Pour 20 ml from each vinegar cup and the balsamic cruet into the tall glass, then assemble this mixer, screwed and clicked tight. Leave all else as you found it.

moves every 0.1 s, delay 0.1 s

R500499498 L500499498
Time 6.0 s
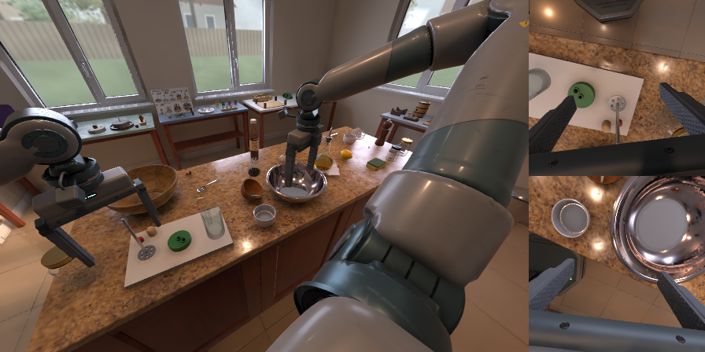C537 R533596373500600500568500574128e599493332 L419597310500600500432500426128e368547244 E452536

R497498497500497503500
R493496496498492507494
R483496492497485512500
R471499488497479518494
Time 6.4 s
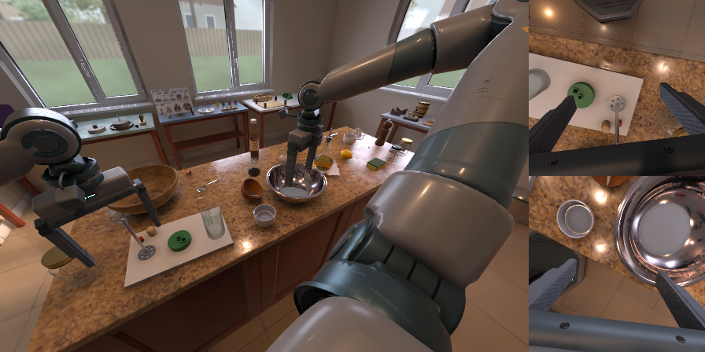C537 R531595373495600498563504577122e601495332 L419597310500600500432500426128e368547244 E452536

R459504483498475522500
R451509479499474525494
R446512478501473526500e516557522
R443514476502474526494
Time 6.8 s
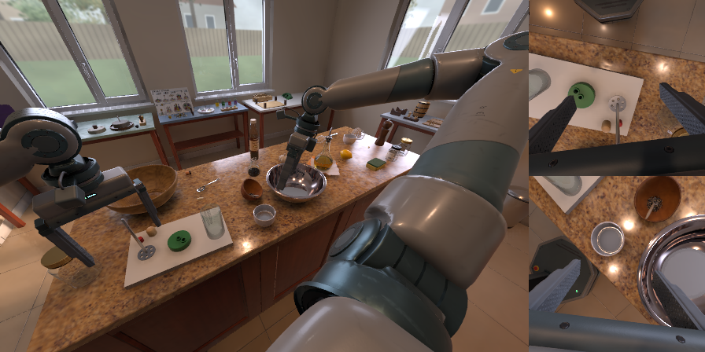C537 R515598367468594490531520593110e612516337 L419596310500600500432500426128e368547244 E452536

R441516476504475527500
R441517476506477527494
R442519477508478527500
R443519477508480526500
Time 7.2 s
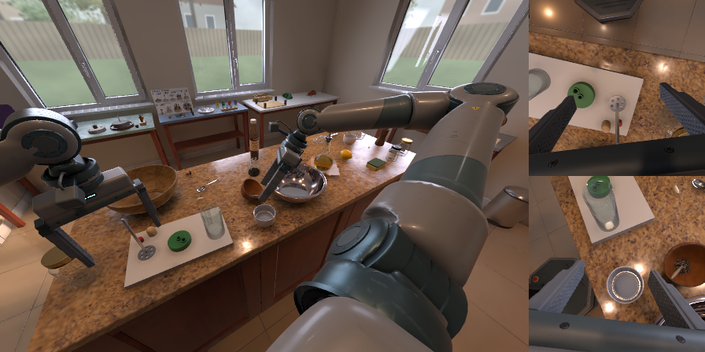C537 R497603360446583483500520598098e613530344 L419597310500600500432500426128e368547244 E452536

R444521477509482524500
R447522479509485522500
R456520482507489518500
R467517487505493513500
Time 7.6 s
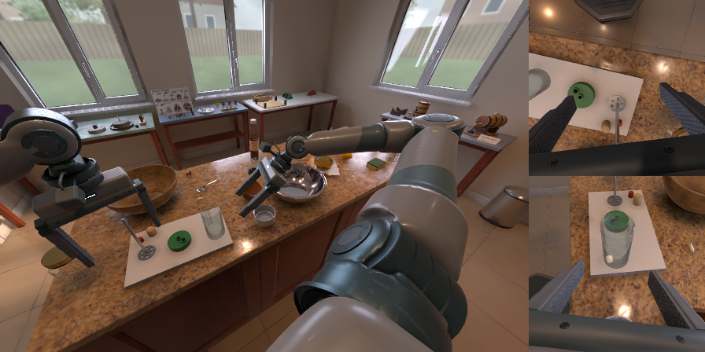C537 R478611353429567478475506597098e609549352 L419597310500600500432500426128e368547244 E452536

R480510491
R490505495502499503500
R497501497
hold
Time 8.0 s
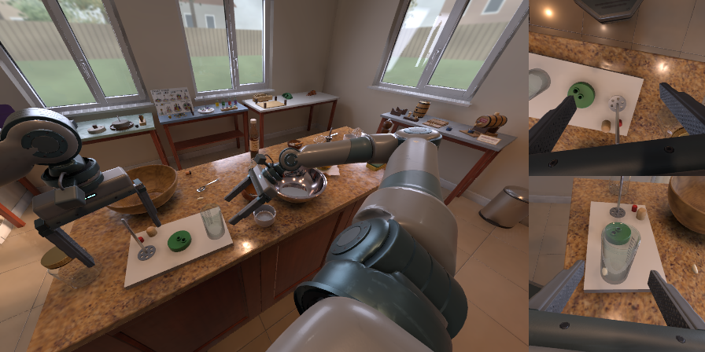C537 R471615351425561476470500595098e605559356 L419597310500600500432500426128e368547244 E452536

hold
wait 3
R501498498
hold
hold
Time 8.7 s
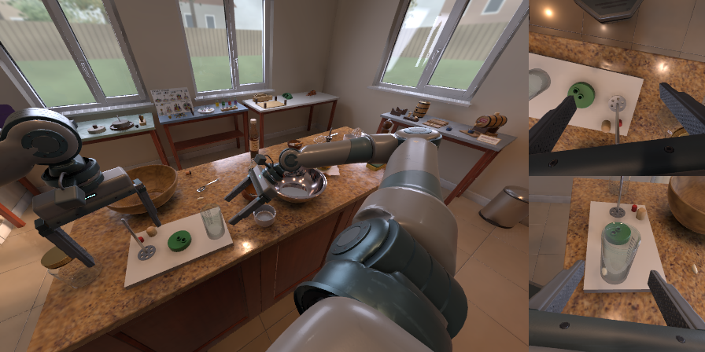C537 R471615351425561477470500595098e605559356 L419597310500600500432500426128e368547244 E452536

R500499498
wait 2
R491506496
R483513493
R475519491
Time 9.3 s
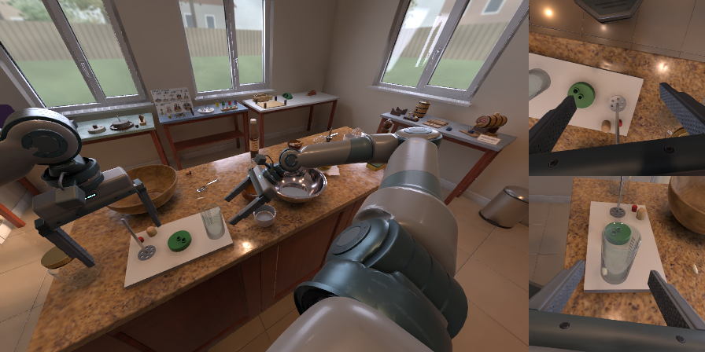C537 R470615350425562477470500595098e604559356 L419597310500600500432500426128e368547244 E452536

R474521491
R474521490
R476520490
R478517491
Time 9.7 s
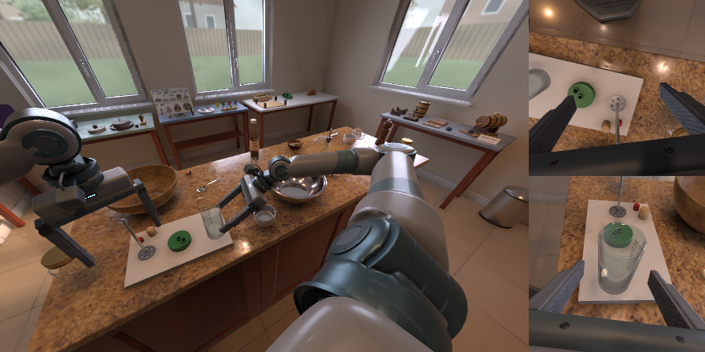C537 R462623348425561476470500595098e597574360 L419597310500600500432500426128e368547244 E452536

R481515493
R488509495
hold
R499500498
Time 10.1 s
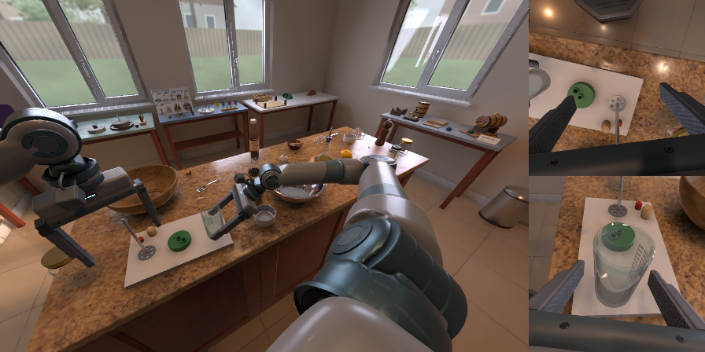C537 R455628345425561476470500595098e591584362 L419597310500600500432500426128e368547244 E452536

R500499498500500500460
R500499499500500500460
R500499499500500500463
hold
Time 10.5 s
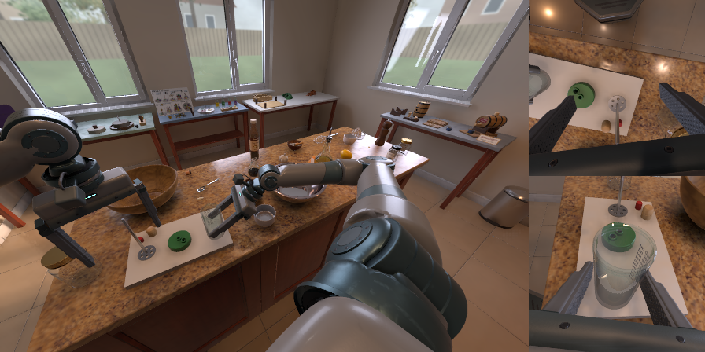C537 R454629345425561476470500595063e590584362 L419597310500600500432500426128e368547244 E452536

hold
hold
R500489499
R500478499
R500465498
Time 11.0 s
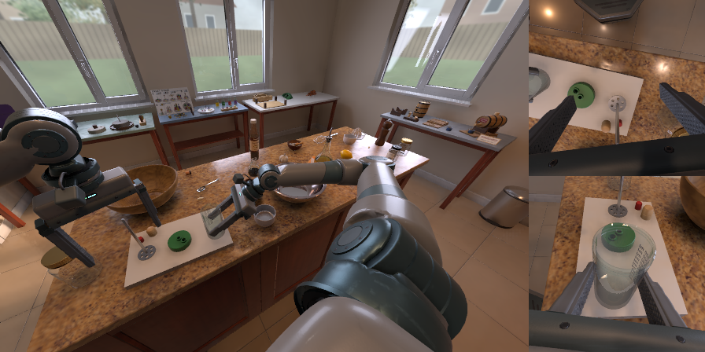C537 R454627345425561476470500595063e590584362 L419597310500600500432500426128e368547244 E452536

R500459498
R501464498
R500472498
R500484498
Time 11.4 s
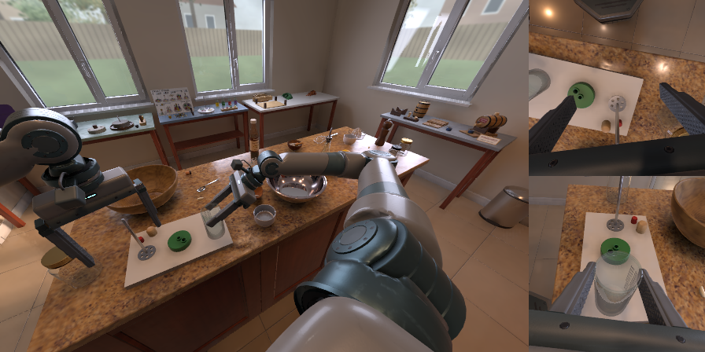C537 R455615346425562477470500595063e590580364 L419597310500600500432500426128e368547244 E452536

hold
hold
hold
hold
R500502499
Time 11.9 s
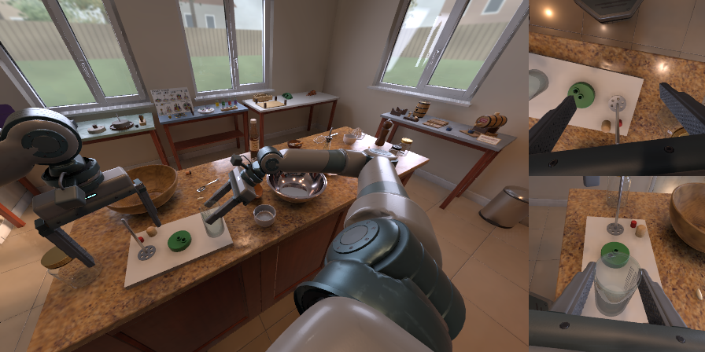C537 R455612345425561476470500595063e590579364 L419597310500600500432500426128e368547244 E452536

R500506499
R500508499
R500508498500500500527
hold
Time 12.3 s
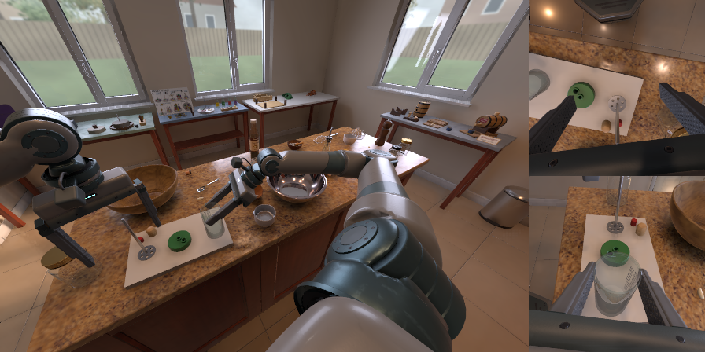C537 R454615346425561476470500595063e590579363 L419597310500600500432500426128e368547244 E452536

hold
hold
R501501499
R505510500
R508519501
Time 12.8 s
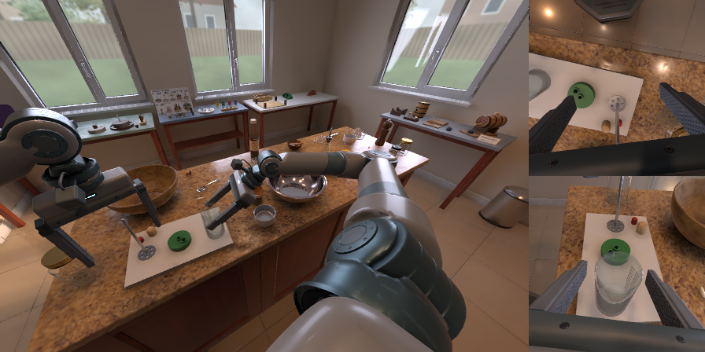C537 R454616345425561476470500595090e590580363 L419597310500600500432500426128e368547244 E452536

R510525501
R510524501
R507516501
hold
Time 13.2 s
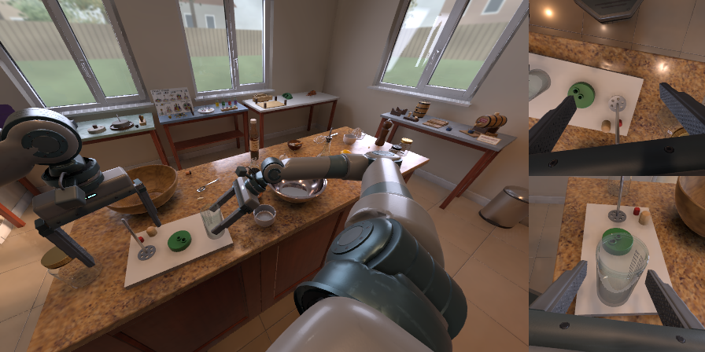C537 R458624346425561476470500595090e594579361 L419597310500600500432500426128e368547244 E452536

hold
hold
R496503497
R491506496501500499500
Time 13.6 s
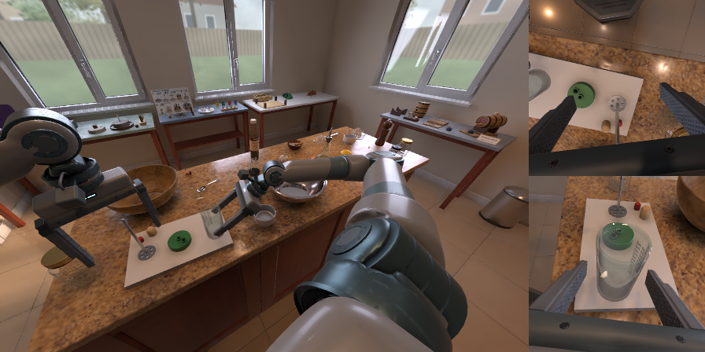C537 R458625347425561476470500595090e594579361 L419597310500600500432500426128e368547244 E452536

R488508495
R489507496
R493504497
hold
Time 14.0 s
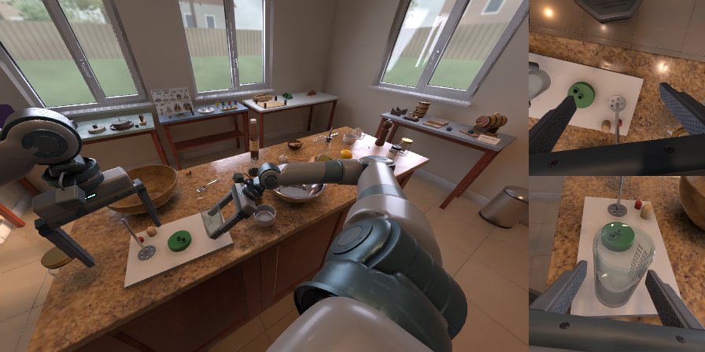C537 R454628346425562477470500595090e590584362 L419597310500600500432500426128e368547244 E452536

R499500498
R500499498500500500460
hold
hold
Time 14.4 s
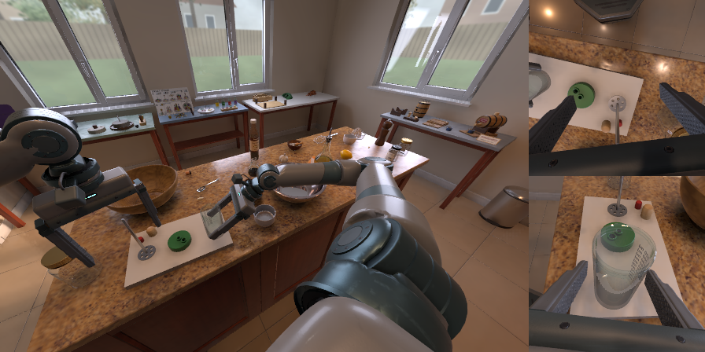C537 R454629346425562477470500595072e589585362 L419597310500600500432500426128e368547244 E452536

hold
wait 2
R500489499
R500479499
R500466499
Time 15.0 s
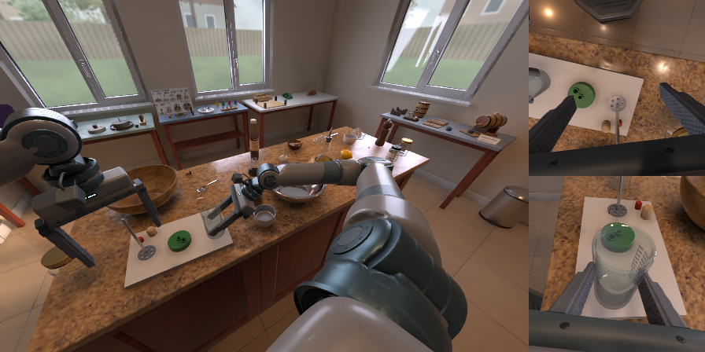C537 R454627346425562477470500595063e589585362 L419597310500600500432500426128e368547244 E452536

R500460498
R501462498
R500470498
R500482498
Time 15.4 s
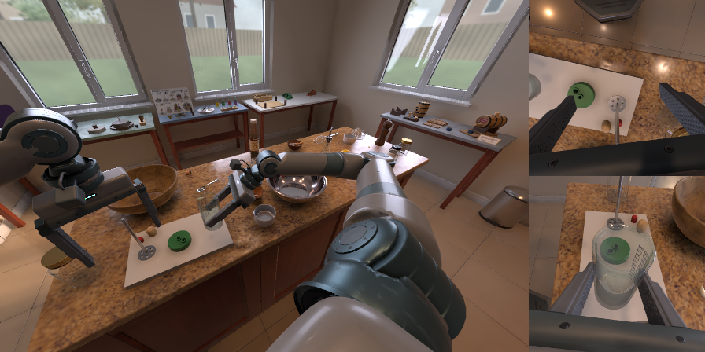C537 R454614346425562477470500595063e589580364 L419597310500600500432500426128e368547244 E452536

hold
hold
hold
R500488499 L500488498e502487500
R500475498 L500475498e503468496
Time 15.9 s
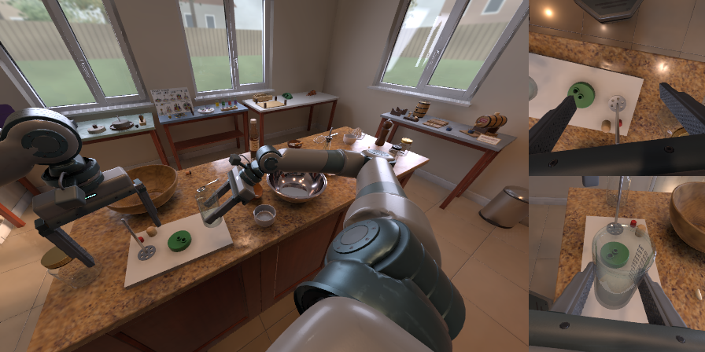C537 R454612345425562477470500595063e589580364 L419597310500600500432500426128e368547244 E452536

R500459498 L500459499e507448494
R501449498 L501452498e509448494
R501442498 L501455498
R500439498 L500466498
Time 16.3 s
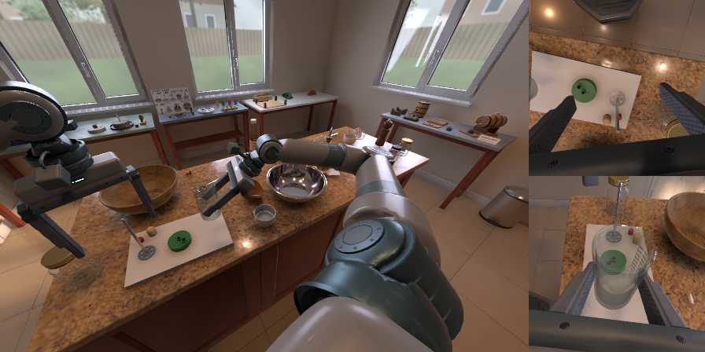C537 R454601345425562477470500595063e587577365 L419586310500600500432500426128e370532242 E452536

R499438499 L500480498
R499439499
R500441498
R500444497
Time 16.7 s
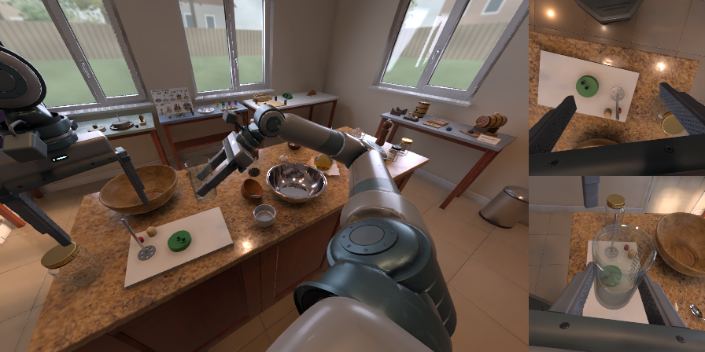C537 R454581346426563477470500595063e581574369 L419577310500600500432500426128e372526241 E452536

R500454498
R500466498
R500480499
L500499499
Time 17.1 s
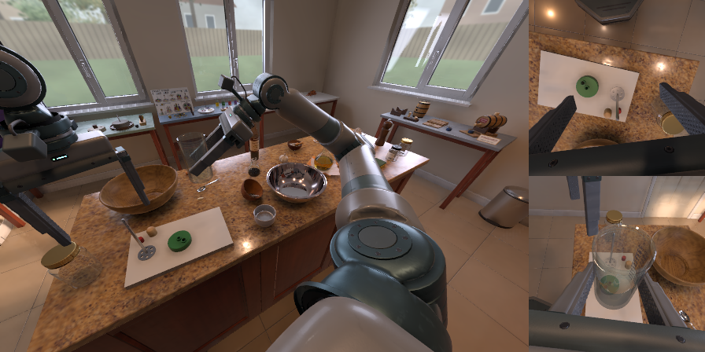C537 R454565346426563477470500595063e573570373 L419577310500600500432500426128e372526241 E452536

hold
hold
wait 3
R500499497 L500499496
L500498496
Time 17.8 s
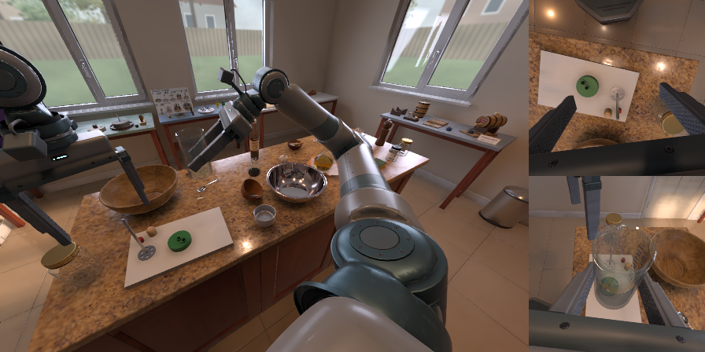C537 R454562346425562477470500595063e572570373 L419577310500600500432500426128e372526241 E452536

hold
hold
R500498498
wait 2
B500498500
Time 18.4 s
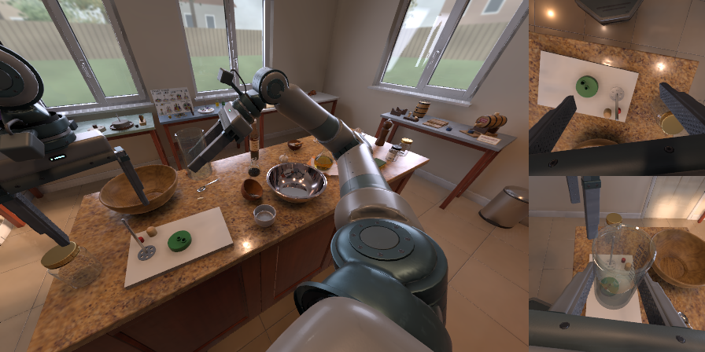C537 R454563345425562477470500595063e572570373 L419576309500600500432500426128e372526241 E452536

B499494499
B499490498
B498485497
B497481496
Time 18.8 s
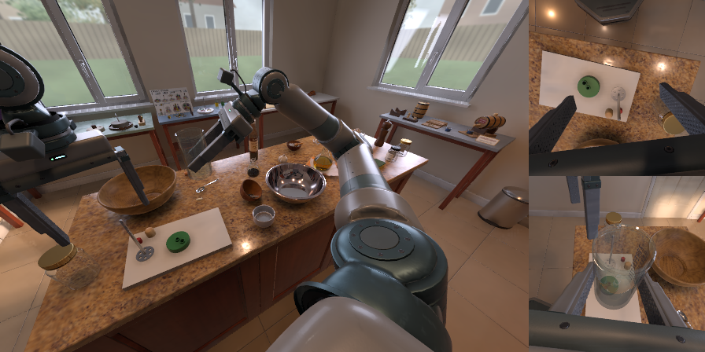C537 R454563346425562477470500595063e574570374 L419576310500600500432500426128e373526242 E452536

B497476496
B496472495
B496468494
B495465493
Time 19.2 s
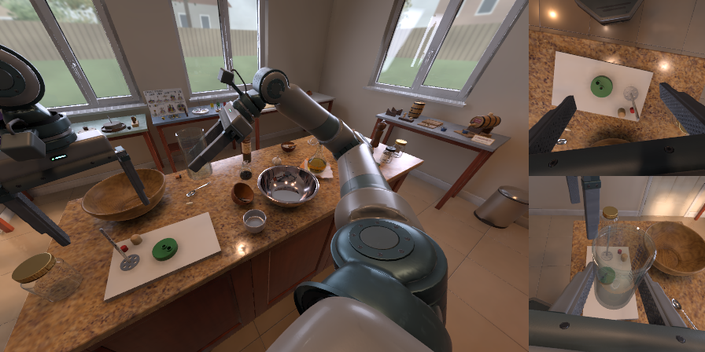C537 R454563346425562477470500595063e573570374 L419576310500600500432500426128e372526242 E452536

B495461493
B494457492
B494453491
B493450490
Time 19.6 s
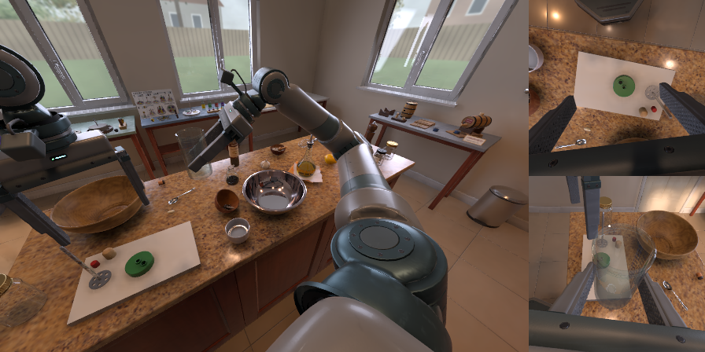C537 R454563346425562477470500595063e573570373 L419576310500600500432500426128e372526241 E452536

B492447490
B492444490
B492441489
B492438488
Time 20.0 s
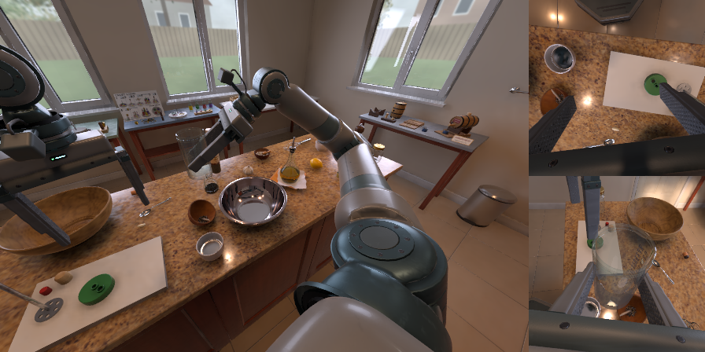C537 R454563345425562477470500595063e576570375 L419576310500600500432500426128e374526244 E452536

B491436488
B491434488
B490433487
B490431487
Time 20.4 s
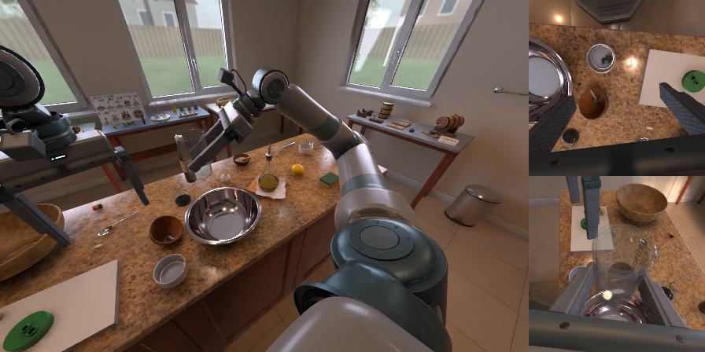C537 R454563345425562477470500595063e573570373 L419576310500600500432500426128e372526241 E452536

B490430487
B490429487
B490429486
B490428486
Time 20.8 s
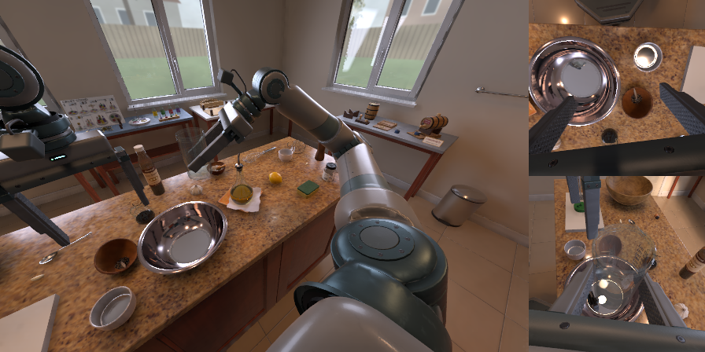C537 R454563345425562477470500595063e572570373 L419576309500600500432500426128e372526241 E452536

B490428486
B490428487
B490428487
B490429486
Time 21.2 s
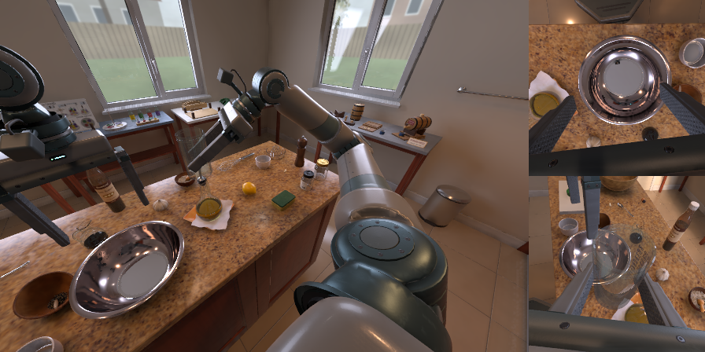C537 R454563345425562477470500595063e572570373 L419576309500600500432500426128e372526241 E452536

B490430486
B490432487
B491433488
B491435488
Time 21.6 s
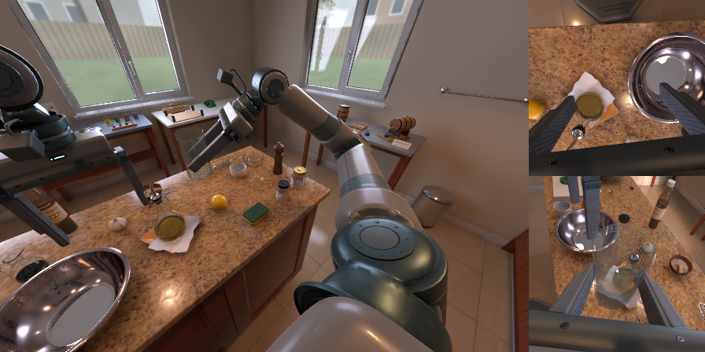C537 R454563345425562477470500595063e572570373 L419576309500600500432500426128e371526241 E452536

B491437488
B491439488
B492441489
B493444490
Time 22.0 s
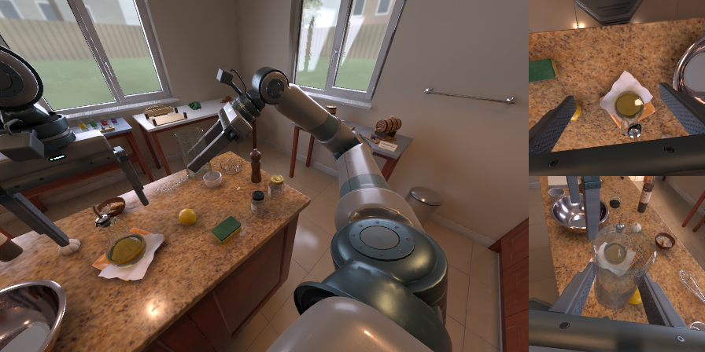C537 R454563345425562477470500595063e572570373 L419576309500600500432500426128e371526241 E452536

B493448490
B493451490
B493454491
B494458493
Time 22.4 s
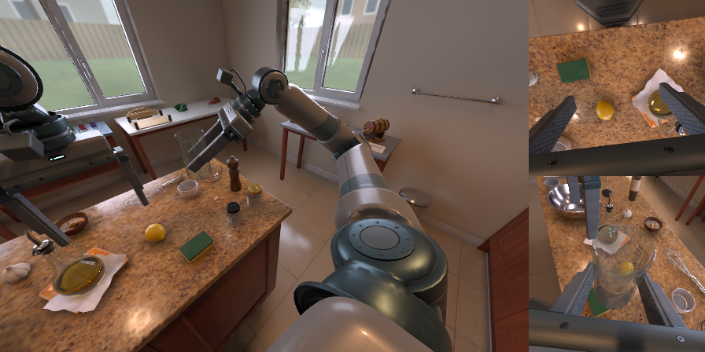C537 R454563345425562477470500595063e574570374 L419576309500600500432500426128e373526242 E452536

B495462493
B496465493
B496469494
B496473495
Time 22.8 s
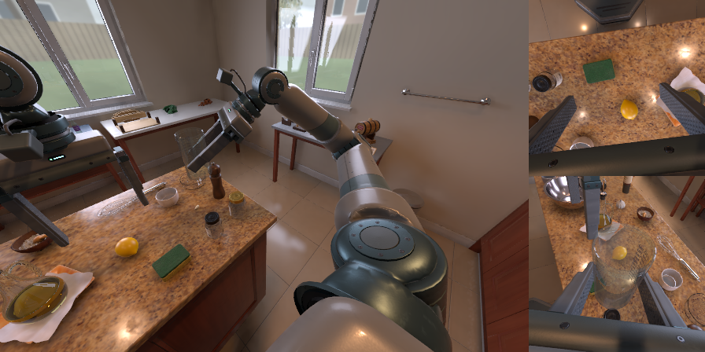C537 R454563345425562477470500595063e571570373 L419576309500600500432500426128e371526241 E452536

B497478496
B498482497
B498486498
B499491498
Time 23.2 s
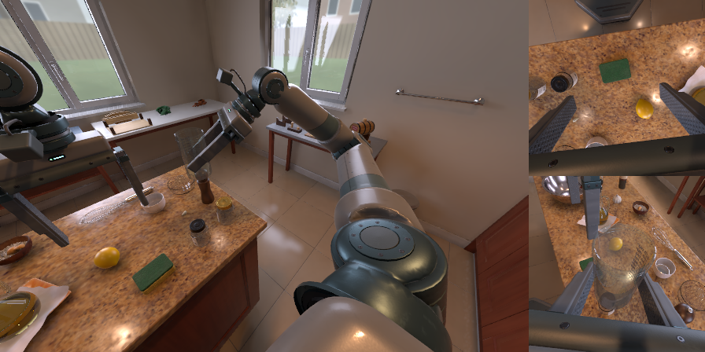C537 R454563345425562477470500595063e571570373 L419576309500600500432500426128e371526240 E452536

B499496499
hold
hold
hold
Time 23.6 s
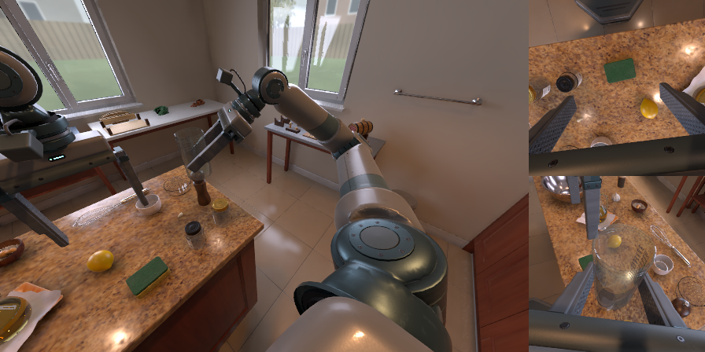C537 R454563345425562477470500595063e571570373 L419576309500600500432500426128e371526240 E452536

hold
hold
hold
hold
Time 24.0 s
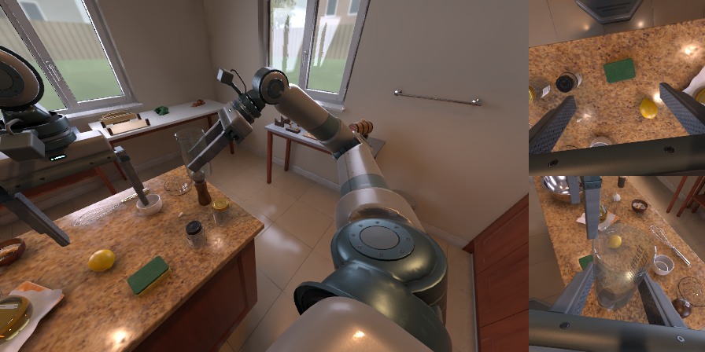C537 R454563345425562477470500595063e572570373 L419576310500600500432500426128e372526241 E452536

hold
E503500
E520502
E549505
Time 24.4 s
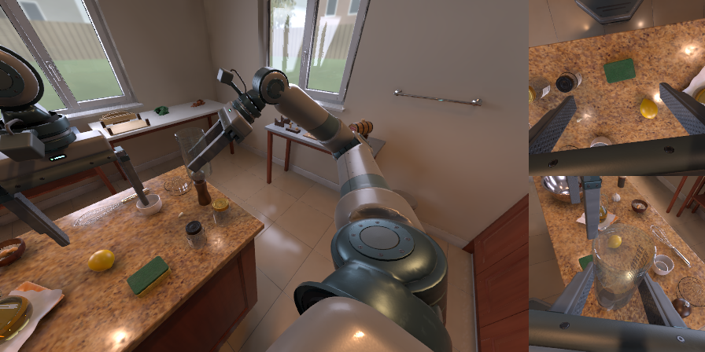C537 R454563345425562477470500595063e572570373 L419576310500600500432500426128e372526241 E452536

E584509
E614512
E632514
E636515
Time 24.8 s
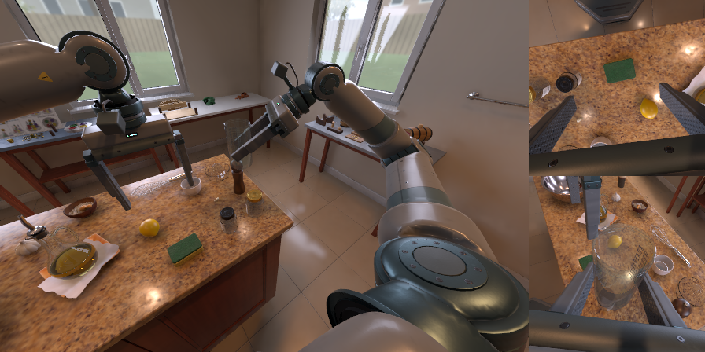C539 R489562354422562499498500600063e611569347 L446576329500600500414500448128e381525277 E469538

E623513
E596510
E559506
hold
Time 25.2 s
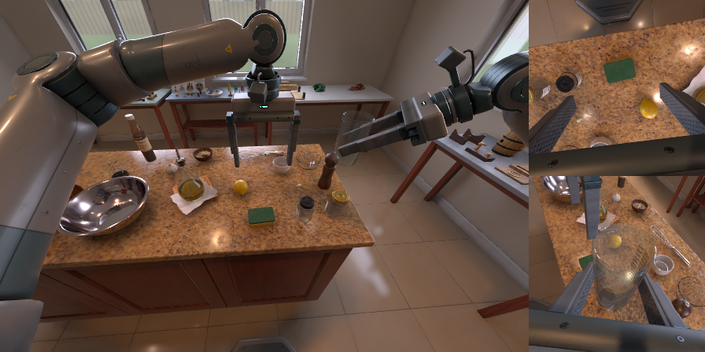C542 R556561342432562539549500587063e657568275 L506574343500600500400500499128e423524331 E499541

hold
hold
hold
hold
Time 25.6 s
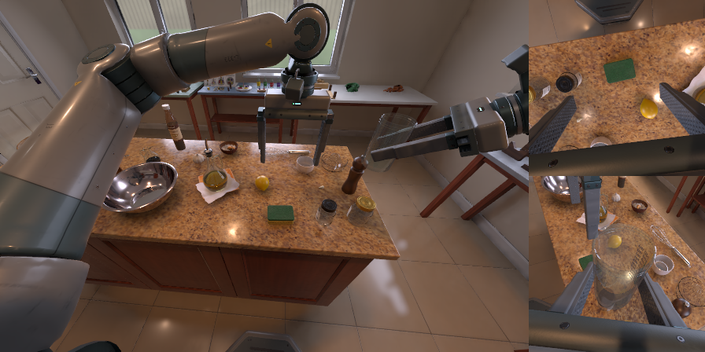C543 R567560336436562545558500582063e661567259 L518574342500600500400500509128e434524338 E505542

hold
R493497498500498500500 L500498501501493498500
R485497498500495500500 L502498505503485496500
R471503497500490500500 L505501514505474493500
R461513497500485500500 L509506524506465491496
R456526496500483500500 L513514536506457487500
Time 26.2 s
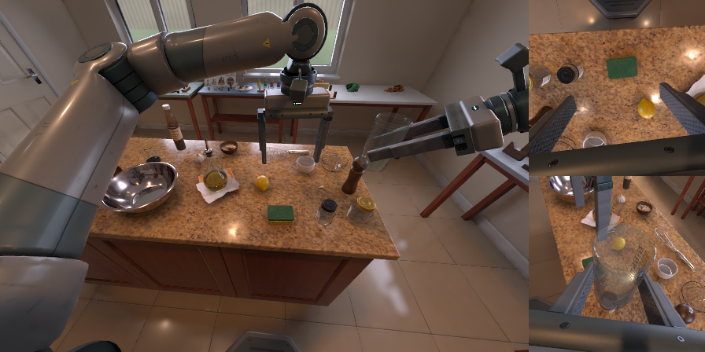C543 R563560336434562542553500585063e659568264 L519574344503600503400504494128e433523338 E505542

R458537496500484500500 L517520545505451484500
R464546496500486500500 L519525551504449482500
R470551496500489500500 L520528552502449480496
R477551496500492500500 L521530553501451479500
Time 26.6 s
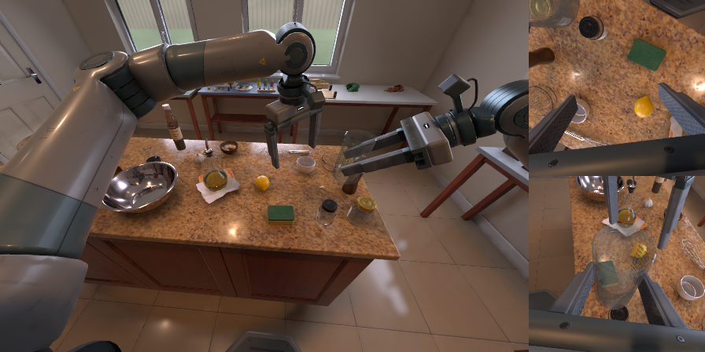C543 R549572335427563528536500593063e654577273 L525580358515598514420521443124e431527339 E505542

R483547497501494500500 L521532553500453478497
R489538497 L521533553498455477500
R493528498500498500500 L521533552497456476500e504537506
R496515498500499500500 L521534551495458475500e505539505
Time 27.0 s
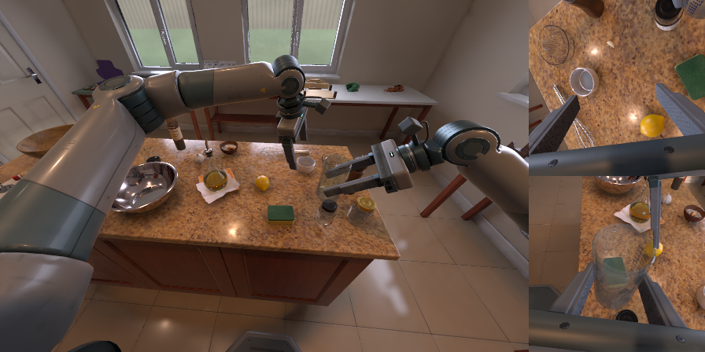C543 R543589334425562522528500596063e651587272 L532591377528593526471534411117e431538341 E505542

L520535550495460474496
L520537549494461473500
L520538547493463473500
L520538542492466474500
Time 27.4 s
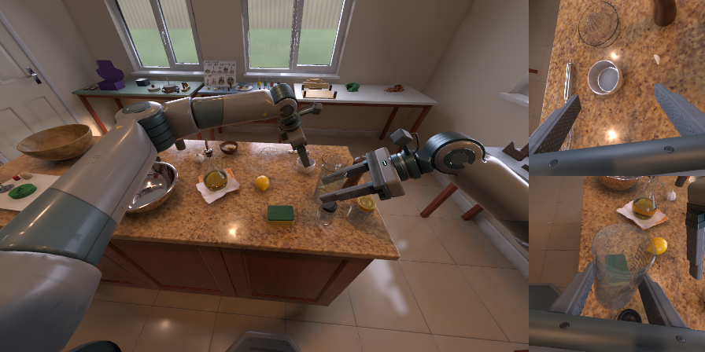C543 R542593334425562521527500596063e651589271 L540604395539585536527527408113e433552343 E505542

L518537537492470476500
L514532527494478481500
L510525517496486487500
R499498499 L505515508499493493500
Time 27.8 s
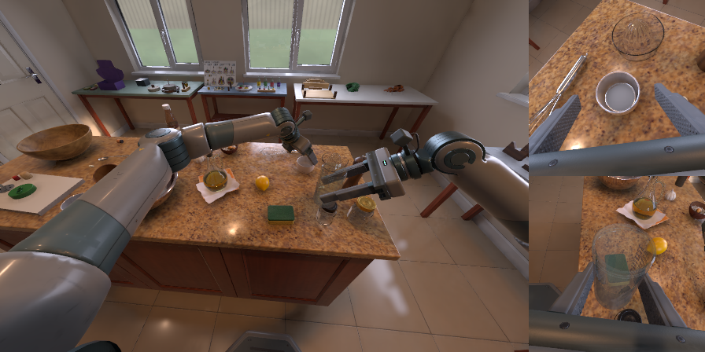C543 R542593334425562521527500596063e651589271 L546617408547577544563505423113e437567342 E505542

hold
hold
hold
hold
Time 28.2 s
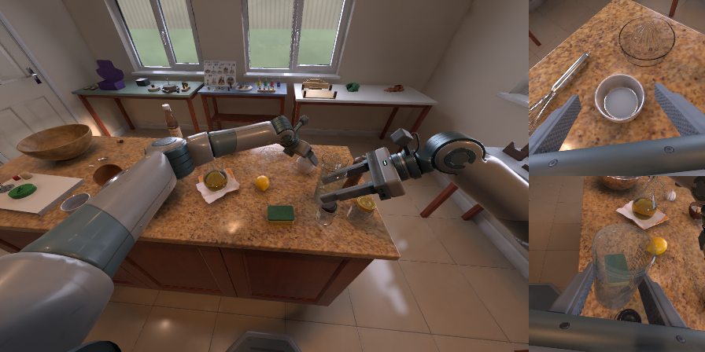C543 R542593334425562521527500596063e651589271 L548621411549574546568500427113e438572342 E505542

hold
hold
L499498499
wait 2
L502506501
L505515503
L508522505
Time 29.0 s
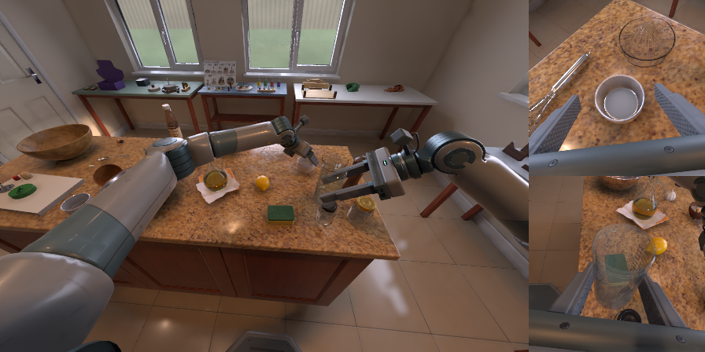C543 R542593334425562521527500596063e651589271 L548622411549574546568500427113e439572342 E505542

L508523506
L507522505
L506521504500499499500
L505518504
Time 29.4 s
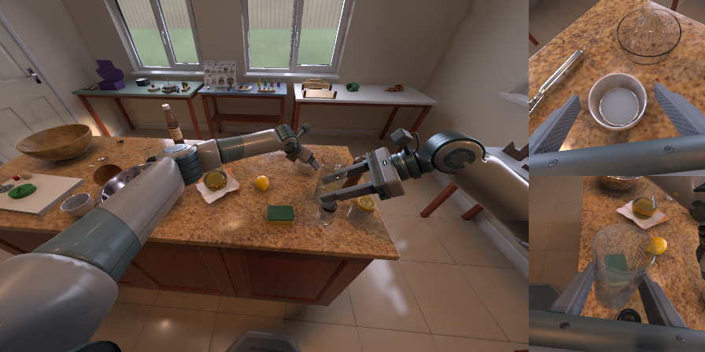C543 R542593334425562521527500596063e651589271 L552630413549575546568500427113e443576341 E505542

L505515503
L503509501
L501503500
hold
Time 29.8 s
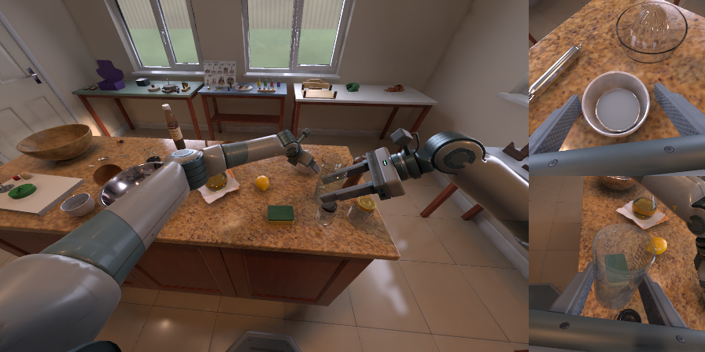C543 R542593334425562521527500596063e651589271 L553636415549574546569500427113e447580340 E505542

L499499499500500500464
hold
hold
hold
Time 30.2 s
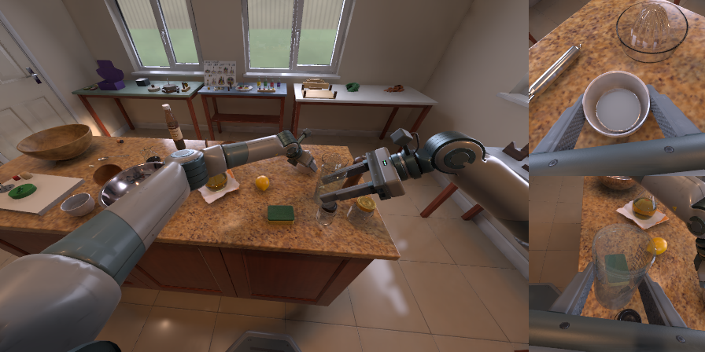C543 R542593334425562521527500596063e651589271 L554636415549574546569500427084e447580340 E505542

hold
hold
L499490499
L499480498
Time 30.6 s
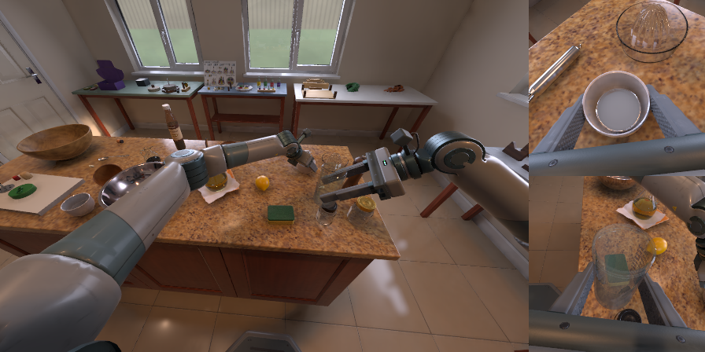C543 R542593334425562521527500596063e651589271 L553636415549574546569500427084e447580340 E505542

L500468498500501500500
L499463496
L499466495500503499500
L499473495500503499500
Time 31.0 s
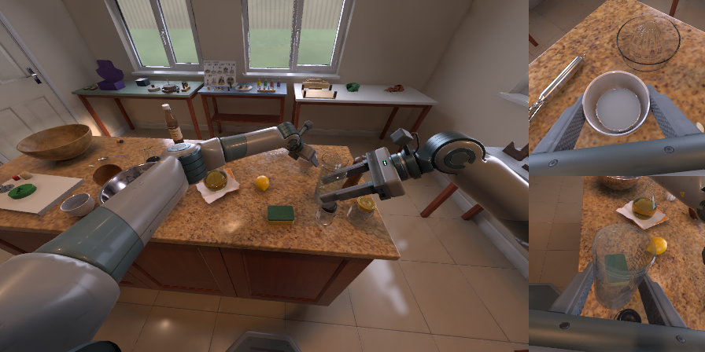C543 R542593334425562521527500596063e651589271 L554626414549575545568500427084e446575341 E505542

L499484497
L499492498
hold
hold
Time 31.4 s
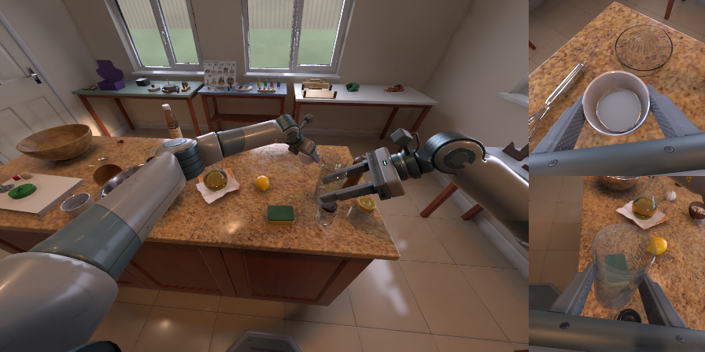C543 R542593334425562521527500596063e651589271 L554621414551574544566499425084e445572342 E505542

L498487495500503500500
L498474490500507500500
L497459483500512500500
L497450476500515500500
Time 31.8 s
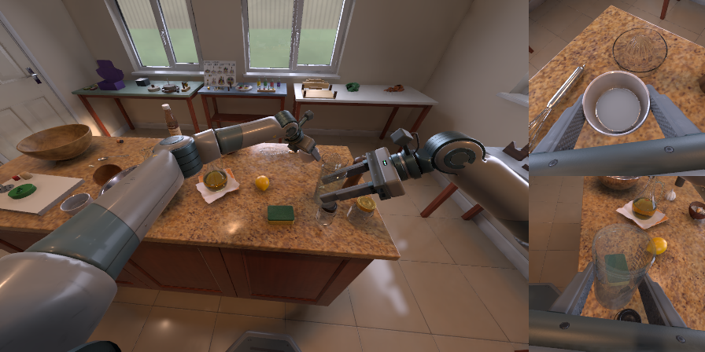C543 R542593334425562521527500596063e651589271 L553616412552574542563499422084e444571342 E505542

L496446469500519500500
L496445462500521500500
L493448457500524502500
L492451452500525505500
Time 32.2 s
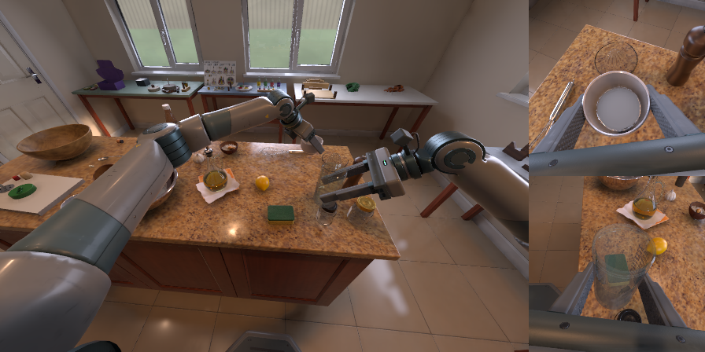C543 R542593334425562521527500596063e651589271 L552599402560574529544500410084e438563343 E505542

L491455448500527508500
L491458445501528511500
L490461443502529513500
L489464441504530514500
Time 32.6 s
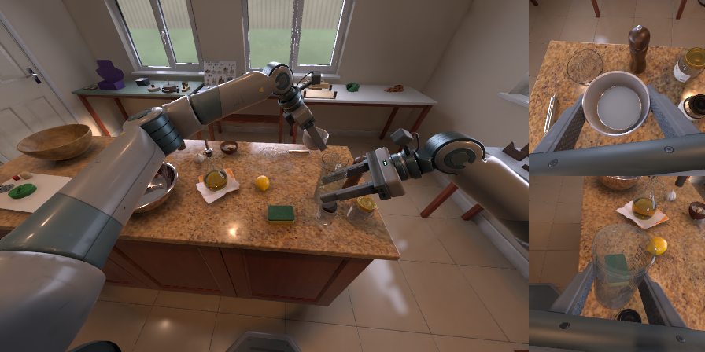C543 R542593334425562521527500596063e651589271 L550584385559580511514504401084e435553343 E505542

L488468440506530515500
L487470439507531516500
L487473438509532516500
L488476439511532517500e519464494
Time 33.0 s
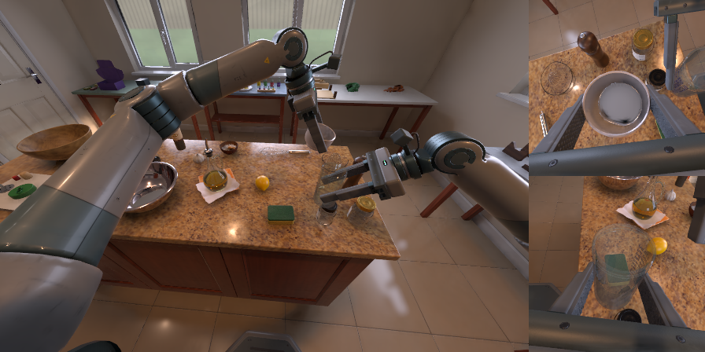C543 R542593334425562521527500596063e651589271 L546573364545589499477510403084e437541342 E505542

L491481443513531515500e518466493
L493486450514529514500
L496493460512523511500
L498497473510516508500
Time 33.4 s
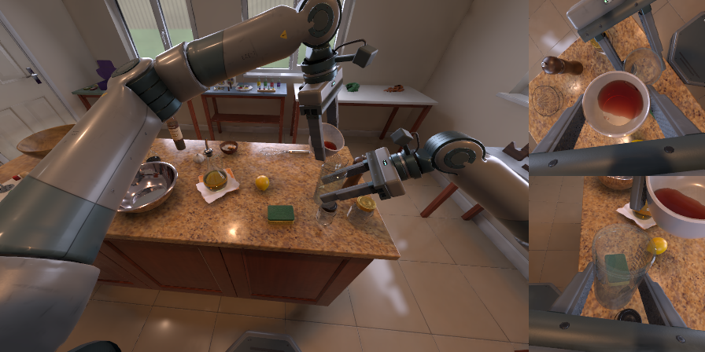C543 R542593334425562521527500596063e651589271 L543566344527596501439518423084e444527340 E505542

L499499485
hold
hold
hold
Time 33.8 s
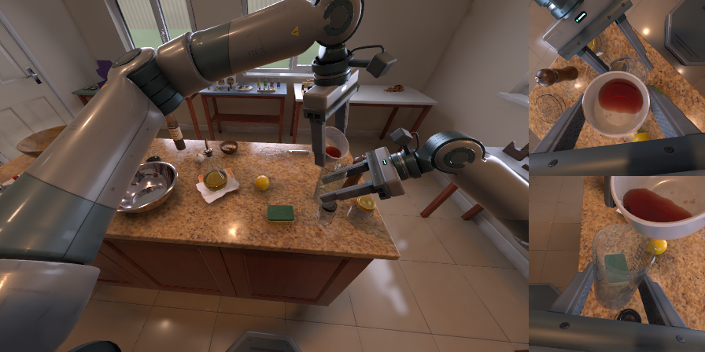C543 R542593334425562521527500596063e651589271 L543567341524597504433519428084e445525339 E505542

hold
hold
hold
hold
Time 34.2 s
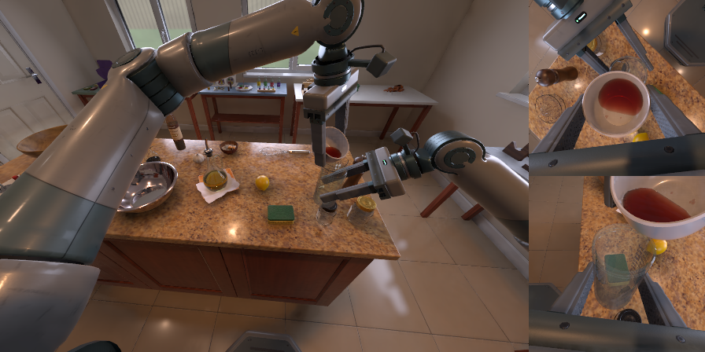C543 R542593334425562521527500596063e651589271 L543567341524597504433519428084e446525339 E505542

hold
hold
hold
L498501499505500502500
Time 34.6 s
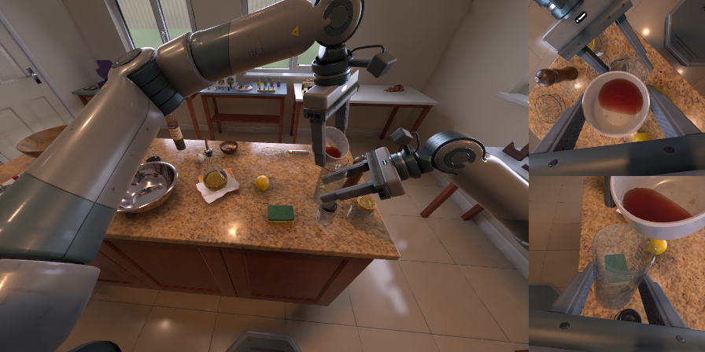C543 R542593334425562521527500596063e651589271 L543567341524597504433519428084e446525339 E505542

L498502500509501505500
L498501500513501507500
L498499500515500509500
L498499499516500509500
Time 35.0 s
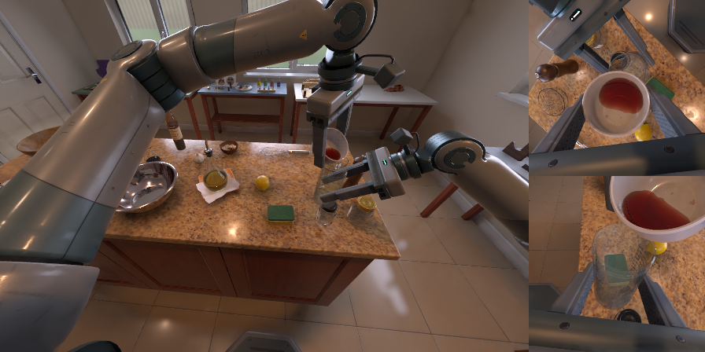C543 R542593334425562521527500596063e651589271 L543568341517597516431523431084e449521337 E505542

L498498499516500510500
L498498499516500509500
L499497499516500509500
L499497498517500509500
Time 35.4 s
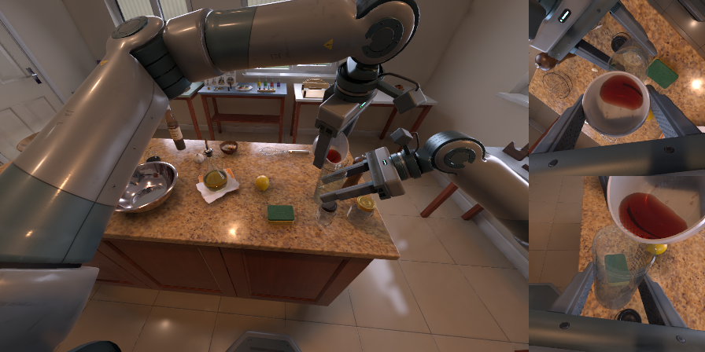C543 R542593334425562521527500596063e651589271 L543567342507594533429528435084e454515335 E505542

L499497498516500509500
L499497497515500509500e523476484
L499498498512500507500e519473482
L499498498508500505500
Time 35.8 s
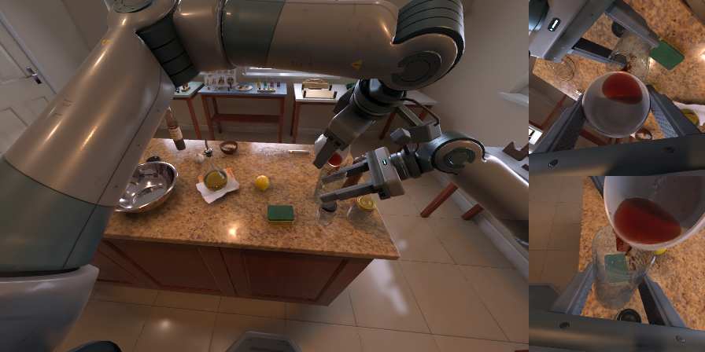C543 R542593334425562521527500596063e650589271 L543567341496586551425532442084e463505328 E505542

hold
hold
hold
hold
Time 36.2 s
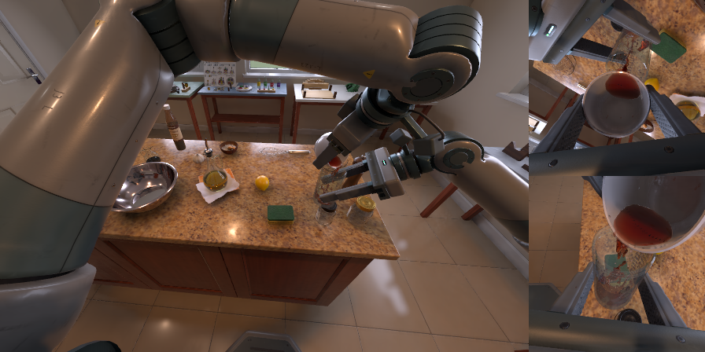C543 R542593334425562521527500596063e650589272 L543567341495584554425532443084e464503326 E505542

L499498498499500499500
L498499498495500497500
L498499499490500494500
L497500500487500492500
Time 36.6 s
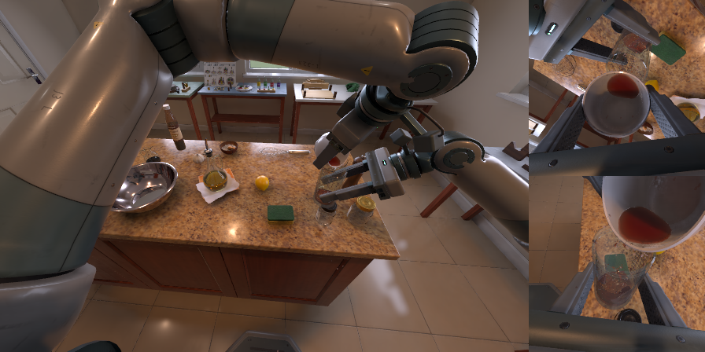C543 R542593334425562521527500596063e650589272 L543567341496586551425532442084e463503327 E505542

L498500501486500491500
L498499500490500493500
hold
hold
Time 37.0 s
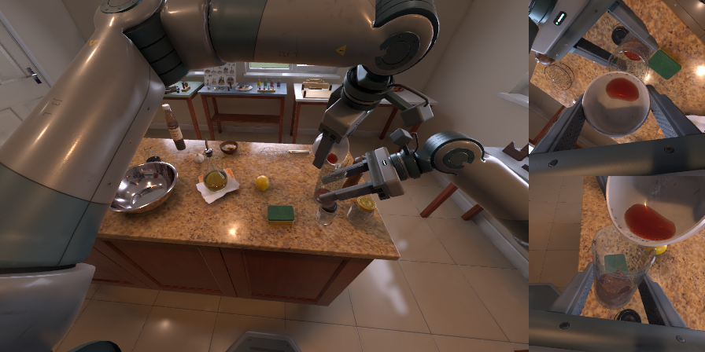C543 R542593334425562521527500596063e651589271 L543567342505592538428529437084e457508331 E505542

hold
hold
hold
L498500499
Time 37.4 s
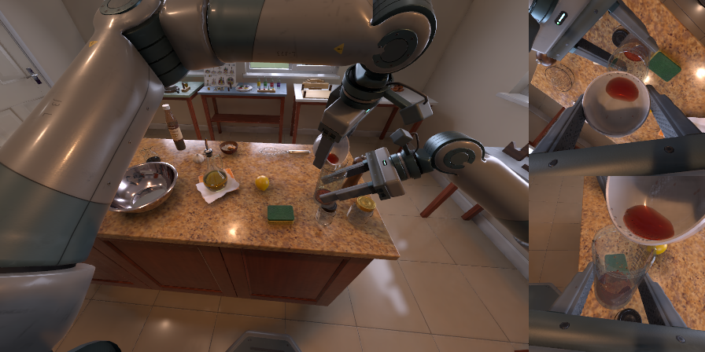C543 R542593334425562521527500596063e650589271 L543567342505592538428529437084e456509331 E505542

L498500499
hold
hold
hold
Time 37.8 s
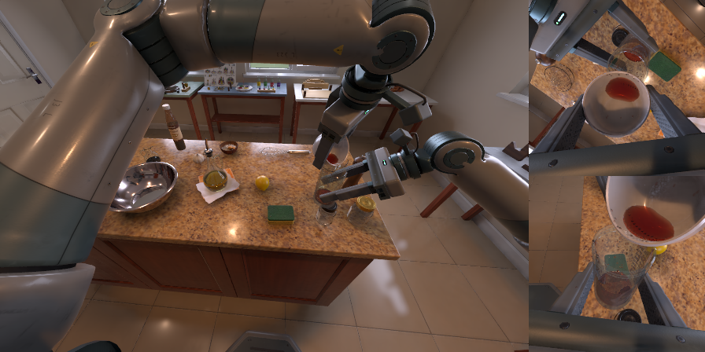C543 R542593334425562521527500596063e651589271 L543568342505592538428529437084e456509331 E505542

hold
hold
hold
hold
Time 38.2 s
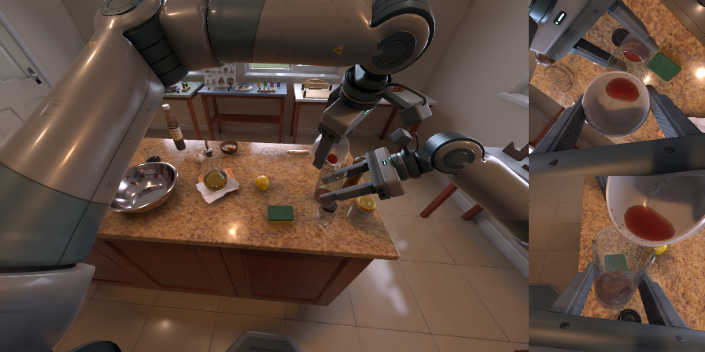C543 R542593334425562521527500596063e651589271 L543568342505593538428529437084e456509331 E505542

hold
hold
hold
hold
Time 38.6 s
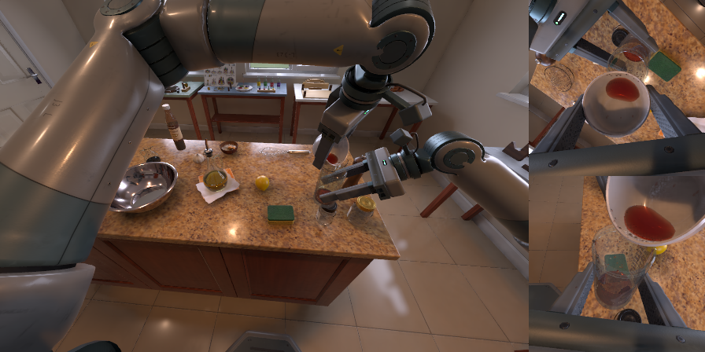C543 R542593334425562521527500596063e651589271 L543568342505593538428529437084e456509331 E505542

hold
hold
hold
hold
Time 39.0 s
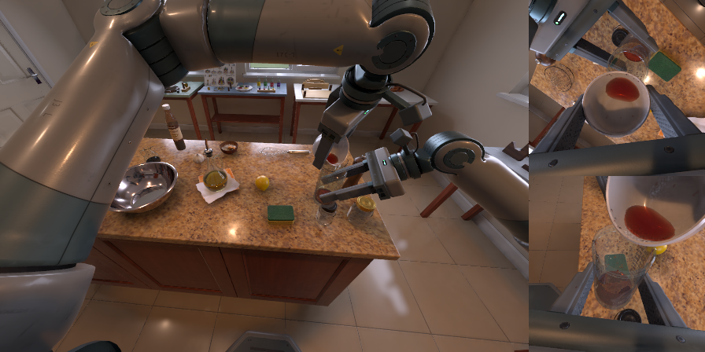C543 R542593334425562521527500596063e651589271 L543568342505593538428529437084e456509331 E505542

hold
hold
hold
hold
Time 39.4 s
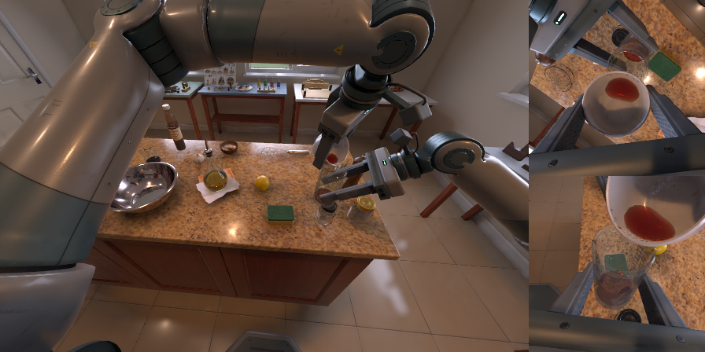C543 R542593334425562521527500596063e651589271 L543568342505592538428529437084e456509331 E505542

hold
L498499498494500497500
L498499498488500493500
L498499499482500489500
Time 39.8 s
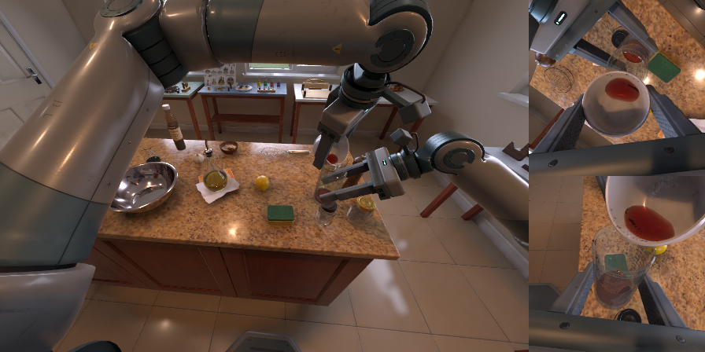C543 R542593334425562521527500596063e650589272 L543568341506594534429528436084e455509332 E505542

L499499499480500488500
L499498498480500488500
L500497498482499489500
L499496503486496491500
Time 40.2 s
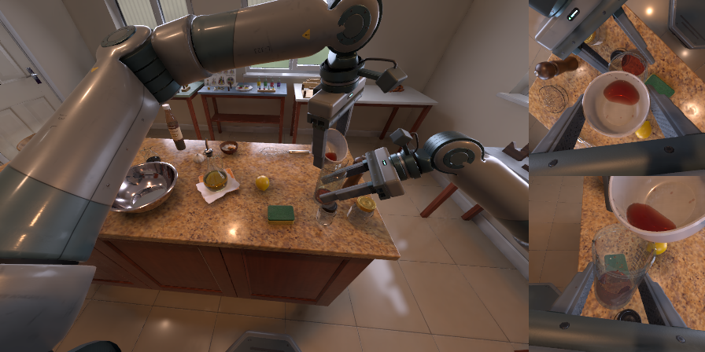C543 R542593334425562521527500596063e651589271 L543568341519597512432522430084e447518336 E505542

L498497511489492493500
L499500524489485492500
L501505535488479490500
L504512546487473487500
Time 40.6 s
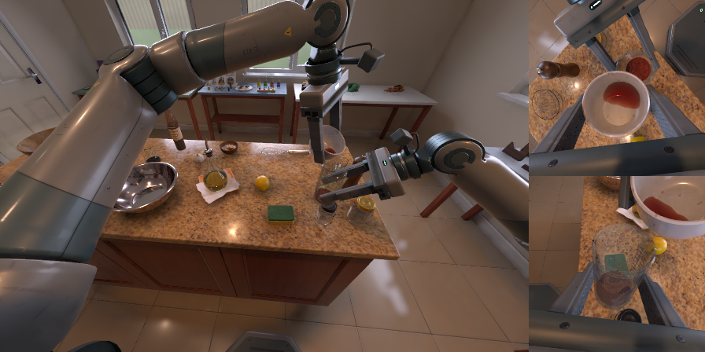C543 R542593334425562521527500596063e651589271 L543568347528596500443517420084e442524339 E505542

L506516553487470485500
L508521556489469484500
L509523557491469484500e486531505
L510526556493470485500
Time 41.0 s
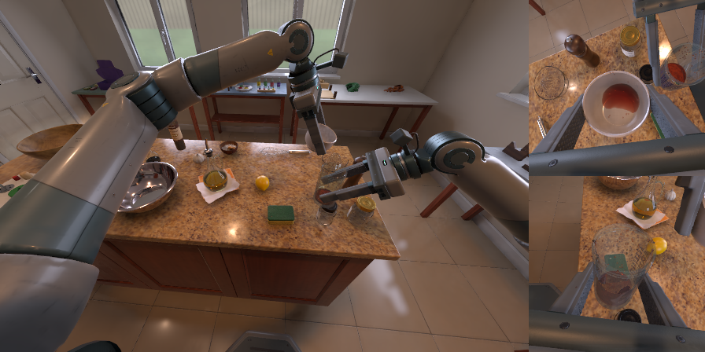C543 R542593334425562521527500596063e651589271 L546575367547588499481508402084e436538341 E505542

L510528555495470485500
L509531554497471486500
L508534553498472487500
L507537550499473489500
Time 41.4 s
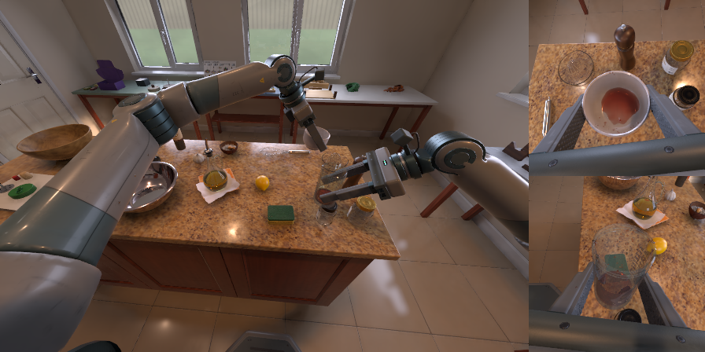C543 R542593334425562521527500596063e651589271 L549584384558581510513503401084e434545342 E505542

L507540548500473491500
L506543544501475494500
L505547541502476497500
L504550535502478499500
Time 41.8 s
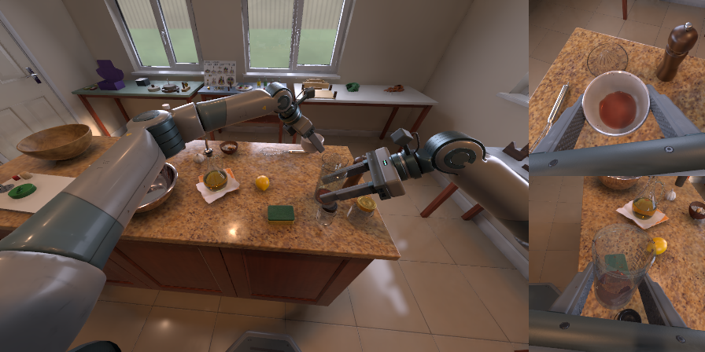C543 R542593334425562521527500596063e651589271 L552599402560575528543499410084e435555343 E505542

L503553531501479500500
L502556523501482500500
L500557518501485500500
L500553510501490500500
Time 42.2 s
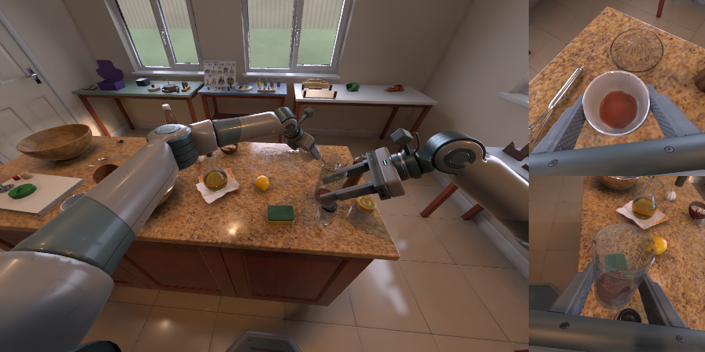C543 R542593334425562521527500596063e651589271 L553618412551575542563500423084e442563343 E505542

L499545504
L500533500501498500500
L499523499
L499512498
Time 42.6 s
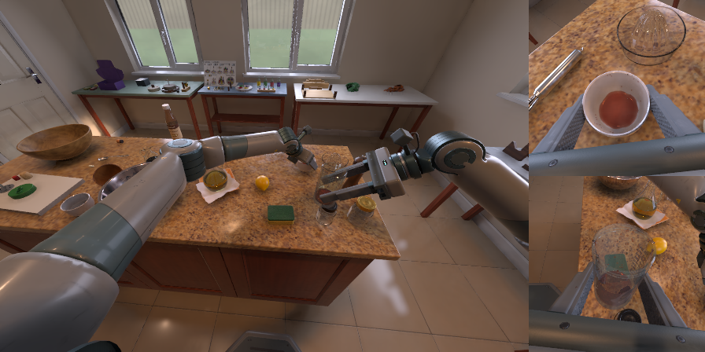C543 R542593334425562521527500596063e651589271 L553634415548575546568500427084e446573341 E505542

hold
hold
hold
L499501498499500500529
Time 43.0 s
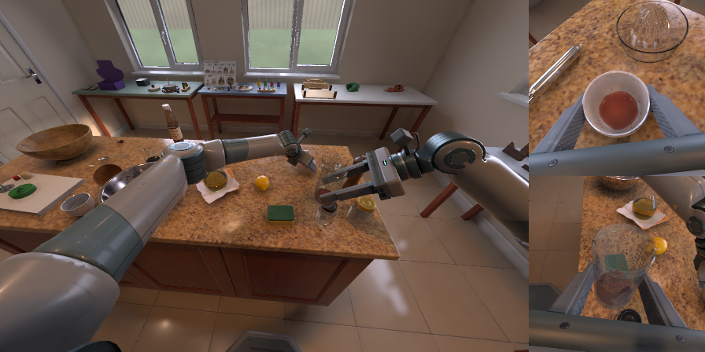C543 R542593334425562521527500596063e651589271 L553636415549574546569500427084e447575341 E505542

hold
hold
hold
hold
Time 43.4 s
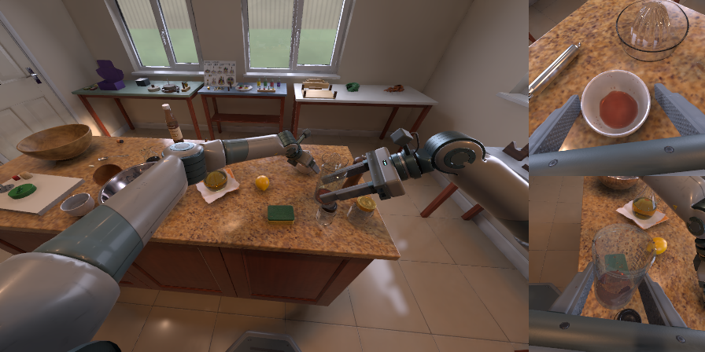C543 R542593334425562521527500596063e651589271 L553636415549575545569500427113e447575341 E505542

hold
hold
hold
L499498499
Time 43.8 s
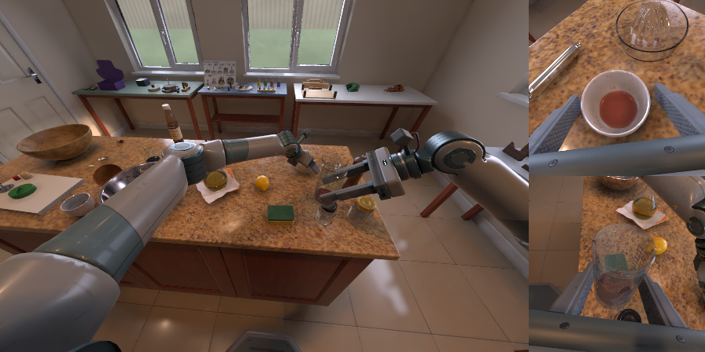C543 R542593334425562521527500596063e651589271 L553636415549575545569500427113e447575341 E505542

hold
hold
hold
hold
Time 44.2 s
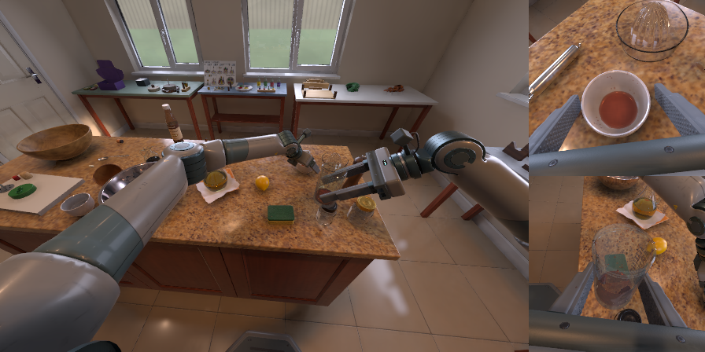C543 R542593334425562521527500596063e651589271 L553636415549575545569500427113e447575341 E505542

hold
hold
hold
hold
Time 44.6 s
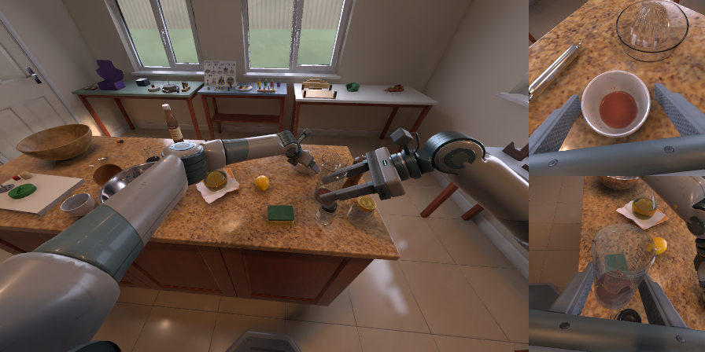C543 R542593334425562521527500596063e651589271 L553636415549575545569500427113e447575341 E505542

hold
hold
hold
hold
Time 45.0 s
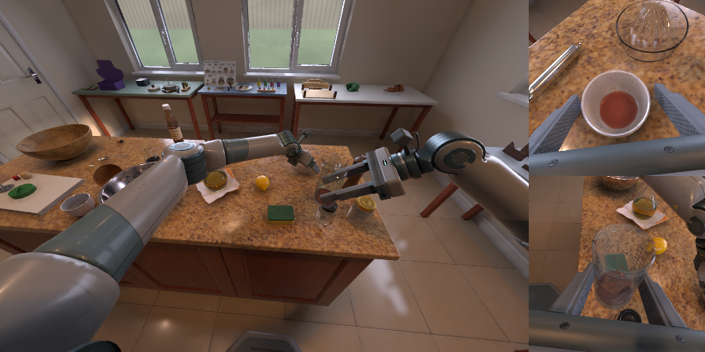C543 R542593334425562521527500596063e651589271 L553636415549575545569500427113e447575341 E505542

hold
L496488496
L493477493
L489463490
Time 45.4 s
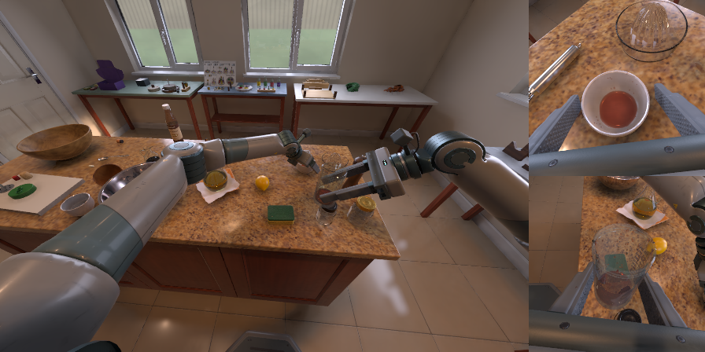C543 R542593334425562521527500596063e651589271 L553635414549575545569500427113e447575341 E505542

L487455487
L487448486e483468504
L488443488
L491440491
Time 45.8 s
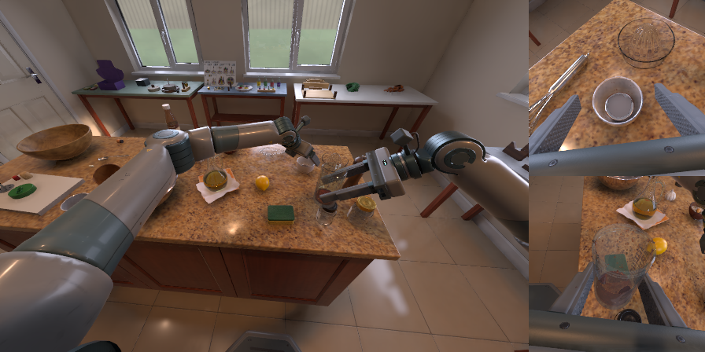C543 R542593334425562521527500596063e651589271 L549619411549574546569500427113e440567343 E505542

L494439494
L498438497
L500437500
L502437501
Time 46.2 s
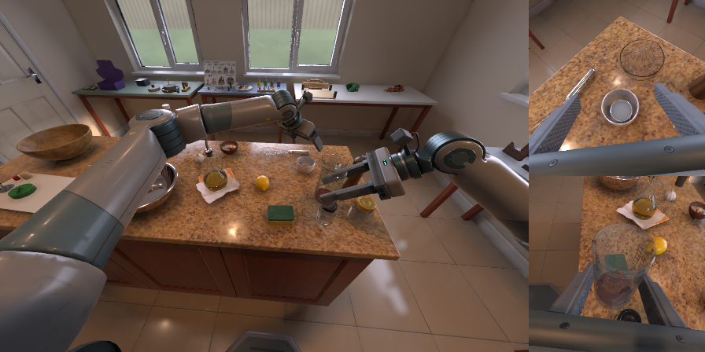C543 R542593334425562521527500596063e651589271 L548598409549574546569500427113e437554343 E505542

L503437502
L503439502
L502443502
L501453501
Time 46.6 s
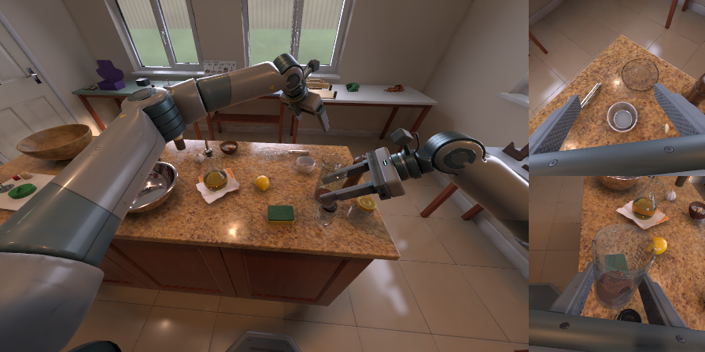C543 R542593334425562521527500596063e651589271 L549575410549575545569500427113e441540342 E505542

L500466500
L500480499
L499491499501500500500
hold
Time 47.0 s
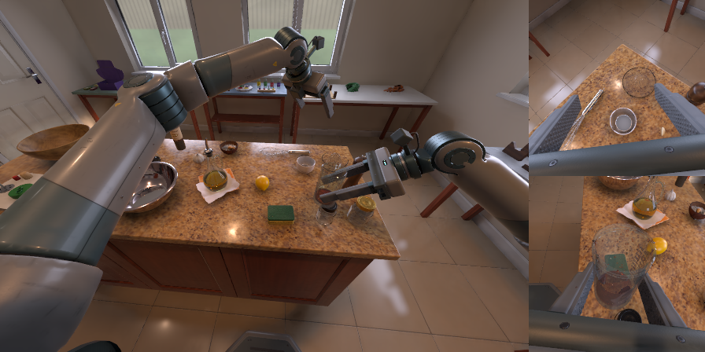C543 R542593334425562521527500596063e651589271 L549566411549575545569500427113e443535341 E505542

hold
hold
B500504500
B500512500
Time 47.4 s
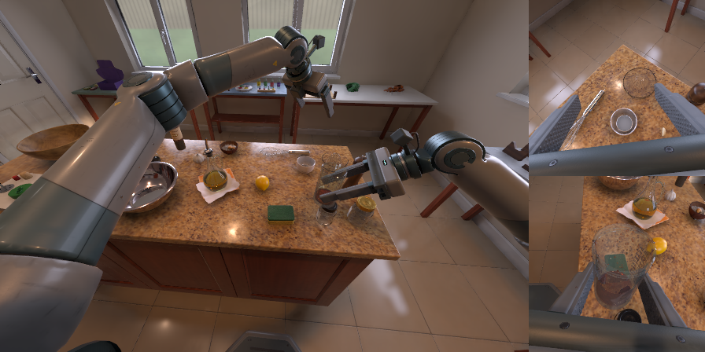C543 R542593334425562521527500596063e651589271 L549566411548575546569500427113e443535341 E505542

B500522500
B500531501
B500539501
B501546501
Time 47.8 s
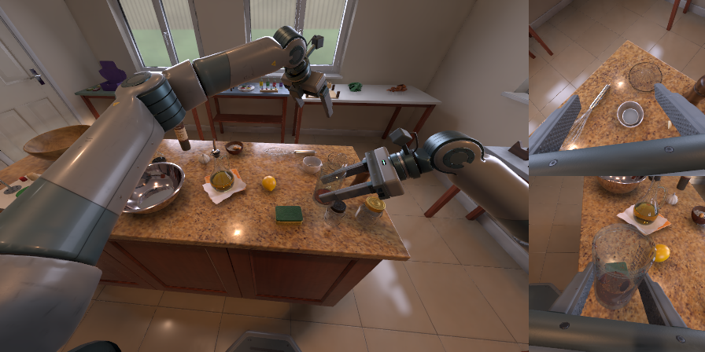C543 R541593334425562521527500596063e651589271 L548566411548575546569500427113e443535341 E505542

B501552501
B501558502
B500563502
B500567502
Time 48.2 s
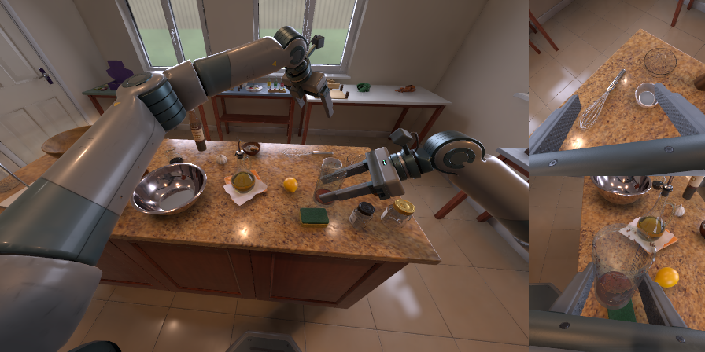C543 R541593334425562521527500596063e653589271 L549566411548575546569500427113e445535341 E505542

B500570502
B501572502
B501572502
B501571502
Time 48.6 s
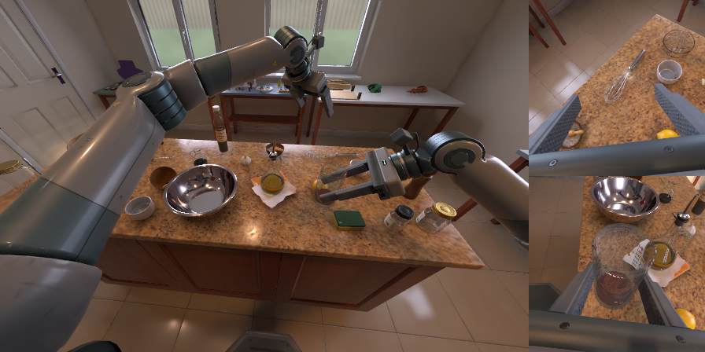C543 R542593334425562521527500596063e655589271 L549566411549574546569500427113e446535341 E505542

B500570502
B500567502
B500563502
B501558502
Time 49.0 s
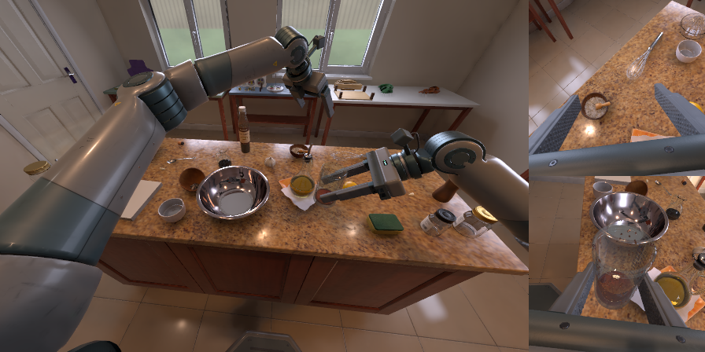C543 R542593334425562521527500596063e651589271 L550566411549574546569500427113e443535341 E505542

B501553501
B501546501
B500539501
B500530501
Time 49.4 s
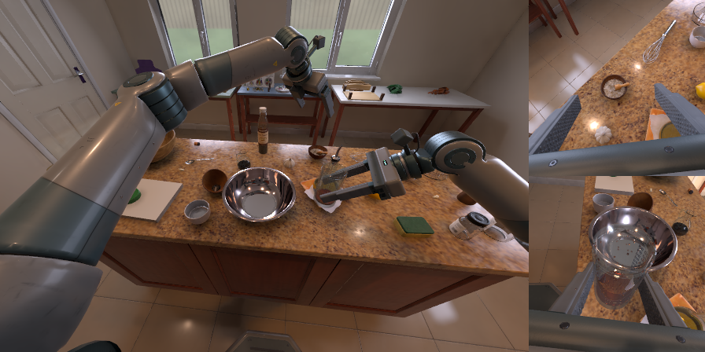C543 R542593334425562521527500596063e654589270 L550566411549574546569500427113e446535341 E505542

B500522500
B500513500
hold
hold
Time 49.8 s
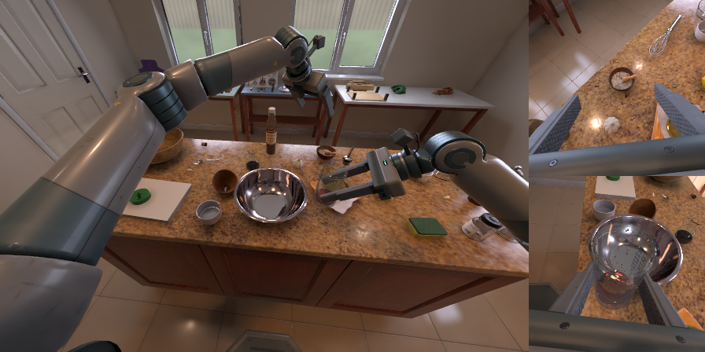C543 R542593334425562521527500596063e652589271 L550566411549574546569500427113e444535341 E505542

hold
hold
hold
hold
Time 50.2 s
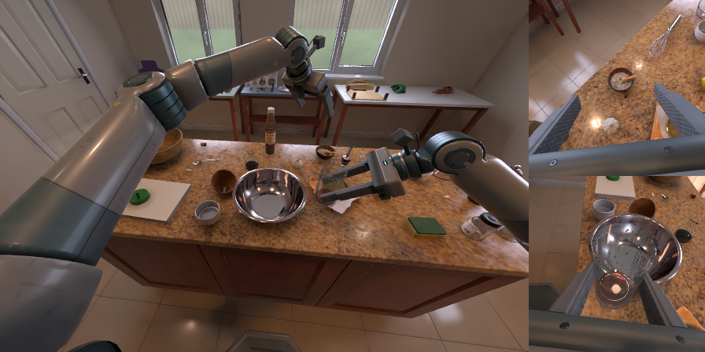C543 R542593334425562521527500596063e650589271 L549566411548575546569500427113e442535341 E505542

hold
hold
hold
L492499494500503500500
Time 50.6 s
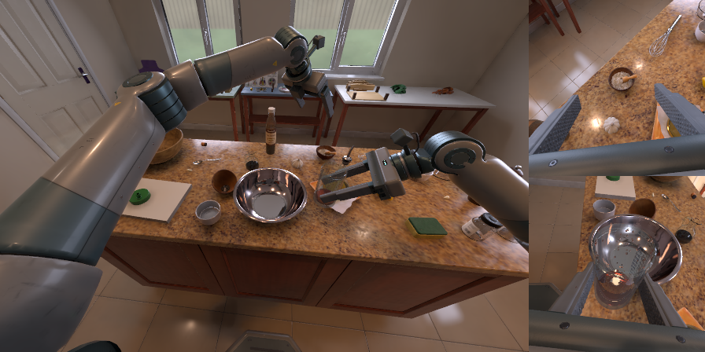C543 R542593334425562521527500596063e651589271 L549566411548574546569500427113e443535341 E505542

L483499488500505501500
L468503480499508501500
L458509472499509501500
L450514467499510500500
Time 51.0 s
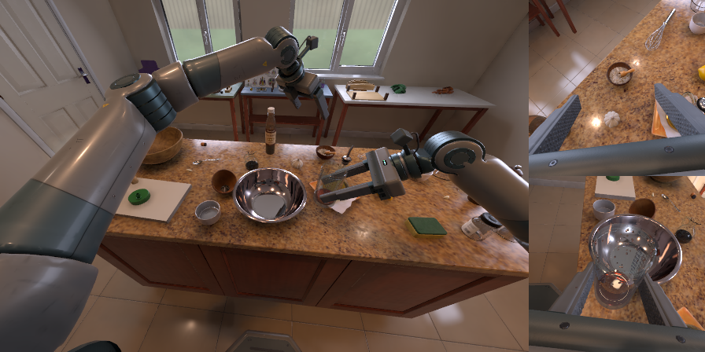C543 R542593334425562521527500596063e650589271 L543567407550575543564501423113e436536341 E505542

L448518464499510500500
L447520463499510501500
L447521462499510501500
L446522463499509501500
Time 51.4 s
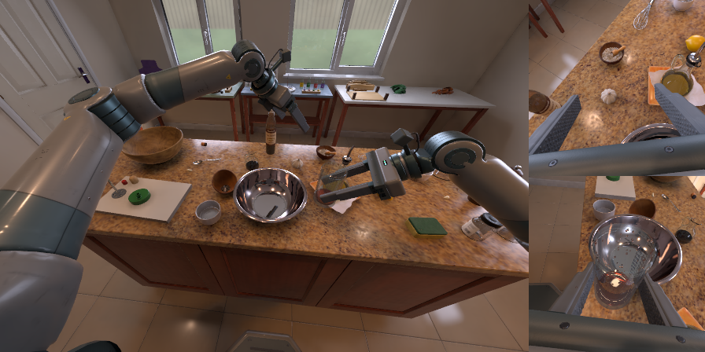C543 R542593334425562521527500596063e651589271 L523574394555575536553501415113e410543338 E505542

L446522463499509500500
L446522463499509500500
L446523464499509500500
L447524464499509500500e447518470
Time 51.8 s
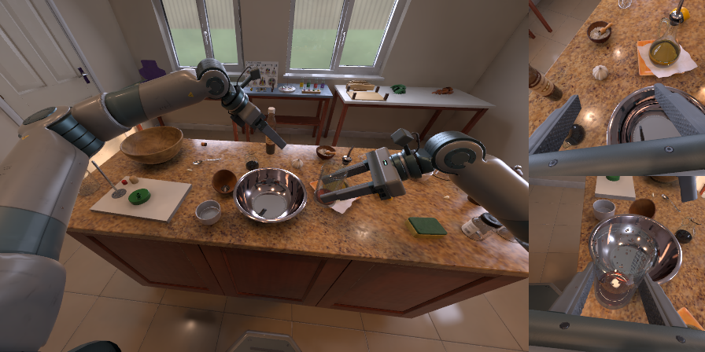C543 R542593334425562521527500596063e651589271 L505582382558576530545501410113e389550330 E505542

L447525464499509500500
L448524463499508500500
L448526463499508500500
L449526464499508500500
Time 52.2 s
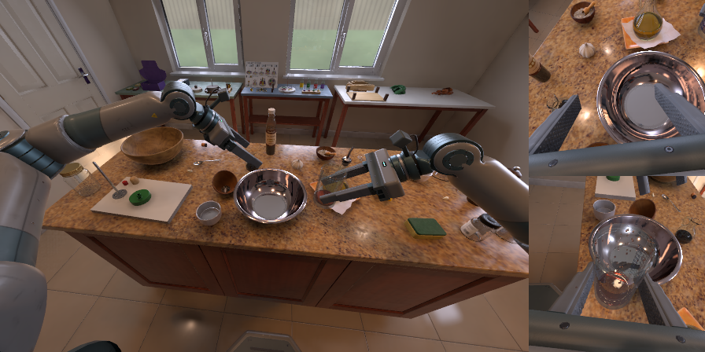C543 R542594334425562521527500596063e651590271 L487592370561576524536501407113e371557317 E505542

L449527465499509500500
L450528465499509500500
L450529465500509500500
L452531465500509499500
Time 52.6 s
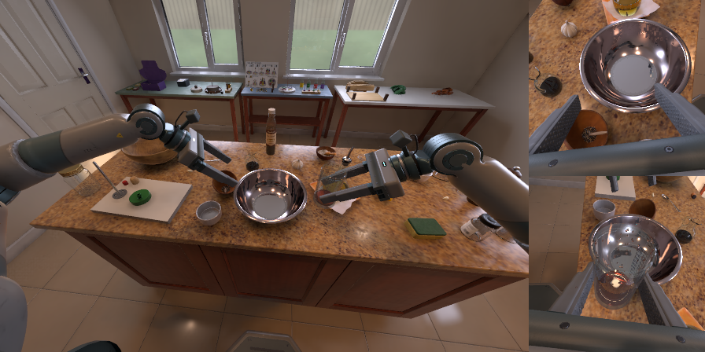C543 R542594334425562521527500596063e651590271 L472600359563576518527500404113e359562305 E505542

L453532465500509499500
L456536466500509499500
L462537469500509499500
L474535476500507500500
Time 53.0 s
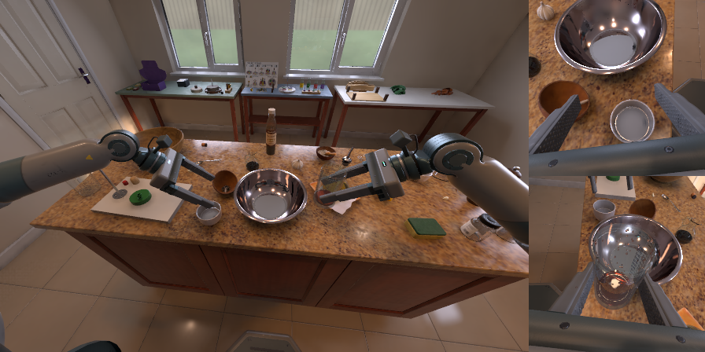C543 R542594334425562521527500596063e652590271 L456612348566574511517500401113e347565287 E505542

L486529485500505500500
L495518492500503500500
hold
hold
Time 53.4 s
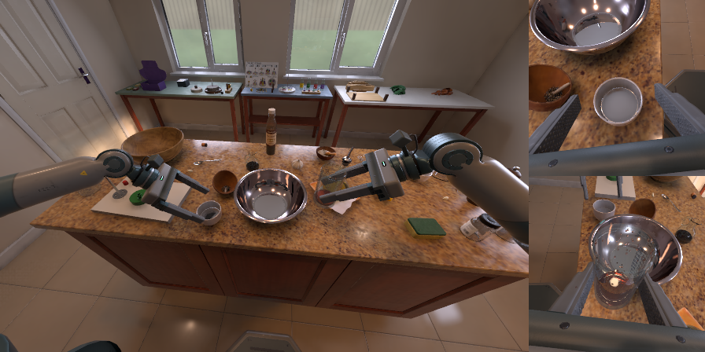C543 R542594335425562521527500596063e651590271 L450622343567574507511500401113e344567280 E505542

L500499499
hold
hold
hold
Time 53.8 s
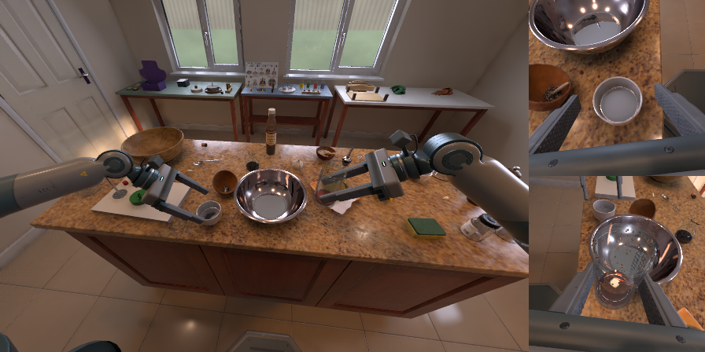C543 R542594335425562521527500596063e651590271 L450622343567574507510500401113e344567279 E505542

L501499500
L502499500
hold
hold
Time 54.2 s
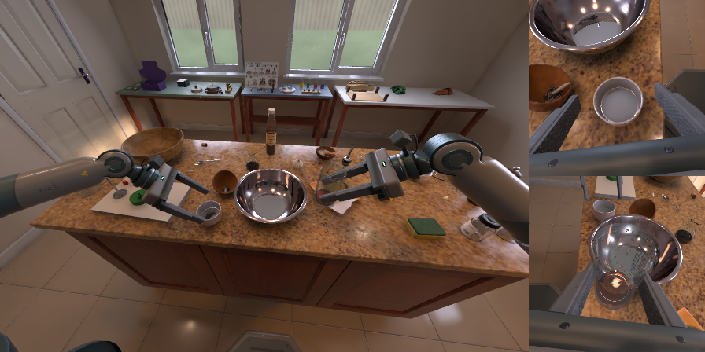C543 R542594335425562521527500596063e651590271 L451622343567574507510500401113e344567280 E505542

hold
L503507499
L506515499
L508522499
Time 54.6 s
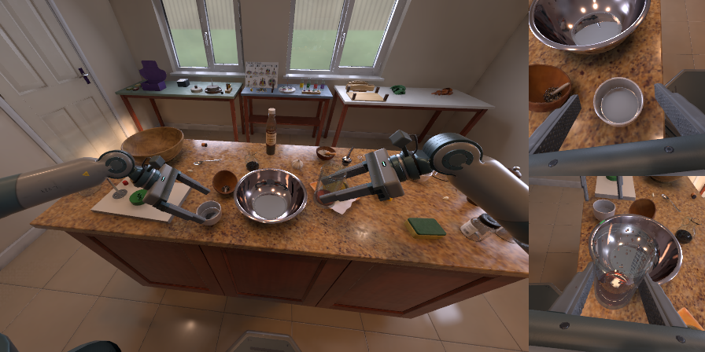C543 R542594335425562521527500596063e651590271 L451623343567574507510500401113e344568280 E505542

L509524500
L509523500
L508522500
L507519499
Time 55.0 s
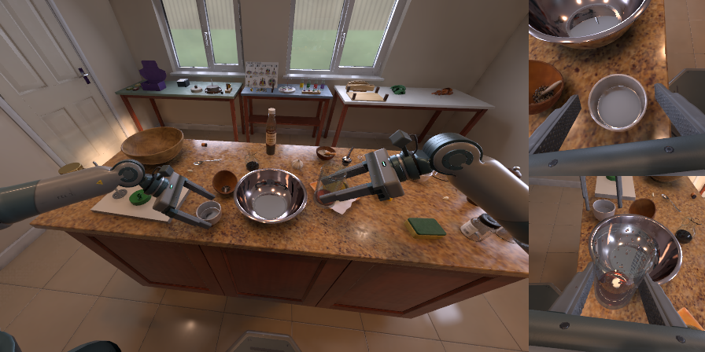C543 R542594335425562521527500596063e651590271 L454632344567574507510500401113e346571282 E505542

L506515499
L504510499
L502504499
hold
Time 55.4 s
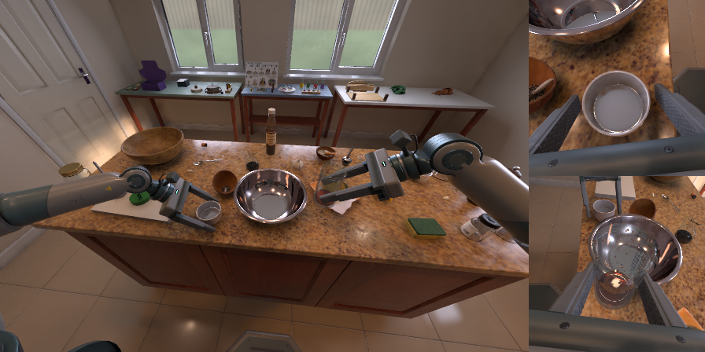C543 R542594335425562521527500596063e651590271 L456637344567574507510500401113e347574284 E505542

L500499499500500500464
hold
L500499499
hold
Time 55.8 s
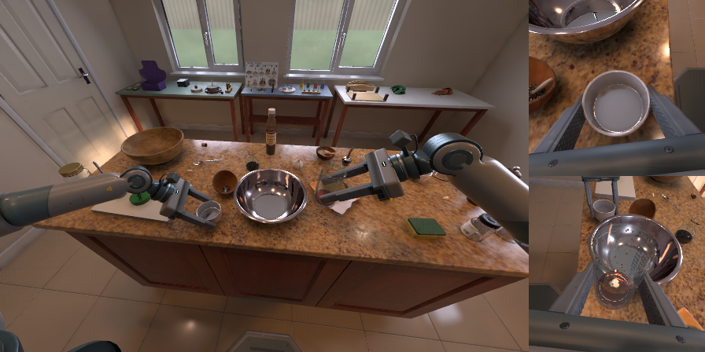C543 R542594335425562521527500596063e651590271 L456637344567574507510500401084e347574284 E505542

hold
hold
L500490499
L500480499
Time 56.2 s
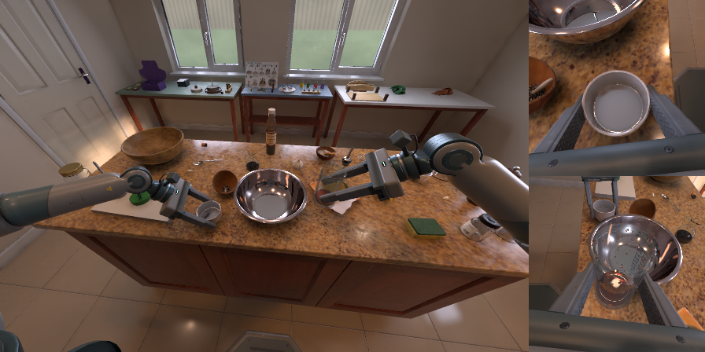C543 R542594335425562521527500596063e651590271 L456637344567574507510500401084e347574284 E505542

L501469499
L503464498500501500500
L504467499
L504474499500502500500
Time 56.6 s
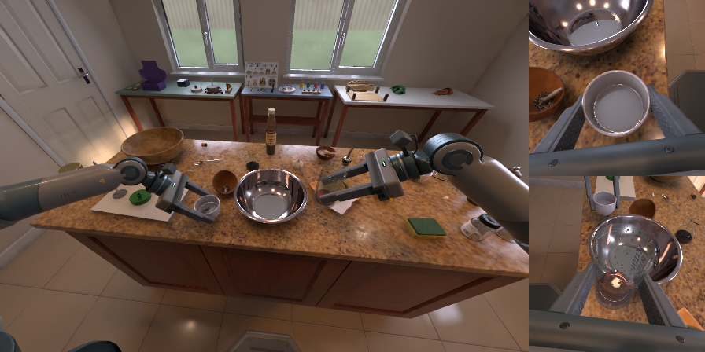C543 R542594334425562521527500596063e651590271 L457627344567574507510500401084e347572284 E505542

L503485499
hold
hold
hold
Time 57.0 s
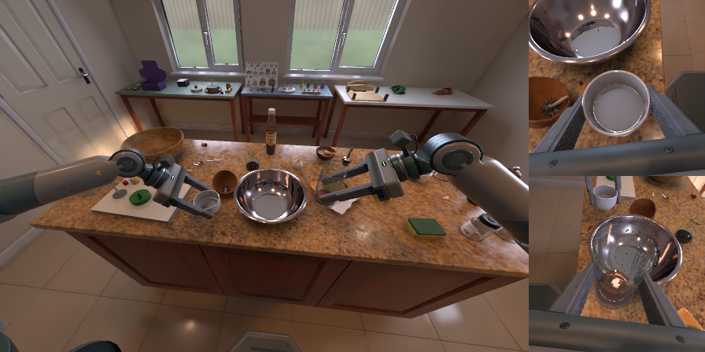C543 R542594334425562521527500596063e651590271 L457622344567574506509500400084e347570285 E505542

hold
hold
L499499498
hold
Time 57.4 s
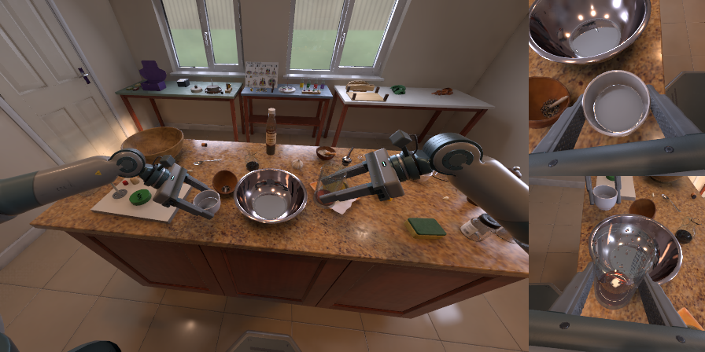C543 R542594334425562521527500596063e651590271 L457622344567574506509500400084e347570285 E505542

hold
hold
L504488499
L509476499500502500500e505494511
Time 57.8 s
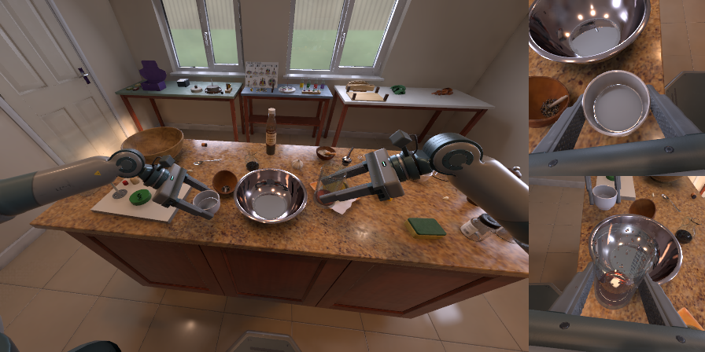C543 R542594334425562521527500596063e651590271 L457622343567574506509500400084e347570285 E505542

L518461499500504500500e509489520
L526452499500506500500
L534448499500507500500
L539448498500508500500
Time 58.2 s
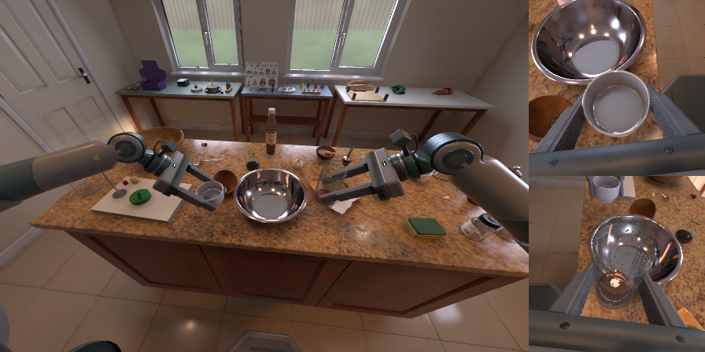C543 R542594335425562521527500596063e651589271 L464609344567574503504500400084e349566290 E505542

L544451498501508500500
L547455498501509502500
L549458498502509504500
L551461498503509505500e549475551
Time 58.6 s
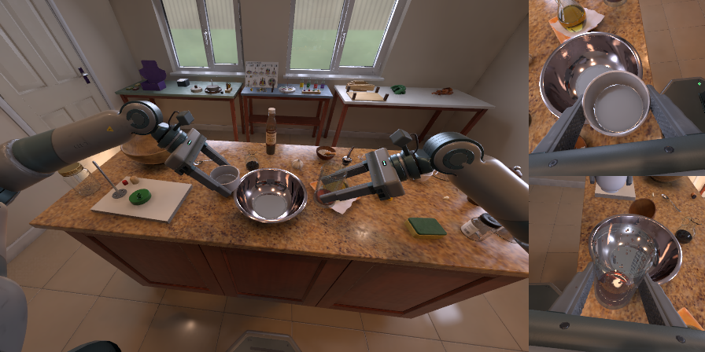C543 R542594334425562521527500596063e651589271 L479593343566575496494500400084e359562305 E505542

L553465498504509506500e554472549
L554467498505510507500e560468547
L555470498505510508500
L556472498506510508500
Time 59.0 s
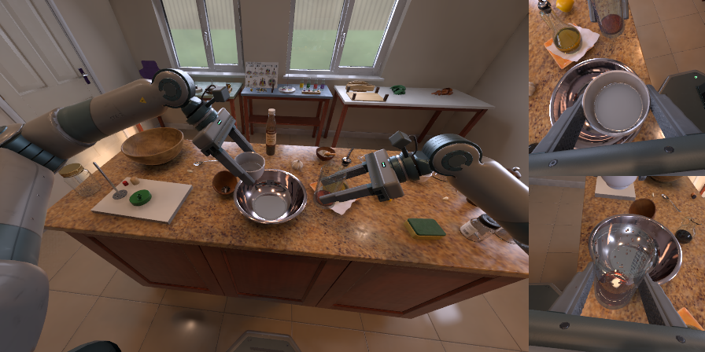C543 R542594334425562521527500596063e651590271 L499580343557582492480504402084e383550326 E505542

L556473498506510509500
L557475498507510509500
L557477497508510509500
L558480496509510510500
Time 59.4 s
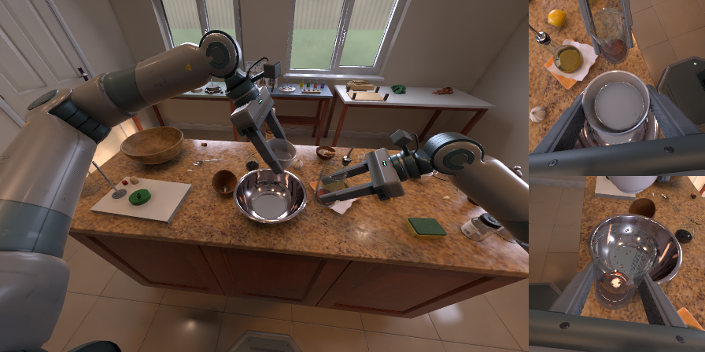C543 R542594334425562521527500596063e651589271 L519572342547588492468508406084e408538336 E505542

L556484495510511510500
L552487494510510510500e572467505
L541492493509509508500
L528496493508506506500
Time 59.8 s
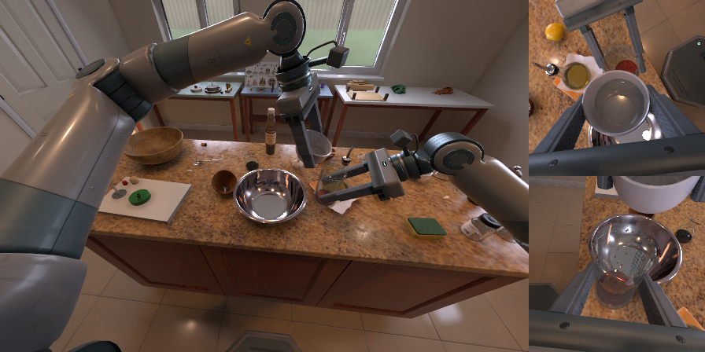C543 R542594334425562521527500596063e651589271 L536568341536593496456513411084e427529339 E505542

L514499495
hold
hold
L499499498500500500500
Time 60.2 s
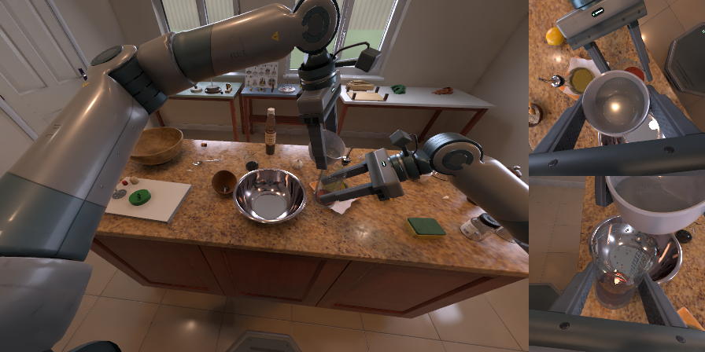C543 R542594334425562521527500596063e651589271 L542568340532595500452516414084e438524339 E505542

hold
hold
hold
L498498499
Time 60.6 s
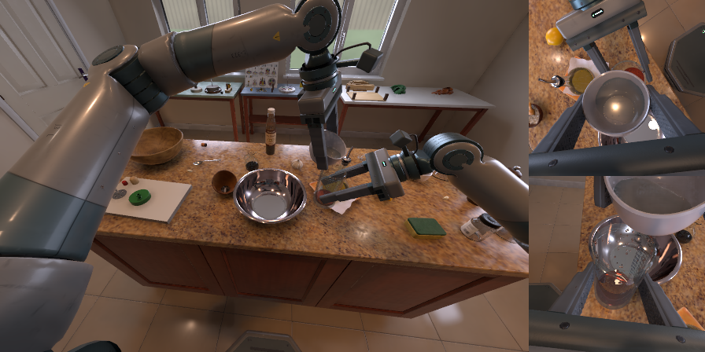C543 R542594334425562521527500596063e651589271 L542568340532595500452516414084e438524339 E505542

hold
hold
hold
L498499499504501504500
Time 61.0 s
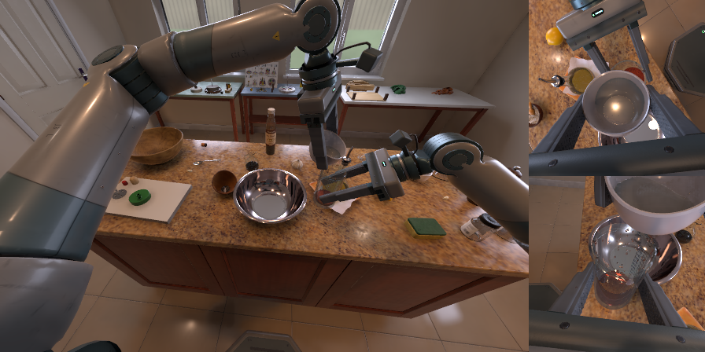C543 R542594334425562521527500596063e651589271 L542568340532595500452516414084e438524339 E505542

L497500499508501508500
L497501500512501512500
L497501500514500513500
L497500500516500514500
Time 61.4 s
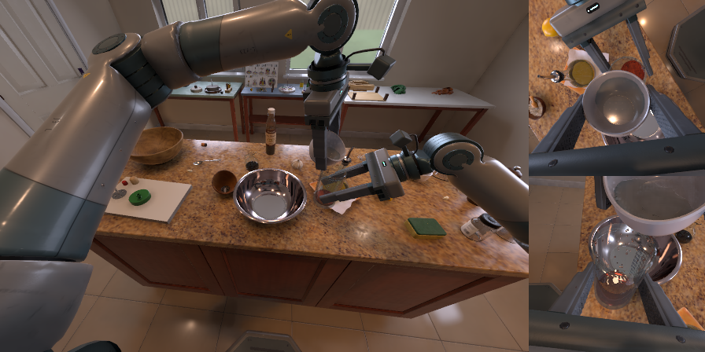C543 R542594334425562521527500596063e651589271 L541568340523597508449519416084e442520337 E505542

L497499500516500514500
L497498499516500514500
L498498499515500514500
L498497499514500513500
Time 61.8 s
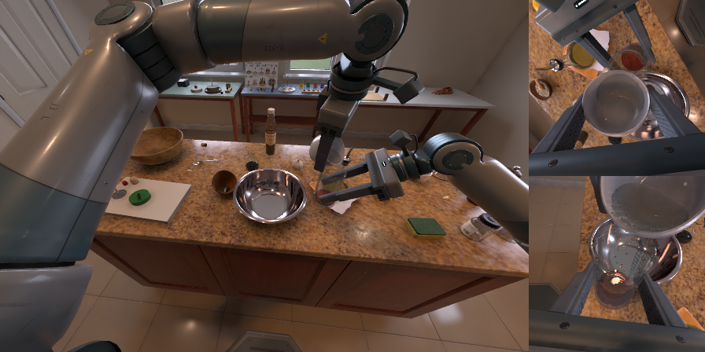C543 R542594334425562521527500596063e651589271 L541568341504596529445526421084e454509332 E505542

L499497499512500511500
L499497499508500507500
hold
hold
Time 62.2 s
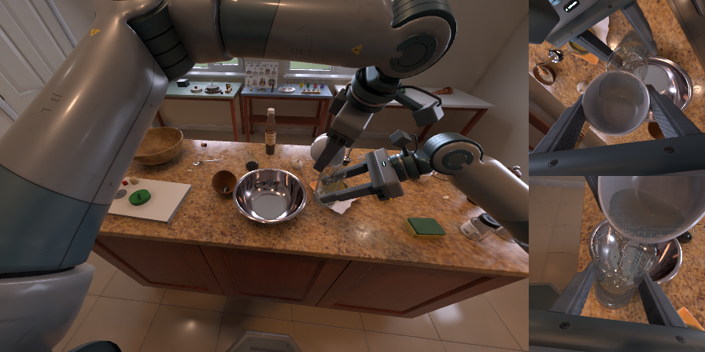C543 R542594334425562521527500596063e650590271 L541568341495592539442529424084e460505329 E505542

hold
L498499498
L499499498499500499500
L499499498496500496500
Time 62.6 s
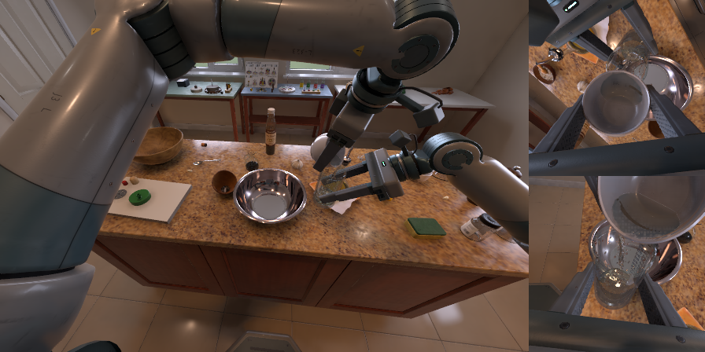C543 R542594334425562521527500596063e651589271 L541568341494592539442529424084e461505328 E505542

L499499499491500492500
L498500499488500488500
L497500499487500488500
L498499499491500491500
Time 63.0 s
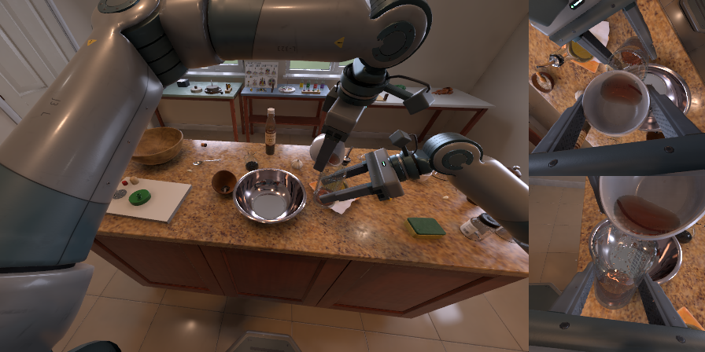C543 R542594334425562521527500596063e650590271 L541568341503595530445527421084e455508331 E505542

hold
hold
hold
hold
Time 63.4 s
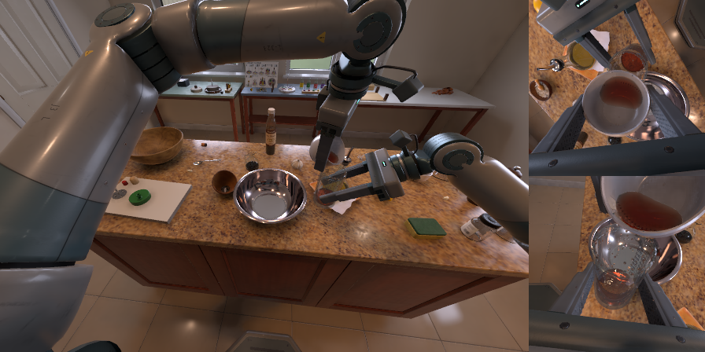C543 R542594334425562521527500596063e651589271 L541568341509597524446525419084e451512333 E505542

L497499499
L496499499
hold
hold
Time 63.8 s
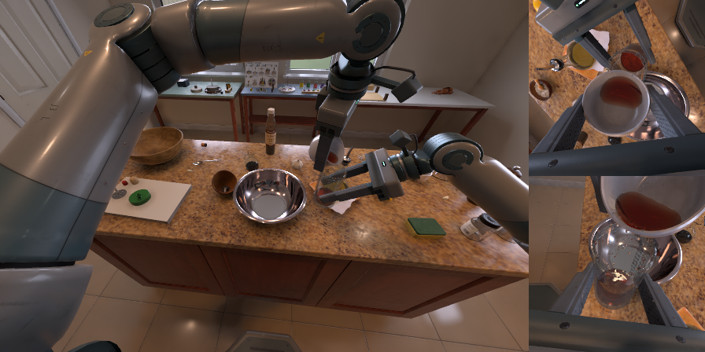C543 R542594334425562521527500596063e651589271 L540568341509597524446525419084e450512333 E505542

hold
hold
hold
hold
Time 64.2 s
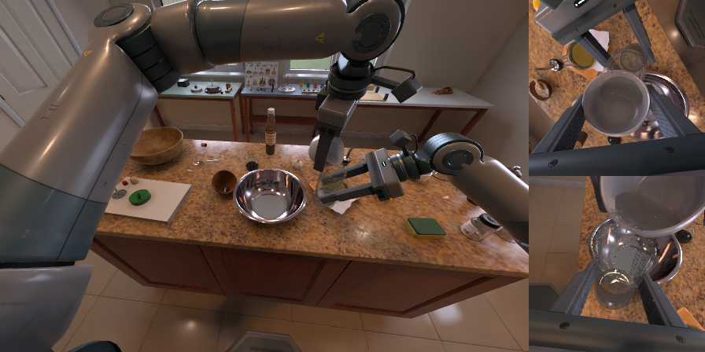C543 R542594334425562521527500596063e651589271 L540568341509597524446525419084e450512333 E505542

hold
hold
hold
hold
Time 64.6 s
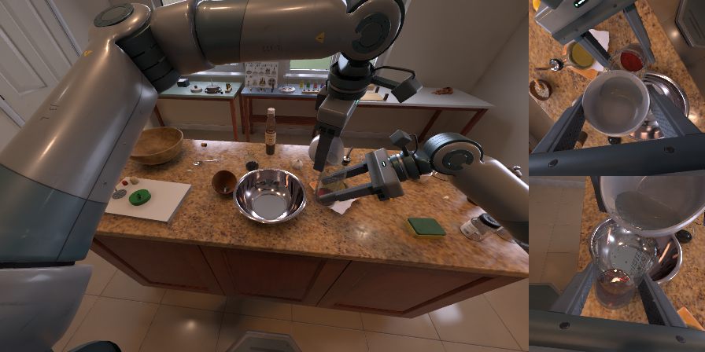C543 R542594334425562521527500596063e651589271 L540568341509597524446525419084e450512333 E505542

hold
hold
hold
hold
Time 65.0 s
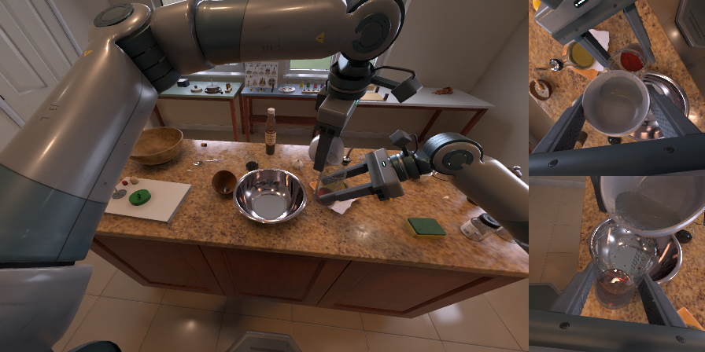C543 R542594334425562521527500596063e651589271 L540568341509597524446525419084e450512333 E505542

L499499498496500496500
L499499498491500491500
L499498498486500487500
L499496499484500485500
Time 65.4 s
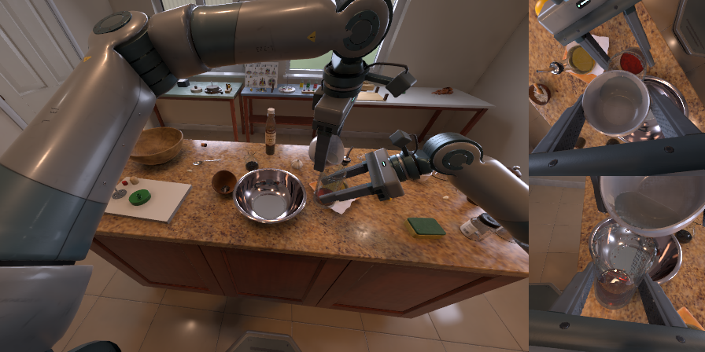C543 R542594334425562521527500596063e650590271 L541568340516597516448522417084e445516336 E505542

L499495498485500486500
L498496498487500488500
L490497500490498490500
L478498503492495491500
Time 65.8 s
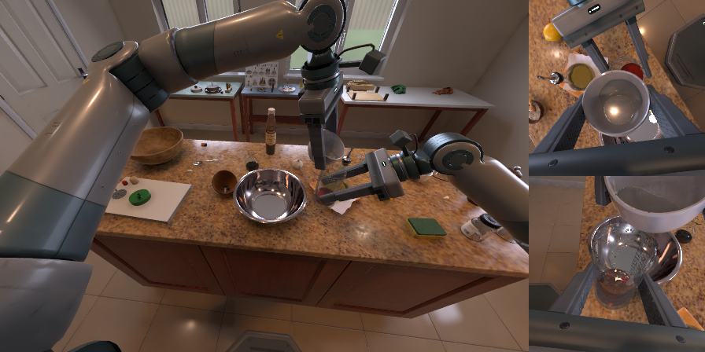C543 R542594334425562521527500596063e651589271 L540568340531595500451516414084e437525339 E505542

L463502503492492491500
L451506503491491491500e437526497
L444511502491490490500e431531493
L442514501491490490500e427532487
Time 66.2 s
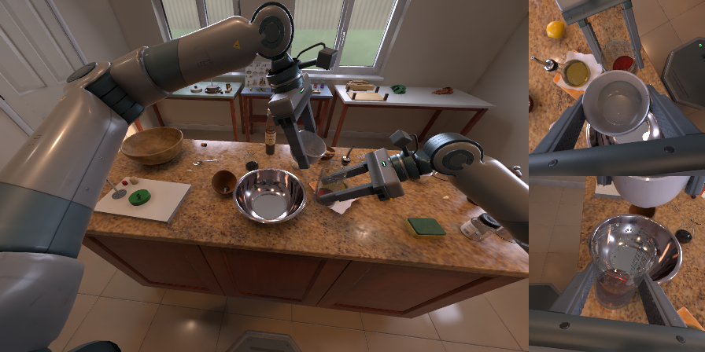C543 R542594334425562521527500596063e651589271 L528569342540591495461512409084e423531339 E505542

L443517500492490490500
L444520500492490491500
L444522499493490491500
L444523499494490492500
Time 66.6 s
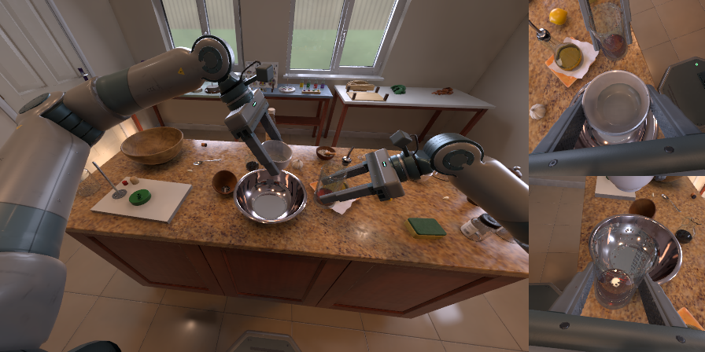C543 R542594334425562521527500596063e651589271 L509576343552585492473507404084e397542333 E505542

L444525499495491492500
L446527499495491493500
L448530499496491493500
L449532499497491494500e451524454
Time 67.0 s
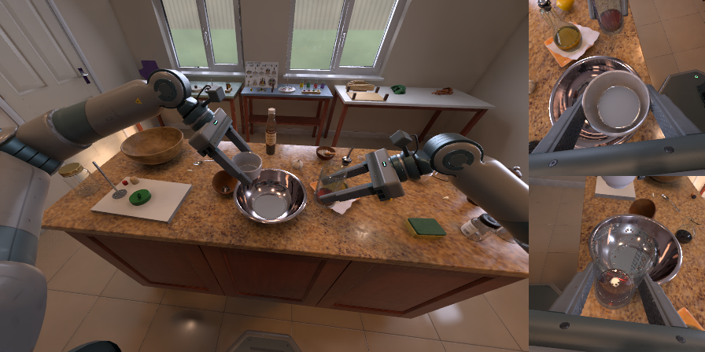C543 R542594334425562521527500596063e651590271 L490585343561579493485503401084e375554321 E505542

L450535499497491495500e453521451
L452537499498491496500
L454541498499492498500
L457544499500492499500
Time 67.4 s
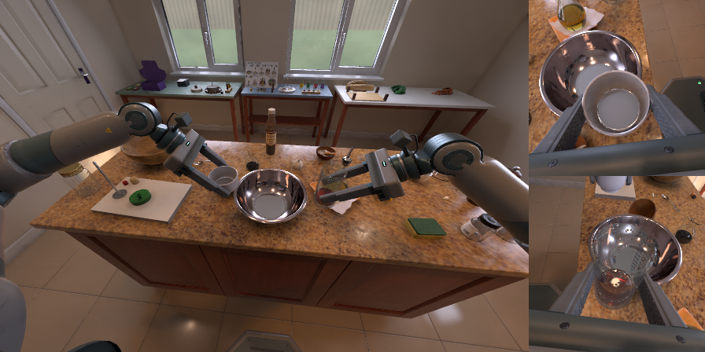C543 R542594334425562521527500596063e651590271 L473597343567575498496500400084e358562304 E505542

L461547499500492500500
L466550499500493501500
L473554499500493501500
L479556500500494501500
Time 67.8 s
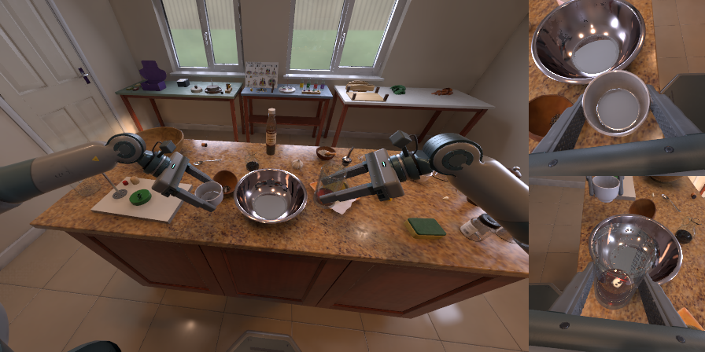C543 R542594334425562521527500596063e651590271 L460614343567574504505500400084e349567289 E505542

L487553499500496500500
L493546499e500512496
L497534499
L499523499
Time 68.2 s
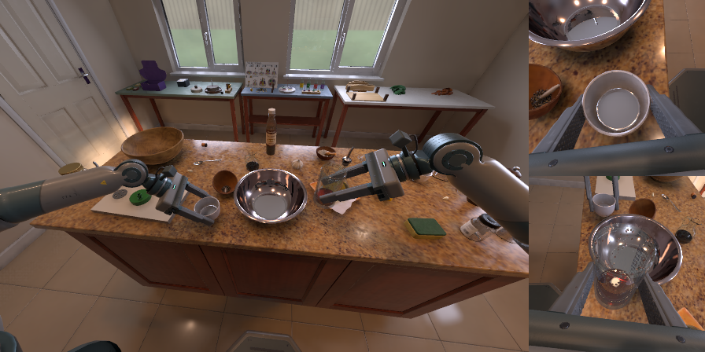C543 R542594335425562521527500596063e651590271 L456633344567574506510500400084e347572284 E505542

L500511499
hold
L500500499
hold
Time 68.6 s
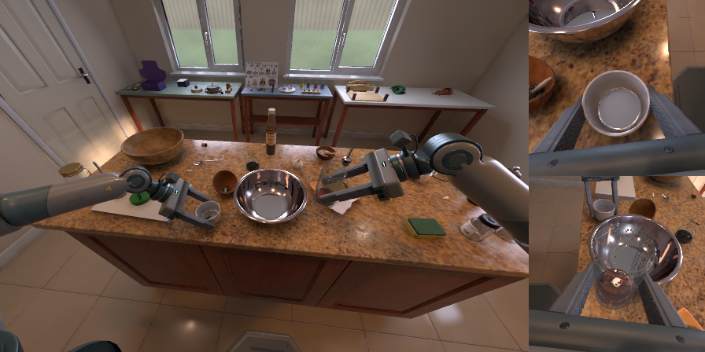C543 R542594335425562521527500596063e651590271 L455637344566574507510500400084e347574284 E505542

hold
L500500499500500500529
hold
hold
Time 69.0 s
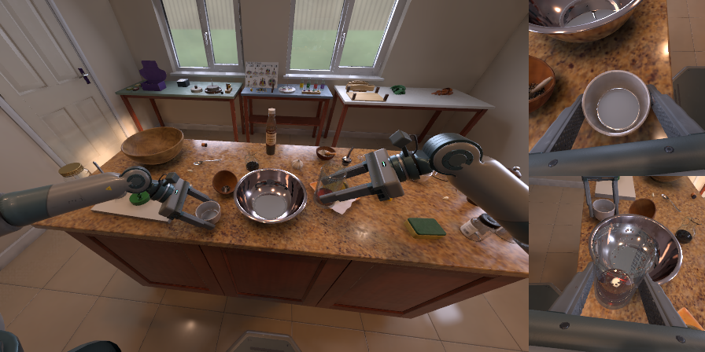C543 R542594335425562521527500596063e651590271 L455637344566574506510500400114e347574284 E505542

hold
hold
hold
hold
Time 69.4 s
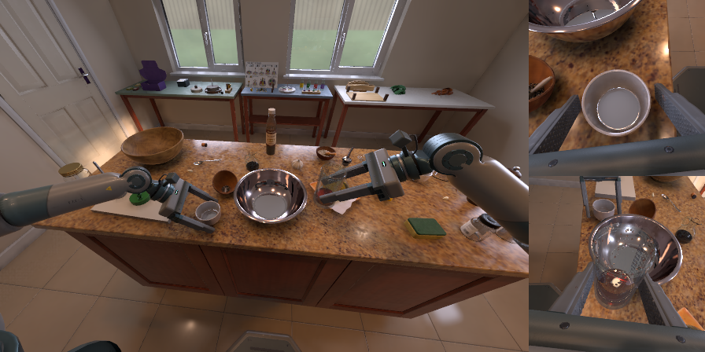C543 R542594335425562521527500596063e651590271 L455637344567574506510500400113e347574284 E505542

hold
L502498499
hold
hold
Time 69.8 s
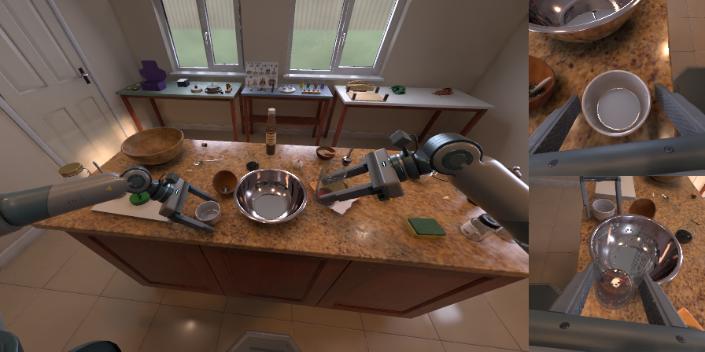C543 R542594335425562521527500596063e651590271 L456637344567574506510500400113e347574284 E505542

hold
hold
R500489499 L496488499
R500479499 L491476498
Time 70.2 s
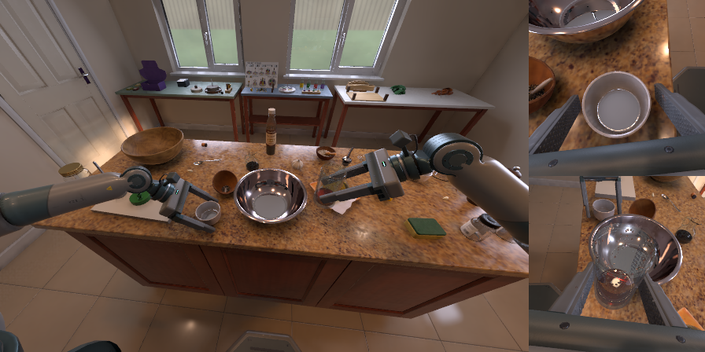C543 R542594335425562521527500596063e651590271 L456637344567574506510500400113e347574284 E505542

R500467499 L485462498
R499462500 L483454497500499500500
R498466501 L486448500500497501500
R498474503 L492446505499494502500
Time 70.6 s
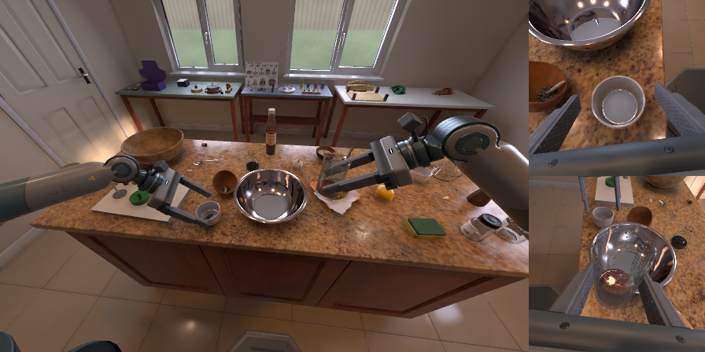C543 R542584335425562521527500596063e651586275 L451624343566574507511500401113e345569281 E505542

R499486502 L500445515497490503500
R500493501 L507445525497487505496e511483527
L514450536497484505500
L520456543497483506497
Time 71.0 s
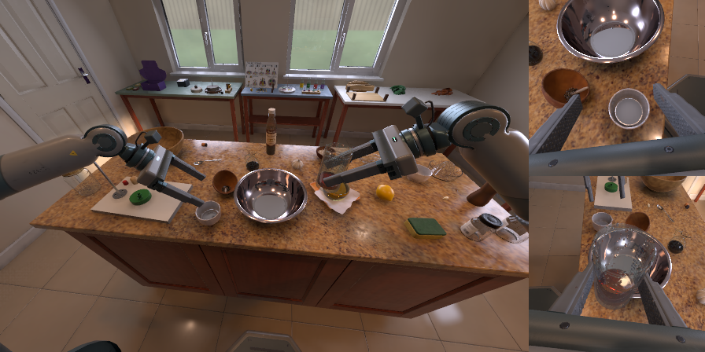C543 R542579336425562521527500596063e650583279 L452603351561578514525498403109e347561287 E505542

L524464549497481505500
L527471552497481505500
L529479555498480504500
L530485556499480504496
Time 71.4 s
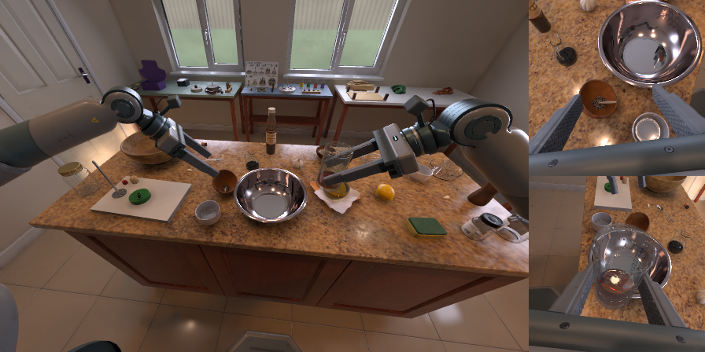C543 R542578336425562521527500596063e649582279 L459593367553582522544496410106e355558300 E505542

L531492557500480504500
L532498557500480503497
L532506556500480503500e548494541
L531514555500480502500
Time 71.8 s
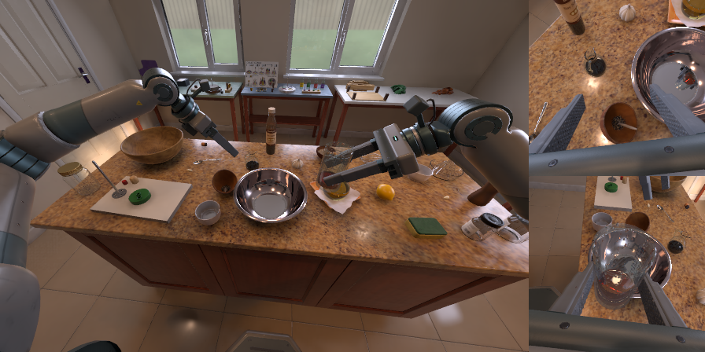C543 R542579336425562521527500596063e649582278 L471591389542585533566497425099e375554320 E505542

L530523552501481502500
L527532548502482502500
L523541541502484502500
L517546532502487501500
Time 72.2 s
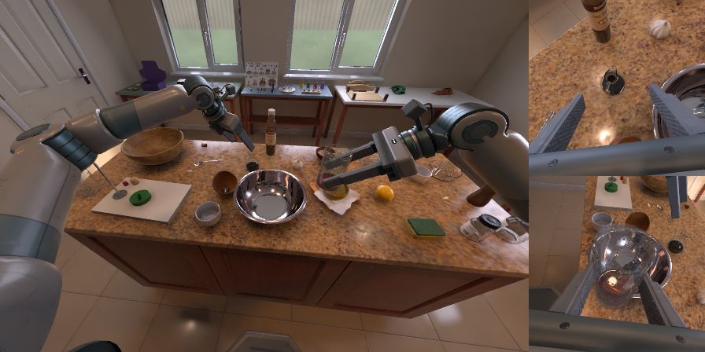C543 R541580335425562521527500596063e649583278 L480600405532586540579499439099e387556329 E505542

L511543521502491500500
L505534511
L501521504501498500500
hold
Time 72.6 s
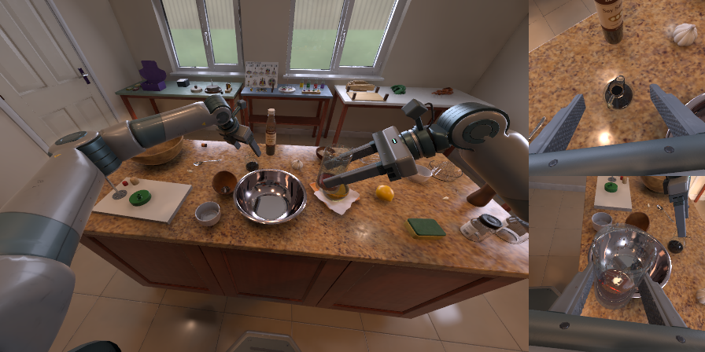C543 R541580335425562521527500596063e649583278 L484613412528585544585500448099e396563333 E505542

hold
hold
hold
hold
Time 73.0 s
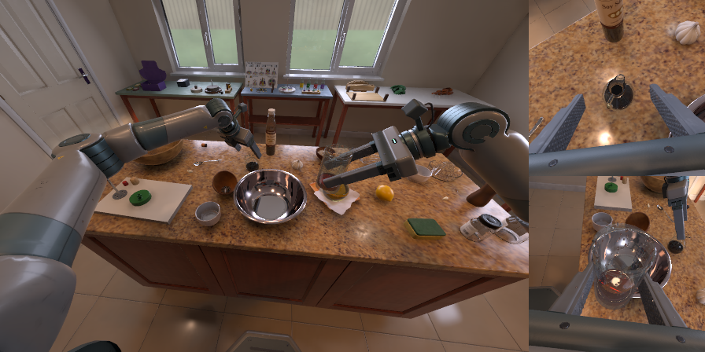C543 R542580335425562521527500596063e649583278 L484615412527585545585500448099e396564333 E505542

hold
L498499498
hold
hold
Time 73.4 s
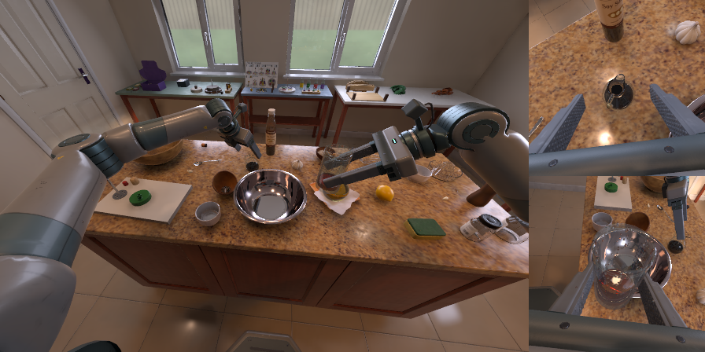C543 R542580335425562521527500596063e649583278 L484615412527585545585500448099e396564333 E505542

hold
Re497506505 L501510502
L503521505
L505530507
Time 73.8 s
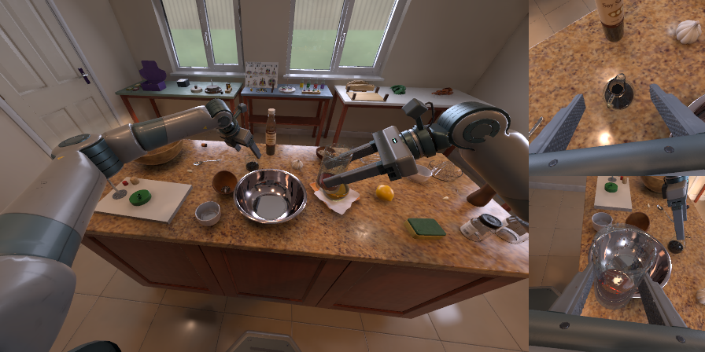C543 R541579335425562521527500596063e649583279 L485617413527585545585500448099e397565333 E505542

L505531509
L504530508
L504529507501499499500
L505527506
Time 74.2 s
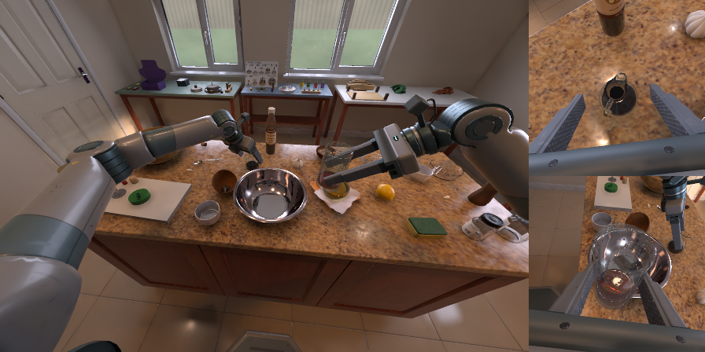C543 R541578335425562521527500596063e649583279 L486626416527585544585500448099e399570334 E505542

L504525506
L503523505501500500500
L503519505
L502513502
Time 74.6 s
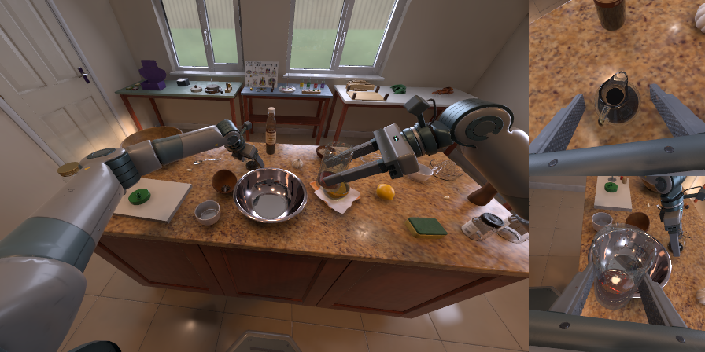C543 R541578335425562521527500596063e649583279 L488636418528585545586500448099e403576334 E505542

hold
hold
L499498499500500500460
L499499499500500500460
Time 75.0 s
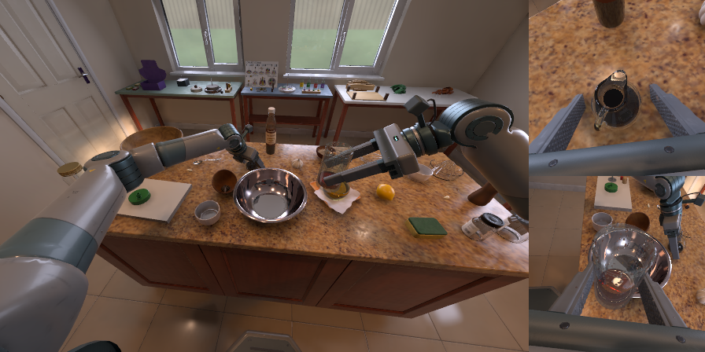C543 R541578335425562521527500596063e649583279 L488638419528585545586500448099e403577334 E505542

L499499499500500500460
L499499499500500500486
hold
hold
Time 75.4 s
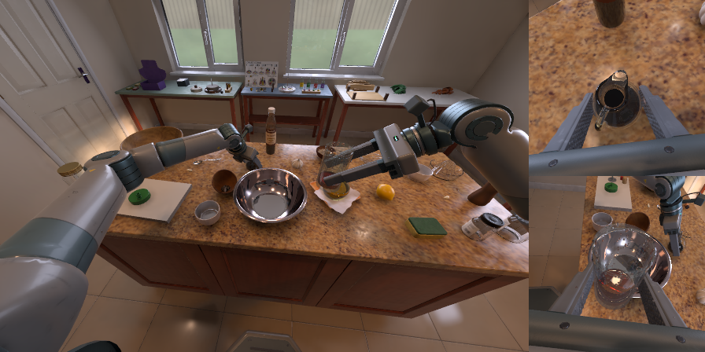C543 R542578335425562521527500596063e649583279 L488638419527585545586500448068e404577334 E505542

hold
R499498499
hold
hold
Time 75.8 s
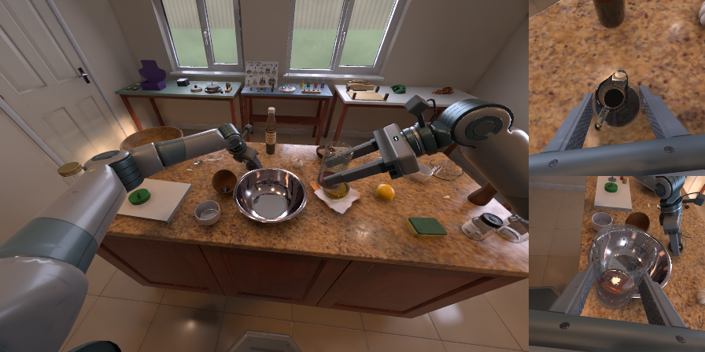C543 R541578335425562521527500596063e649583279 L488638419527585545586500448068e403577334 E505542

L499489499
L500479499
L501466498500501499500
L502461497500503500500
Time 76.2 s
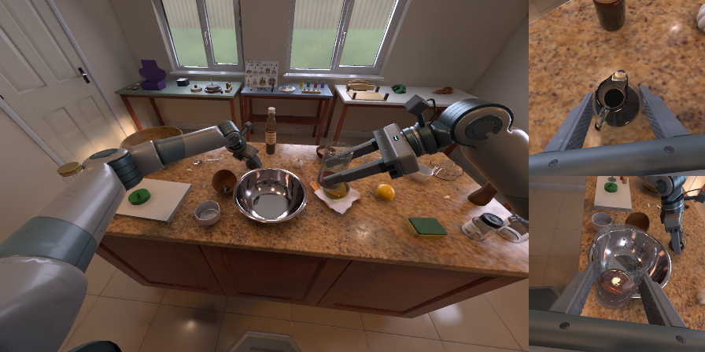C543 R541578335425562521527500596063e649583278 L488634419528585545586500448068e403576334 E505542

L502464496500504500500
L503471496500505500500
L502484496
L500491498
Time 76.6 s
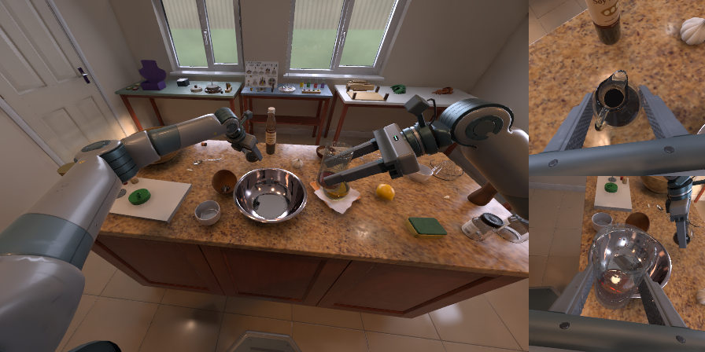C543 R541578335425562521527500596063e649583279 L489623418530585544583500444068e402569335 E505542

hold
hold
hold
L503488496501503500500
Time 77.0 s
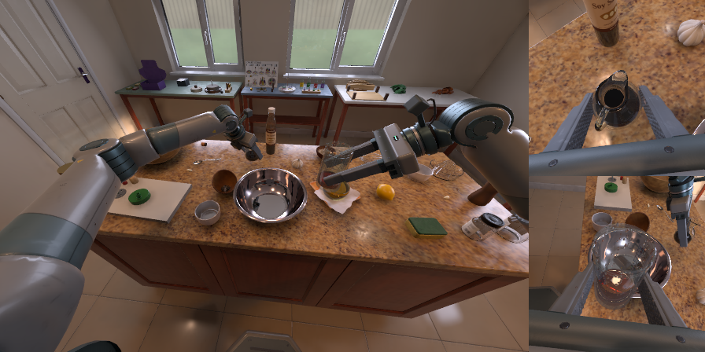C543 R541578335425562521527500596063e649583279 L489622418530585544583500444068e402569335 E505542

L506476492501508500500
L512460487500514501500
L516451482499518503500e507471505
L521446477499522506500
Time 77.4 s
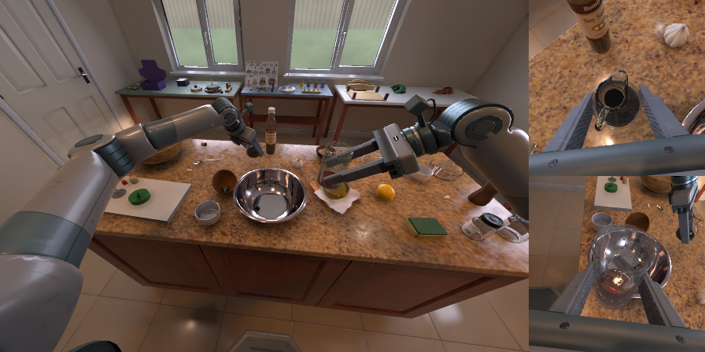C543 R541578335425562521527500596063e649583279 L493611415535585539574501433068e403563336 E505542

L524447472498525510500
L527450468499528513500
L529452466500530515500
L530455464502531516500
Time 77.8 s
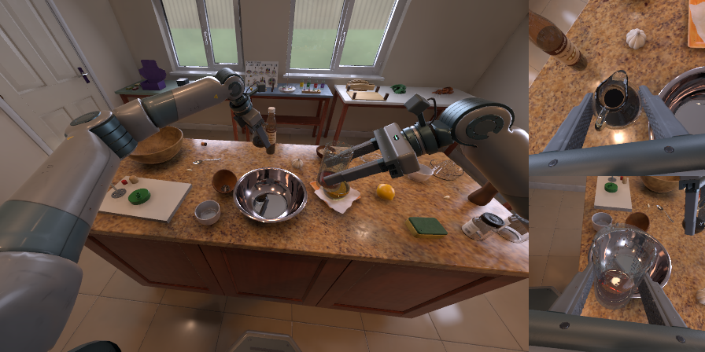C543 R541578335425562521527500596063e649583279 L502594405533590528548509413068e410550338 E505542

L531457463503531517500
L532460462505532518500
L533462461507533519500
L534464461510534518500
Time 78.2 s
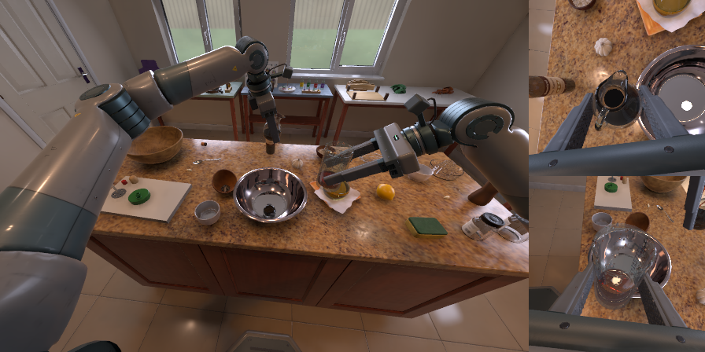C543 R541578335425562521527500596063e649583279 L512582394524595522515519403068e420540340 E505542

L535466461512534518500
L536468461514535517500
L536469461516535516500
L537471460519536514500
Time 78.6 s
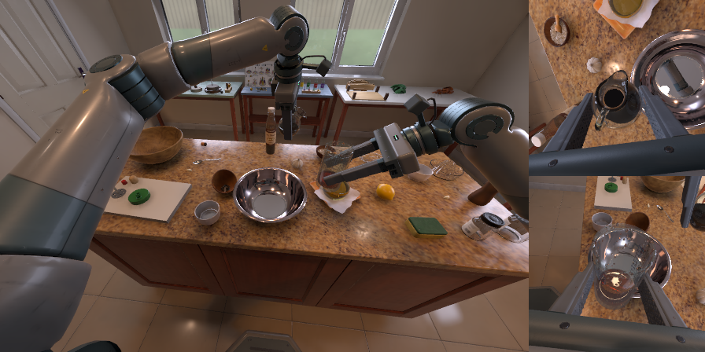C543 R541578335425562521527500596063e649583279 L524570381514595529469531410068e434528339 E505542

L539472459521537512500
L540475459523538510500
L539477459524538508500
L534482463524535505500
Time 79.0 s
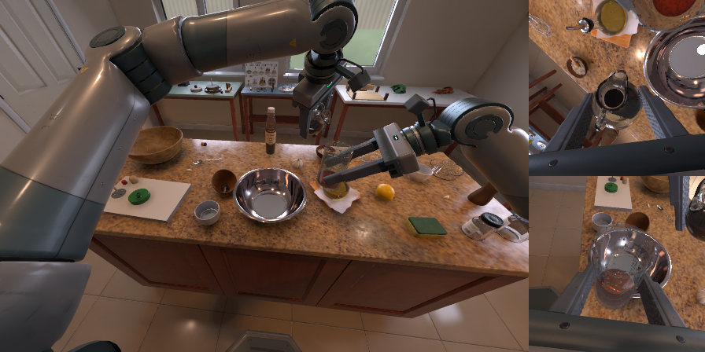C543 R541578336425562521527500596063e648583279 L538561367517587546430543444068e442518336 E505542

L528486467521531502500
L519492475517523500500
L511495482512515500500
L504498490507507500500
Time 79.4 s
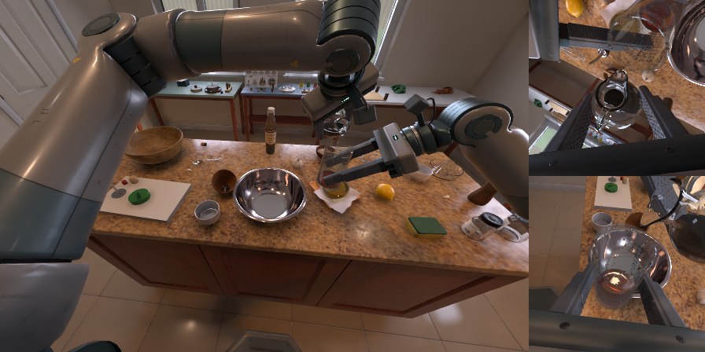C543 R541578336425562521527500596063e648583279 L548557357532575558415550483068e443514335 E505542

L501499495503503500500
hold
hold
hold
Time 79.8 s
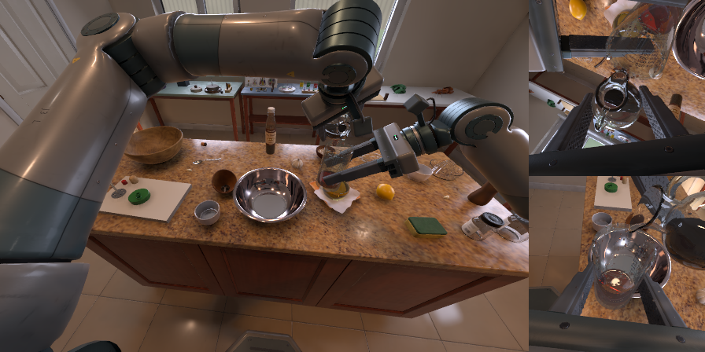C543 R541578336425562521527500596063e648583279 L549557355535572560414551489068e443514335 E505542

L498498498
hold
hold
L498498498
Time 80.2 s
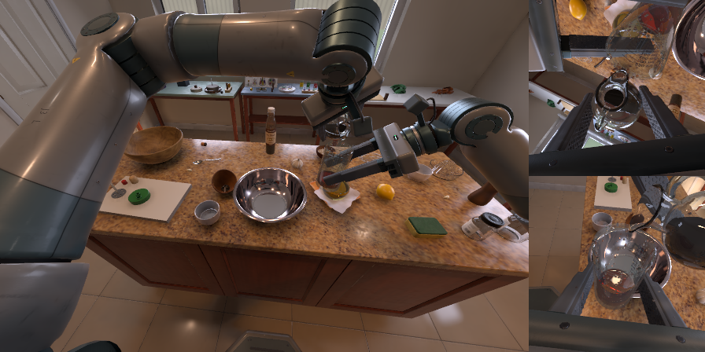C543 R541578336425562521527500596063e648583279 L549557355535572560415551489068e443514335 E505542

hold
hold
hold
hold
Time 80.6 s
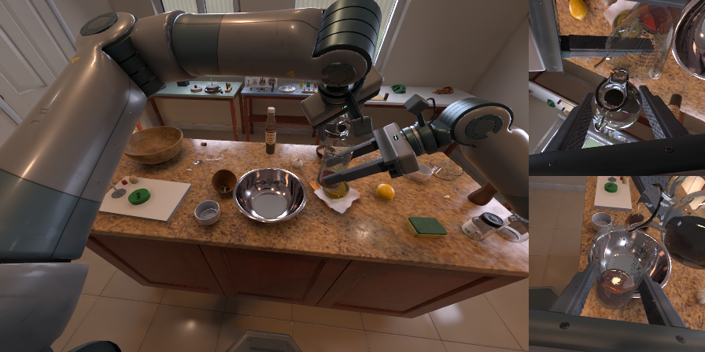C543 R541578336425562521527500596063e648583279 L549557355535572560415551489068e443514335 E505542

hold
hold
hold
L498497499506500499500
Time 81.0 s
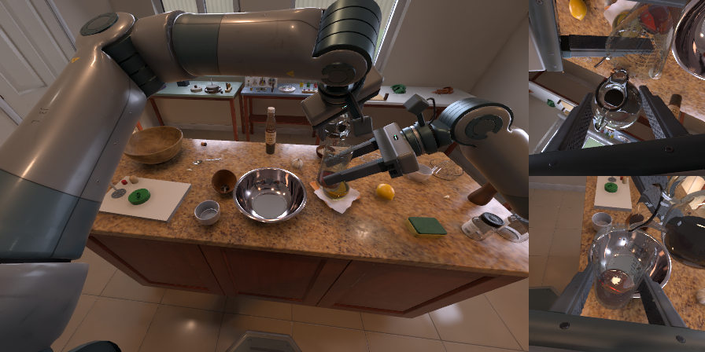C543 R541578336425562521527500596063e648583279 L549557355535572560415551489068e443514335 E505542

L498496500512499498500
L497495500517499498500
L498493499519499498500
L499490498520500499500
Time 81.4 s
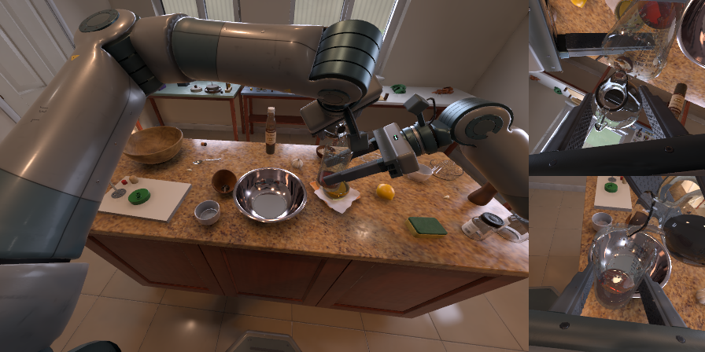C543 R541578336425562521527500596063e648583279 L548556355536563569416553495068e443513335 E505542

L499488497521500499500
L499486497521500498500
L498485496520500498500
L498485495518500498500
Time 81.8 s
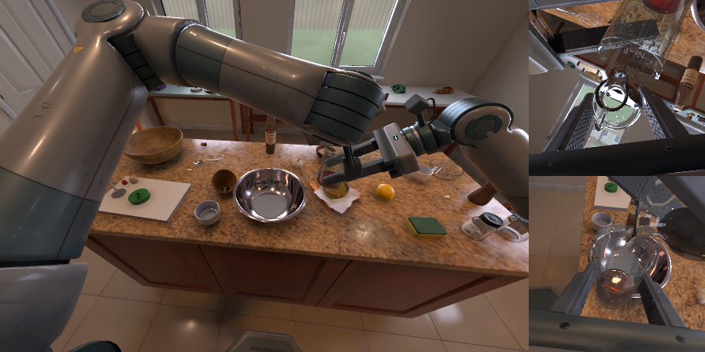C543 R541578336425562521527500596063e648583279 L548553355537543583417555509068e447511333 E505542

L498487494516500499500
L498491496510500499500
L499495497505500499500
hold
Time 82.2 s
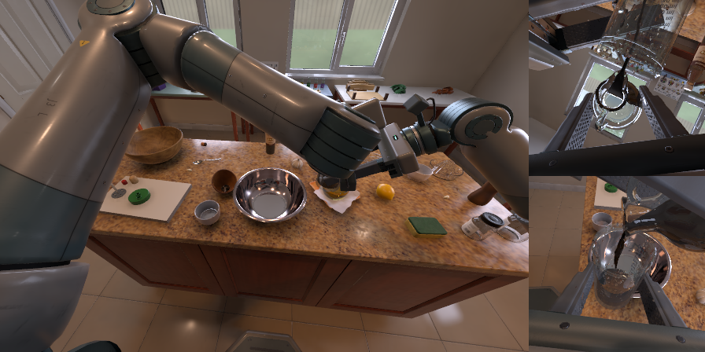C543 R541578336425562521527500596063e648583279 L548549354537528589418554518068e450509332 E505542

hold
hold
L498500499499500500500
L498503500495500501500
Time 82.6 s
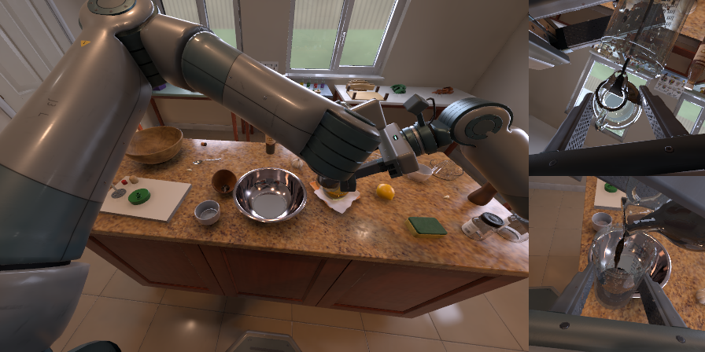C543 R541578336425562521527500596063e648583279 L548549354537527589418554518068e451509332 E505542

L498506501490500501500
L499508502486500501500
L499509502484500501500
L499510501484500501500
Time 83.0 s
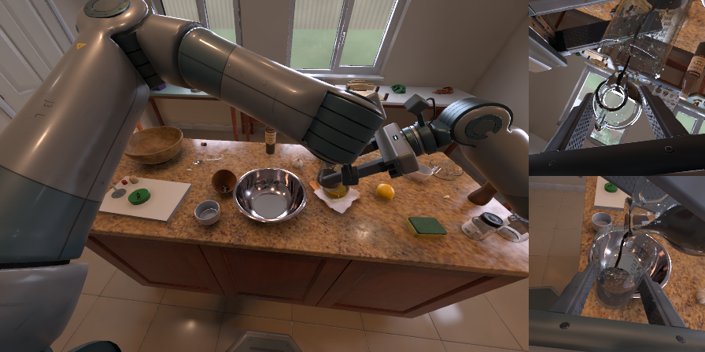C543 R541578336425562521527500596063e648583279 L548551355537538585417554512068e449509333 E505542

L499509500485500501500
L499506499490501500500
hold
hold
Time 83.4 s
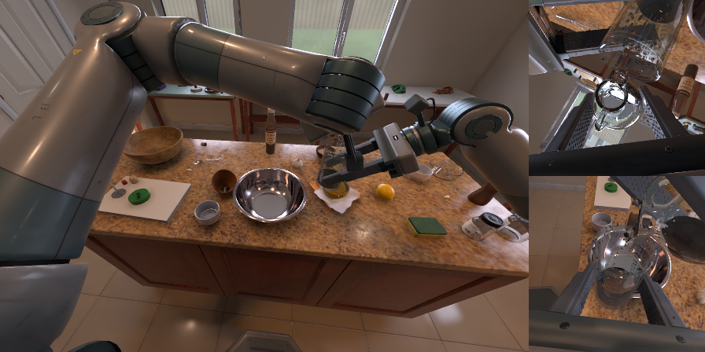C543 R541578336425562521527500596063e648583279 L549555355537551578416555503068e446511334 E505542

L498499498500500500500
hold
hold
hold
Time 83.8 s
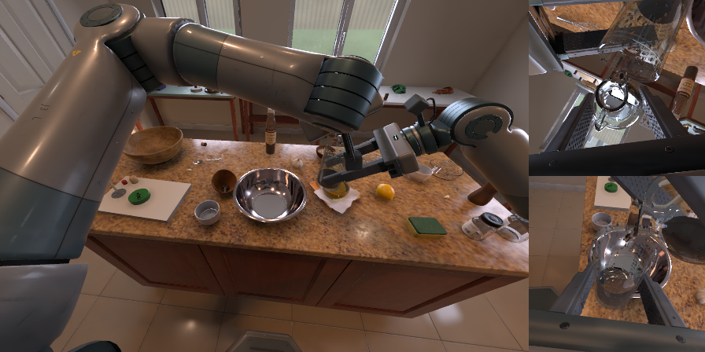C543 R541578336425562521527500596063e648583279 L549555355537552577416555503068e445512334 E505542

hold
hold
hold
hold
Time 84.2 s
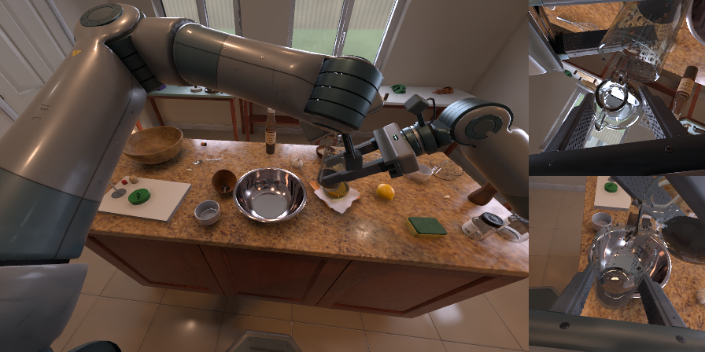C543 R541578336425562521527500596063e648583279 L548555355537552577416555503068e445512334 E505542

hold
hold
L498495499504500500500
L498492498509500499500
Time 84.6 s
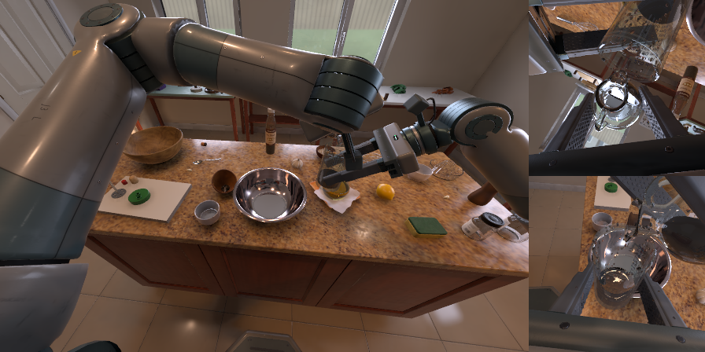C543 R541578336425562521527500596063e648583279 L548555355537551578416555504068e445512334 E505542

L498489497514500499500
L499487496517500498500
L499487496517499498500e512492496
L499488495515499499500
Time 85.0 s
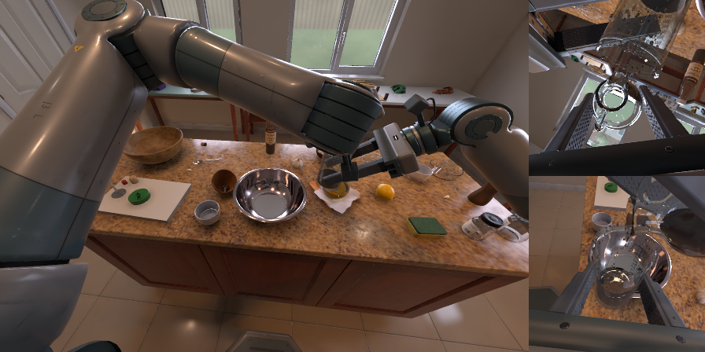C543 R541578336425562521527500596063e648583279 L548551355538538585417555512068e447510333 E505542

hold
L498495497504500500500
hold
L498500499499500500500
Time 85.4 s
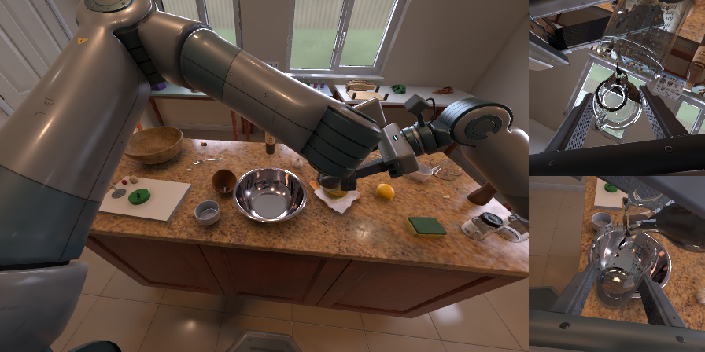C543 R541578336425562521527500596063e648583279 L548549354537529588417554517068e450508332 E505542

L498504501493500500500
L499509502486500501500
L499512503480500502500
L499514502478500502500
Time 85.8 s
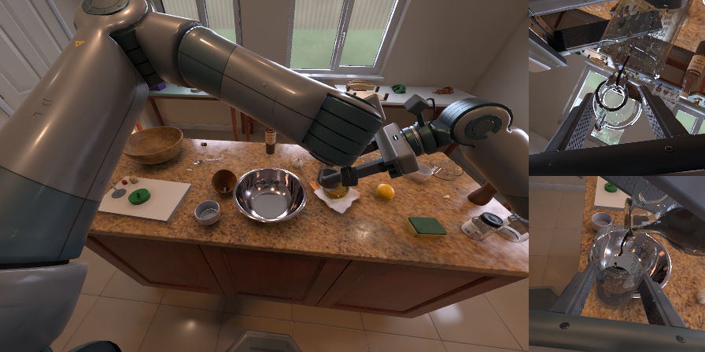C543 R541578336425562521527500596063e648583279 L548551355537538585417554512068e449509332 E505542

L499512500478500502500
L499510499478500501500
L498506498478500501500
L498504497479501501500
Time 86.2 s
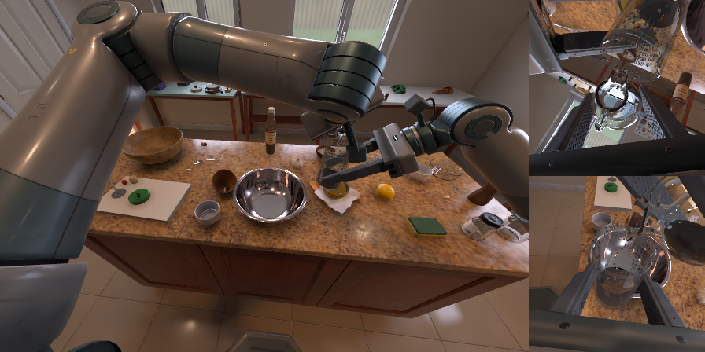C543 R541578336425562521527500596063e648583279 L549556356535560572415553497068e445511334 E505542

L499502497486501501500
hold
hold
hold
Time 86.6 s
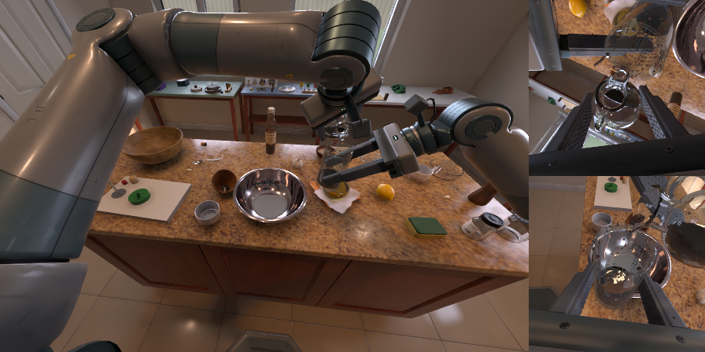C543 R541578336425562521527500596063e648583279 L549557355535571561415551489068e443513334 E505542

hold
hold
hold
L495499504495496500500
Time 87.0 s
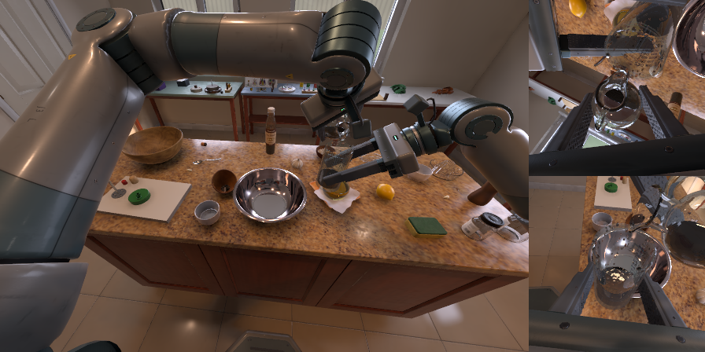C543 R541578336425562521527500596063e648583279 L549557355535571561415551489068e443513334 E505542

L491500510491491500500
L483503519485482499500
L476507525481475499500
L467512531478468496500
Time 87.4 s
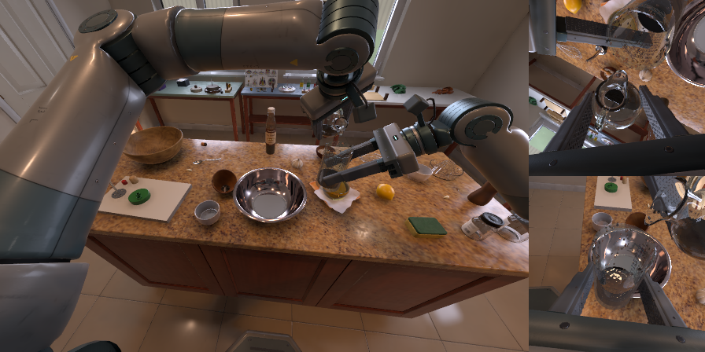C543 R541578336425562521527500596063e648583279 L545558360527578556418549472068e443513335 E505542

L461517535476464494500
L457521537477463491500
L457522537478463489500
L458524536480464487500
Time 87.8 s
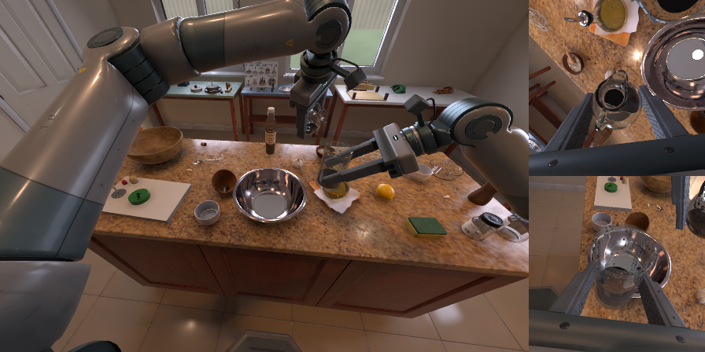C543 R541578336425562521527500596063e648583279 L532565372513591540442540428068e441518337 E505542

L460526536482464486500
L461528536485465484500
L462529536487466484500
L463530535489467483500
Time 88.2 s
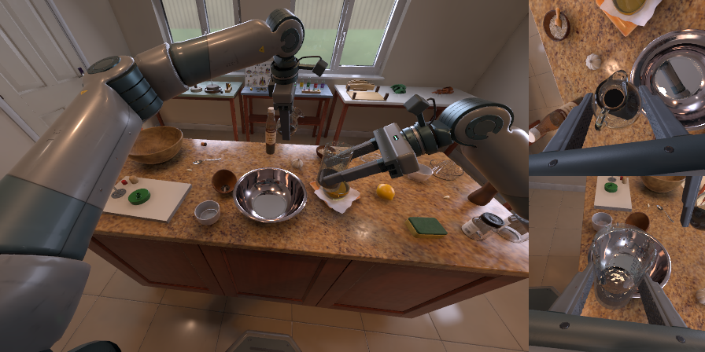C543 R541578335425562521527500596063e648583279 L518575387517596524491526404068e429531340 E505542

L464532535491467482500
L465535534494468482500
L466536534496468482500
L468538533498469483500
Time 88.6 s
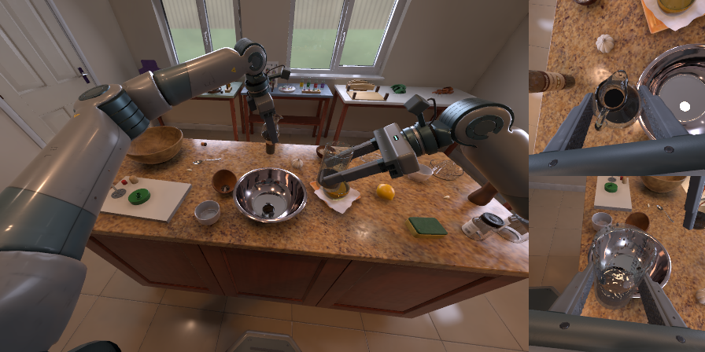C543 R541578335425562521527500596063e649583279 L507586398526594523528515405068e420540340 E505542

L469541532499470484500
L471544530500472485500
L472547528501473487500
L475550524502475490500e482534493
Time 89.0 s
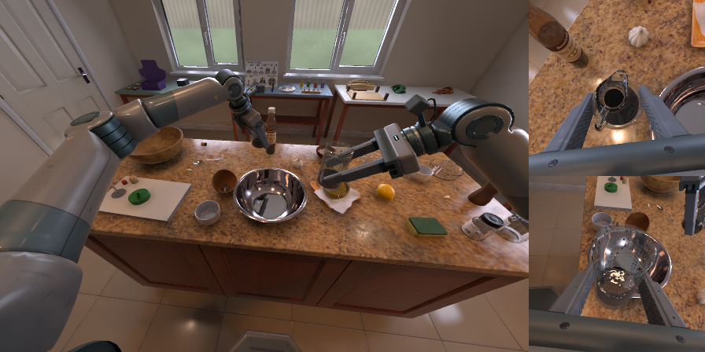C543 R541578335425562521527500596063e649583279 L497601410534588532562504421068e408553338 E505542

L477553521502476494500e489531494
L481555516502479497500e496529496
L485556512501482499500e503530498
L490552507501488500500e506528499
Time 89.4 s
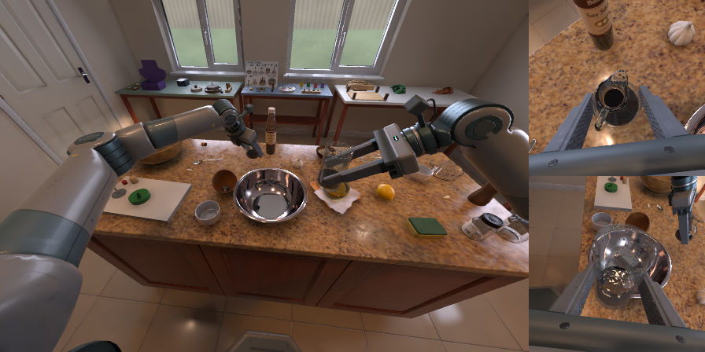C543 R541578335425562521527500596063e649583279 L490620417530585542581500442068e402565335 E505542

L495546503e507526499
L497534500e505519499
L499523499
L499512498
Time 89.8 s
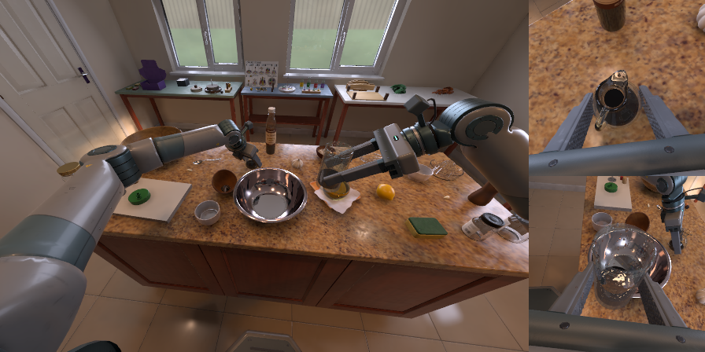C543 R541578335425562521527500596063e649583279 L488636419527585545585501448068e403573335 E505542

hold
hold
hold
L499500499499500500530
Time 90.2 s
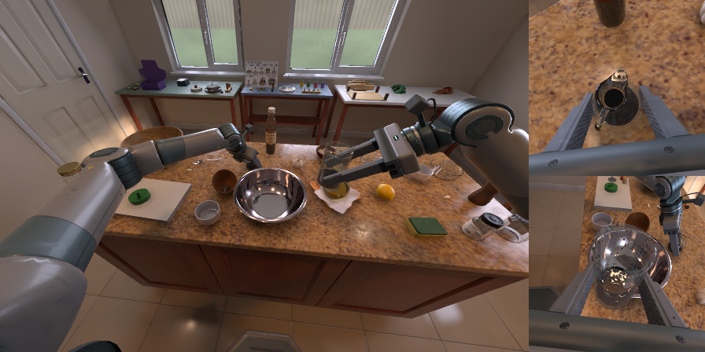C543 R541578335425562521527500596063e649583279 L488638419527585545585501448068e403575335 E505542

hold
hold
hold
hold
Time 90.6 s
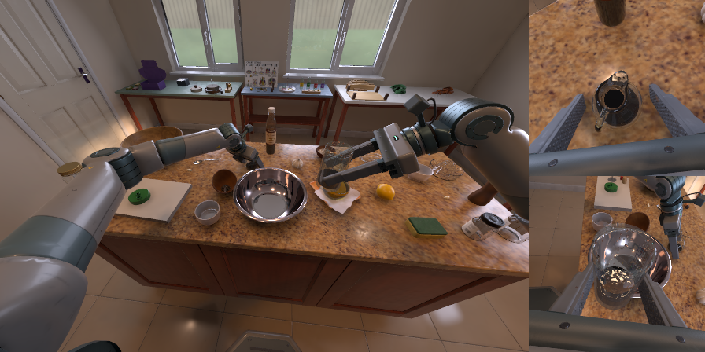C543 R541578335425562521527500596063e649583279 L488638419527585545585500448098e404575335 E505542

hold
hold
hold
L500499499
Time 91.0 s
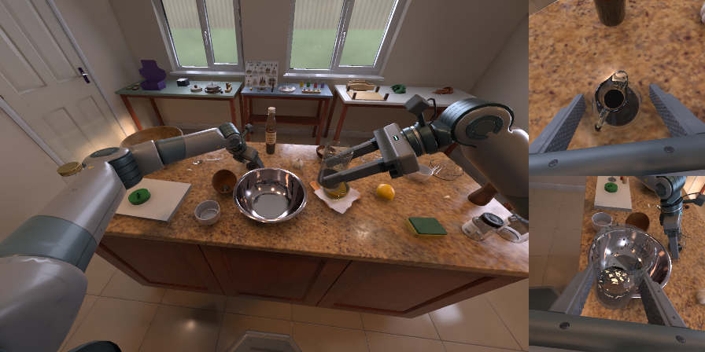C543 R541578335425562521527500596063e649583279 L488638419527585545585500448098e404575335 E505542

hold
hold
hold
L499497499
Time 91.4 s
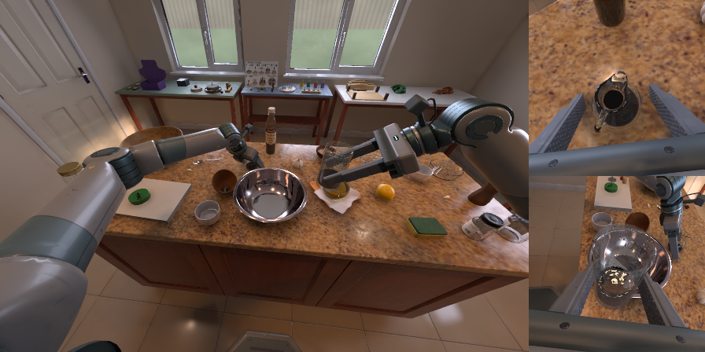C543 R541578335425562521527500596063e649583279 L488638419527585545585500448098e404575335 E505542

L498488496
L496476494
L494463490
L493455488
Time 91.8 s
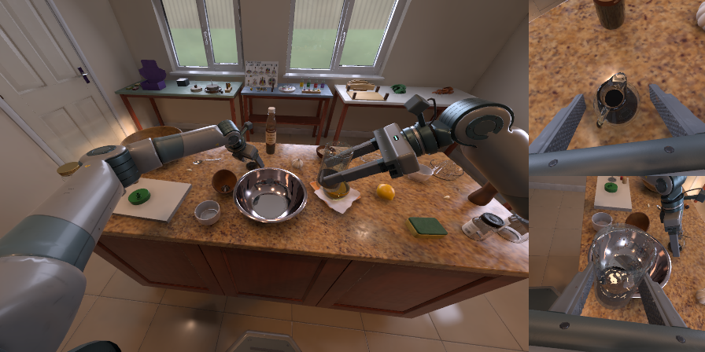C543 R541578335425562521527500596063e649583279 L487634418527585545585500448098e403573334 E505542

L493448487
L493442489
L495440492
L498441497e501468502
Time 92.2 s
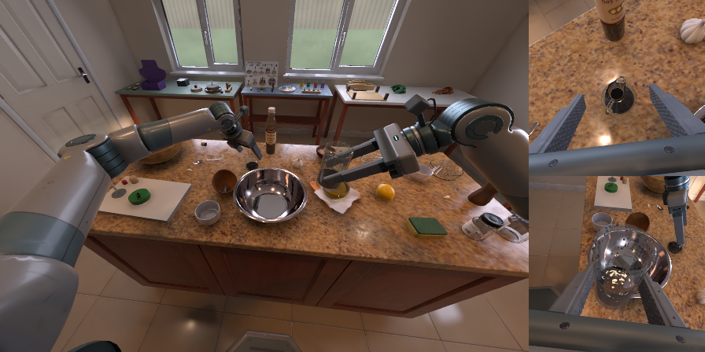C543 R541578335425562521527500596063e649583279 L485616414527585545586500448098e398565334 E505542

L500450499
L501463500
L500479499
hold
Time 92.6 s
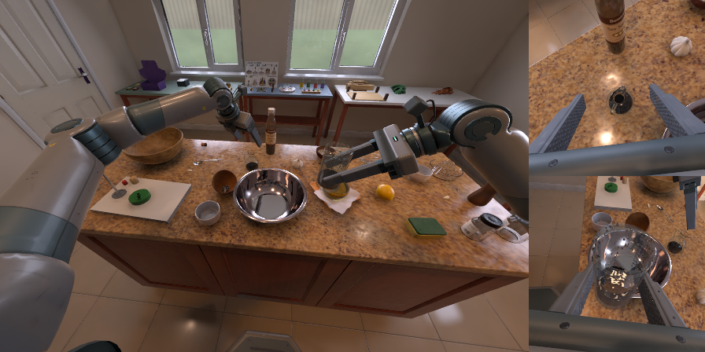C543 R541579336425562521527500596063e649583279 L485600414527585545585500448098e398556334 E505542

hold
hold
hold
B500502500
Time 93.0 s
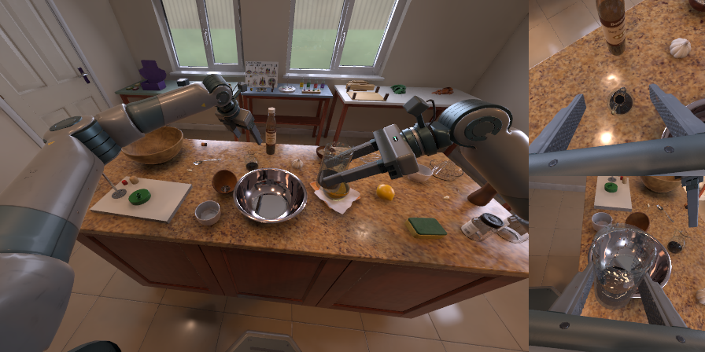C543 R541579335425562521527500596063e649583279 L485599414527585545585500448098e399555334 E505542

B500508500
B500516500
B500525500
B500533500
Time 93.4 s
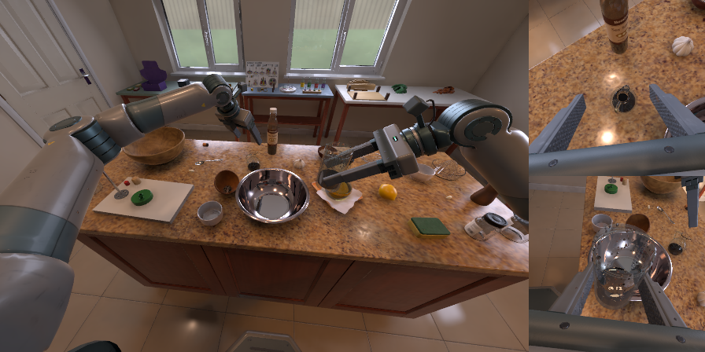C543 R541579336424562521527500596063e649583279 L485599414526585545585501448098e398555334 E505542

B500541500
B500548499
B501554499
B501559499
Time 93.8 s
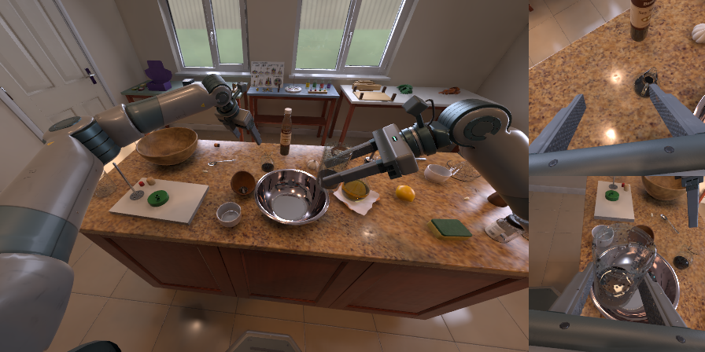C543 R541579336425562521527500596063e648583279 L485599414527585545585500448098e398555335 E505542

B500564500
B500568500
B500571500
B500572500
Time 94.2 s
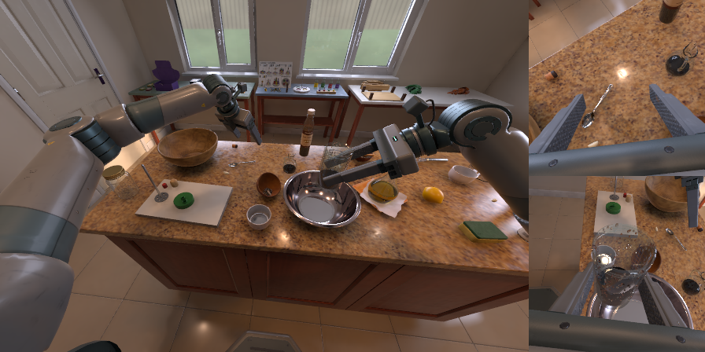C543 R541579335425562521527500596063e652583278 L485599414527585545585500448098e402555334 E505542

B500573500
B501572499
B501570499
B500568500
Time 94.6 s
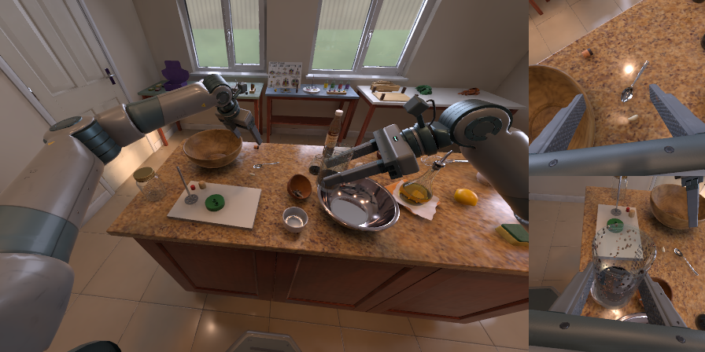C543 R542579336425562521527500596063e653583278 L485599414527585545585500448098e403555334 E505542

B500565500
B500560499
B500554499
B500548500
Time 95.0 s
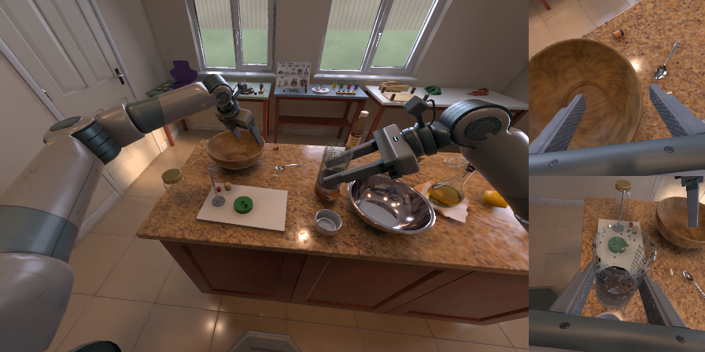C543 R542579335425563521527500596063e650583278 L486599414527585545585500448098e400555334 E505542

B500541500
B500533500
B500525500
B501517500
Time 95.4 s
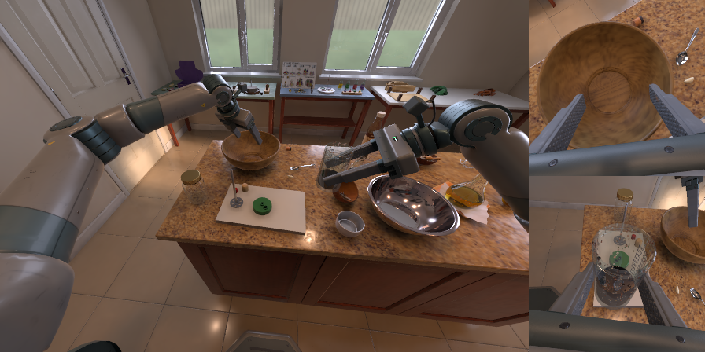C543 R542579335425563521527500596063e651583278 L486599414527585545585500448098e401555334 E505542

B501508500
hold
hold
hold
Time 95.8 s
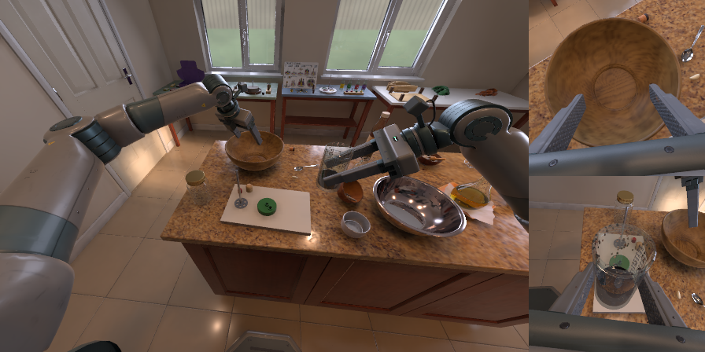C543 R542579335425562521527500596063e649583278 L485599414527585545585500448098e399555334 E505542

hold
hold
hold
hold
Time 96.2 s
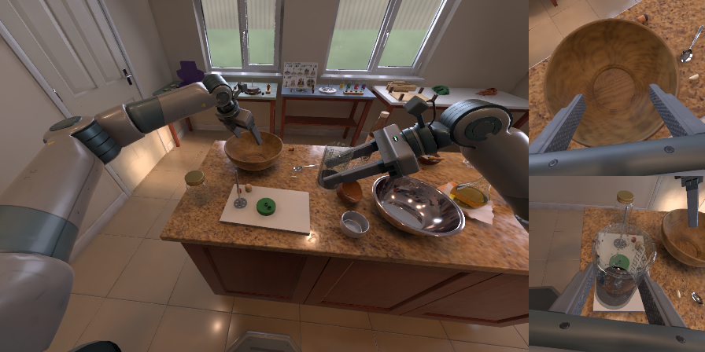C543 R542579335425562521527500596063e649583279 L485599414527585545585500448098e399555335 E505542

hold
hold
hold
hold
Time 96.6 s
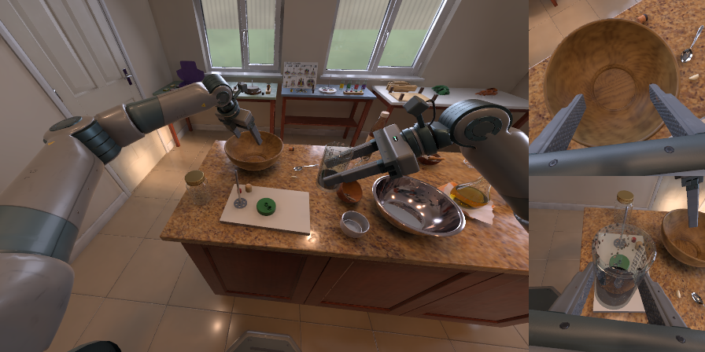C543 R541579335425562521527500596063e649583279 L485599414527585545585500448098e399555334 E505542

hold
hold
hold
hold
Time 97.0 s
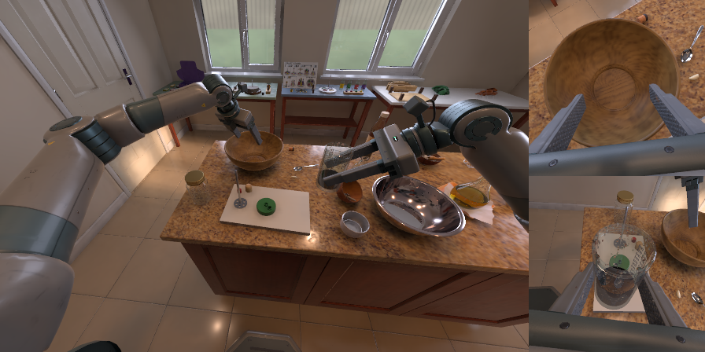C543 R541579335425562521527500596063e649583279 L485599414527585545585500448098e399555334 E505542

hold
hold
R492501504 L498494493496495499500
R484505509500501500500 L497489485492489498486
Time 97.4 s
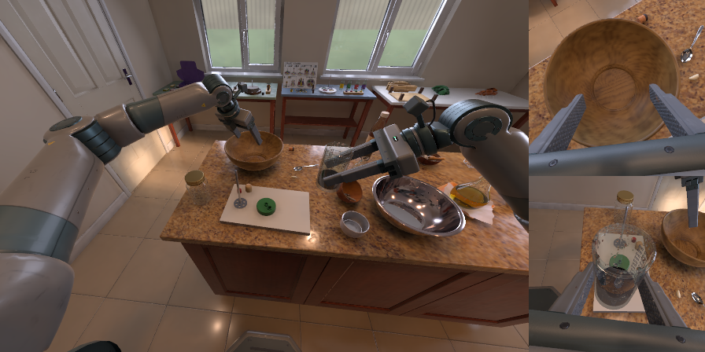C543 R541579336425562521527500596063e649583279 L485599414526586544586500449098e399554335 E505542

R477515513500502500500 L496482470486481497500
R475527515 L493479456482475497478
R477540513500502501500 L492477444480472497500
R481549510500502501500 L492478437480471498488
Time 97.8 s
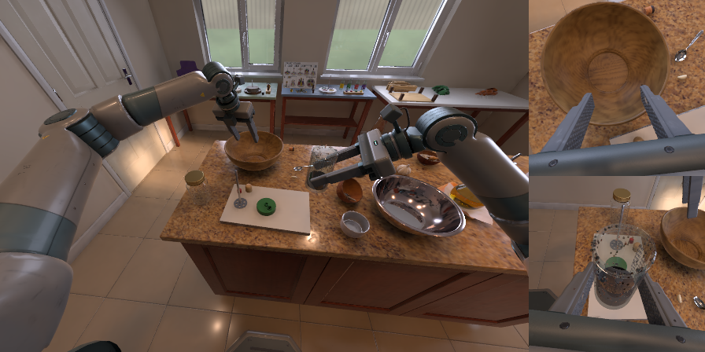C543 R534585340425562522529500596063e645586283 L484594404521591535595490470071e400550335 E505542

R486555507 L491481434481470499500
R490557505 L491484433482469501487
R493559503 L491488433482468502500
R496558501501501500500 L491492433482468503494e500485498
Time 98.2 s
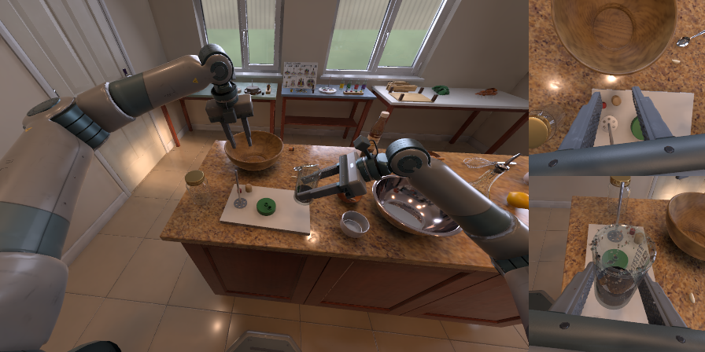C543 R529604344425562523530500595063e641597282 L481587382512597521599486509046e398545334 E505542

R498553500 L491500438483469505500e500486498
R499544499 L492507445485471506500e500481497
R500531498 L494515460488478505500e502489499
R500520499 L496517475492485503500
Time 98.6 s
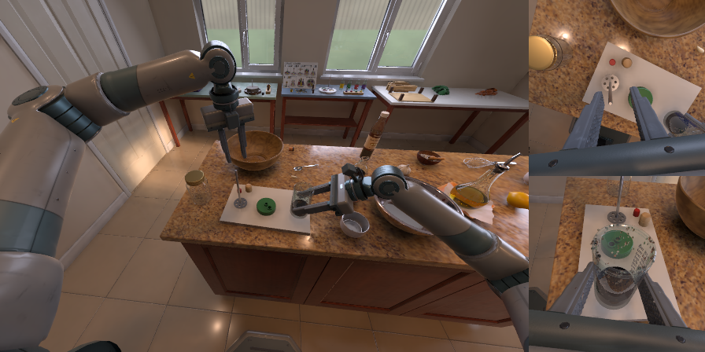C543 R528623344425561524531500595063e640607275 L478588362502600505589496545040e398539333 E505542

R500510499 L497513488
hold
L499501498
hold
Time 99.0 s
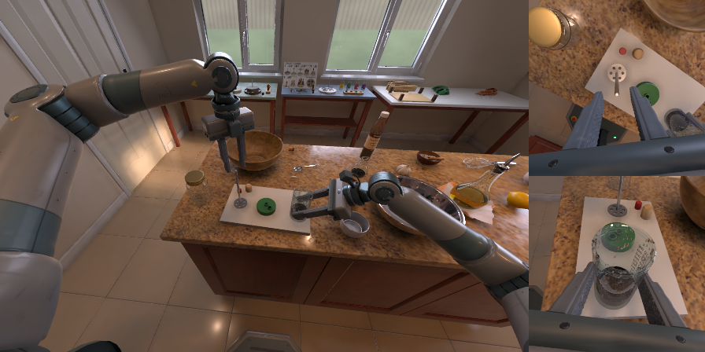C543 R529627344425562524531500595063e640609273 L478592358500600500585500553040e397538332 E505542

R499499498500500500500
hold
hold
hold
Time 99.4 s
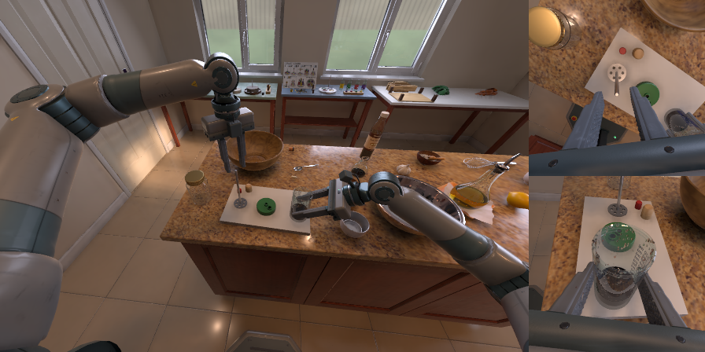C543 R529627344425562524531500595063e640609273 L478592358500600500585500553040e397538333 E505542

hold
hold
L499501499
L499509499
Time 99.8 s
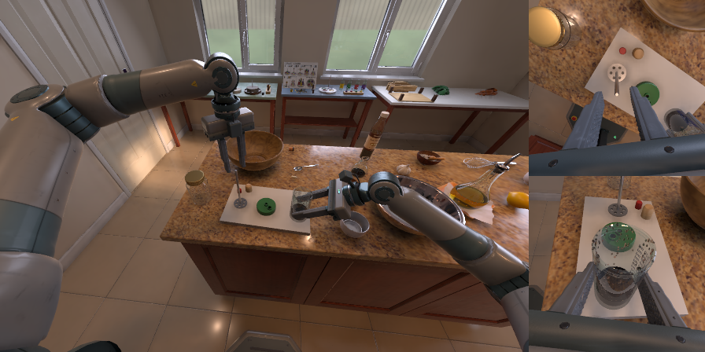C543 R529627344425562524531500595063e640609274 L478592358500600500585500553040e397538333 E505542

L499519499
L500527498
L500529498
L500526498
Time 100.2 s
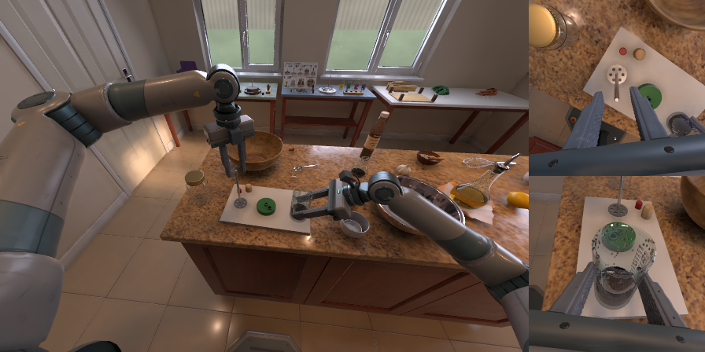C543 R529627344425562524531500595063e640609274 L478599358500600500585500553040e397541333 E505542

L499522499
L499513499
L499506499
hold
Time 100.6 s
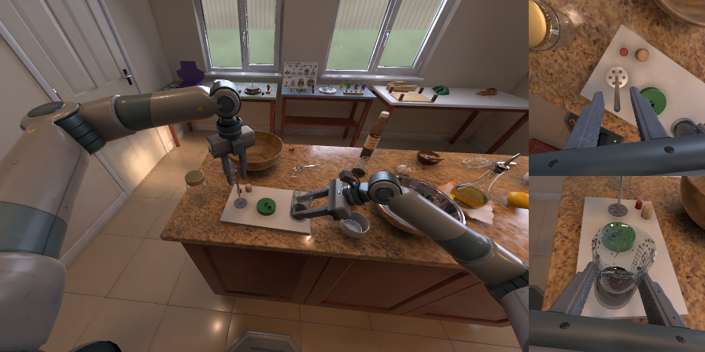C543 R529627344425562524531500595063e640609273 L478606358500600500585500553040e396546333 E505542

L500499499500500500460
hold
hold
hold
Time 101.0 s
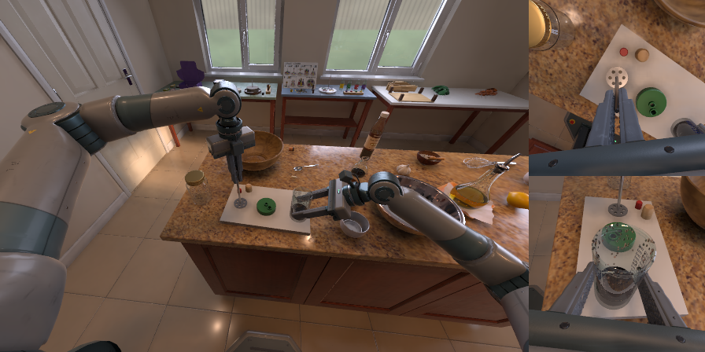C543 R529627344425562524531500595063e640609274 L478606358500600500585500553007e397546333 E505542

hold
hold
L499486499
L499471499
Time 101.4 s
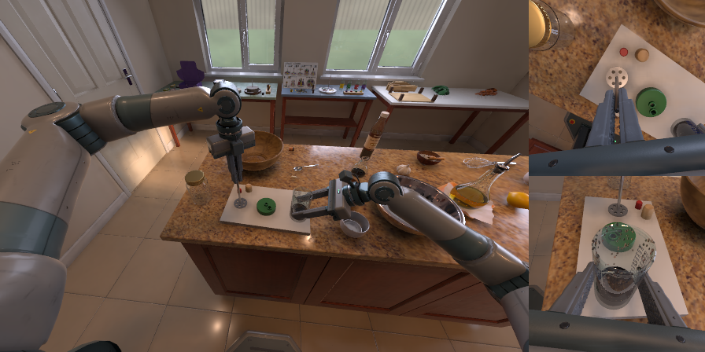C543 R529627344425562524531500595063e640609274 L478606358500600500585500553007e397546333 E505542

L500451499
L500440498
L500433498e508460496
L502435498500499500500e510451493
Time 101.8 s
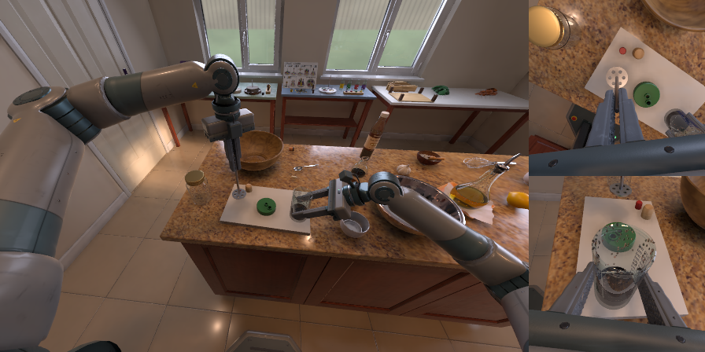C543 R529627344425562524531500595063e640609273 L478590358500600500585500553007e398539333 E505542

L510446496e514455494
L520461494
L535478490
L548490487
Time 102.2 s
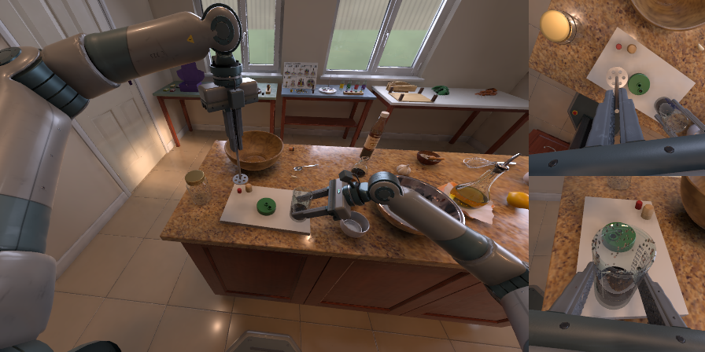C543 R529627344425562524531500595063e640609274 L484572356500600500584500554007e405523332 E505542

L559497484
L564499482
L566500481
L566500481
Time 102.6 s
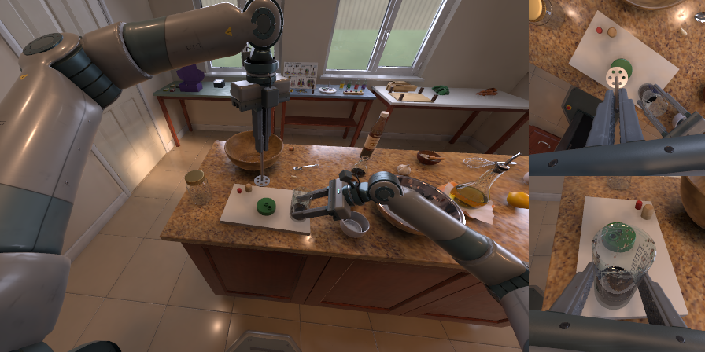C543 R528627344425562524531500595063e640609274 L502571351499600500584501554007e418520335 E505542

L565500481
L562500482
L551500485501499499500
L538500489
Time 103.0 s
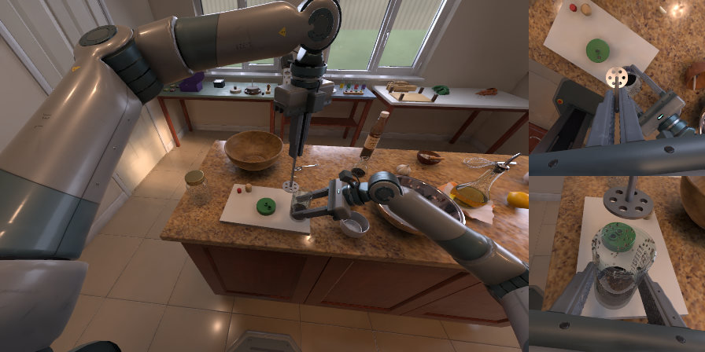C543 R528627344425562524531500595063e639609274 L525572345499600500584501554007e439518336 E505542

L520500493
hold
L500499498500500500500
hold
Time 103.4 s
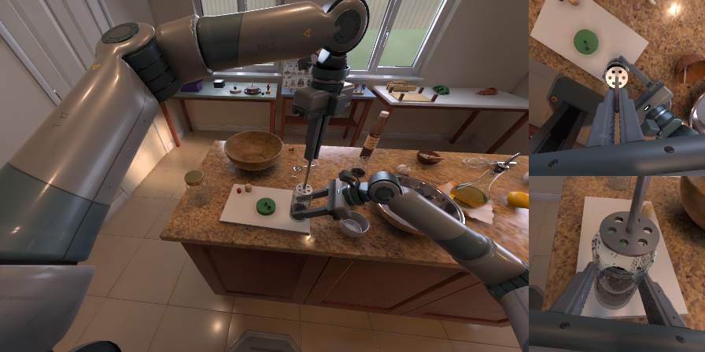C543 R528627344425562524531500595063e639609274 L532572343500600500584500555007e448517336 E505542

hold
hold
hold
hold
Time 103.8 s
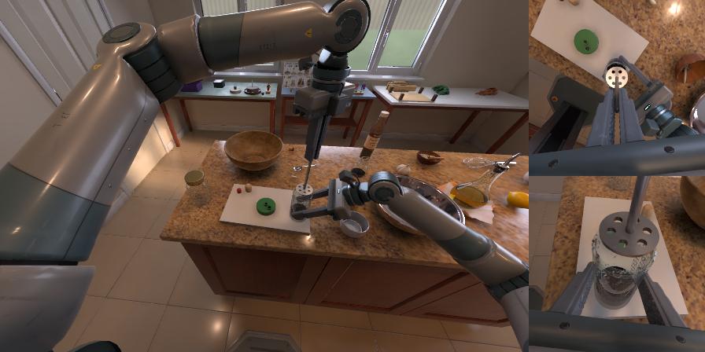C543 R528627344425562524531500595063e639609274 L532572343500600500584500554007e448517336 E505542

hold
L499501499
L498511499
L498524499
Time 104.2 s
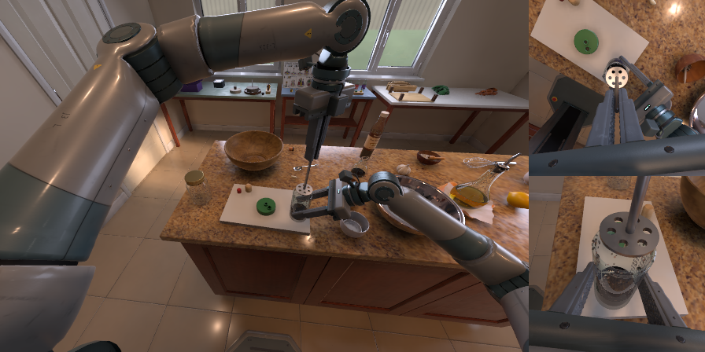C543 R528627344425562524531500595063e639609274 L532572343500600500584500554007e448517336 E505542

L497538499
L498546499
L498547499
L499544498
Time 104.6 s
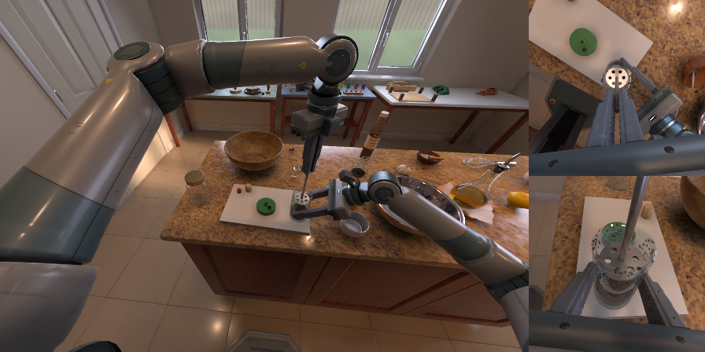C543 R528627344425562524531500595063e639609274 L532586343500600500584500554007e447523338 E505542

L499538498
L499532498
L499525499
L498519499
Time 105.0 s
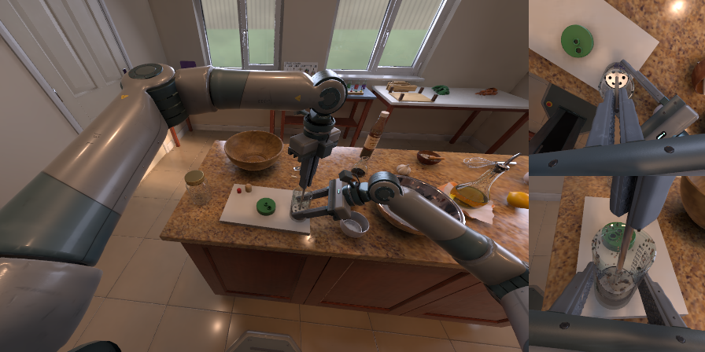C543 R528627344425562524531500595063e639609274 L532599343500600500584500554007e447531340 E505542

L499511499
hold
hold
hold
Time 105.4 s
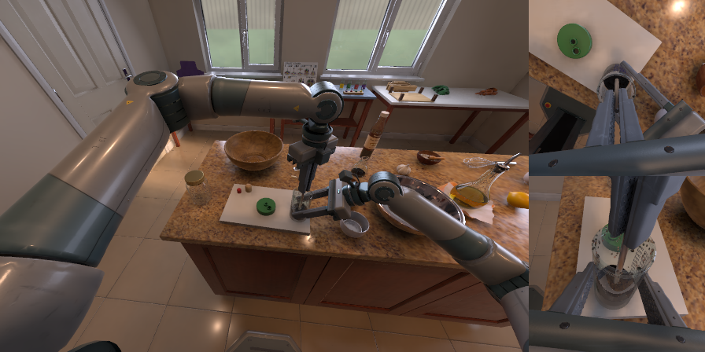C543 R528627344425562524531500595063e639609274 L532603343500600500584500554007e447534341 E505542

hold
L498499499500500500533
hold
hold
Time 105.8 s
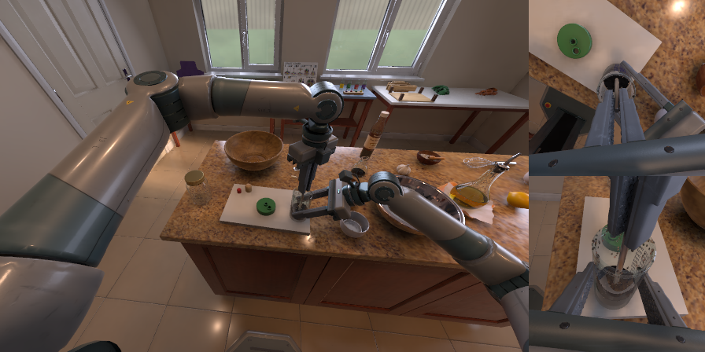C543 R528627344425562524531500595063e639609274 L532603343500600500584500554025e447534341 E505542

hold
hold
hold
hold
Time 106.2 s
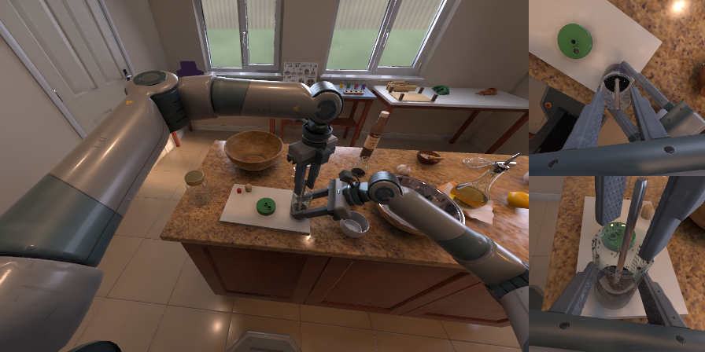C543 R528627344425562524531500595063e639609274 L532603343500600500584500554040e447534341 E505542

hold
hold
hold
hold
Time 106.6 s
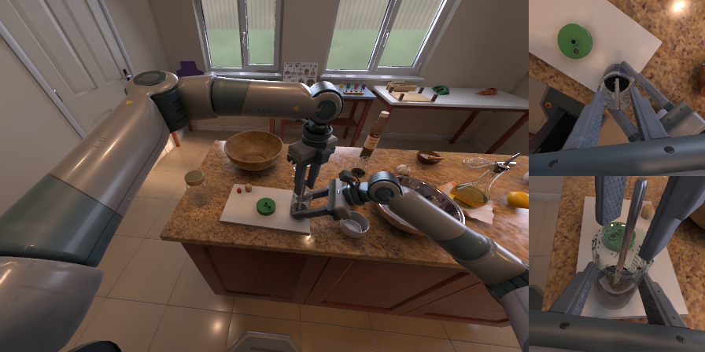C543 R528627344425562524531500595063e639609274 L532603343500600500584500554040e447534341 E505542

hold
hold
hold
hold
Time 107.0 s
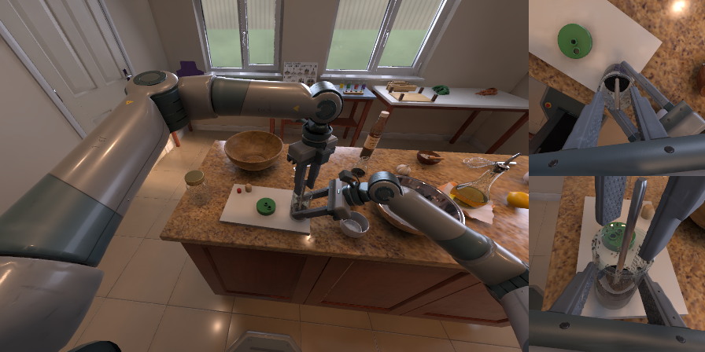C543 R528627344425562524531500595063e639609274 L532603343500600500584500554040e447534341 E505542

hold
hold
hold
hold
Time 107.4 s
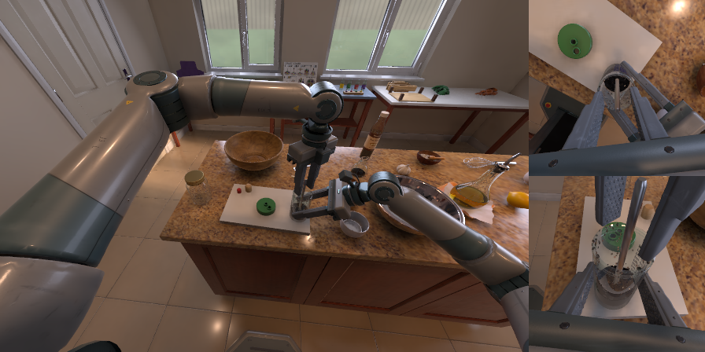C543 R528627344425562524531500595063e639609274 L532603343500600500584500554040e447534341 E505542

hold
hold
hold
hold
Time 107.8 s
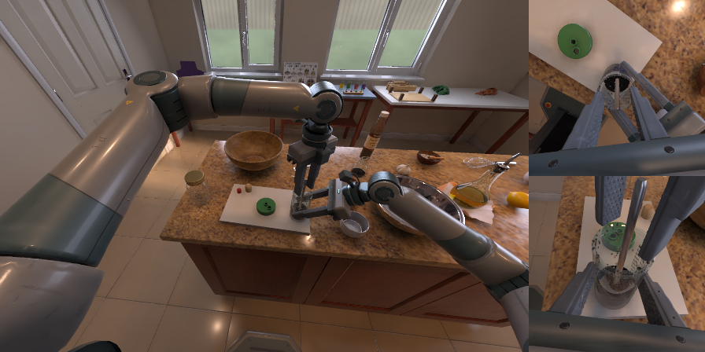C543 R528627344425562524531500595063e639609274 L532603343500600500584500554040e447534341 E505542

hold
hold
hold
hold
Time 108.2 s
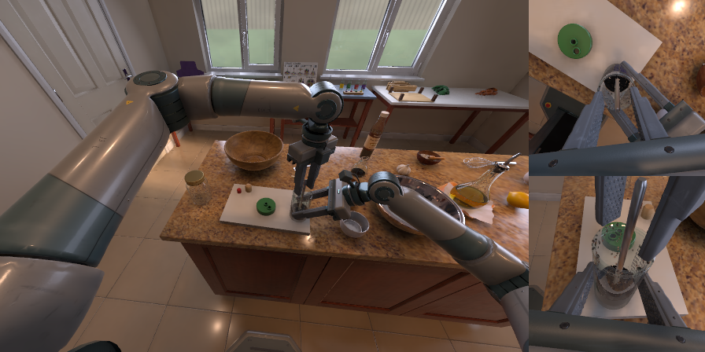C543 R528627344425562524531500595063e639609274 L532603343500600500584500554040e447534341 E505542

hold
hold
hold
hold
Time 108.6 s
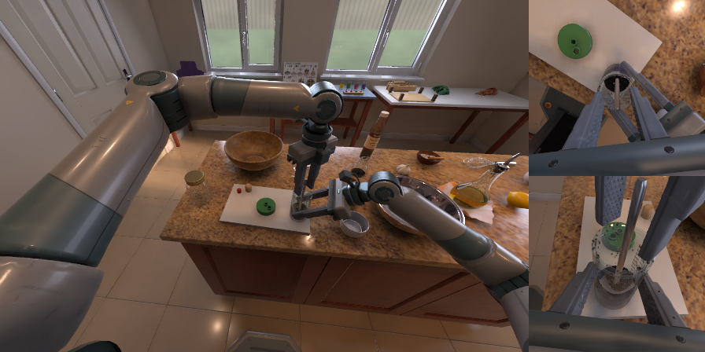C543 R528627344425562524531500595063e639609274 L532603343500600500584500554040e447534341 E505542

hold
hold
hold
hold
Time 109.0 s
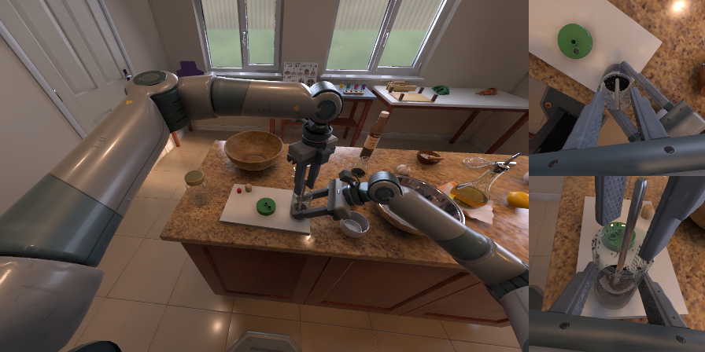C543 R528627344425562524531500595063e639609274 L532603343500600500584500554040e447534341 E505542

hold
hold
L499486499
L498473499
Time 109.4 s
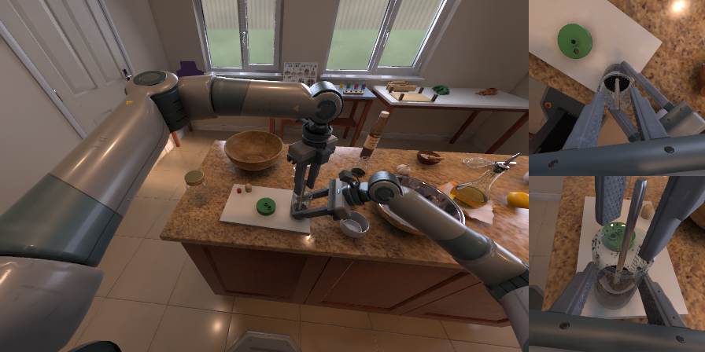C543 R528627344425562524531500595063e639609274 L532602343500600500584500554040e447534341 E505542

L494462502
L486461506500499500500
L473470512500494500500
L462481518500489500500
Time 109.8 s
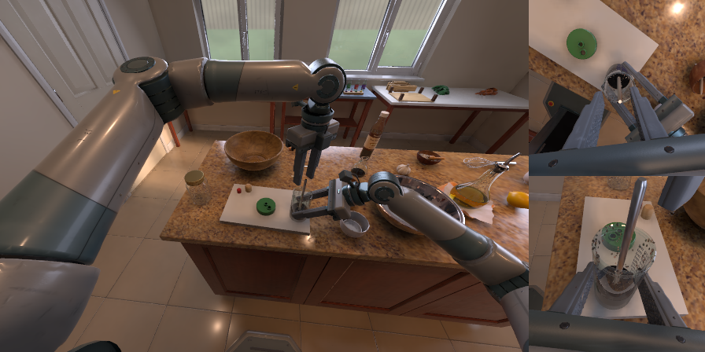C543 R528627344425562524531500595063e639609274 L529591345500600500583500555040e445529340 E505542

L453491522500483500500
L450496524500479500500
L451499523500477500500
L454502521500477500500
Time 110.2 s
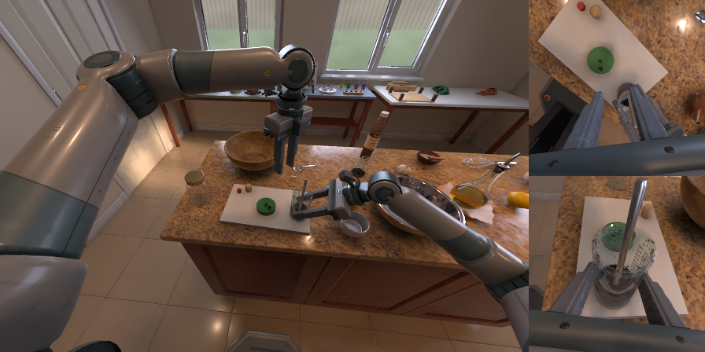C543 R528627344425562524531500595063e639609274 L514588353500600500571500571040e432526339 E505542

L458508520500477500500
L462515518500477500500
L466523516500477500500
L469529514500477501500
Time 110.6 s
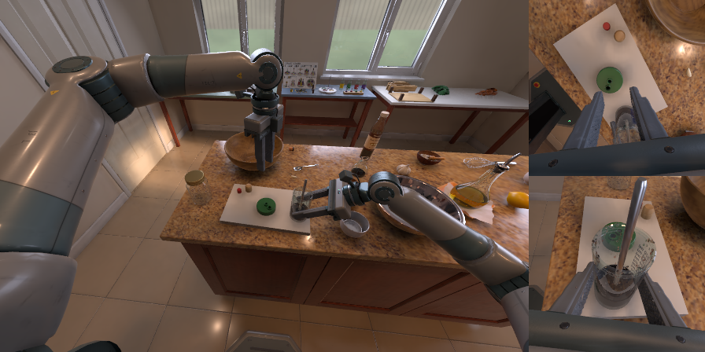C543 R529627344425562524531500595063e640609274 L500591360500600500548500588040e419528337 E505542

L471534513500477501500
L472537513500477500500
L470541513500477500500
L469545514501478500500
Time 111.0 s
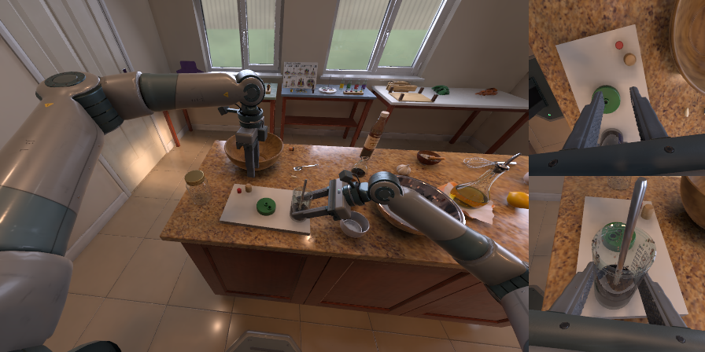C543 R529627344425562524531500595063e640609274 L490603365500600500522500598040e411534337 E505542

L466548515501481500500
L467548516501486500500
L471540513500492500500e485521497
L479529510
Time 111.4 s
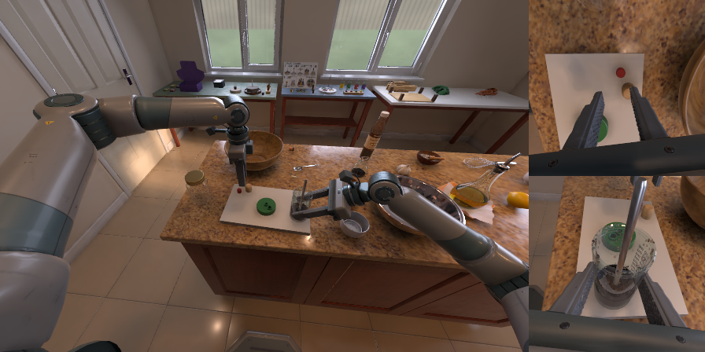C543 R529627344425562524531500595063e640609273 L478622371500600500500500600040e401545335 E505542

L488516505
R500499499
hold
hold
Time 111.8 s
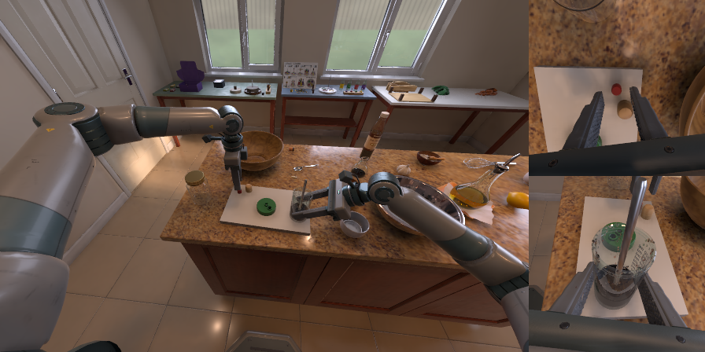C543 R529627344425562524531500595063e640609273 L475627373500600500499500600040e400547335 E505542

hold
hold
hold
hold
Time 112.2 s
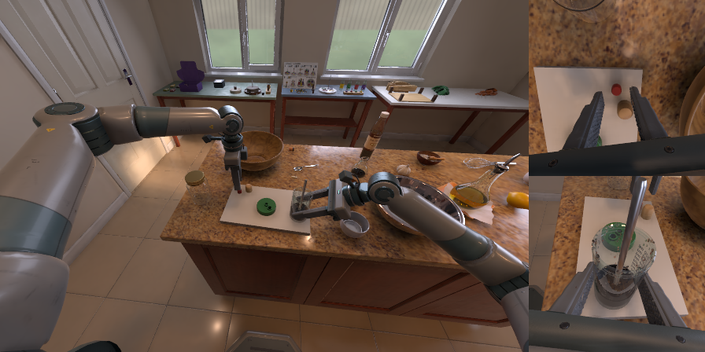C543 R529627344425562524531500595063e640609273 L475627373500600500499500600040e400547335 E505542

L501499499
hold
hold
hold
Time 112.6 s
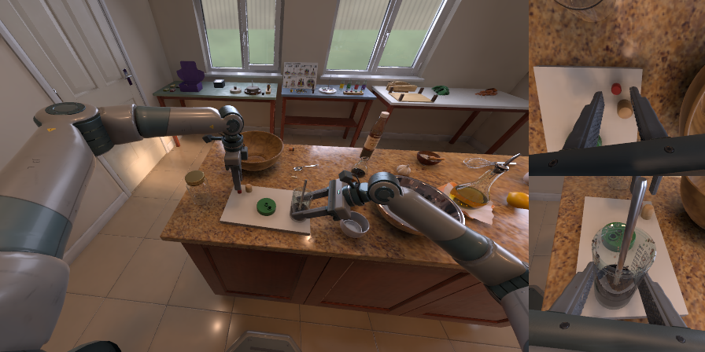C543 R529627344425562524531500595063e640609273 L476627373500600500499500600040e400547335 E505542

hold
L499511498
L499521498
L498528498
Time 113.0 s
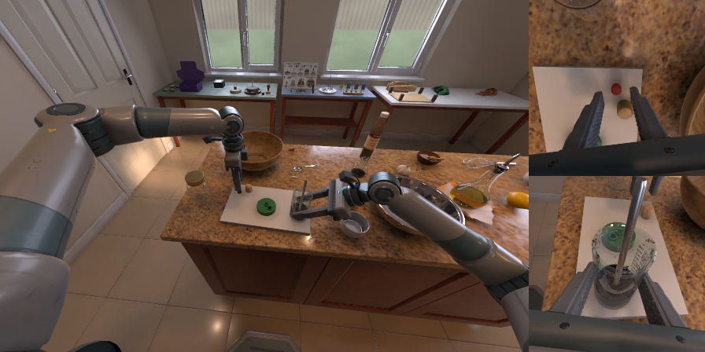C543 R529627344425562524531500595063e640609273 L475628373500600500499500600040e400547335 E505542

L499525499
L499516499
hold
L499501499501500500500
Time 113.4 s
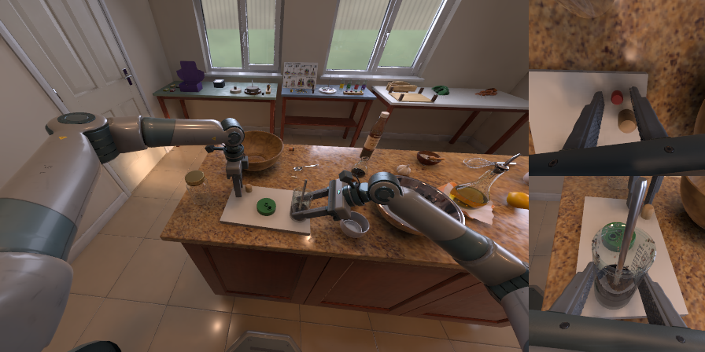C543 R529627344425562524531500595063e640609273 L475636373500600500499500600040e400553335 E505542

L499499499501500500460
hold
L500499499
hold
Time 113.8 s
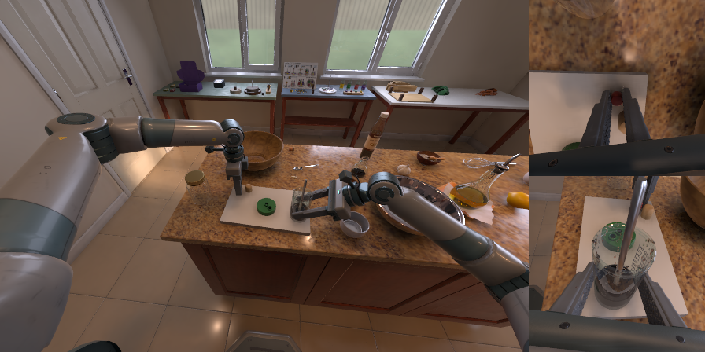C543 R529627344425562524531500595063e640609273 L475637373500600501499499600017e400553335 E505542

hold
hold
L500485499
L500472498
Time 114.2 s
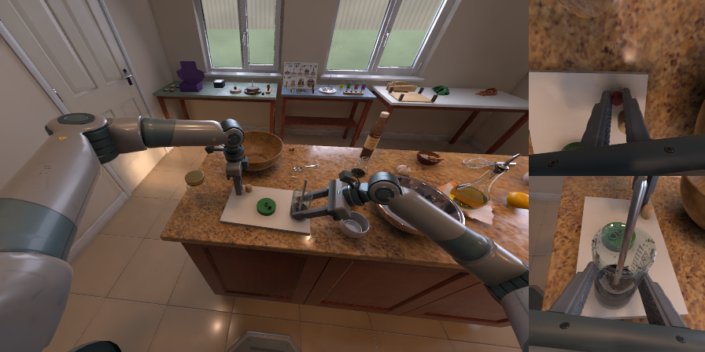C543 R529627344425562524531500595063e640609273 L475637373500600501499499600017e400553335 E505542

L505464495
L512467489500501500500
L524478480499504500500
L536488472500509500500
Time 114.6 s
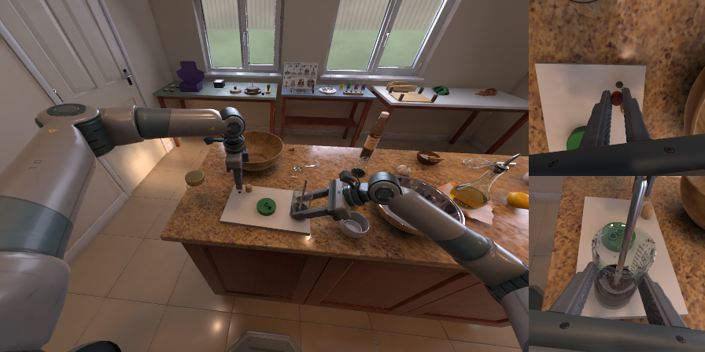C543 R529627344425562524531500595063e640609273 L478626371500600501500499600017e400548335 E505542

L546496464499514500500e532495511
L552499459500517500500
L554500457500518500500
L552501459500518500500
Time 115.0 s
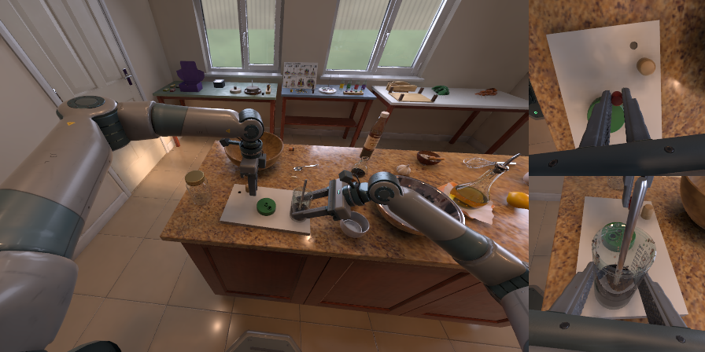C543 R529627344425562524531500595063e640609273 L493624359500600501516500599017e410545338 E505542

L543501466499514499500
L531500474499509499500
L517500485
L507499492
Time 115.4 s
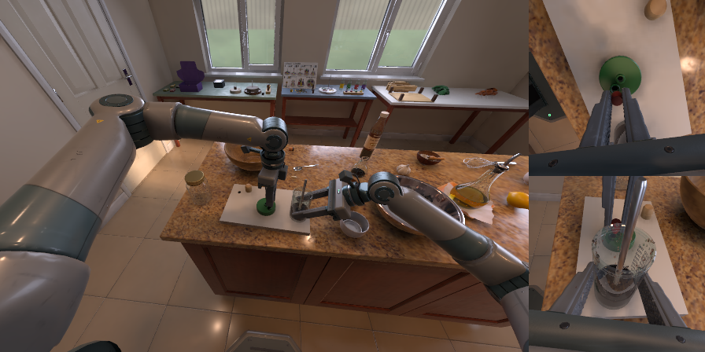C543 R528627344425562524531500595063e639609274 L508625347500600500532500595017e424545342 E505542

hold
hold
hold
hold
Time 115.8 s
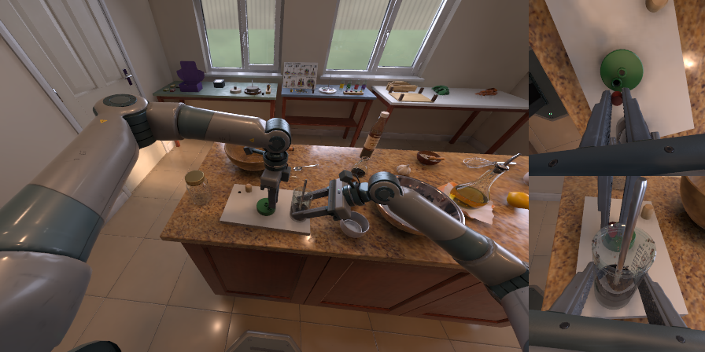C543 R529627344425562524531500595063e640609274 L509625347500600500532500595017e424545342 E505542

hold
hold
L498500500
hold
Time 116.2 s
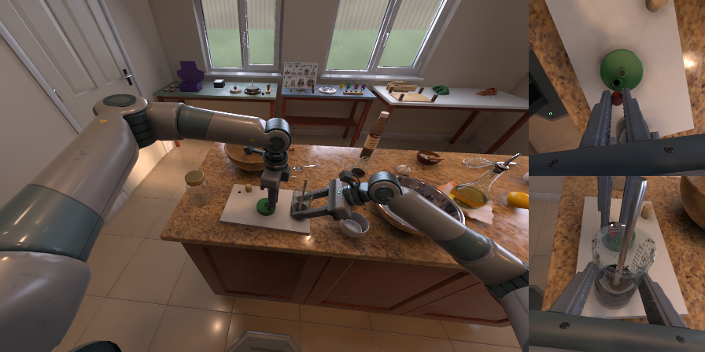C543 R529627344425562524531500595063e640609274 L509625347500600500532500595017e424545342 E505542

hold
L499499499
hold
hold
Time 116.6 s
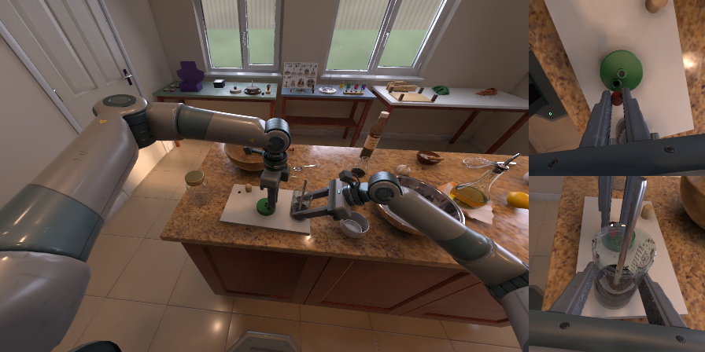C543 R529627344425562524531500595063e640609274 L508625347500600500532500595017e424545342 E505542

L493502501
L488506503
L488510503
L492512501
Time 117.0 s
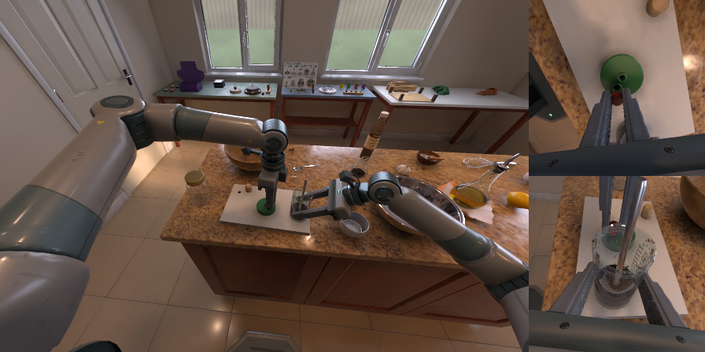C543 R529627344425562524531500595063e640609274 L506626348500600500532500595017e422547341 E505542

L497514499
L499514499
L499514499
L499515499
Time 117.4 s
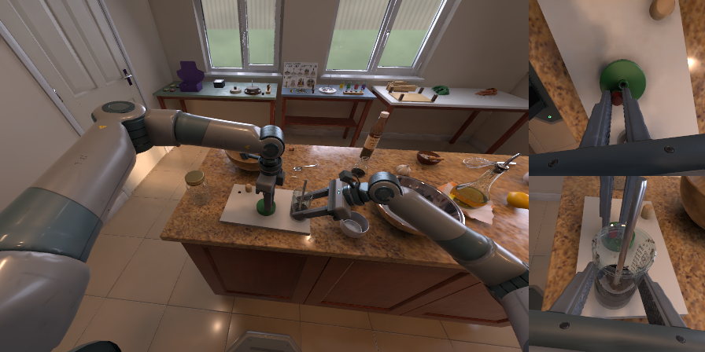C543 R529627344425562524531500595063e640609274 L505630348500600500532500595017e421549342 E505542

L499516499
L499515499
L499508499
L499502499
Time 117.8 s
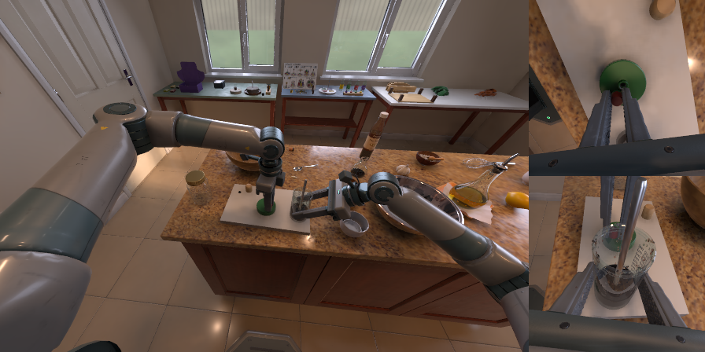C543 R529627345425562524531500595063e640609275 L505631349500600501532499595017e422550342 E505542

L499496499
L499492499
L499491499
hold
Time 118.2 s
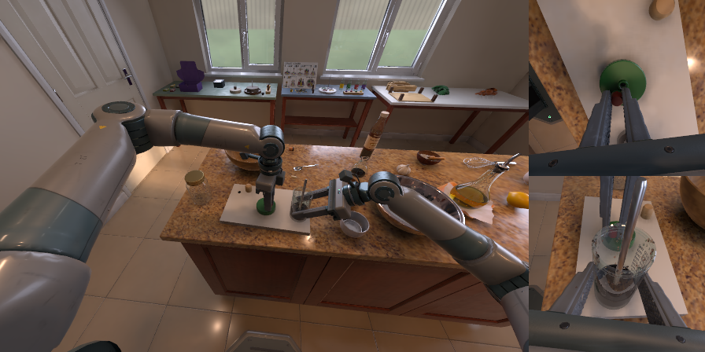C543 R529627344425562524531500595063e639609274 L505629348500600500532500595017e421549341 E505542

hold
hold
hold
L499503499
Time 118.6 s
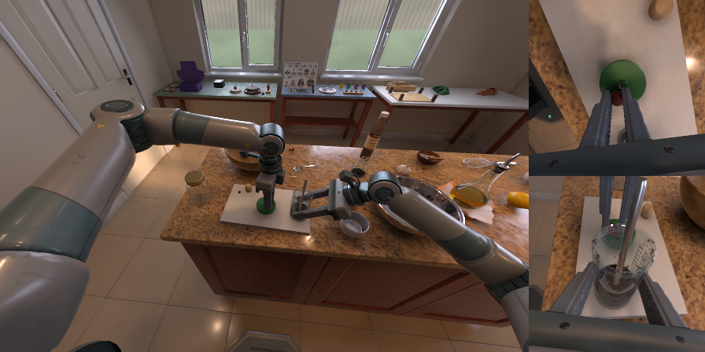C543 R529627344425562524531500595063e640609273 L505629348500600500532500595017e421548341 E505542

L499506499
L499507499
hold
hold
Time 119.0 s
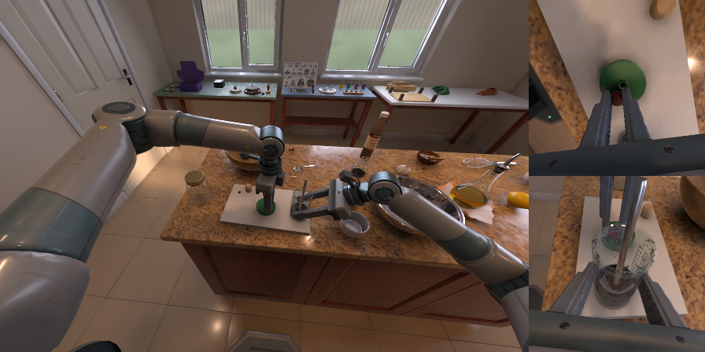C543 R529627344425562524531500595063e640609273 L505630348500600500532500595017e421549341 E505542

hold
L499499499500501500534
hold
hold
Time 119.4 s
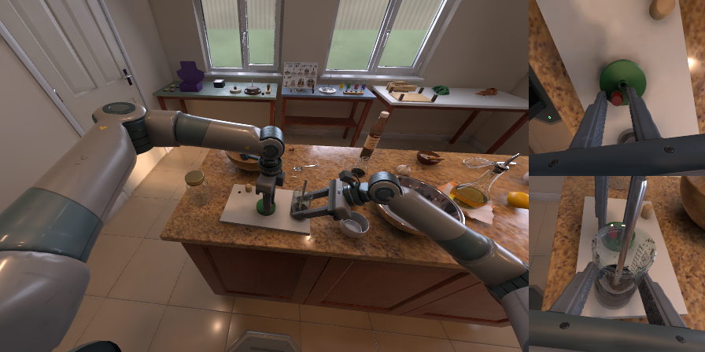C543 R529627344425562524531500595063e640609273 L505631348500600500532500595046e421549341 E505542

hold
hold
hold
L497498502500500500530
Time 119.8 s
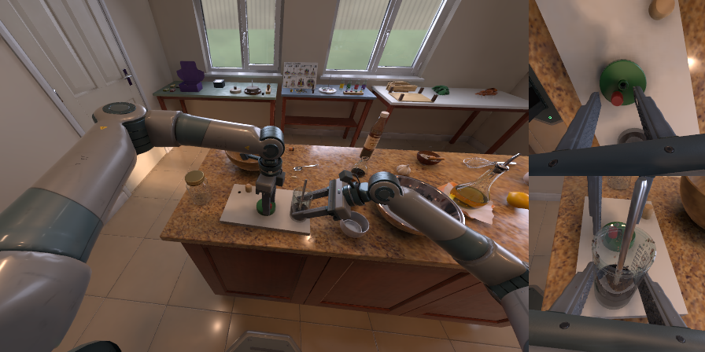C543 R529627344425562524531500595063e640609273 L505631348500600500532500595051e421549341 E505542

L494496506500500500540e496496499
L492494510500500500540
L491493511500500500510
hold
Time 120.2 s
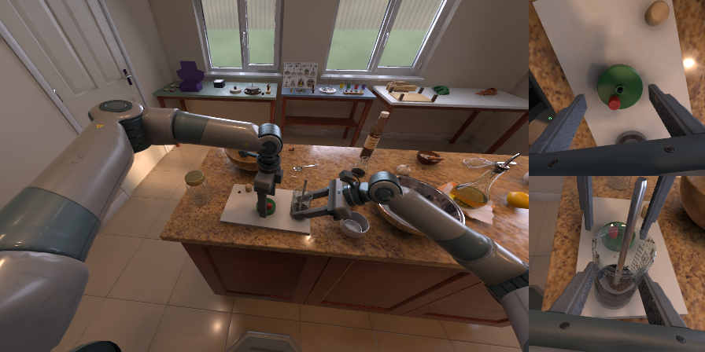C543 R529627344425562524531500595063e640609274 L504629350500600500533500595096e420548341 E505542

hold
hold
hold
L499507500501500500500
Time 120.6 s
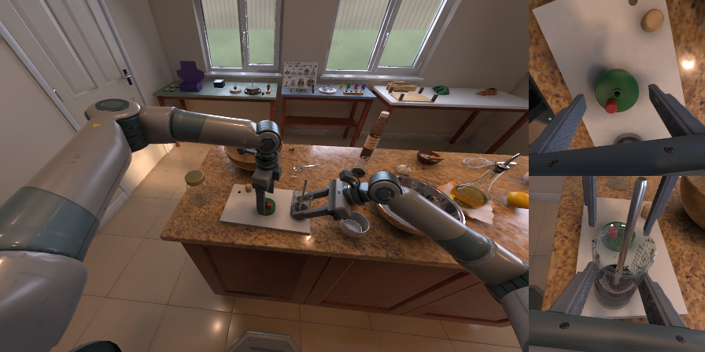C543 R529627344425562524531500595063e640609273 L503628352500600500532500595096e419547341 E505542

L499516500
L499521499
L499519499
L499512499
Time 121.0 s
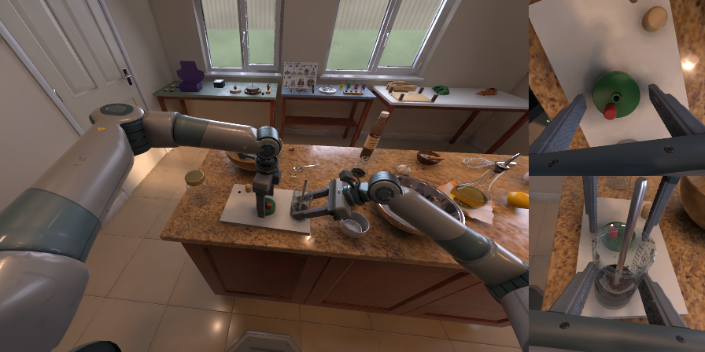C543 R529627344425562524531500595063e640609274 L503634352500600500532500595096e420550341 E505542

hold
hold
L499499499501500500462
hold
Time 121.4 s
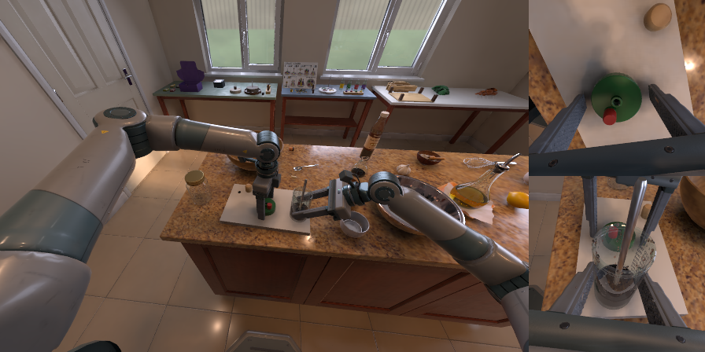C543 R529627344425562524531500595063e640609274 L503636352500600500532500595094e420552341 E505542

hold
hold
hold
hold
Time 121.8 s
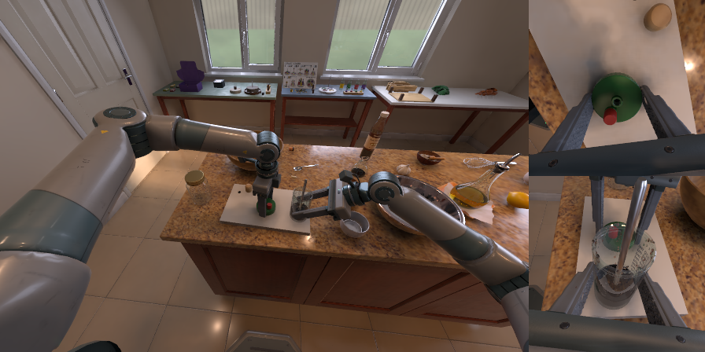C543 R529627344425562524531500595063e640609274 L503636352500600501532499595071e420552341 E505542

L499486499
L499472499
L499453500
L499442499
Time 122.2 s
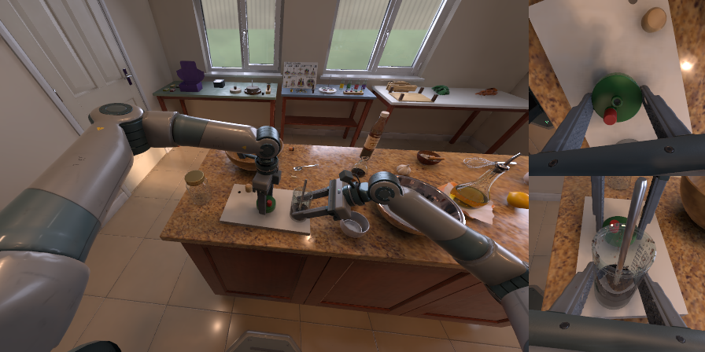C543 R529627344425562524531500595063e640609273 L503630352500600501532499595071e419550341 E505542

L499434499
L499432498499501500500e500461494
L500431499499502500500e501460493
L501433498499503500500
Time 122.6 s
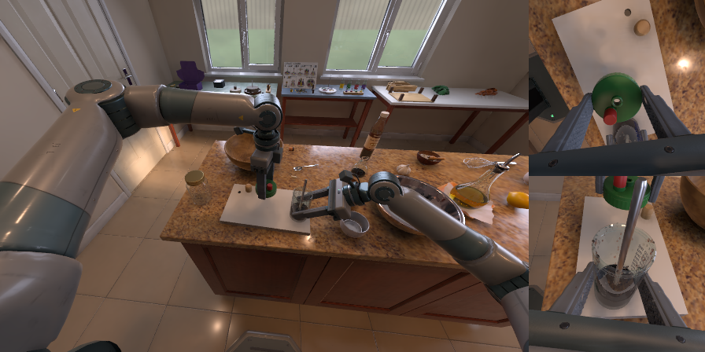C543 R529627344425562524531500595063e640609274 L502608352500600501533499594071e418538339 E505542

L507441496500503500500
L516452494
L529468490500502500500
L540482488500502500500
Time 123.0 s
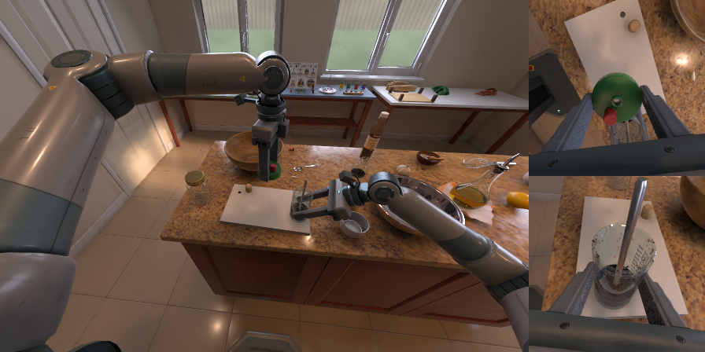C543 R529627344425562524531500595063e640609274 L507588351500600501536499593071e423524337 E505542

L548492485500502500500
L551497485500502500500
L548502485
L541507487
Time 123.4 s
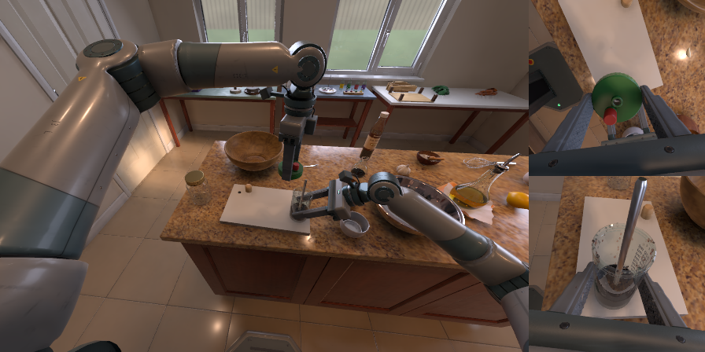C543 R528627344425562524531500595063e639609274 L524586346499600500538500592071e440522338 E505542

L527514490501501499500
L515517494
L505514497
hold
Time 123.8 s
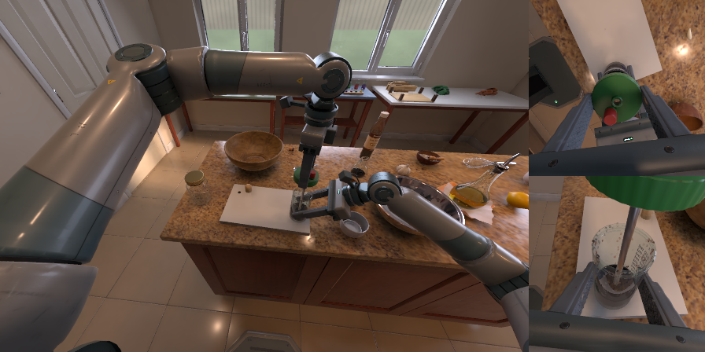C543 R528627344425562524531500595063e639609274 L532592344500600501539499592071e447524339 E505542

hold
hold
hold
L498503499
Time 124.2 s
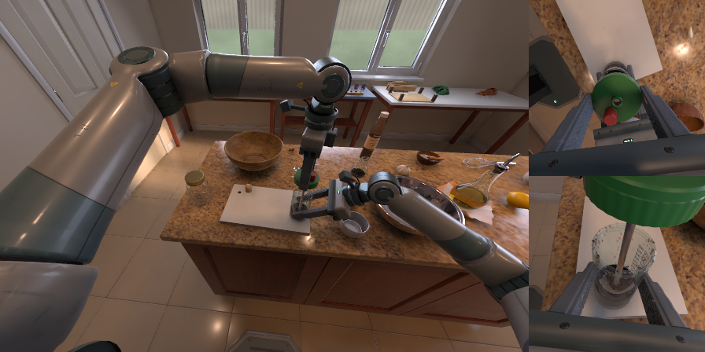C543 R528627344425562524531500595063e639609274 L532592344500600501539499592071e447525339 E505542

L498507498
L498511498
L498514498
L498518499499500497500
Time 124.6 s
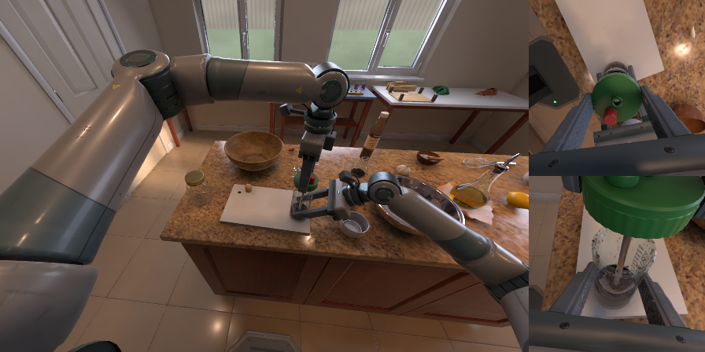C543 R528627344425562524531500595063e639609274 L532595343500600501539499592071e447526339 E505542

L497520499498500494500
L496521500498500492500
L496519500498500492500
L497515499
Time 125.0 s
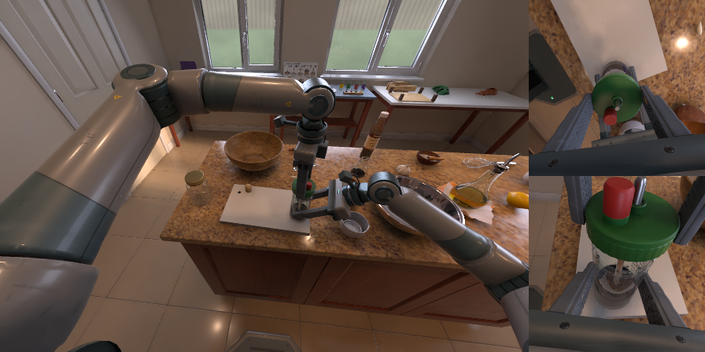C543 R528627344425562524531500595063e639609274 L531602344506600499539498592071e443531341 E505542

L499510499499500497500
L500505498
L501502498
L502501498500500501500
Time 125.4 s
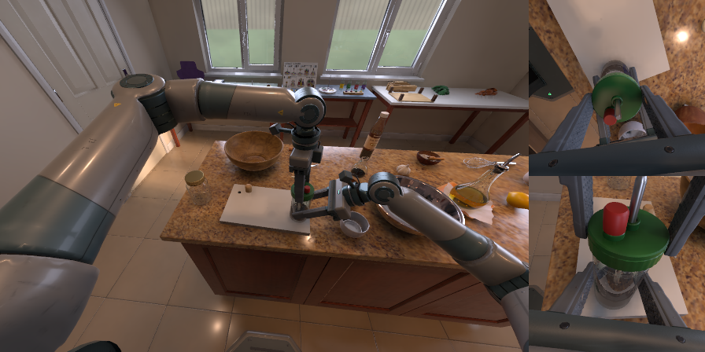C543 R528627344425562524531500595063e639609273 L531606343510599498539498592071e439536341 E505542

L502500498501500503500
L501501498502500506500
L500501499503500508500
L499503499503500507500
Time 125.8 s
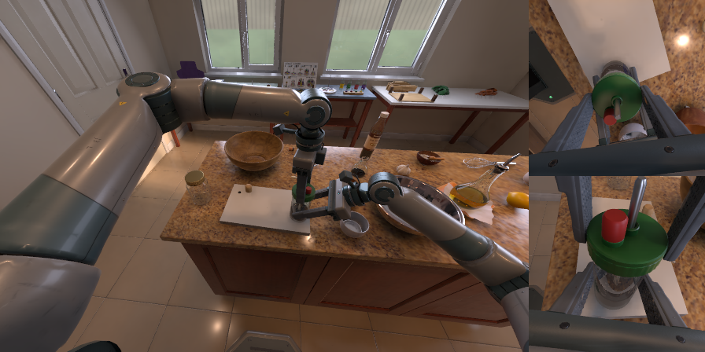C543 R529627344425562524531500595063e640609273 L532607343504600500539499592071e445534341 E505542

L498503499
L498502499501500502500
hold
hold
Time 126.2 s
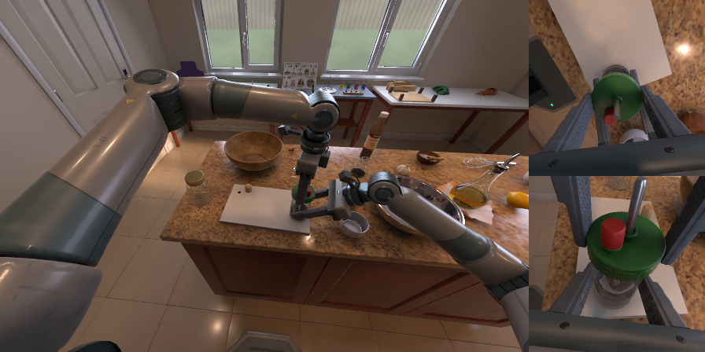C543 R528627344425562524531500595063e639609274 L532608343500600501539499592071e447534341 E505542

hold
L498502499
L498504499499502499500
L498504499499512499500
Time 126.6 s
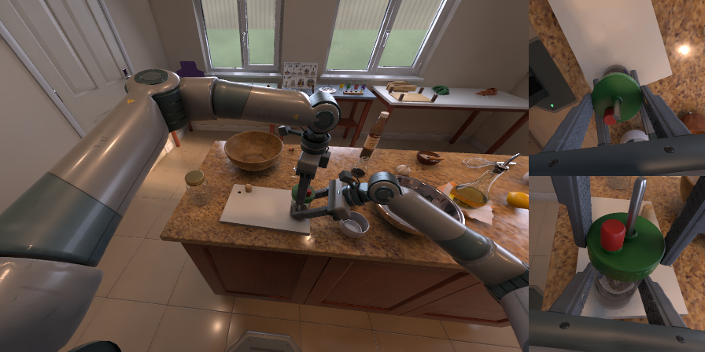C543 R528627344425562524531500595063e639609274 L532608343500600501539499592071e447534341 E505542

L499502499499525499500
L499502499500542500500
L499502499499553500500
L499502499499560500500
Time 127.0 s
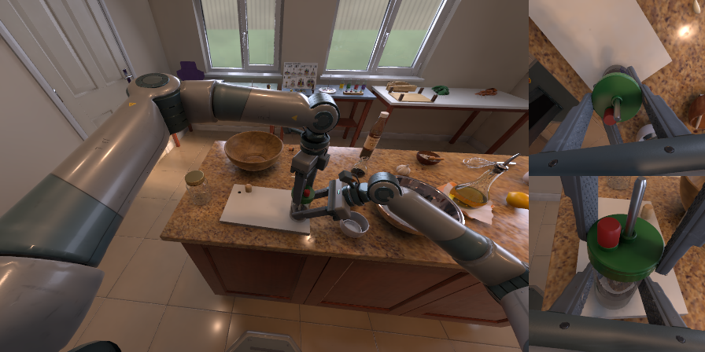C543 R528627344425562524531500595063e639609274 L532609343500600501567499574071e447535341 E505542

L499502499499562500500
L499502499499563500500
L498502499499563500500
L498502499499563500500
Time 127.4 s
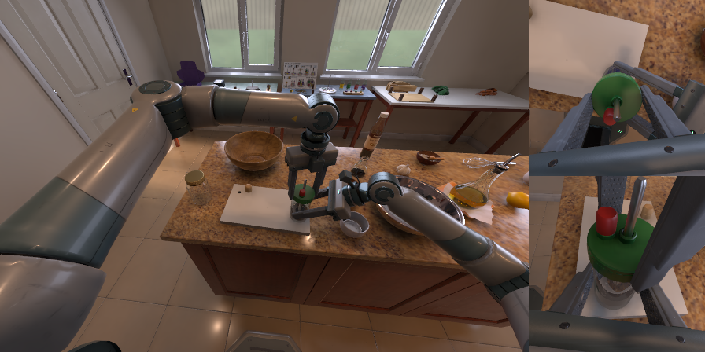C543 R529627344425562524531500595063e639609274 L532609343500600500600500501071e447540342 E505542

L498501499499563500500
L498501499499563500500
L498501499500563500500
L498501499500563500500
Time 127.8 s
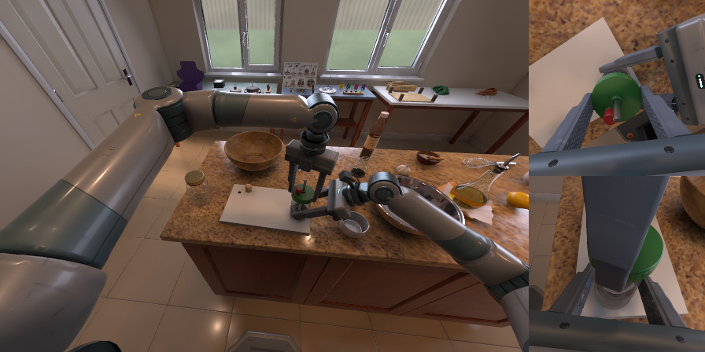C543 R528627344425562524531500595063e639609274 L532609343500600500580499440071e446542342 E505542

L498501499500563500500
L498501499500563501500
L499501499500563500500
L498501499500563500500
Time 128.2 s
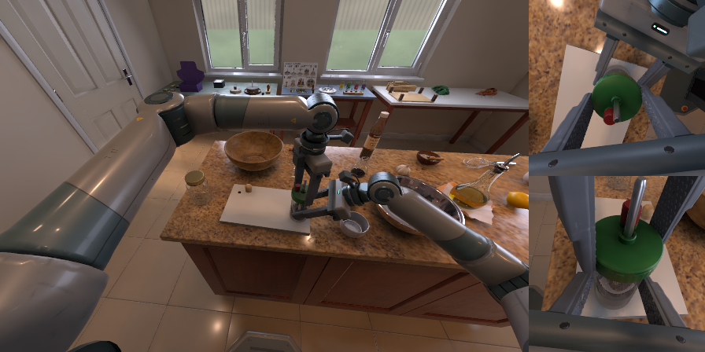C543 R528627344425562524531500595063e639609274 L532609343500600500518500402071e447544343 E505542

L498500499500563500500
L498500499500563500500
L499500499500563500500
L499500499500563500500
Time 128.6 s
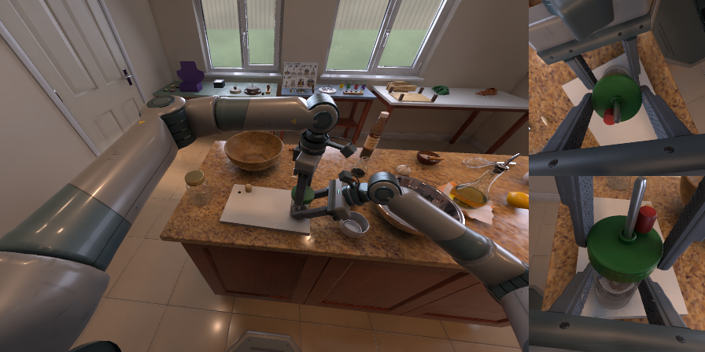C543 R528627344425562524531500595063e639609274 L532609343500600500446500416071e447546343 E505542

L499500499500563500500e501502500
L499500499500563500500
L499500499500562500500
L498500499500562500500
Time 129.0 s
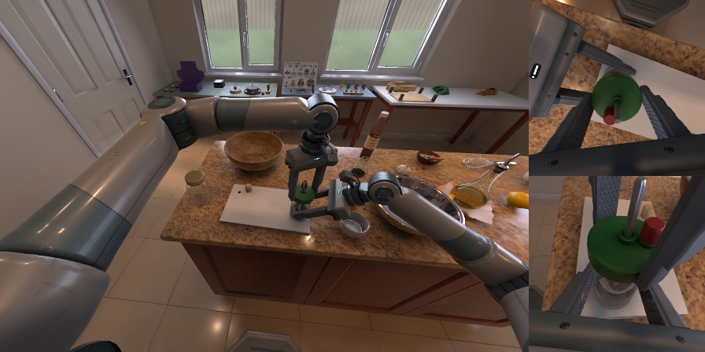C543 R528627344425562524531500595063e639609274 L532609343499600500403499476071e447547343 E505542

L498499499500562500500
L499499499500562500500
L499499499500562500500
L499499499500563500500
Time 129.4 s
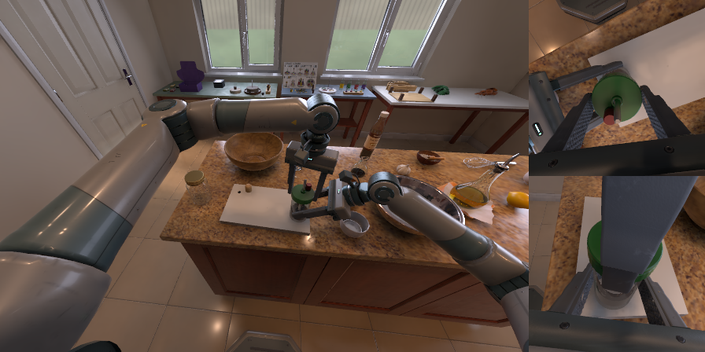C543 R528627344425562524531500595063e639609274 L532609343500600500412499548071e447548343 E505542

L499499499500562500500
L499499499500556500500
L499499499500547500500
L499499499500531500500
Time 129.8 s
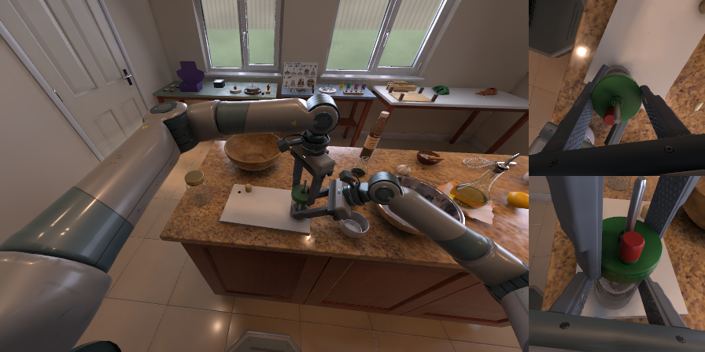C543 R528627344425562524531500595063e639609273 L532609343500600501471499596071e447550343 E505542

hold
hold
L499498499500501500500
hold
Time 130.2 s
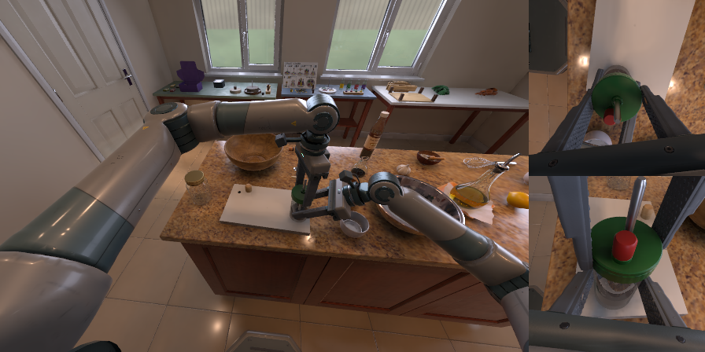C543 R528627344425562524531500595063e639609273 L532609343500600501484499599071e447550343 E505542

hold
L499499499500500499516
hold
hold
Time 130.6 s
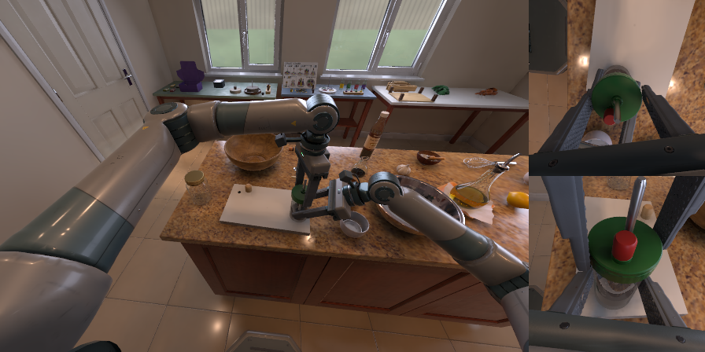C543 R528627344425562524531500595063e639609273 L532609343500600501484499599087e447550343 E505542

L498499499
hold
hold
hold
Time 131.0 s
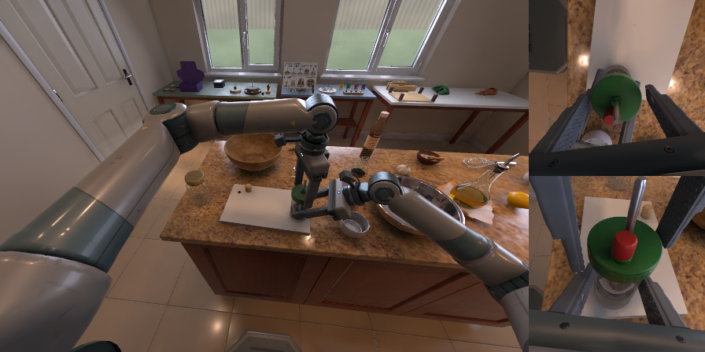C543 R528627344425562524531500595063e639609273 L532609343501600501484500599087e447550343 E505542

L499499499500488500500
L499499499500474500500
L499499499500457500500
L499499499500446500500
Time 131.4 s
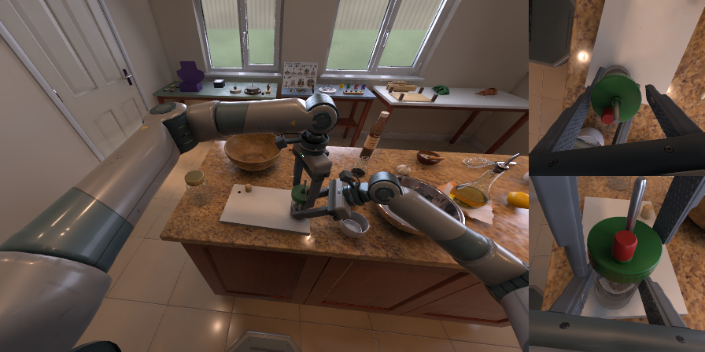C543 R528627344425562524531500595063e639609273 L532609343500600501460500592087e447550343 E505542

L499499499500439500500
L499499499500437500500
L498499499500436500500
L498499499500437500500
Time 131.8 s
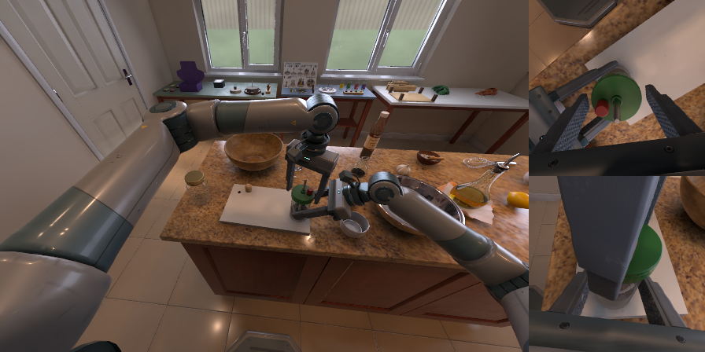C543 R528627344425562524531500595063e639609273 L532609343500600501413500549087e447549343 E505542

L498499499500437500500e501495500
L499499498500437500500
L499499498500436500500
L499499498500437500500
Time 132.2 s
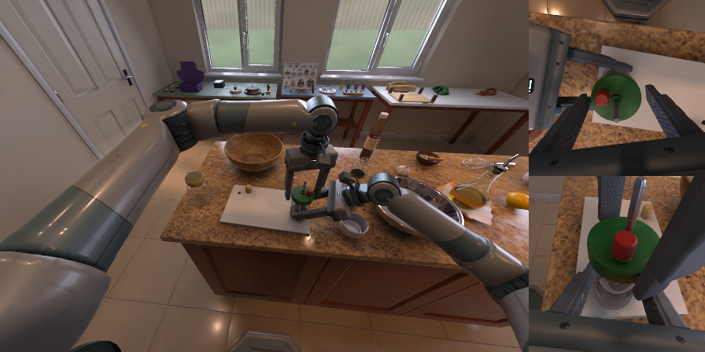C543 R528628344425562524531500595063e639610273 L532610343499600500403499475087e447549343 E505542

L499499499500443500500
L499499499500452500500
L499499499500468500500
hold
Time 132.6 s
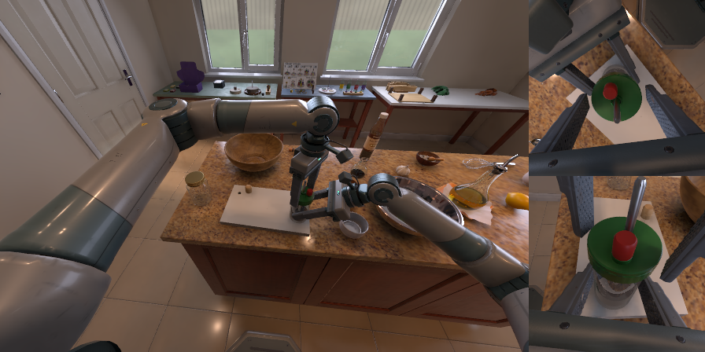C543 R528628344425562524531500595063e639610273 L532610343499600500438499421087e447548343 E505542

hold
L499499499500500500471
hold
hold
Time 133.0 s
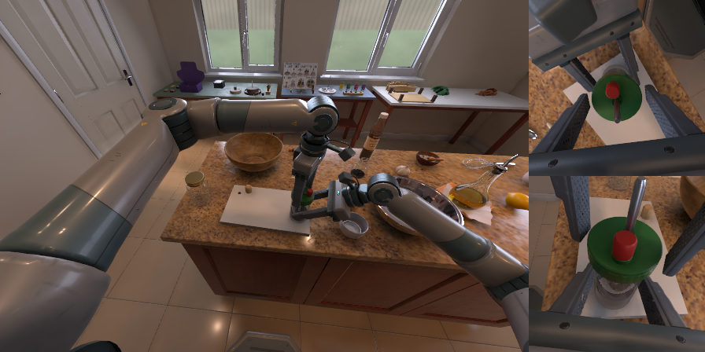C543 R528628344425562524531500595063e639610273 L532610343499600499445499416072e447548343 E505542

hold
hold
hold
L499501499501500499500
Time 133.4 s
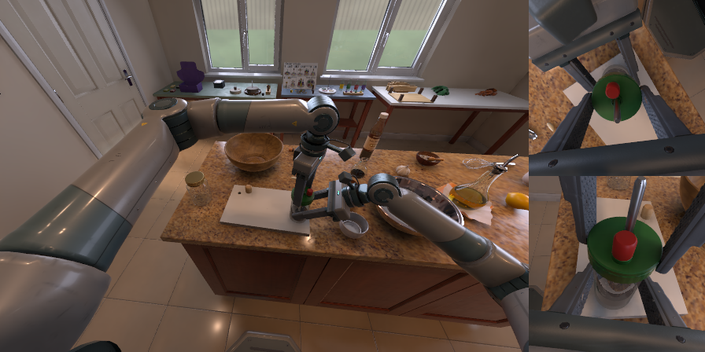C543 R528628344425562524531500595063e639610273 L532610343499600499445499417071e447548343 E505542

L499502499501502498500
L499503499501511498500
L499503499501523499500
L499503499500538499500
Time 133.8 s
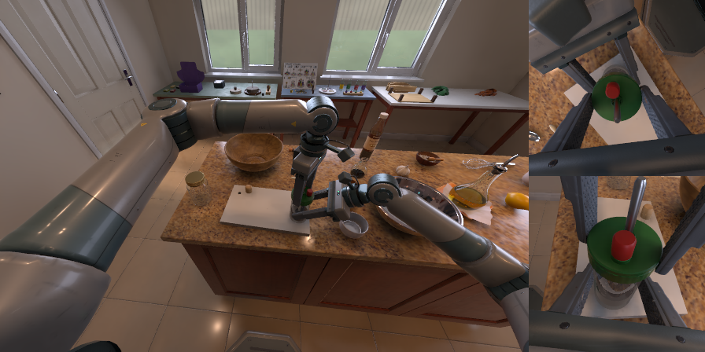C543 R529628344426562525531499595063e639610273 L532610343500600500436500423071e447548343 E505542

L499503499500549499500
L499503499500555499500
L499503499500557499500
L499503498500557499500
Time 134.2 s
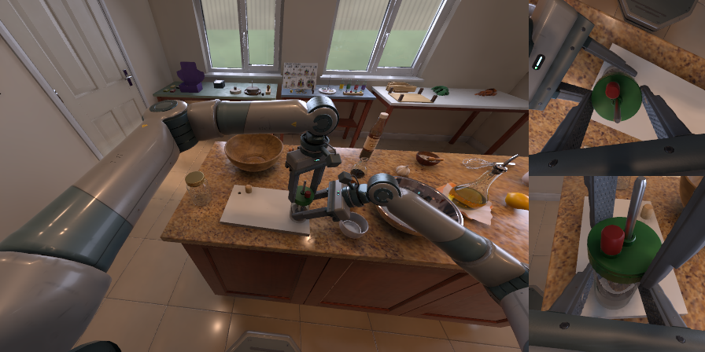C543 R528628344425562525531500595063e639610273 L532610343499600500406499465071e447549343 E505542

L499502498499557499500
L499502498499557499500
L498502498499558499500
L498502498499558499500
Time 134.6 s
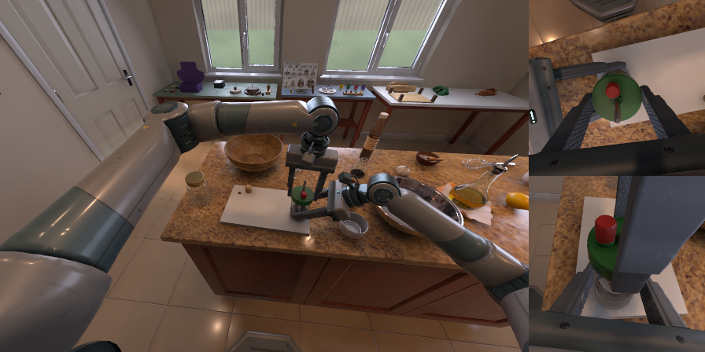C543 R528628344425562525531500595063e639610273 L532611343499600500405499531071e448550343 E505542

L498502498499556499500
L498502498499550499500
L498502498499542499500
L498502498499533499500
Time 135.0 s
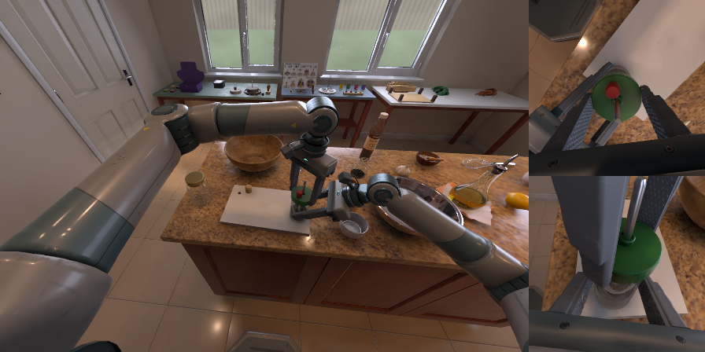C543 R528628344426562525532500595063e639610273 L532611343500600501442499581071e447551343 E505542

L498502498499526500500
L498502499499517500500
hold
hold
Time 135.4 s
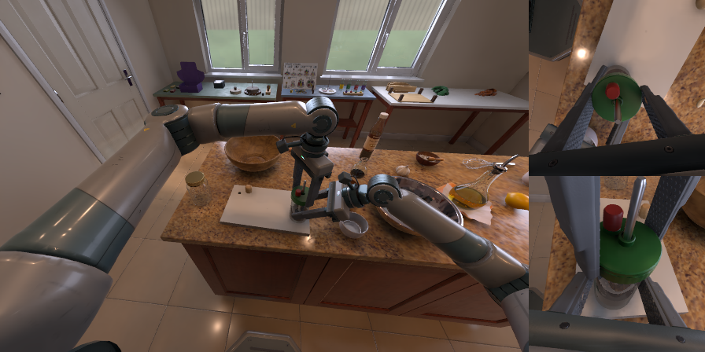C543 R528628345426562526534500594063e639610273 L532611344500600500464499593071e447551343 E505542

L499502499
hold
hold
hold
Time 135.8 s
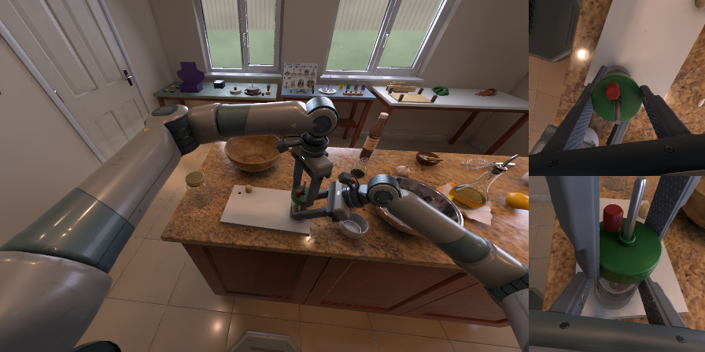C543 R529628345426562526534500594063e639610273 L532611344500600500464499593071e447551343 E505542

hold
hold
hold
L499502499499504500517
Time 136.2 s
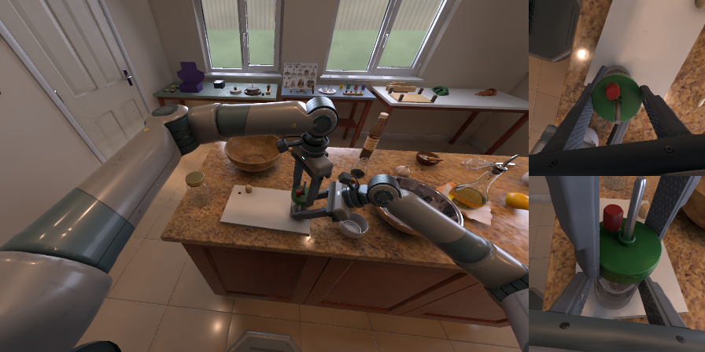C543 R529628345426562526534500594063e639610273 L532611344500600500464499593071e447551343 E505542

hold
L499500499
hold
hold
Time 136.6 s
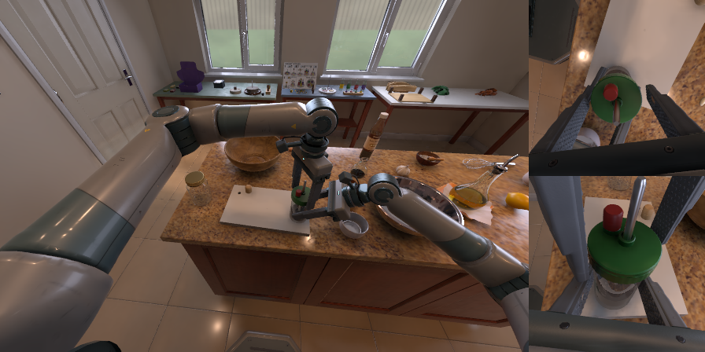C543 R528628344425562524530500595063e639610273 L532611343499600499467500594088e447552343 E505542

hold
hold
hold
hold
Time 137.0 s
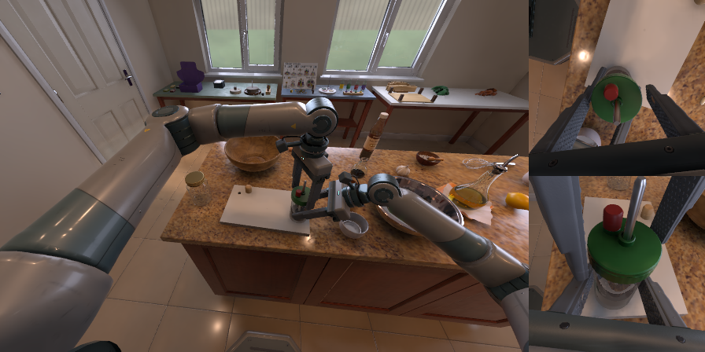C543 R528628344425562524531500595063e639610273 L532611343500600499467500595088e447552343 E505542

Re499505504 L499487499
L499474499
L498458499
L496449500500499500500
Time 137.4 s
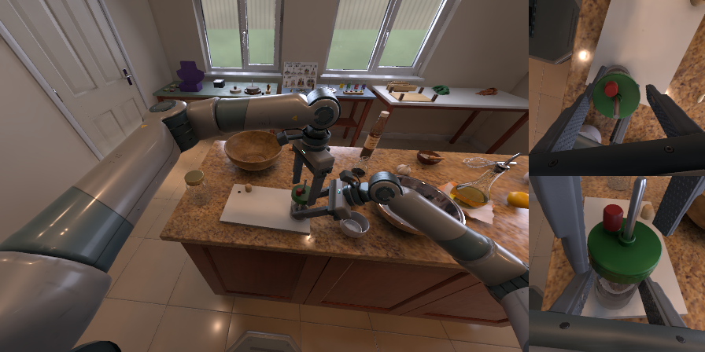C543 R529626344425562524531500595063e639609273 L532605343500600499467500595088e447549343 E505542

L490453504500498500500
L481463510500496500495
L469478518500494500500
L458488525500493500492
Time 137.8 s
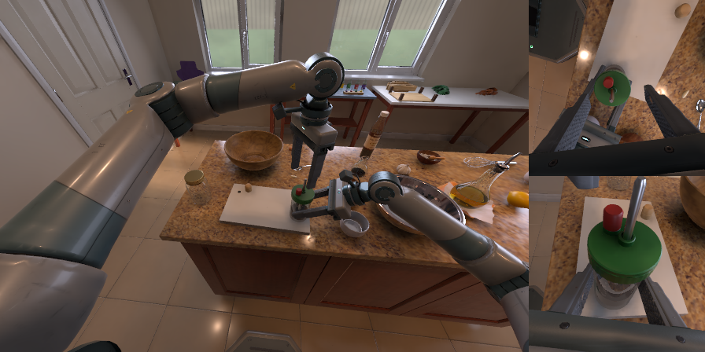C543 R528626344425562524531500595063e639609274 L528590346500600500464500593083e446540342 E505542

L451496530500491500500
L448501532500490500492e455499497
L450511531500489500500e457502496
L454521528500488500491
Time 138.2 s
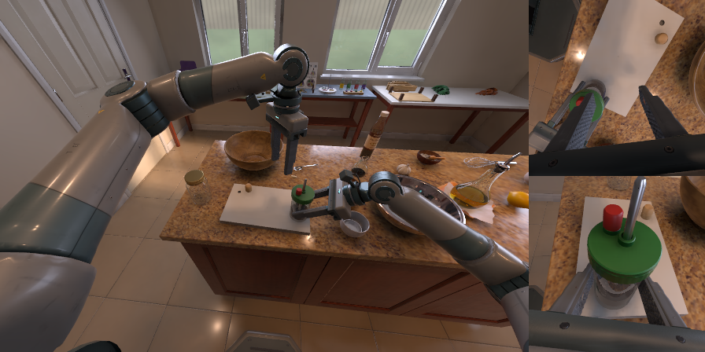C543 R529626344425562524531500595063e639609273 L512589356500600499455501589067e432539342 E505542

L459533525500488500500
L463543522500488500494
L466549520501490500500
L468551519501491500500
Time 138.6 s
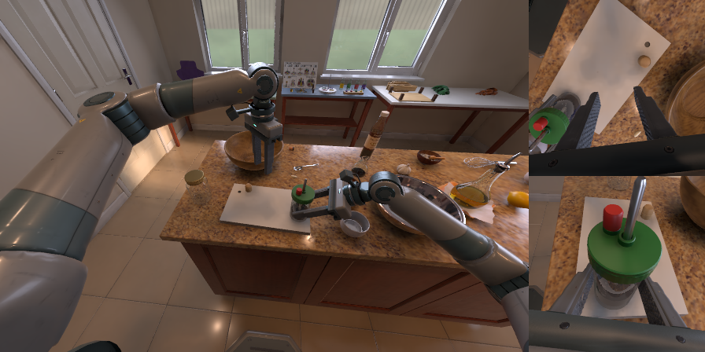C543 R529626344425562524531500595063e640609273 L498600365500600499442501582052e419544340 E505542

L469550519501493500500
L470547518500495500500
L475538514
L482528510
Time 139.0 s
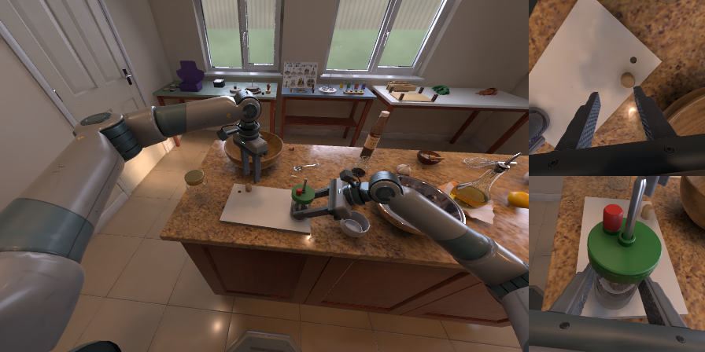C543 R529626344425562524531500595063e640609273 L487619373500600499436501577052e409556338 E505542

L490515505
hold
hold
L499499499
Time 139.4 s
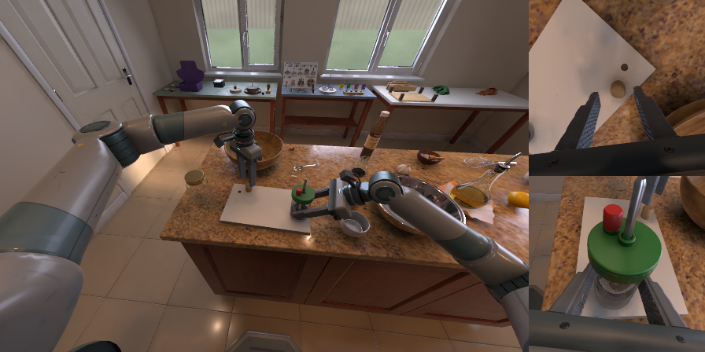C543 R529626344425562524531500595063e640609273 L485623374500600499436501577052e408559338 E505542

hold
L499500499
L499507500
L499515500
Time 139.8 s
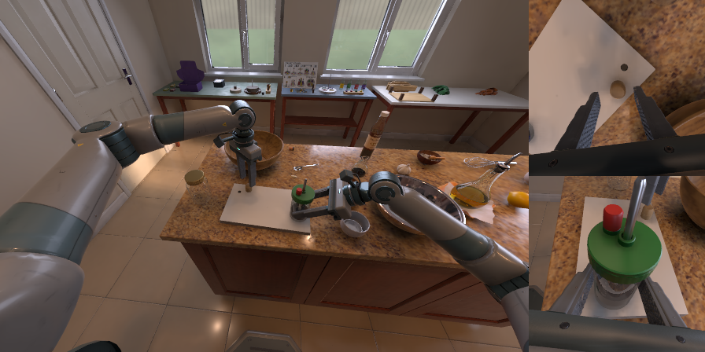C543 R529626344425562524531500595063e640609273 L484623375500600499436501577052e407559338 E505542

L499521500501500500500
L499522499
L499520499
L499517500
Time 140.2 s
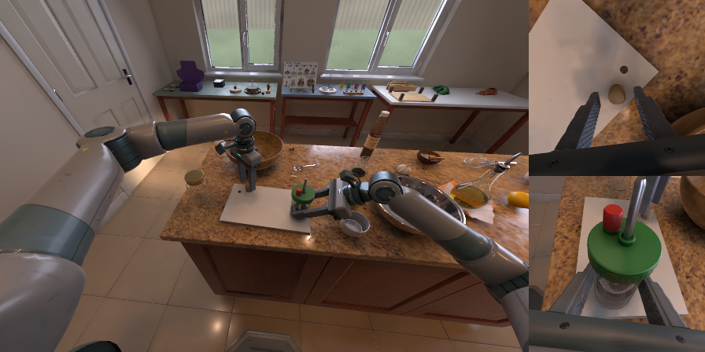C543 R529626344425562524531500595063e640609273 L484631375500600500436500577052e407563338 E505542

L499510500
hold
hold
L500500499501500500460
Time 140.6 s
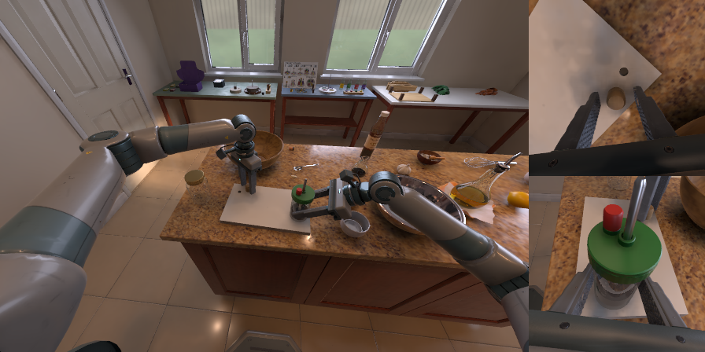C543 R529626344425562524531500595063e640609273 L484634375500600500436500577052e407565337 E505542

L499499499501500500460
L499499499500500500460
L499499499500500500490
L500499499500500500490
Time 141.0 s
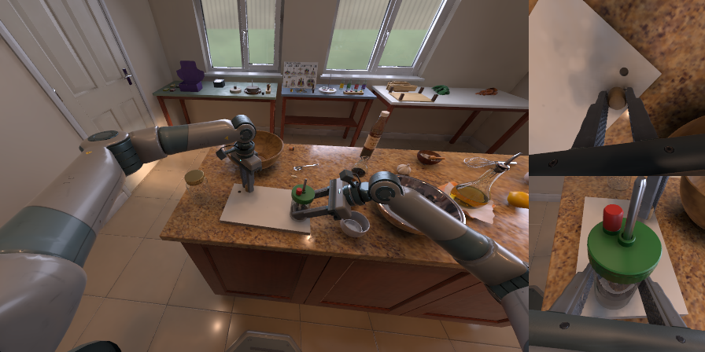C543 R529626344425562524531500595063e640609273 L484634375500600500436500577027e407565338 E505542

L500499499500500500490
hold
L499499499
hold
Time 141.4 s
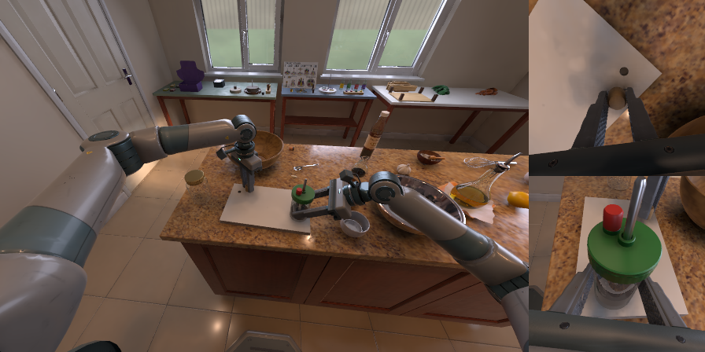C543 R529626344425562524531500595063e640609273 L484634375500600500436500577027e408565338 E505542

hold
hold
hold
L499486499
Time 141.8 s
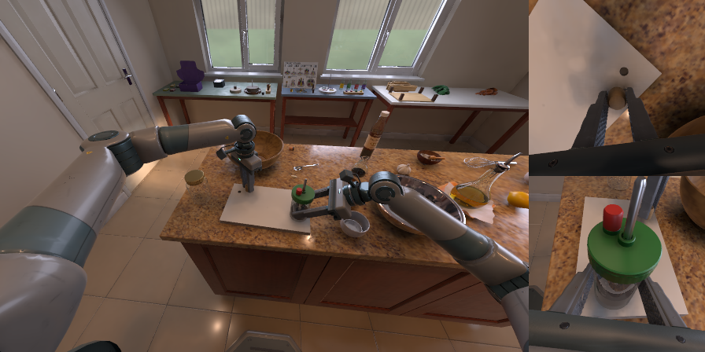C543 R529626344425562524531500595063e640609273 L484634375500600500436500577027e408565338 E505542

L499471499
L499452499
L499441499
L500433499
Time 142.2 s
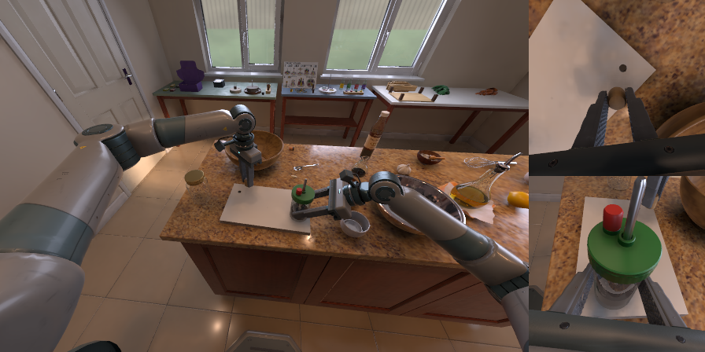C543 R529626344425562524531500595063e640609273 L484621375500600501436500577027e407558338 E505542

L500431498
L502431498e510460501
L505433496
L514441491
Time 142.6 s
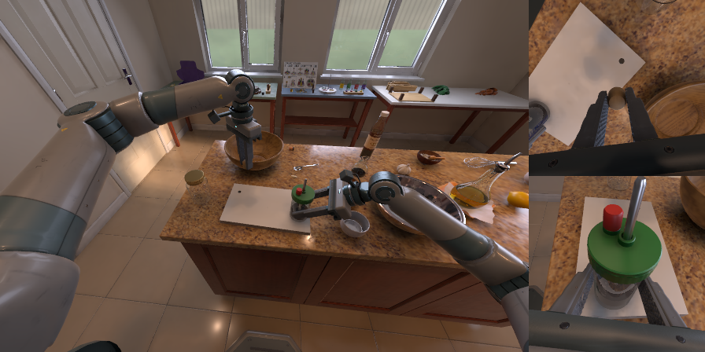C543 R529626344425562524531500595063e640609273 L485601375500600500436500577027e408548338 E505542

L524453485
L537470478
L548483473
L555494469
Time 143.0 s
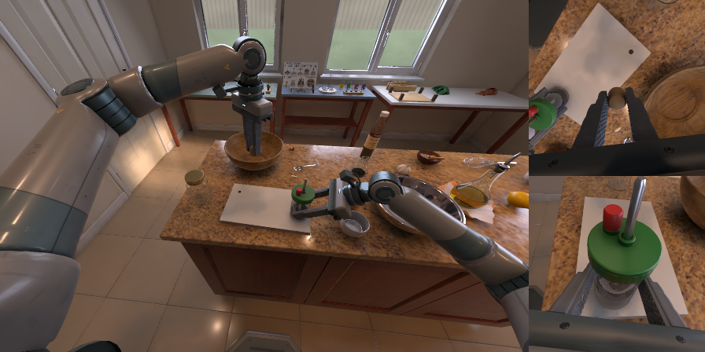C543 R529626344425562524531500595063e640609273 L494585370500600501436500577027e415537339 E505542

L558498467
L559500466
L559501466
L558501467e552494501
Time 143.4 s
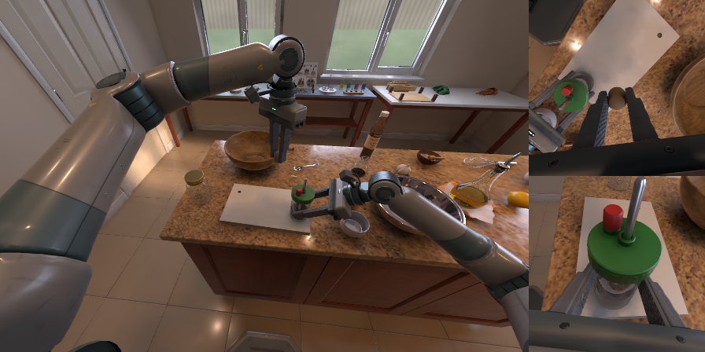C543 R528626344425562524531500595063e639609273 L517585357499600500436499577027e435535341 E505542

L556501469
L546500474
L533500480
L518500488
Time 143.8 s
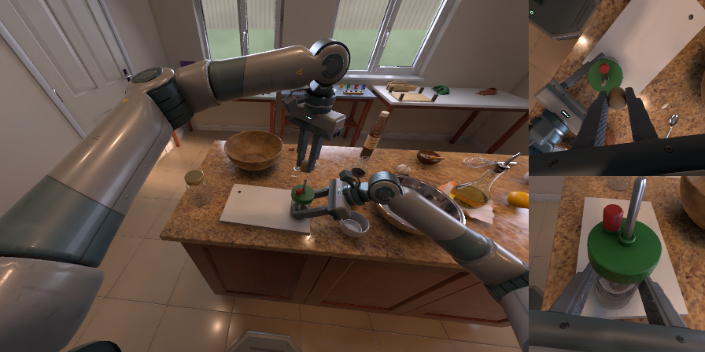C543 R528626344425562524531500595063e639609274 L533586349499600500436499577027e448533341 E505542

hold
hold
hold
L492500494
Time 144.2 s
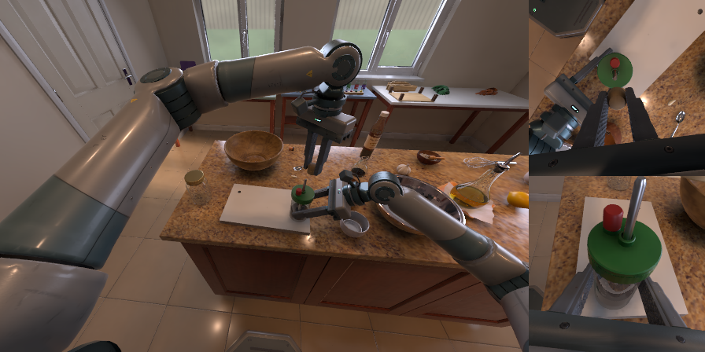C543 R528626344425562524531500595063e639609274 L536586347500600500436500577027e452533340 E505542

L487502489
L485504487
L488507490
L493509494
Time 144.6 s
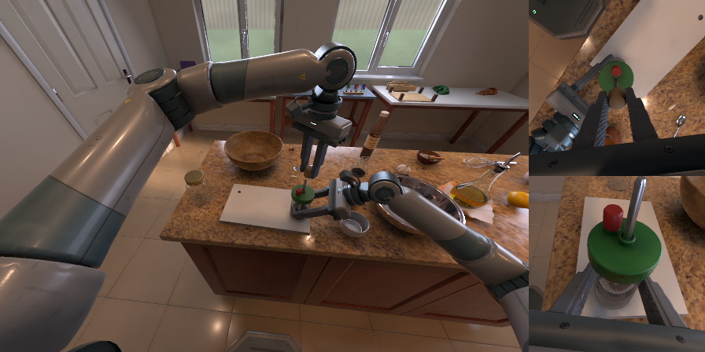C543 R528626344425562524531500595063e639609274 L533587344500600501436500577027e449533341 E505542

L497511497
L498511498
L499509499
L499506499
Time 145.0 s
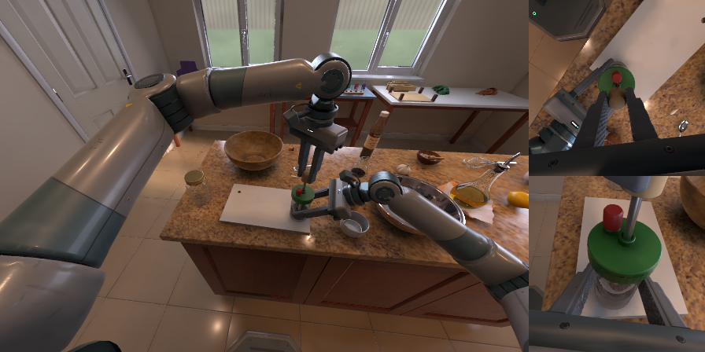C543 R528626344425562524531500595063e639609273 L532591343500600500436500577027e448536341 E505542

hold
hold
hold
hold
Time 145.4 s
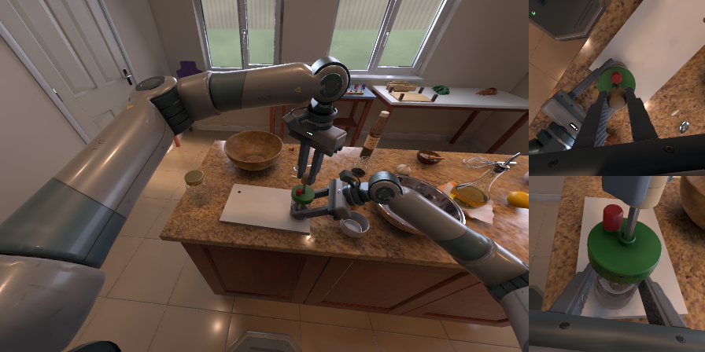C543 R528626344425562524531500595063e639609273 L532592343500600500436500577027e447537341 E505542

hold
L498504499
L498508499
L498512499
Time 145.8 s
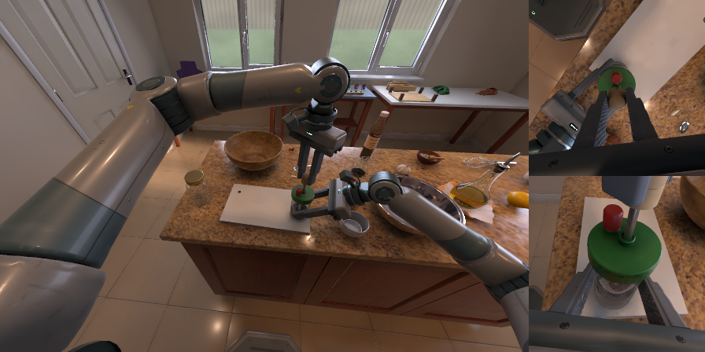C543 R528626344425562524531500595063e639609274 L532592343500600500436500577027e447537342 E505542

L499515499
L499515499
L499511499
L499502499
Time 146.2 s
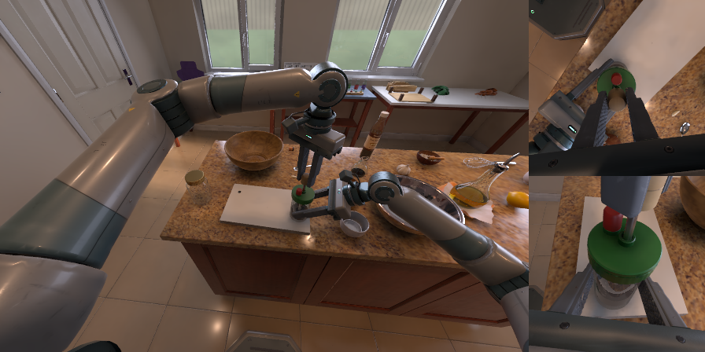C543 R529626345425562524531500595063e639609274 L532594344500600501436500577027e447538342 E505542

L499494499
L499485499
L498477499
L498475498
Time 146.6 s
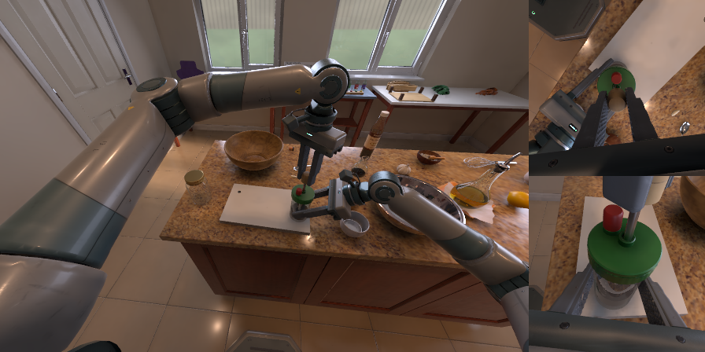C543 R528626344425562524531500595063e639609274 L532591343500600500436500577027e448536341 E505542

L498479498
L499486498
L499493499
hold
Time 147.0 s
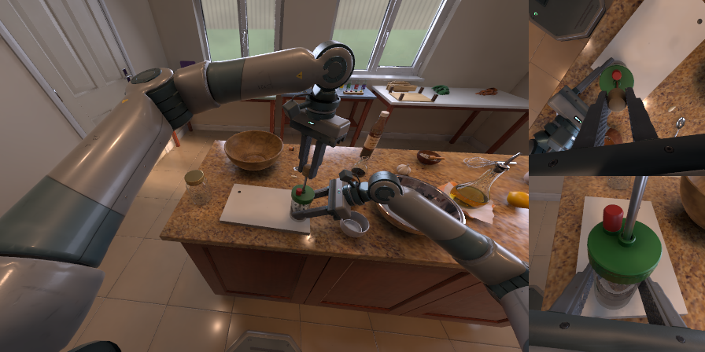C543 R528626344425562524531500595063e639609274 L532586343500600500436500577027e448533341 E505542

hold
hold
hold
hold
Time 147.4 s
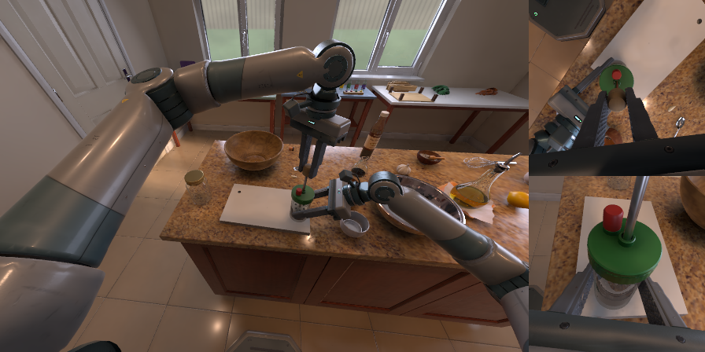C543 R528626344425562524531500595063e639609274 L532586343500600500436500577027e448533341 E505542

hold
L499508499
L499517499
L498522499
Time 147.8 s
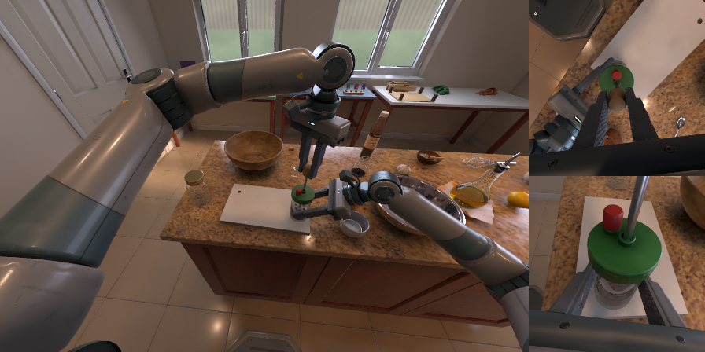C543 R528626344425562524531500595063e639609274 L532587343500600500436500577027e448533341 E505542

L498520499
L498512498
L499505498
hold
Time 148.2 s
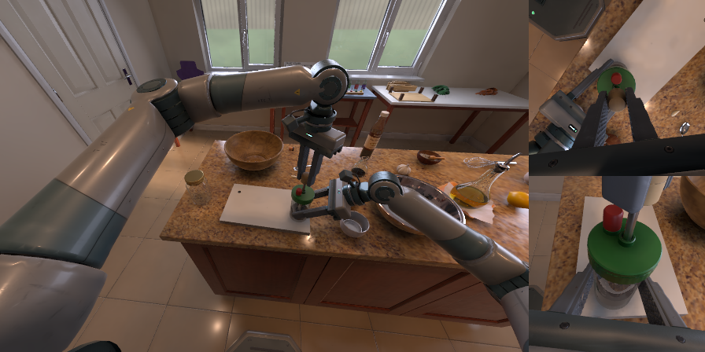C543 R528626344425562524531500595063e639609274 L532594343500600500436500577027e447538342 E505542

L499499499
hold
hold
R499499499500500500531 L499499499500500500533
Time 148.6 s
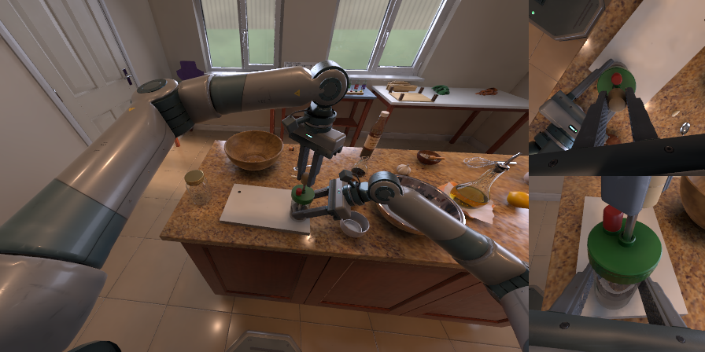C543 R528626344425562524531500595063e639609274 L532594343500600500436500577027e447538342 E505542

hold
hold
hold
L499498499500500500518
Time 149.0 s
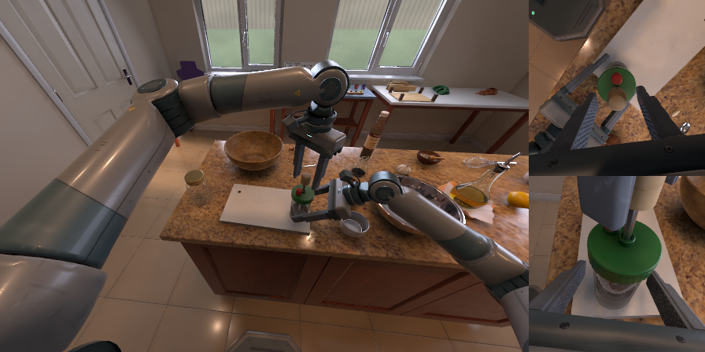C543 R528626344425562524531500595094e639609274 L532594343500600500436500577060e448538342 E505542

R505494497 L499490499
R514486494 L499478499500500500525
R526474491 L499462499
R535463487500500500510 L499451498e502459490
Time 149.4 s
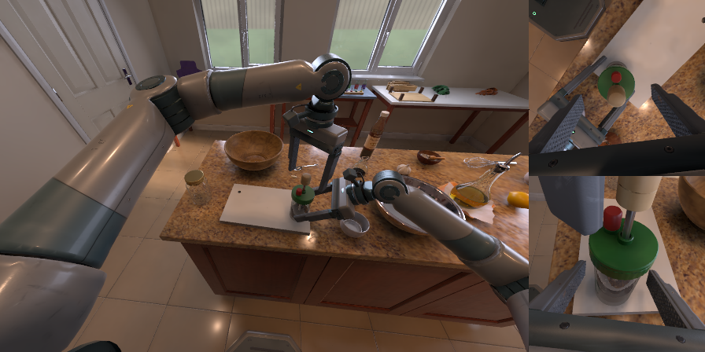C543 R532624343425562524531500595094e641608272 L532589343500600500436500577103e448536341 E505542

R538455486 L498451498e501455488
R536452486500500500515 L498459498e502463489
R528456489 L498474499
R520465493
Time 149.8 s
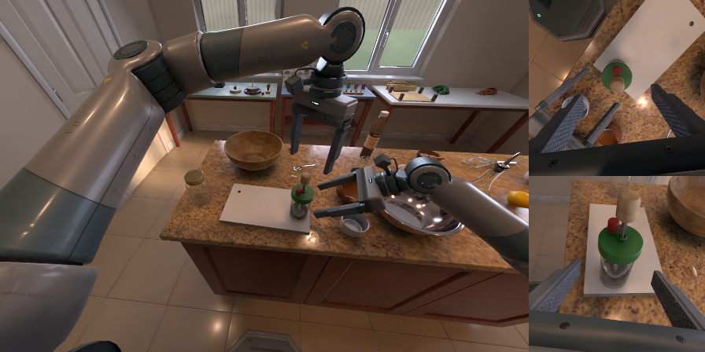C543 R544609339425562525531500595109e650597267 L532574343500600500436500577103e448523338 E505542

R511478496
L499499499
R501496498
hold
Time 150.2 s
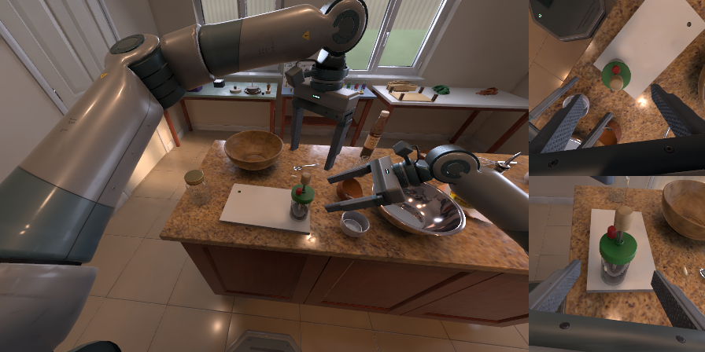C543 R549601338425562525531500595109e653591264 L532572343500600500436500577103e448521337 E505542

hold
hold
hold
hold
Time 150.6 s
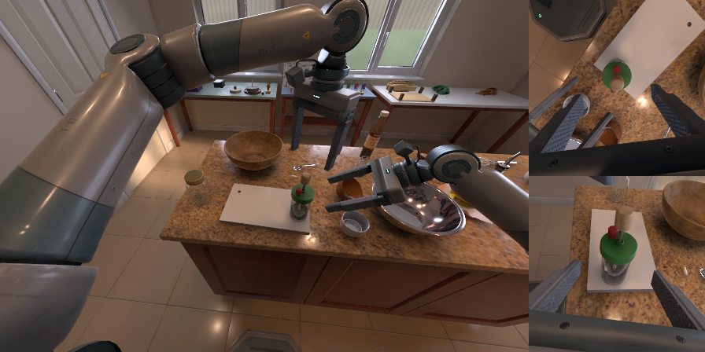C543 R549601338425562524531500595109e653591264 L532572343500600500436500577103e448520337 E505542

hold
hold
hold
hold
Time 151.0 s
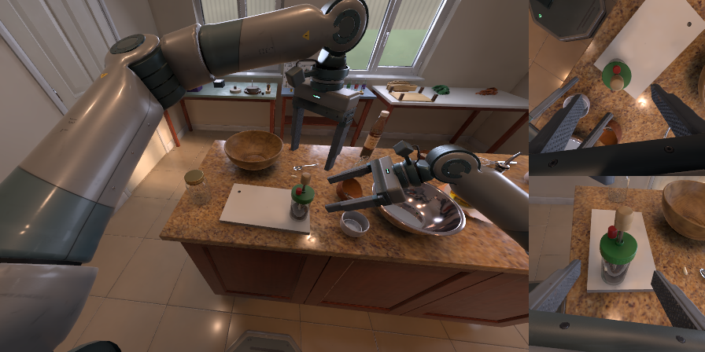C543 R549601338425562524531500595109e653591264 L532572343500600500436500577103e448521337 E505542

hold
hold
hold
hold
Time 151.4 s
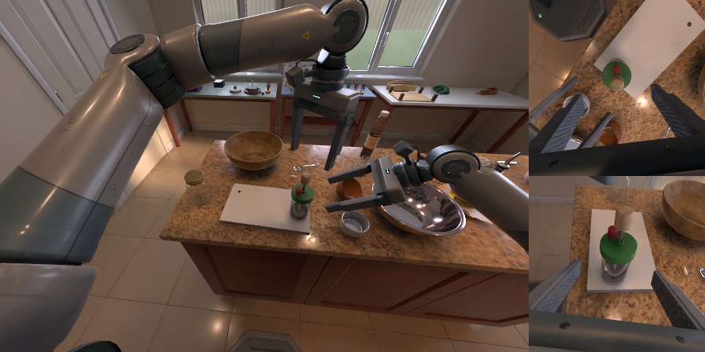C543 R549601338425562524531500595109e653591264 L532572343500600500436500577103e448521337 E505542

hold
hold
hold
hold
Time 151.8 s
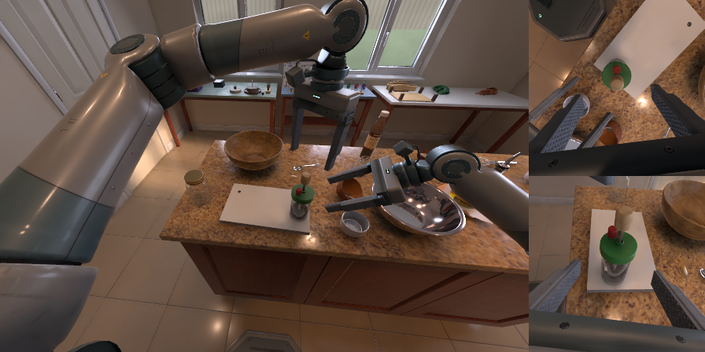C543 R549601338425562524531500595109e653591264 L532572343500600500436500577103e448521337 E505542

done
